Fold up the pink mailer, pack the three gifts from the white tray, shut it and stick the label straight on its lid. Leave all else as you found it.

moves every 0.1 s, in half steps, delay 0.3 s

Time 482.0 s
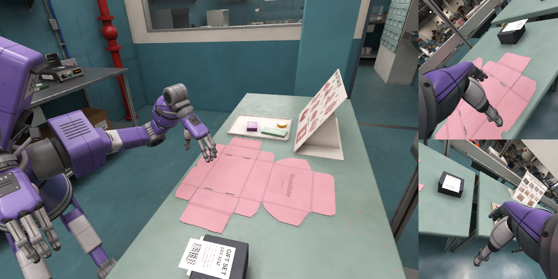C529 R409592330500600500570500429096t515488623i521606624m504606625r487607622e346556289 L482613427500600500430500571096t515512623i521394624m504394625r487393622e429618479

hold
R500496500 L500496500
R500488500e508502497 L500488500e503492497
R498476501e512498498 L498476501e502484495
R499466503e511488501 L500466500e501472497
R499456503e507478502 L500456500e504462499
R500448500e506472504 L500448500e506456498
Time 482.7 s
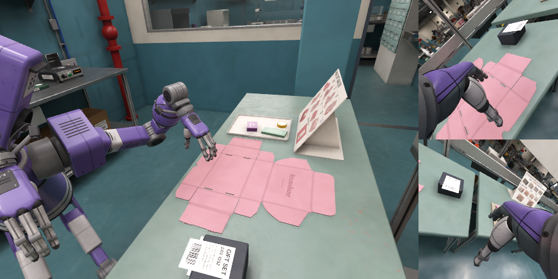C529 R409589330500600500570500429096t515488623i521606624m504606625r487607622e347556289 L482610427500600500430500571096t515512623i521394624m504394625r487393622e429616478

R500442500499500498500e504468505 L500442500499500498500e508452497
R500450500e504470505 L500450500e504456499
R500456500e503470503 L500456500e502458499
R500460500e501468504 L500458500e502458499
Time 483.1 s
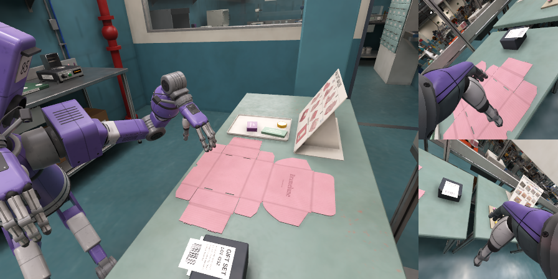C529 R409580331500600500570500429096t515488623i521606624m504606625r487607622e348552290 L481601427500600500430500571096t515512623i521394624m504394625r487393622e430610478

R500456500e501466504 L500456500e502458499
R500456500e502466506 L500456500e502458499
R500458500e502468506 L500458500e502458499
R500460500e501468504 L500458500e502460499
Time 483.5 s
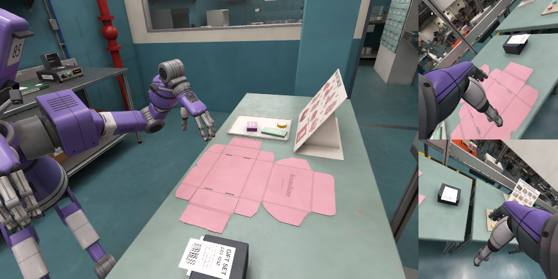C529 R409570331501600500570499429096t515488623i521606624m504606625r487607622e348545290 L482591427501600500430501571096t515512623i521394624m504394625r487393622e431600477

R500456500e502466506 L500456500e502458499
R499456498e502468506 L500458500e502460499
R500460500e501470504 L500460500e502462499
R502464499e501470504 L500462500e499464498
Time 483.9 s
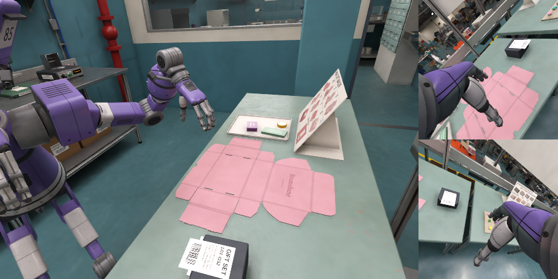C529 R409561331501600500570499429096t515488623i521606624m504606625r487607622e348538291 L482582427501600500430501571096t515512623i521394624m504394625r487393622e431591477

R502460499e502468506 L500458500e499460498
R500456500e502466506 L500456500e500456500
R500460500e502470506 L500460500e500460500
R500472500e499476504 L500472500e497468499
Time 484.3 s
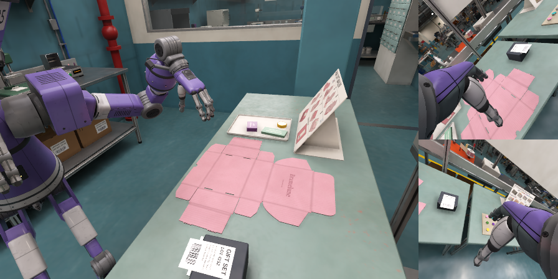C529 R409551331501600500570499429096t515488623i521606624m504606625r487607622e349530292 L481572427501600500430501571096t515512623i521394624m504394625r487393622e432581477

R501486497501500502500e498484501 L502486499501500502500e497480497
R501496497
hold
hold
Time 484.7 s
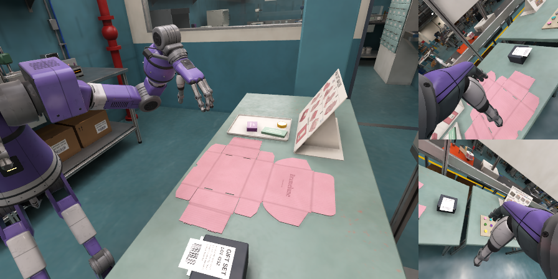C529 R409544331501600500570499429096t515488623i521606624m504606625r487607622e349526293 L482566427501600500430501571096t515512623i521394624m504394625r487393622e431575477

hold
hold
hold
B500502501
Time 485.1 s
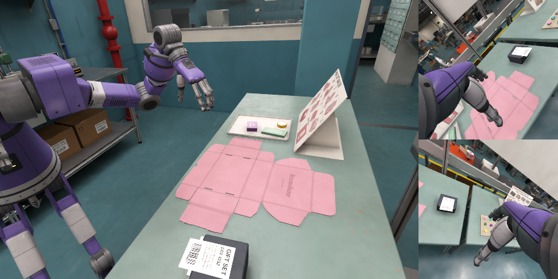C529 R409545330500600500570500429096t515488623i521606624m504606625r487607622e348525293 L482566427500600500430500571096t515512623i521394624m504394625r487393622e431574477

B500505502
B499508503
B499512504
B499515506
L500500500 B498518508
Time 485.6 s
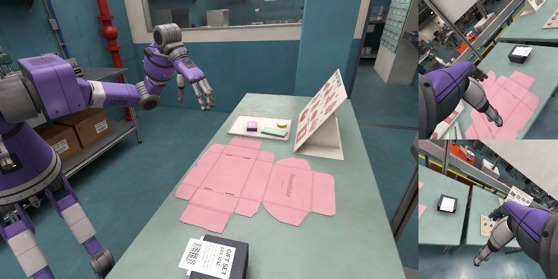C529 R410545331500600500571500429096t515488623i521606624m504606625r487607622e349525294 L482565428500600500429500571096t515512623i521394624m504394625r487393622e432574477

B498521509
B498524509
B498526510
B497528511
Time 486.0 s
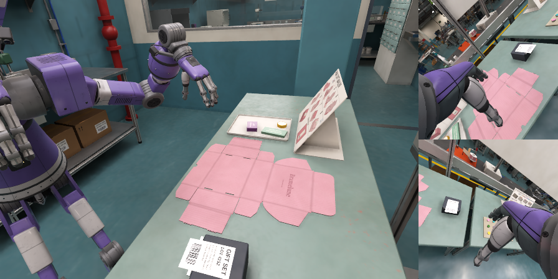C529 R415545337500600500572500430096t515488623i521606624m504606625r487607622e355525299 L486565435500600500428500570096t515512623i521394624m504394625r487393622e434574484

B497531513
B497533514
B497534514
B496537514
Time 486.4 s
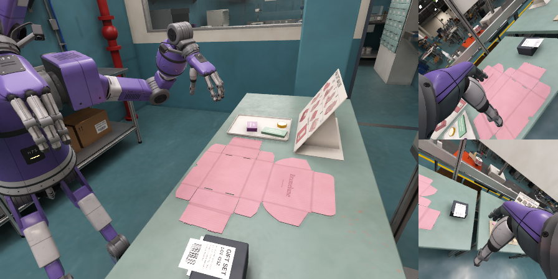C529 R424545348500600500574500432096t515488623i521606624m504606625r487607622e365525308 L492566448500600500426500567096t515512623i521394624m504394625r487393622e439574495

B496537515
B496539516
B496539516
B496540516
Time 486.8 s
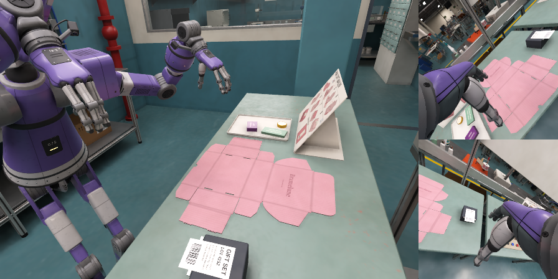C529 R435545363500600500576500436096t515488623i521606624m504606625r487607622e378525321 L499566466500600500423500564096t515512623i521394624m504394625r487393622e444574511

B497540516
B497540516
B496539516
B496539516
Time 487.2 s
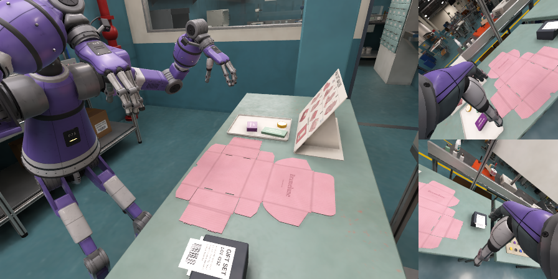C529 R448544381500600500579500439096t515488623i521606624m504606625r487607622e393525336 L506566487500600500420500561096t515512623i521394624m504394625r487393622e449574529

B496538515
B496538515
B497535514
B497534514
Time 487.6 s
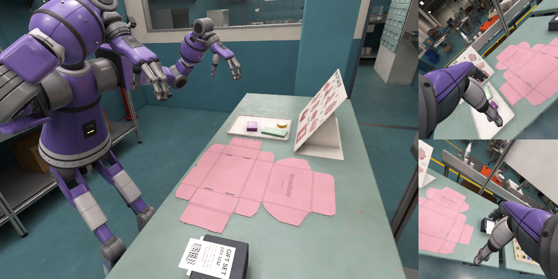C529 R461544402500600500583500444096t515488623i521606624m504606625r487607622e410525356 L514565511500600500417500556096t515512623i521394624m504394625r487393622e455574552

B497532513
B497530512
B497528511
B498525510
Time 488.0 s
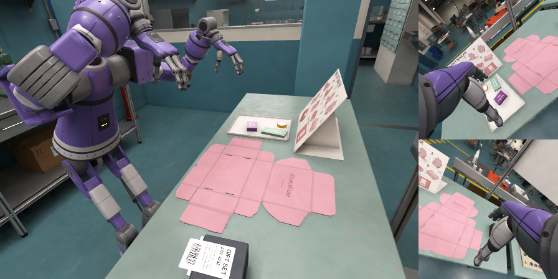C529 R470544419500600500585500447096t515488623i521606624m504606625r487607622e421525371 L519566530500600500415500553096t515512623i521394624m504394625r487393622e458574568

B498523509
B498520508
B498517507
B499513505
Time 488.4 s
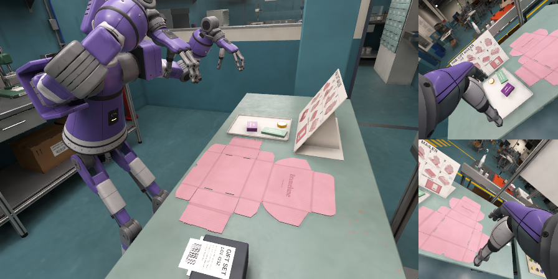C529 R476544431500600500586500450096t515488623i521606624m504606625r487607622e427525379 L521566543500600500414500550096t515512623i521394624m504394625r487393622e460574578

B500510504
B500507503
hold
hold
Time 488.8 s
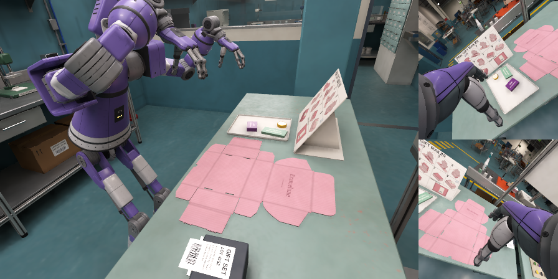C529 R481544440500600500587500451096t515488623i521606624m504606625r487607622e433525387 L523566553500600500413500548096t515512623i521394624m504394625r487393622e461574587

hold
hold
hold
hold
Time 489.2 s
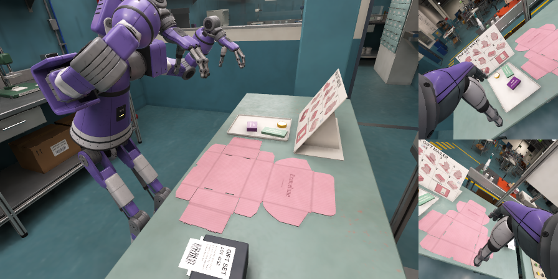C529 R482544442500600500588500452096t515488623i521606624m504606625r487607622e434525389 L524566555500600500412500548096t515512623i521394624m504394625r487393622e461574588

hold
hold
hold
R502502499500498500500
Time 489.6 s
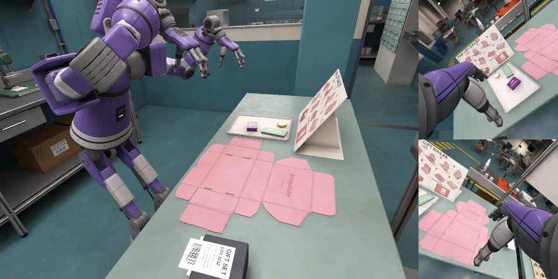C529 R482544442500600500588500452096t515488623i521606624m504606625r487607622e434525389 L524565555500600500412500548096t515512623i521394624m504394625r487393622e461574588

R506508500503494501500
R511518501503488503500e506530494
R516528499506482504500e511550494
R521538499506478504500e509562490
R526546495507474502500e507576491
R527556493507470502500e503590490
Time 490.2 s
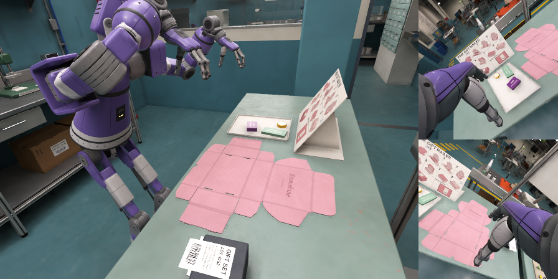C529 R483546442499600501590502456096t515488623i521606624m504606625r487607622e434528388 L524566555500600500412500548096t515512623i521394624m504394625r487393622e461574588

R530564488509468501500e497598491
R531572485508468499500e489606493
R529578479505470496500e483612500
R525582474502472495500e475612502
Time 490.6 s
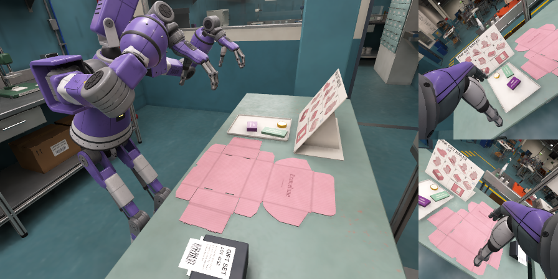C529 R488556441496600506596506474096t515488623i521606624m504606625r487607622e436543386 L524565555500600500412500548096t515512623i521394624m504394625r487393622e461574588

R519588470502474495500e467610507
R515592465500476494500e460606512
R510594463495480493500e452598514
R502592463494484494500e453586516
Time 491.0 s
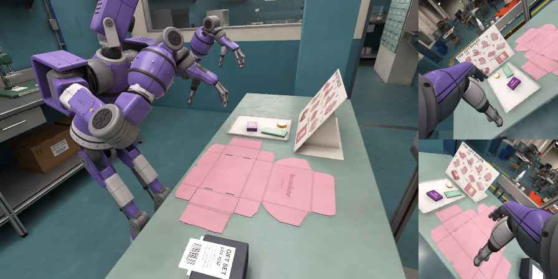C529 R494574437495599509600505499096t515488623i521606624m504606625r487607622e431572386 L524566555500600500412500548096t515512623i521394624m504394625r487393622e461574588

R498586465492486496500e452576519
R493580467492490496500e455564518
R492566471492492496500e459550516
R490554476493494498500e467540514
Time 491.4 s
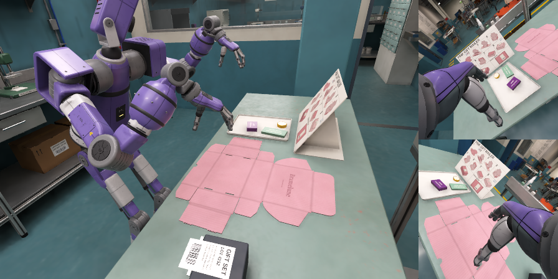C529 R496591430498600507599501512096t515488623i521606624m504606625r487607622e423587389 L524566555500600500412500548096t515512623i521394624m504394625r487393622e461574588

R492538484494496500500e476526510
R495524491e487514506
hold
hold
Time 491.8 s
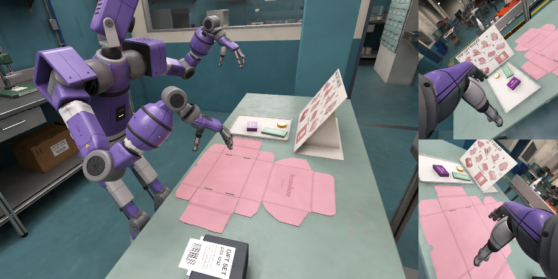C529 R495606423500600502598499519096t515488623i521606624m504606625r487607622e414599392 L524565555500600500412500548096t515512623i521394624m504394625r487393622e461574588

hold
Lt505497501i500497499m500499500
Lt534476501i501487494m500492499r500497499
Lt556446489i503478488m500478495r499488496
Lt551421468i505469477m500466486r497476488
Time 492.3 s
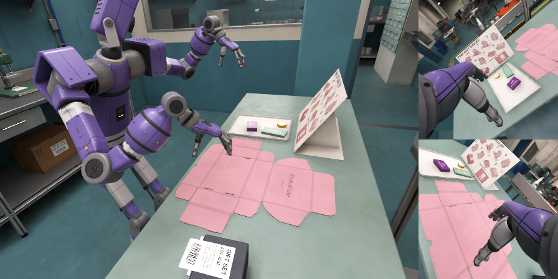C529 R494609422500600500598500520096t515488623i521606624m504606625r487607622e413601393 L524565555500600500412500548096t515512623i521394624m504394625r487393622e461574588

Lt513414454i504476480m500469484r496473484
Lt484437463i502487488r497482487
Li501494494m501490491r498490492
Lt487491497i501499498m501497496r499496496
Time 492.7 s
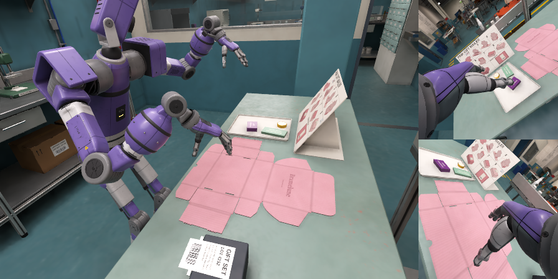C529 R494609422500600500598500520096t515488623i521606624m504606625r487607622e413600393 L524566555500600500412500548065t579445603i525367608m504364616r485374613e461574588

Lt494502505i502506506m500521513r500508506
Lt493511512i502518515m500579516r503554519
Lt486517515i502523517m501604476r506595493
Lt478518512i502516510m501576441r506585452
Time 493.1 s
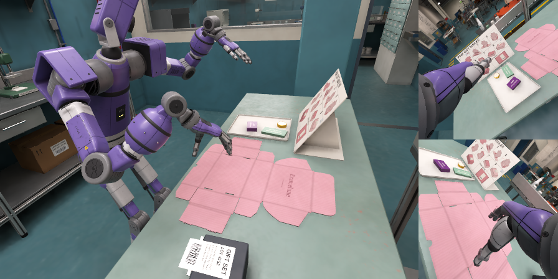C529 R494609422500600500598500520096t515488623i521606624m504606625r487607622e413600393 L524565555500600500412500548026t557399578i527361602m505356610r483362604e461574588

Lt483512508i501511506r503542440
Lt491505501i500508503r501507464
Lt498502499m500500494
Lt500502500r500499497
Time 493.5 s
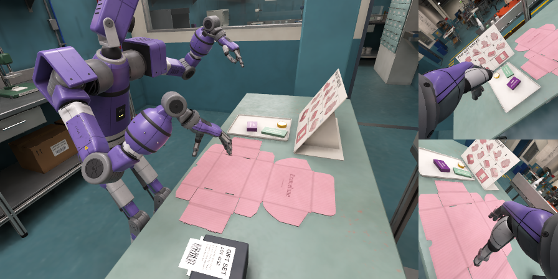C529 R494609422500600500598500520096t515488623i521606624m504606625r487607622e413600393 L524565555500600500412500548000t535419595i529384619m505460570r490463571e461574588

Rm500499500 Lt500503501
Ri498500500m500485500r500492501
Ri496500500m500453485r500462496
Ri495500500m501446465r502438471
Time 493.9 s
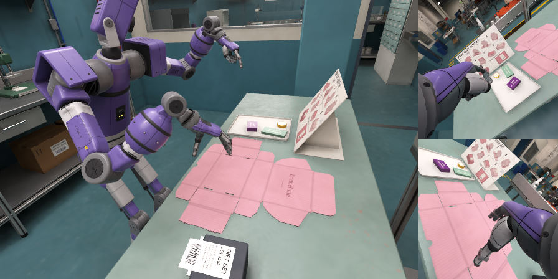C529 R494609422500600500598500520096t515488623i521606624m504606625r487607622e413600393 L524565555500600500412500548000t533421594i529390621m505460564r490462559e461574588

Rm502461454r502449450
Ri498500500m502484466r503475455
Rr501496475
hold
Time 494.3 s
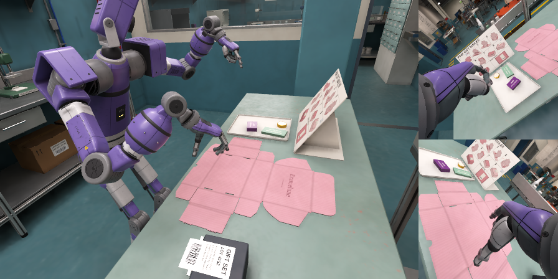C529 R494609422500600500598500520076t515488623i517605624m505552599r488551604e413600393 L524566555500600500412500548000t533422595i529390621m505460564r490462559e461574588

Rr500501496
R516518505500494500500t500505501i500495501 L507514483500502500500e494494506
R544548512500486500500t500511502i500489502 L518540454503508501500e491490510
R566570520500480500500t500512501i500488501 L525560432503512503500e498488505
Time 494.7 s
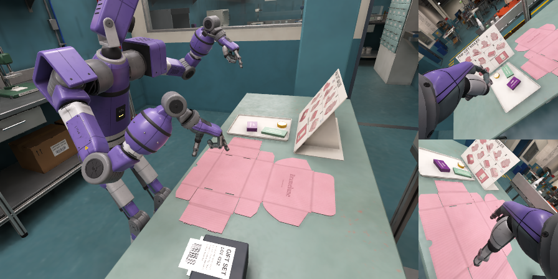C529 R494609422500600500598500520072t515488623i515606624m506543575r490540567e413600393 L524566555500600500412500548000t533422595i529390621m505460564r490462559e461574588

R573576521499480498500t500511499i500487494 L529566424501512504500
R572578519499480498500t500510493i500489489 L528568423501514504500
R568580519499480498500t500511486i501489483 L528566423501514502500
R549578515499484498500t501511484i501490488 L528564423501512502500
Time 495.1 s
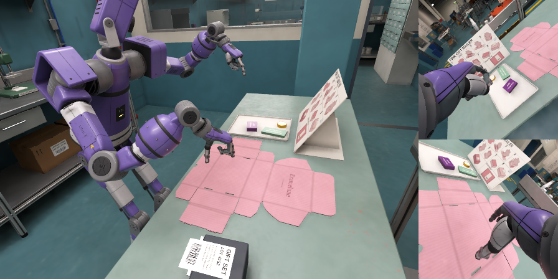C529 R506621425499600500595501531050t515501624i515590624m506543575r490540566e418601398 L528576543498600502416497554000t533422595i529390621m505460564r490462559e461571590

R526576508t501510489i500496494 L529564420501512502500
R510566503t500505495i500497499 L528562427503512501500
R502548499t500503498i500498500 L525556438502510499500e543338472
R499532498t500500499i501496499m500500499 L525552443500510500500e553368444
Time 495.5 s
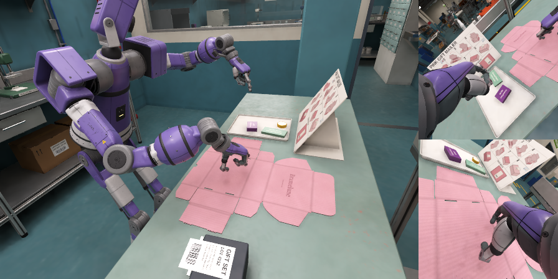C529 R516636428499600500591501542030t516515610i516577608m506543575r490540566e424600404 L534589528495600504421494561000t533423595i529390621m505460564r490462559e464564590

R497526499t500503499i501495499m500500497r500500498 L528562427499512503500e569412419
Rt500506500i501492499r500500497 L535562422499512503500e572448409
Ri500495499m500500497r500500497 L535568418501514502500
Rt500504500i500499500m500500497r500500497 L534566421501514502500
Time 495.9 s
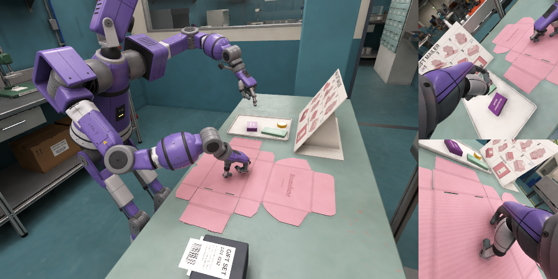C529 R517643429501600500591499542025t516519606i517574607m506543574r490540566e423602406 L538601515494600507427491567000t533423595i529390621m505460564r490462559e474533583

Ri499503501m500500497r500500497 L533568419501512502500
Rt500498501i499507502m500500504r500500504 L535566418501512502500
Rt500496502i498509503 L534562421501512502500
R498522501t500495503i498509503r500500504 L522542448500508500500
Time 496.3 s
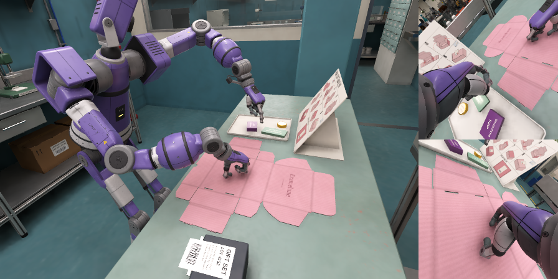C529 R517643428500600499591501541019t516522605i517568605m506544570r490540562e424602406 L545615498492599510434488574000t533423595i529390621m505460564r490462559e490526563

Ri499508503
Rt501496502i499507503
hold
Ri499506503
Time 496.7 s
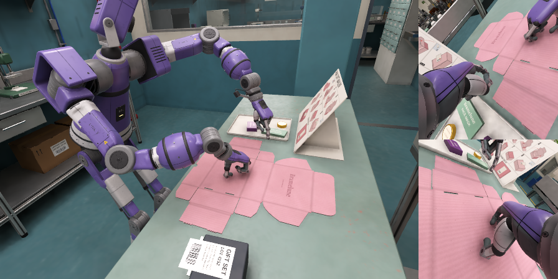C529 R517643429501600500591500541023t516521606i517573606m506543574r490540566e424602406 L550625486491599511439486578000t533423595i529390621m505460564r490462559e499534547

R502502499500500500500t501495502i499506503 L502502499
L502502499
Ri499505503
Rt499500500i499503502
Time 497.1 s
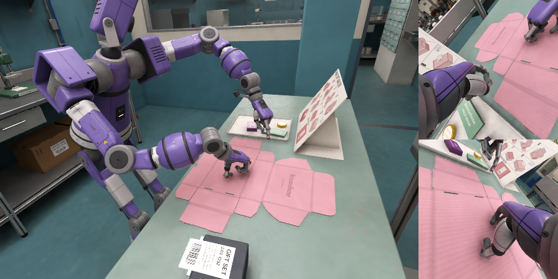C529 R517643429501600500591500542023t516521606i517575607m506544574r490540566e424602406 L550625486492599511439487578000t533423595i529390621m505460564r490462559e499534547

Rt500501500i499502502
R497510499i499501502 L502504495
R495524498501500504500t500501499 L508516480501504502500
R490534497t500502499i499500501 L512522473501506502500
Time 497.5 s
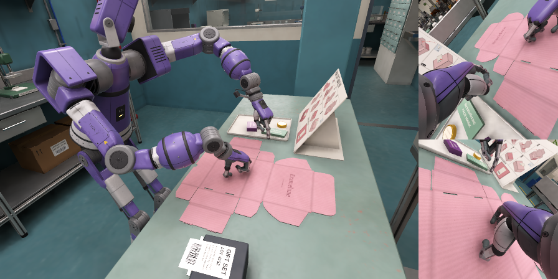C529 R518642429501600500591499542028t516517607i516577608m506544574r490540566e424602406 L550625486492599511439487578000t533423595i529390621m505460564r490462559e499534547

R490534497 L510516480
Ri500499502 L506508492
Ri500498502
Rt501501500i500497502
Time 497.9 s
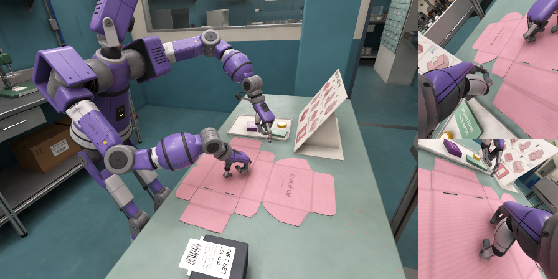C529 R518642429502600501591498542027t516518606i516578608m506544574r490540566e423602406 L551628482491599511441486579000t533423595i529390621m505460564r490462559e500537543

Ri500496502
Rt501502500
Ri500495502 L504502499
L506502498
Ri500494501
hold
Rt501502500i500494501
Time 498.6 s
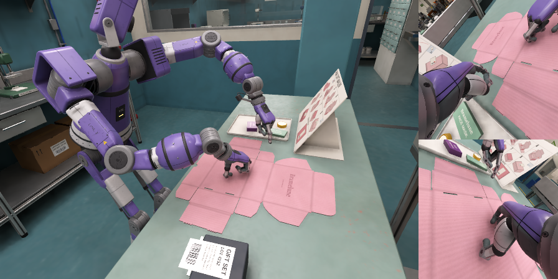C529 R518642429502600501591498542027t517519606i516577608m506544574r490540566e423602406 L551628482492599511441486579000t533423595i529390621m505460564r490462559e500538542

L502500499
Rt502502500i500495501 L489480491
L469450479
Rt503502500i500496502 L458430470
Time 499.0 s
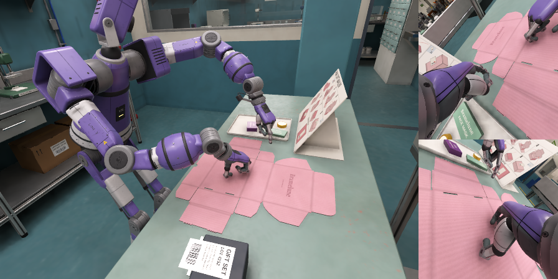C529 R518643429502600501591498542025t517519606i516575607m506544574r490540566e423602406 L552628482492599511441486580000t533423595i529390621m505460564r490462559e501538542

R493532498499500504500i500498502 L455426469
L455426469
Rt503501501i500499503 L455428469e483454506
Ri499500503 L469450477e489476510
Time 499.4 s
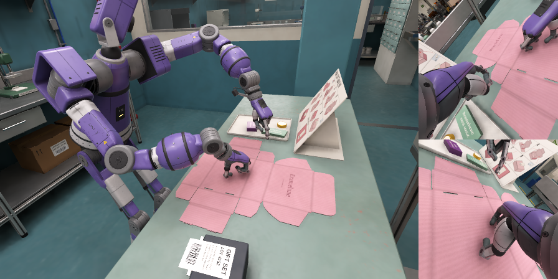C529 R518643429501600500591499542023t517520606i517572607m506544574r490540566e424602406 L545617477492599511441487580000t533423595i529390621m505460564r490462559e498526543

Rt502500501 L487478487e496494506
Ri499501503
Rt501499502i499502503
hold
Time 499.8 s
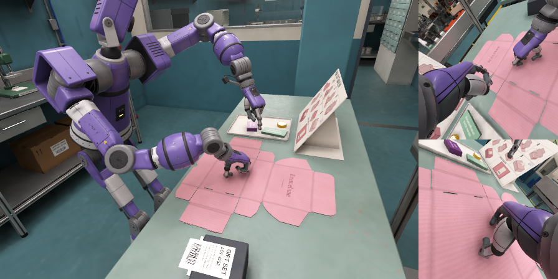C529 R518643429501600500591499542022t518521605i517572607m506544574r490540566e424602406 L537605472492599511441487579000t533423595i529390621m505460564r490462559e495519544

Rt501498502i499503503 L503500503
L508498512501496502500
Ri499504503 L513490525501492502500
Ri499504504 L516482541501486502500
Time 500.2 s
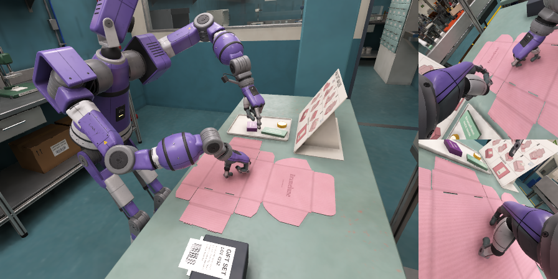C529 R518643429501600501591499542022t518521605i517572607m506544574r490540566e424602406 L536604472492599511441486580000t533423595i529390621m505460564r490462559e495519544

Rt500497503i499505504 L517476555499480504500
L519472572500474506500
Ri499506504 L515470581499472509500
Rt500496503 L510470590496468512500
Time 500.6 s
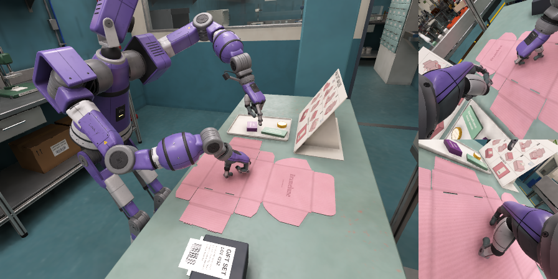C529 R518643429501600500591499542022t518521605i517572607m506544574r490540566e424602406 L538601479490599511435485575000t533423595i529390621m505460564r490462559e492518551

Ri498507504 L500474593493466515500e458510576
Rt499496503i498508504 L490478592489466518500e453518578
Rt499495503 L481486585486468522500
Ri498509504 L471496576485470524500
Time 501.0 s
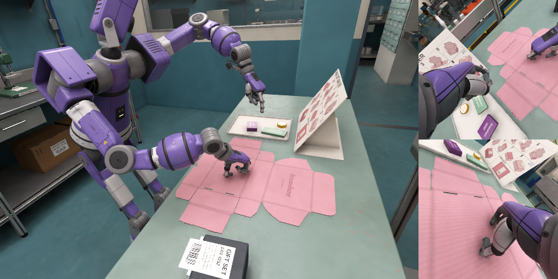C529 R518643429501600500591499541022t518521606i517572607m506544574r490540566e424602406 L540595497481598504421482559000t533423595i529390621m505460564r490462559e485520566

R493532498t499494503 L468504566483474525500
Ri498509504 L468514553484482520500e456574557
Rt499493503 L473524539486492515500e466584541
Ri498510504 L481534526491500510500e478596527
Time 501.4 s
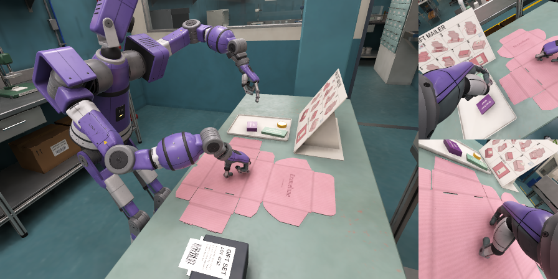C529 R518643429501600500591499541022t518521606i517573607m506544574r490540566e424602406 L535592512469595490413476544000t533423595i529390621m505460564r490462559e477527579

L492542513495506504500e488600508
Rt499492502 L501548497499510498500e501602491
Ri498510504 L510548480502516495500e512602475
L513544459503522490500e524596458
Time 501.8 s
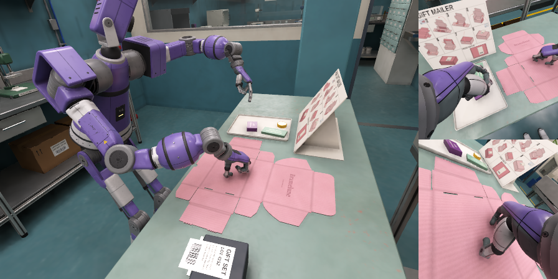C529 R518642429501600500591499541023t517521607i516573607m506544574r490540566e424602406 L529596520460589477413471540000t533423595i529390621m505460564r490462559e469546589

L516540442505524490500e532588445
Rt500492501 L518526428506524487500e537572436
L519514413507526485500e543562424
Rt501491501 L517502407509528482500e546548419
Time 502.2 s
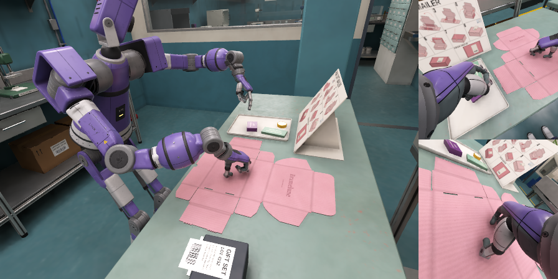C529 R518642429501600500591499542024t517520607i516575608m506544574r490540566e424602406 L529605517461590481417474549000t533423595i529390621m505460564r490462559e471568584

Rt502491501i498509503 L515492408509526482500e544532419
Rt503491501 L513484409509524482500e542520420
L512474413511522482500e541510422
Rt503491500 L509470421511520482500e537502428
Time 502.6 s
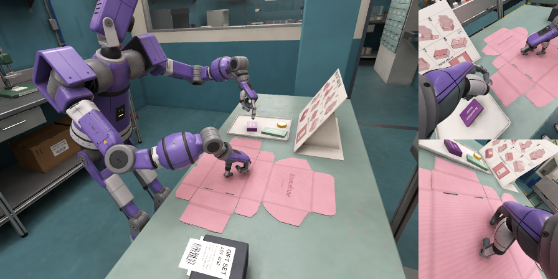C529 R518642429501600500591499542024t517520607i516575608m506544574r490540566e424602406 L533609501468595493425480563000t533423595i529390621m505460564r490462559e480581569

L506470430509518484500e528498435
Rt503490500i499507503 L505470441506516485500e523494445
L503474453504512488500e518492456
Ri499506503 L501482466505508490500
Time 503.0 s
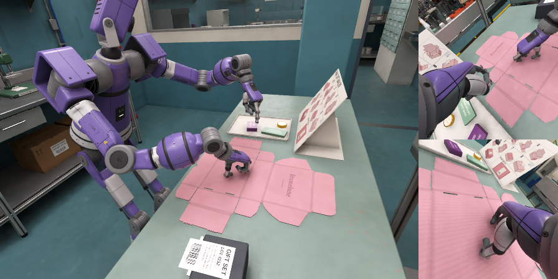C529 R518642429501600500591499542025t517520607i516576608m506544574r490540566e424602406 L536604483481598505435483574000t533423595i529390621m505460564r490462559e489583552

Rt503490499 L503488478
L502496489501502497500
Ri498505503 L503500497
hold
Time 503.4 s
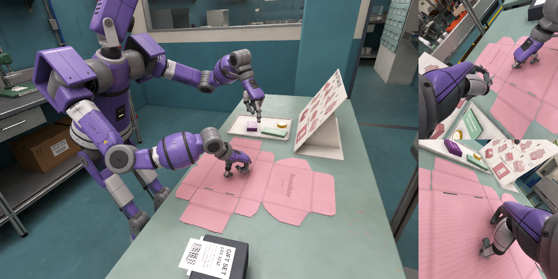C529 R518642429501600500591499542025t518519607i516576608m506544574r490540566e424602406 L536598473491599511440486579000t533423595i529390621m505460564r490462559e493582542

Rt502492498
Ri499505503
Ri499504503 L512524504
L526558514
L534582520
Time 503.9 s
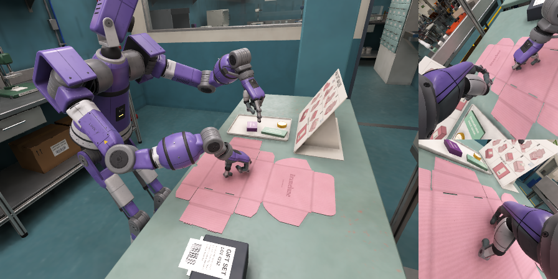C529 R518642429501600500591499542027t518518607i516576608m506544574r490540566e424602406 L536597472492599511441486579000t533423595i529390621m505460564r490462559e493582541

L537586521500502500500
Rt502493499i499504503 L537586521
L537584521
Ri499503502 L537586521500500500500
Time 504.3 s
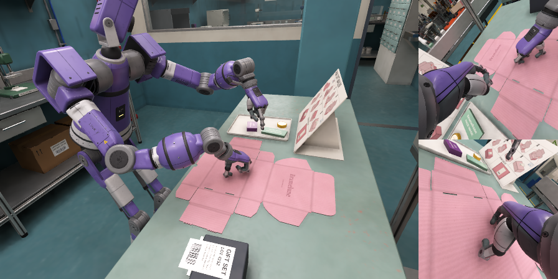C529 R518642429502600501591498542027t518518606i516575608m506544574r490540566e424602406 L542612476492599511441486580000t533423595i529390621m505460564r490462559e490586544

L536586519
L525574512
L512560504
L501538491
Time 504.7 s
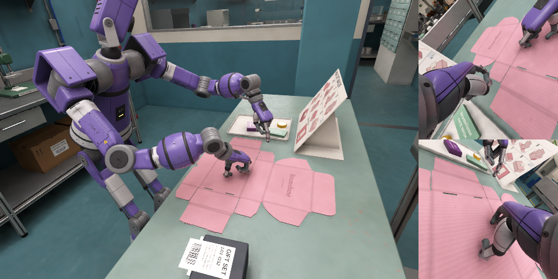C529 R518642429501600500591498542027t518518606i516575608m506544574r490540566e424602406 L549627480491599511442486580000t533423595i529390621m505460564r490462559e488589544

L493518479
Ri499502502 L493508479491500503500
L496510489476500510500
L499514496467502516500i503499500
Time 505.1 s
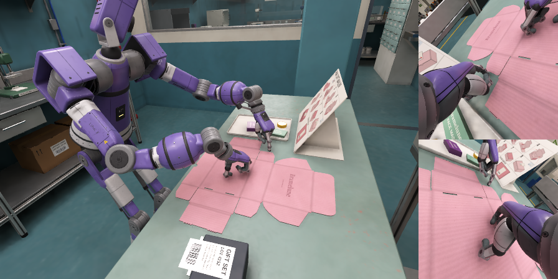C529 R518642429501600500591499542027t518518606i516576608m506544574r490540566e424602406 L551638480492599511441486580000t533423595i529390621m505460564r490462559e486592543

Rt502493500 L500516500466502518500i503497499
L500514500465502516500i504497499
L499510498467502516500i505496499
Ri499501503 L501506496469502515500
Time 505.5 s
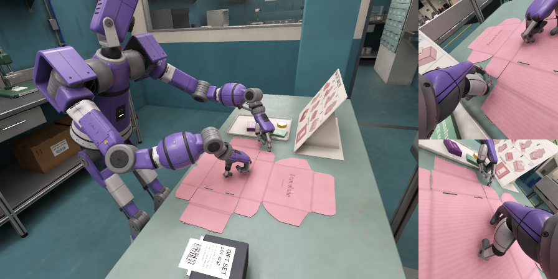C529 R518642429501600500591499542027t518517606i516575608m506544574r490540566e424602406 L550639479485599494442496581000t533423595i525393622m505460564r490462559e485594543

L499504492469502515500i506495498
Rt502493500i499501502 L496494489476502510500i506494498
L494480487i506495498
L496470489i500501500
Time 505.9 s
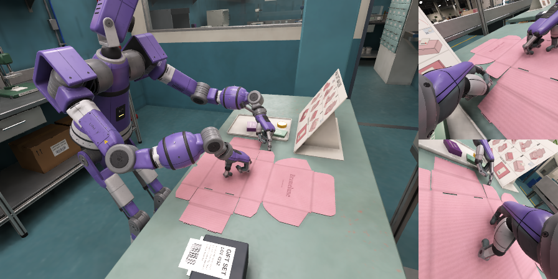C529 R518642429501600500591499542028t518517607i516575608m506544574r490540566e424602406 L550641479475592472441508580000t533423595i525393623m505460564r490462559e483596542

L497466484i498502501
L504484501
L516512528i499501500
L519538538
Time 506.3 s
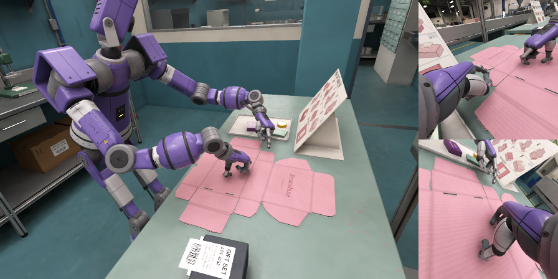C529 R518642429501600500591499542028t518516607i516575608m506544574r490540566e424602406 L549636476472589465441513580000t533423595i530389621m505460564r490462559e483597542

L514550523
L501542497
L491520474
Ri500501501 L489508463496508495500
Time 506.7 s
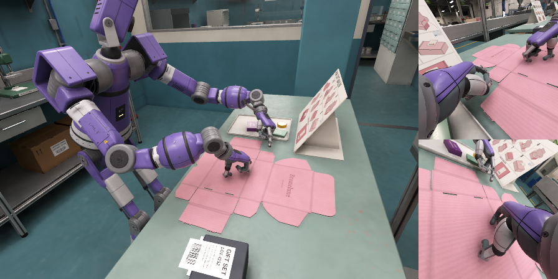C529 R518642429501600500591499542028t518516607i516575608m506544574r490540566e424602406 L551639481471589465441513580000t533423595i529390621m505460564r490462559e484596542

L496502463492518488500
L498486465495520485500
L493462460506516485500
L483450451516510486500
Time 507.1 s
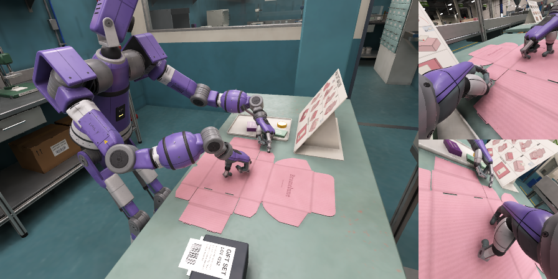C529 R518642429501600500591499542028t518516607i516575608m506544574r490540566e424602406 L549643476472589464445516582000t533423595i529390621m505460564r490462559e483598539

L476452436527504486500
L471470429529500486500
L473496435526500489500
L477518446520500491500
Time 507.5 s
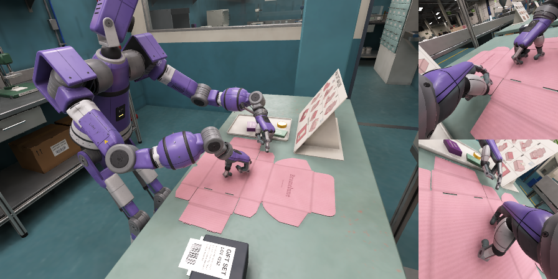C529 R518642429500600500591500542028t518516607i516575608m506544574r490540566e424602406 L547635467479594473456516588000t533423595i529390621m505460564r490462559e484597537

L485528457516500492500
L490528472509500497500
L498514488504500499500
L505486509
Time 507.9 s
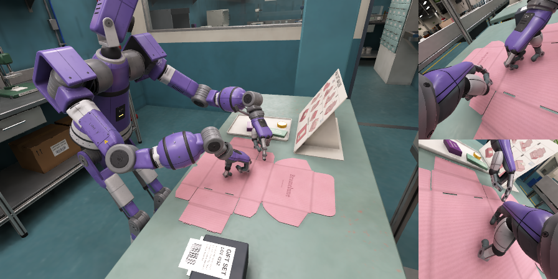C529 R518642429500600500591500542028t518516607i516575608m506544574r490540566e424602406 L542635455487599490456503590000t533423595i529390621m505460564r490462559e486596532

L514452527
L519440530501508497500
Ri500500501 L517448524502518493500
L515454518503526490500
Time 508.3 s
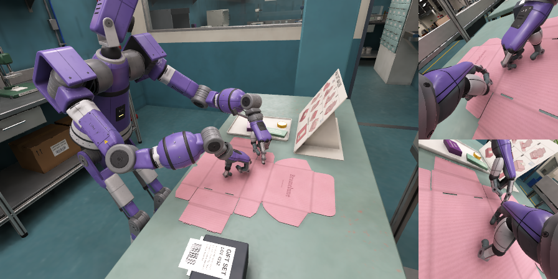C529 R518642429500600500591500542028t518516607i516575608m506544574r490540566e424602406 L541635454488599494456501590000t533423595i529390621m505460564r490462559e486597530

L516456516505528490500
L515460512505528490500
L513460513505528490500
L510470509504520492500
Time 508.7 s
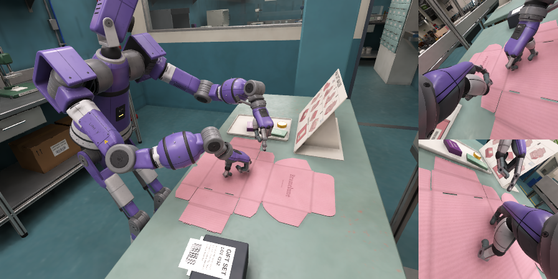C529 R518642429500600500591500542028t518516607i516575608m506544574r490540566e424602406 L545623460493600496469501595000t533423595i529390621m505460564r490462559e489591533

hold
L504498499500502500500
hold
Ri499500500
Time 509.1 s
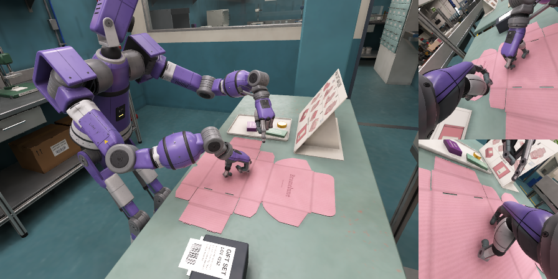C529 R518642429500600500591500542028t518516607i516575608m506544574r490540566e424602406 L547616462500600500485500599000t533423595i529390621m505460564r490462559e493586533

L506514511503492501500
L510530528507478502500
L512542542510470503500e489510536
L513544544508468506500
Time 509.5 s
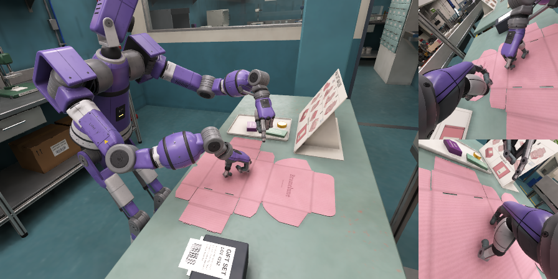C529 R518642429500600500591500542028t518516607i516575608m506544574r490540566e424602406 L547616462500600500485500599000t533423595i529390621m505460564r490462559e493586532

L515544543508468506500
L514542542510468503500
L514544540510468503500
L513544538510468503500
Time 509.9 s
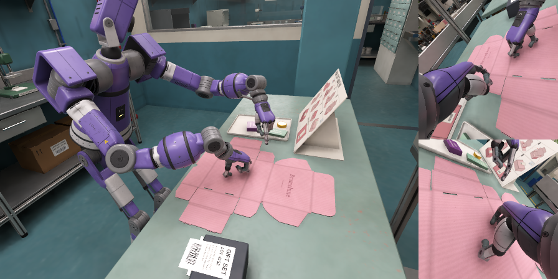C529 R518642429500600500591500542028t518516607i516575607m506544574r490540566e424602406 L550625473496600506462493592000t533423595i529390621m505460564r490462559e490588540

Ri500499501 L509544526507476502500
L505544509
L499532490
L493514479
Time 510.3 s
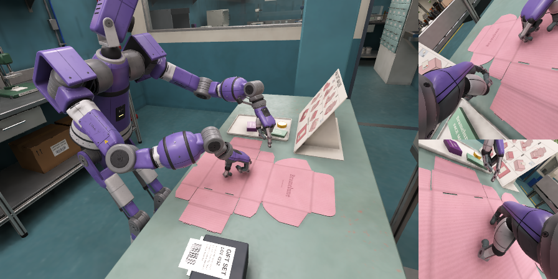C529 R518642429500600500591500542028t518516607i516575607m506544574r490540566e424602406 L552633480492599510444487582000t533423595i529390621m505460564r490462559e488590543

L492506482493500505500
L497510491479500512500
L499516498467500516500
L500516500465502516500i503498500
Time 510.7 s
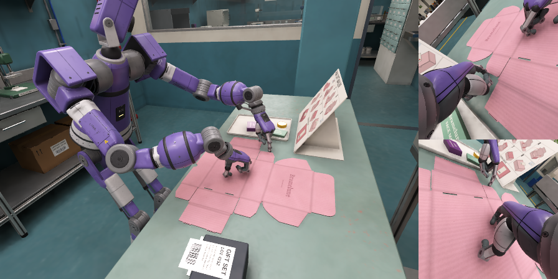C529 R518642429500600500591500542028t518516607i516575608m506544574r490540566e424602406 L551638479492599511442487580000t533423595i527391621m505460564r490462559e487592542

L500514500467502516500i504498500
L501510497467502516500i504497499
L501508496467502516500i505496499
L498504494469502513500i505496498
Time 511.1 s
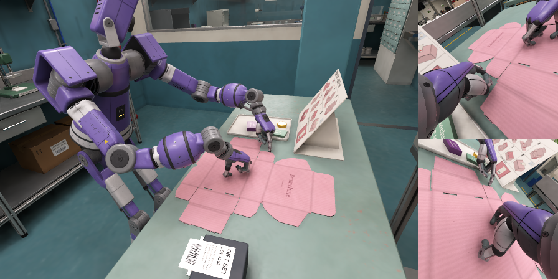C529 R518642429500600500591500541028t518516607i516574608m506544574r490540566e424602406 L551640479481597486442500581000t533423595i525393623m505460564r490462559e484595543

L497494491476502510500i506495498
L495480485489504506500i506496498
L493470479i507494497
L490466476i508494497
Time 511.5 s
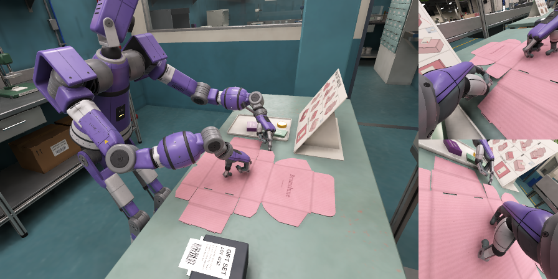C529 R518642429500600500591500541028t518516607i516574608m506544574r490540566e424602406 L550640478472590466441512580000t533423595i525393622m505460564r490462559e483597541

L502484499i500499500
L517512530i497502501
L521536537
L514550523i498502501
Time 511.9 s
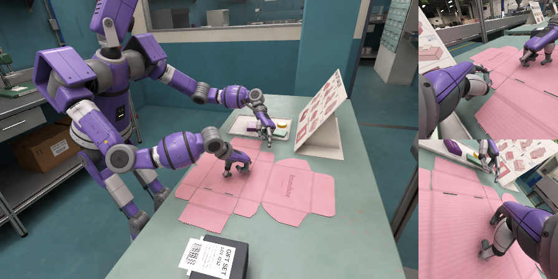C529 R518642429500600500591500542028t518516607i516574608m506544574r490540566e424602406 L549634475471589465442513581000t533423595i533387620m505460564r490462559e484596541

L501542497
L492522475
L489506463496506495500
L496502465492518488500
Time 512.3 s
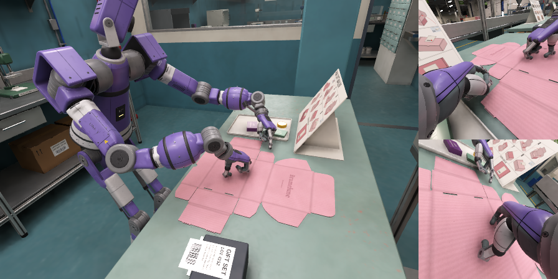C529 R518642429500600500591500542028t518516607i516574608m506544574r490540566e424602406 L551642480471589465442513581000t533423595i529390621m505460564r490462559e485596540

Ri500501500 L496488463495522485500
L493462460506516485500
L485450450516508486500
L476452436526502485500
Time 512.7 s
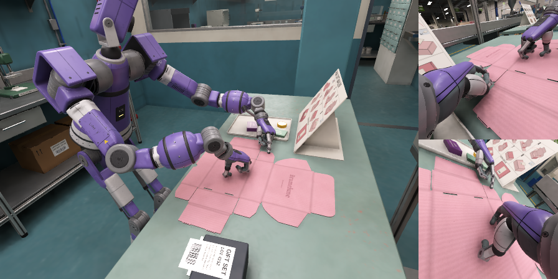C529 R518642429500600500591500542028t518516607i516574608m506544574r490540566e424602406 L550643474473589464450519585000t533423595i529390621m505460564r490462559e484597537

L469472430529500486500
L473496433526500489500e509492478
L479518446520500491500
L484530459516500492500
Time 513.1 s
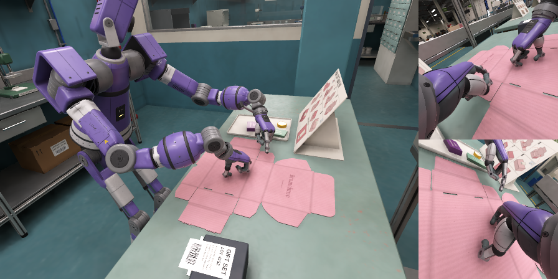C529 R518642429500600500591500542028t518516607i516575607m506544574r490540566e424602406 L546633463482596479457512589000t533423595i529390622m505460564r490462559e485596536

L488526472
L498512488504500499500
L506486506
L513454525
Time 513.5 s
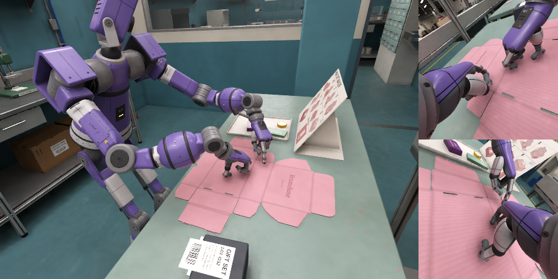C529 R518642429500600500591500542028t518516607i516575607m506544574r490540566e424601406 L541637453488599493457501590000t533423595i529390622m505460564r490462559e486596531

Ri499500501 L517442532501508497500
L517448526502518495500
L517454518503526490500
L515458514505528490500
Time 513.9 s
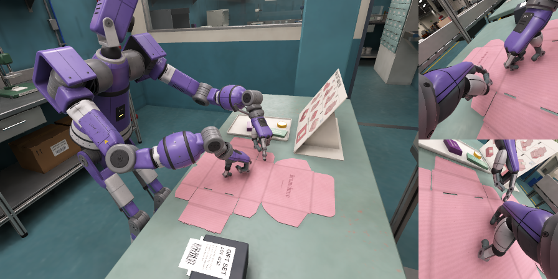C529 R518642429500600500591500542028t518516607i516575607m506544574r490540566e424601406 L543631456489599494457501590000t533423595i529390622m505460564r490462559e487594532

L515460512505528490500
L515458512505528490500
L511470509504520492500
L506486504
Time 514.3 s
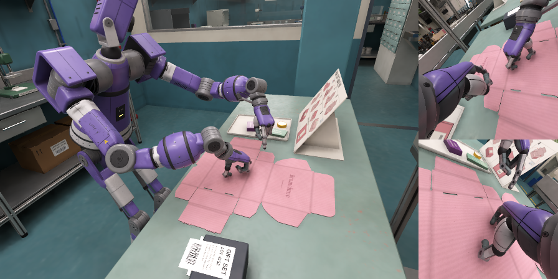C529 R518642429500600500591500542028t518516607i516574607m506544574r490540566e424602406 L546621460495600498475501597000t533423595i529390622m505460564r490462559e491589533

L502500499500502500500
hold
hold
L506512511503492501500
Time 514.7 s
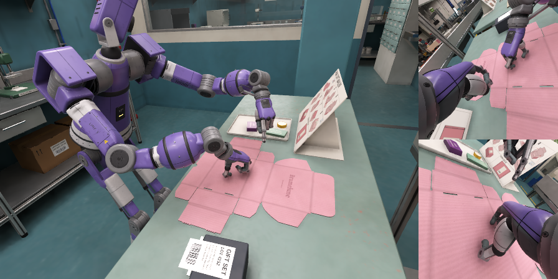C529 R518642429500600500591500542028t518516607i516574607m506544574r490540566e424602406 L547616462500600500486500599000t533423595i529390622m505460564r490462559e493584533

L510530530505478502500
L512540542508470504500
Ri499501501 L513542544510468503500
L514544542510468503500
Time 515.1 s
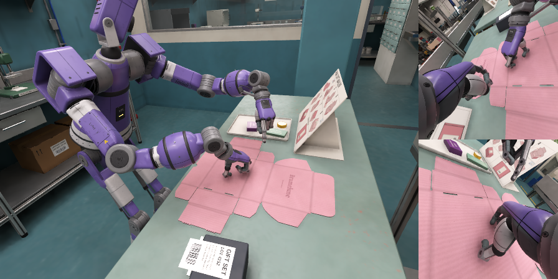C529 R518642429500600500591500542028t518516607i516574607m506544574r490540566e424602406 L548617464499600501482499598000t533423595i529390622m505460564r490462559e493585533

L514546542510468503500
L514544540510468503500
L513542538510468503500
L509544526508476504500
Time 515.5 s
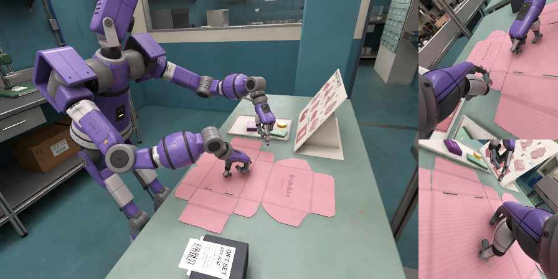C529 R518642429500600500591500542028t518516607i516574608m506544574r490540566e424602406 L550626474496600507460492591000t533423595i529390622m505460564r490462559e490588540

L505542509
L499534490
L493514479500500500500
L493508481491498503500
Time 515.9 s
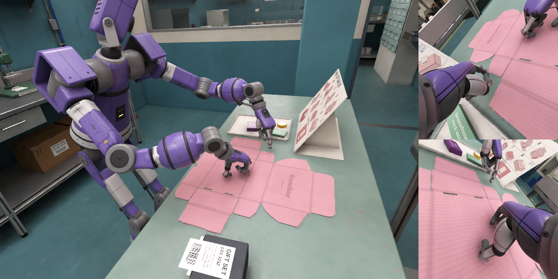C529 R518642429500600500591500542028t518516607i516574608m506544574r490540566e424602406 L552635481491599511443486581000t533423595i529390622m505460564r490462559e488590543

L497512491478500510500
L499516498469502515500i503498499
L502516499466502518500i504497499
L502514499466502518500i504496498
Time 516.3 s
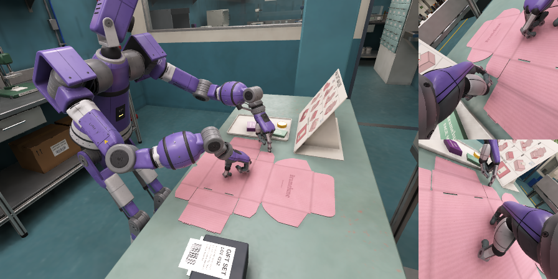C529 R518642429500600500591500542028t518516607i516574608m506544574r490540566e424602406 L551638478490599506442489581000t533423595i526393622m505460564r490462559e487592542

L499510498467502516500i505495498
L499506496469502513500
L500504494469502515500i506495498
L499496490477502512500i506494498
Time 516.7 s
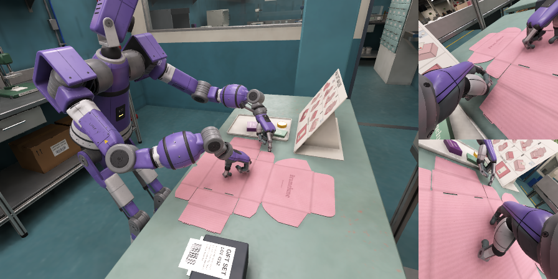C529 R518642429500600500591500542028t518516607i516574607m506544574r490540566e424602406 L551641478478595480443504582000t533423595i525393622m505460564r490462559e484595542

L495482485i507494497
L491470480i508493497
L490466476i508493497
L503484497i501500500
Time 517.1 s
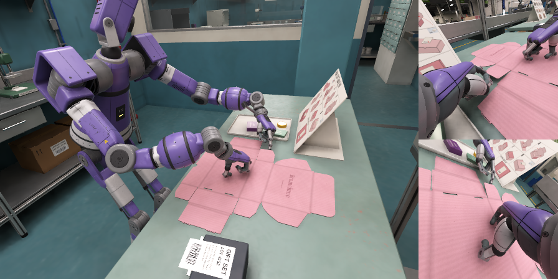C529 R518642429500600500591500542028t518516607i516574607m506544574r490540566e424602406 L550640478471589465441512580000t533423595i526393622m505460564r490462559e484596541

L518510528i496503502
L521536537
L514552523i498502501
L501542496i499501500
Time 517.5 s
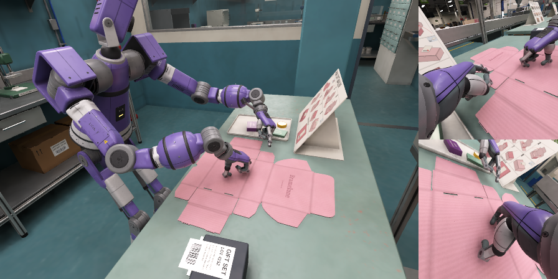C529 R518642429500600500591500542029t518515607i516574608m506544574r490540566e424602406 L550635476471589466442512581000t533423595i532387620m505460564r490462559e484595541

L492522475
L489506463496508495500
L496502465491518486500
L496488465495520485500
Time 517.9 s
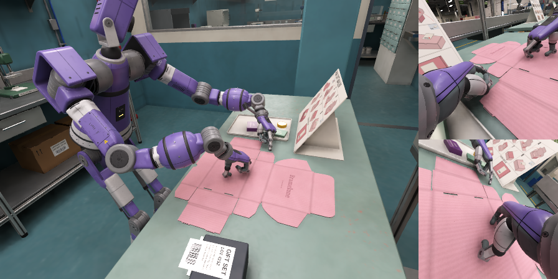C529 R518642429500600500591500542029t518515607i516574608m506544574r490540566e424602406 L551643479470589465442512581000t533423595i529390621m505460564r490462559e485595539

L493462460506516485500
L485448450516510486500e506490511
L474452437526504485500
L470474432529500486500
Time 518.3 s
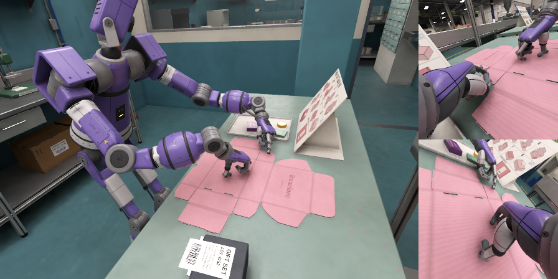C529 R518642429500600500591500542029t518515607i516574608m506544574r490540566e424602406 L549641472474590465453520586000t533423595i529390621m505460564r490462559e485596536

L473496433526500489500
L479518444520500491500
Ri500502501 L483530457514500493500
L489526474509500497500
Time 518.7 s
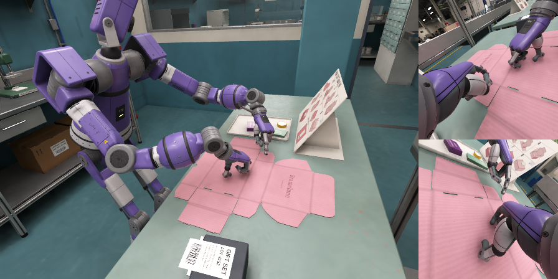C529 R518642429500600500591500542029t518515607i516574608m506544574r490540566e424602406 L543633458484598486457506590000t533423595i529390621m505460564r490462559e487595534

L498514488504500499500
L507486508
L513454525
L519440531501508497500
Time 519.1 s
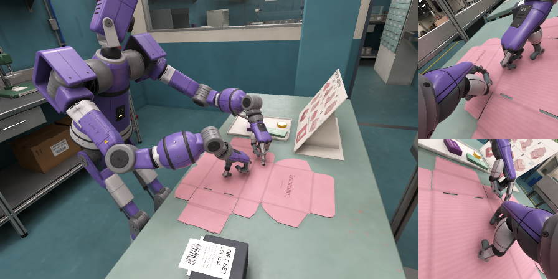C529 R518642429500600500591500542029t518515607i516575608m506544574r490540566e424602406 L541637452488599493457501590000t533423595i529390621m505460564r490462559e486596530

L519448523504518492500
L517456518503524490500
Ri499502501 L515458514503528490500
L516458516505528490500
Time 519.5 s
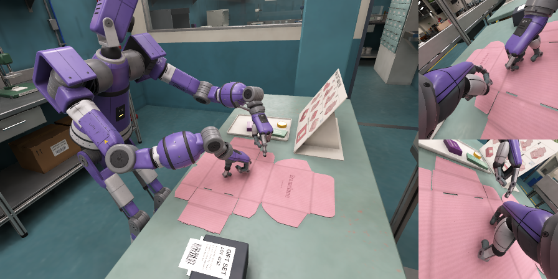C529 R518642429500600500591500541029t518515607i516575608m506544574r490540566e424602406 L543628457490599494461501592000t533423595i529390621m505460564r490462559e488593533

L515458512505528490500
L511470509504520492500
hold
L504500499502502499500
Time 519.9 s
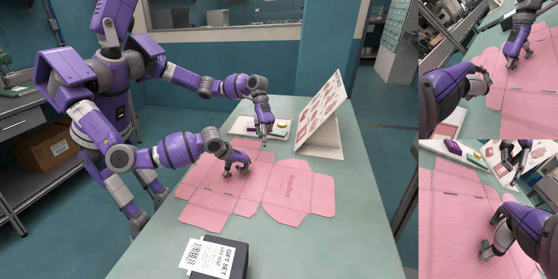C529 R518642429500600500591500542029t518515607i516575608m506544574r490540566e424602406 L547618461498600499483501599000t533423595i529390621m505460564r490462559e493585533

hold
hold
L506514511503492501500
L510530530505478502500
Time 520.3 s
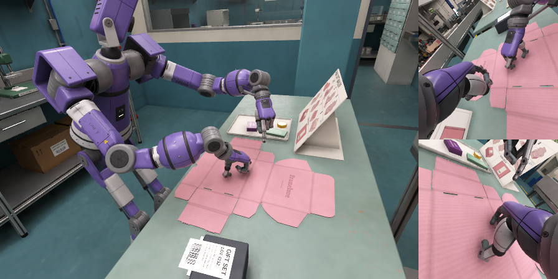C529 R518642429500600500591500542029t518515607i516575608m506544574r490540566e424602406 L547615462500600500487500599000t533423595i529390621m505460564r490462559e494584533

L512542542508470504500
L514546546510466505500
L514544542510468503500
L517544543510468503500
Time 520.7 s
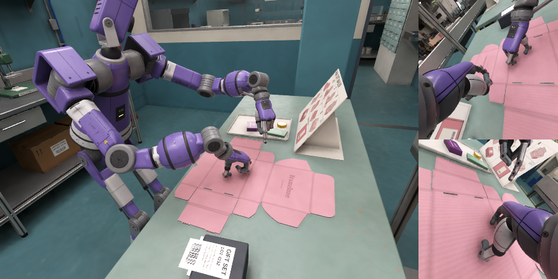C529 R518642429500600500591500542029t518515607i516575608m506544574r490540566e424602406 L548619466499600503477497597000t533423595i529390621m505460564r490462559e493585535

L516544541510468503500
L515544537510466503500
L511540526507476502500
L506532511503490501500
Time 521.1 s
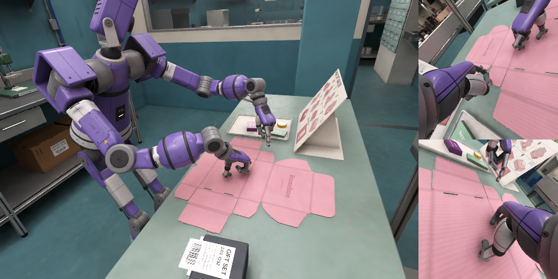C529 R518642429500600500591500542029t518515607i516575608m506544574r490540566e424602406 L551628476495599508455490589000t533423595i529390621m505460564r490462559e490588541

L503526501
L501524497
L501518496
hold
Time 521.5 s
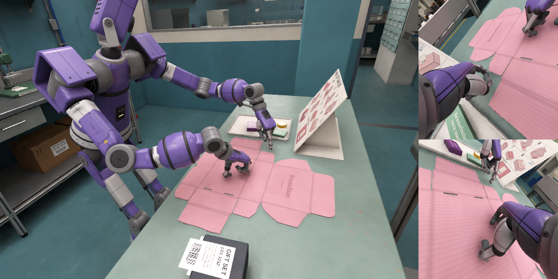C529 R518642429500600500591500542029t518515607i516575608m506544574r490540566e424602406 L552635481492599511443486581000t533423595i529390621m505460564r490462559e488590543

hold
hold
L498502494
L492500488
L490500484i501501500
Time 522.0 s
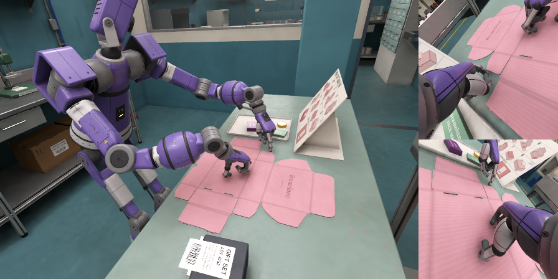C529 R518642429500600500591500542029t518515607i516575608m506544574r490540566e424602406 L552638480492599511443487581000t533423595i528390621m505460564r490462559e487591542

L495502485
L498504488495500504500i501500500
L499506492491500505500i502499500
L500506494493500505500i504497499
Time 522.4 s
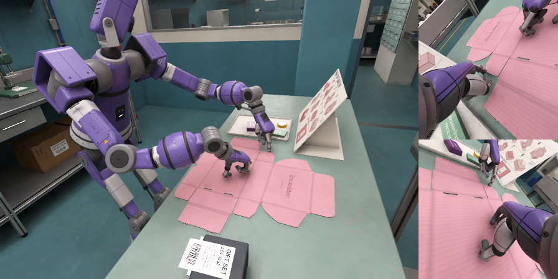C529 R518642429500600500591500542029t518515607i516575608m506544574r490540566e424602406 L550638478492599511443486581000t533423595i527391621m505460564r490462559e487592542

Li504497499
L500504494498502501500i505496499
hold
Li506494498
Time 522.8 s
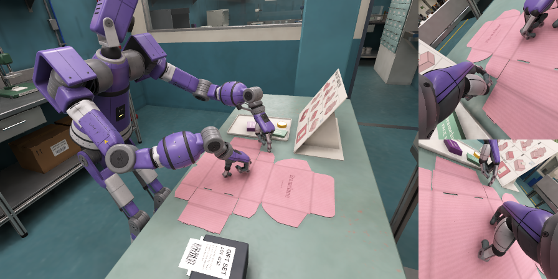C529 R518642429500600500591500542029t518515607i516575608m506544574r490540566e424602406 L550638478490599507442488581000t533423595i526394622m505460564r490462559e487592542

L500504494499502503500i506494498
L501508496491502505500i507494498
L501512496484504508500
L499514496479504512500i507495497
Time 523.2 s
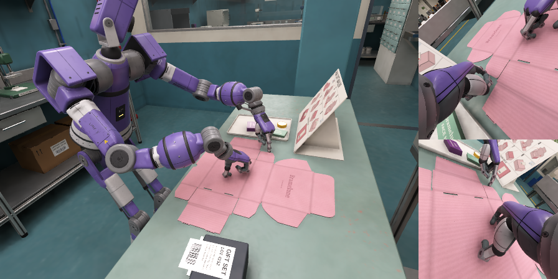C529 R518642429500600500591500542029t518515607i516575608m506544574r490540566e424602406 L550638478490599506442489581000t533423595i526394623m505460564r490462559e487592542

L498514494477502512500i507494497
L498514494479502512500i508494497
L498512494479504512500i508492496
L499512492479504512500i509492496
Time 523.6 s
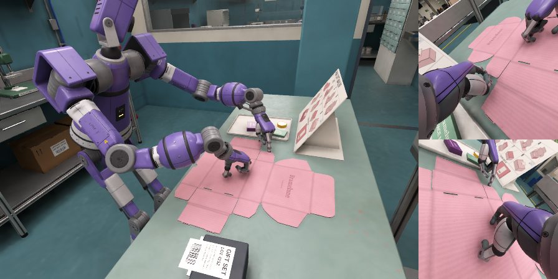C529 R518642429500600500591500542029t518515607i516574608m506544574r490540566e424602406 L551639478486599496442495582000t533423595i527393623m505460564r490462559e486593543

L499510492477504512500i509491495
L497508491478504510500
L500504494482504508500
L501502497486502507500i504496498
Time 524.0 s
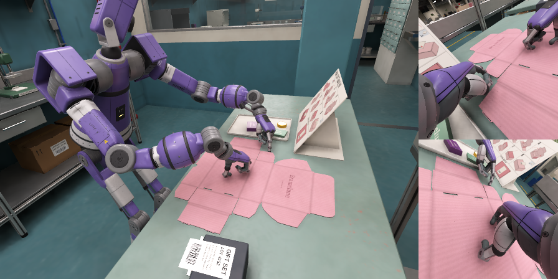C529 R518642429500600500591500542029t518515607i516574608m506544574r490540566e424602406 L551641478479596481442503581000t533423595i527393622m505460564r490462559e484595543

L504500499487500506500i501497499
Ri500501501 L502500499493500505500i499498499
Li497500500
Li497501501
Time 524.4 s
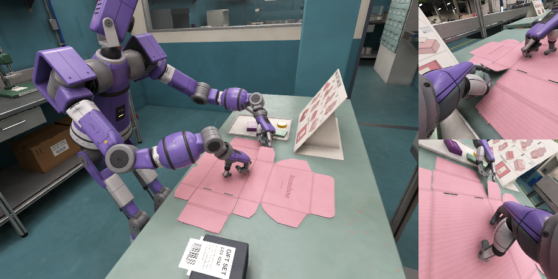C529 R518642429500600500591500542029t518515607i516575608m506544574r490540566e424602406 L550641477472591468443511581000t533423595i536384618m505460564r490462559e484596540

Li499502501
Li498502502
Li498503502
L502504499i497505502
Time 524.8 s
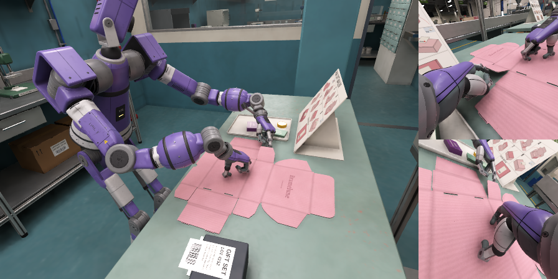C529 R518642429500600500591500542029t518515607i516575608m506544574r490540566e424602406 L550641477471589465443512581000t533423595i533384618m505460564r490462559e484596540

Li498504502
L502504499i499504501
Li499503501
hold
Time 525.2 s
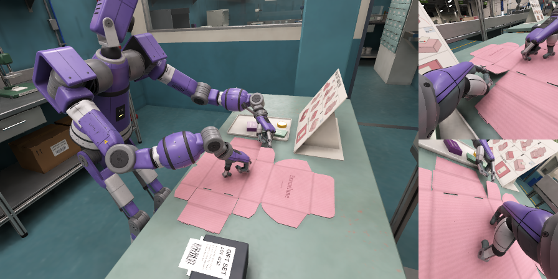C529 R518642429500600500591500541029t518515607i516575608m506544574r490540566e424602406 L550641477471589466443512581000t533423595i529389621m505460564r490462559e484596540

hold
Li501499500
hold
L501504491500502500500i501498499
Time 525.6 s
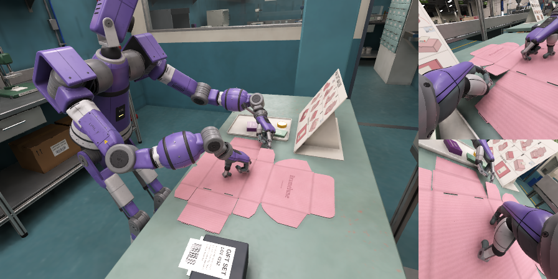C529 R518642429500600500591500541029t518515607i516575608m506544574r490540566e424602406 L550641477471589466443512581000t533423595i528393622m505460564r490462559e484596540

Rt502496500 L497508480499504498500
L497510473495510493500i501498499
Ri499500501 L502508476492520488500i502497499
L504490475495520485500
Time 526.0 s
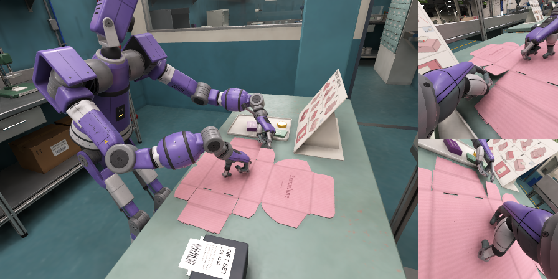C529 R518642429500600500591500541029t518515607i516575608m506544574r490540566e424602406 L549642476471589466443513581000t533423595i528392622m505460564r490462559e484596540

L496464465506514485500
L484452453518508485500
L474454437527504486500e508488506
L470474432527500486500
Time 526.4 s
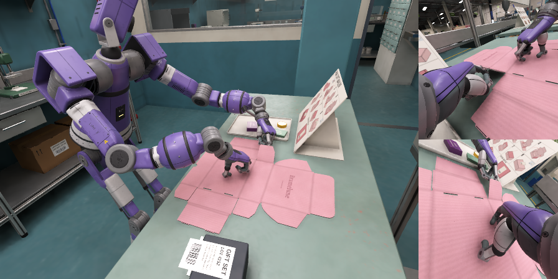C529 R518642429500600500591500542029t518515607i516574608m506544574r490540566e424602406 L549641471475590466454520587000t533423595i529390621m505460564r490462559e485596535

L473498435525500487500
L477518446520502491500
L483530457515502495500i501499499
L488528472509500497500i501499499
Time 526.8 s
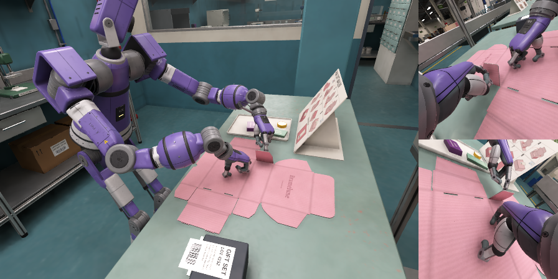C529 R518642429500600500591500542029t518515607i516575608m506544574r490540566e424602406 L544633459484597484458508590000t533423595i529390622m505460564r490462559e487594536

L498516488
L506490506502500499500
L514458523
L519440531501506497500
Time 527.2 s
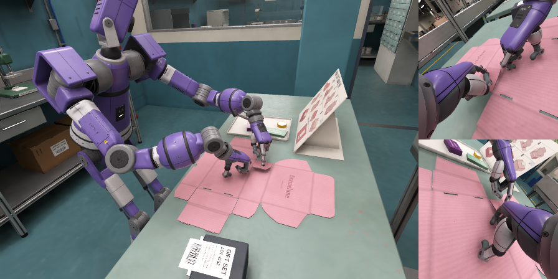C529 R518642429500600500591500542029t518515607i516575608m506544574r490540566e424602406 L541638452488599493458501591000t533423595i529390621m505460564r490462559e487595530

L517446526502516493500i499501501
L517454519503524490500
L515460514505528490500
L515458514505530490500
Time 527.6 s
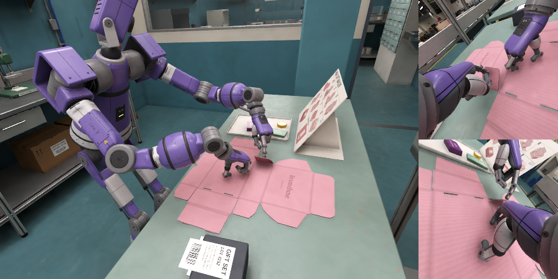C529 R518642429500600500591500542029t518515607i516575608m506544574r490540566e424602406 L543629457489599494461501592000t533423595i530389620m505460564r490462559e489593532

L515460512505528490500
L513468508504520492500
L508484504501510497500
Ri500501500
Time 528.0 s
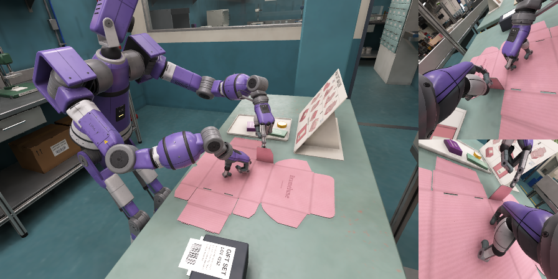C529 R518642429500600500591500542029t518515607i516575608m506544574r490540566e424602406 L546619460497600499481501598000t533423595i529390621m505460564r490462559e492587533

L504504499500500500500
hold
hold
Lt500501502i499500500m500500501
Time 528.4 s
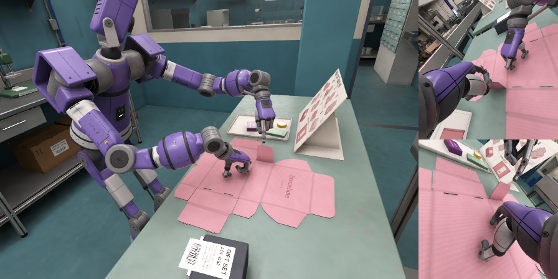C529 R518642429500600500591500542029t518515607i516575608m506544574r490540566e424602406 L547616461499600500488500599000t533423595i529390621m505460564r490462559e494584532

Lt498515515i497501501m500501513r500502504
Ri500500501 Lt493546530i495503502m500489540r500502528
Lt488572527i494504503m499458556r498480555
Lt487565513i495503502m499436543r497444555
Lt488546498m499447518r498432530
Lt493523495m499473502
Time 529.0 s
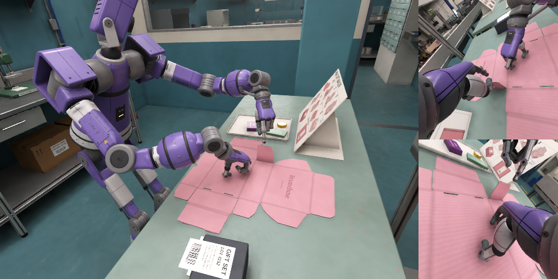C529 R518642429500600499591501542029t518515607i516575607m506544574r490540566e424602406 L547616461500600500488500599012t529452620i525392623m505457594r490466579e494584532

Lm500491499
Ri500499500 Lr500493499
Lm500498500
R486522503 L490508489500506500500t500490502i500505501m500505501r500505500
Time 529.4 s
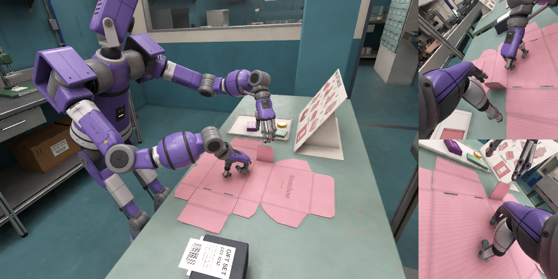C529 R518642429500600500591500542029t518515607i516575608m506544574r490540566e424602406 L547616461500600500488500599096t516509624i521395624m504397625r488400623e494584532

R472492512 L459522468500520500500t500484502i500510501m500512501r500512500
R455470528503500497500 L429532448500532500500t500484501i500510500m500512500r500511500
R442470546504502492500t500500499 L416534442500538500500t500489500i500507499m500511500r500511500
R430490560504502492500t498505499i500501500 L419540443500536500500t500497499i500508499m500504499r500504500
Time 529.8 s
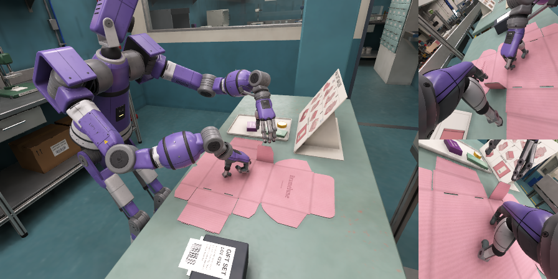C529 R517642429500600499591501542028t518516607i516574607m506544574r490540566e424602406 L546616460500600500489500599096t515510623i521397625m504395625r488395622e494584532

R427502563504502492500t497506499 L430548450500532500500t500498500i500504500m500505500r500504500
R427504565504500492500 L446560461501526502500i500499500m499500500r500504500
R429504565504500492500t498503499 L473568482t500494500i500501500m500501500
R427504565504500492500 L490574495t499500500i500501500m500501500r500501500
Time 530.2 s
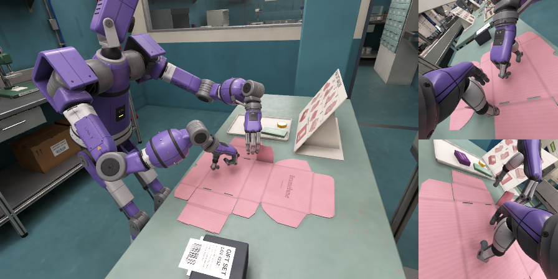C529 R505638438503600501591497541029t519514607i516574608m506544574r490540566e414608405 L531624449500600500514500599069t515493624i521410625m504409625r488409622e491590527

R427506565504502492500 L498566501t500498500r500501500
R442512554504502494500 L500546500t500502500i500502500m500503500
R471528527 L499546504t499500500
R498534505
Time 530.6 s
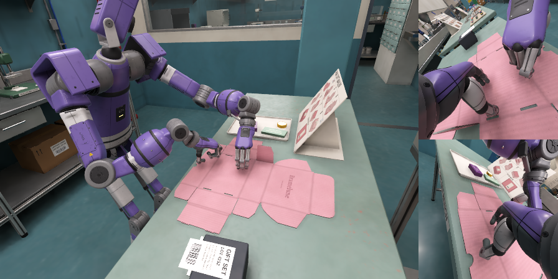C529 R490638451510599504591490540025t516519606i516575608m506544574r490540566e400616408 L523638444499600500526500597064t515490624i521412625m504411625r488413622e488595523

R511522496 Lt499498501
R511506496t501500500 Lt498497501
Rt501499501 L499546511503500501500t498496501m499499501
R509506495
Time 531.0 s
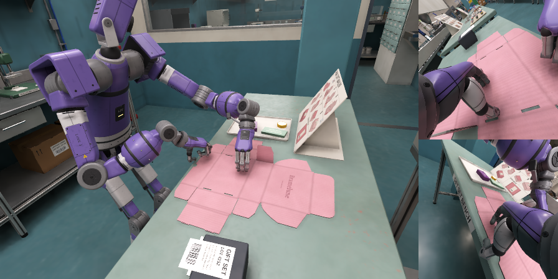C529 R482642459513599505591486539024t516520606i516575608m506544574r490540566e392619411 L523638442500600499526501597066t516495624i521414625m504415625r488413622e487595522

R516506492 Lt498495501i501500501
R520506491 Lm499498502
Rt499500501 Lt498494501
R511506494 Lt497494500i501500500
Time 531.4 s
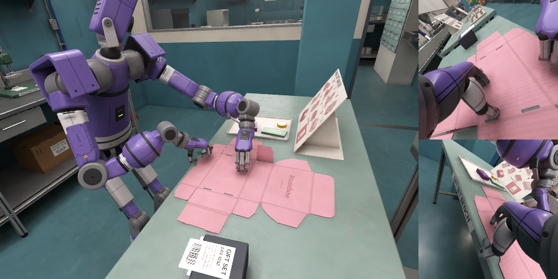C529 R483642458512599505591486539025t518519606i516575608m506544574r490540566e393619411 L523638442500600499526501597066t516495624i520414625m504415625r488413622e487595522

R514506493 Lt498496500m500499500
R518506492t498500500 Lt499492500i500503500m500501500
R516508492t497501500 Lt500488500i500506500m500503500
R514508493 Lt500490500i500505500m500502500
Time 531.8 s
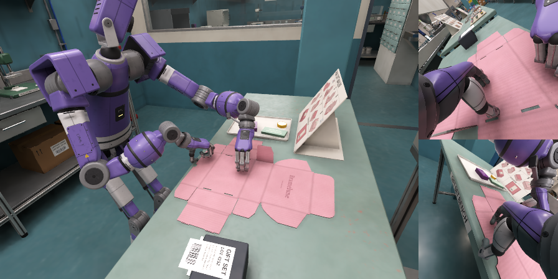C529 R484642458512599506591487539025t518519606i516575608m506544574r490540566e394619411 L523638442501600499525501597065t516494625i521414626m504414625r488413622e487595522

R514508493t494503500 L501546508t500492500i500504500
R514508493t493504500 Lt500493500i500503500m500501500
R514508493t493505499 Lt500494500
Rt492505499 Lt499495501i500502501m500500501
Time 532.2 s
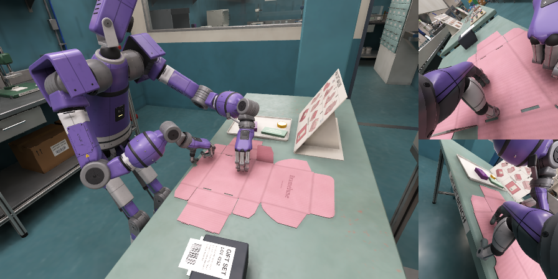C529 R485642457512599506591487539028t521517607i516575608m506544574r490540566e395619411 L523638442501600499525501597066t516495624i520414625m504414625r488413622e487595522

R514506493t491506499
R514504493t491507498 Lt499496501i501501501
Rt491507498
R516502490t491508498 Lt499495500
R516500490 Li500502500
R515500488t491508497
Rt491509497
R514498491t492509496 Lt500496500i501501500
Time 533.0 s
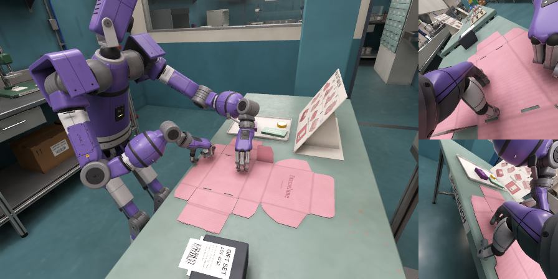C529 R485642458512599506591487539027t520517607i516575608m506544574r490540566e395619411 L523638442501600499525501597066t516495624i521414625m504414625r488413622e487595522

R516494490
hold
Lt499497501
R516496492t492508495
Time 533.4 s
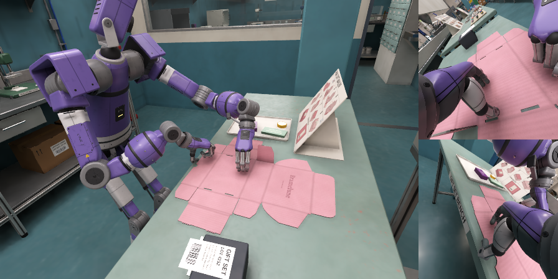C529 R485642457512599506591487539026t519518607i516575608m506544574r490540566e395619411 L524638442501600499525501597066t516495624i520414625m504414625r488413622e487595522

R518492490
R518490490
hold
R518494492t492506496
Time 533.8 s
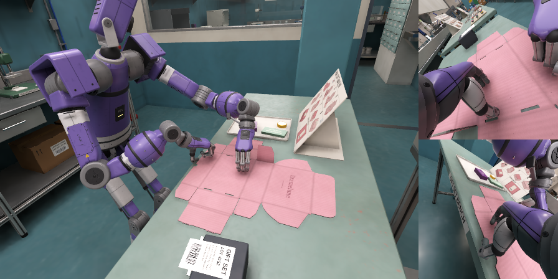C529 R485641457512599506591487539024t519520606i516575608m506544574r490540566e395618411 L524638442501600499525501597066t515495624i520414625m504414625r488413622e487595522

R520490491
R522488490
hold
R519492489t492505495
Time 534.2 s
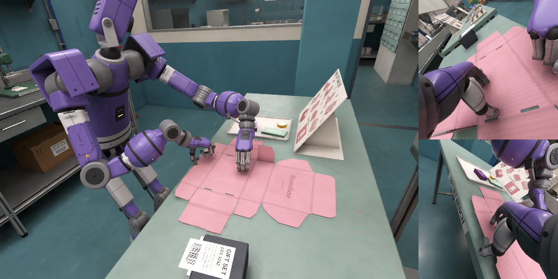C529 R485640457512599506591487539024t520520606i516575608m506544574r490540566e396618411 L524638442501600499525501597066t515495624i520414625m503414625r488413622e487595522

R521488486
R523482486
R525480485t492504496
R527478486
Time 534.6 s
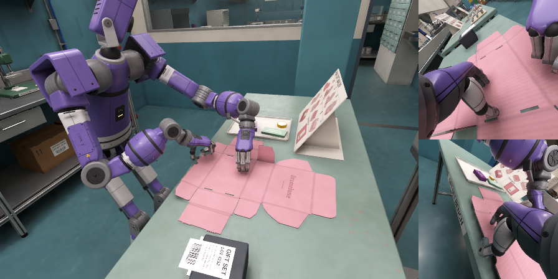C529 R486638457512599506591487539024t520520606i516575608m506544574r490540566e397618410 L524638442501600499525501597066t514495624i520414625m503414625r488413622e487595522

R531476485
R534478482t493503496
R536482481t493503497
R523486486498496501500
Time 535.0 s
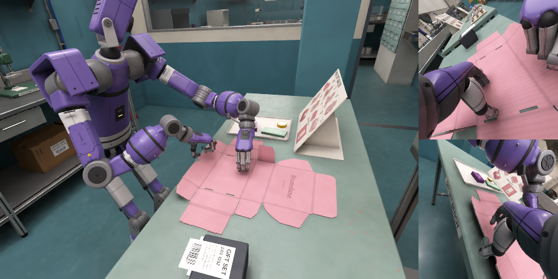C529 R487634456512599506591487539024t520520605i516575608m506544574r490540566e399617410 L524638442502600499525501597066t513495624i520414625m503414625r488413622e487595522

R487492498499488503500
R451494511497482503500t494500498
R429492520499480504500t501496502
R437490520499484504500t503495503
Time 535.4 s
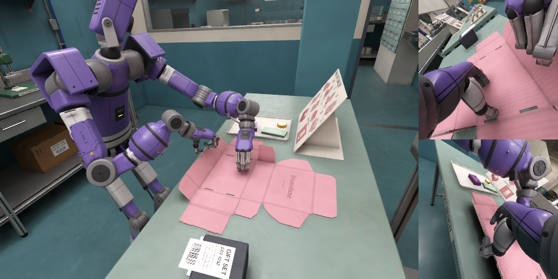C529 R489629454512599505591487540021t516523604i516575608m506544574r490540566e403615409 L524638442501600499525501597066t513495624i520414625m503415625r488413622e487595522

R468496511t503496502
Rt501498501
R504502499501498502500
hold
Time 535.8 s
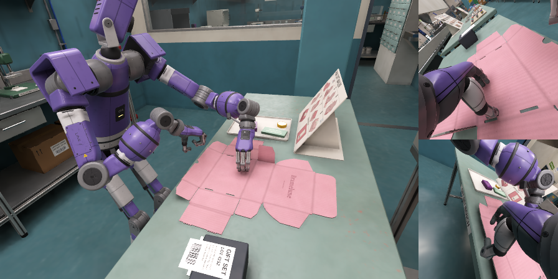C529 R476628458509599505585489551024t516520605i516575608m506544574r490540566e397615405 L524638442501600499525501597066t514495624i520414625m504415625r488413622e487595522

hold
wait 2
R506502500
R508502499
hold
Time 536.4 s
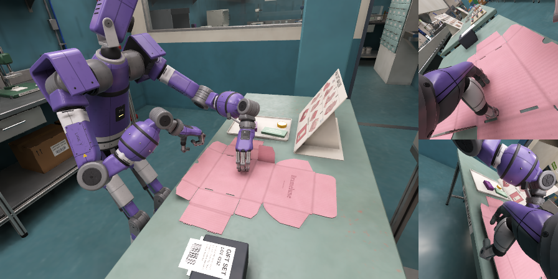C529 R476628458508599506585490552025t516519606i516575608m506544574r490540566e397615405 L524638442501600499525501597066t514495624i520414625m504415625r488413622e487595522

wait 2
Rt505503502i500504502m500500502
Rt527516504i500520508m499501517r500499508
Rt545535497i504547503m497533547r498511537
Rt544553482i506554492m497587539r495555552
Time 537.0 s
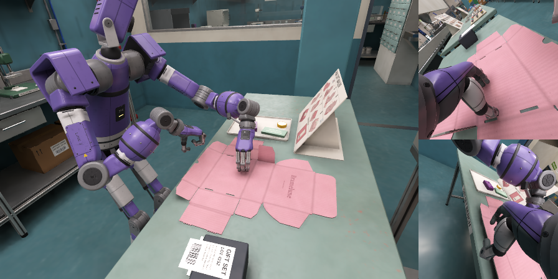C529 R476628458508599506585490552025t516519606i516575608m506544574r490540566e398615405 L524638442501600499525501597066t514495624i520414625m504415625r488413622e487595522

Rt521560469i508542483m499603505r493598524
Rt495551469i507517489m501572478r495585495
Rt489529481i505508493m501520488
Rt491511493i503502498m501500500
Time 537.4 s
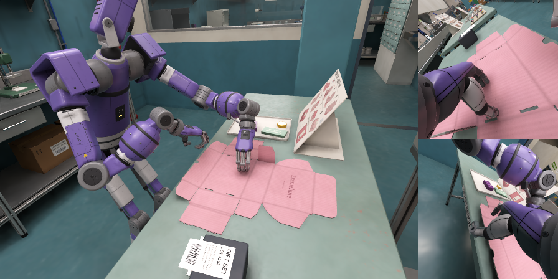C529 R476628458508599506585490552034t563552605i519622612m503580624r488555608e398615405 L524638442501600499525501597066t514495624i520414625m504415625r488413622e487595522

Rt496497505i502494506m500475516r500494505
Rt492488514i502483515m501421511r503445518
Rt483482517i502478517m501399471r506405491
Rt478483512i501477514m501429443r507416450
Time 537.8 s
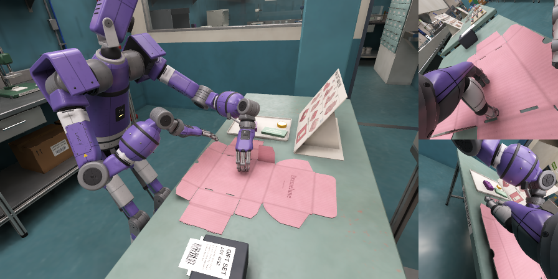C529 R476628458508599506585490552028t561601574i527642599m504646609r483639603e398615405 L524638442501600499525501597066t514495624i520414625m504415625r488413622e487595522

Rt483489506m501475452r502460440
Rt491495501i500492504m500497481
Rt497497501m500500493
Rm500501495
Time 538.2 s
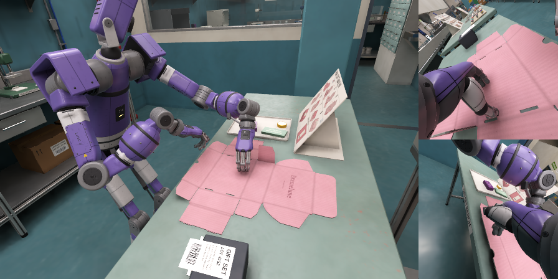C529 R476628458508599506585490552000t542585593i529618618m505542587r489543594e398615405 L524638442501600499525501597066t514495624i520414625m504415625r488413622e487595522

R492504475495496498500
R473506441486492496500t500499500
R459506417482488496500
R454506410481486494500
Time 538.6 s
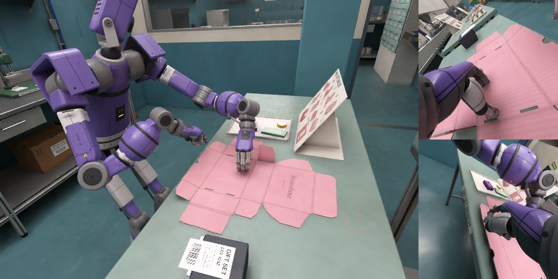C529 R476628458508599506585490552000t533579594i529610622m506540566r490538559e398615405 L524638442501600499525501597066t514495624i520414625m504415625r488413622e487595522

R458508415481484494500
R460512416479486495500
R471520436480486492500
R488532464483486487500
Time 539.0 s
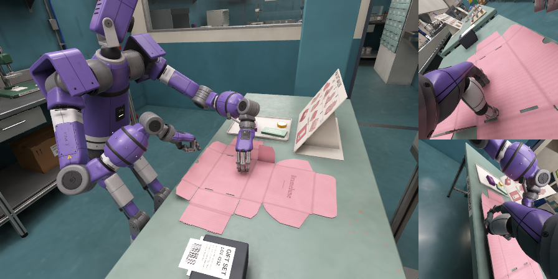C529 R469628442513599495580493559000t533578594i529610622m506541564r490538559e386610393 L524638442501600499525501597066t514495624i520414625m504415625r488413622e487595522

R501542485486486484500
R506546494488488483500
R516532492488492485500
R531508487490496491500
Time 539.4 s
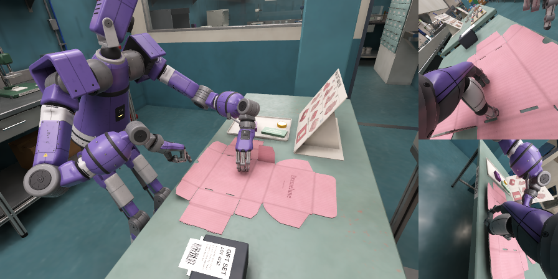C529 R462633429523596482572496569000t533578594i529610622m506541564r490538559e371603385 L524638442501600499525501597066t514495624i520414625m504415625r488413622e487595522

R543480483
R548460479499500503500
R555450475502502506500i497501499
R565452469503504509500
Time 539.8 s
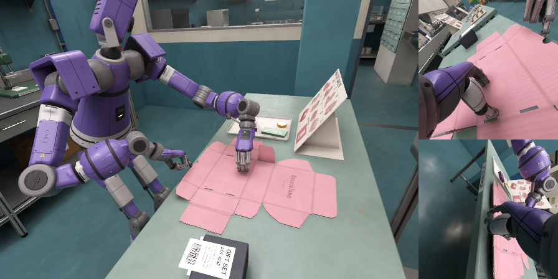C529 R466637427533591476568495574000t533578594i530610622m506541564r490538559e372603385 L524638442501600499525501597066t514495624i520414625m504415625r488413622e487595522

R572468464505504513500i494502499
R576484463505504515500i494502500
R571500467505504513500i495501500
R559514473503504509500i494501500
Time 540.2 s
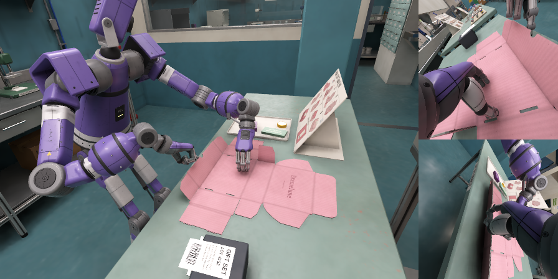C529 R475628423531593478567496574000t533578594i533609621m506541564r490538559e382601383 L524638442501600499525501597066t513495624i520414625m503415625r488413622e487595522

R545520478502504506500
R536524483501504504500i494501500
R533528484i495500500
R531530485501504504500i495500500
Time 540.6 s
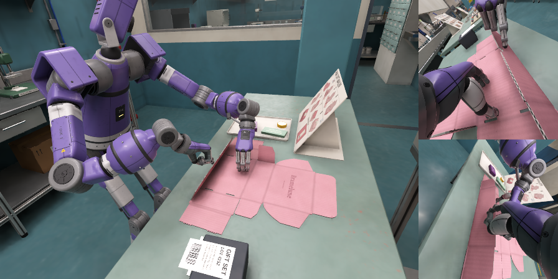C529 R488627417522596481567499574000t533578594i531610621m506541564r490538559e396599383 L524638442501600499525501597066t514495624i520414625m504415625r488413622e487595522

R528530484
R523528488 L497546510
R509514495i492502500
R492500503i491502500
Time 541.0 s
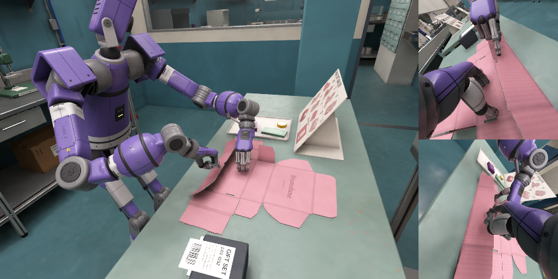C529 R493630415521596484566498575000t533578594i532609621m506541564r490538559e400599385 L524638442502600499525501597066t513495624i520414625m503415625r488413622e487595522

R482486508i491502500
R476474510i491501500
R464470517
R453470523i495499500
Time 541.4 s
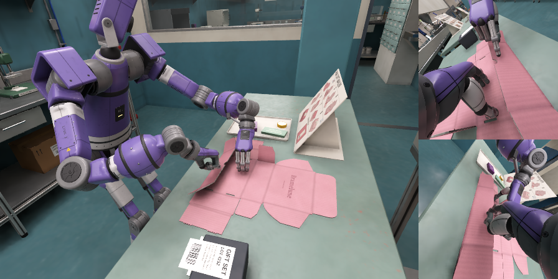C529 R492630415521597485566498575000t533578594i530610621m506541564r490538559e400599384 L524638442501600499525501597066t513495624i520414625m504415625r488413622e487595522

R456472519505506509500i499499500
R474476511517510518500i501500500
R493478505526512525500i502500500
R503480503526514527500i502500500
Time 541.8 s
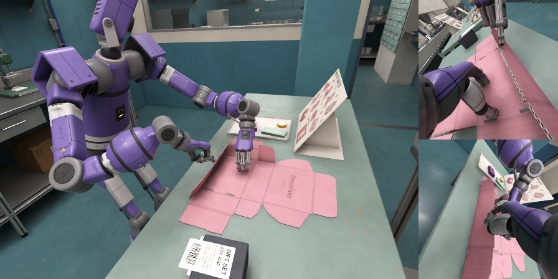C529 R484624419520596482568500573000t533578594i522611621m506541564r490538559e395598382 L524638442501600499525501597066t513495624i520414625m504415625r488413622e487595522

R526486508517516524500i505500500
R556490516503522520500i505500500
R580498523493524517500
R587506525488526515500
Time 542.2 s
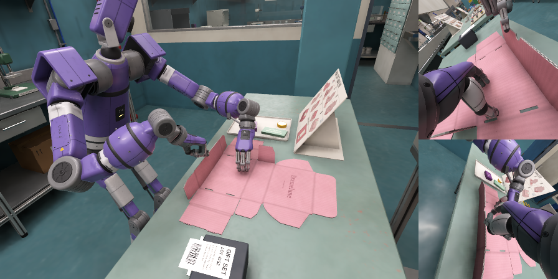C529 R480619421504600496574500568000t533578594i524610621m506541564r490538559e398597381 L524638442501600499525501597066t513495624i520414625m504415625r488413622e487595522

R570528518491520511500
R539558508
R517578500498502501500
R506584500
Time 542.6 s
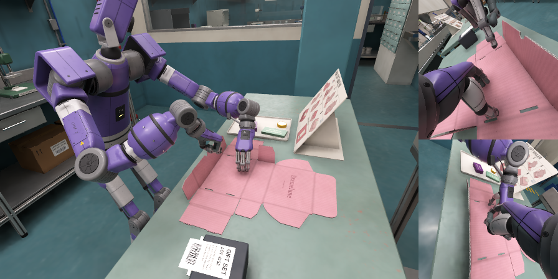C529 R493618425490599494583511554000t533578594i529610621m506541564r490538559e416594388 L524638442501600499525501597066t513495624i520414625m504415625r488413622e487595522

R504574499
R504554499 Lm500502501r500504500
R504542499 L495522510t502485500i500508500m500505500r500508500
R501540497 L498484511t503468496i500518499m500510499
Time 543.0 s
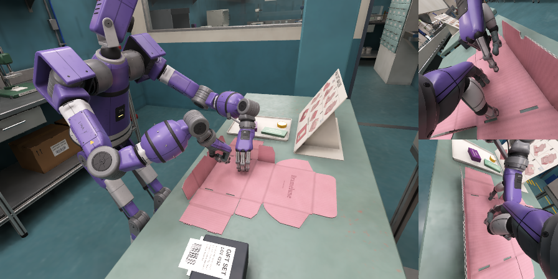C529 R498632427487599493585515550000t533578594i529610621m506541564r490538559e417597393 L524638442501600499525501597066t513495624i520414625m504415625r488413622e487595522

R497544497 L508450510501502504500t505453488i500527496m501515497
L527420505498506501500t505458484i500527494m501518497r500506500
R496540499 L548432511500510500500t504473487i500521493m500517497r500511500
Ri498502500 L553458511501510502500t498524510i501491504m500497503r500503500
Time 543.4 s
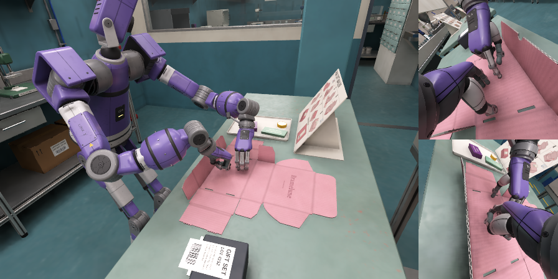C529 R499638427491599495586510551000t533578594i530607622m506541564r490538559e415600394 L523637443500600501526499597045t514481624i520422625m504420625r488420622e487595523

Ri498503500 L532488506501506502500i500492504m500496504r500505500
Lr500503500
Ri497505499
R504500501500500500500i498502499
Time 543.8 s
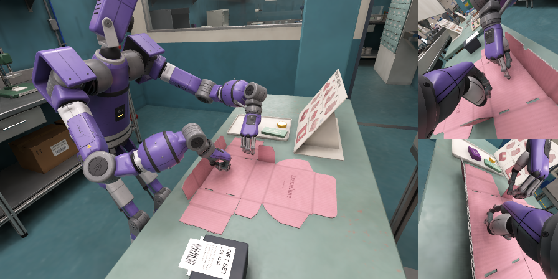C529 R499638427494600497586507551000t533578594i530608622m506541564r490538559e413601394 L530623446500600500531500595000t517450616i521440622m504437622r488429622e493587520

hold
Ri499499500
Ri501497501
Ri501496501
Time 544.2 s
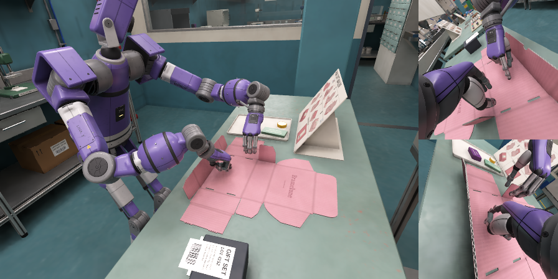C529 R499639427496600499586504552000t533578594i528613621m506541564r490538559e412602394 L531623446500600500532500595026t515474624i521433626m504433626r488432622e493586520

R497506499498500505500 L504500501500502500500
R491518499491502511500i501497501 L519492506500506500500
R487526500488502515500 L539480510500508500500
L565472516500514500500
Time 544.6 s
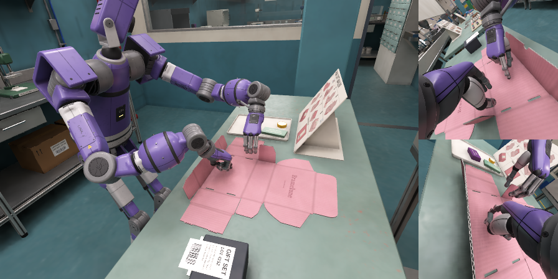C529 R500638427494600498586506551000t533578594i528611621m506541564r490538559e413601394 L532623446500600500532500595026t515474624i521433626m504433626r488432622e493586520

R492530501 L567474517500516500500
L539486510
Ri500493503 L511498502500502500500
hold
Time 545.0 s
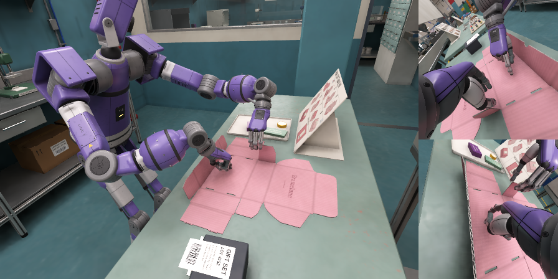C529 R499638426491599494586510550000t533578594i529615619m506541564r490538559e414600394 L539619448500600500538500592026t515474624i521433626m504433626r488432622e496579514

R494528500492498513500i500492503
Ri500491504
Ri500490504
Ri500489504 L506510500
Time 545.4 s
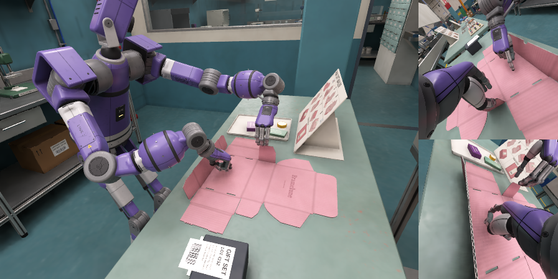C529 R499638426492600495586509550000t533578594i529615619m506541564r490538559e413601394 L544617449500600499542501591026t515474624i521433626m504433626r488432622e498573510

Ri500488504 L511530501
Ri500487505 L515548501
L520556502
R492528501i500486505 L517546500502498499500
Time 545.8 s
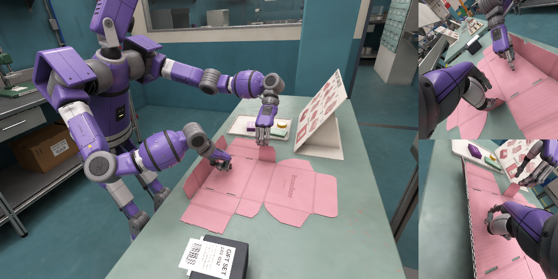C529 R499638426492600495586509550000t533578594i529614619m506541564r490538559e414601394 L544617449500600500542500591026t515474624i521433626m504433626r488432622e498573510

L509526501
Ri500486505 L504508501
Ri500485505
Lt500495500i500505500m500505500r500505500
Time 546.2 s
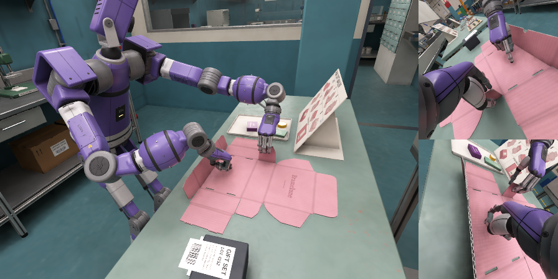C529 R499638427492600495586509550000t533578594i529614620m506541564r490538559e414601394 L547627450499600500541500591026t515474624i521433626m504433626r488432622e497570503

Li500506500r500506500
Ri500484505 Lt500495500i500506500m500506500r500506500
Lt500496500i500506500m500506500r500506500
Ri500483505 Lt499496500i500506500m500506500r500506500
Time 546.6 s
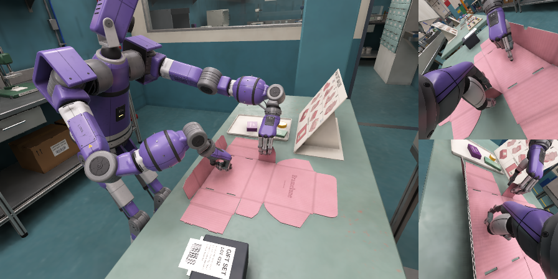C529 R499638427492600495586509550000t533578594i529613620m506541564r490538559e414601394 L547628450500600500541500591024t515473624i521434626m504434626r488433622e497570502

Lt499496500i500506500m500506500r500506500
Ri500482505 Lt500496500i500507500m500506500r500506500
Lt500495500m500506500r500506499
Ri500482504 Lt500495500i500504499
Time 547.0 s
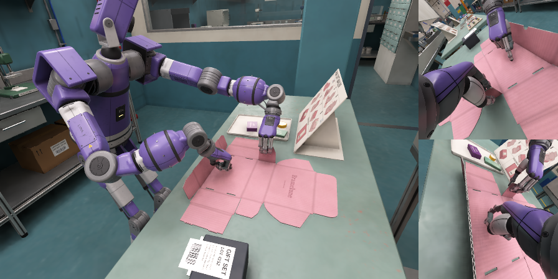C529 R499638427492600495586509550000t533578594i529613621m506541564r490538559e414601394 L547628450500600500541500591010t515467624i521442626m504442626r488441622e497570502

Ri500481504 Lt500496499i500505499m500502499r500506500
Lt502486494i500509496m500503497
Lt503477490i499514494m500506496r500503499
Ri500481505 Lt503473488i498514494m500506496r501505498
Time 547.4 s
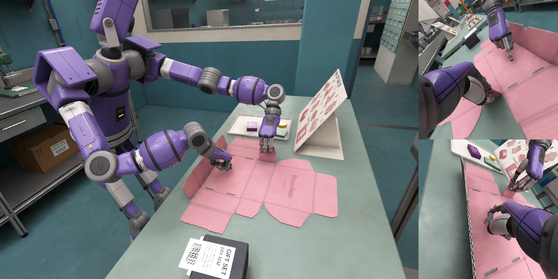C529 R499638427492600495586509550000t533578594i529612620m506541564r490538559e414601394 L547628450500600500541500591001t515464625i521448626m504448626r488448621e497570502

Ri500480505 Li498512495m500505498
Lm501504498
Lt503474489r500504498
hold
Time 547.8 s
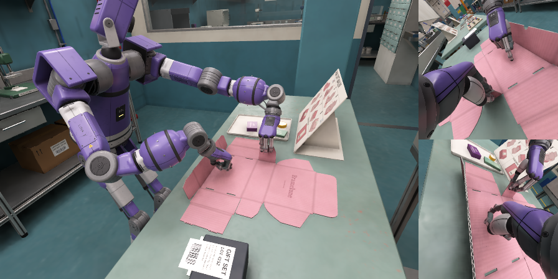C529 R499638427492600495586509550000t533578594i529612620m506541564r490538559e414601394 L547628450500600500541500591000t515464625i523451625m504450624r488451622e497570502

Ri500479506
Lt503473488m500503498r501505498
hold
Ri500478506
L502502499499500498500t503474489r502506497
Ri500477506 L494500502498500494500
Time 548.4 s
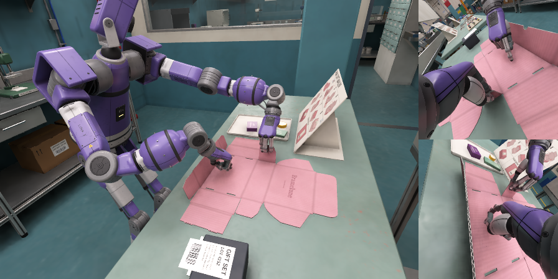C529 R499638427492600495586509550000t533578594i529611621m506541564r490538559e414601394 L547628450500600500541500591000t515463624i520451625m505450624r487451622e497570502

L484498508497500491500
L476496510496500489500
L474498511495500491500
Ri497480504 L474500509495500491500t504473488m500502499r501505497
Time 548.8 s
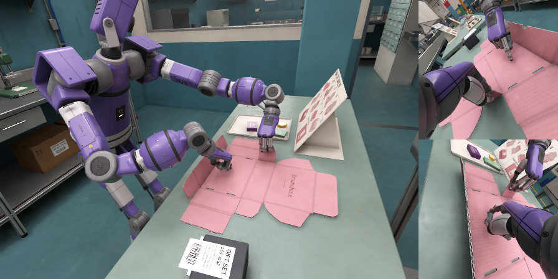C529 R500638427493600496586509550000t533578594i530609622m506541564r490538559e414601394 L546628450504600499541500591000t514463624i520451625m505450624r488451622e496577510

L475502508495500491500
L474506509495500491500
L474510509495500491500
Ri495485503 L474514509497500492500
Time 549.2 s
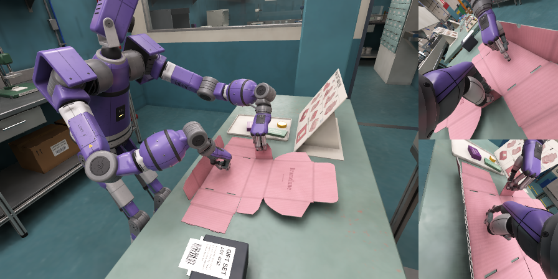C529 R499638427493600496586508551000t533578594i532606623m506541564r490538559e414601394 L542627452512599495541499591000t514463624i520451625m505450624r488452621e494584519

R490534491490502514500i494486503 L472518510497500492500t505474489m500502500r501503498
Ri494487503 L472524510495500493500
Ri493488503 L472528510496500495500e481520538
Ri495489503 L474534509498500494500t507474489r500502499
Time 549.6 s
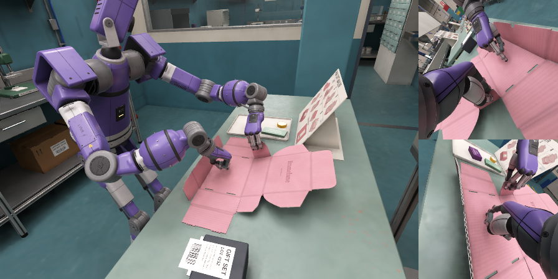C529 R499638428493600496586508551000t533578594i532604623m506541564r490538559e414601394 L538627453520598491541499591000t513463624i519451625m505450624r488452621e491589528

Ri494490503 L477538506498500494500t506475489i500514493m500505497r500501500
R493534492 L479542507498502494500
Ri494490502 L483546506498502494500
Ri493490502 L487546505498500494500
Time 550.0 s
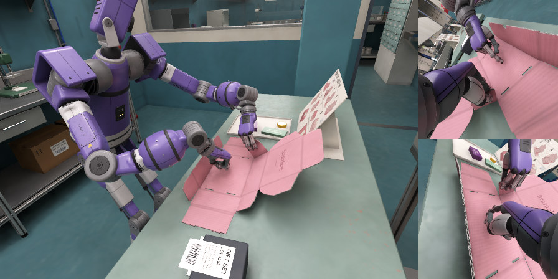C529 R499638428492600496585509551000t533578594i531606623m506541564r490538559e414601394 L533628455528595487541500591000t512463624i519451625m505450625r488451620e488593536

Ri493491502 L492546503499500496500
L498550501
L504550499
Ri494491503 L508552497
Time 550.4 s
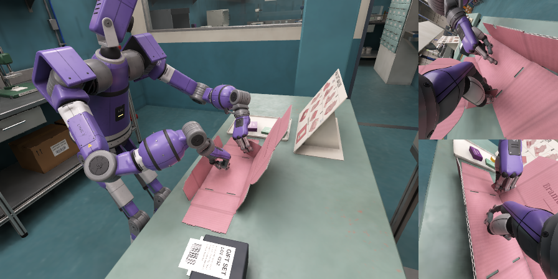C529 R498638428492600496585509551000t533578594i530607622m506541564r490538559e414601394 L530633456534593484541500591000t514465624i522453624m504452623r488451621e484596541

L510544499
Ri495491503
Ri495491503
Ri496491503
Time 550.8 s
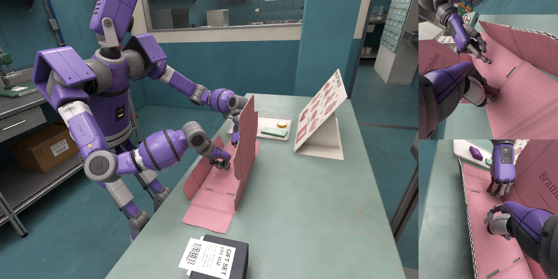C529 R498638428492600496585509551000t533578594i528609622m506541564r490538559e414601394 L529638456535592484541500591000t514465624i522454624m504452623r488450621e481599542

hold
L510534499t504477491i498508496m500502499
L514534497t503481494i498506497m500501500r500501500
L518534496t503484495i498505497m500500501
L521534493t503486496i499504498
Ri497491503 L523534492t503488497
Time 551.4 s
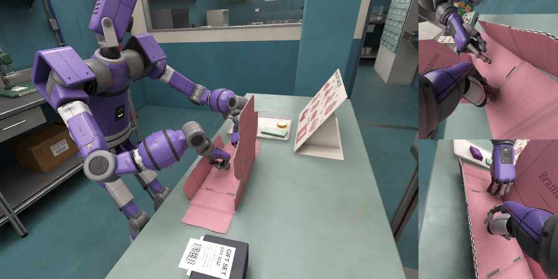C529 R498638428492600496585509551000t533578594i528609621m506541564r490538559e414601394 L529638456535592484541500591000t513465624i522453625m504451623r488450621e481599542

L523534494t503489498i500504499m500501500
Ri499489504 L521534495t503490498i500503499r500502499
Ri499488504
Lt502491497m500501499r500502499
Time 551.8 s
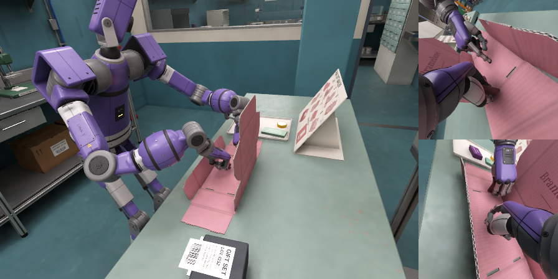C529 R498638427492600495586509551000t533578594i526612621m506541564r490538559e414601394 L531638455535592484541500591000t513464624i521452624m504450625r488449622e482598540

Ri500487504
Ri500486505 Lt502491498i499502499
Ri501486505 L515534499t502491498
Ri501485505 L518534498
Ri501484505 L523534494m500501500
L525534493t502492498
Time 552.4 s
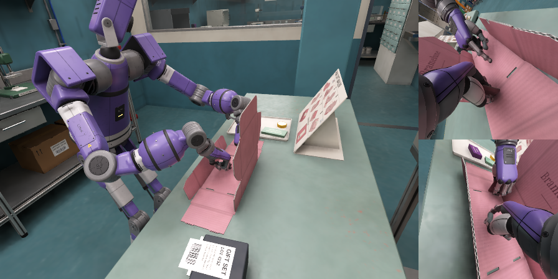C529 R498638427492600495586509550000t533578594i526613620m506541564r490538559e414601394 L531638455535592484541500591000t513464624i521452624m504449624r487449622e483598539

Ri502482505 L523534494
L522534497
Ri502481505 L523534494
Ri503481505
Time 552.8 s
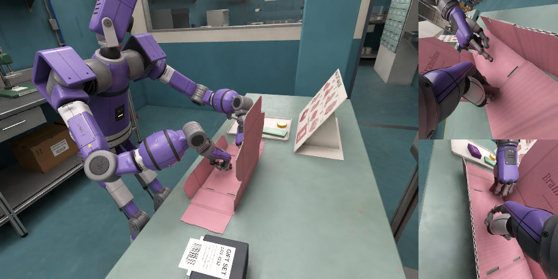C529 R499638427492600495586509550000t533578594i526614620m506541564r490538559e414601394 L533638454535593484541500591000t514464624i521451625m504448625r487448622e483598538

Ri503480505
Ri503479505
Ri504479506 L516536499
L513536500t501489497i500506498
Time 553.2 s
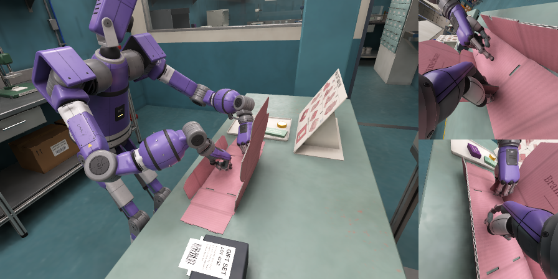C529 R499638427492600495587509549000t533578594i526614620m506541564r490538559e414601395 L534638453534593485541500591000t515463624i521451625m504448625r487447622e484597536

Ri504479506 L506536504t501483495i499509497m500504498
Ri504477506 L502536506t502480493i499511495m500505497r501504498
Ri503477506 L501534504
Ri502476506
Ri502476506
Ri502476506
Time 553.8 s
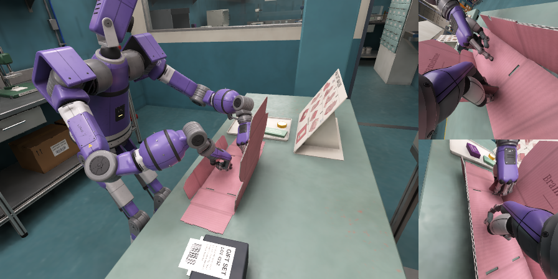C529 R499638427492600495587509549000t533578594i529613620m506541564r490538559e414601394 L534638454535592484541500591000t514463624i521451625m504448625r487447622e484598538

Ri502475506 L501534504
L496534508
Ri502475506 L493534509
Ri501475505 L489534510
Ri501475505 L487534511
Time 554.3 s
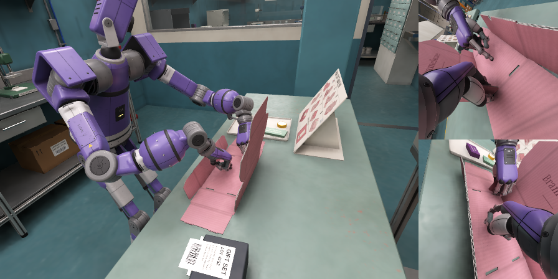C529 R499638427492600495587509549000t533578594i529612621m506541564r490538559e414601394 L534638454535592484541500591000t514463624i522451625m503448625r487447622e483598538

Ri500475505
hold
hold
L489534510
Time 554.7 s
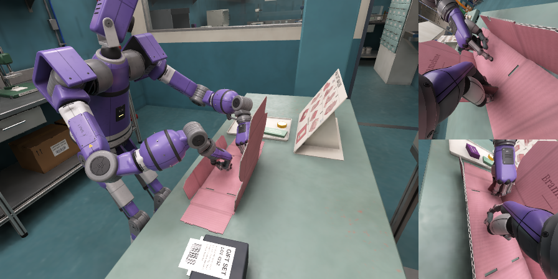C529 R500638427493600495587509549000t533578594i530609621m506541564r490538559e414601394 L533638454536592483541501591000t514463624i521451625m503448625r487447622e483598539

Ri499476505 L487534511
hold
hold
Ri498478505
hold
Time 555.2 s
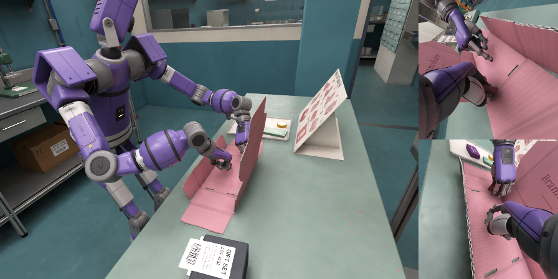C529 R500638427493600496587509549000t533578594i530609622m506541564r490538559e414601394 L532638454536592483541501591000t514463624i521451625m503448625r487447622e482598540

hold
L494538506
Ri498479505 L496542506
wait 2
R490532495
hold
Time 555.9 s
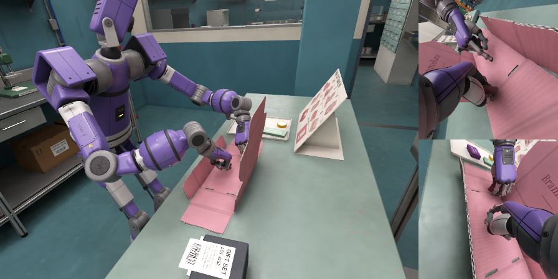C529 R499638427493600495586509549000t533578594i529609622m506541564r490538559e414601394 L532638454536592483541501591000t514463624i521451625m503448625r487447622e482598540

Ri498479504 Lt503482494i499509496m501504498r500503499
L496536506t503485495i499507497
L496528506t503487496i499506498m501503499
L496522506t503488497
L496514506t503489497i499505498
L494514506t503489497m500502499
Ri498480504 L490514508t503490497
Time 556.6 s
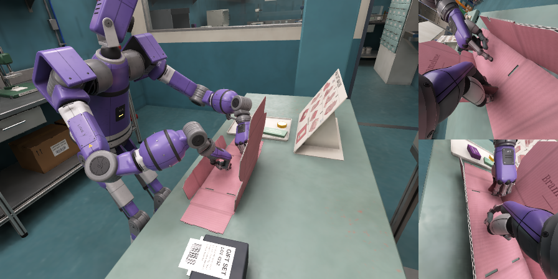C529 R499638427493600496586509550000t533578594i529609622m506541564r490538559e414601394 L532638454535592484541500591000t513463624i521451625m504448625r487447622e483598539

Ri498481504 L488514508i500505498
L488514508t503491497
L489514506
hold
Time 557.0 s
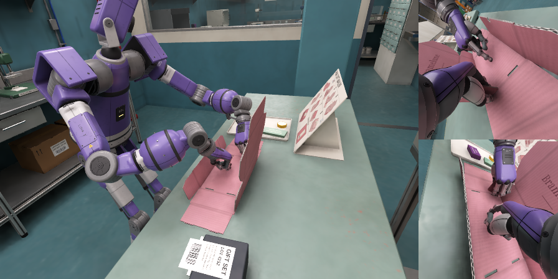C529 R499638427493600496586509550000t533578594i530608622m506541564r490538559e414601394 L532638455535592484541500591000t513463624i521451625m504448625r487447622e482598540

Ri496483504
hold
L495514504504500505500t505488497i499505498
Ri496484504 L499516503508500516500t506482494i499509496m500504498
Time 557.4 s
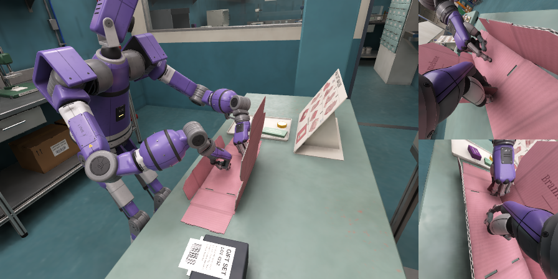C529 R499638427492600496586509550000t533578594i530607622m506541564r490538559e414601394 L531638455535592484541500591000t512464624i521451625m504448625r487447622e482598541

L504516501514500527500t506480493i499511496m500505498r501504498
Ri496485504 L506518500516500533500t506480492
Ri496485504 L506522498516500533500m501505498r501503499
Ri496485504 L504532501510500522500t507479492m501504498
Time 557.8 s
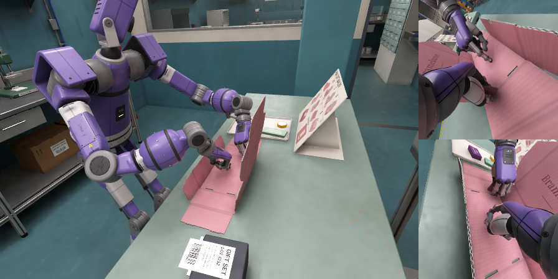C529 R499638427492600496586509551000t533578594i530607622m506541564r490538559e414601394 L531638455529595486541501591000t512463624i521451625m504449625r487447622e483598539

Ri496485504 L503540501506500511500
Ri496486504 L501542502t505480493
L501542502504500505500
hold
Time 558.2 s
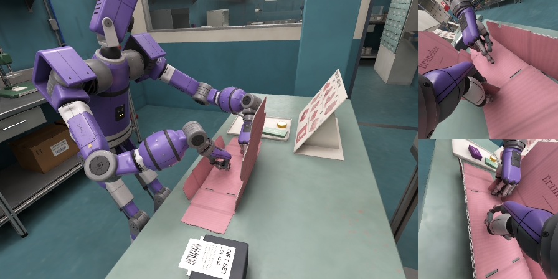C529 R499638427492600495586509551000t533578594i529609622m506541564r490538559e414601394 L531638455513599493541501591000t512463624i522452625m504449624r488447622e488594531

hold
R495492493
R495450493
R501416496i500493502
R495406491498498505500i502507498 L499542503
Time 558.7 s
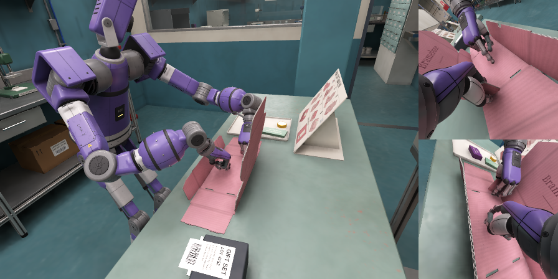C529 R498638427492600495586510551000t533578594i528609622m506541564r490538559e414600394 L531638455513599493541501591000t512463624i522452625m504449624r488447622e488594530

R471438470499492503500i503510497
R446472447499486503500i502509497
R430494438501482502500i501507498
R427500436501482502500
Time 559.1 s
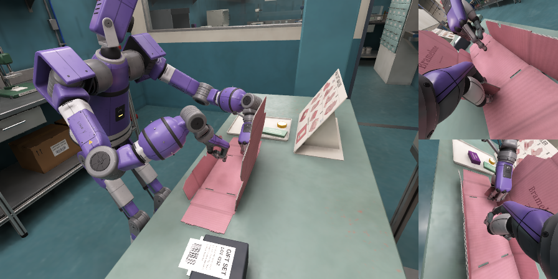C529 R496623426488599492585515550000t533578594i526598625m506541564r490538559e418595391 L531638455513599494541500591000t512463624i522452625m504449624r488447622e488594530

R429504436501482504500
R428504434501482504500
R427504434501482502500
R427504436501482502500
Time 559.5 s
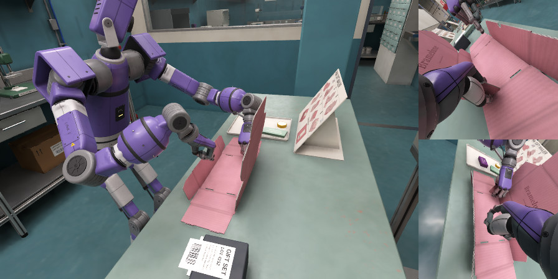C529 R482619415489599490579515560000t533578594i528609622m506541564r490538559e405593382 L531638455513599494541500591000t512463624i522452625m504449624r488447622e488594531

R432506437501482502500
R441512440501482502500
R471532453501486502500
R509552470501490502500
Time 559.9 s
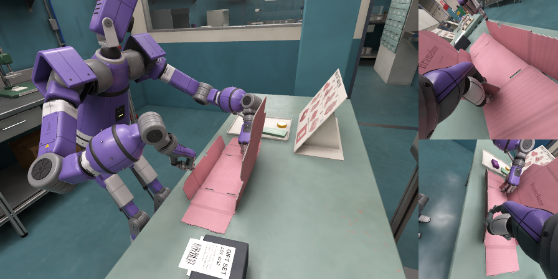C529 R466619401489599489570515570000t533578594i528609622m506541564r490538559e388590374 L531638455513599494541500591000t512463624i522452625m504449624r488447622e488594531

R528562478501490502500
R535558479501490502500
R552528472500488500500
R572496469498486501500
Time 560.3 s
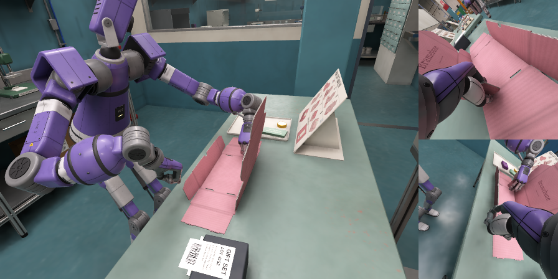C529 R459624391491599488562515577000t533578594i528609622m506541564r490538559e380588373 L531638455513599494541500591000t512463624i522452625m504449624r488447622e488594530

R586480479498482501500
R587482500500482500500i500501499
R584486524500480500500
R573492545500482500500
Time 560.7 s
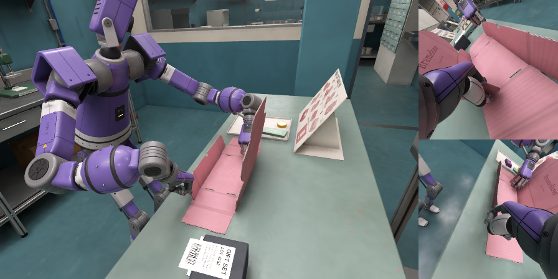C529 R469630386491599488555515582000t533578594i529609622m506541564r490538559e392590375 L531638455513599494541500591000t512463624i522452625m504449624r488447622e488594530

R554498564500484500500i500503499
R531506570498490501500
R511510562500492500500i500503499
R495514548500494500500
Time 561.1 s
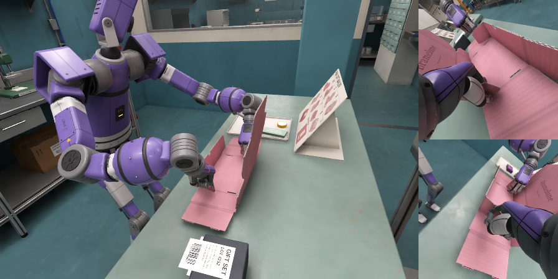C529 R487627392493599487541515590000t533578594i529608622m506541564r490538559e413587382 L531638455513599494541500591000t512463623i522451625m504449624r488448622e488594530

R488516538500496500500
R487516536501496502500i501502499
R493510522
R501504502
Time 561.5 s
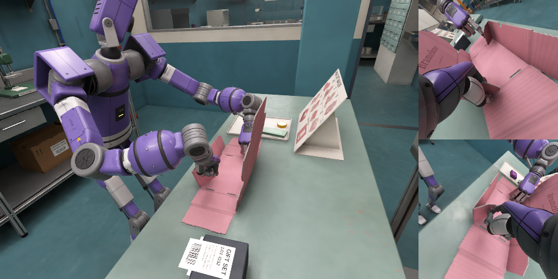C529 R488628403494599486536516592000t533578594i528610621m506541564r490538559e414589384 L531638455513599493541501591000t512463623i522452625m504449624r488448622e488594530

R517488475i501501500
R525472455
R515456452
R499448460i500499501
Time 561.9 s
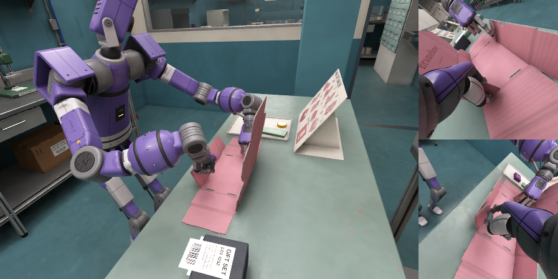C529 R485629408494599486535516592000t533578594i529611620m506541564r490538559e413592384 L531638455513599493541501591000t512463623i522452625m504449624r488448622e488594530

R491444463i500498501
R492446465500502500500
R495468468504514501500
R499490473510526503500
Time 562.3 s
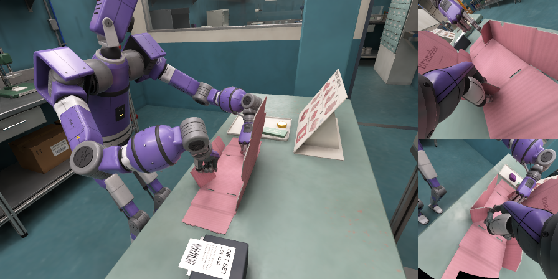C529 R487621399494599486535516592000t533578594i529611621m506541564r490538559e415586382 L531638455513599494541500591000t512463623i522452625m504449624r488448622e488594530

R502506476510532503500
R506510475510534503500
R506512475510534503500
R509512476510534503500e482502491
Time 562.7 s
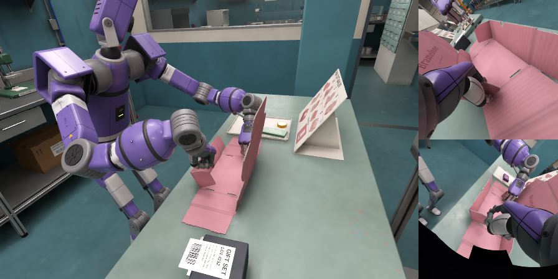C529 R485613393492599490543513589000t533578594i529610622m506541564r490538559e413583379 L531638455513599493541501591000t512463623i522452625m504449624r488448622e488594530

R509512478510532503500
R509512478510532503500
R508512480511534502500
R508510480510534503500
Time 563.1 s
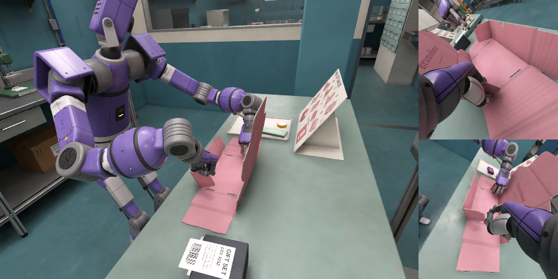C529 R486614388489599499564508576000t533578594i529610622m506541564r490538559e409584377 L531638455513599493541501591000t512463623i522452625m504449624r488448622e488594530

R511510482509532501500
R511510483509532501500
R512510485510534503500
R514510485510534503500
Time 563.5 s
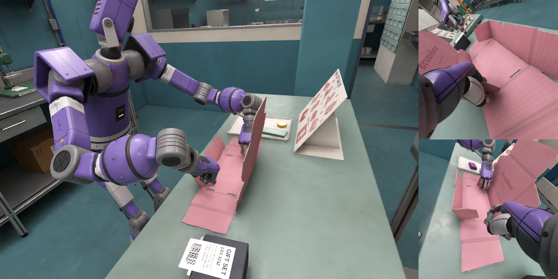C529 R486616384488599510581504559000t533578594i529610622m506541564r490538559e406586377 L531638455513599493541501591000t512463623i522452625m504449624r488448622e488594530

R514508485510532503500
R514508487510532503500
R517508488509532501500
R525510485509530501500
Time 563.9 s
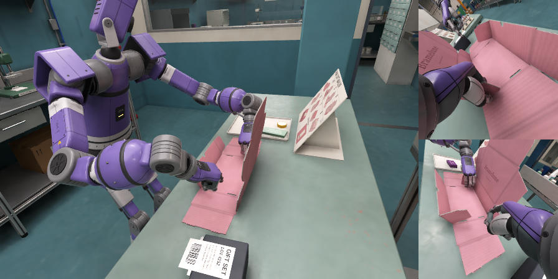C529 R488617382490598519593502537000t533578594i529610622m506541564r490538559e403588377 L531638455513599493541501591000t512463623i522452625m504449624r488448622e488594530

R550514474505518502500
R572520471
R565540492496500501500
R539558516492500503500
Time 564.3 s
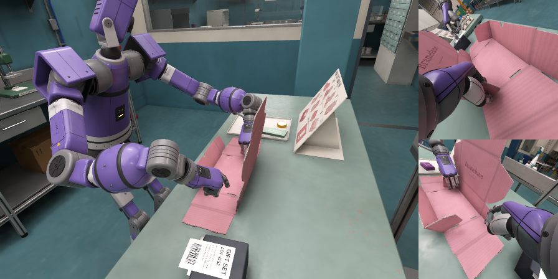C529 R491619379494596528599502515000t533578594i529610622m506541564r490538559e402589377 L531638455513599493541501591000t512463623i522452625m504449624r488448622e488594530

R519544517
R509520507
hold
hold
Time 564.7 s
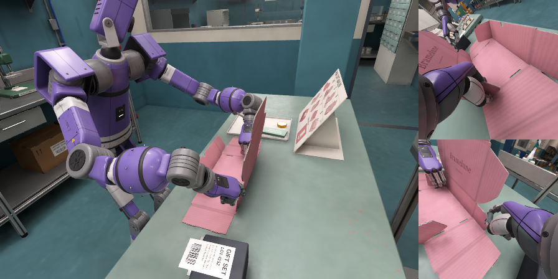C529 R502626378493596527599504512000t533578594i529610622m506541564r490538559e413588382 L531638455513599493541501591000t512463623i522451625m504449624r488447622e488594530

hold
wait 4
R474504511496500501500
R448500527490500501500
R444494553481500507500i500501500
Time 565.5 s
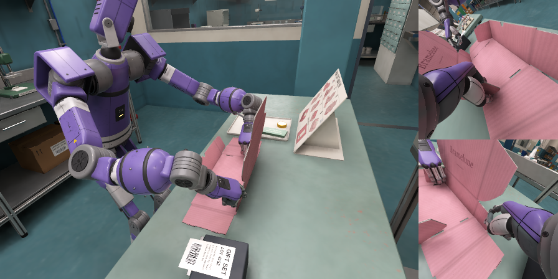C529 R503628379493596526599504512000t533578594i529610622m506541564r490538559e413589383 L531638455513599493541501591000t512463623i522452625m504449624r488448622e488594530

R466488573475500513500
R496488586471500514500i500499500
R522492583473498514500i501500500
R543496568482498510500i501500499
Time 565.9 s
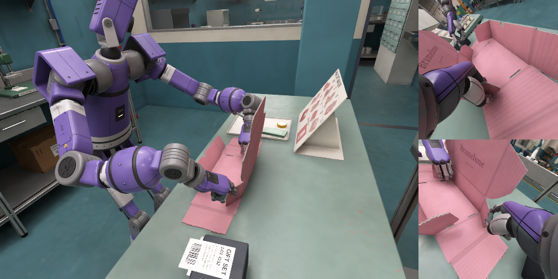C529 R494627384492598518599506511000t533578594i529612621m506541564r490538559e403592380 L531638455513599494541500591000t511463623i522452625m504449624r488447622e488594530

R553500543491498505500i501500499
R555504525i501499500
R551506514498500501500i501500500
R534504507i501500500
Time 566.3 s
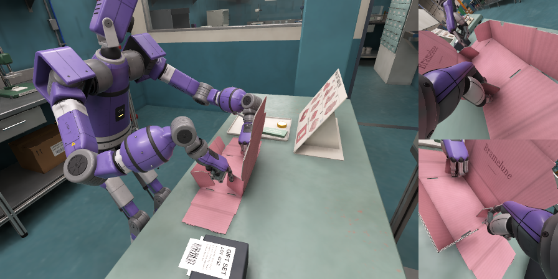C529 R496625400484599500598516509000t533578594i528611621m506541564r490538559e410593384 L532638455513599493541501591000t512463623i522451625m504449624r488447622e488594530

R511500501
R475490490
R448476478i500502499
R444460466
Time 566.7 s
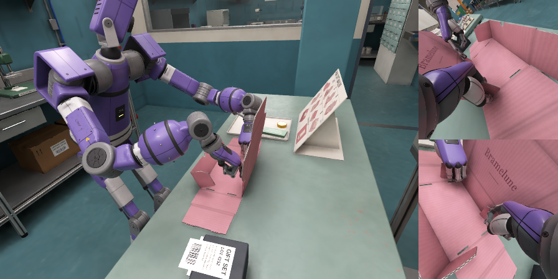C529 R505625404483598498598517509000t533578594i529608622m506541564r490538559e419591389 L532638455513599493541501591000t512463623i522451625m504449624r488447622e488594530

R459452461e466476463
R480466473
R496490489i499500501
hold
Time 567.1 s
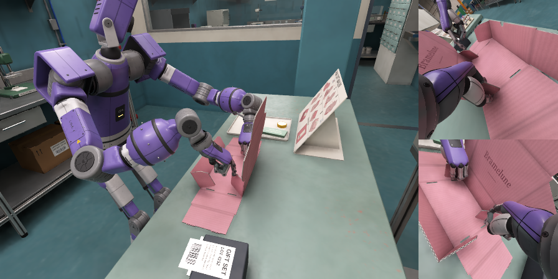C529 R496619400484599498598517509000t533578594i529609621m506541564r490538559e412591383 L532638455513599493541501591000t512463623i522452625m504449624r488447622e488594530

hold
hold
hold
hold
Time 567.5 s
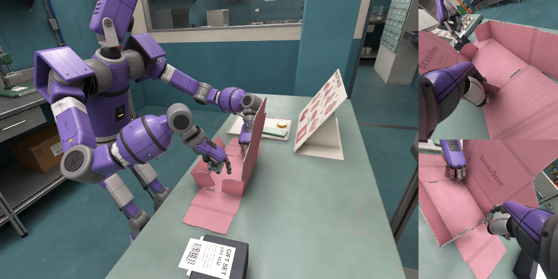C529 R493615397483599498598517509000t533578594i529610621m506541564r490538559e410588380 L532638455513599493541501591000t512463623i522451625m504449624r488447622e488594530

R508510497501514502500 Lt505482494i498509496
R511516496500526500500 Lt505484495i498508497
R509518497500520500500 Lt505486496i499507497m500503499
R506518498 Lt505487496
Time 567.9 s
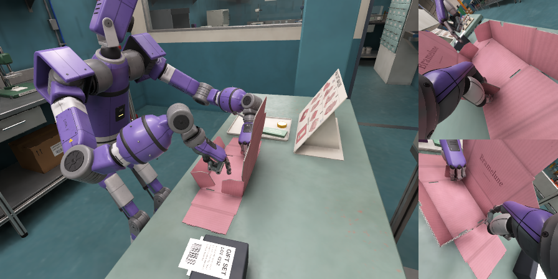C529 R493615397483599498598517509000t533578594i528610622m506541564r490538559e410588380 L532638455513599493541501591000t512463623i522451625m504449624r488447622e488594530

R503518497 Li500506497
R504518499 Lt505488497m500502499r500502499
R504516499i501501499 Li499505498
R502520499 Lt505489497
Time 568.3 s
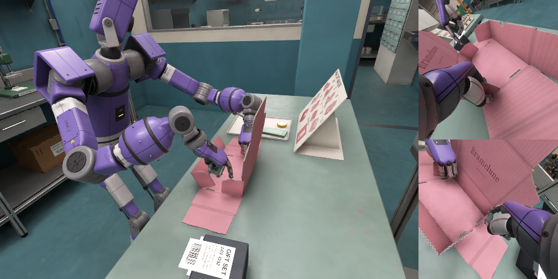C529 R494618397483599500598517496000t533578594i528610622m506541564r490538559e410590382 L531638455513599493541501591000t511463623i521452625m504449625r488448622e488594530

R501520497499502504500i500501499
hold
R503518497
Ri499499501
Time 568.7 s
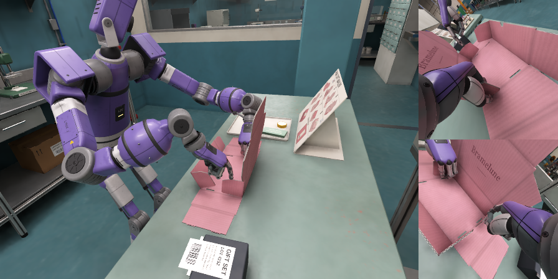C529 R494619397485599500599515497000t533578594i530610621m506541564r490538559e409591382 L531638455513599493541501591000t511463623i521452625m504449624r487447622e488594530

hold
Ri499498501
Ri498497501
Ri498496502
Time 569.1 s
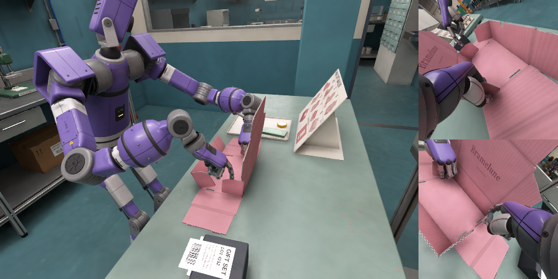C529 R494619397486599501599514496000t533578594i530612620m506541564r490538559e408591382 L531638455513599493541500591000t511463623i521452625m504449624r487447622e488594530

R501520497
R499522498
Ri499496501
Ri499496501
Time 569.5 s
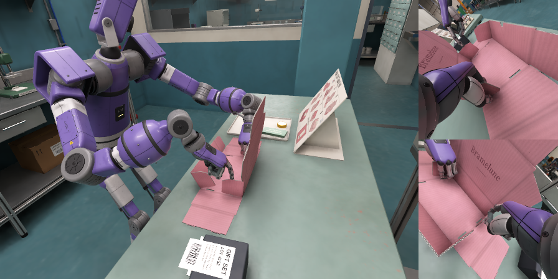C529 R494619397486599501599514496000t533578594i529611621m506541564r490538559e408591382 L531638455513599494541500591000t511463623i521451625m504449624r487447622e488594530

hold
Ri499495502
hold
R499522496i500495502
R497526497
Ri500494502
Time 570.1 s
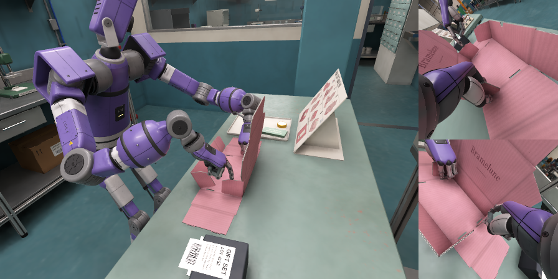C529 R494619397487599501599513496000t533578594i528611621m506541564r490538559e408591382 L531638455513599494541500591000t511463623i521451625m504449625r487447622e488594530

Ri499494503
R499524498i499493503
hold
hold
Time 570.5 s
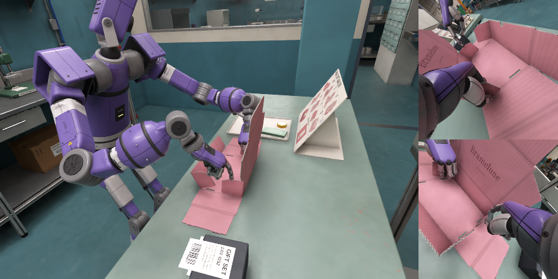C529 R494620397488599501599512496000t533578594i529612621m506541564r490538559e407592382 L531638455513599494541500591000t511463623i521451625m504449625r487447622e488594530

R497526499
R497528499
R497528499
Ri499492503
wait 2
R497530499i499491503
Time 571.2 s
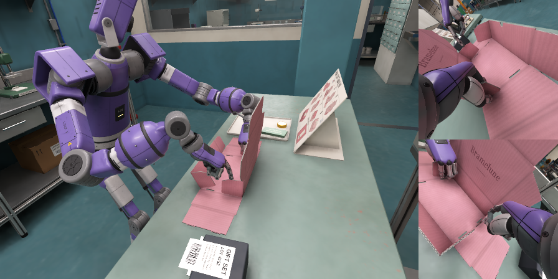C529 R493620397488599501599512496000t533578594i529612621m506541564r490538559e406592382 L531638455513599494541500591000t511463623i521451625m504448625r487447622e488594530

R496532499
hold
Ri499490503
Ri499489504
Ri499488504
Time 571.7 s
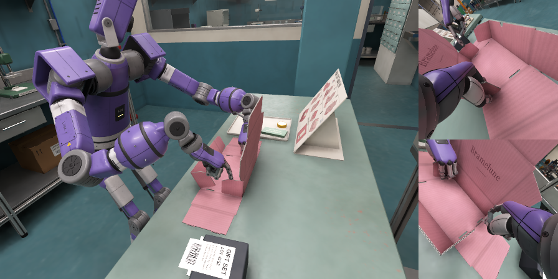C529 R493620398489599501599511496000t533578594i529613620m506541564r490538559e406592381 L531638455513599494541500591000t511463623i521451625m504448625r487447622e488594530

Ri499487504
R496534499
R494536500i498487504
R494536500
L501540502
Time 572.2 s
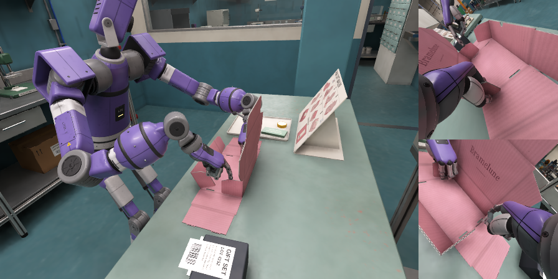C529 R493620398489599501599511496000t533578594i529611621m506541564r490538559e406592381 L531638455513599494541500591000t510463623i521451625m504448625r487447622e488594530

R497534497
hold
hold
Lt506488497i499507497
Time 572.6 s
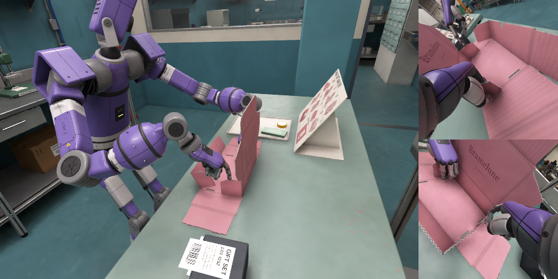C529 R492621398490599501599510496000t533578594i529609621m506541564r490538559e405593381 L531638455513599494541500591000t510462623i521451625m504448625r487447622e488594530

R497530497 Lt507482494i499510495m500505497r501504498
R499516496 Lt507481494i499511495m500506497
R499500496
R499486496 Lr500503499
R497476492
R485478482i501503499
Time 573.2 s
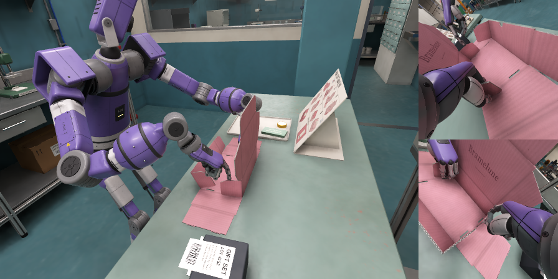C529 R492620398488599500599512496000t533578594i528609622m506541564r490538559e406592381 L531638455513599494541500591000t510462623i520451625m504448625r488447622e488594530

R469488471i501509497
R460500463i501509497
R462504464i501506498
R479504476
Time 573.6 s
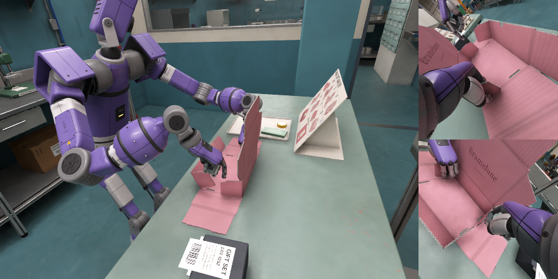C529 R489616395484599500599516496000t533578594i528602624m506541564r490538559e404590379 L531638455513599494541500591000t510462623i520451625m503448625r487447622e488594530

R495504491
hold
hold
R487514462500494500500
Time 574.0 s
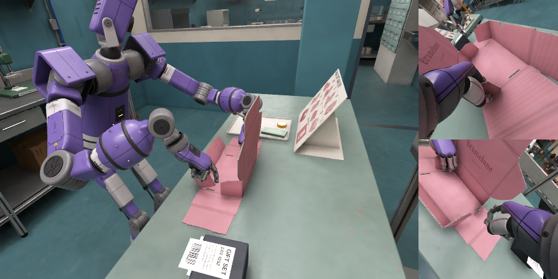C529 R482615390483599500598517496000t533578594i529610621m506541564r490538559e398589376 L531638455513599494541500591000t510462623i520451625m503448625r487447622e488594530

R468526424501490497500
R457530407501490497500
R459530411501488497500
R459532411499488498500
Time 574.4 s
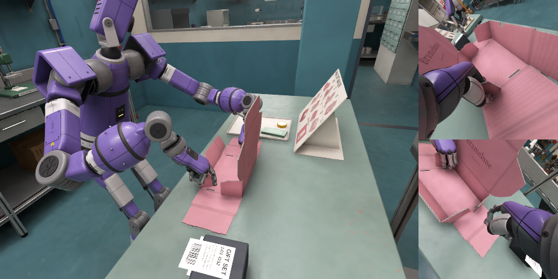C529 R479617385483599500599517498000t533578594i529610621m506541564r490538559e396589375 L531638455513599494541501591000t510462623i520451625m503448625r487447622e488594530

R463538418499488498500
R474558437
R486576465500496500500
R499572490
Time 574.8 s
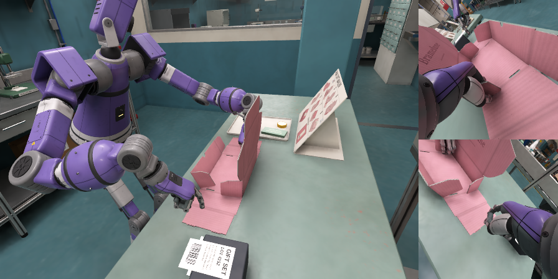C529 R470623366486599499599514507000t533578594i529610621m506541564r490538559e383586372 L531638455513599494541500591000t510462623i520451625m503448625r487447622e488594530

R504550501
R506528506
R507510508
R508502512
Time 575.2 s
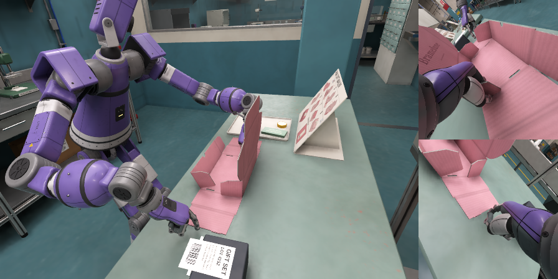C529 R466636360486599499599514510000t533578594i529610621m506541564r490538559e379588373 L531638455513599494541500591000t510462623i520451625m503448625r487447622e488594530

R511502513
R510504509504500499500
R508506504508500497500
R505508502508500497500
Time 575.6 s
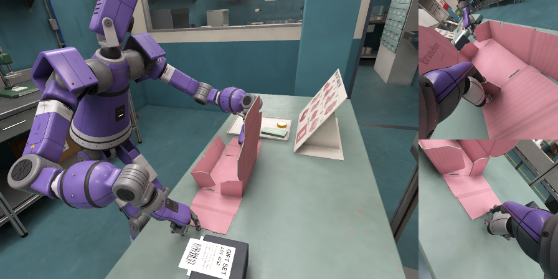C529 R467638362486599498599514510000t533578594i529610621m506541564r490538559e379590374 L531638455513599494541500591000t510462623i520451625m503448625r487447622e488594530

R505506502508500497500
R504510501513498495500i503503499
R506512498519498493500i504503499
R504514499523498492500i505504499
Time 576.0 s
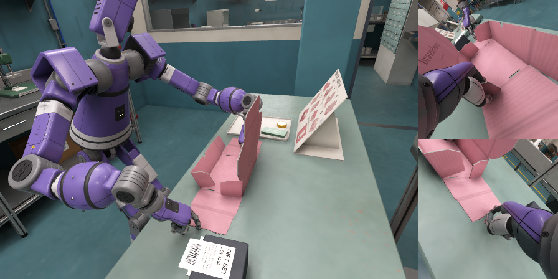C529 R468638363488599502599511510000t533578594i526607622m506541564r490538559e379590374 L531638455513599494541500591000t510462623i520451625m503448625r487447622e488594530

R504514501523498492500i505505498
R504514501523498492500i506506498
R504514501523498492500
R505514502525498492500i506507497
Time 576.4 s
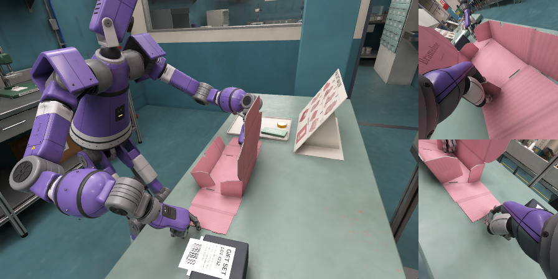C529 R468639362494599515599504511000t533578594i526607622m506541564r490538559e378591375 L531638455513599494541500591000t510462623i520451625m503448625r487447622e488594530

R506512504523498492500i506506497
R506510504521498493500i507507497
R506506506519496493500i507508497
R508500506517496494500i508508496
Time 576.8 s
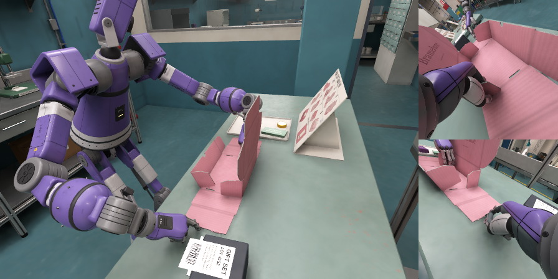C529 R467641362501595531599496510000t533578594i527607623m506541564r490538559e379593376 L531638455513599494541500591000t510462623i520451625m503448625r487447622e488594530

R509498507515496495500
R510500509509496497500i508508496
Ri508509496
Ri509509496
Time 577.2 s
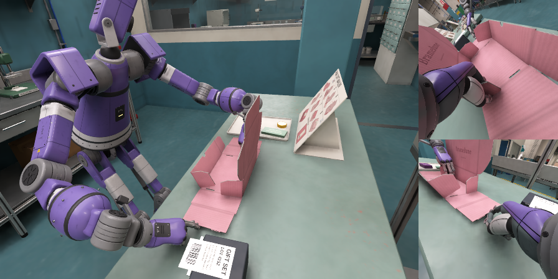C529 R467641362505591542599490509000t533578594i527608622m506541564r490538559e381595377 L531638455513599494541500591000t510462623i520451625m503448625r487447622e488594530

hold
R509502507499496503500i509509496
R508502504487496506500i509510495
R506500498472494512500e488482485
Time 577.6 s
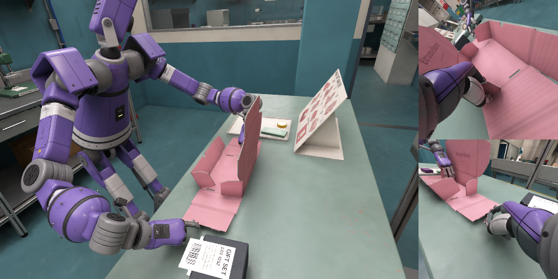C529 R467641362507589545599488508000t533578594i528608622m506541564r490538559e382595378 L531638455513599494541500591000t510462623i520451625m503448625r487447622e488594530

R505498496465496516500
R506494498465496516500
R507494502465496516500
R508494504465498516500i504505497
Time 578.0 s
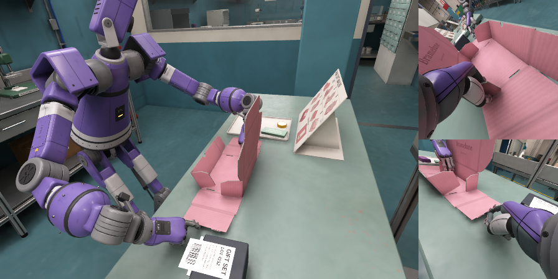C529 R467641361501594533599495510000t533578594i532611621m506541564r490538559e380594376 L531638455513599494541500591000t510462623i520451625m503448625r487447622e488594530

R508492506469498513500
R509492507472498512500i501505498
R510496511484498508500i500505498
R511500513i499504499
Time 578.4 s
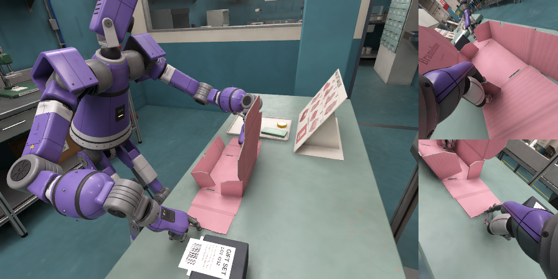C529 R467639360490599509599509510000t533578594i534614619m506541564r490538559e378590374 L531638455513599494541500591000t510462623i520451625m503448625r487447622e488594530

R510504511504500499500i500502499
R510508511508500497500i501502499
hold
Ri503503498
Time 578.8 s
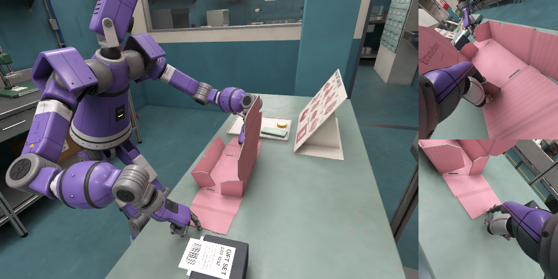C529 R467638361486599499599514509000t533578594i530612621m506541564r490538559e379589373 L531638455513599494541500591000t510462623i520451625m503448625r487447622e488594530

hold
hold
R505510502512496498500i504504499
R504514501523496492500i504503499
R504516501526498491500i505504499
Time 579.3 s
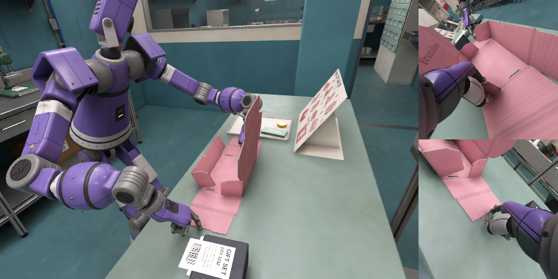C529 R468638362488599501599512509000t533578594i528610621m506541564r490538559e378589373 L531638455513599494541500591000t510462623i520451625m503448625r487447622e488594530

R505516502523498492500
R505516502523498492500i506505498
R505516502523496494500
R505516502523496494500
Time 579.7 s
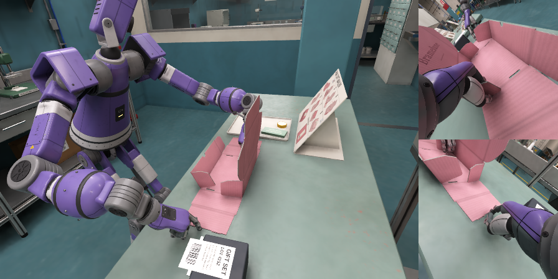C529 R468640362494599515599504510000t533578594i527609622m506541564r490538559e378590374 L531638455513599494541500591000t510462623i520451625m503448625r487447622e488594530

R506514504523496492500i507506497
R506512506521496493500
R506510506519496493500
R509506507517496494500i508506497
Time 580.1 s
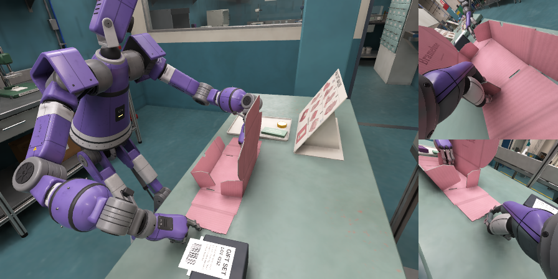C529 R467642361501595531599496510000t533578594i527609622m506541564r490538559e379592375 L531638455513599494541500591000t510462623i520451625m503448625r487447622e488594530

R509502507513496495500
R510500509509496497500i508506496
Ri508507496
hold
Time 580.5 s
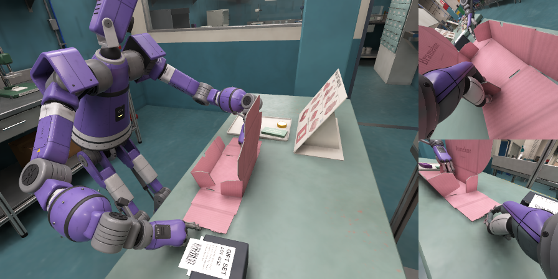C529 R467643362506590542599489509000t533578594i528609622m506541564r490538559e381595377 L531638455513599494541500591000t510462623i520451625m503448625r487447622e488594530

Ri509507497
R507502508
R509496507i509507496
R511488507501494502500
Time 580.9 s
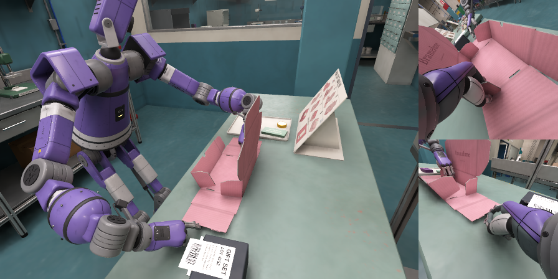C529 R468642362507589545599488508000t533578594i528609621m506541564r490538559e382595377 L531638455513599494541500591000t510462623i520451625m503448625r487447622e488594530

R511482507
R510480509i507506497
R508476512i506507497
R508472512i505507497
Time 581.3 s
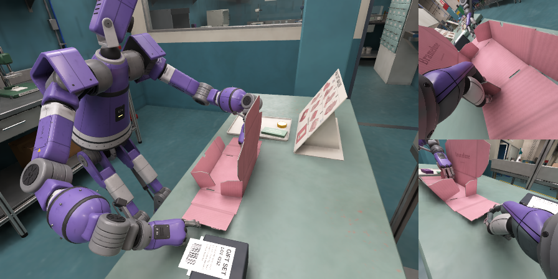C529 R468640361507589545599488509000t533578594i530609621m506541564r490538559e382594377 L531638455513599494541500591000t510462623i520451625m503448625r487447622e488594530

R510482509i504505498
Ri504504498
hold
Ri495497502
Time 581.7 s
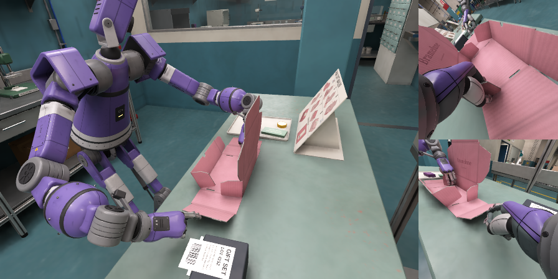C529 R468634363506589545599488510000t533578594i533613620m506541564r490538559e381593376 L531638455513599494541500591000t510462623i520451625m503448625r487447622e488594530

Ri493495503
Ri494495503
R503502497493500505500
R502500493480500509500
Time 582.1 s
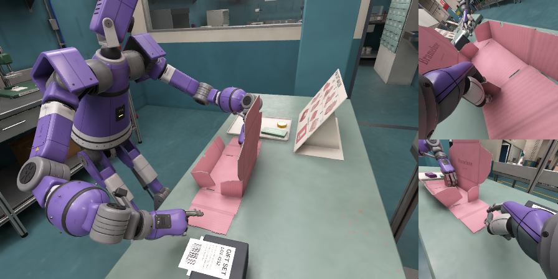C529 R469634364505589545599488511000t533578594i533614620m506541564r490538559e381593376 L531638455513599494541500591000t510462623i520451625m503448625r487447622e488594530

R501498489470500512500
R499498490467500514500
R501498491467500514500
R501498491467500514500
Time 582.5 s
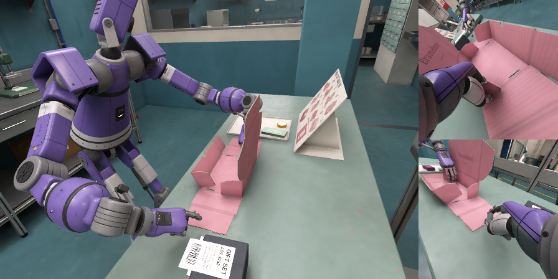C529 R468634363502593537599493512000t533578594i529610622m506541564r490538559e380592375 L531638455513599494541500591000t510462623i520451625m503448625r487447622e488594530

R502500493469500515500
R502502495469502515500
R504508499474500511500e500488494
R504518501
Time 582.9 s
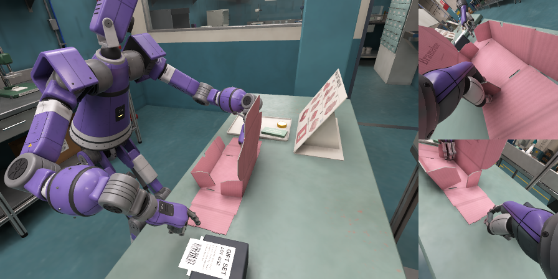C529 R467633360492599513599506512000t533578594i529610622m506541564r490538559e378588373 L531638455513599494541500591000t510462623i520451625m503448625r487447622e488594530

R504524501
R504528501
R504522501
hold
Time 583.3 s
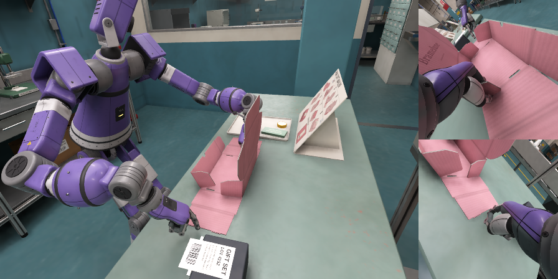C529 R467636360486599498599514510000t533578594i529610622m506541564r490538559e379587372 L531638455513599494541500591000t510462623i520451625m503448625r487447622e488594530

Ri500501499
hold
hold
R508504504i500499500
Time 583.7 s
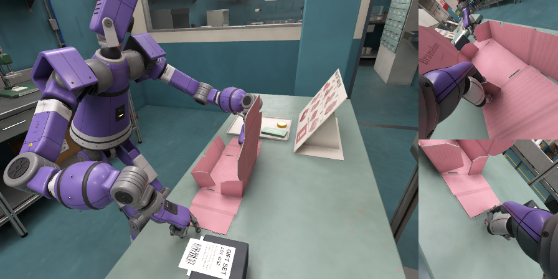C529 R467638360487599499599513510000t533578594i529610621m506541564r490538559e378587372 L531638455513599494541500591000t510462623i520451625m503448625r487447622e488594530

R509504507
R510504511
R508504512
R507506508504500499500i500499501
R506508504511500496500
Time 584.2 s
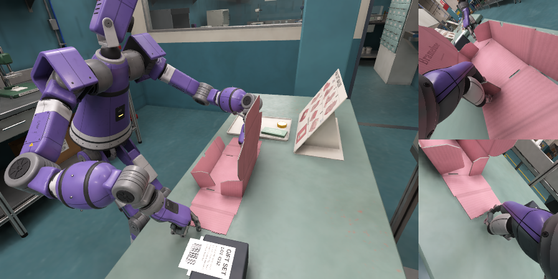C529 R468638361487599499599513510000t533578594i528610621m506541564r490538559e379588372 L531638455513599494541500591000t510462623i520451625m503448625r487447622e488594530

R504512501517500494500i503501500
R504514499521498493500
R504516499523498494500i504503499
R504516499523498494500i505504499
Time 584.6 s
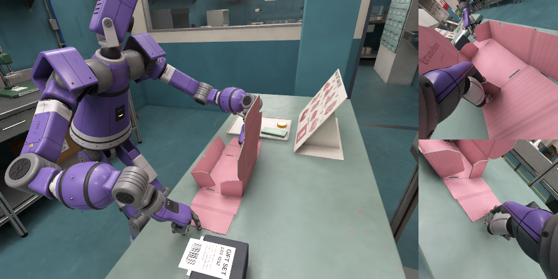C529 R468638362489599504599510510000t533578594i526607622m506541564r490538559e378588373 L531638455513599494541500591000t510462623i520451625m503448625r487447622e488594530

R504516501523498492500i505504498
R504516501523498492500i506503498
R505514502523498492500
R506512504523498492500i507505498
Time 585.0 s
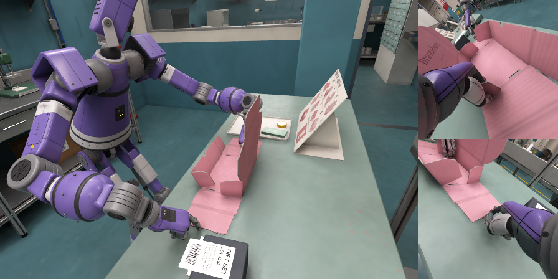C529 R468640362496598519599502511000t533578594i526608623m506541564r490538559e378590374 L531638455513599494541500591000t510462623i520451625m503448625r487447622e488594530

R506510504521496493500i507505498
R506506506519496493500
R508500506517496494500i508506497
R507496508513496495500
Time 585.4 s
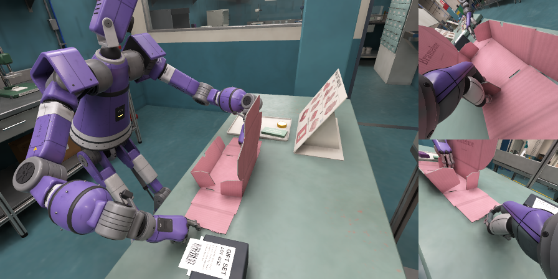C529 R468642362503593536599493510000t533578594i527607622m506541564r490538559e380593376 L531638455513599494541500591000t510462623i520451625m503448625r487447622e488594530

R509490507508496497500i508507497
R508490510i508507497
R510486509
R506484504501498502500i503503499
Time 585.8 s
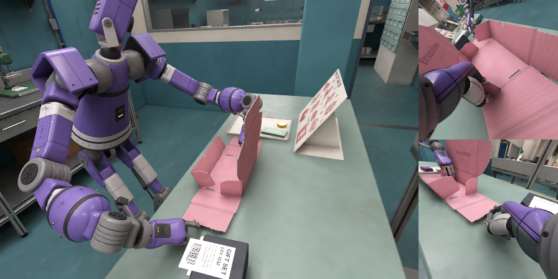C529 R468640362506589544599489509000t533578594i529608622m506541564r490538559e381594376 L531638455513599494541500591000t510462623i520451625m503448625r487447622e488594530

R506480504i501503499
R506482504i499501500
R507488502i498500500
Ri500499501
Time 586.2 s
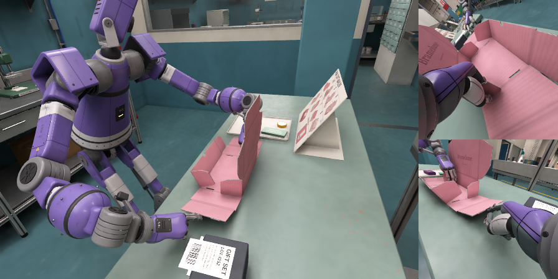C529 R468637364505589545599489510000t533578594i534614619m506541564r490538559e381593376 L531638455513599494541500591000t510462623i520451625m503448625r487447622e488594530

Ri499499501
R504504499
Ri498499500
Ri498500500
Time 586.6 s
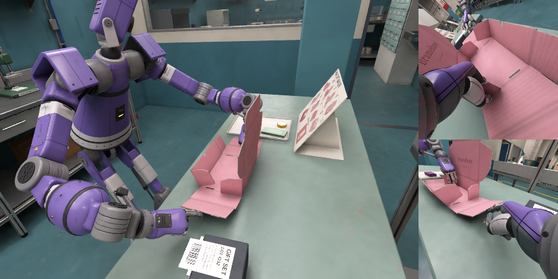C529 R469635365505589545599489510000t533578594i533614620m506541564r490538559e381592375 L531638455513599494541500591000t510462623i520451625m503448625r487447622e488594530

Ri498500500
R504502501i498499500
R510494505499496496500i499499500
R515486512495490493500i500499500
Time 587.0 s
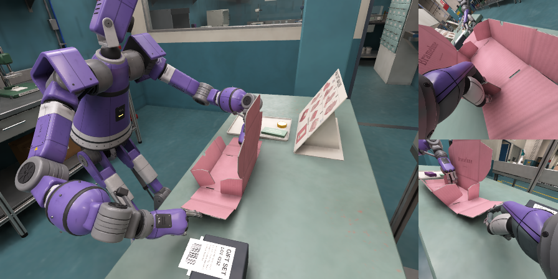C529 R469635365505589545599489510000t533578594i530612621m506541564r490538559e381592375 L531638455513599494541500591000t510462623i520451625m503448625r487447622e488594530

R518484515493488492500i501499500
R518486515493490492500
R514492510
R508500506499496498500i502501499
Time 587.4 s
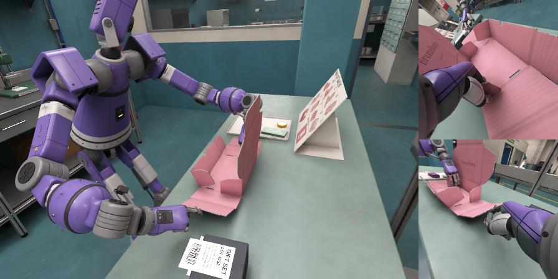C529 R470632366507590543598486515000t533578594i527610621m506541564r490538559e381592375 L531638455513599494541500591000t510462623i520451625m503448625r487447622e488594530

hold
R504504501
Ri502500500
R504506499
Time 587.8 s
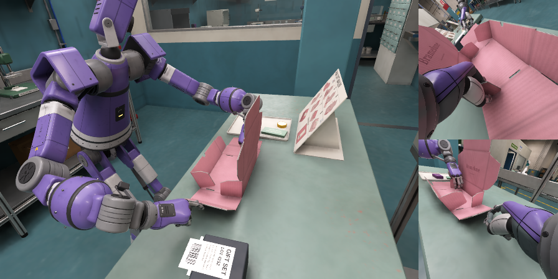C529 R472631368509591541597482519000t533578594i527608621m506541564r490538559e381592375 L531638455513599494541500591000t510462623i520451625m503448625r487447622e488594530

R499512484i503500500
R491518467
R487518456
R487510456i501501500
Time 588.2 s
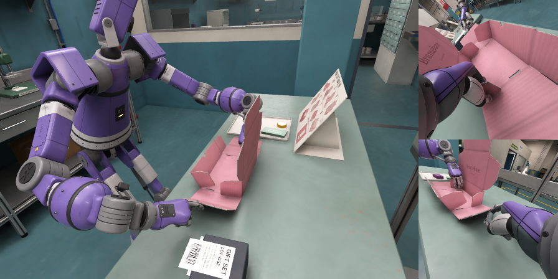C529 R471631367508591542597482519000t533578594i528608621m506541564r490538559e381592375 L531638455513599494541500591000t510462623i520451625m503448625r487447622e488594530

R497476480499500503500i500503500
R511442509498502505500i499502500
R527436535489504512500
R536452549481508519500i499499500e497472484
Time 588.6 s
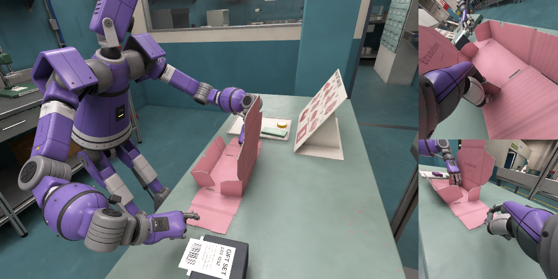C529 R468633359508591542597483519000t533578594i530609621m506541564r490538559e383591375 L531638455513599494541500591000t510462623i520451625m503448625r487447622e488594530

R544460559476510523500
R546466560477508520500
R558480563482504515500
R568490563485502512500
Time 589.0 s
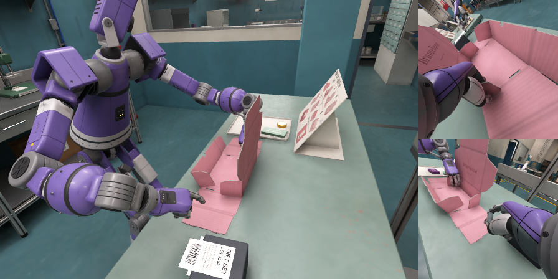C529 R474619369499596530599497515000t533578594i529609621m506541564r490538559e383585371 L531638455513599494541500591000t510462623i520451625m503448625r487447622e488594530

R575500563486502509500
R571508558487500505500
R547522537492500503500
R522536516
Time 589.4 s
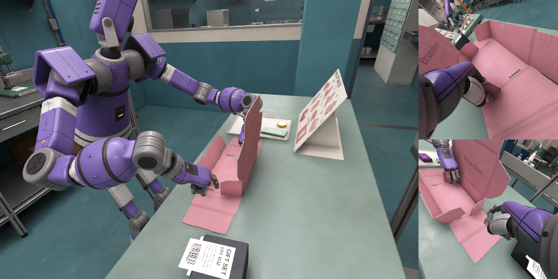C529 R484616380491598519599507513000t533578594i529609621m506541564r490538559e392585372 L531638455513599494541500591000t510462623i520451625m503448625r487447622e488594530

R507544502
R504542505498500501500
R507526532489500504500
R511506562481500507500
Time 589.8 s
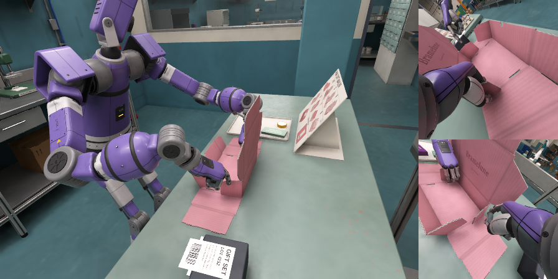C529 R492621387489598514599509512000t533578594i529609621m506541564r490538559e402587376 L531638455513599494541500591000t510462623i520451625m503448625r487447622e488594530

R526496569480500509500
R542496562482500508500
R549500538487500506500i500501500
R547502520
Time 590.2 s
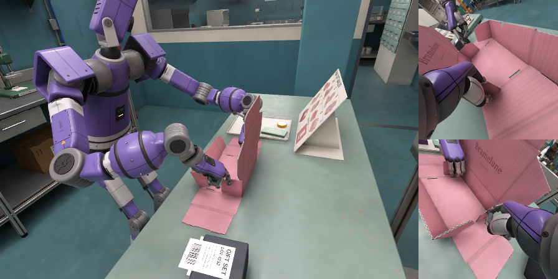C529 R494624397485599503598514510000t533578594i529609621m506541564r490538559e406589379 L531638455513599494541500591000t510462623i520451625m503448625r487447622e488594530

R546504510
R545504508
R531504504
R515502501i500503499
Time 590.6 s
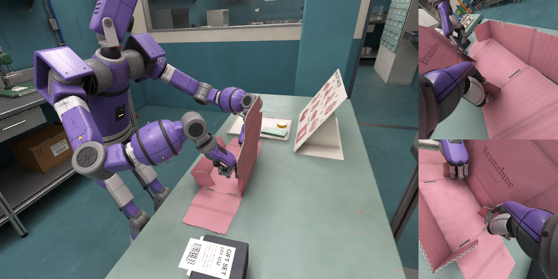C529 R503624403482598498598518509000t533578594i529609622m506541564r490538559e417588385 L531638455513599494541500591000t510462623i520451625m503448625r487447622e488594530

hold
R499500498
R474492492
R448480484i501504498
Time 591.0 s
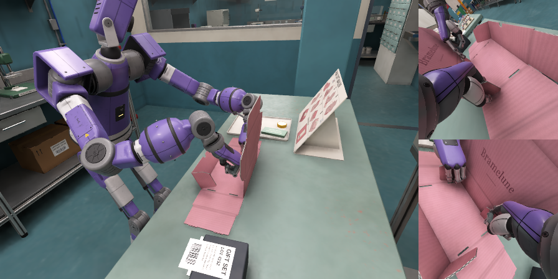C529 R506624404482598498598518510000t533578594i528607623m506541564r490538559e420587387 L532638455513599494541500591000t510462623i520450625m503448625r487447622e488594530

R441464472i501503498
R452456466
R474470473i500499500
R494492489i499498501
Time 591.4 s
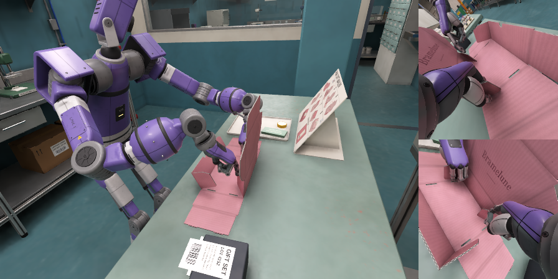C529 R498621402483599497598517510000t533578594i529611621m506541564r490538559e415588383 L532638455513599494541501591000t510462623i520450625m503448625r487447622e488594530

hold
Ri500499501
hold
hold
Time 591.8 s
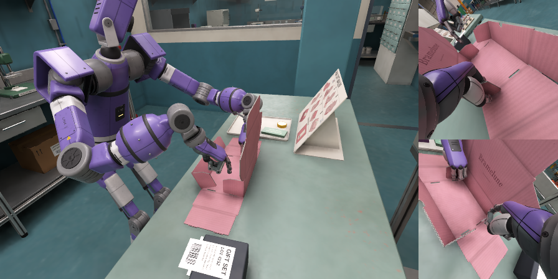C529 R493615398483599498598517510000t533578594i529611621m506541564r490538559e409586379 L532638455513599494541501591000t510462623i520450625m503448625r487447622e488594530

hold
R481512464
R457520430501500497500e436494469
R445522415
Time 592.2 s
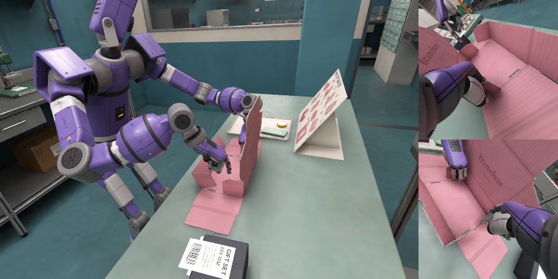C529 R493615398483598498598517510000t533578594i529610621m506541564r490538559e410585379 L532638455513599494541501591000t510462623i520450625m503448625r487447622e488594530

R445522415
R448524416500500500500
R448524416499500498500
R447524415
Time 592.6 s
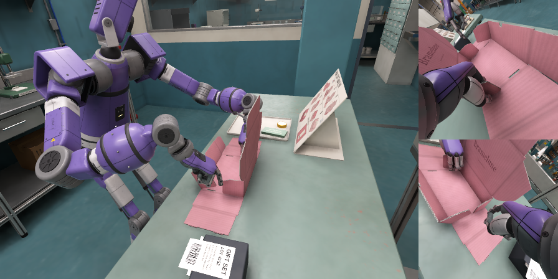C529 R484618384484599498598516510000t533578594i529610621m506541564r490538559e399585374 L532638455513599494541500591000t510462623i520450625m503448625r487447622e488594530

R451528420502500499500
R463550437502500499500
R475572458
R490570482
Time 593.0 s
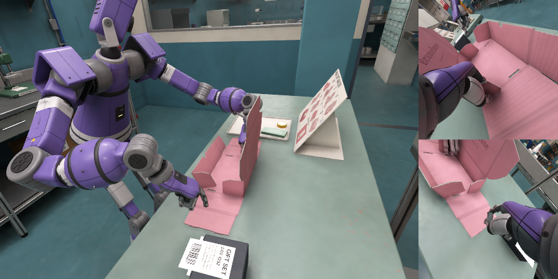C529 R471623365486599498598514510000t533578594i529610621m506541564r490538559e382582369 L532638455513599494541501591000t510462623i520450625m503448625r487447622e488594530

R501558497
R506534506
R509512507
R508504510
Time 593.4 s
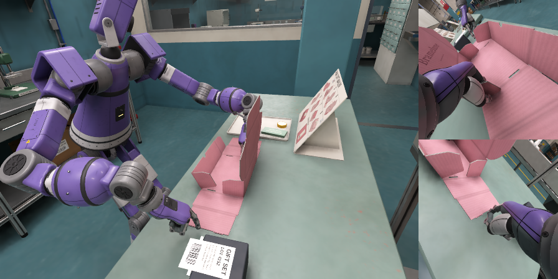C529 R467637360486599499598514510000t533578594i529610621m506541564r490538559e379585371 L532638455513599494541501591000t510462623i520450625m503448625r487447622e488594530

R509504514500500500500
R508506510506500498500
R506510506511498496500
R505512502517498494500
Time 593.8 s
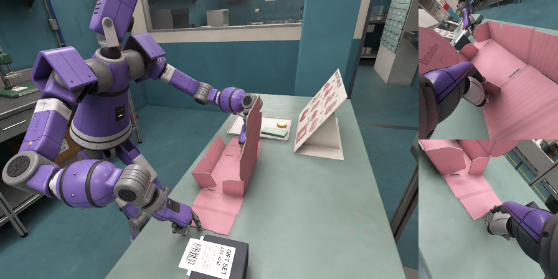C529 R468638361486599498599514510000t533578594i527609622m506541564r490538559e379586371 L532638455513599494541501591000t510462623i520450625m503448625r487447622e488594530

R504514501521498493500i504503498
R504516501523498494500
R505516502523498494500i505505498
R503516503523498492500i505503499
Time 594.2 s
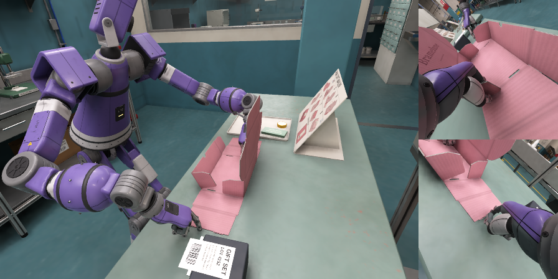C529 R468639362491599507599508510000t533578594i525607623m506541564r490538559e378587372 L532638455513599494541500591000t510462623i520450625m503448625r487447622e488594530

R503514503523496492500i506503499
R506514504523496494500i506504498
R506512506523496494500i507505498
R506510506521496493500i507505498
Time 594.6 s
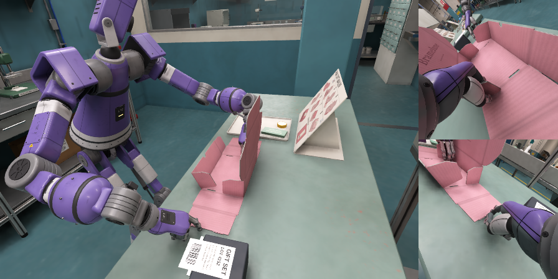C529 R468640362498597523599500510000t533578594i525607622m506541564r490538559e378589373 L532638455513599494541500591000t510462623i520450625m503448625r487447622e488594530

R507506508519496493500i508505498
R507500508517496494500i509505498
R508496510515496495500i509506498
R510492509i510507498
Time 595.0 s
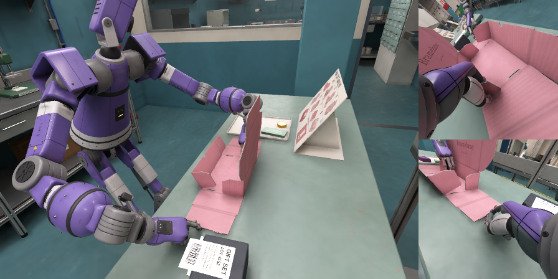C529 R468642362504592539599492510000t533578594i526606622m506541564r490538559e381592375 L532638455513599494541500591000t510462623i520450625m503448625r487447622e488594530

R510488511i509508497
R510484511i505507497
R506482506i503504498e495488491
R506482504i502502499
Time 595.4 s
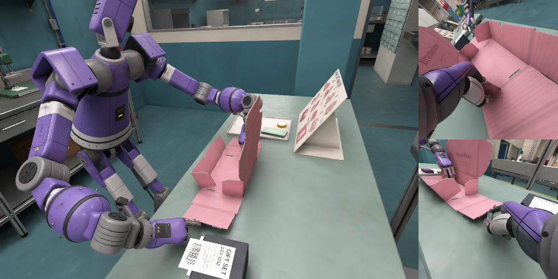C529 R468640363506589545599488510000t533578594i533610621m506541564r490538559e381592376 L532638455513599494541500591000t510462623i520450625m503448625r487447622e488594530

R508482504i501502499
R506488504i499501500
Ri498500500
Ri498500500
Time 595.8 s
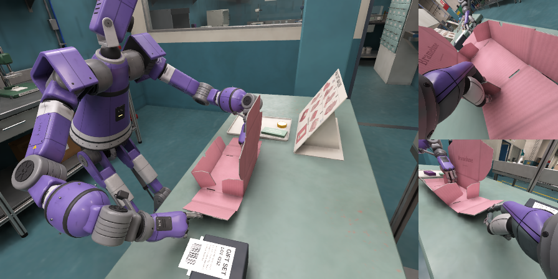C529 R469636364506589545599488511000t533578594i535613620m506541564r490538559e380590374 L532638455513599494541500591000t510462623i520450625m503448625r487447622e488594530

Ri498500500
Ri498499500
R507498502500498500500i497499500
R511488509497494497500i497498501
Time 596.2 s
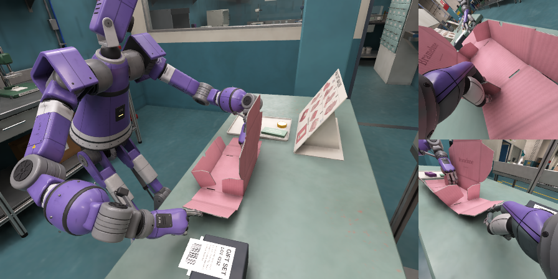C529 R469635365506589545599488511000t533578594i532613620m506541564r490538559e380590374 L532638455513599494541501591000t510462623i520450625m503448625r487447622e488594530

R516480516495490493500
R517476518495490491500
R515480514495492493500i501500500
R511492507497494497500
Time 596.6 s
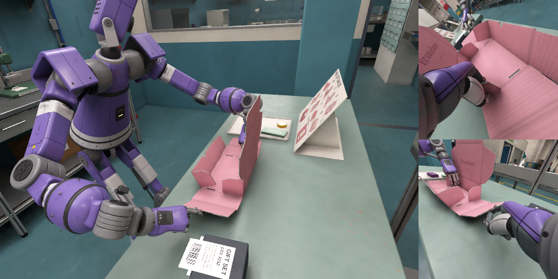C529 R470633366506590544598487514000t533578594i527610621m506541564r490538559e380590374 L532638455513599494541501591000t510462623i520450625m503448625r487447622e488594530

Ri502501499
Ri503501499
hold
R508494506497498499500
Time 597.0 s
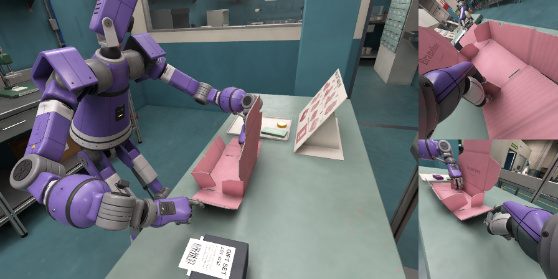C529 R472629368508591542597483519000t533578594i527609622m506541564r490538559e380589374 L532638455513599494541500591000t510462623i520451625m503448625r487447622e488594530

R513476514494492494500i502501499
R515470518493490492500
R510484511i502501500
Ri502501500
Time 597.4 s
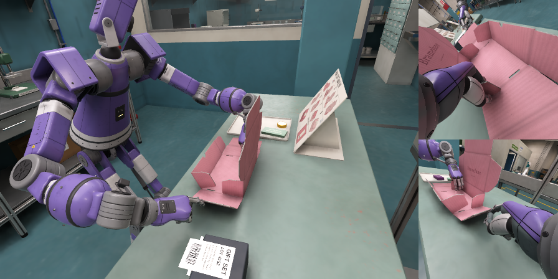C529 R472628369509591541596482520000t533578594i528609621m506541564r490538559e380589374 L532638455513599494541500591000t510462623i520451625m503448625r487447622e488594530

hold
hold
Ri501500500
R509500501497494497500
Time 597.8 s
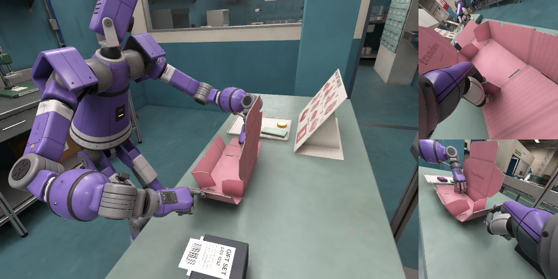C529 R474624371511592539595479524000t533578594i529610621m506541564r490538559e380589373 L532638455513599494541500591000t510462623i520450625m503448625r487447622e488594530

R518492509492484490500
R524488515490478484500i500500501
R526488519488474485500
R526490519488474485500
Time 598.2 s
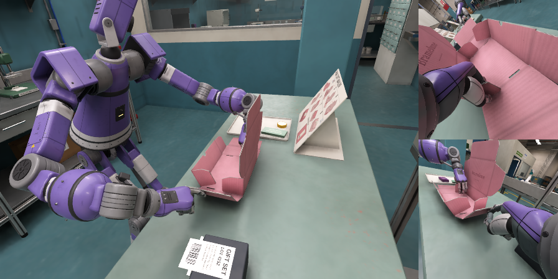C529 R474624371511592538594478527000t533578594i530610621m506541564r490538559e380589373 L532638455513599494541501591000t510462623i520450625m503448625r487447622e488594530

R527490518487472486500i500499500
R528492520487472487500i500501499
R526492521488472489500i500500499
R527490522488472489500i500502499
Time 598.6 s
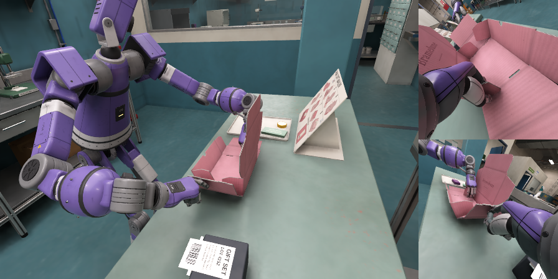C529 R479621375516593532584470546000t533578594i529609622m506541564r490538559e386590374 L532638455513599494541501591000t510462623i520450625m503448625r487447622e488594530

R528490526490470491500i501503499
R528490526491470493500i501504498
R530488526491470493500
R526490521492474494500i501503499
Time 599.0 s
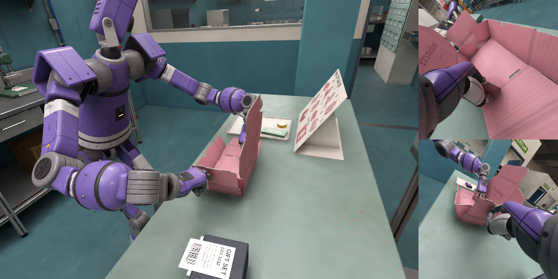C529 R484618380518595527569468565000t533578594i528608622m506541564r490538559e393589375 L532638455513599494541501591000t510462623i520450625m503448625r487447622e488594530

R514496510i501502499
R505500502i501502499
R504502499
Ri500501500
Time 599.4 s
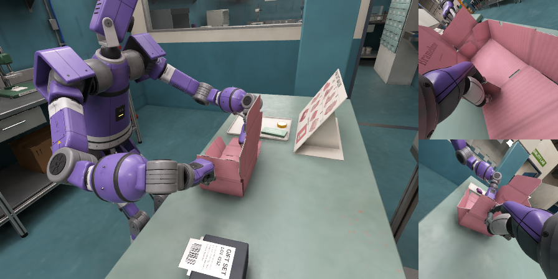C529 R489616385518595525553469579000t533578594i529610621m506541564r490538559e403587377 L532638455513599494541501591000t510462623i520450625m503448625r487447622e488594530

Rt500499502i499499501
Rt499486515i497498502m500498510r500498503
Rt494459529i496498502m499506536r500496521
Rt489432528i496498502m499536555r499523555
Rt487434514i496498501m500559546r498560557
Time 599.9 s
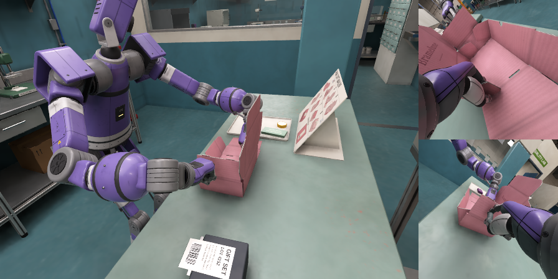C529 R488615385517595525553469579000t533577596i529609622m506540565r490538559e403587377 L532638455513599494541501591000t510462623i520450625m503448625r487447622e488594530

Rt487450500i497499500m500551522r498570534
Rt492473496i497500500m498529504r499547506
Ri497502500m499515500r500519498
hold
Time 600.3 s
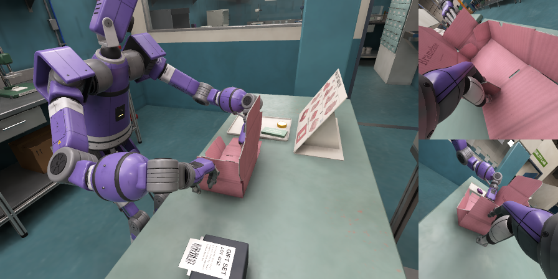C529 R488615385517595525554469579059t523515627i524606624m506572621r489559616e403587377 L532638455513599494541501591000t510462623i520450625m503448625r487447622e488594530

hold
R497508516506512492500t500508502i500497501m500496500r500496500
R488512534510526486500t500514502i501492501m500489500r500490500
R482512540511532483500t500515501i501490500m500489500r500489500e406542505
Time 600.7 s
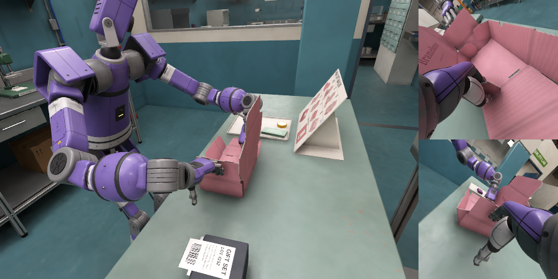C529 R488615385517595525554469579096t515488623i520604625m504605626r488607622e403587377 L532638455513599494541500591000t510462623i520450625m503448625r487447622e488594530

R484508539513530483500m500489500r500489500
R485510541513530483500t499501499i501497498m500496500r500496500
R483512544512532481500t499500500i501501499m500496500r500496500
R483512544512530481500t500503500m500499500
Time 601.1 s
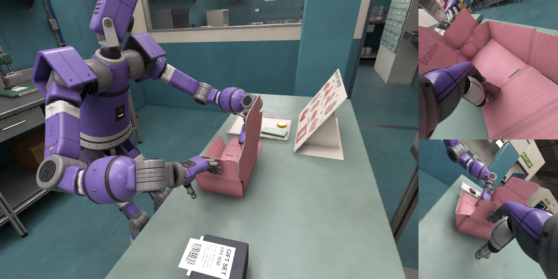C529 R486617390529592526562461568079t516501625i520594628m504596626r488597622e391593377 L532638455513599494541500591000t510462623i520451625m503448625r487447622e488594530

R485512541513530483500t500508500i500499500m500498499
R485512541513530483500t501513500i500495501m500498500
R486514545513530483500t500497500i501500500m500499500
R487514547511530483500
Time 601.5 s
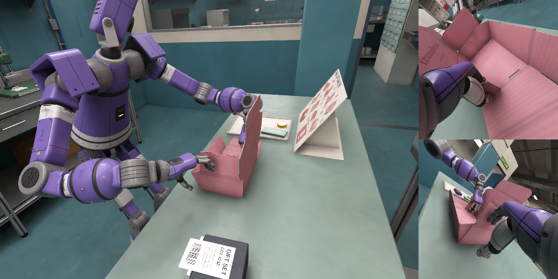C529 R483618400547584526569446549071t515504625i521590626m504590626r488591622e373600382 L532638455513599494541501591000t510462623i520450625m503448625r487447622e488594530

R488514546511528483500i502504499m500501500
R500516549508518487500i503503500
R514516546504508494500
R523508530502502499500
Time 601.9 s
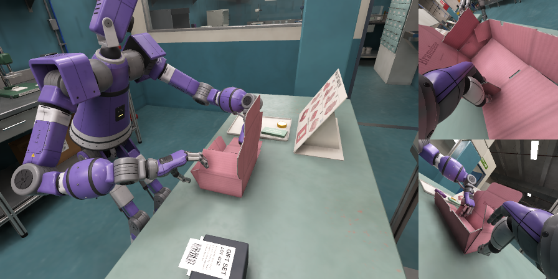C529 R479619408563575520570434527066t515507625i519588626m504589625r488590622e360606391 L532638455513599494541500591000t510462623i520451625m503448625r487447622e488594530

R527500512501498502500i502499500
R530494500
R529494498498498505500t500503500i500498500m500499500r500496500
R529494498498498505500t500508500i499496500m500498500r500495500
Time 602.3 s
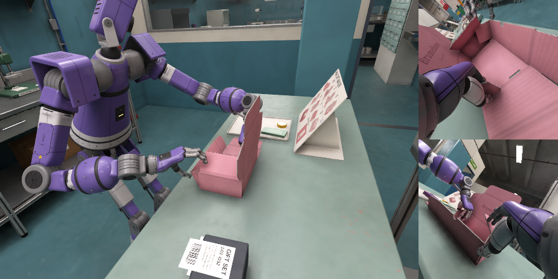C529 R480620416570569518567428517071t515504625i521591625m504589625r488590622e358613402 L532638455513599494541500591000t510462623i520451625m503448625r487446622e488594530

R528496497499496504500t501512500i499494501m500497500
R527498499500496506500t500506501i499498501m500499500
R527498499498498507500t500506500i500497500m500496500r500496500
R519500500t500503500m500497500r500495500
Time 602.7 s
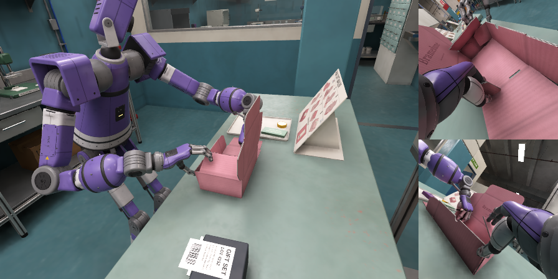C529 R485618417568571518568429519069t515505624i522589625m504589625r488587622e364615402 L532638455513599494541500591000t510462623i520451625m503448625r487446622e488594530

Rt500502500i500499500
Rt500501500
hold
Rt500501500i500501500m500501500
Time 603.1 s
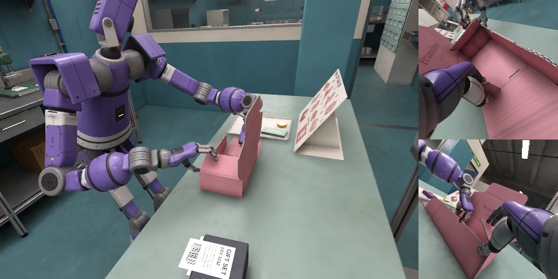C529 R489617417565573519570432520061t516509625i521585626m504585625r488583622e370615401 L532638455513599494541500591000t510462623i520451625m503448625r487446622e488594530

R504504501
R501504504500502500500t500501500
hold
Rt499498500i501502500m500504500r500509500
Rt499496500i501503500
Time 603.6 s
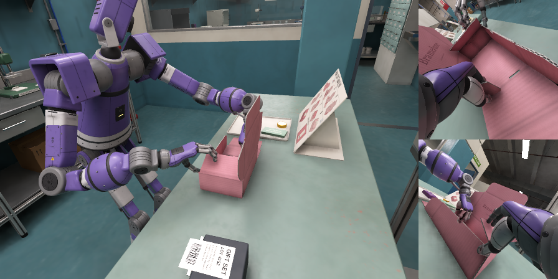C529 R489617417566573518570432520063t516508625i520586626m504585625r488581622e370615401 L532638455513599494541500591000t510462623i520451625m503448625r487446622e488594530

hold
hold
Ri500501499
L504504499500500500500
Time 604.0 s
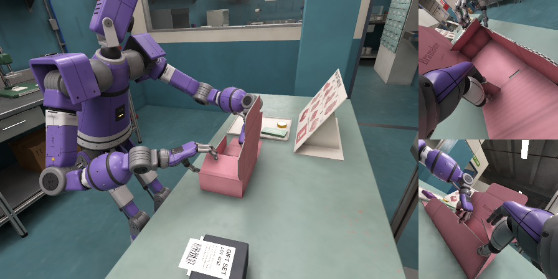C529 R488617417566573518570432520068t515506625i521589626m504589625r488589622e369616402 L532638455513599494541500591000t510462623i520451625m503448625r487446622e488594530

hold
Ri501500500 L504504499
hold
Ri501499501
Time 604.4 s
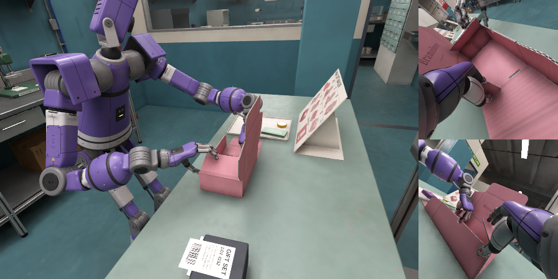C529 R489618417566573518571432520070t515505625i521591625m504589625r488590622e369616402 L532638455514599494541500591000t511462623i520451625m503448625r487447622e488594530

Ri500498501
L498512501501500502500
R499500503i500498500 L492528503501500504500
R497500503500498500500 L489542504502500506500
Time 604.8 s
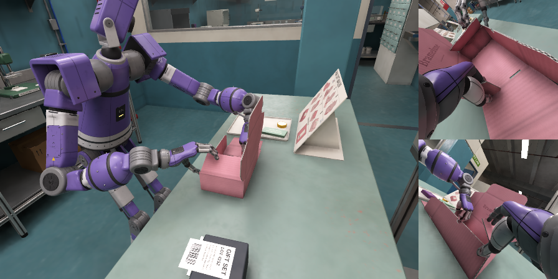C529 R489617417566573518570432520071t515504625i521591625m504589625r488590622e369616402 L532638455513599494541500591000t511462624i520451625m503448625r487447622e488594530

L489544506
R502504499
Ri501498500
hold
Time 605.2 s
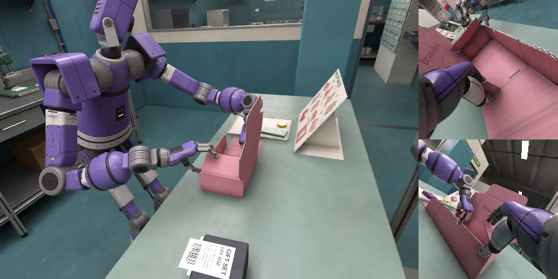C529 R488617418566573519570431520070t515504625i521590625m504589625r488590622e369615402 L532638455513599493540501591000t509462623i520451625m503448625r487447622e488594530

R506504498499500504500t500500499i500497500
R514506497495498516500 L491542503503502508500
R520506497491496529500
R518508498490498533500i500497500
R515510501491498535500
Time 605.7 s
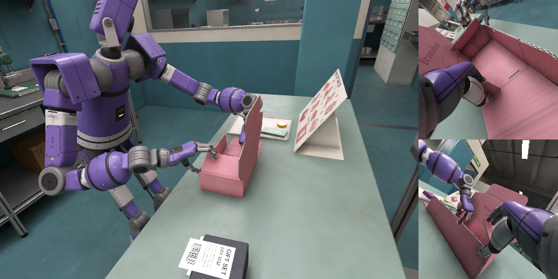C529 R488617418564575519572433521070t515504624i522590625m504589625r488590622e371615402 L532638455513599493540501591000t509462623i520450625m503448625r487447622e488594530

R515510501491498535500t499501501
R515510501490496533500
R513512502488496534500i499500501 L491544503502502506500
R513512502488496534500t499501500
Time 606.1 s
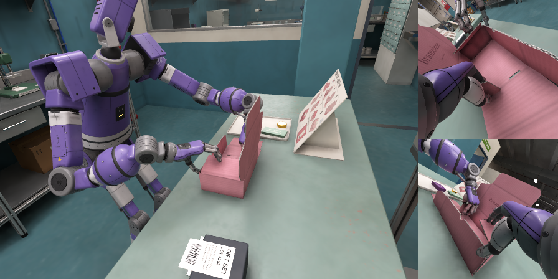C529 R490619418547587515583451526070t516504624i522588625m504589625r488590622e379615400 L532638455512599493540501591000t509462623i520450625m503448625r487447622e488594530

R513512502488498534500
R513514502490498533500t498501500i500501500
R511516502490496533500m500501500
R510514503488496534500
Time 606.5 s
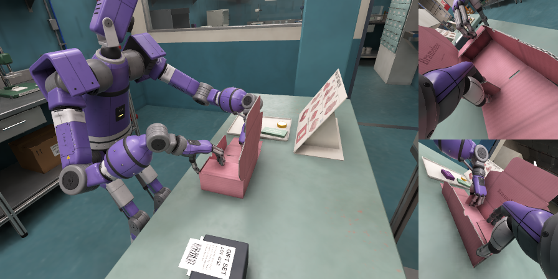C529 R491621418524597508592474531069t516504625i521588626m504589625r488590622e392611396 L532638455513599493541501591000t509462623i520450625m503448625r487447622e488594530

R509514501488496534500
R506514500489494529500
R499514496493486517500t499502499
R493514492498478507500t498501499i500502499m500501500r499501500
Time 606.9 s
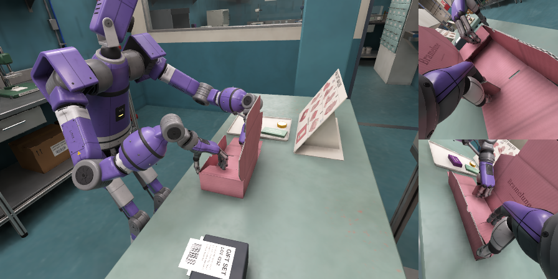C529 R492624419500600500594500534070t515504625i521589626m504589625r488590622e404606395 L532638455513599493541501591000t509462623i520450625m503448625r487447622e488594530

R485514486501476502500
R483512482502476499500i500501500
R486512477502476499500t499499500r500497500
R495510474501474502500t501502500i500499500r500495500
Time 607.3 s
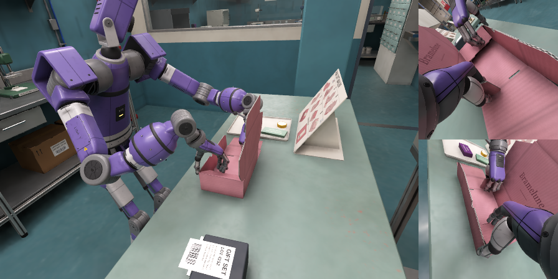C529 R491626418487599494590514542070t515505624i521589626m504590625r488592622e410603394 L532638455513599493541501591000t509462623i520450625m503448625r487447622e488594530

R512510475501470502500t502507501i500496500m500498500r500493500
R524508479500468500500t502516500i500492500m500495500r500491500
R525508485500474500500t501516499i500491500m500495500r500497501
R521506488500478500500t500507500i500495500m500496500r500498500
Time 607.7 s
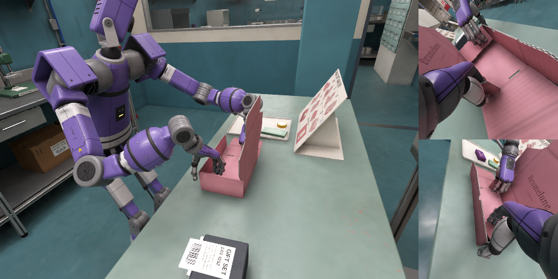C529 R488628414489599492578514560070t514505624i521589625m504591625r488593621e409600390 L532638455513599493541501591000t509462623i520450625m503448625r487447622e488594530

R520506491500480500500t500491500i500502500m500497500r500497500
R521506493500480500500t500493501i500499500m500496500r500493500
R525510492499474503500t500496500m499493500
R528510490499468503500t500504500i500496500m499500500r500497500
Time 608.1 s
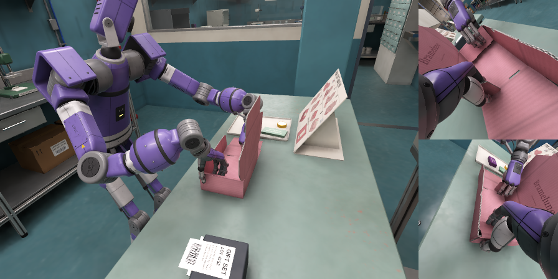C529 R492629411491599490567513573049t515520624i521581625m504587625r488588622e413598390 L532638455513599493541501591000t509462623i520450625m503448625r487447622e488594530

R526510491500468500500i500495500r500502500
R521510493500472500500t500506500i500497500m500498500r500499500
R515510495500482500500i500497500r500499500
R509510495500490500500t500505500i500496500m500495500r500499500
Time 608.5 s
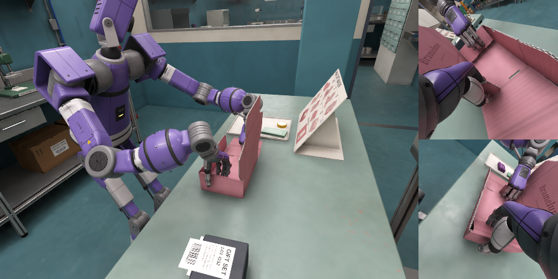C529 R496630410493599488551514585053t515514624i521580625m504583625r488582622e420594392 L532638455513599493541501591000t509462623i520450625m503448625r487447622e488594530

R504512494502496499500t500505499i500495499m500496499r500499500
R502510493504500499500t500505499i500495499m500496500
R501508491508500497500t500505499i499495499m500497500
R501504489513500494500i499495500r500499500
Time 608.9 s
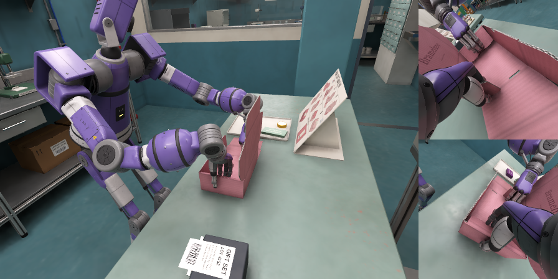C529 R499631409495599488538513592045t515519624i521578625m504581625r488582622e424591393 L532638455513599493541501591000t509462623i520450625m503448625r487447622e488594530

R501502489516500492500i499494500m500498500
R500500487521500493500m500498500
R500498487523500492500t500503500m500498500r500499500
R498500488521500493500i500495499m500498500
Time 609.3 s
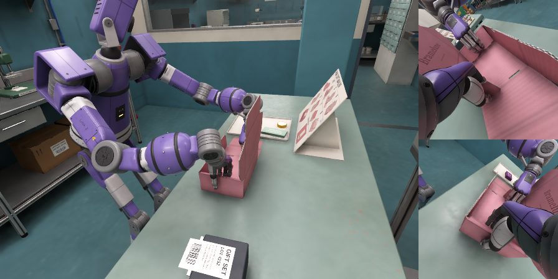C529 R499632408499600495537505593038t516524623i521575625m504577625r488581622e422592392 L532638455513599493541501591000t509462623i520450625m503448625r487447622e488594530

R498500488518500492500t500502500i500494499m500498500
R498500488516502492500t500502500m500497500
R498502488511502496500r500499500
R501504489506500500500t500502500i500494500
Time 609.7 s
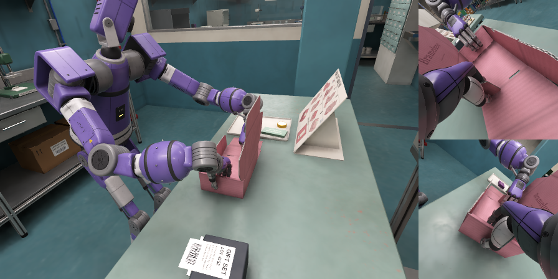C529 R498631407504599510537489592033t516527623i521574625m504575625r488580622e420594392 L532638455513599493541501591000t509462623i520450625m503448625r487447622e488594530

R502504493t500503499i500493499m500497499
Rt500504499i500492499m500496499r500499500
R501502497500500500500t500505499i500491498m500496499
Rt500505499r500498500
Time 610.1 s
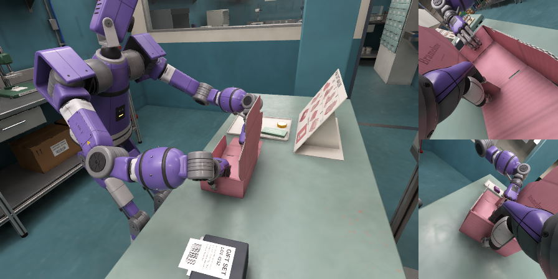C529 R498631405507598517537481591030t516528623i521573626m504574625r488579622e419594392 L532638455513599493541501591000t509462623i520450625m503448625r487447622e488594530

Rt500505499i500491498m500496499
Rt500506499r500498500
R503502497t500506498i500491498m500497499r500498500
Rt501508498i499491498m500497500r500498500
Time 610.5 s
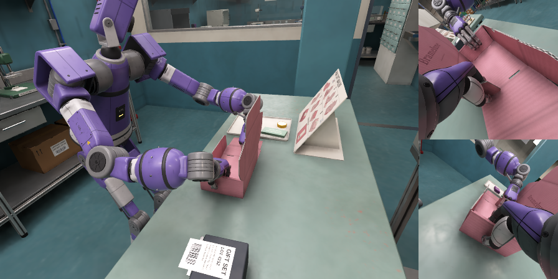C529 R498631405508598518537481591022t516533622i521569625m504571625r488578622e419594392 L532638455513599493541501591000t509462623i520450625m503448625r487447622e488594530

R503502497504500499500t501509498i499490498m500496500r500497500
R502502493513500495500t501510497i499489497
R499502492519500493500t501512496i500488497m500495499r500497499
R500502494513500495500t501513495i500487496m500494498r500497499
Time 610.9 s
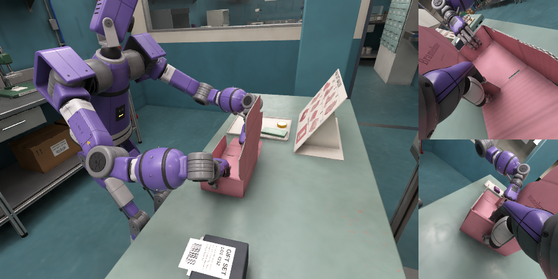C529 R498631405508598518537481591018t516535622i521567625m504568625r488575622e419594392 L532638455513599493541501591000t509462623i520450625m503448625r487447622e488594530

R502500495i500485496m501493498
Rt501513496r500498500
Rt501514495i499484495m501492497
Rt502515494i499483495m500492497r500498500
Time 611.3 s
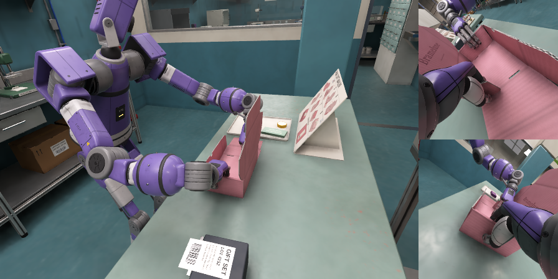C529 R498631405511596527536471589016t516537622i521568625m504568625r488571621e419595392 L532638455513599493541501591000t509462623i520450625m503448625r487447622e488594530

hold
Rt502517493i499482494m500491497r500498500
hold
R503502497502500499500t502519492i499481493r500498500
R501502496509500497500
R500502494515500495500t502521491i500480493m500490496r500497500
R500500494519500493500t503522490i500479493
R501500496516500492500t503522490m501489496r500496499
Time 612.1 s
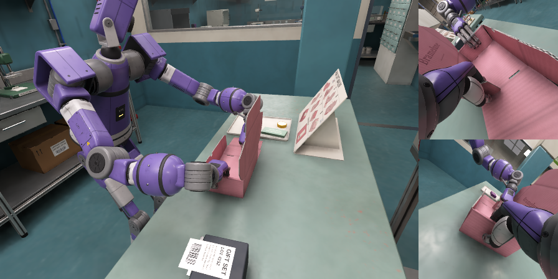C529 R498631405512595528536470588016t516537622i521567625m504568625r488569621e419595392 L532638455513599493541501591000t509462623i520450625m503448625r487447622e488594530

Rt503523490i498478492r500495499
R501500497504500499500
Rt503524489i499478492r500495499
Rt504526487i500477491m500488495r500495499
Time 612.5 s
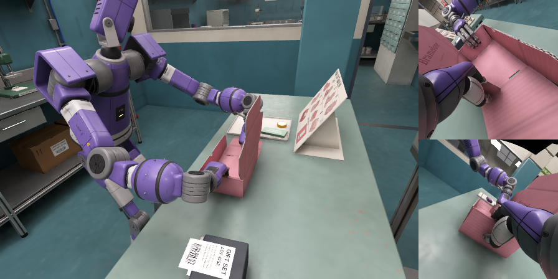C529 R497631404516591538534459584013t516538621i522566626m504567625r488568621e419595392 L532638455513599493541501591000t509462623i520450625m503448625r487447622e488594530

Rt504527487i500476491
Rt504528486m500488495r500495499
Rt504529485
Rt504530484i497480492r500496499
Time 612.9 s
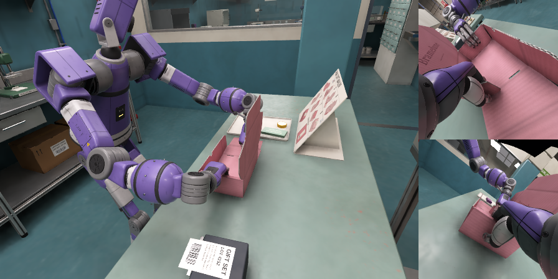C529 R497631404516591538534458584010t516539621i521563625m504564625r488566621e419595392 L532638455513599493541501591000t509462623i520450625m503448625r487447622e488594530

Rt504531483i497480491m500492497
Rt505532482i498479490r500497499
Rt505533481i499478490m501491496r501496499
R505504502493500505500
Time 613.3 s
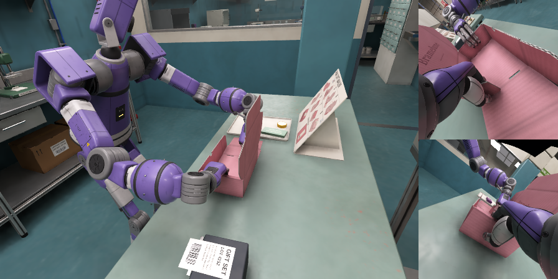C529 R497631404516591538534459584004t516540621i520559625m504560623r487562621e419595392 L532638455513599493541501591000t509462623i520450625m503448625r487447622e488594530

R506504504480500509500
R509506507472500512500
R509508507470500512500
R510508509469500513500t506534480i500478490m500491496
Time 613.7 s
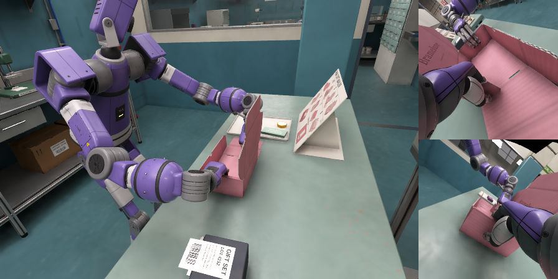C529 R497631404514593534535463586004t516541621i520559625m504560624r488562621e419595392 L532638455513599493541501591000t509462623i520450625m503448625r487447622e488594530

R510510509469500513500
R510512509469500513500
R511516509467502516500
R511520509469502515500t506536479m501493498
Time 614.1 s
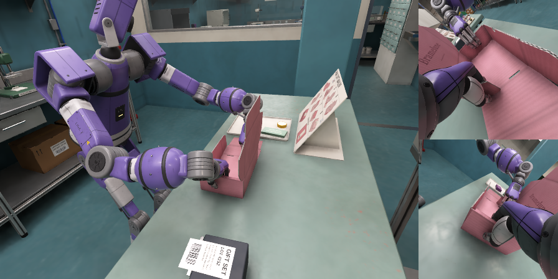C529 R497632405504599509537490592003t515540622i517558624m504559623r488560620e420594391 L532638455513599493541501591000t509462623i520451625m503448625r487447622e488594530

R511526507472500512500t506536478i503481491m501494498r500498500
R509532507474500511500i503480491m501494498
R507538508475500513500
R502538506482500510500i494483492r500498500
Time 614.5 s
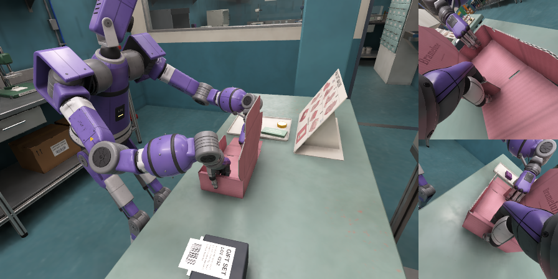C529 R498632405496599489537511592003t516538623i517556623m504557622r488558620e422592392 L532638455513599493541501591000t509462623i520450625m503448625r487447622e488594530

R501536502
R502534499497500503500
R504534499t505540477i501483492r500498499
Ri502484493
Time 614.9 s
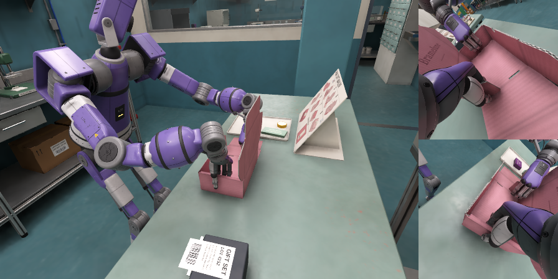C529 R498633406491596475536527589004t517535623i519553622m505555621r488556620e426590394 L532638455513599493541501591000t509462623i520451625m503448625r487447622e488594530

R502530495510500499500t504533483i501488495m500499500r500499500 Lt508483495i500510496m501505498
R499526492525500492500t502527488i502492497m499501501r500501501 Lt507485495i500509496m501504498
R498522488534500488500t502523492i503495499m499502502 L491540503t503493498i500504498m500502499r500501499
R496520489534500488500t502519493i502496499m500503501 L491534505t499500500i499500500m499500500r500499500
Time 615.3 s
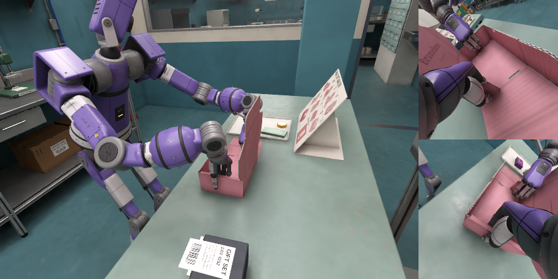C529 R498633406491596475536527589004t516535623i517553622m505554621r488555619e426590394 L532638455513599493541501591000t509462623i520450625m503448625r487447622e488594530

R497520491525500492500t501516495i500496499m500502501 L493528505t500501500i499499500m500499500
Rt501513496i500495499 L495522504t501502500i499498500m500498500r500498500
Rt500510497r500499500 L497518503t502503501i500497500m500498500r500497500
Rt500509497 L497510503t502505501i500495500m500496500r500496500
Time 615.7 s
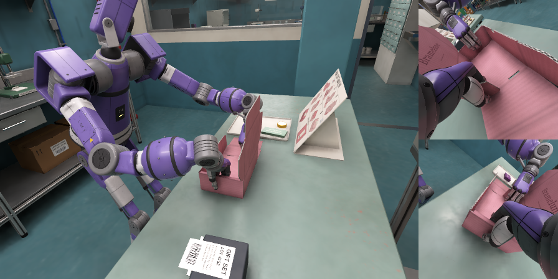C529 R498633405500600498537502593005t516538622i521557623m504558623r488557621e421593392 L531638455512599493541501591000t507462623i520450625m503447625r487446622e488594530

Ri500494498 L492486503502496506500t506513502i501482501m500487500r500490500
Rt500508497 L489454504503492509500t509515502i501481500m500485500
L488430502504490511500t506508501m501492500
L489424504506488511500t503499500i501498500m501499500r501498500
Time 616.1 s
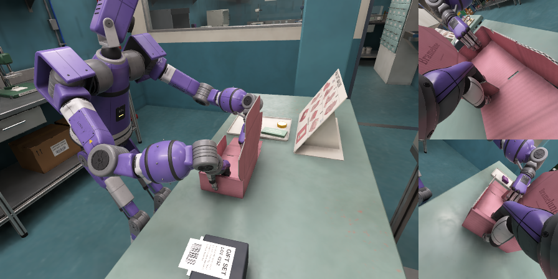C529 R498634405501600500537500593005t516538623i521558624m504559623r488558621e420593392 L531638456511599494541501591004t507465623i520447625m503444625r487442622e488594530

Rt500508498i499495498 L486426507506486511500t500496500i500503500
L481430511506486511500i500504500
L462448519511482507500t500498500m500501500
L443472530515476501500
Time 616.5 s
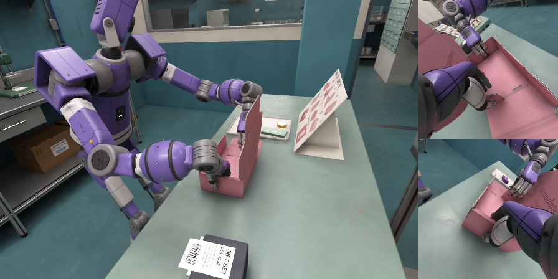C529 R498634405501600500537500593005t516538622i521557624m504559623r488558621e420593392 L528623457504600498533501594027t515474624i521431625m504433625r487434622e490591533

R494512487 L429488539516474499500
R485512469 L424492543516474499500
R480512454 L447498529513480500500
R479512450i500493499 L477500512
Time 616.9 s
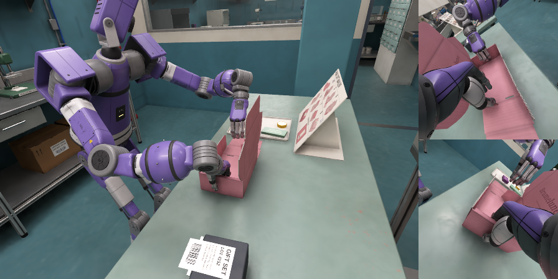C529 R498634405501600500537500593005t516538623i520558624m504559623r488558621e420593392 L518613462501600506518493598023t515472624i521434625m504435625r488434622e490589539

R479512450 L496502501
R480512454
R479512450t501508498i500491497m500498500
R479512452
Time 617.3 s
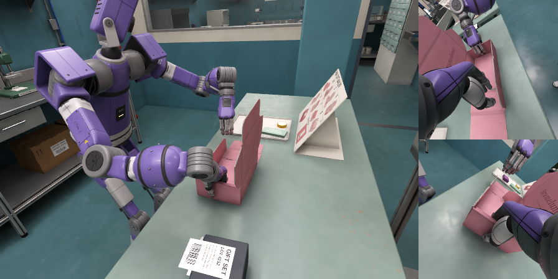C529 R494634396501600500537500593005t516539623i520559625m504559624r488558621e418592389 L509612468501599513507487599022t515472624i521434625m504435625r488434622e487589547

R483522464
R489532481
R495540491
R496540495
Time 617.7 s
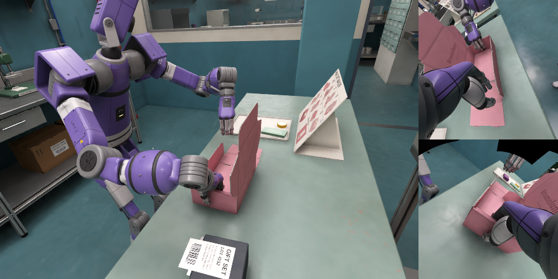C529 R491634387501600500537499593005t516539623i521558625m504559624r488558621e416590386 L509612468501599513507487599022t515472624i521434625m504435625r488434622e487589547

R496534495
Rt500510497i500494498m500499500
hold
hold
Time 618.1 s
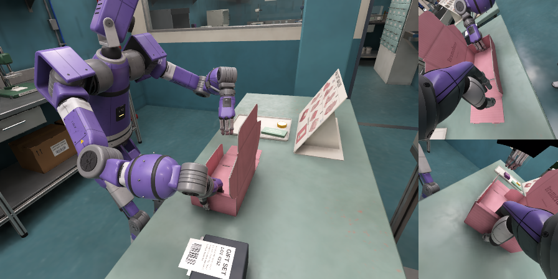C529 R490638386501600501537499593005t516538623i521558625m504558624r488558621e416591386 L509612468501599513507487599022t515472624i521434625m504435625r488434622e487589547

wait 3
R494528496 L503500497
hold
hold
L501500497
Lt508497500i501493502m500498501
Lt532483496i502476501m499485505r499491502
Lt547464482i504447490m499453502r498475503
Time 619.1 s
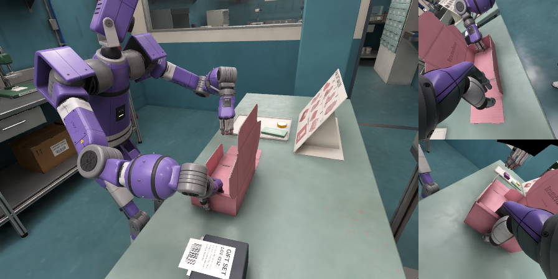C529 R490638386501600501537499593005t516538623i521558624m504559624r488558621e416591386 L509612468501599513507487599022t515472624i521434625m504435625r488434622e487589547

Lt541449466i505437475m500427485r496447494
Lt513445457i503455476m501435473r496439480
Lt491458466i501480485r498457479
Lt495482483i500493493m501488489
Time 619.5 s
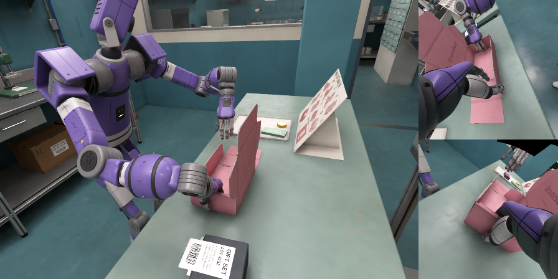C529 R490638386501600501537499593005t516538623i521558624m504559624r488558621e416591386 L509612468501599513507487599036t557447614i524393622m503400630r486415625e487589547

Lt496495496i501499499m500501501r500494494
Lt497506509i502506506m500529519r500513509
Lt489512516i502521516m500585513r503564516
Lt480518516i502526518m501603470r506597484
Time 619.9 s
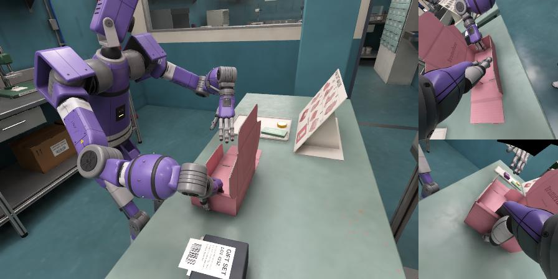C529 R490638386501600501537499593005t516538623i521558624m504559624r488558621e416591386 L509612468501599513507487599030t562399575i526360601m504349604r483362604e487589547

Lt477514509m501570440r506577447
Lt483510503i500510505m501522450r503533443
Lt492504501i500505502
Lt499502500m500500494r500499491
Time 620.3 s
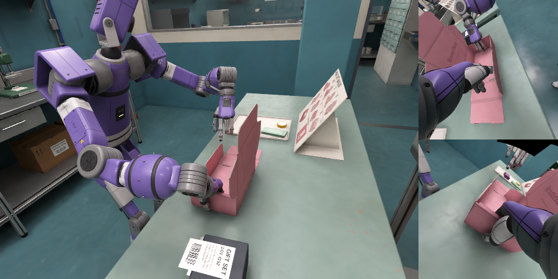C529 R490638386501600501537499593005t516538623i521558624m504559624r488558621e416591386 L509612468501599513507487599000t545414593i529383618m505453599r489449605e487589547

L501502497t500502500m500500498r500499497
L493508509
L477518525502504499500
L470526536
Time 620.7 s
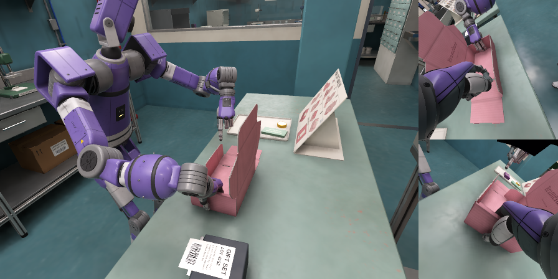C529 R490638386501600501537499593005t516538623i521558624m504559624r488558621e416591386 L509612468501599513507487599000t533420594i529390621m506460564r490463560e487589547

L471528538501504502500
L484542527501506502500
L501556510500510500500
L515566499500510500500
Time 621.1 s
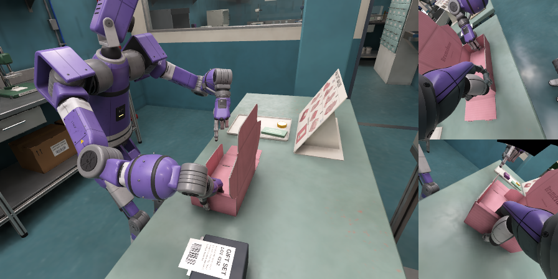C529 R490638386501600501537499593005t516538623i521558624m504559624r488558621e416591386 L504616473501599514509486599000t533422594i529390621m506460564r490462559e484590553

L520566495501510502500
L538546487501510502500
L565518473500514500500
L575500455499518498500
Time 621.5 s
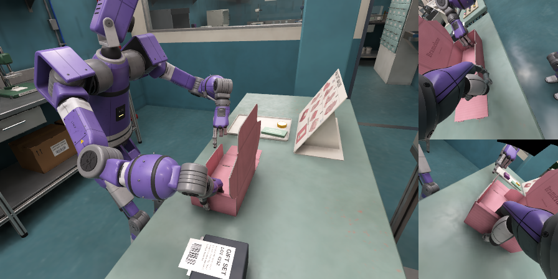C529 R490638386501600501537499593005t516538623i521558624m504559624r488558621e416591386 L504629476502599514517486598000t533422594i529390621m506460564r490462559e480593557

L565496437499520498500
L543496424500518500500
L522496416500518500500i499499500
L495498417499516498500
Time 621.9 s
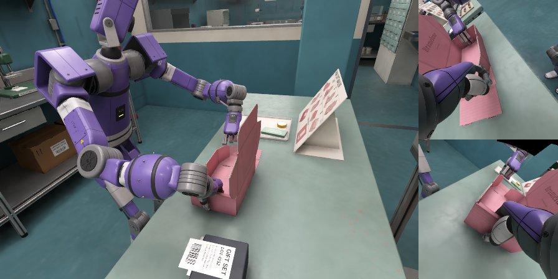C529 R490638386501600501537499593005t516538623i521558624m504559624r488558621e416591386 L516631470503599513527486595000t533422594i530391622m506460564r490462559e484593547

L471500428499512498500i499498499
L458504447499508498500i499498499
L455504469500506500500i499497499
L458504483500504500500i500497499
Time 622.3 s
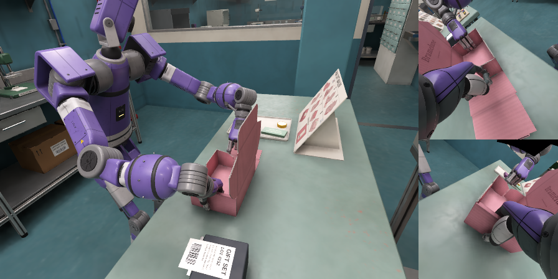C529 R490638386501600501537499593005t516538623i521558624m504559624r488558621e416591386 L519631453504599513539487591000t533422594i529392622m506460564r490462559e490591529

L457504487500504500500
L471504491
L490502495
L519496500i502499499
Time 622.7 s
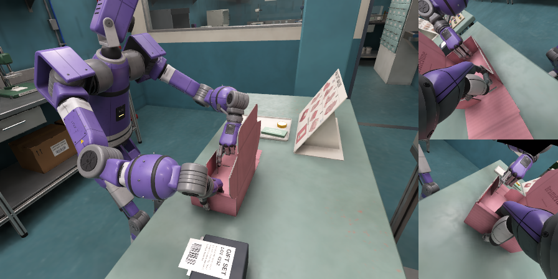C529 R490638386501600501537499593005t516538623i521558624m504559624r488558621e416591386 L509631447506599512542486589000t533422594i528390621m506460564r490462559e488594525

L548486505
L555468513
L544452518i501500500
L538444525
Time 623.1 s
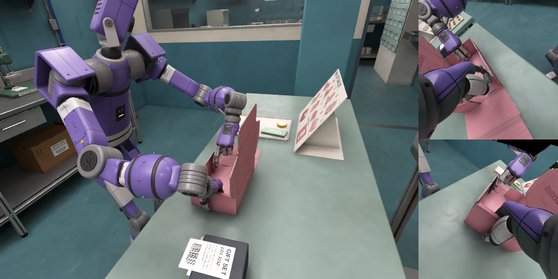C529 R490638386501600501537499593005t516538623i521558624m504559624r488558621e416591386 L511630447506599512543486589000t533422594i529389621m506460564r490462559e489593524

L534442524i500501501
L527458522501490502500
L515480518499474504500
L507496514498464507500
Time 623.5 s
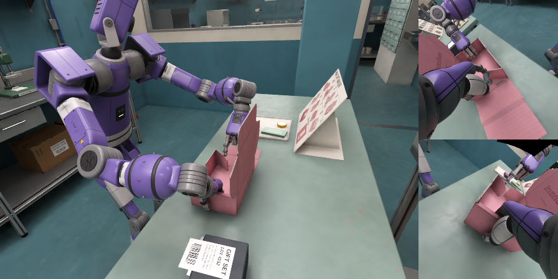C529 R490638386501600501537499593005t516538623i521558624m504559624r488558621e416591386 L519620451506599512543487589000t533422594i530389621m506460564r490462559e492588525

L506502511498462505500
L507504508499464504500e493506530
L507502508499464504500
L507504508498462507500
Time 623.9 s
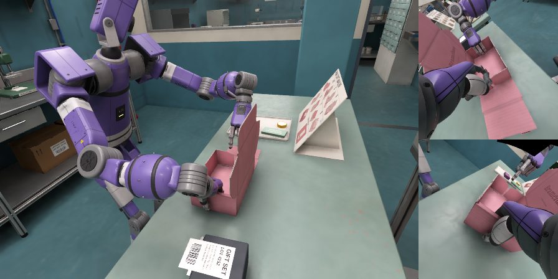C529 R490638386501600501537499593005t516538623i521558624m504559624r488558621e416591386 L521616455500599512526489596000t533422594i529390621m506460564r490462559e492587529

L506504506498462507500
L506504504498462505500
L505502502498464505500
L505502502498462505500
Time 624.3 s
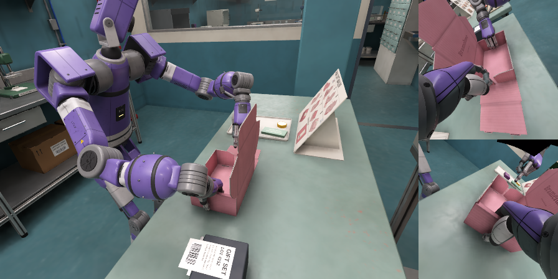C529 R490638386501600501537499593005t516538623i521558624m504559624r488558621e416591386 L522616458492599509495490599000t533422594i529390621m506460564r490462559e490589536

L506502500499462504500
L506502498499464504500
L505502496498464505500
L505504496498462507500
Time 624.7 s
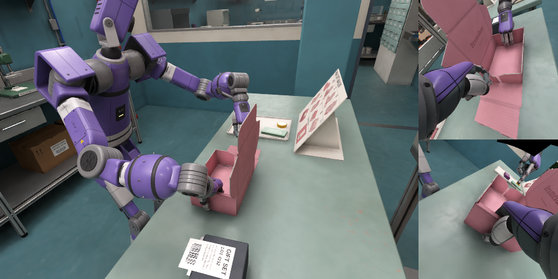C529 R490638386501600501537499593005t516538623i521558624m504559624r488558621e416591386 L522616458488599505471491595000t533422594i529390621m506460564r490462559e489591539

L502506495498464507500
L502516495499474504500
L503532497
L503542497
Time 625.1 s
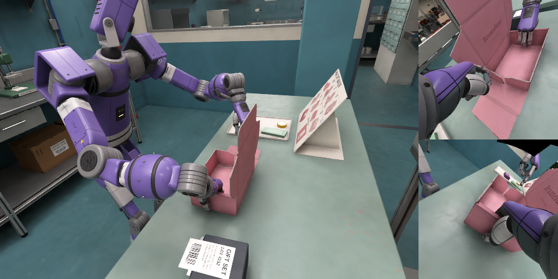C529 R490638386501600501537499593005t516538623i521558624m504559624r488558621e416591386 L523616458482598500447491584000t533422594i529390621m506460564r490462559e487593540

L501544496
L485528480507500495500
L464508457516500492500
L461496437522500490500
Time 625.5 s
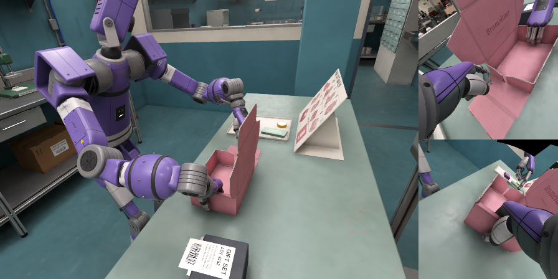C529 R490638386501600501537499593005t516538623i521558624m504559624r488558621e416591386 L523623457481598498441490580000t533422594i529390621m506460564r490462559e485595540

L475494428520500491500
L494496434514500493500
L512498449
L520502459
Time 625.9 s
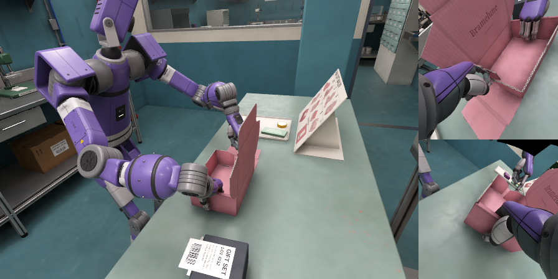C529 R490638386501600501537499593005t516538623i521558624m504559624r488558621e416591386 L516624447487599511440484578000t533422594i529390622m506460564r490462559e486596528

L522502461
L517502469i500499499
L508500487
L494490519
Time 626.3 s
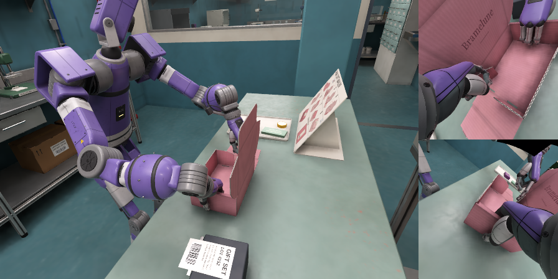C529 R490638386501600501537499593005t516538623i521558624m504559624r488558621e416591386 L519624437488598514439482577000t533422594i529391622m506460564r490462559e488594517

L477478550
L477480548
L489492523
Li500499500
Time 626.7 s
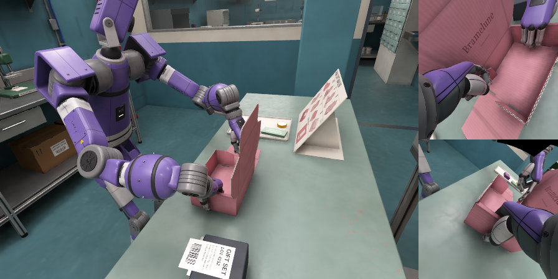C529 R490638386501600501537499593005t516538623i521558624m504559624r488558621e416591386 L518621441489599513439483578000t533422594i529391621m506460564r490462559e488594521

Li500500501
L501502497i500499500
L503496508
L507482538
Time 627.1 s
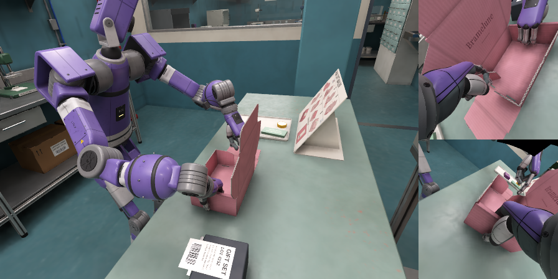C529 R490638386501600501537499593005t516538623i521558624m504559624r488558621e416591386 L516620444489599513439483578000t533422594i529390621m506460564r490462559e487595523

L511474568
L514490584
L520512588500500500500i500501500
L523522590
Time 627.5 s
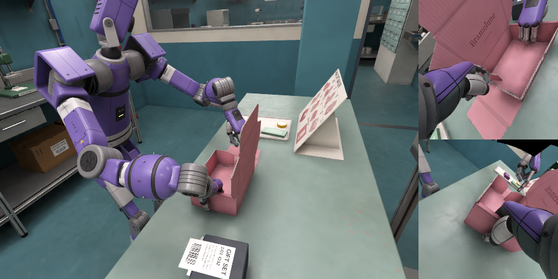C529 R490638386501600501537499593005t516538623i521558624m504559624r488558621e416591386 L517617449489599513439483578000t533422594i529390621m506460564r490462559e488594526

L522520588497500499500
L523520590
L521522590e475476587
L522524588500500500500
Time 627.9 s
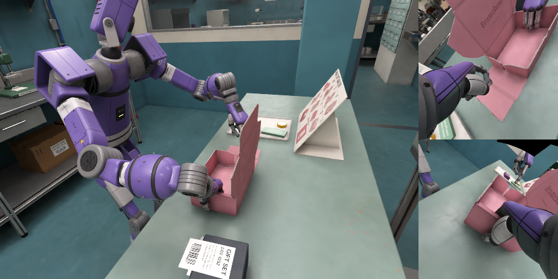C529 R490638386501600501537499593005t516538623i521558624m504559624r488558621e416591386 L520619469490599513439484578000t533422594i529391621m506460564r490462559e485593544

L520532582
L513554557500500500500
L509572533
L503566509500500500500
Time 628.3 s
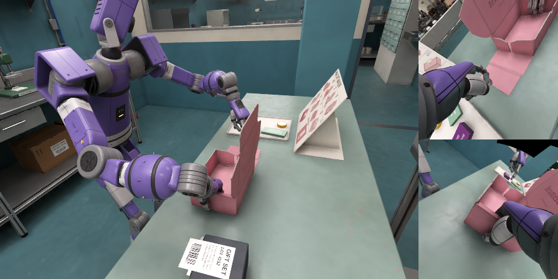C529 R490638386501600501537499593005t516538623i521557624m504559624r488558621e416591386 L524624488491599511439485578000t533422594i529391621m506460564r490462559e479589562

L499548496
L496524489
L495510487
L493504486
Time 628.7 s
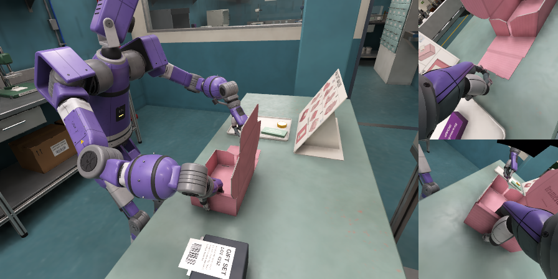C529 R490638386501600501537499593005t516538623i521557624m504559624r488558621e416591386 L525636494491599511439486578000t533422594i529391621m506460564r490462559e474590569

L493504486499500503500
L496506489495500504500
L497510492489500506500
L499512496484502510500i503499500
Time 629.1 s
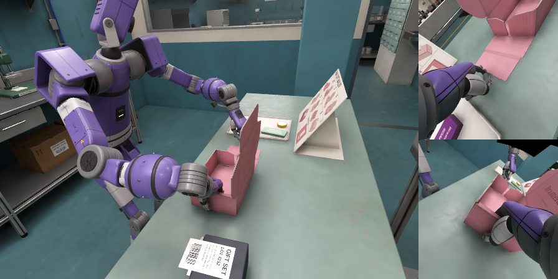C529 R490638386501600501537499593005t516538623i521557624m504559624r488558621e416591386 L524638492491599510439487578000t533422594i527391621m506460564r490462559e473592567

L499514498481502511500i504498500
L499514498479502512500
L499516498479502514500i505495499
L499514496481502513500i506496498
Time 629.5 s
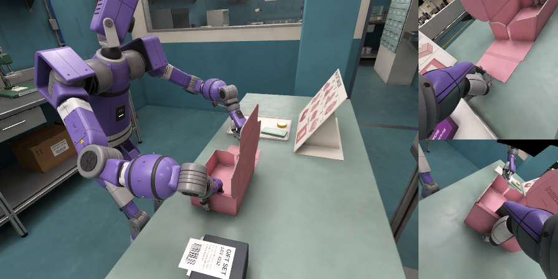C529 R490638386501600501537499593005t516538623i521557624m504559624r488558621e416591386 L524639491487599498439493579000t533422594i525393622m506460564r490462559e471592570

L499514496481502513500i506497499
L498514494481502513500
L495512493481502513500i507495498
L495510491481504511500i507496498
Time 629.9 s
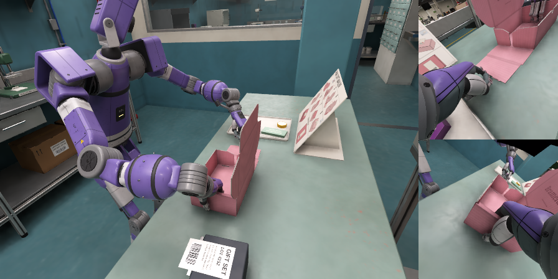C529 R490638386501600501537499593005t516538623i521557624m504558624r488558621e416591386 L524640492481597485439501579000t533422594i526393623m506460564r490462559e469592571

L495504491482504510500i508496498
L500498494486502509500i506495497
L501494496489502506500i504494497
L501490496
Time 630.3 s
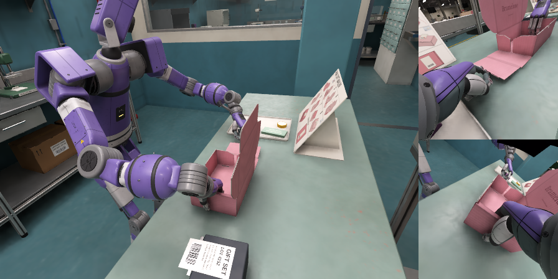C529 R490638386501600501537499593005t516538623i521557624m504558624r488558621e416591386 L524642491474592471439508579000t533422594i531391622m506460564r490462559e466595571

L501486496i500497498
L500482494i499498499
L500480494i498500500
L499480492i499501500
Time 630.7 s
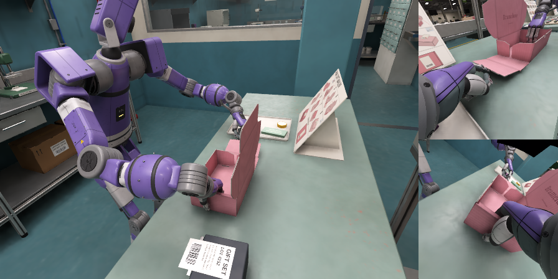C529 R490638386501600501537499593005t516538623i521557624m504558624r488558621e416591386 L523640490471589465439511579000t533422594i534386620m506460564r490462559e465596570

L500482494i499502500
L501490496i498501500
Li498500500
Li498499500
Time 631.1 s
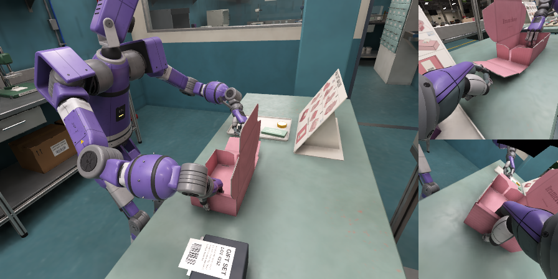C529 R490638386501600501537499593005t516538624i521557624m504558624r488558621e416591386 L523636489471589465439511579000t533422594i532388620m506460564r490462559e466594571

Li499499500
L500496494499502498500i499501501
L499478479497510492500i500501501
L496460465497516484500i501501501
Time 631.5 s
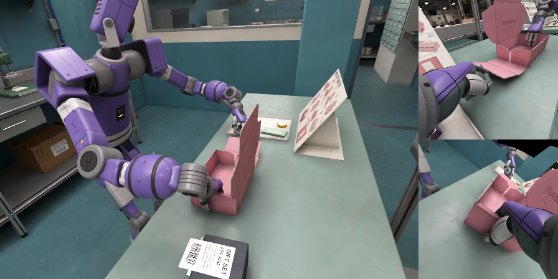C529 R490638386501600501537499593005t516538624i521557624m504558624r488558621e416591386 L523635489471589465439511579000t533422594i529389620m506460564r490462559e467594572

L494450460495520480500
L495454461495522479500i502500500
L498466463495524479500
L502478463495528479500
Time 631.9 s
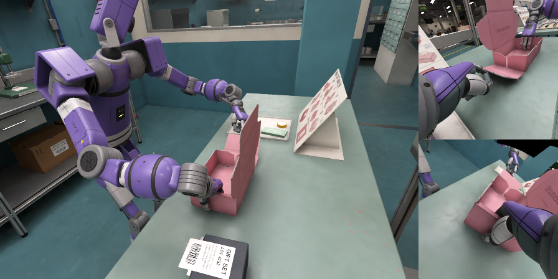C529 R490638386501600501537499593005t516538624i521557624m504558624r488558621e416591386 L523629485475591466447517583000t533422594i527390622m506460564r490462559e468594571

L502484463497530478500
L502486463497532478500i501499499
L502488463497532478500
L501488461499532479500
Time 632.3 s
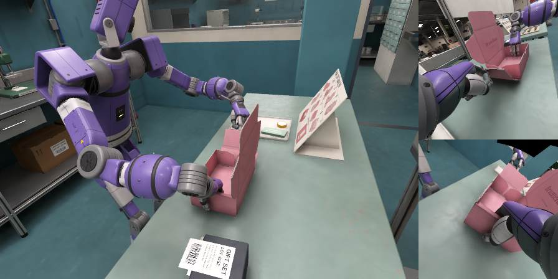C529 R490638386501600501537499593005t516538624i521557624m504558624r488558621e416591386 L523622477484593466467528590000t533422594i529391622m506460564r490462559e471594567

L499488460500532481500
L500486456500534483500
L500484456502536487500
L499486460501532489500
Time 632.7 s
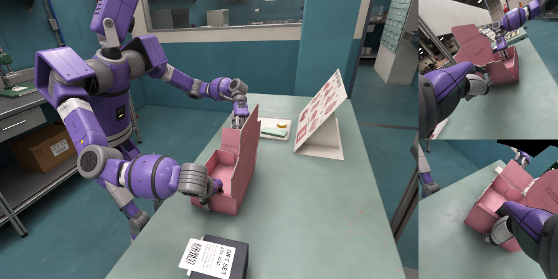C529 R490638386501600501537499593005t516538624i521557624m504558624r488558621e416591386 L523619470491594467494532595000t533422594i529391621m506460564r490462559e476595559

L500492475500518494500
hold
L501500497
L501502497500500500500i501498500
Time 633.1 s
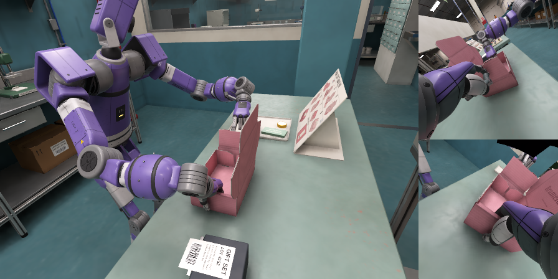C529 R490638386501600501537499593005t516538624i521557624m504558624r488558621e416591386 L522616462493595469519531593000t533422594i529391621m506460564r490462559e483594549

Lt500501501i500499500
Lt499510512i498500501m500501507r500501502
Lt496533526i496502502m500496532r500504517
Lt489567530i494503502m499473553r499484551
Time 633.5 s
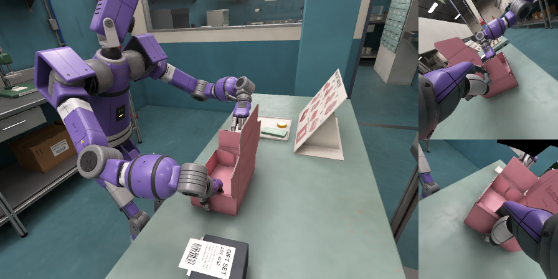C529 R490638386501600501537499593005t516538624i521557624m504558624r488558621e416591386 L522615461493595470520531593000t533422594i529391622m506460564r490462559e483594547

Lt486575516i494503501m498441549r498450559
Lt487555502m499446527r498434539
Lt492528496m500467506r499453511
Li499498500m500483500r500479499
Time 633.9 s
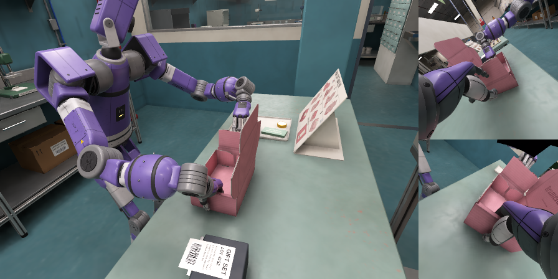C529 R490638386501600501537499593005t516538624i521557624m504558624r488558621e416591386 L522616461493595469520531593036t526470626i524394624m505446611r489459599e483594547

Lr500489498
hold
L501500496t500498500i499500500m500501499r500498499
L485492482498504501500i500501500
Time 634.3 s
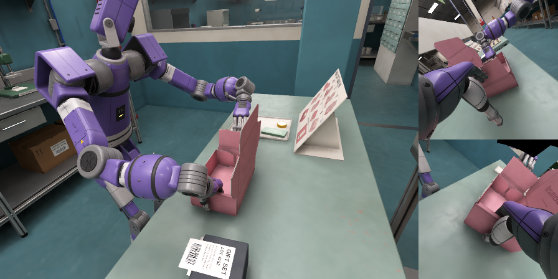C529 R490638386501600501537499593005t516538624i521557624m504558624r488558621e416591386 L522616461493595469520531593096t515511623i521395624m504395626r488398622e483594547

L469486464496506501500t500496501i500503501m500501500r500503500
L469488460496508501500i501502501m500503500r500503500
L482496462496506501500t499496501i501503500r500503500
L489504463494506502500i500503500m500505500r500504500
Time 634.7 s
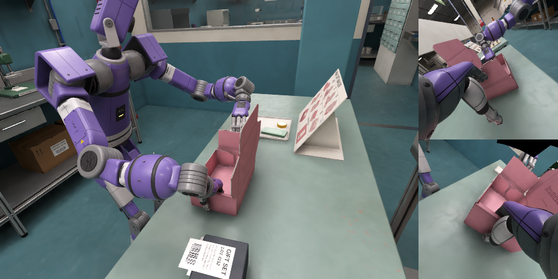C529 R490638386501600501537499593005t516538624i521557624m504558624r488558621e416591386 L520614459492595469521532592096t516509623i520398625m504396625r488396621e483595547

L490510465492504503500t500492501i500501500m500501500r500505500
L490514465492504503500t501477502i500508502m500506501r500505500
L489516462494504502500t501469500i500513501m500508500
L489520463498504501500t502464496i500518500m500511500r499502500
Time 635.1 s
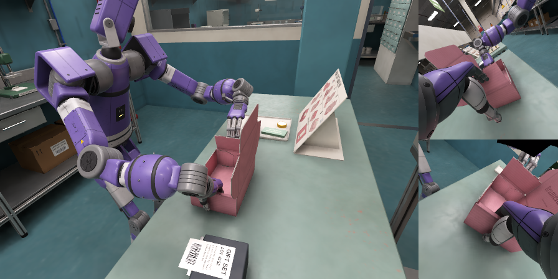C529 R490638386501600501537499593005t516538624i521557624m504558624r488558621e416591386 L516613451490593465525536590088t515505625i521404626m504400625r488400621e484596542

L491526467502506499500t502468491i500520498m500512499r499504500
L493530468506506498500t499522500i501493498m500502500r500506500
L495528472511504496500t498520502i501499498m500512500r500517500
L495526474519504493500t498522502i501492498m500505500r500510500
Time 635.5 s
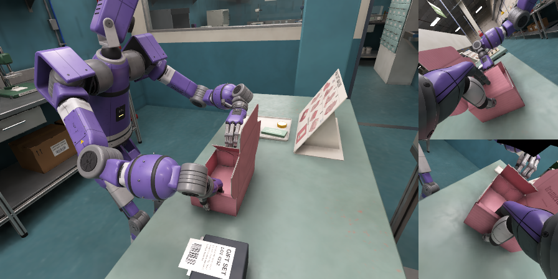C529 R490638386501600501537499593005t516538624i521557624m504558624r488558621e416591386 L513616444487592462527540588038t517468624i520420627m504410625r487405621e483599537

L497524480525504492500m500503500r500505500
L499524485528504488500t500507500i500495500m500496500r500496500
L498524488528504488500t500502500i500500501m500498501r500499500
L501524489528506490500m500499501
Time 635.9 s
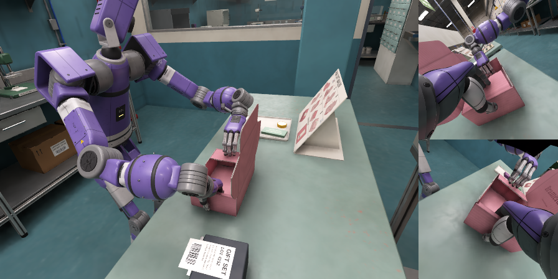C529 R490638386501600501537499593005t516538624i521557624m504558624r488558621e416591386 L512621439489595472532530590051t515485624i521419625m504420625r487419621e484598531

L501524491530506490500t500497500i500503500m500502500r500502500
L502522493530504488500t500496500m500501500r500505500
L502522495528504488500t500492500i500504500m500502500
L502520495522504490500
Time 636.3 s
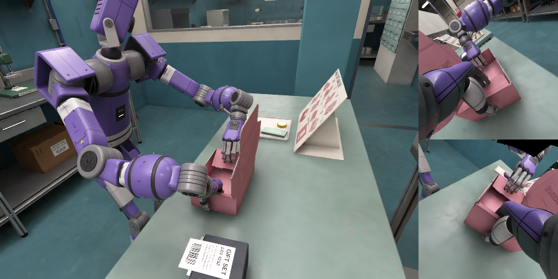C529 R490638386501600501537499593005t516538624i521557624m504558624r488558621e416591386 L511626438496600492537509592057t515489624i521417625m504417625r487417621e488595525

L501518496516502492500
L499516498509500497500t500495499i500504500m500504500r500504500
L499514498t500495499i500504500m500505500r500505500
L503512501i500504500r500505500
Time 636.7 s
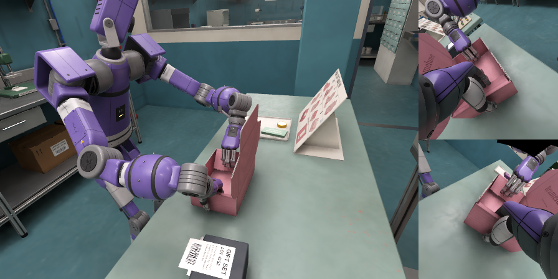C529 R490638386501600501537499593005t516538624i521557624m504558624r488558621e416591386 L512630438504599510539489591046t515481624i521421625m504419625r487422621e490591518

L503510503496500501500t500496500i500504500m500504500r500504500
L504508505492500503500r500503500
L505504507489500506500t500496500i500503500m500503500r500503500
L506502506484500508500t500496500i500504500m500503500r500503500
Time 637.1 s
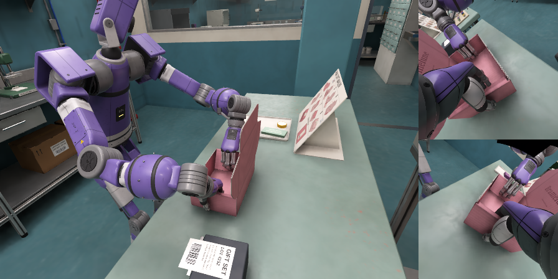C529 R490638386501600501537499593005t516538624i521557624m504558624r488558621e416591386 L511632438505599512539488591037t515477624i521425625m504424625r487427621e490592518

L507500508480500509500m500503499r500501500
L508498510478500510500t500497499i500505499m500504499r500501500
L508498510478498510500t500497499i500505499
L507498508480498509500m500503500
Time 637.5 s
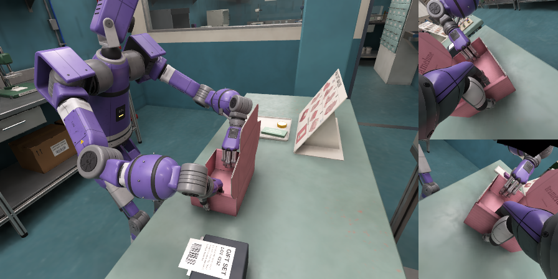C529 R490638386501600501537499593005t516538624i521557624m504558624r488558621e416591386 L512632439501600503539497592032t515473624i521427625m504426625r487429622e489593521

L507498508482500508500t500498500i500505500m500503500
L507500508487500506500t500497500r500502500
L506500506492500503500t501496499i500506499m500504499
Lt501495499i499508499m500505499
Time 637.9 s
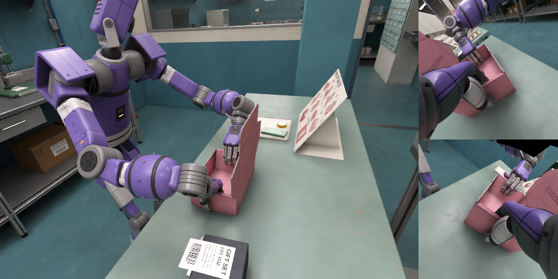C529 R490638386501600501537499593005t516538624i521557624m504558624r488558621e416591386 L512632440494599487539514591027t515470623i521429625m504428625r487429622e486596526

Lt500494499i499508498m500505499r500502499
L504500501t500495499i500509498m500505499r500503499
Lt500494498i500509498m500506499
Lt501492498i500509498
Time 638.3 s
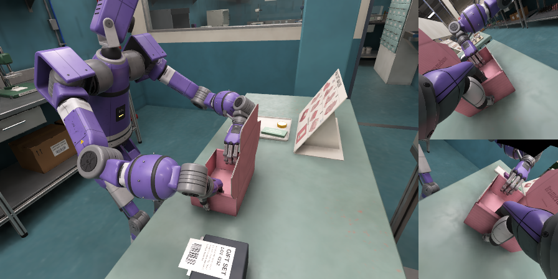C529 R490638386501600501537499593005t516538624i521557624m504558624r488558621e416591386 L512632441492598482539519590020t516465622i521431626m504430625r487430622e485598528

Lt501491497i499510497m500506498
Lt501490497i499511497m500506498
Lt501489496i500512497m500507498
L505500502498500501500t501488496
L506500504491500505500t501487495i500513497m501507498r501502500
L506500506480498509500t501486495m501508498e491506516
L506500506470498512500t501485494i499515496m500508497e485514518
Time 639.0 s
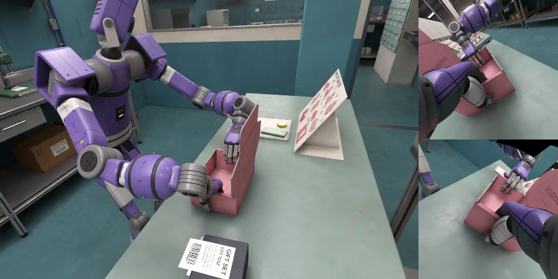C529 R490638386501600501537499593005t516538624i521557624m504558624r488558621e416591386 L512632441492598482539519590017t516464622i521432625m504432625r487432621e485598528

L509500507469500513500t502484494i499516495m500510497r500503499
L506500506478500510500t502483494i499517495m500511496r500504499
hold
Lt502483493i499519494m501512495r500505499
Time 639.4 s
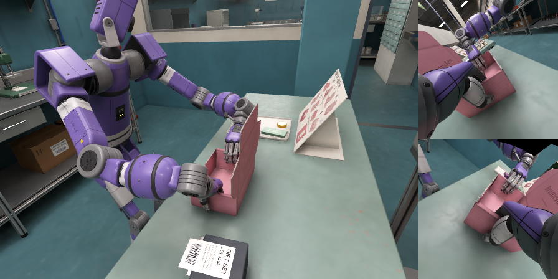C529 R490638386501600501537499593005t516538624i521557624m504558624r488558621e416591386 L512632442485593468537536586016t516462622i521432626m504432626r488431622e482600530

Lt502482493r500505499
Lt502481492i499518494r500505499
Lt502479491i499519494m500511496r500505499
Lt503478490i499519493
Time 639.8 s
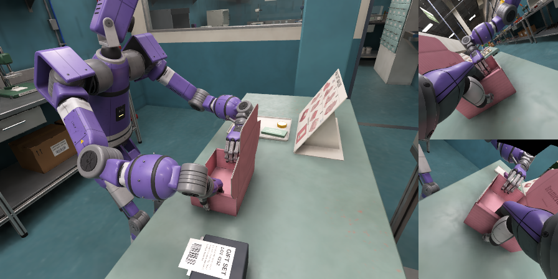C529 R490638386501600501537499593005t516538624i521557624m504558624r488558621e416591386 L513632442483591462536542584013t516461622i521434626m504433626r488432622e482601530

Lt503477489i499519493m500511496r501505499
Lt503475488i499520492m500511495
hold
Lt504474487i500520492m501511495r500505499
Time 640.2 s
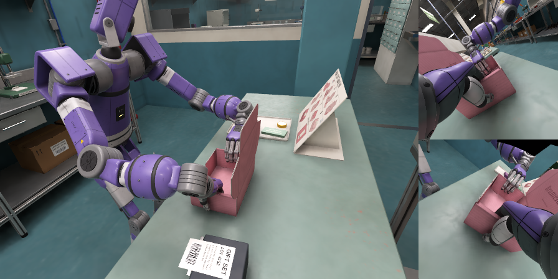C529 R490638386501600501537499593005t516538624i521557624m504558624r488558621e416591386 L513632442483591462536542584010t516461622i521436625m504436625r487434622e482601530

Lt504473486i500520492m501511495
Lt504473486r500505499
L503500497504500499500t504472485i499520492m500510496
L502502493514500493500t504470484m500511496r500505499
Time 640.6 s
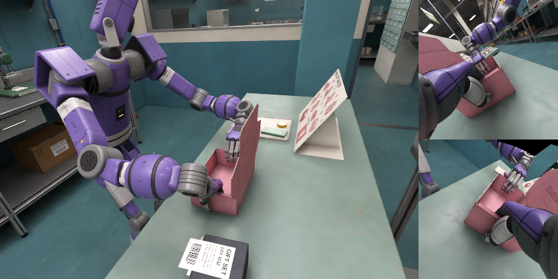C529 R490638386501600501537499593005t516538624i521557624m504558624r488558621e416591386 L513631442483591462536542583006t516459621i521439625m504438624r488436621e482601531

L499504492526500489500
L499504490531500487500t504468482i498520492r500505498
L498506488531500487500t505467480i497520491
L496510489531500487500
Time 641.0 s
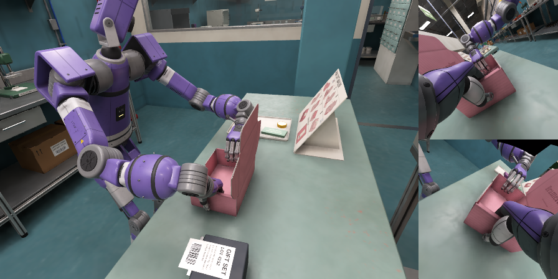C529 R490638386501600501537499593005t516538624i521557624m504558624r488558621e416591386 L513632442485593466537537585004t516459622i522440624m504440624r488438621e483600530

L496512489533500486500t505465479i499521491
L498516488533498486500t506464478m501510496
L498520488531498487500
L499526490530500488500
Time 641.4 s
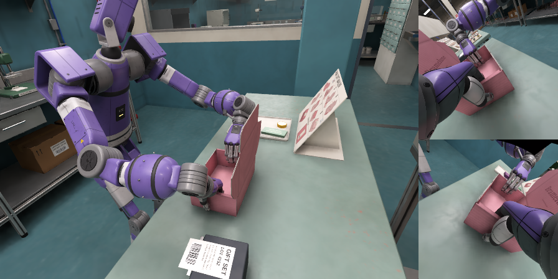C529 R490638386501600501537499593005t516538624i521557624m504558624r488558621e416591386 L513632442496600491540510591003t515459622i516442624m503441624r487440620e488594526

L499532490528500490500t506463477i503520490r501503500
L499538492528500490500
L500540494525500492500
L501538497517498494500i501517493r500502500
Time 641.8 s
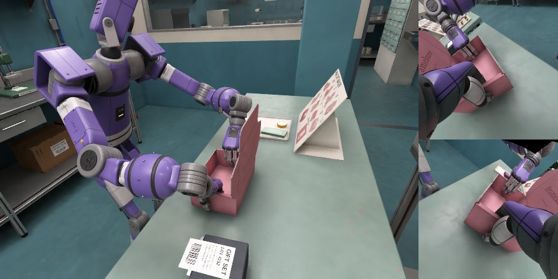C529 R490638386501600500537499593005t516538624i521557624m504558624r488558621e416591386 L513632441505599510539489591003t516461623i517443623m504443623r487442620e490591521

L500536500508498499500
L501536502r500502499
hold
R496526495t500506498i500497499 L501534502t502473488i500510496m500503499r500501500
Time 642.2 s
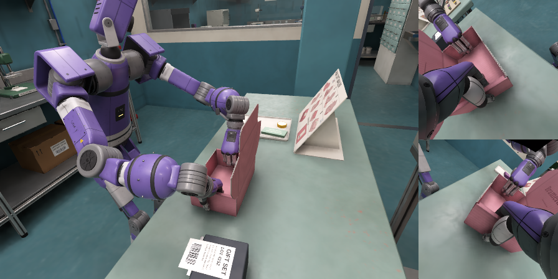C529 R490638386502600501538499593005t516538624i521557624m504558624r488558621e417591386 L512633440511597524538474589004t517464623i520447621m504445622r488444620e491589515

R496520495t500501500i500499500m500499500r500499500 L501532502t500495499i500502500m500501500r500500501
R496514495t500499500i500501500m500501500r500501500 L501528502t500501500i500499500m500499500r500499500
R494508496t500499500i500502500m500502500r500502500 Li499498500m500498500r500498500
R494502496t500498500i500503500m500503500r500503500 L501498504497502503500t500501499i500498500m500497500r500497500
R497496497t500497500i500503500m500503500r500503500 L499462504487502506500t500501499i500498500m500497500r500496500
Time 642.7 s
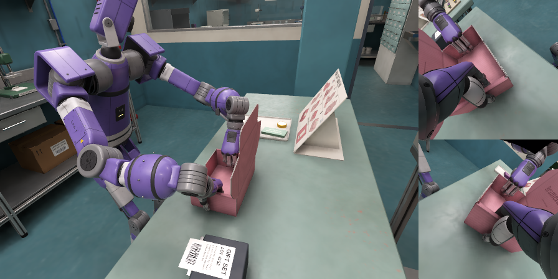C529 R490638386501600501537499593006t516537624i521557624m504558624r488558621e417591386 L512634440511596524537474589005t517466624i521447622m504446622r488445620e491589514

R497492499t500492500i500507500m500506500r500507500 L498432507478500510500t499507500i500492501m500492501r500491501
Ri500508501m500506501 L498420507474500511500t499506501i500488502m500491502r500492501
R498490501t499494500i500507501m500504501r500505500 L493426509476500510500i500488502m500493502r499494501
R500464500500502500500i500501501 L476436517479500512500i500495502m500497502r499497501
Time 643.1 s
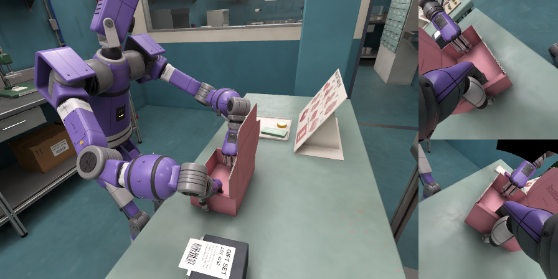C529 R490638386500600500537500593012t516535624i521561624m504562624r488561621e416591386 L512632440508597521539477589010t517468623i521443623m504442622r488442620e491589516

R498436501 L457454528484500510500t499500500i500501501
R496426501500502500500 L437476537r500499500e489512559
R496426501t500499501 L437494537
R496430501 L463502521
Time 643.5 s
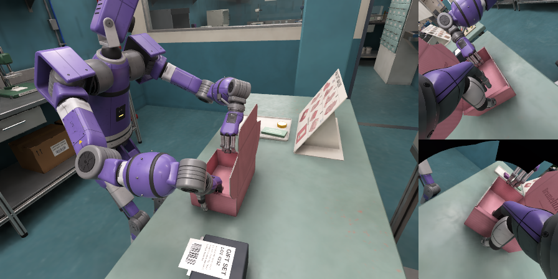C529 R490634386500600500538500593026t515527624i521569625m504567625r488568621e415590385 L510616442501600503540496592027t516474624i521430625m504433624r487433621e492588524

R498440501501502502500e501478485
R500468500e501484489
R500492500
R501502502502500499500
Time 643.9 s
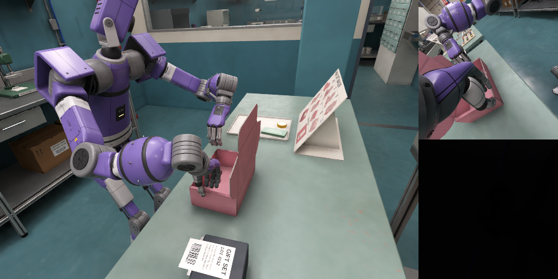C529 R489617386500600499539500592026t515526625i521567625m504567625r488568621e415586382 L499613448500600500539500592026t515473624i521433625m504433625r487433621e490590534

hold
R500502500
hold
R496500501 L498502501
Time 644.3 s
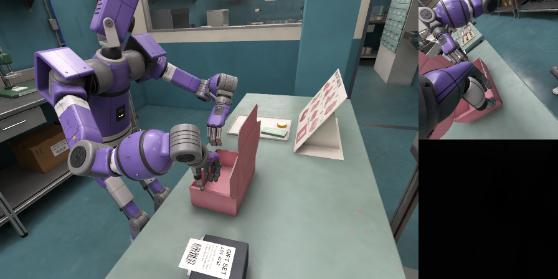C529 R489613386500600500540500592026t515526625i521567625m504567625r488568621e415584381 L499613448499600500540500592026t515473624i521433625m504433625r487433621e490591534

hold
R498500501
hold
R500500500
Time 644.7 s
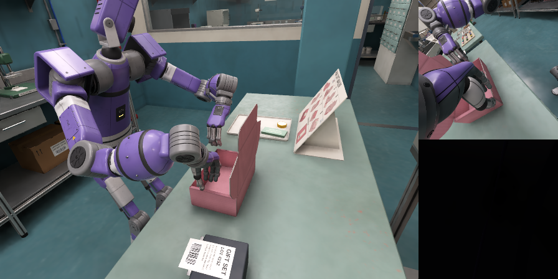C529 R488613386500600500540500592026t515526625i521567625m504567625r488568621e415584381 L499613448499600500540500592026t515473624i521433625m504433625r487433621e490591534

hold
B500502497
B500507490
B500515480
B501522470
L501500504 B501527462
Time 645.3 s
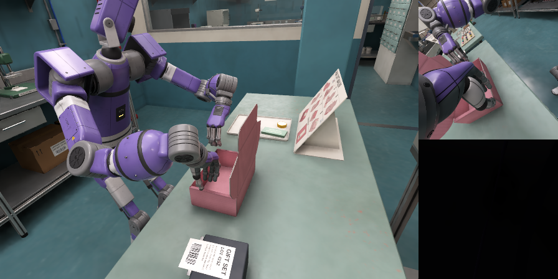C529 R487613386500600500541500591026t515526625i521567625m504567625r488568621e414584381 L498613448499600500541500591026t515473624i521433625m504433625r487433621e491591534

B501531456
B501533454
B502534453
B502532455
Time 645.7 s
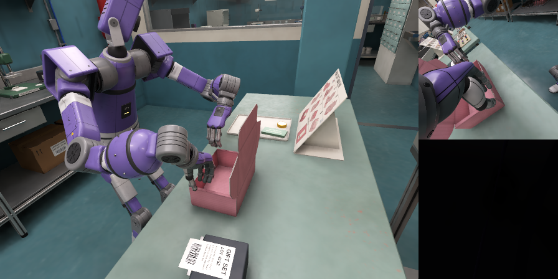C529 R482613385500600500550500587026t515526625i521567625m504567625r488568621e408584388 L499613446499600500550500587026t515473624i521433625m504433625r487433621e500591532

B501529458
B501524466
B501519473
B500511484
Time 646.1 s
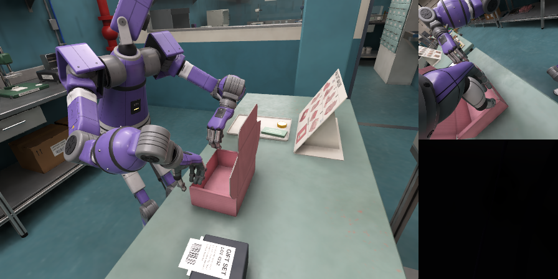C529 R476613386500600500560500580026t515526625i521567625m504567625r488568621e403584396 L500613443499600500560500580026t515473624i521433625m504433625r487433621e510591529

hold
hold
hold
hold
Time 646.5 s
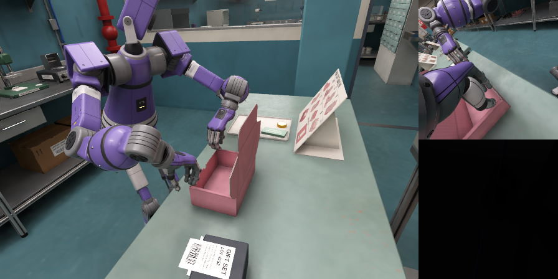C529 R472613386500600500565500576026t515526625i521567625m504567625r488568621e400584402 L500613442499600500565500576026t515473624i521433625m504433625r487433621e517591526

hold
hold
hold
hold
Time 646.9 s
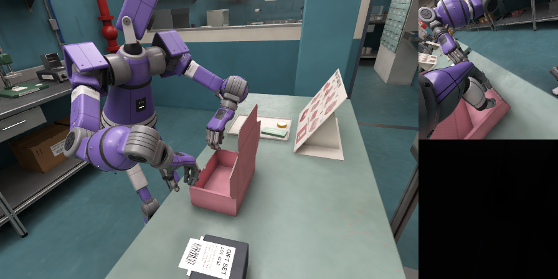C529 R472613386500600500565500576026t515526625i521567625m504567625r488568621e399584402 L500613442499600500565500576026t515473624i521433625m504433625r487433621e517591526

Le513480508
Le525462512
Le528454514
L500500500e525456512
Le520460510
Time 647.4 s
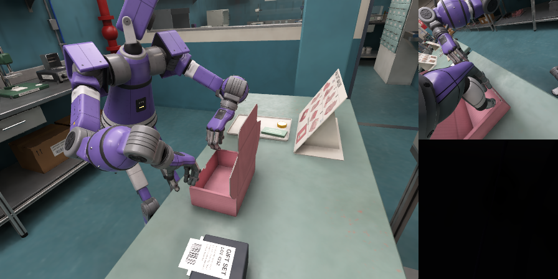C529 R472613386500600500565500576026t515526625i521567625m504567625r488568621e399584402 L500613442499600501565500576026t515473624i521433625m504433625r487433621e518589527

hold
hold
hold
hold
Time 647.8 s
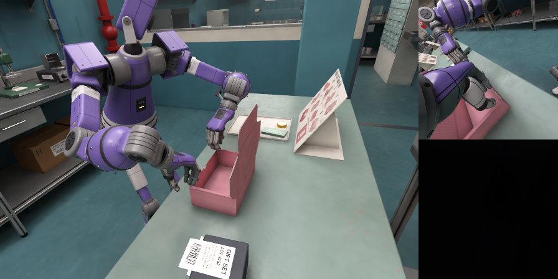C529 R472613386500600500565500576026t515526625i521567625m504567625r488568621e399584402 L500613442499600501565500576026t515473624i521433625m504433625r487433621e524579529

R498492488504512494500t500497500i500503500m500503500r500503500 L534502531500498500500t500504500i500496500m500495500r500496500
R497486473509526489500t500492500i500508500m500509500r500509500 L568506561500496500500t500510500i500490500m500490500r500490500
R495482468510532486500t500487500i500513500m500514500r500513500 L584506577500494500500t500515500i500486500m500486500r500486500
R496484470510530486500 L583506575500494500500t500517500i500484500m500484500r500484500e505476575
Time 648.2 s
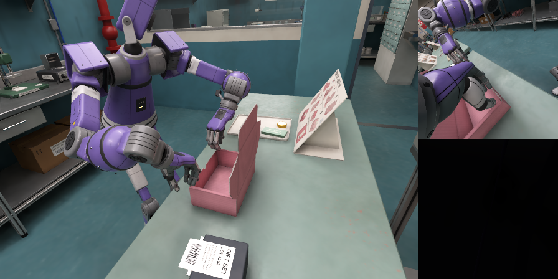C529 R472613385501600501566499575026t515526625i521568625m504567625r488568621e399584402 L500613442499600500565500576026t515474624i521433625m504433625r487432621e524579529

R496484470510530486500 L584506572500496500500t500516500i500485500m500484500r500484500e503474569
R495484468510532486500m500501500 L584506572500496500500i500490500e498476562
R496484470510530486500 L582506573502494499500e496478554
R496482470510530486500 L583506575502494499500
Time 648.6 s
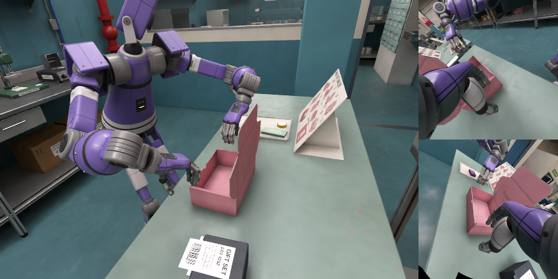C529 R471609379512599507580487558052t515514625i521580625m504581625r488581621e395586402 L518615458499600500562500578061t515491624i521415626m504415625r487415622e525576545

R496484470510530486500 L582506573500496500500
R496484470509532484500 L582506573500496500500
R497484472509532484500 L582506573502494499500
R494484470510530486500 L583506575502494499500
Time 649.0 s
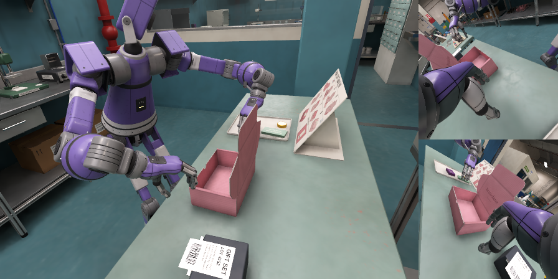C529 R471605372525596511590473535054t515513625i521581625m504581625r488581621e388588403 L537616476499600500559501581076t515499624i521408626m504407625r487407622e524570559

R494484470510530486500 L585506574501494497500
R497486473510528486500 L580506572
R499492484507520491500 L583506575500494500500
L576504567500494500500
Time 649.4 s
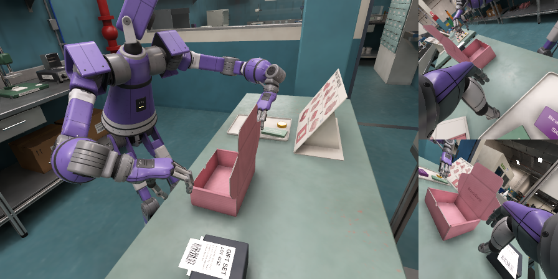C529 R470602366536593511592463514054t515513625i521581625m504581625r488581621e384591404 L553617490499600500556501583076t515499624i521408626m504407625r487407622e523568563

L549504542
L517502511
hold
L499500498
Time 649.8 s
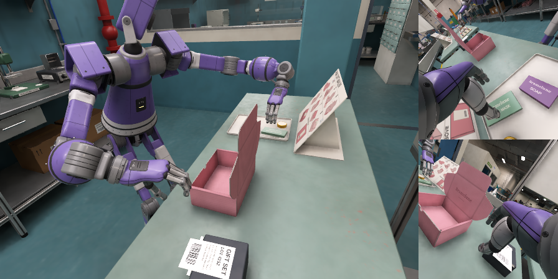C529 R470600364542590510591458502054t515513625i521581625m504581625r488581621e382593405 L569618505499600499553501585076t515499624i521408626m504407625r487407622e524568561

R500500500 L500506500e501494504
L501532502
L503558503
L501570504
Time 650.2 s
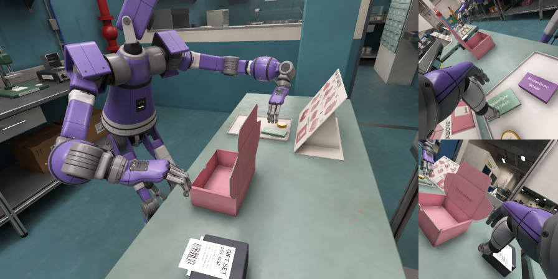C529 R470600363542590510591458502054t515513625i521581625m504581625r488581621e382593405 L570619505500600500553500585076t515499624i521408626m504407625r487407622e524567561

L503566501
L501554502
L500542500
L500526500
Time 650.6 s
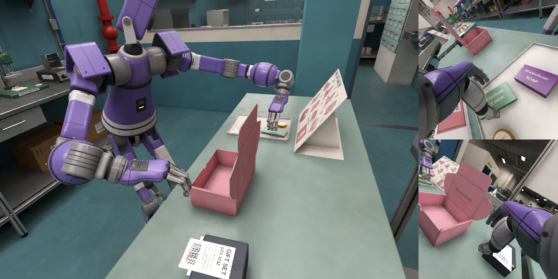C529 R470600363542590510591458502054t515513625i521581625m504581625r488581621e382593405 L570630506500600500553500585076t515499624i521408626m504407625r487407622e524571559

L500510500
hold
Lt500495500i500502500m500503500r500503500
Lt500490500i500508500m500509500r500509500
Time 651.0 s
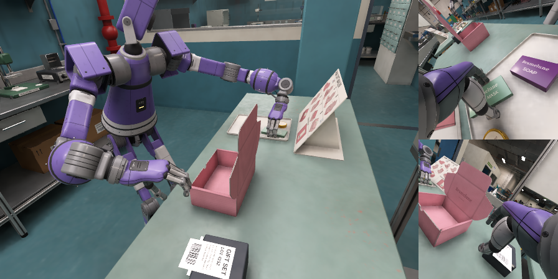C529 R470600363542590510591458502054t515513625i521581625m504581625r488581621e382593405 L570638506500600500553500585076t515499624i521408626m504407625r487407622e523575556

Lt500486500i500511500m500512500r500512500
Lt500494500i500511500m500512500r500511500
Lt500496500i500504500m500505500r500505500
Li500501500m500499500r501500500
Lt500489500i500503500m500499500r500501500
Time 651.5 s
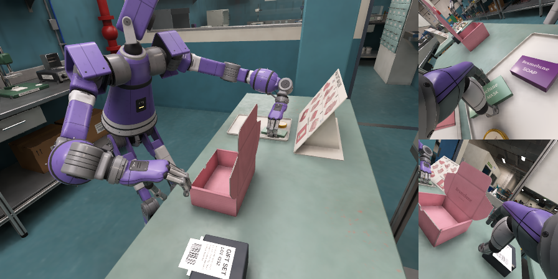C529 R470600363542590510591458502054t515513625i521581625m504581625r488581621e382593405 L570638506500600500553500585059t515489624i521415626m504415625r487415622e523575556

Lt501483498i500507499m500502499
Lt501482498i500508499m500504500
Lt501482498i500511499m500506500
L500502500500498500500
Lm500506499r500503500
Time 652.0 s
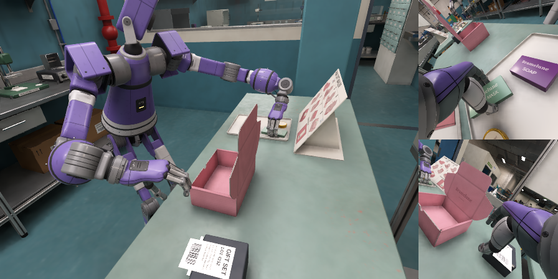C529 R470600363542590510591458502054t515513625i521581625m504581625r488581621e382593405 L570637506500600500553500585054t515487624i521418625m504418625r487419622e523574556

Lt500482497
L500494500
L500458500
L499418496
L483404481
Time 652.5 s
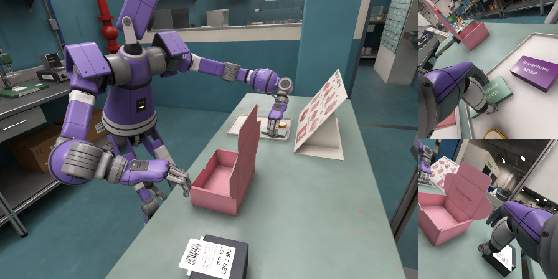C529 R470600363542590510591458502054t515513625i521581625m504581625r488581621e382593405 L570637506500600500552500585053t515486624i521419625m504419625r487419622e523574556

L461416461
L442448442500498500500e498476524
L430470427500496500500
L424480421499496503500
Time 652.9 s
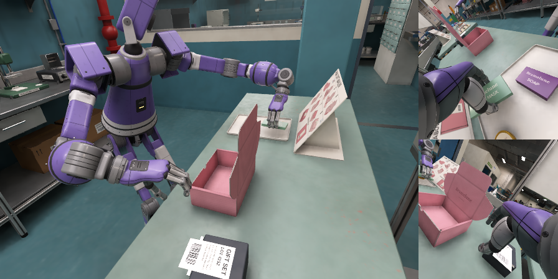C529 R470600364542590510591458502054t515513625i521581625m504581625r488581621e382593405 L568622503500600500552500585053t515486624i521419625m504419625r487419622e523568562

L421482417499496503500
L424484421498496501500
L423484419498496501500
L424482421
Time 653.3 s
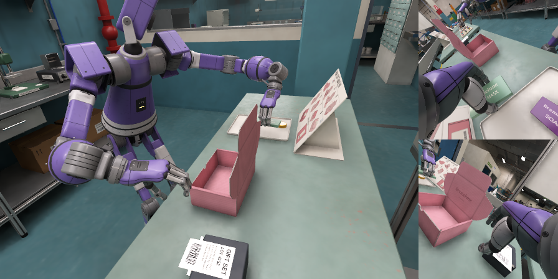C529 R470600363542590510591458502054t515513625i521581625m504581625r488581621e382593405 L553615487500600501550499587053t515486624i521419625m504419625r487419622e523567563

L424482421500496500500
L424484421e509510452
L423484419498496501500
L426486414
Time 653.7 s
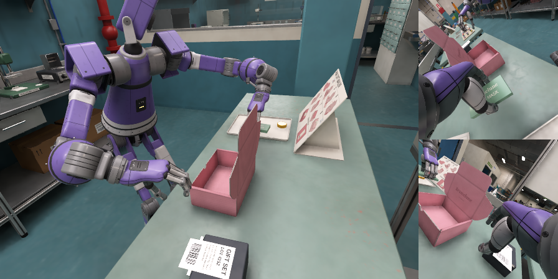C529 R470600363542590510591458502054t515513625i521581625m504581625r488581621e382593405 L539612472500600500548500588053t515486624i521419625m504419625r487419622e524570558

L431490410498496501500
L436496406
L444502405500496500500
L453508400500496500500
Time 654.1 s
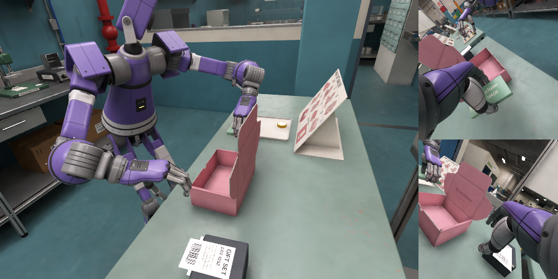C529 R470600363542590510591458502054t515513625i521581625m504581625r488581621e382593405 L523609455500600500546500589053t515486624i521419625m504419625r487419622e526573546

L460514397e483506402
L465516398498496501500
L464516396
L463518394497496499500t499482497r501503499
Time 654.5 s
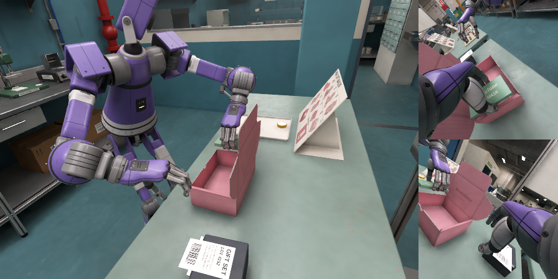C529 R470600363542590510591458502054t515513625i521581625m504581625r488581621e382593405 L510609433500600501543499590053t515486624i521419625m504419625r487419622e524576525

L468518401499496498500
L481512439
hold
hold
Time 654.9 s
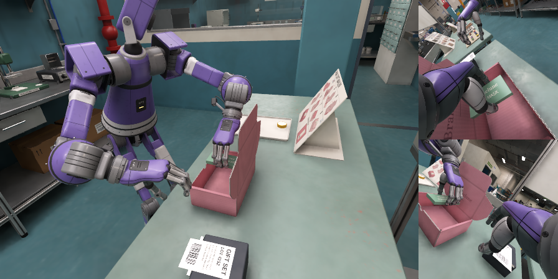C529 R470600363542590510591458502054t515513625i521581625m504581625r488581621e382593405 L503612411499600501541500591053t515486624i521419625m504419625r487419622e518577504

hold
hold
hold
L500540500
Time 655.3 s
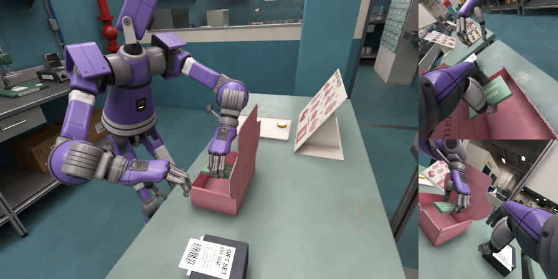C529 R470600364542590510591458502054t515513625i521581625m504581625r488581621e382593405 L500614403500600501540499592053t515487624i521419625m504419625r488419621e514576497

L501580502
L501594502
L502582499
L500566500
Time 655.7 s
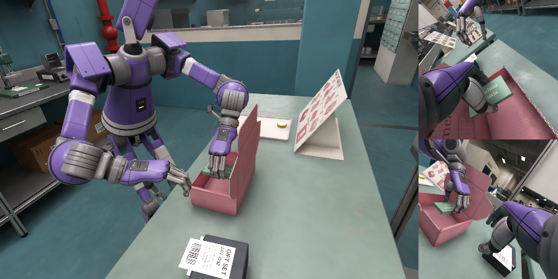C529 R470600363542590510591458502054t515513625i521581625m504581625r488581621e382593405 L500617403500600500540500592053t515487624i521419625m504419625r488419621e514578497

L498548501t500486498i500507499m500504499r500502500
L500524500t500495500i500503500m500501500r500501500e499504503
Lt500501500i500499500m500499500r500499500e501498504
Lt500501500i500499500m500499500r500499500
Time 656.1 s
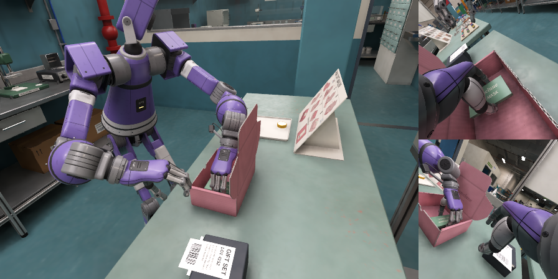C529 R470600363542590510591458502054t515513625i521581625m504581625r488581621e382593405 L500634403499600501540500592053t515487624i521419625m504419625r488419621e510585498

Lt500501500i500498500m500498500r500498500
Lt500502500i500498500m500497500r500497500
Lt500506500i500495500m500494500r500494500
Lm500496500
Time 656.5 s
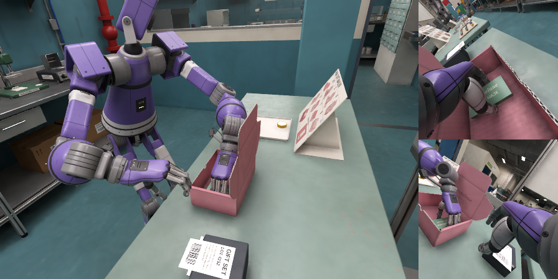C529 R470600363542590510591458502054t515513625i521581625m504581625r488581621e382593405 L501637403500600500540500592056t515489624i521418625m504418625r488418621e509586498

hold
Lt500501500
hold
hold
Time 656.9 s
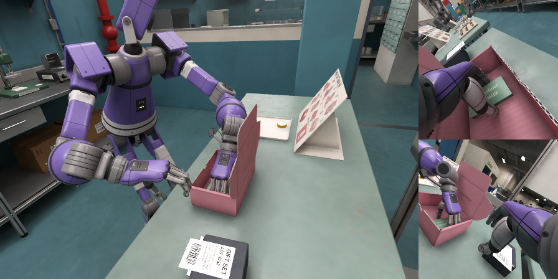C529 R470600363542590510591458502054t515513625i521581625m504581625r488581621e382593405 L500637403500600500540500592066t515494624i521413625m504412625r488412621e509586498

L500464500
L500428500
L501408502
L503410508500500500500t500503500i500497500m500497500r500497500
L517428532500498500500i500496500m500496500r500496500
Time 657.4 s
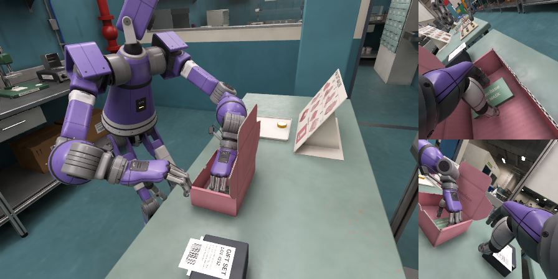C529 R470600363542590510591458502054t515513625i521581625m504581625r488581621e382593405 L501630403500600500540500592068t515495624i521412625m504412625r488412621e511583498

L531452559500496500500i500497500r500497500e539482556
L543480580501494502500e540492579
L548496589501494502500
L549504593501492502500
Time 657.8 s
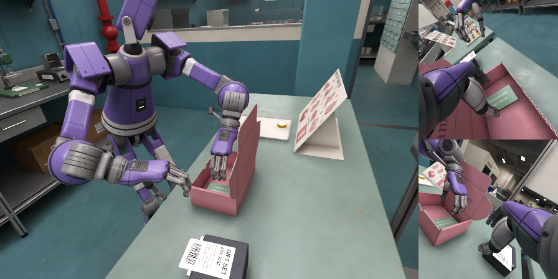C529 R470600363542590510591458502054t515513625i521581625m504581625r488581621e382593405 L503616408500600500539500592073t515497624i521409625m504409625r488408621e515579501

L549504593500492500500
L550504595502494499500
L552504594503494501500
L551504592501492502500
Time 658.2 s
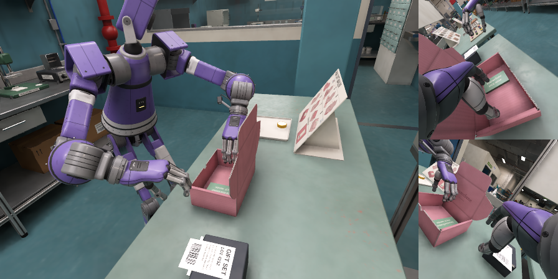C529 R470600363542590510591458502054t515513625i521581625m504581625r488581621e382593406 L513614427500600499533501594074t515497624i521409625m504408625r488408621e523578519

L552504594500492500500
L551502592502494499500
L553504592503494501500e495468584
L559504590501492502500e492464581
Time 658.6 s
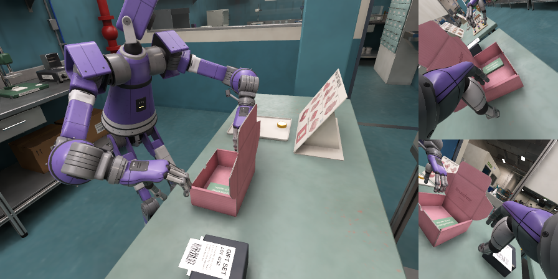C529 R470600363542590510591458502054t515513625i521581625m504581625r488581621e382593405 L524615448500600499528501596074t515497624i521409625m504408625r488408621e525577540

L562504588500492500500
L567504585502492499500
L569504582503492501500
L572504579500492500500
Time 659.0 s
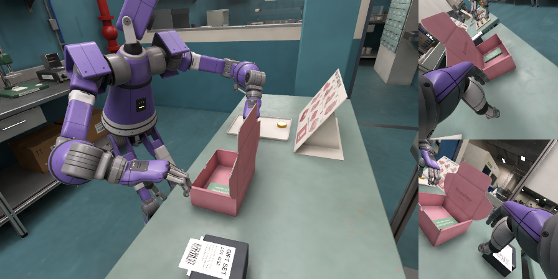C529 R470600363542590510591458502054t515513625i521581625m504581625r488581621e382593405 L535616467500600499523501597074t515497624i521409625m504408625r488408621e524571559

L573502576500494500500
L574504578502494499500
L574504578502492499500
L574504580500492500500
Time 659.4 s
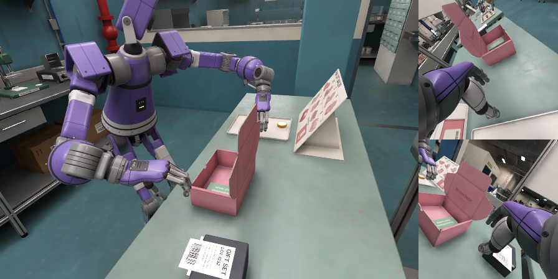C529 R470600363542590510591458502054t515513625i521581625m504581625r488581621e382593405 L550616485500600499518501598074t515497624i521409625m504408625r488408621e521564570

L574502578500492500500
L574504578502492499500
L573504576502492499500e507500489
L575504576500492500500
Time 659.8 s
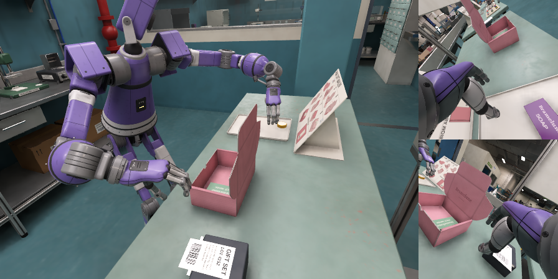C529 R470600363542590510591458502054t515513625i521581625m504581625r488581621e382593405 L565617502500600499513501599074t515497624i521409625m504408625r488408621e519561575

L569502571502494499500
L544504546502496499500
hold
hold
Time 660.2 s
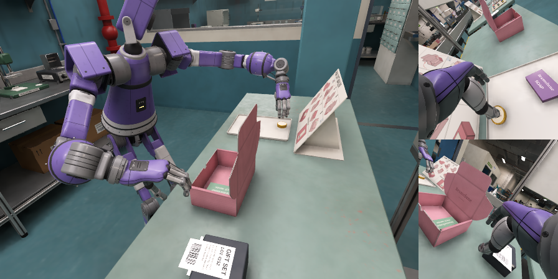C529 R470600363542590510591458502054t515513625i521581625m504581625r488581621e382593405 L581617518500600499507501600074t515497624i521409625m504408625r488408621e520562573

hold
hold
L500500500
L503516501500506500500t500499500r500503500
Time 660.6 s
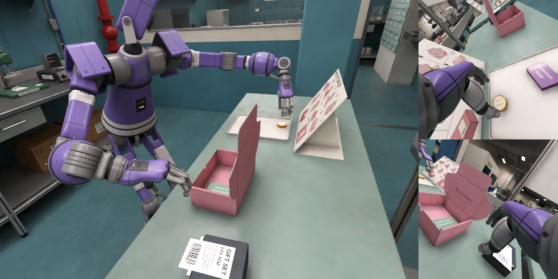C529 R470600363542590510591458502054t515513625i521581625m504581625r488581621e382593405 L585618522500600500506500600074t515498624i521409625m504408625r488408621e521563570

L506546504500518500500t501494500i500503500m500502500
L507568502500524500500t500498500i500502500
L507570502500522500500t500497500i500502500r500501500
L504560501502516499500t500491500i500506500m500504500
L502550499t500498500i500501500m500501500
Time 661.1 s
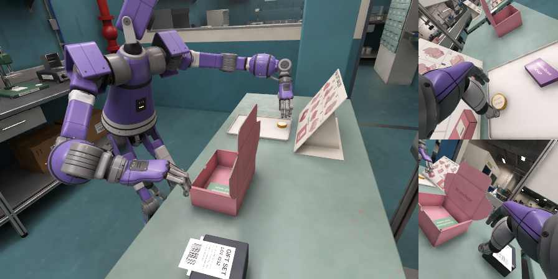C529 R470600364542590510591458502054t515513625i521581625m504581625r488581621e382593405 L585622523500600500512500599072t515496624i521409625m504409625r488410621e522566566

L500538500t500503500m500501500
L501518502
hold
hold
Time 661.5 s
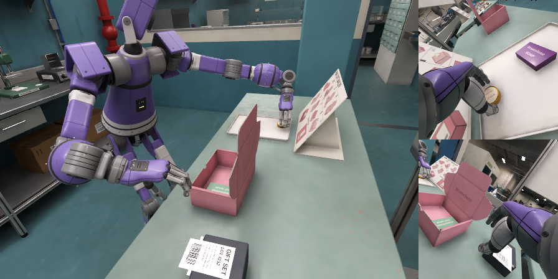C529 R470600363542590510591458502054t515513625i521581625m504581625r488581621e382593405 L586636523500600500523500597062t515490625i521413626m504412625r488411621e526571550

Lt500495500i500505500m500506500r500506500
Lt500489500i500511500m500511500r500511500
Lt500489500i500512500m500512500r500512500
Lt500490500i500511500m500506500r500505500
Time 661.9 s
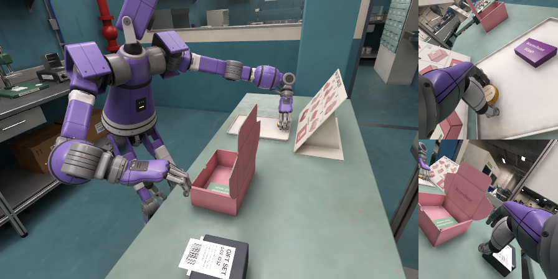C529 R470600363542590510591458502054t515513625i521581625m504581625r488581621e382593405 L586637523500600500523500597067t515494625i521412625m504412625r488411621e526572550

Lt500495500i500503500m500501500r500505500
Lt501489498i500505499m500502499
Lt501484497i500508499m500504499
Lt501486497m500505499
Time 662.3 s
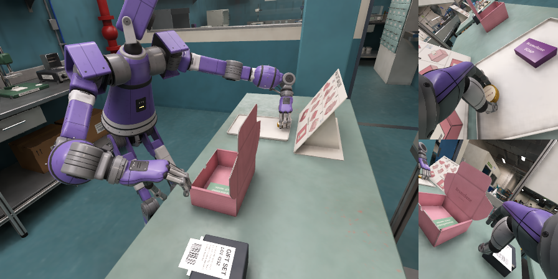C529 R470600363542590510591458502054t515513625i521581625m504581625r488581621e382593405 L586637523500600500523500597046t515484625i521423626m504423625r488423622e526572550

Lt501485497i500512498m500508499r500504500
Lt501485497
hold
hold
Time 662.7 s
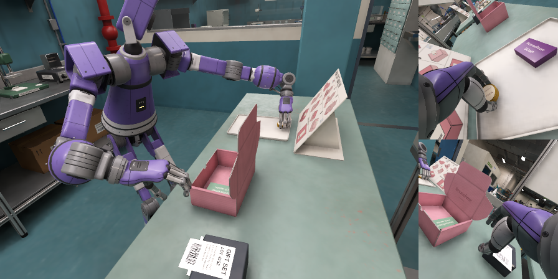C529 R470600363542590510591458502054t515513625i521581625m504581625r488581621e382593405 L586637523500600500523500597044t515481624i521423626m504423625r488426622e526572550

L500458500
L497416497
L479404482e486462581
L457426460498502501500
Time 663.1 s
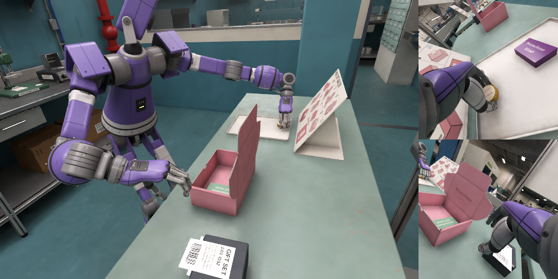C529 R470600363542590510591458502054t515513625i521581625m504581625r488581621e382593405 L586635523500600500523500597043t515482624i522424625m504424625r488430621e525571553

L435456440499504503500
L423484429498504501500
L414496424498504501500
L414496424498504501500
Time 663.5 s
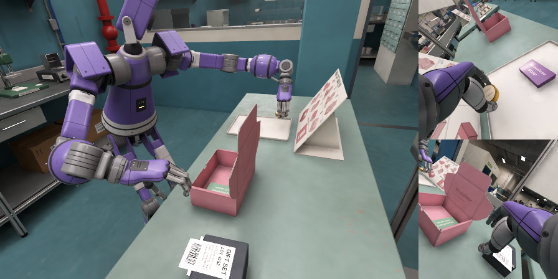C529 R470600364542590510591458502054t515513625i521581625m504581625r488581621e382593405 L580619517501600501524499597043t515482624i522424625m504424625r488430621e523565565

L416496421498506501500
L418498421
L419498420499504503500e506504487
L421496417499504503500e509512478
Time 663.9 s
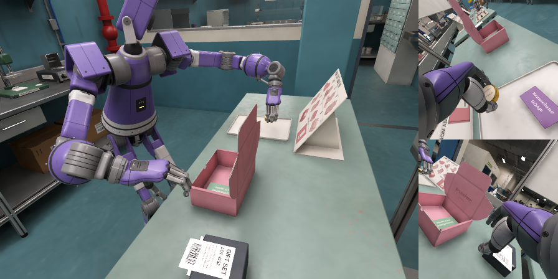C529 R470600364542590510591458502054t515513625i521581625m504581625r488581621e382593405 L562618501501600501527499596043t515482624i522424625m504424625r488430621e520563573

L424494414498506501500e512522466
L428494415498506501500
L428494415498504501500
L428494415498504501500
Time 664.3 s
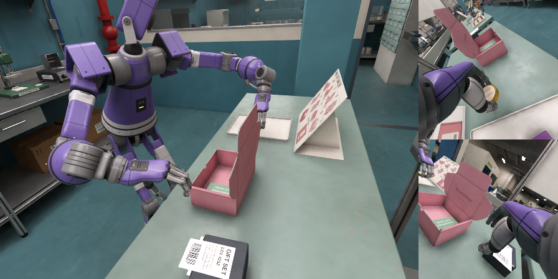C529 R470600363542590510591458502054t515513625i521581625m504581625r488581621e382593405 L545617484500600501530499595043t515482624i522424625m504424625r488430621e521564571

L428494413500504500500
L427494411500504500500
L429494410500506500500
L429494412e503520416
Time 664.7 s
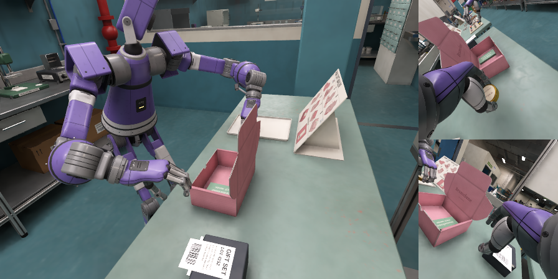C529 R470600364542590510591458502054t515513625i521581625m504581625r488581621e382593405 L528616463500600500534500594043t515482624i522424625m504424625r488430621e524572556

L430494414498504501500e499516418
L428494413498504501500e495516411
L428496415499504498500t500483497i499510498m501507498
L434492419499504498500
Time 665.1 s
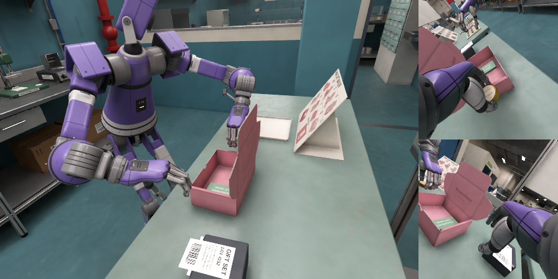C529 R470600363542590510591458502054t515513625i521581625m504581625r488581621e382593405 L515615446500600501536499593043t515482624i522424625m504424625r488430621e525577543

L456496447
L488498483498502501500
L500500500
hold
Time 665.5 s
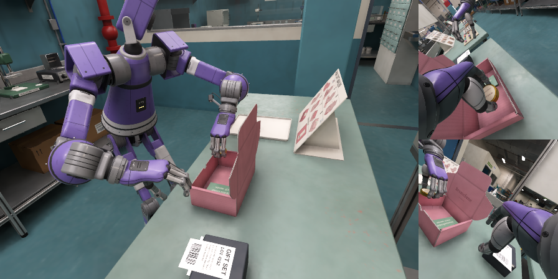C529 R470600363542590510591458502054t515513625i521581625m504581625r488581621e382593405 L501614429500600501539499592043t515482624i521424625m504424625r488430621e523580523

L500508500
L499542498
L497578499
L497590499
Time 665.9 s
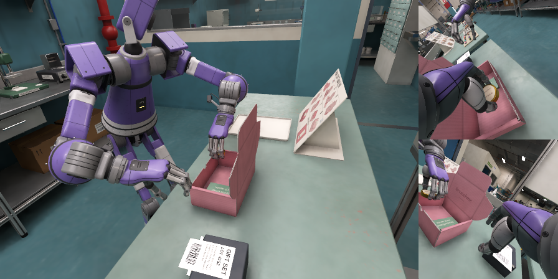C529 R470600364542590510591458502054t515513625i521581625m504581625r488581621e382593405 L500614428500600500540500592043t515482624i521424625m504424625r488430621e522580521

L499580498
L500564500
L500546500t500487498i499507499m500505499
L500524500t500496500i500502500m500502500
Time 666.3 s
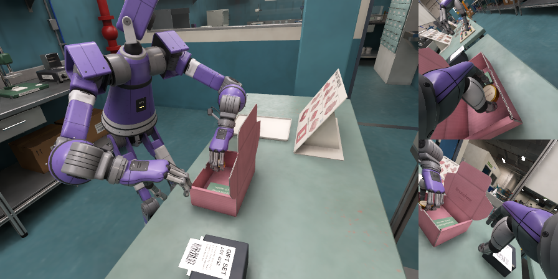C529 R470600363542590510591458502054t515513625i521581625m504581625r488581621e382593405 L500629428500600500540500592043t515482624i521424625m504424625r488430621e519586522

Lt500501500i500499500m500499500r500499500
Lt500501500i500499500m500499500r500498500
Lt500501500i500498500m500498500r500497500
L501500502t500502500i500498500m500498500r500497500
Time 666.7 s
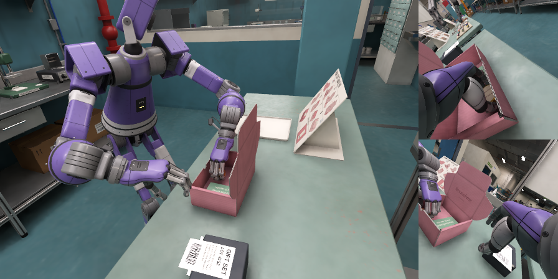C529 R470600363542590510591458502054t515513625i521581625m504581625r488581621e382593405 L500637428500600500540500592045t515483625i521424625m504424625r488430621e517590522

Lt500506500i500495500m500495500r500493500
Li500494500m500495500r500489500
Li500496500
Lt500501500i500499500
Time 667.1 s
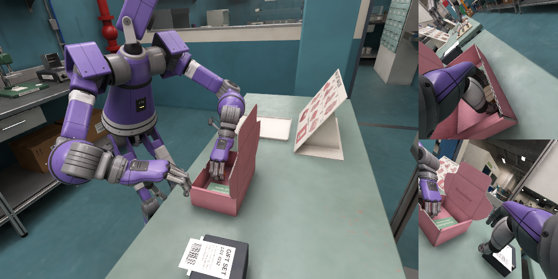C529 R470600363542590510591458502054t515513625i521581625m504581625r488581621e382593405 L500637428500600500540500592050t515486625i521421625m504421625r488426622e517590522

hold
hold
L500462500
L500424500e520464495
L502402499
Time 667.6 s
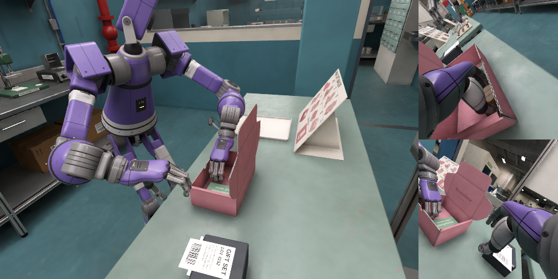C529 R470600363542590510591458502054t515513625i521581625m504581625r488581621e382593405 L500637428500600500540500592059t515490625i521416625m504417625r488416622e517590522

L504410505500498500500t500502500i500497500m500497500r500497500
L512432523500488500500t500506500i500494500m500493500r500493500
L521454543500478500500r500494500
L528482558501470502500
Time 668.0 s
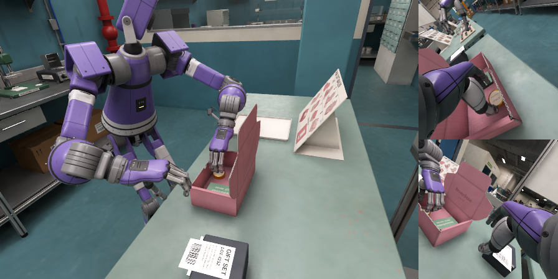C529 R470600363542590510591458502054t515513625i521581625m504581625r488581621e382593405 L500624428500600500540500592059t515490625i521417625m504417625r488416622e520584522

L533496565501464502500
L536502566502462499500
L534504567502464499500
L534504569500464500500
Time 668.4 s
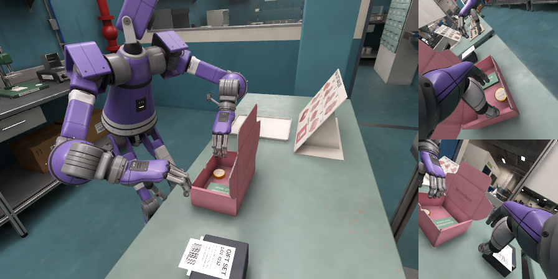C529 R470600363542590510591458502054t515513625i521581625m504581625r488581621e382593406 L504614436500600500526500597070t515496625i521411625m504410625r488410622e523580531

L534504567500462500500
L536504566500462500500
L536504566501462502500
L536504566503462501500
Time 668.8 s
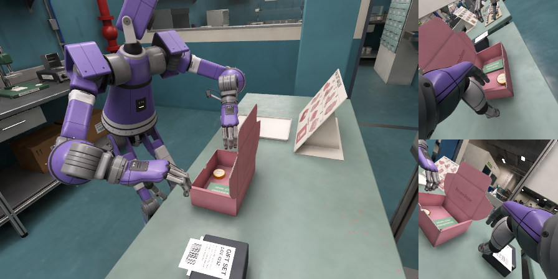C529 R470600363542590510591458502054t515513625i521581625m504581625r488581621e382593405 L511614450500600500499500600071t515496625i521411625m504410625r488409622e524578547

L534502567502462499500
L534504567502464499500
L534502567500464500500
L534504569500462500500
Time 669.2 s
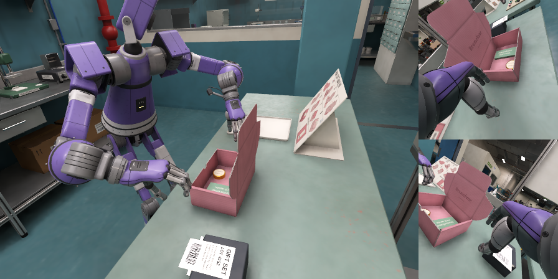C529 R470600363542590510591458502054t515513625i521581625m504581625r488581621e382593405 L520615466500600500467500594071t515496625i521411625m504410625r488409622e521571566

L536502566500462500500
L536504566502462499500
L533504565502464499500
L534502567500464500500
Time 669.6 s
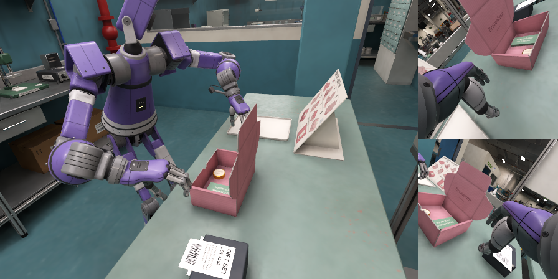C529 R470600363542590510591458502054t515513625i521581625m504581625r488581621e382593405 L526616479500600500446500584071t515496625i521411625m504410625r488409622e518564575

L536502566500462500500
L534504567500462500500
L534504567502462499500
L534502567502462499500e481460519
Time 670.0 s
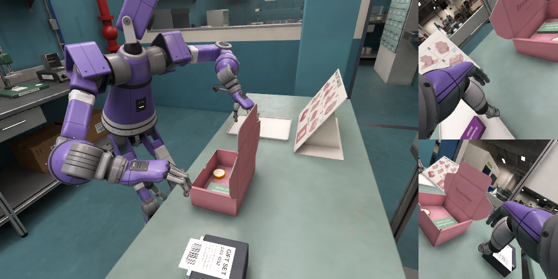C529 R470600363542590510591458502054t515513625i521581625m504581625r488581621e382593405 L533616493500600500425500566071t515496625i521411625m504410625r488409622e514552584

L536502566500464500500e480468515
L536502568500462500500
L532504561500466500500
L520502540500478500500
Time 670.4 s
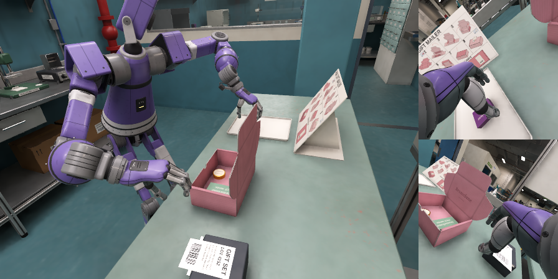C529 R470600363542590510591458502054t515513625i521581625m504581625r488581621e382593405 L540617507500600500409500542071t515496625i521411625m504410625r488409622e510541588

L507500514
L501500502502498499500
hold
L499500498
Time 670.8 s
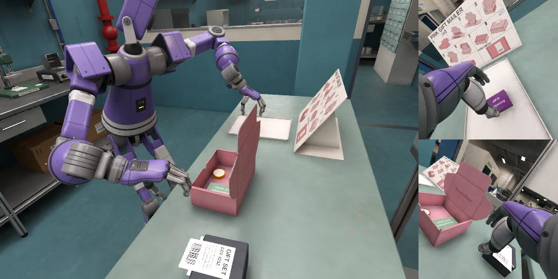C529 R470600363542590510591458502054t515513625i521581625m504581625r488581621e382593405 L546617519500600499402500521071t515496625i521411625m504410625r488409622e507535591

L499506498
L500532500
L502560499
L502570499
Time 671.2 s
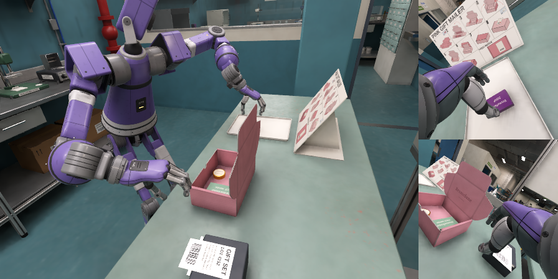C529 R470600363542590510591458502054t515513625i521581625m504581625r488581621e382593405 L547617520500600500402500520071t515496625i521411625m504410625r488409622e507536591

L500564500
L498556501
L500544500
L500526500
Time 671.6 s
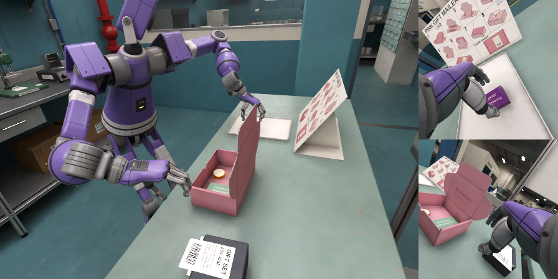C529 R470600363542590510591458502054t515513625i521581625m504581625r488581621e382593405 L547629520500600500402500520071t515496625i521411625m504410625r488409622e510544588

hold
hold
Lt500498500i500504500m500503500r500503500
Lt500493500i500509500m500508500r500508500
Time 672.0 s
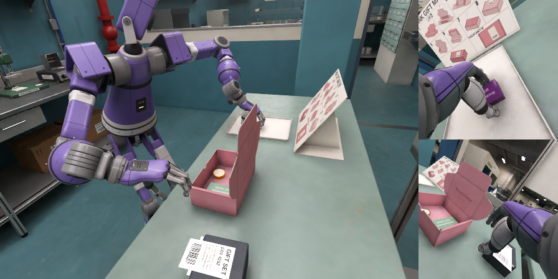C529 R470600363542590510591458502054t515513625i521581625m504581625r488581621e382593405 L547637520500600500402500520071t515496625i521411625m504410625r488409622e511548587

Lt500489500i500513500m500512500r500512500
Lt500489500i500507500m500512500r500512500
Lt500491500i499500500m500505500r500505500
Lt501500500i500502500m500499500r500505500
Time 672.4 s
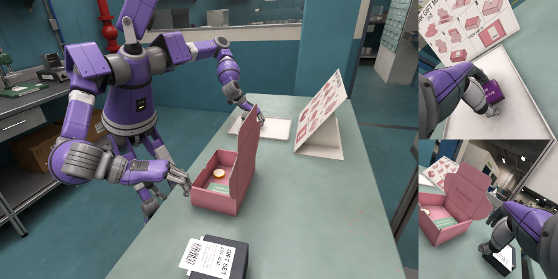C529 R470600363542590510591458502054t515513625i521581625m504581625r488581621e382593405 L547637520500600500402500520056t515490625i521419625m504418625r488417622e512548587

Lt501493499i500506499m500501499r500501500
Lt501487498i500509499m500504499r500502500
Lt500483497i500509499m500504499r500502499
Lt500482497i500511499m500506499
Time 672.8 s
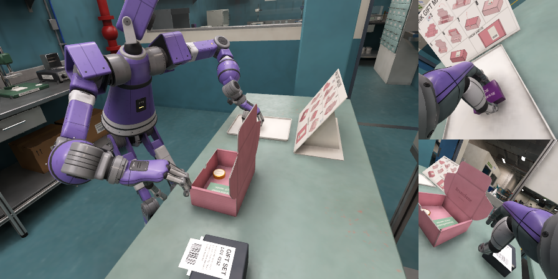C529 R470600363542590510591458502054t515513625i521581625m504581625r488581621e382593405 L547637520500600500402500520050t515487625i521422625m504421625r487423622e512548587

hold
Lt499483497m500506499
hold
hold
hold
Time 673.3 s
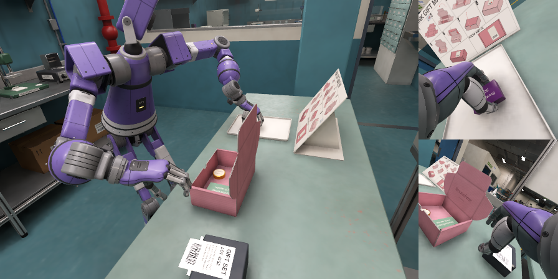C529 R470600363542590510591458502054t515513625i521581625m504581625r488581621e382593405 L547637520500600500402500520047t516485624i521423625m504423625r487423621e512548587

hold
L500498500
hold
hold
hold
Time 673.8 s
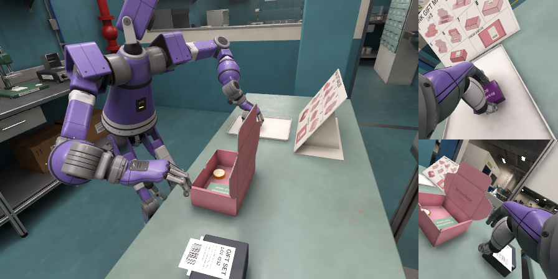C529 R470600363542590510591458502054t515513625i521581625m504581625r488581621e382593405 L547637520500600500402500520047t515485624i521424625m504423625r487423621e511548587

L500456500
L499414498
L494408483500508500500
L486430465501516502500
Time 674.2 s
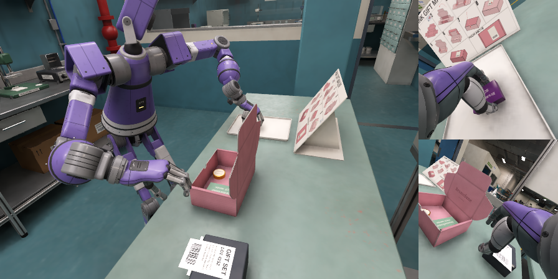C529 R470600363542590510591458502054t515513625i521581625m504581625r488581621e382593405 L547636520500600500402500520047t515485624i521424625m504423625r487423621e511548587

L482458449501526502500
L480480437500534500500
L476492430500538500500
L475494428500538500500
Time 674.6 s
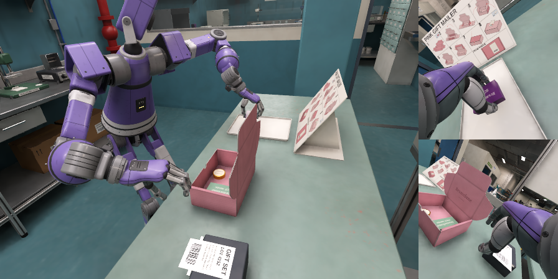C529 R470600363542590510591458502054t515513625i521581625m504581625r488581621e382593405 L545619515500600500404500527047t515485624i521424625m504423625r487423621e509539590

L475496426498540501500
L474496424498540501500
L474496424500538500500
L475494426500538500500
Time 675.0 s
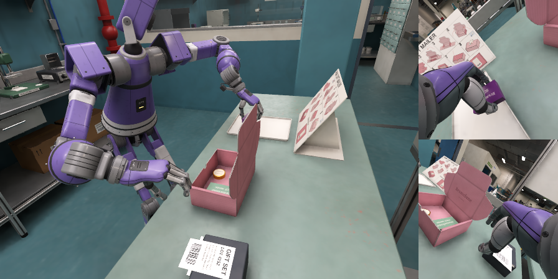C529 R470600363542590510591458502054t515513625i521581625m504581625r488581621e382593405 L540617500500600501415500552047t515485624i521424625m504423625r487423621e512547586

L473496429498538501500
L475496428498538501500e519544451
L475496428500538500500e519540445
L475496428499538498500
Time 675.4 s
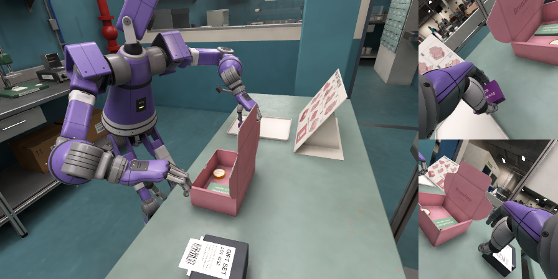C529 R470600363542590510591458502054t515513625i521581625m504581625r488581621e382593405 L534616484500600500434499575047t515485624i521424626m504423625r487423621e517559579

L473496427498538501500
L473496429498538501500
L475496428500538500500
L475496426500538500500
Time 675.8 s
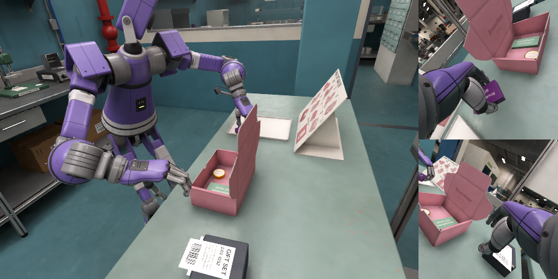C529 R470600363542590510591458502054t515513625i521581625m504581625r488581621e382593405 L529615468500600500457500591047t515485624i521424625m504423625r487423621e521569567

L475496426500538500500
L475494428497538499500
L473494427497538499500
L473496429500536500500
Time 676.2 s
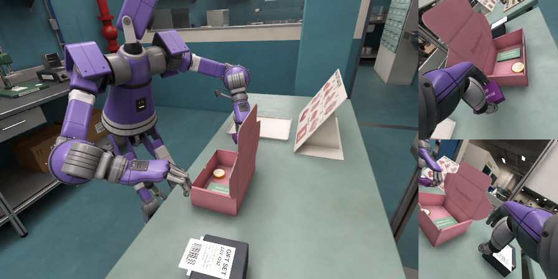C529 R470600363542590510591458502054t515513625i521581625m504581625r488581621e382593405 L524615452499600501485499599047t515485624i521424626m504423625r487423621e524576552

L475496428500538500500
L475496426500538500500
L475494426498538501500
L475496433497536499500
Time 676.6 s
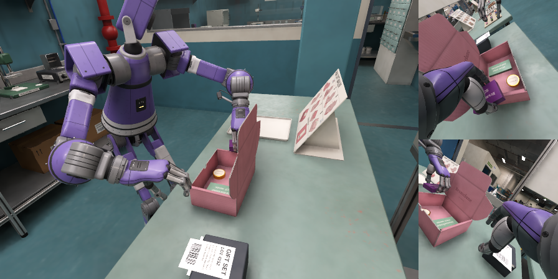C529 R470600363542590510591458502054t515513625i521581625m504581625r488581621e382593405 L518614437500600501513499599047t515485624i521424626m504423625r487423621e524579535

L484496459499522498500
L495498485
hold
L501500502498500501500
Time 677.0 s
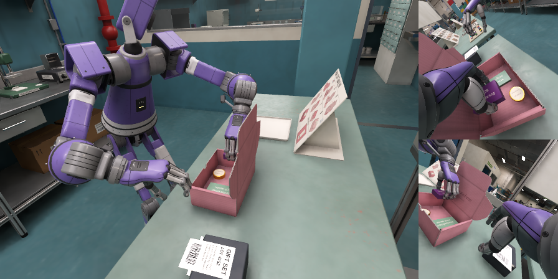C529 R470600363542590510591458502054t515513625i521581625m504581625r488581621e382593405 L513613422500600500539500592047t515485624i521424626m504423625r487423621e522578517

hold
hold
L502540499e498510505
L503580501
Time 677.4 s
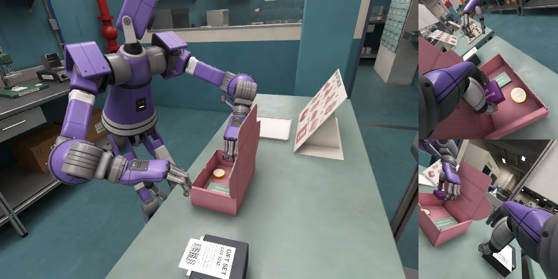C529 R470600363542590510591458502054t515513625i521581625m504581625r488581621e382593406 L513613422500600500540500592047t515485624i521424626m504423625r487423621e521578515

L501596502
L500580500
L498566501
L500546500t499487498i499508498m500504499r501502500
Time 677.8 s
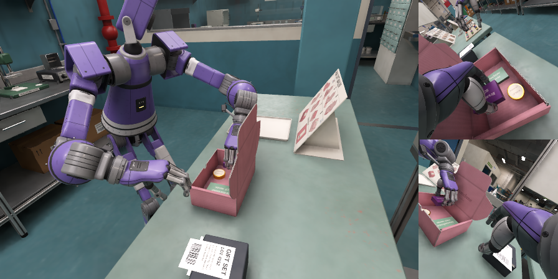C529 R470600363542590510591458502054t515513625i521581625m504581625r488581621e382593405 L513624422500600500540500592047t515485624i521424626m504423625r487423621e520581516

L500524500t500496500i500503500m500501500r500501500
Lt500501500i500499500m500499500r500499500
L500500500i500498500m500498500r500498500
Lt500501500i500498500m500498500r500498500
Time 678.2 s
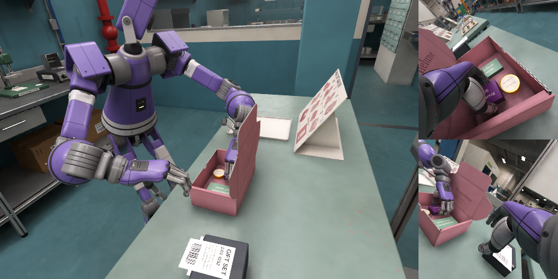C529 R470600363542590510591458502054t515513625i521581625m504581625r488581621e382593405 L513636422500600500540500592048t514486624i521424625m504423625r488423621e517587516

Lt500502500i500498500m500498500r500497500
Lt500505500i500494500m500495500r500494500
Li500494500m500494500r500494500
Lt500502500
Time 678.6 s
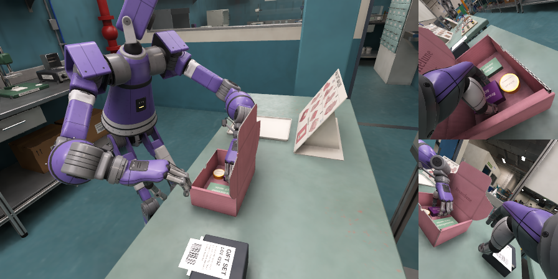C529 R470600363542590510591458502054t515513625i521581625m504581625r488581621e382593405 L513636422500600500540500592053t515488624i521421625m504421625r487420621e517587516

hold
hold
hold
R482500521 L500466500
R462500543 L500434500
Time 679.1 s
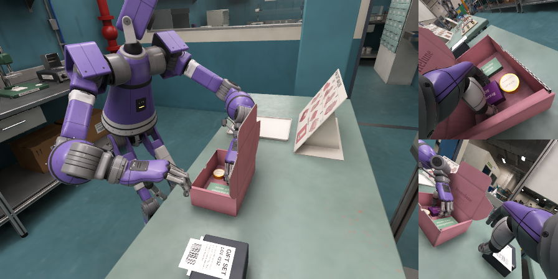C529 R470600363542590510591458502054t515513625i521581625m504581625r488581621e382593405 L513636422500600500540500592062t514492624i521415625m504415625r487414621e517587516

R450500551 L499416503
R451500549 L494420508
R471500531 L484430520e520470516
L468444536
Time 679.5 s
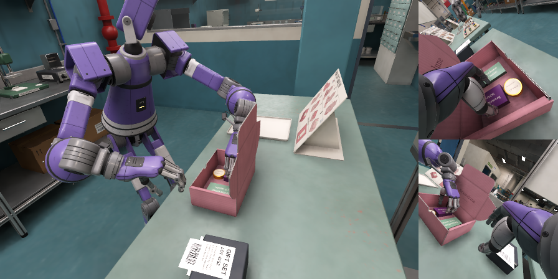C529 R465600369542590510591458502054t515513625i521581625m504581625r488581621e377595407 L513628422500600500540500592062t514492624i521415625m504415625r487414621e518585516

L453468554
L446488559
L464500538
L486502513
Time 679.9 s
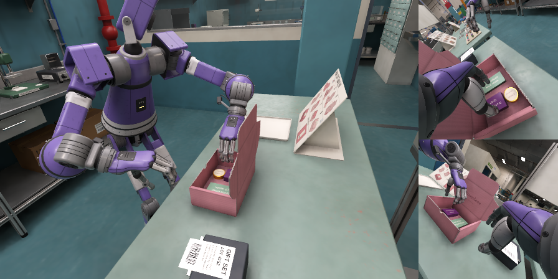C529 R460600374542590510591458502054t515513625i521581625m504581625r488581621e368598411 L508614427500600499540501592062t514492624i521415625m504415625r487414621e522579520

hold
hold
hold
hold
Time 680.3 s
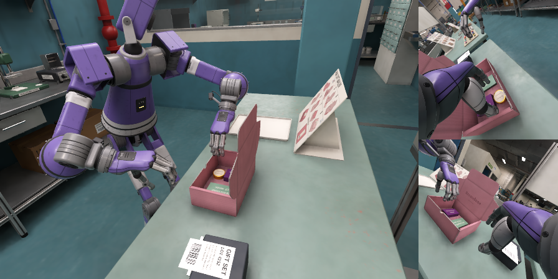C529 R460600374542590510591458502054t515513625i521581625m504581625r488581621e369598411 L502613434500600499540500592062t514492624i521415625m504415625r487414621e523580527

B501497505
B502491518
B505483536
B507476551
B508473555
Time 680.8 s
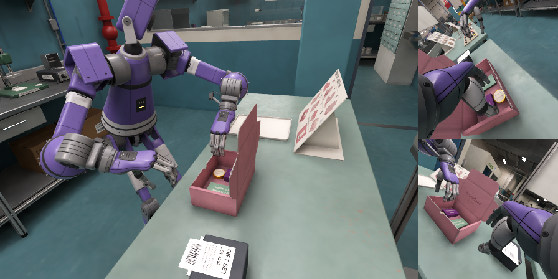C529 R461600374542590510591458503054t515513625i521581625m504581625r488581621e369598410 L502613434500600500539500592062t514492624i521415625m504415625r487414621e523580527

B508474553
B507480542
B504489525
hold
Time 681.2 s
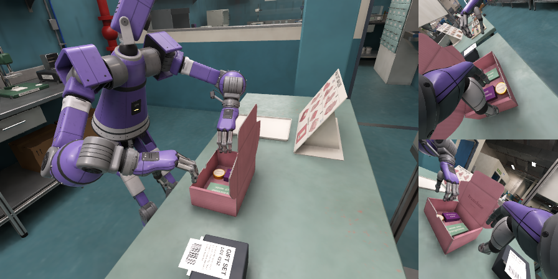C529 R476600374540590517589458516054t515513625i521581625m504581625r488581621e378598398 L508613440500600500525500597062t514492624i521415625m504415625r487414621e516580534

hold
hold
hold
hold
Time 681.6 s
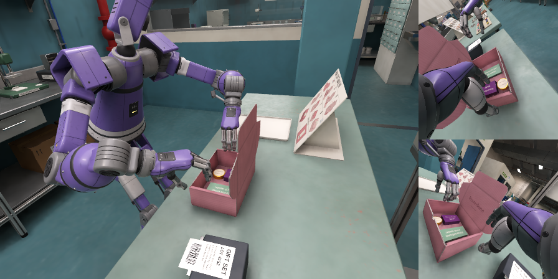C529 R482600375539590519588458522054t515513625i521581625m504581625r488581621e385598391 L510613442500600500519500598062t514492624i521415625m504415625r487414621e511580538

hold
hold
R518494460502510495500t500503500i500499500r500498500 L482502462t501494500i500505500m500506500r500506500
R536490420504520488500t501507499i500496500m500498500 L465504423t501488500i500511500m500511500r500511500
R551488402505526484500t500502500i500499500m500499500 L456504403t500488500i500512500m500512500r500512500
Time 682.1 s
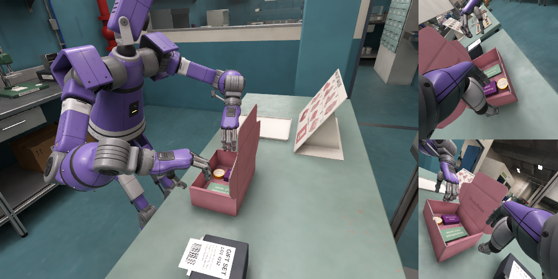C529 R482600375539590519588458522054t515513625i521581625m504581625r488581621e385598391 L510613442500600500519500598062t514492624i521415625m504415625r487414621e511580538

R559488414505528484500t500499500m500499500 L459504406t500489500i500512500m500512500r500512500
R576486440505530484500i500501500 L457504407t500492500i500506500m500505500r500505500
R591486469503530484500 L459506411t500497500i500504500m500504500r500504500
R604486494503530484500 L461520418499502498500m500501500
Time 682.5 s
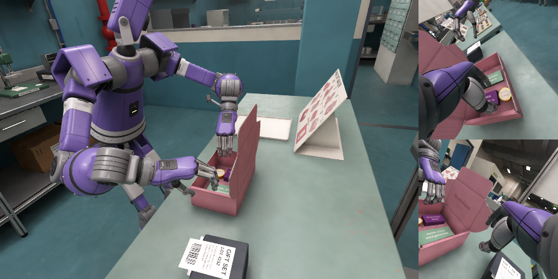C529 R489598362547587517587451510047t515517624i521579625m504580625r488580621e392596390 L505614429500600500519500598042t515482624i521425626m504425625r487424621e510582525

R601486510503526484500 L469540435t500497499i500504499m500502499
R565490511501516489500 L482562462t500498500i500501500m500501500
R525494506 L495576485t500496499i500502499m500501500e482526496
R503498501499502498500 L499568498t501492498i500504499m500502500
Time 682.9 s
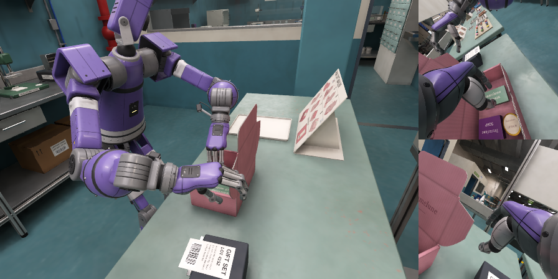C529 R508595353559580509581442491050t515515625i521579625m504580625r488580621e405595392 L496616411500600501520500598029t515476624i521432626m504432625r487431621e506582506

L501552502t500501500i500499500m500500501
L501542502i500497501m500499500
L501534502m500499500
L500520500
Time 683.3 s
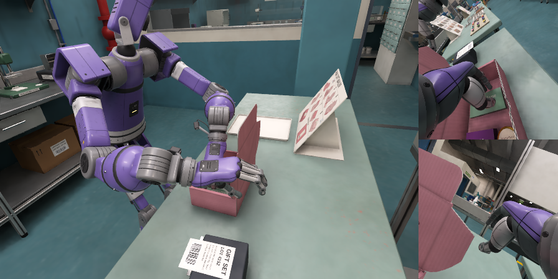C529 R516594355563578505577438485050t515515625i521579625m504580625r488580621e411596394 L494630405500600500520500598021t515470623i521436625m504433625r487432621e501587502

Lt500501501
Li500497501
L501520504i500496501
Lt500501501
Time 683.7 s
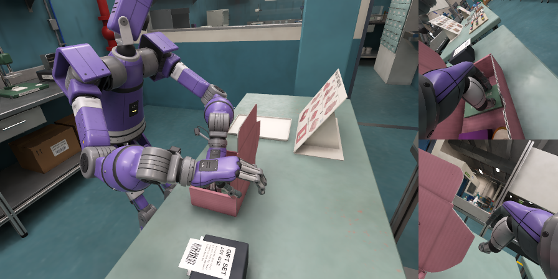C529 R516594355563577505577438485050t515515625i521579625m504580625r488580621e411596395 L494635405500600499520501598024t515473624i521435625m504433625r487432621e500589502

Li500496501
R503500497 Lt500502501i500495501
hold
R503502497
R501502497 Lt499503501i500495501
hold
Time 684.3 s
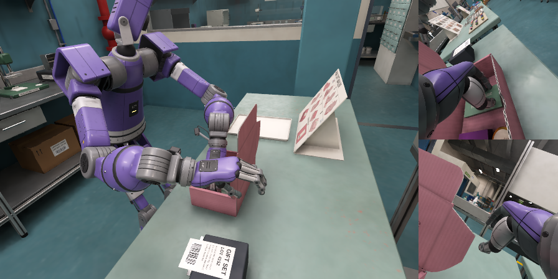C529 R516594355563577505577438485050t515515625i521579625m504580625r488580621e411596395 L494635405500600500520500598024t515473624i521434625m504433625r487432621e500589502

hold
R500502517
R498502537 Lt499503501
R487500541 Lt499503501i501496501
R474500534
R469502532 Lt499504501
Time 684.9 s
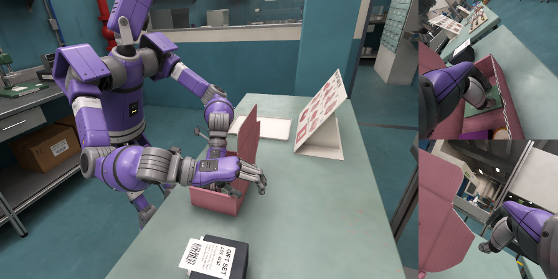C529 R516594356563577505577438485050t515515625i521579625m504580625r488580621e410596395 L494635405500600500520500598025t515473624i521433625m504433625r487432621e500589502

R471502538503500501500
R480502539507498502500t504500500
R490502537514494504500t507500500
R498506524527488505500t508501500 Lt500503500i500501499
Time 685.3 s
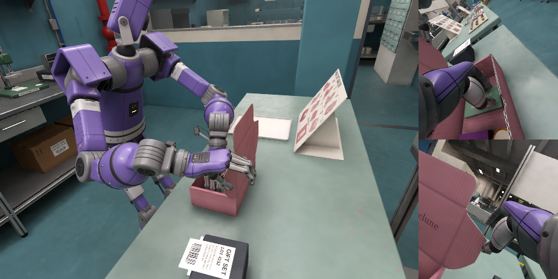C529 R511594364563577504577438485050t511514624i521579625m504580625r488580621e403601397 L494634405500600500520500598026t515474625i521432626m504433625r487432621e500589502

R506508511539484508500 Li499503499
R508508504546482510500t506502500
R510506505548482509500t504502501 Li499503500
R507506508547486507500 Lt501498500m500501500r500505500
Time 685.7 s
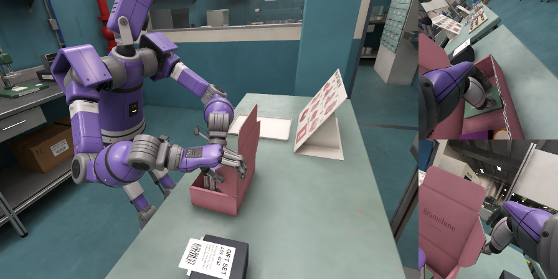C529 R507594371561578515579441482051t513513624i521579625m504580625r488580621e400603398 L494634405501600500520500598028t515474625i522430626m504433625r487432621e500589502

R505506507547490507500 Lt501493499i500504499m500502500
R503508508549492508500 Li500505499
R501508510549494508500t502501500i500498500m500497500r500498500 Lt501492498i500506498
R502510512549496508500t501504499i500497500m500498500 Lt501491498m500501499
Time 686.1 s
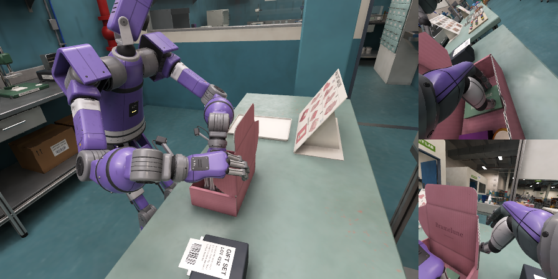C529 R508595373552571547585454475050t515515625i521579625m504580625r488580621e407599395 L494635405500600500520500598028t515474624i521431626m504433625r487433621e500589502

R503512516549496508500t501510499i500494500m500497500
R507512519549496508500t502499500i500499500m500499500
R510514522548498509500t502498501i500499500m500498500r500498500 Lt501491498i500508498m500501500
R513512525532500514500t503496501m500498500
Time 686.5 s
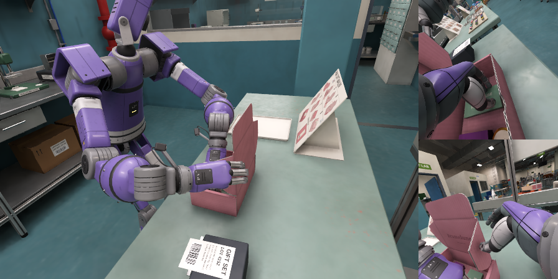C529 R507596376545553572589470466046t514517624i521578625m504578625r488578621e411597396 L494635405501600500520500598025t515472623i521430625m504435625r487437621e500589502

R514510527519502517500t502501500i500497500m500498500r499498500 Lt501493499
R515506525506502513500t501504500i500498500r499496500 Lt500497500
R515504520t502513498i500493499m500497499r500494500 Lt500501501i499505500m500498501
R514502516t501513498i500493499m500497499 Lt500504501i499504500
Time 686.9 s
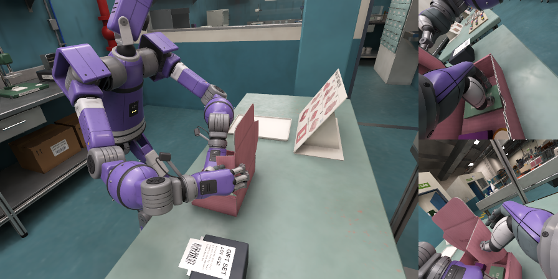C529 R509598381541531586591488461042t514519624i521575625m504576625r488576621e414598398 L494635405500600499520501598018t516466622i521431625m504436624r487437621e500589502

R513502514t501505499i500497500m500497500r500496500 Lt500506502i500502500m500497501
R513502513i500498500m500498500r500496500 Lt500507502
R511502509m500498500r500496500 Lt500507502i500501500m500497501
R511502507t500501500i500498500m500498500 Lt500508502
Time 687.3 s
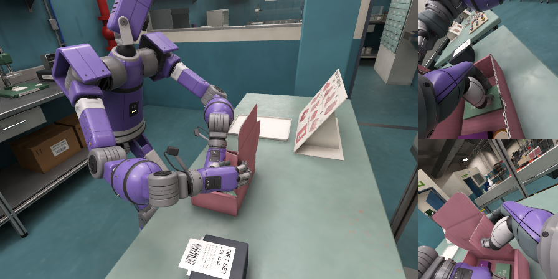C529 R511598385540531586592494460027t515529623i521569625m504573624r488571621e414599399 L494635405500600499520501598015t515464622i521432625m504436624r487437621e500589502

R510502505 Li499500500m500497501
R508502506t501502500r500499500 Lt500509502i500499500
Rt501503500i500498500m500499500r500499500
Rr500499500
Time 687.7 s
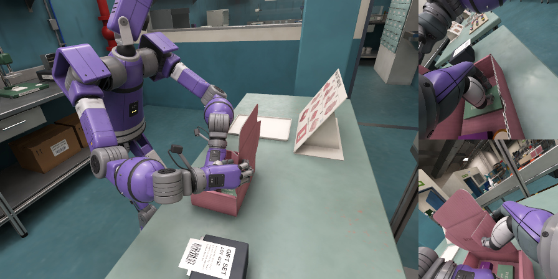C529 R513598387540531586592494460025t515529623i521568625m504570625r488566621e415600400 L494635405500600499520501598016t516464622i521432625m504436624r487437621e500589502

Rt500503500i500498499m500498500r500498500 Lt500506502i500501500m500498501
Rt500504499i500497499m500498500 Lt500504502i500503500m500499501
Rt501505499i500496499m500498500 Lt500502501
Rt501506499i500495500m500498500r500499500 Lt500503501
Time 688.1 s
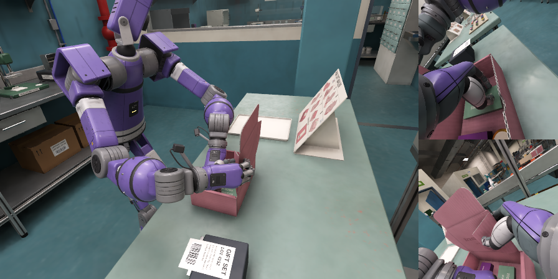C529 R514598388540531586591494460022t515531623i521567625m504569625r488565621e416600401 L494635405500600499520501598017t516466622i521432625m504435624r487437621e500589502

Rt501507498i500495499 Lt500504502i500502500
R503500501t501508498i500494498m500497499r500498500 Lt499506502i500501500
Rt501509498i500493498m500497499r500498500 Lm500498501
Rt501509498 Lt499507502
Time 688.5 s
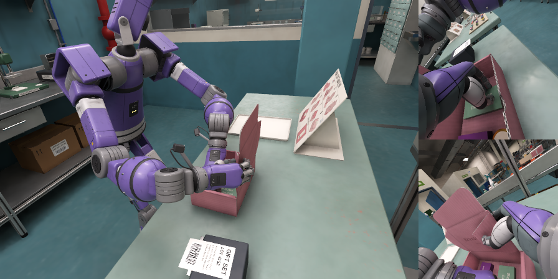C529 R514598388540531586591494460018t515533623i521565625m504566625r488564621e416600401 L494635405500600499520501598017t516465622i521432625m504435624r487437621e500589502

Rt501509498i500494499m500498500r500499500 Lt499508502
Rt501508498i499493499m500497500r500498500 Li500500499
Rt501508497i499493498m500497500r500498500
Rt500502499i500495499r500497500
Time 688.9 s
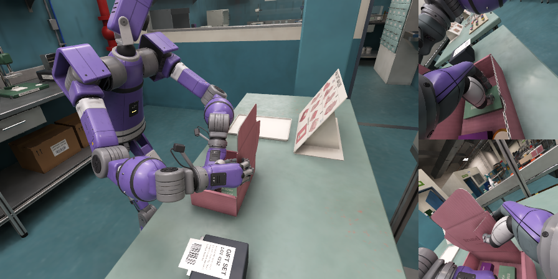C529 R514598388540531586591494460009t516538622i521561624m504563624r488561621e416600401 L494635405500600499520501598017t516465622i521432625m504435624r487437621e500589502

R499492498t500501500i500498500m500501500r500499500 Li500500501
R499476496t500501500i500501500r500501500 Li500501501
R496470489t501501500m500502500r500502500 Lt499506502i500502500r500495500
R488484477t501500500i500502500m500502500r500503500
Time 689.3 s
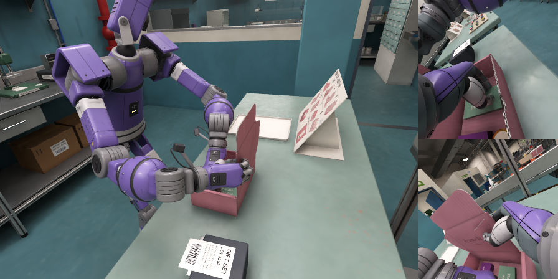C529 R514598388540531586591494460005t516540622i521560624m504560624r488559622e416600401 L494635405500600499520501598017t516465622i521431625m504435624r487437621e500589502

R479496465t501502499i500499499m500501500r500501500
R475500458t500501499i500499499 Lm500500501r500506500
R473500448490500501500t500493500i500505500m500506500r500507499 L502500506t499507502r500506500
R469496430468502507500t500487501i500509501m500510501r500511499 L502466506t499508502i500501500m500498501r500501500
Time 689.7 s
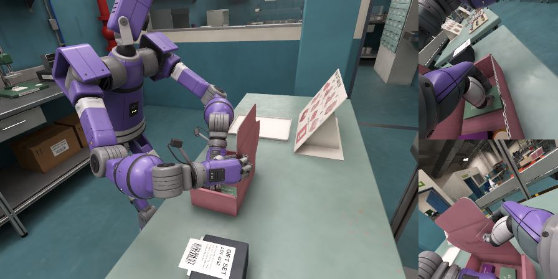C529 R513594386540531586592494460010t515537623i521563625m504563624r488562622e415598399 L494635405500600499520501598017t516465622i521432625m504435624r487433621e500589502

R467478448453494506500t500492501i500504501m500503501r500505500 L501430504t500508501i500499500m500496500r500494500
R465458495453478499500t500497501i500499500m500498501r500499500 L501410504t500505500r500493500
R464442536458466495500t500500501 L507410514498496501500t500505500i500496500m500495500r500493500
R465432557459460493500t500499501r500499500 L521414531492486501500t500509500i500491500m500491500r500490500
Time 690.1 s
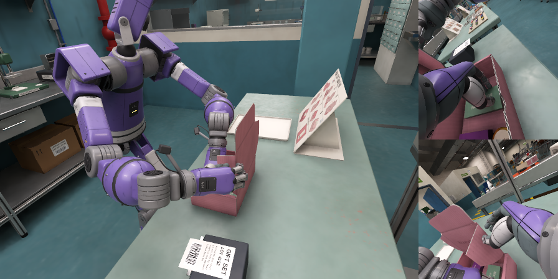C529 R507594374540540582591492460022t515531623i521568625m504569624r487569621e413593393 L494632405500600500520500598022t515471624i521433625m504434625r487437621e501588502

R465436563461458492500 L536426549485478499500t500510500i500490500m500490500r500490500e534484567
R469450564462456494500 L546436565480470498500
R477474561462456494500 L548442572478466497500
R484496556462456494500 L551444573476464498500
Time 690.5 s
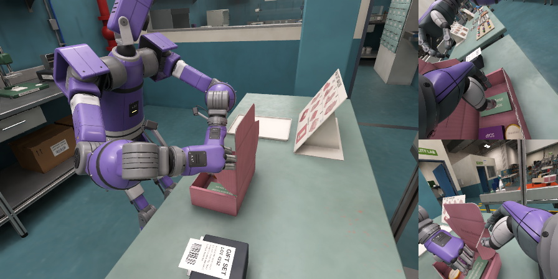C529 R499583378525565572597480485025t515527624i521567625m504567625r487568621e411587388 L496614408501600497516503599036t515478624i521427625m504427625r487427622e506582506

R490526552462458494500 L551446573476466498500
R497552546462458494500 L552446571478466497500
R502576542462458494500 L558450569476464498500
R507588538462458494500 L566460564474462498500
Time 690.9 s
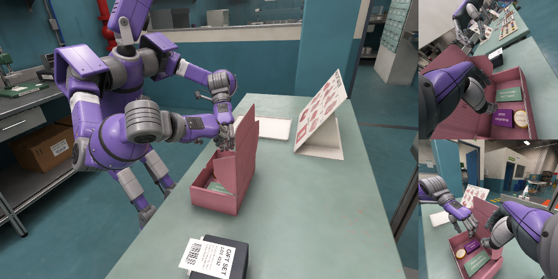C529 R493578390508583555595476522025t515527625i521567625m504567625r487568621e413584387 L506600423506598481492519598050t515485624i521420625m504420625r487420621e510582525

R509596539461458492500 L578474555473458497500
R509596539461458492500 L588490541473458497500
R508598535464462493500 L595506529473458497500
R505598528468468494500 L598520515473460497500
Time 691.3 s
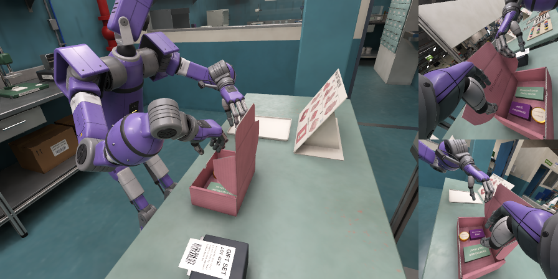C529 R492593398499595531581483556025t515527625i521567625m504567625r487568621e415587389 L519589437514593466467537587050t515485624i521420625m504420625r487420621e509582544

R505594520478478497500 L597530505475464496500
R501592510489488499500 L598536502475464496500e474546481
R501582502 L577530501482470496500
R499566498 L538516500
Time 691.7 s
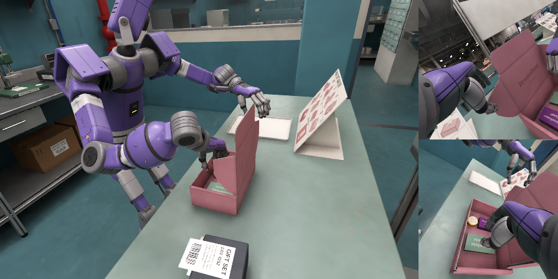C529 R494614405500600504562497578025t515527625i521567625m504567625r487568621e415592393 L539589443528584455445553565050t515486624i521420625m504420625r487420621e504588551

R500552500 L508504497497496499500
R500542500
R498530501
Rt499500500
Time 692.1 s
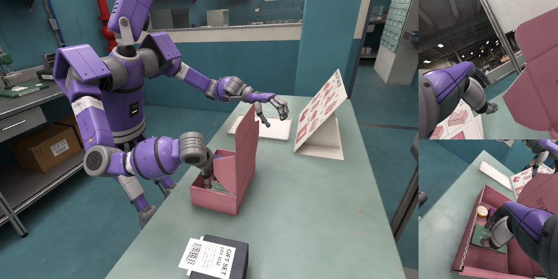C529 R494631405500600500557500582025t515527625i521567625m504567625r487568621e413597397 L554594444539578451436561546050t515486624i521420625m504420625r487420621e500595548

R498520501i500500501m500501500
hold
Ri501501501
hold
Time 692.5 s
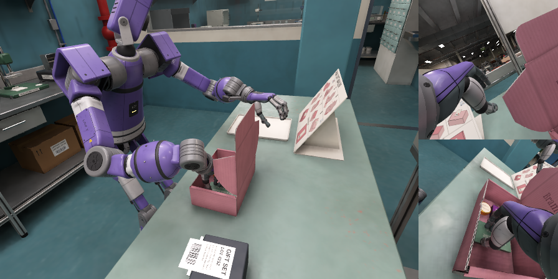C529 R494635406500600499558500582025t516526624i521567625m504567625r487568621e413598398 L554594444540577451436562545050t515486624i521420625m504420625r487420621e500595548

Rt498500500
L503500497
Rt498501500i500502500
Rt497501500i500503501
hold
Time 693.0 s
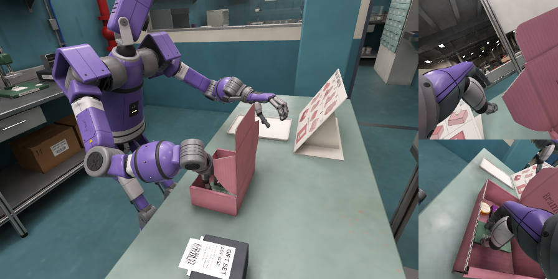C529 R495635406500600500558500582026t516526624i521566625m504568625r487568621e413599398 L554594444540577451436562545050t515486624i521420625m504420625r487420621e500595548

hold
Ri501503501 L485502488
L468502479500498500500
Rt497501500i501504501 L455502486
L454502497
L455502499
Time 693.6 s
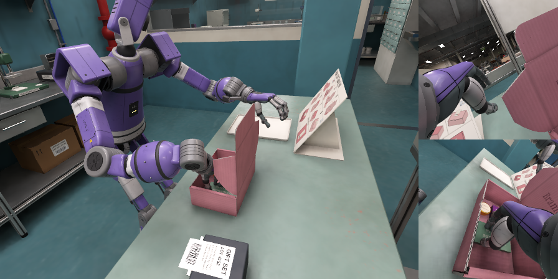C529 R495635406500600500558500582026t516526624i521566625m504568625r487568621e413599398 L553594443540577451436562545050t515486624i521420625m504420625r487420621e500596547

Rt496501500 L452502495
Ri501504501 L456502488498502505500t504500500
Ri501505501 L462504483493504511500t506500501
Rt496501500 L478506484487510524500t507499501
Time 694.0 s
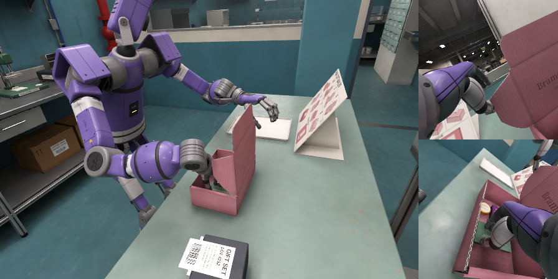C529 R495635406500600500558500581026t516526624i521566625m504568625r487568621e413599398 L542594442540577451436562545051t511486624i521420625m504420625r487420621e496601546

L494508487480516534500t508499501e507488519
Ri500504501 L503508490477518538500
L503506490475518538500t505498500
L499506492474514541500
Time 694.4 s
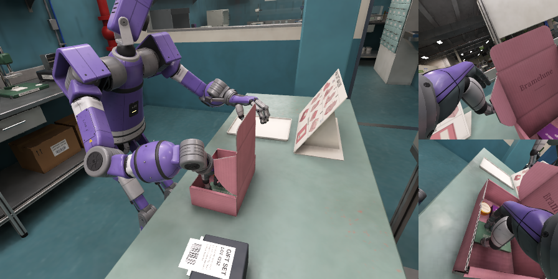C529 R494635406500600500558500581026t515527624i521567625m504568625r487568621e413599398 L535594439528578444431557545052t514487624i521420625m504420625r487420621e496601547

Rt496501500 L499506492472510541500
L495508491472508541500
Rt496500500 L495510491472506541500t502498500i500502500m500502500r500502500
L495510491474504541500t500495500i500503500m500501500
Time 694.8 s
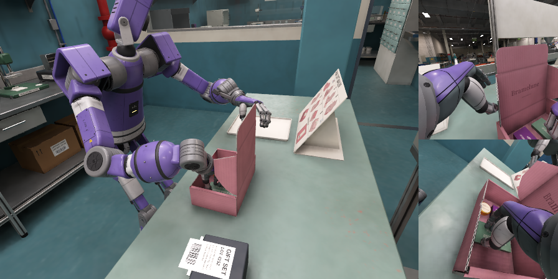C529 R494635406500600500558500582026t515527624i521567625m504568625r487568621e413599398 L534595437503572430423546544051t516486625i521420625m504420625r487420621e496599550

L492512488474504541500t500488499i500507500m500503500
L490514482472502541500t501482497i500510499m500505499
L490516476474502541500t501502500i500501500m500502500r500503500
L490514472486500534500m500501500
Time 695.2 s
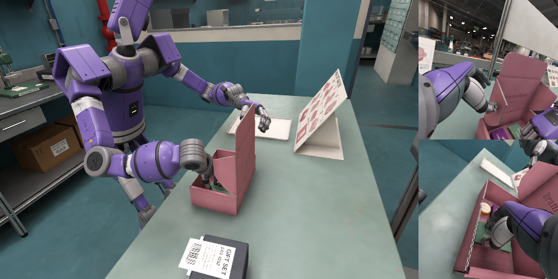C529 R494635406500600500558500582026t515527624i521567625m504568625r487568621e413599398 L532596436480553418414530541047t515483624i521422625m504421625r487422622e495600552

L491510469502500523500t501507502i500498501m500501501
L492506471506500513500t501499500i500502500m500500501r500503500
L495504474t502487498i500507499m500502500r500506500
Ri501505501 L499502479t502481496i500511498m500504499
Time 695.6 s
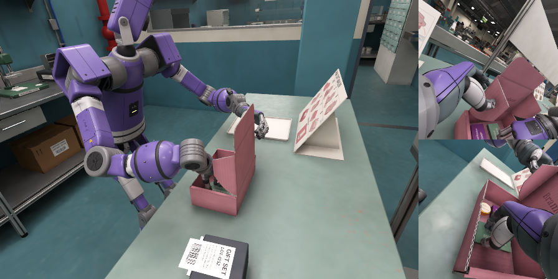C529 R494635406500600499558500582026t515526624i521567625m504568625r487568621e413599398 L529598432466531411408511538037t514477624i521426625m504425625r487424622e492603550

L500502481t501489498i500507499m500503499
L500502483t501492498i500508498m500503499r500503500
L500502483t500494499i500509499m500503500r500504500
L501502485t501493499i500508499m500503500
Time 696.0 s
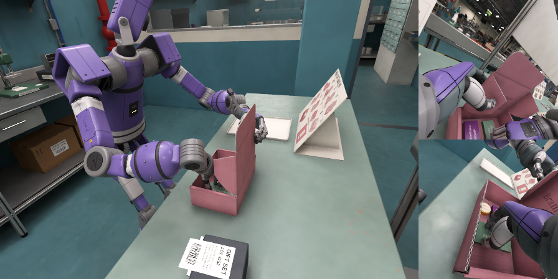C529 R494635406500600500558500582026t515527624i521567625m504568625r487568621e413599398 L528598427464531412408505539028t515472623i521429625m504427625r487429622e492605544

L502502487t501493499i499507499m500503500
Lt501491498i499507498m500505499r500503500
Rt496499500 L502502493t501492498i500508498m500505499r500503500
L500502494t501492497i500508497m500504499r500503500
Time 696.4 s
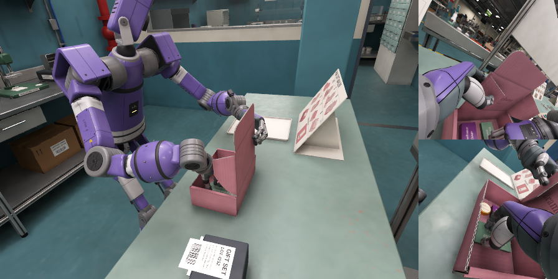C529 R494635406500600499558500581026t515527624i521567625m504568625r487568621e413599398 L528598424465531412408505539014t515463622i521437624m504431624r487434622e492606541

Lt501491497i500508498m500504500r500503500
Ri500505501 Lt502490497i500508498m500503500
Lt502489496i500510497m500503499r500502500
R498514501t496497500i500507501m500502500r500502500 Lt502487495i499512496m500503499r500502500
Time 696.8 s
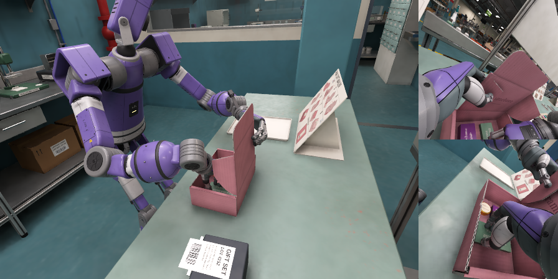C529 R494635406500600500558500581026t515527624i521567625m504568625r487568621e413599398 L528599423465531412408505539006t515459621i521441623m504436623r487437622e492606540

R498484501 Lt501491497i499508498r500503500
R498448501502502499500t498502500i501501501m500497500r500497500 Lt501495499i500505499m500501500r500503499
R498414501503512497500t503508499i500494499m500498500r500495500 L499502498500500500500t500498500i500503500m500499501
R493402505504524494500t505523494i499484496m500494498 Lt500501501i500501500m500498501
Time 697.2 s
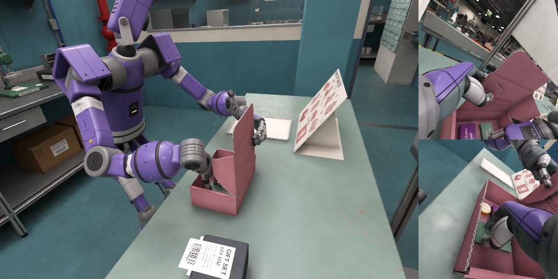C529 R494634406500600499558501582028t513526624i521569625m504569625r487569621e413599398 L528599423465531412408505538004t515459622i521441624m504439623r487439622e492606540

R492402507506532494500t502501500i500497499m500499500 Lt499504501i500499500m500497501r500501500
R494402508508538493500t501508498i500494499m500496499 Lt500502501i500501500m500499501
R501402508506544494500t499490503i500503502m500500501 Li500501500r501500500
R508402510504548492500t500501500i500499500m500499500 Li500501500r500501500
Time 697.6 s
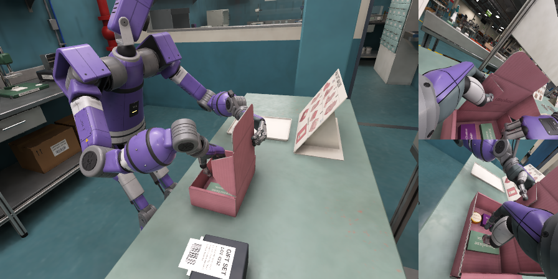C529 R494617407503600501567497574009t515539622i521561624m504565624r487565621e412596395 L528598422465531412408505539007t515461623i521440625m504438624r487440622e492606540

R514402510503552490500t500492502i500503501m500501501 Lt501500500
R518402511505556490500 Lr500501500
R519404512505556490500
R521404512503556490500i500501500 Lt499500500i500500501
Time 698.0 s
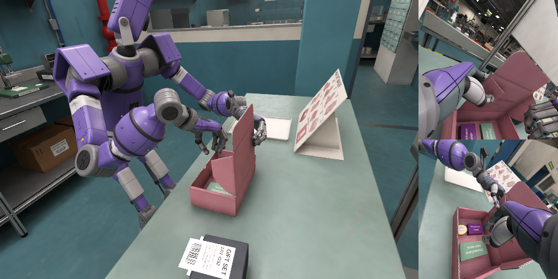C529 R494596409509600503587490548013t515535623i521562625m504564625r487565621e410593392 L528599422465531412408505539011t515464624i521440625m504437625r487440622e492606540

R523408511502554489500
R529414509502554489500
R542430505501550491500 Li500501499m500499500
R561446500501548491500 Lt501500500
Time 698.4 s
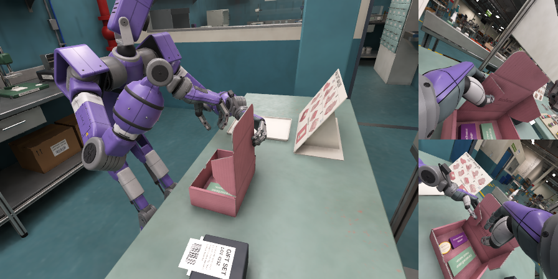C529 R499575411517598500598483509020t515529625i521564625m504564625r487565621e418587391 L528599422465531412408505539012t515465624i521439626m504437625r488439622e492606540

R585470496500542494500 Li500500499
R590492492498534494500 L500500500
R563502493497520497500 Lt500499500i500501500
Li500501500r500502499
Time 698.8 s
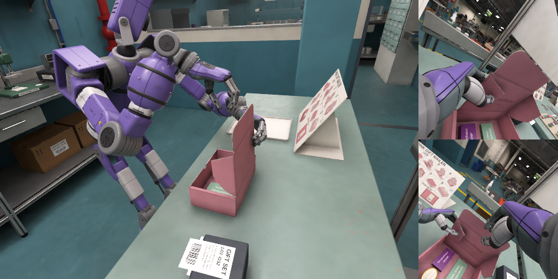C529 R510561411523597494593476473020t515529625i521564625m504564625r487565621e431577394 L528599422465531412408505539013t515466624i521439625m504437625r488439622e492606540

R501502497499502498500
hold
hold
R506522498
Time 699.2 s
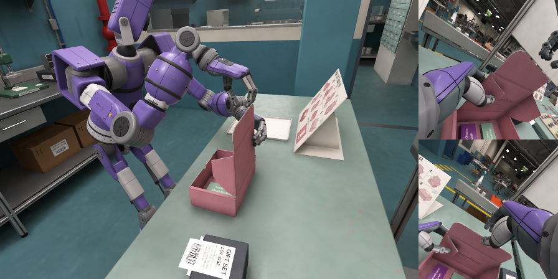C529 R520561410523597490589474462020t515529625i521564625m504564625r487565621e439573399 L528599422465531412408505539014t515466625i521439625m504436625r488439622e492606540

R506542494500502500500 Lr500501500
R506552492500504500500
R506544494500504500500
R505528496 Lr500502499
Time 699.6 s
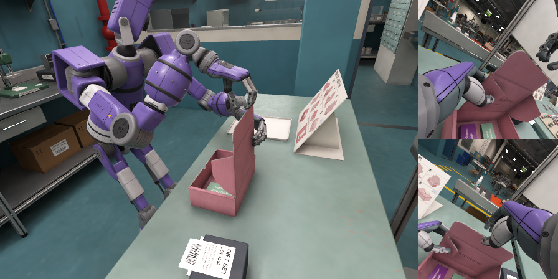C529 R521564410524597490589474462020t515529625i521564625m504564625r487565621e439574399 L528599422465531412408505539014t515466625i521439625m504436625r487440622e492606540

hold
R500502500
Rt500504500i500497500m500497500r500498500 Lr500501500
Rt500506500i500495500m500495500r500496500
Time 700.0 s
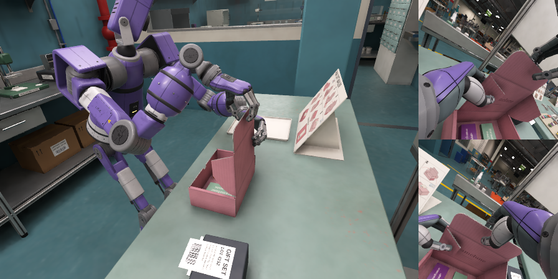C529 R522571408524597489588474460020t515529625i521564625m504564625r487565621e436579400 L528599422465531412408505539014t515466625i521439625m504436625r487440622e492606540

Ri500495500m500495500r500496500
Rt500505500i500495500m500495500r500496500 Lr500502499
Rt500505500i500495500m500495500r500496500
Rt500505500i500495500m500495500r500496500
Rt500505500i500494500m500494500r500496500
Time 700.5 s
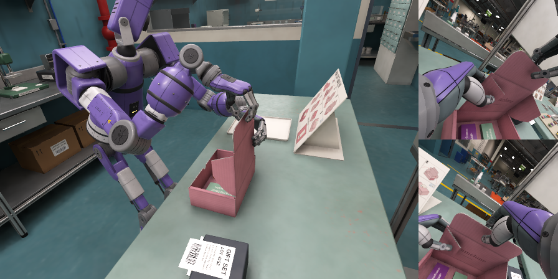C529 R522571408523597489588474460011t515534625i521560625m504560625r487561621e436579400 L528599422465531412408505539014t515466625i521439625m504436625r487439622e492606540

Rt500501499i500498499m500499499r500494500
Rt501510496i500495497m500498498r500493500
Rt502519492i499492496m500496497r500498499
Rt503524490i499490496m501495498r501496498
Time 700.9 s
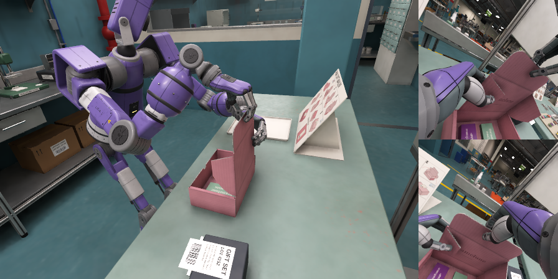C529 R522571408524597489588474460001t515539625i521555626m504555626r487556621e436579400 L528599422465531412408505539014t515466625i521439625m504436625r487440622e492606540

Ri499490496m501495498r501495498
Rt502521491i499489495m501494497r501496498
Rm500494497r501495498
hold
Ri500489496
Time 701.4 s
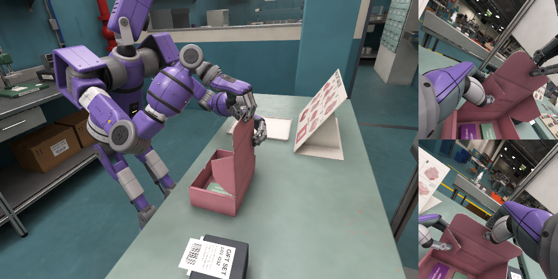C529 R522571408523597489588474460000t515541624i520553625m505554625r487555622e436579400 L528599422465531412408505539014t515466625i521439625m504436625r487440622e492606540

hold
hold
R498498501
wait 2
R500498500
hold
R492500503495502491500
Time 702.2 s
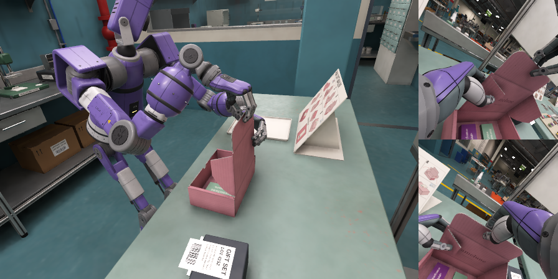C529 R521571408523597489588474460000t515541624i520553625m504554625r487554622e436579400 L528599422465531412408505539014t515466625i521439625m504436625r487440622e492606540

R478506510487502475500
R467512516482500462500
R464518517482500460500
R467526516482500460500
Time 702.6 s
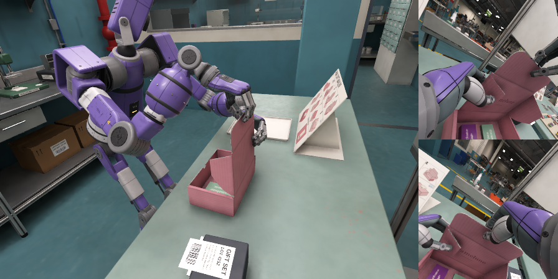C529 R520572409531594485585466460000t515541624i520553625m504554625r487554622e433583399 L528599422465531412408505539014t515467625i521439625m504436625r487440622e492606540

R469534515482500460500
R472542512482500462500
R478552510482502462500t502519492i500487494r501494497e410562521 Lt501501499i500498500m500501500r500496500
R487558505483502464500t502519492r501495498
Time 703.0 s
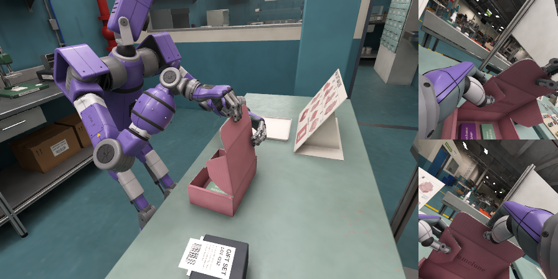C529 R514573412555579475572439467000t515542624i520554625m504554625r487555622e421593398 L528599422465531412408505539015t514468625i521440625m504436625r487441621e492606540

R496548501488500479500 Lt502500499
R503532497r500496498
Rt502520491i498488495
hold
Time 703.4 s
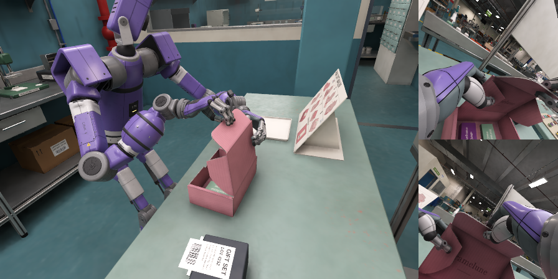C529 R510579414575557466552418476000t516543623i522555625m504556625r488555622e404605401 L528599423465531412408505539017t514470624i521438625m504437625r487438622e492606540

R500500500500500500500r500498500
hold
hold
Lt501498500
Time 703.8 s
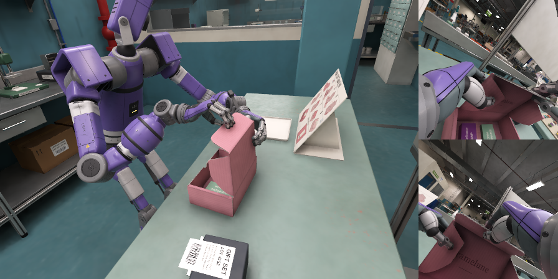C529 R510580414576555465550417477000t516542624i522555625m504555625r487554621e401607403 L528599423465531412408505539017t515469624i521438625m504437625r487437622e492606540

Rm500494497r501497499
R503508497
R503522497498502494500 Lt501498500
R502542495495502485500
R502556495489502474500
R502558495484502467500e454544558
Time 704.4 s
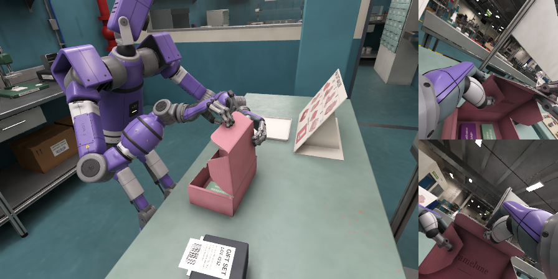C529 R510579414577554465549416478000t516542623i522555625m504555625r488555622e401607403 L528599423465531412408505539017t515469624i521438625m504437625r487437622e492606540

R503548497487500475500
R503530497 Li500502500m500502499
Lr501502499
Lm500503499
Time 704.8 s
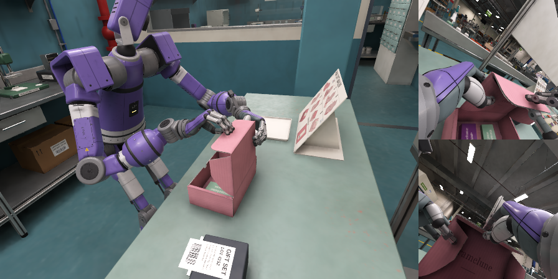C529 R510587414585533460530406486000t516541624i522555625m504556625r488555622e393615411 L528598423465531412408505539017t515468624i521436625m504436626r487436622e492606540

Rt501520492i499489496m501493498r500498499 Lt500501500i499501499m499502499r501501499
R502502495510502516500t501509497i499495498m500497499r500499500 L500490500500502500500t500503500i499499499m499500499r500499500
R501484497519502531500t500499500i499500500m499500500r501500500 L499474498500506500500m500499499
R502470499524500545500i500501500m500501500r500501500 L500468506500508500500t501505500i500496500m500497500r500496500
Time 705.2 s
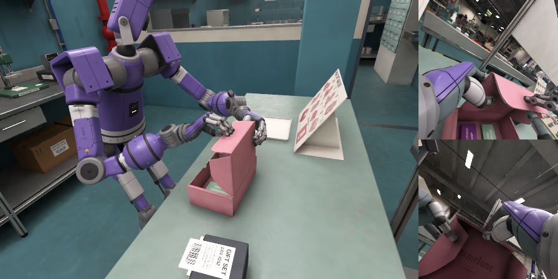C529 R510587414586529459527404488000t516541624i522556625m504557625r488555622e392616414 L528599423465531412408505539017t515468624i521437626m504436625r488436622e492605540

R503460503524498551500t500499500m500502500e571448442 L505484520t501504500m500496500
R505442509525498553500t500499500i501502500m500502500r500502500e599436449 L510496535t501505500i500495500m500495500r500495500
R512426515524500551500t500497500i500503500m500503500r500503500e627426469 L516502545t501505500i500496500m501495500r500496500
R531420517523498549500t500496500i500504500m500504500r500504500e644412488 L523502555506498494500m501497500
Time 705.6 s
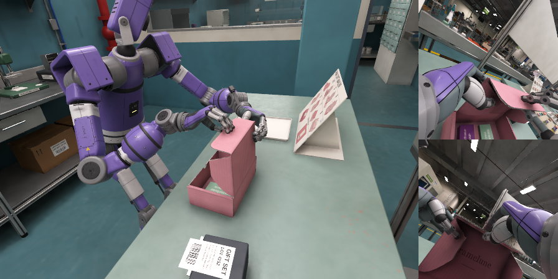C529 R509582414575557465551418475004t516539624i522558626m503558625r488557622e401610406 L528594424461531413410505542028t515475625i521433625m503433625r488432621e495602542

R564434508523498547500t500490500i500508500m500509500r500510499 L533504565521498482500t500501500
R587464502522498545500t500495500i500503500m500503500r500504499e619402514 L537516559530506477500t499503500i500495500m500496500r500495500
R591508500521500543500t500492500i499506500m500506500r500507500e584404505 L536540543530520481500t499508500i500490500m500490500r500490500
R573532498516500535500t500489500i499510500m501510500r500510500e550424498 L534566524526534489500t499509500i500490500m500490500r500490500
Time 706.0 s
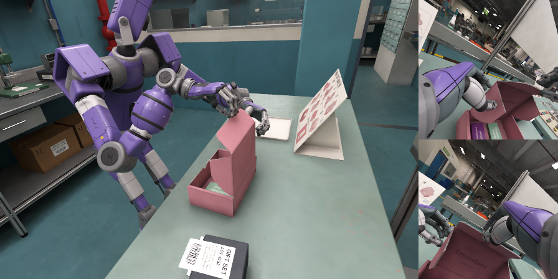C529 R514570417553581475574442466011t515536624i522561626m503562625r488560622e421597402 L532594434463536414409507542036t516480625i521429625m504429625r488428622e496600549

R535524496508502516500t500485500i499513500m501514500r500512500e518466498 L527578510523540494500
R509510497m500508500r500509500 L519580500520544497500
Rm500503500r500505500 L510578492518542498500
R499502498502500499500 L498570482514532497500
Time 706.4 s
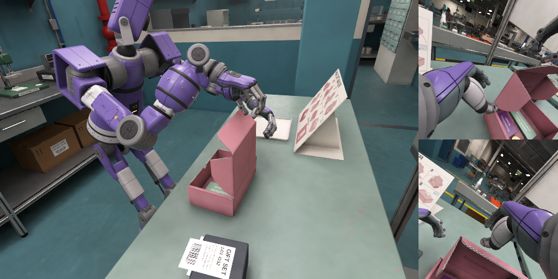C529 R529571417527595487587470460034t515524624i521572626m504573625r488572622e441578403 L539605443455556431419507558053t515487625i521419625m504419625r488419622e501591555

L483556468508516497500
L471544459
L467538454
L472528461
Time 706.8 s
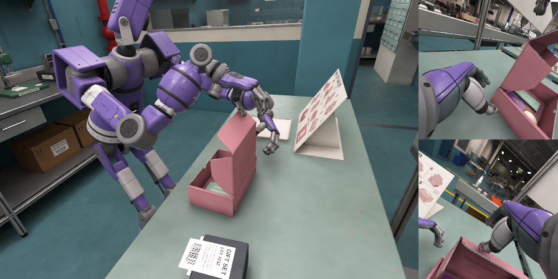C529 R529571417527596488587470460048t515515624i521578626m504578625r488579622e441577403 L539621441440564451437500577056t515489625i521418625m504418625r488417622e504591541

L486516479
hold
hold
L500500500
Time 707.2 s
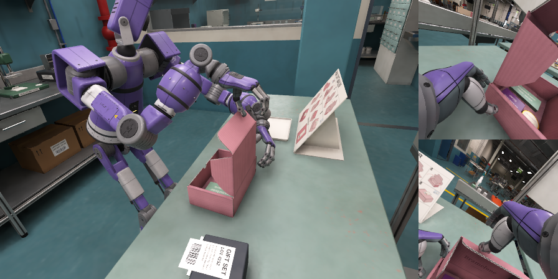C529 R529571417527595488586470459048t515515624i521578626m504578625r488579622e441577403 L533628432440564452437500578056t515489625i521418625m504418625r488417622e502595534

hold
hold
R502502499 L498500501
hold
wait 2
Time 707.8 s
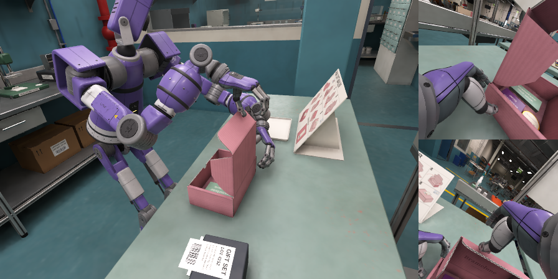C529 R529572417527595488586470459048t515515624i521578626m504578625r488579622e441577403 L533628432441564452437500578056t515489625i521418625m504418625r488417622e502595533

R482512508501502504500e490492484 L489500504500504500500
R461524516503506509500e485496480 L479500507500506500500
R453532518506506513500e483508489 L483500506
R457538521507502514500 L494500502500502500500
R462540519506500513500
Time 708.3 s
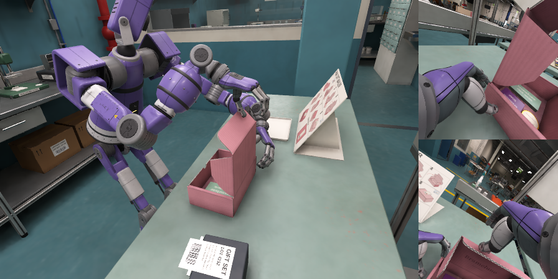C529 R527573418525596488587472458048t515516624i521578626m504578625r488579622e439576401 L532628433440564453438500579056t515489625i521418625m504418625r488417622e502596535

R464544519506500513500
R465546516506500513500t499498500
R469550515504500511500t500499500i500499500m500499500r500499500 L500500500
R475556513503500508500
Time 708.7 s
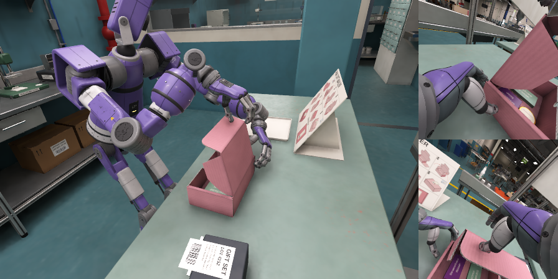C529 R518580422517598491588481456047t515516624i521578626m504578625r488579622e437580401 L530628433439564454439500579056t515489625i521417625m504418625r488417622e502596535

R479560512t500503501i500497500m500497500r500497500
R482562508498500494500t501505500m500499500
R486566507494500487500t501515499i500494499m500498500r500497500
R491566503489500481500t501511499i500497499m500500499r500496500e447542493
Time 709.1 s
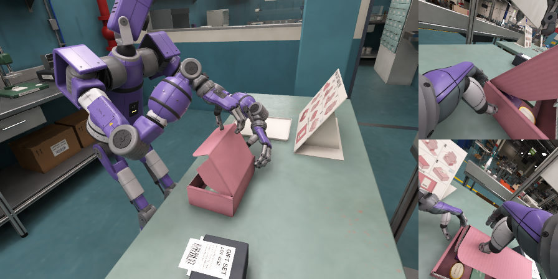C529 R511590425510599495589489455049t515514624i521578626m504578625r488578622e433586401 L530628433439564454439500579056t515489625i521417625m504418625r488417622e501596535

R494568502486500473500e439542494 Li501504500
R489556506485500469500 Li501507501
R481544511482500466500 Li502509501
R479544512482500466500t505512499 Li502511501m500503501
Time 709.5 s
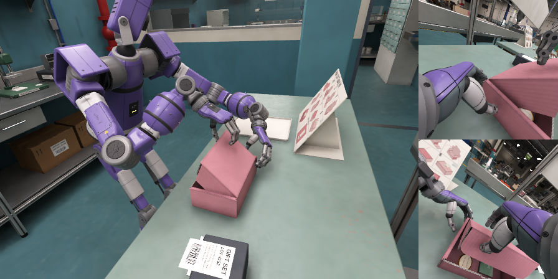C529 R508602427517598491588481456043t512515624i521572625m504576625r488574622e424594401 L531628434440564453439500579059t515489625i520413625m504417625r488417622e502596535

R481542511485500469500t505512499i500499500m500499500 Li502511500
R490528508495500485500t505502501i500504501m500500501r500504500 Li502512500m500503500
R499512503503500503500t505498501i500507501m500503501r500507500 Li502512500
R504502501508500518500t505497501 Li501511500m500500499
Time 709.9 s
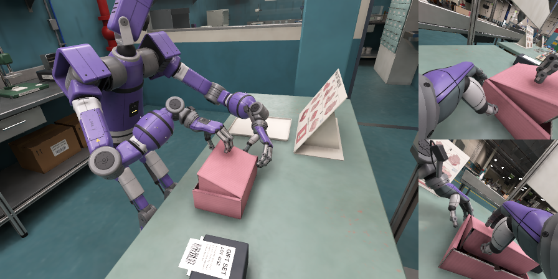C529 R504612428538590480581457460044t511515624i521573625m504576624r488573622e411603401 L532628434440564453438500579060t515489625i520412626m504416625r488417622e502596535

R501500502513500525500t505500500m500503500r500504500e530484496 Li501509499m500499500
R497500503516500528500t505499500i500504500m500504500r500504500
R496500501514500529500m500504500r500504500
R495506504514500529500t503499500i500505499m500505500r500505500 Li500504499
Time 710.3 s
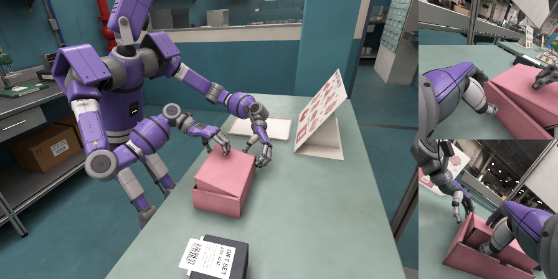C529 R502615430538591481581458459052t513512624i521579626m504578625r488578622e408604402 L531628434440564453439500579056t515489625i521418626m504419625r488417622e502596535

R495508504514500527500m500504500 Li500501500
R495508504512500523500t499496500i500505500m500507500r500505500
R494510502510500518500t498498500i500502501m500504501r500503500 Li500498501
R494514502507500514500t497495500i500505500m500507501r500505500 Li500497500
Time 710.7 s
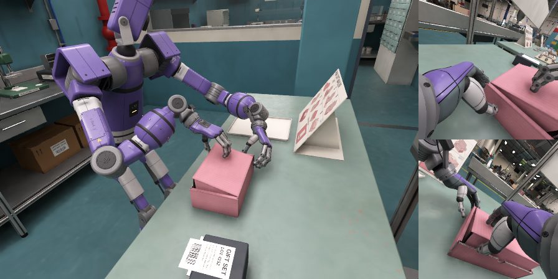C529 R500616431516598492588482456060t518509624i521584625m504585625r488584622e416601402 L531628433439564453439500579053t515489625i522424625m504418625r488417622e502596535

R496514501506500511500i500503500 Li499497500
R498514501505500507500 Li499496500
R498514501502500506500
R500512500m500501500
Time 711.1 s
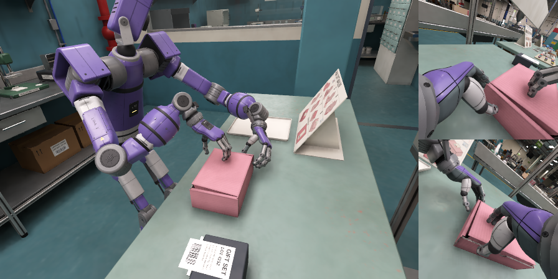C529 R498618432504600498589495455068t516506624i521588626m504590625r488588622e418601403 L530628433439564454439500579054t515489625i522422625m504418625r488417622e502596535

R500510500
Rm500500501
Rm501499501
hold
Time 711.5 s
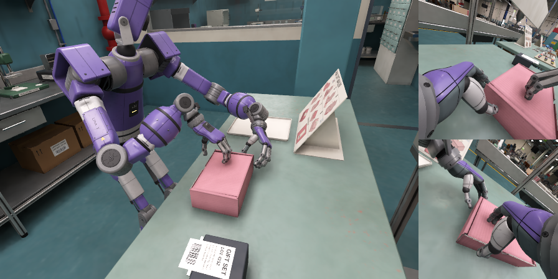C529 R498620432501600499589499455074t515503624i521590625m504593625r488591622e418601403 L530628433439564454439500580056t515489625i521418625m504418625r488417622e502596535

Rm501498501
R499506498t500502500i500498500m500497501r500498500 L503498503t500497500i500503500m500503500r500503500
R499484496t500505500i500496500m500495500r500496500 L519482523501498496500t500492500i500508500m500509500r500508500
R496462489501500502500t500507500i500493500m500492500r500493500e509480484 L532464548503498490500t500488500i500512500m500512500r500512500
R486458458496498489500t500511500i500489500m500489500r500489500 L516448560508494480500t500496500i500502500m500501500r500506500
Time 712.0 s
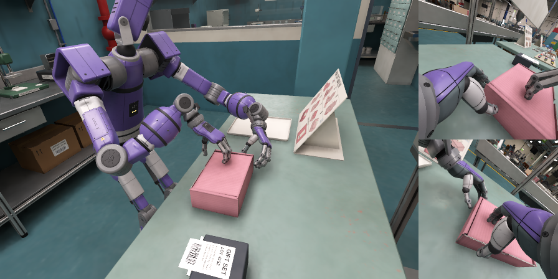C529 R498620432502600499589498455073t515503624i521590626m504593625r488591622e418601403 L530628433439564454439500580056t515489625i521418625m504418625r488417622e502596535

R473474423492496477500t500511500i500488500m500488500r500488500 L494438561510490469500t502481496i500510498m500505498r500505500
R463488405490494472500t500510500i500488500m500488500r500488500 L476432559513490464500t500497500i500503500m500503500
R465492404488496472500t500510500i500488500m500488500r500488500 L475432557513490464500t500495499i500504500m500503500
R467494404488496472500t500509500i500494500m500489500r500494500 L480434558511490464500t501483495i500511498m500507499
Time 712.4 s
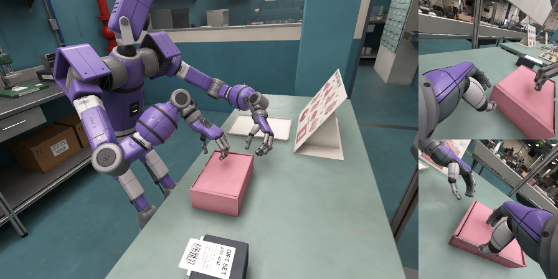C529 R496614426506600497590493456053t515512625i521580626m504582625r488581622e417598400 L535620444448572454437504577038t515479625i521427625m504426625r488428622e503592544

R466496402488496472500t500508500i500495500m500495500r500495500e378466464 L481438555510490467500t500503500i500499500m500501500
R465496406488496472500t500504500m500497500e385458472 L486462532508494480500i500496501
R467498405488496472500t500502499i500497499 Lt499512503
R469502405488494472500t501508498i500495499m500496499 L500500500
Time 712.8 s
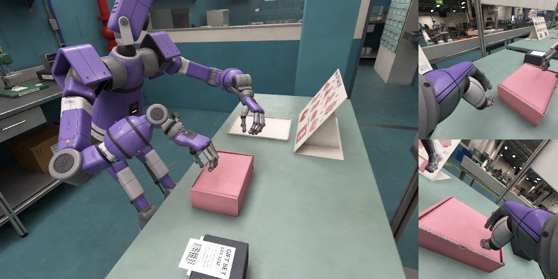C529 R489612402529595489587469461026t515526625i521567626m504567625r488568622e386593388 L530605458477588458433517572013t516464621i521437624m504433624r488430622e503580566

R468504401488496470500t500501500i500501500m500499500
R464508402490496470500
R465514406490494470500
R468520407488494470500m500501500
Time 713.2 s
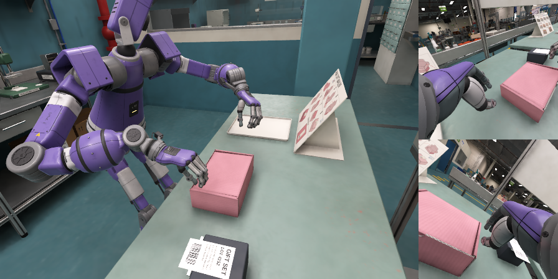C529 R483611381549586482579448468017t516531623i521563625m504564625r488566622e365584386 L530603459480589460432517572030t515476624i521431625m504431625r488430622e502578567

R465526406488496472500
R465530404488496472500
R465532404488496470500
R463534405488498470500
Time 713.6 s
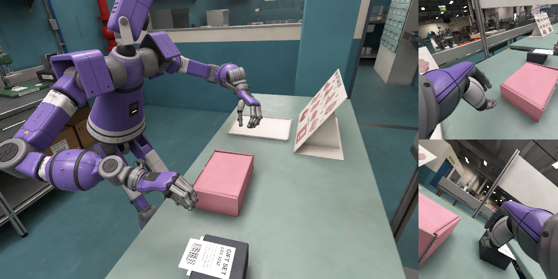C529 R476614361566572479568431476022t515529624i521566625m504565625r488566622e356588392 L530603459480589460433517572030t515476624i521431625m504431625r488430622e502578567

R467530416491498474500
R480520448494498483500
R496506482
hold
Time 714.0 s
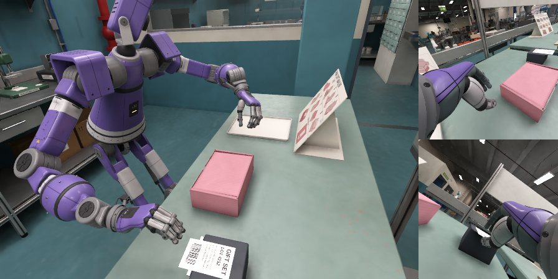C529 R470620343578557475554418483022t515528624i521566625m504565625r488566622e359598399 L530603459480589460433517572030t515476624i521431625m504431625r488430622e502578567

L500500500
hold
hold
R515502495t500502500i500499500r500498500
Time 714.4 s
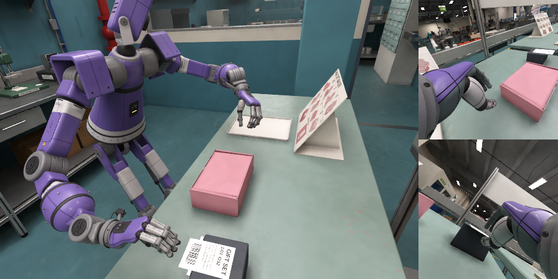C529 R469621339581553475550415485022t515528624i521566625m504565625r488566622e364602400 L530603459480589460433517572030t515476624i521431625m504431625r488430622e502578567

R531504491t500506498i500497499m500498499r500497500
R537502489t500501500i500499500m500499500
R533504491t500503500i500498500m500499500
R529502492t501506499i500497500m500498500
R525500493t500500501i500499500m500498500
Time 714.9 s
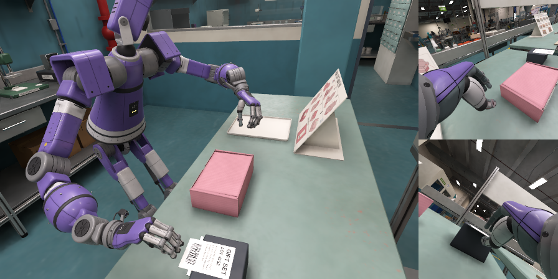C529 R472621338581553475550415485019t515531624i521564625m504565625r488564622e367602399 L530603459480589460433517572030t515476624i521431625m504431625r488430622e502578567

R515498495t500501500i500499500m500499500
Rt499496501i500500501
hold
Rt500501500i500498500m500498500r500497500
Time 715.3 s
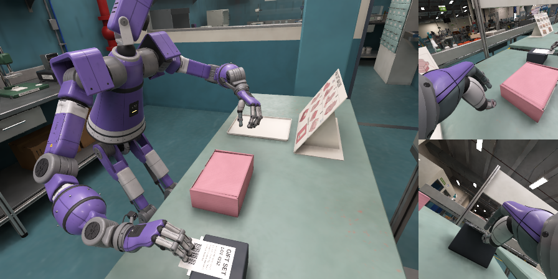C529 R478622336581553475550415485012t516535624i521562625m504563625r488563622e373602397 L530603459480589460433517572030t515476624i521431625m504431625r488430622e502578567

Rt500505500i500493499m500496500r500494500
Rm500496500
Rt500504500i500495500m500496500r500494500
Rt500504500i500496500m500496500r500494500
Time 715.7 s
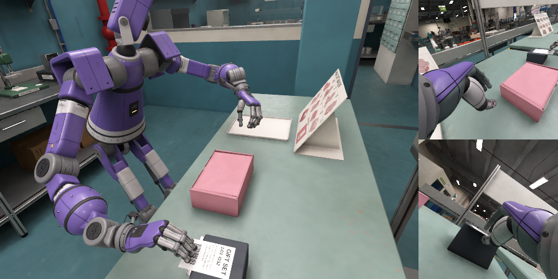C529 R479622336581553475550415485015t515532624i521561626m504562625r488562622e374602397 L530603459480589460433517572030t515476624i521431625m504431625r488430622e502578567

Rt500504500i500495500m500495500r500494500
Rt500505500i500497500m500495500
Rt500500499i500500499m500495500
Rt500505498i500496498m500500499r500498499
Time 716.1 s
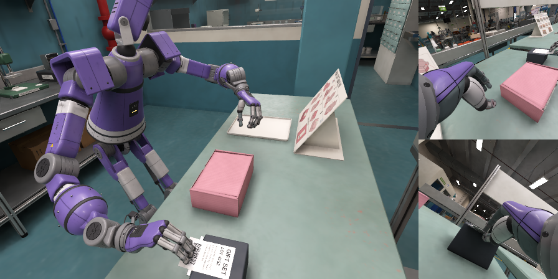C529 R479622336581553475550415485002t515538625i521554626m504556625r488553622e374602397 L530603459480589460433517572030t515476624i521431625m504431625r488430622e502578567

Rt501509497i500494498m500500499r500497499
Rt501514496i499492498m500499499
hold
Rt501512496m500497499r501496498
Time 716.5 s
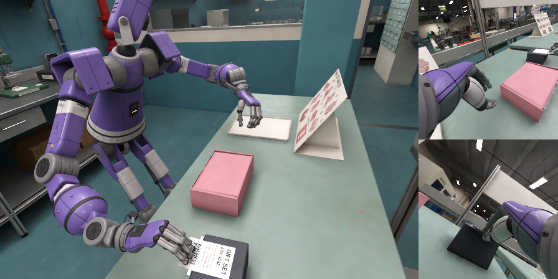C529 R479622336581553475550415485000t515538625i521553625m504553625r487552622e374602397 L530603459480589460433517572030t515476624i521431625m504431625r488430622e502578567

Rt501511496
Ri500492497
hold
hold
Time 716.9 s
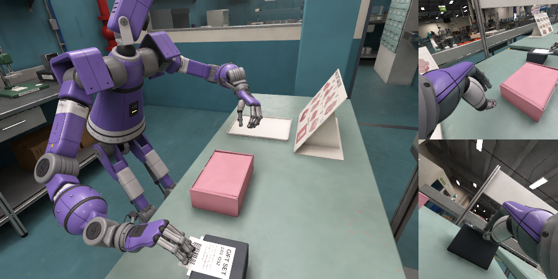C529 R479621336581553475550415485000t515540624i521553626m504554625r487552622e374602397 L530603459480589460433517572030t515476624i521431625m504431625r488430622e502578567

R500484500t501509497i499493498m500498499r501497499 L493504473513516494500t500495500i500505500m500505500r500505500
R500462500i499494498 L483506445525534487500t500495499i500503499m500501500
R498442501t501508497m500499499r500498499 L478506429531542485500t500498500i500502500m500501500r500502500
R498430501t501506498i500495498 L476506432531542487500t500499500i500501500m500501500r500501500
R501418502 L477506434531542485500t500495499i500503499
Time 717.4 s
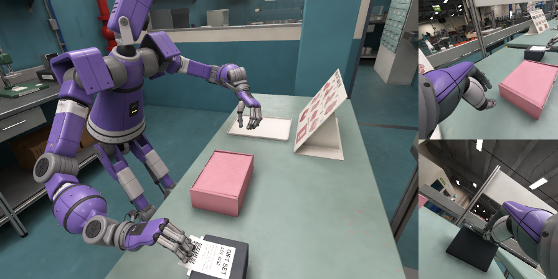C529 R479618336581553475550415485000t515541624i521552626m504553625r488549621e372601396 L528604454480593470442513580023t515472624i521434625m504434625r488434622e506580559

R502416506i500496498 L477508434531540485500t500499500i500501500m499500500
R509430531499500498500t501505498 L476508432531540485500t500496500i500502500m500501500
R516456558499500496500 L476508432531542485500t500502501i500499501
R520482576499502496500 L478510436531540485500t500498500i500501500
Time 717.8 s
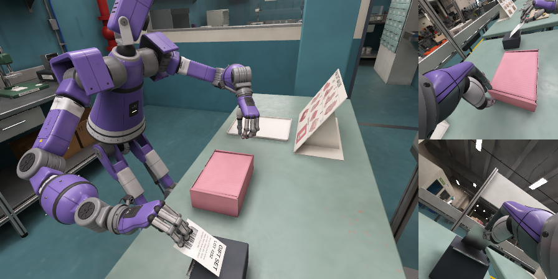C529 R479604336581553475551415484000t515541624i521552626m504554625r488549621e368595392 L524606442483598495467500594019t515469624i521436625m504435625r488435622e511579542

R522496583499502496500t501505499 L477510440527538486500t500502500i500499500
R524502587498502494500 L484506461518524490500
R525502584 L495500487
R526502586499502496500
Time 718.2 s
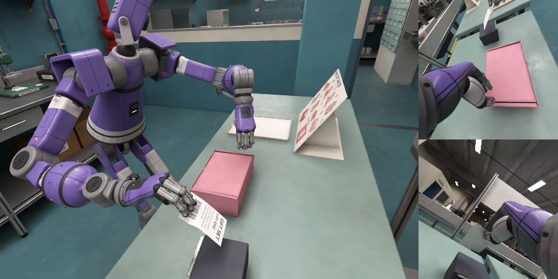C529 R483596351582551474549414484000t515541624i521552625m504554625r488549621e363596394 L519608427498597523498477597018t515469624i521436625m504435625r488435622e512571511

R524502589499502496500
R523504585498502494500e518542545
R526504586e520542546
R526502586499500496500e524542551
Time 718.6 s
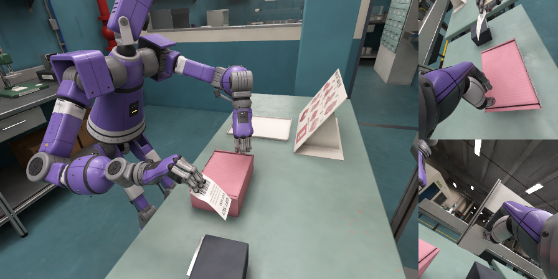C529 R487596367583549472546413484000t515541624i521552625m504554625r488549621e365603401 L519608426501597526501474597020t515471624i521436625m504435625r488435622e511570508

R524502587499502496500e526540557
R523502585499502496500
R525504584499502496500
R526504586498502494500
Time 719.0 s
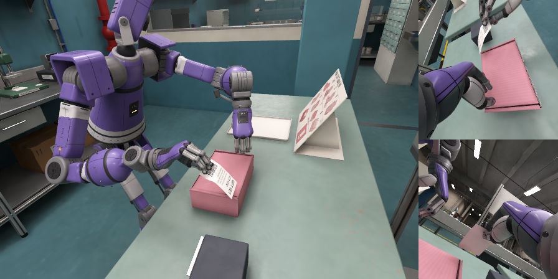C529 R492597385584546470543411485000t515541624i521552625m504554625r488549621e369613411 L519608426500597526501474597020t515471624i521435625m504435625r488435622e511570508

R524502581
R513500550499500498500
hold
hold
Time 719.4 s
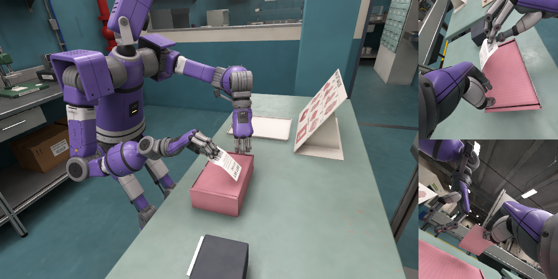C529 R497597404585543468540410485000t515541624i521552625m504554625r488549621e375621427 L519608426500597526501474597020t515471624i521435625m504435625r488435622e511570508

hold
R496516501504502499500
R492532503506504498500
R492536503506504498500
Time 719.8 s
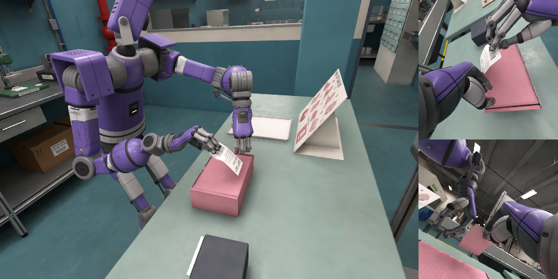C529 R498597408585542468539409485000t515541624i521552625m504554625r488549621e377623432 L519608426500597526501474597020t515471624i521435625m504435625r488435622e511570508

R494532502
R492530503502502499500
R491526503503502501500
R487526505
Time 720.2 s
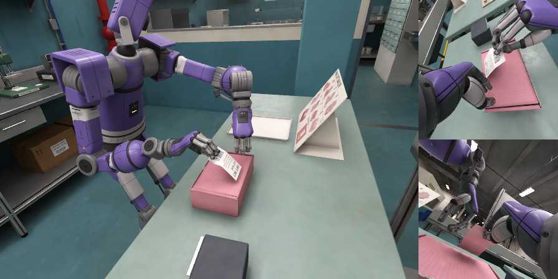C529 R497603408585542467538409481000t515541624i521552625m504554625r488549621e376624440 L519608426500597526501474597020t515471624i521435625m504435625r488435622e511570508

R486528507501500504500
R485530505
R487530505501500504500
R489532504501500504500
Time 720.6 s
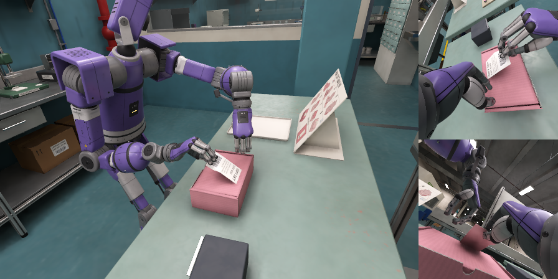C529 R495609409584543467538410480000t515541624i521552625m504554625r488549621e375625448 L519608426500597526501474597020t515471624i521435625m504435625r488435622e511570508

R491528503501500504500
R494518502
R498506501
hold
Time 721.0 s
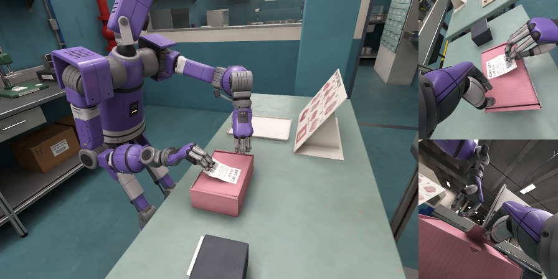C529 R492615410583546468541411479000t515541624i521552625m504554625r488549621e372624452 L519608426500597526501474597020t515471624i521435625m504435625r488435622e511570508

hold
L483510464
L466520427e475494433
L456526409e466492419
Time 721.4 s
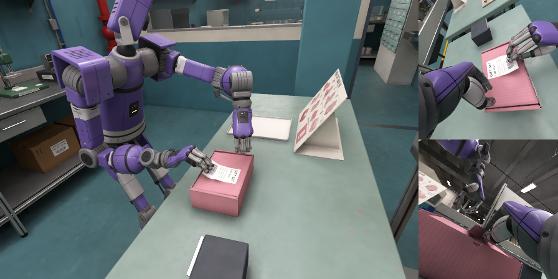C529 R492617410582546468542412479000t515541624i521552625m504554625r488549621e372624454 L519608426500597526501474597020t515471624i521435625m504435625r488435622e511570508

L461526418
L475532447
L490536478
L499534496
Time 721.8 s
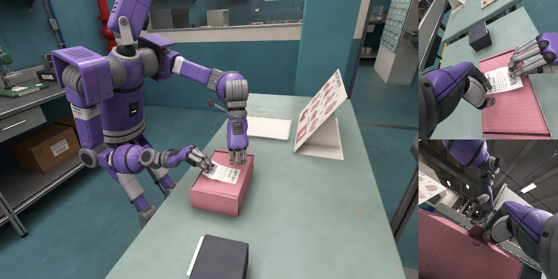C529 R492617410582546468542412479000t515541624i521552625m504554625r488549621e372624454 L512612411500596526501474596020t515471624i521435625m504435625r488435622e507569497

L500526500
hold
L499516504
hold
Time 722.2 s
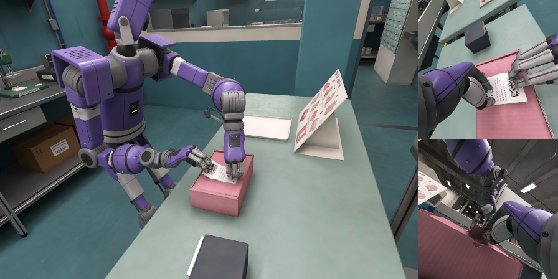C529 R492617410582546468542412479000t515541624i521552625m504554625r488549621e372624454 L510618406500597525501475597019t515471624i521437625m504436625r488435622e502571490

Li501495502m500498502
Rt501503499i499496499
R502496499t500501500i500499500m500499500 Li501494502m500497502
R504492499t500499500i500501500m500501500r500501500 Li501493502
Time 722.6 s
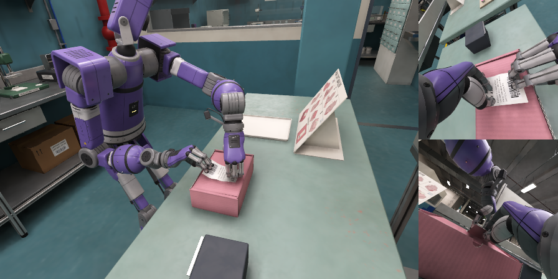C529 R492617410583546468542412479000t515541624i521552625m504554625r488549621e372624454 L510619406501597525501475597018t515471624i521439624m504437624r488435622e502572490

R505492496t500499500m500502500r500502500 Li501492502m499496502
R503494497t500501500i500500499m500500499r500500501
R503494497t500499500i500501500m500501500r500501500 Li501491502
R504494499t500497500i500503500m500502500r500502500 L501514504i501491502m500495502
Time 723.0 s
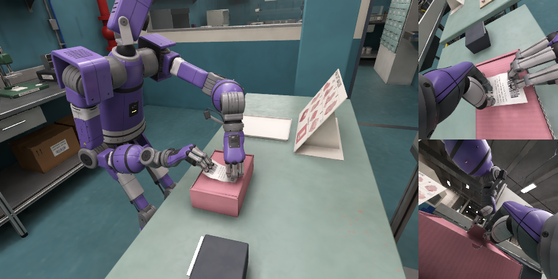C529 R492616410582546468542412479000t515540624i521553626m504554625r488549621e372624453 L510619406501597525501475597017t515471624i521439624m504437624r488435622e502572490

R506494498t500490499i500510500m500508500r500509500 Li501490503
R506494498t499495500i500503500m500503501r500507500 Lm500495503
R503494497t500491500i500506500m500506501r500510500 Li501489503m500494503
R503496497t500493500r500507500
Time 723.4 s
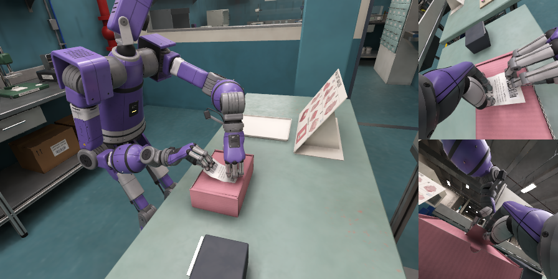C529 R492615410582546468542412479003t515538624i521555625m504556625r488551621e372624451 L510619406501597525501475597018t515471624i521439624m504437624r488435622e502572490

R503496497t500488499i500509500m500509500r500511500 Li500488502
Rt500487499i500509500m500508500r500509500 Li500487502m499494502
R501498497
hold
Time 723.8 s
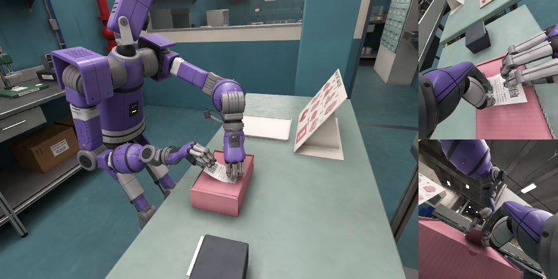C529 R493613410583546468542411479021t515527624i521563625m504564625r488563621e372624449 L510619406501597525501475597018t515471624i521438625m504437625r488435622e502572490

R500500500 Li501486503m500493503
Rt500501500r500501500
Rt500502501 Li501485503
Rt500504501
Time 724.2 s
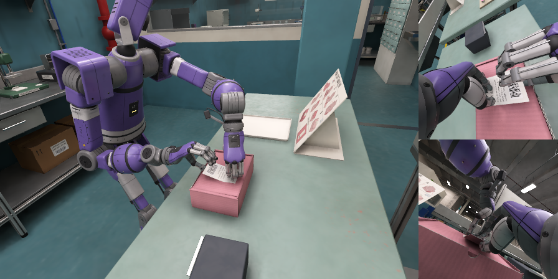C529 R493613409583546468541411479039t515516623i521571625m504571625r488571621e373624449 L510619406501597525501475597018t515471624i521438625m504437625r488435622e502572490

Rt500504501
Rt500504500 Lm500493502
Rt501503500 Li501486502
Rt501503500
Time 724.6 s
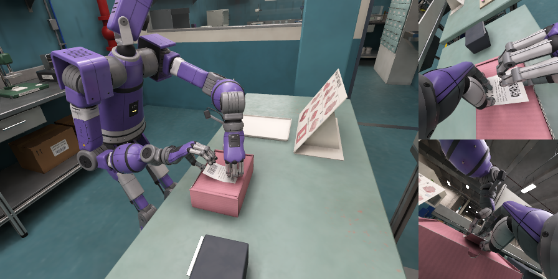C529 R493613410583546468542411479037t515519624i521571625m504571625r487572621e373624449 L510618406501597525501475597019t515471624i521437625m504436625r488435622e502572490

Li501485502
R494500500
R477498508
R464496512
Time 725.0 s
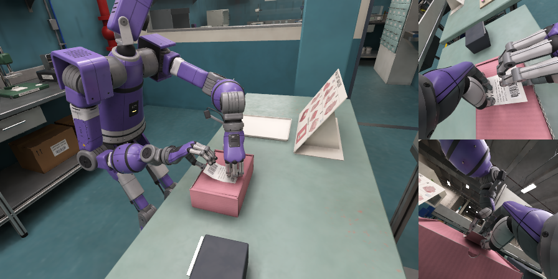C529 R493613410583546468542411479033t515523624i521571625m504571625r487572621e373624449 L510618406501597525501475597020t515470624i521437625m504436625r488435622e502572490

R458496512
R455490499t500496500i500504500m500504500r500503500
R448474473 Lm499494502
R444462454e439474432 L501510502
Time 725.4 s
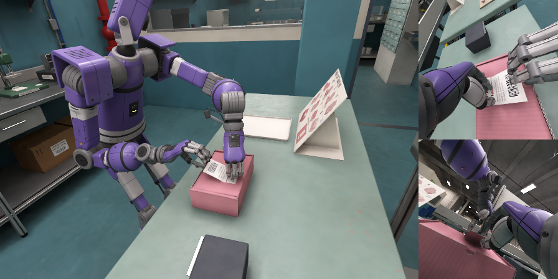C529 R486612412583546468542411479032t515523624i521571625m504571625r487572621e366623452 L510618406501597525501475597020t515471624i521436625m504435625r488435622e502572490

R444454447e435466423 L499496503m499495502
R444454447e441462434 L483488506
R443452446e442456444 L450490520m500500501
R454464459e455462461 L439502525i499506499m501504498
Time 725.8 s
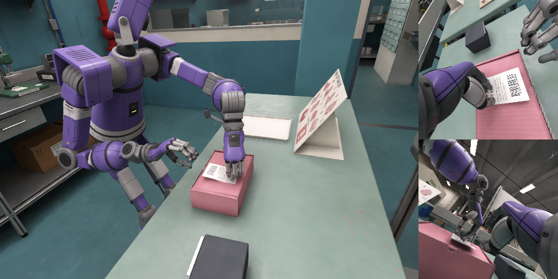C529 R476606406582547468542412479040t515520624i521574625m504575626r487574621e357620445 L510618407501597525501475597022t515471624i521434626m504433626r488435622e502572491

R476480479e479480482 L462518518i499512498m501505498
Re498498501 L489528506i499511498
L501518502i500506499
L501508504
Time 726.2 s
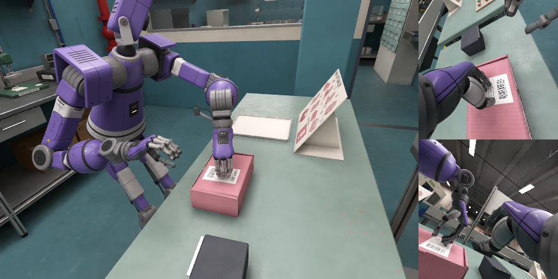C529 R465597396583547468542412479040t515519624i521575625m504575626r487575621e345611432 L500617410501597525501475597026t515471624i521427627m504433626r488435622e504573494

L499492504
L482484510
L450484521
L438500523
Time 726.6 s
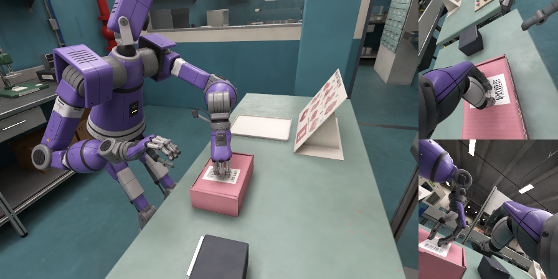C529 R465597396582546468542412479040t515519624i521575625m504575626r487575621e344610432 L500619410500597525501475597020t515471624i521437625m504436625r488435622e504575495

L461520516
R500500500 L489528504
L500518500
hold
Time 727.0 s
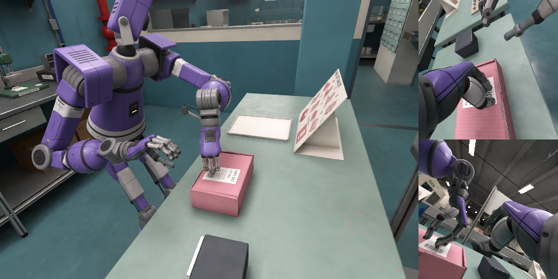C529 R466597396583546468542411479040t515519624i521575625m504575626r487575621e344610432 L491617414501597525501475597020t515471624i521436625m504435625r488435622e504576497

Li500497501
hold
Li500496501
Li500496502m500497501
L501498504t500502500i500493502m500495501r500498500
L502476506i500492502m500494501
L505458520498498501500t500505500i501489501m500494500r500495500
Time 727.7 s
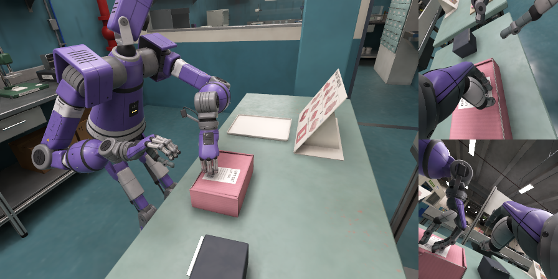C529 R465597396582546468542412479040t515519624i521575625m504575626r487575621e344610432 L490619414500597525501475597018t515471624i521438624m504437625r488435622e504578497

L509446545491490499500t500510500i500490499m500492500r500491500e530484551
L513450568485484499500t500510500m500493500r500491500
L514452578482482498500i500497499m500495500
L513456580483482500500
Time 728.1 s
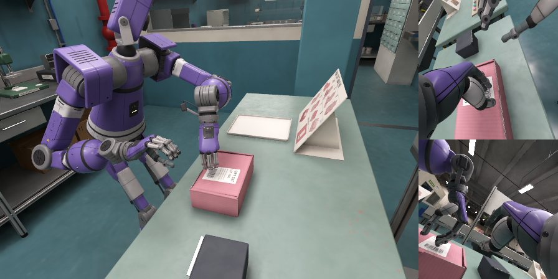C529 R466597396582546468542412479040t515519624i521575625m504575626r487575621e344610432 L491613417500597524499476597031t515474624i521428626m504430625r488431622e505576499

L512458578485484499500
L515458580485484499500
L515456580483482500500
L511464564487486500500
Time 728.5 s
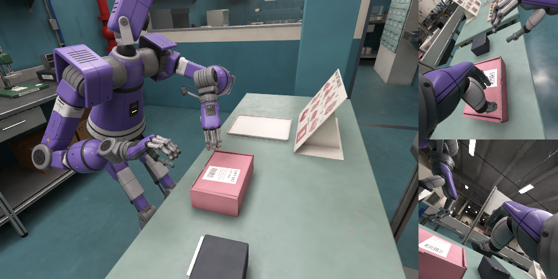C529 R466597396583546468542412479040t515519624i521575625m504575626r487575621e344610432 L494602434500600510485491598044t515483624i521423625m504424625r488423622e512576521

L505482534494492500500
hold
hold
hold
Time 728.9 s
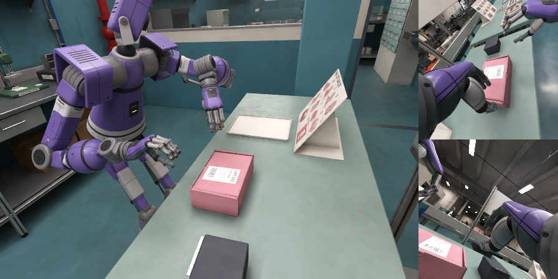C529 R466597396583546468542412479040t515519624i521575625m504575626r487575621e344610432 L496595447500600500475500597045t515483624i521423625m504423625r488423622e513575536

hold
hold
L500500500
hold
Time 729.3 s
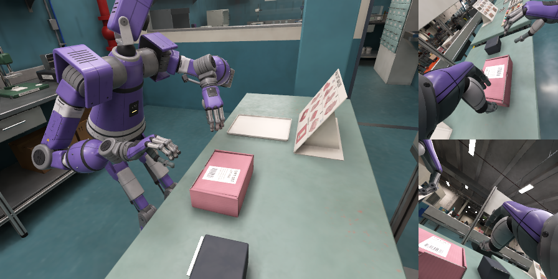C529 R466597396582546468542412479040t515519624i521575625m504575626r487575621e344610432 L496595447500600500475500597045t515483624i521423625m504423625r488423622e513575536

hold
hold
hold
hold
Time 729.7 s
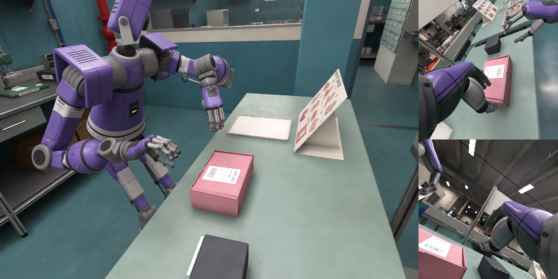C529 R466597396582546468542412479040t515519624i521575625m504575626r487575621e344610432 L496595447500600500475500597045t515483624i521423625m504423625r488423622e513575536

hold
hold
hold
hold
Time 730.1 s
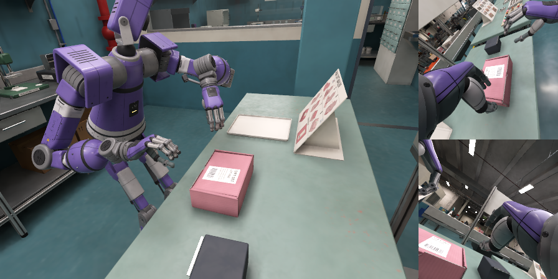C529 R466597396582546468542412479040t515519624i521575625m504575626r487575621e344610432 L496595447500600500475500597045t515483624i521423625m504423625r488423622e513575536

done
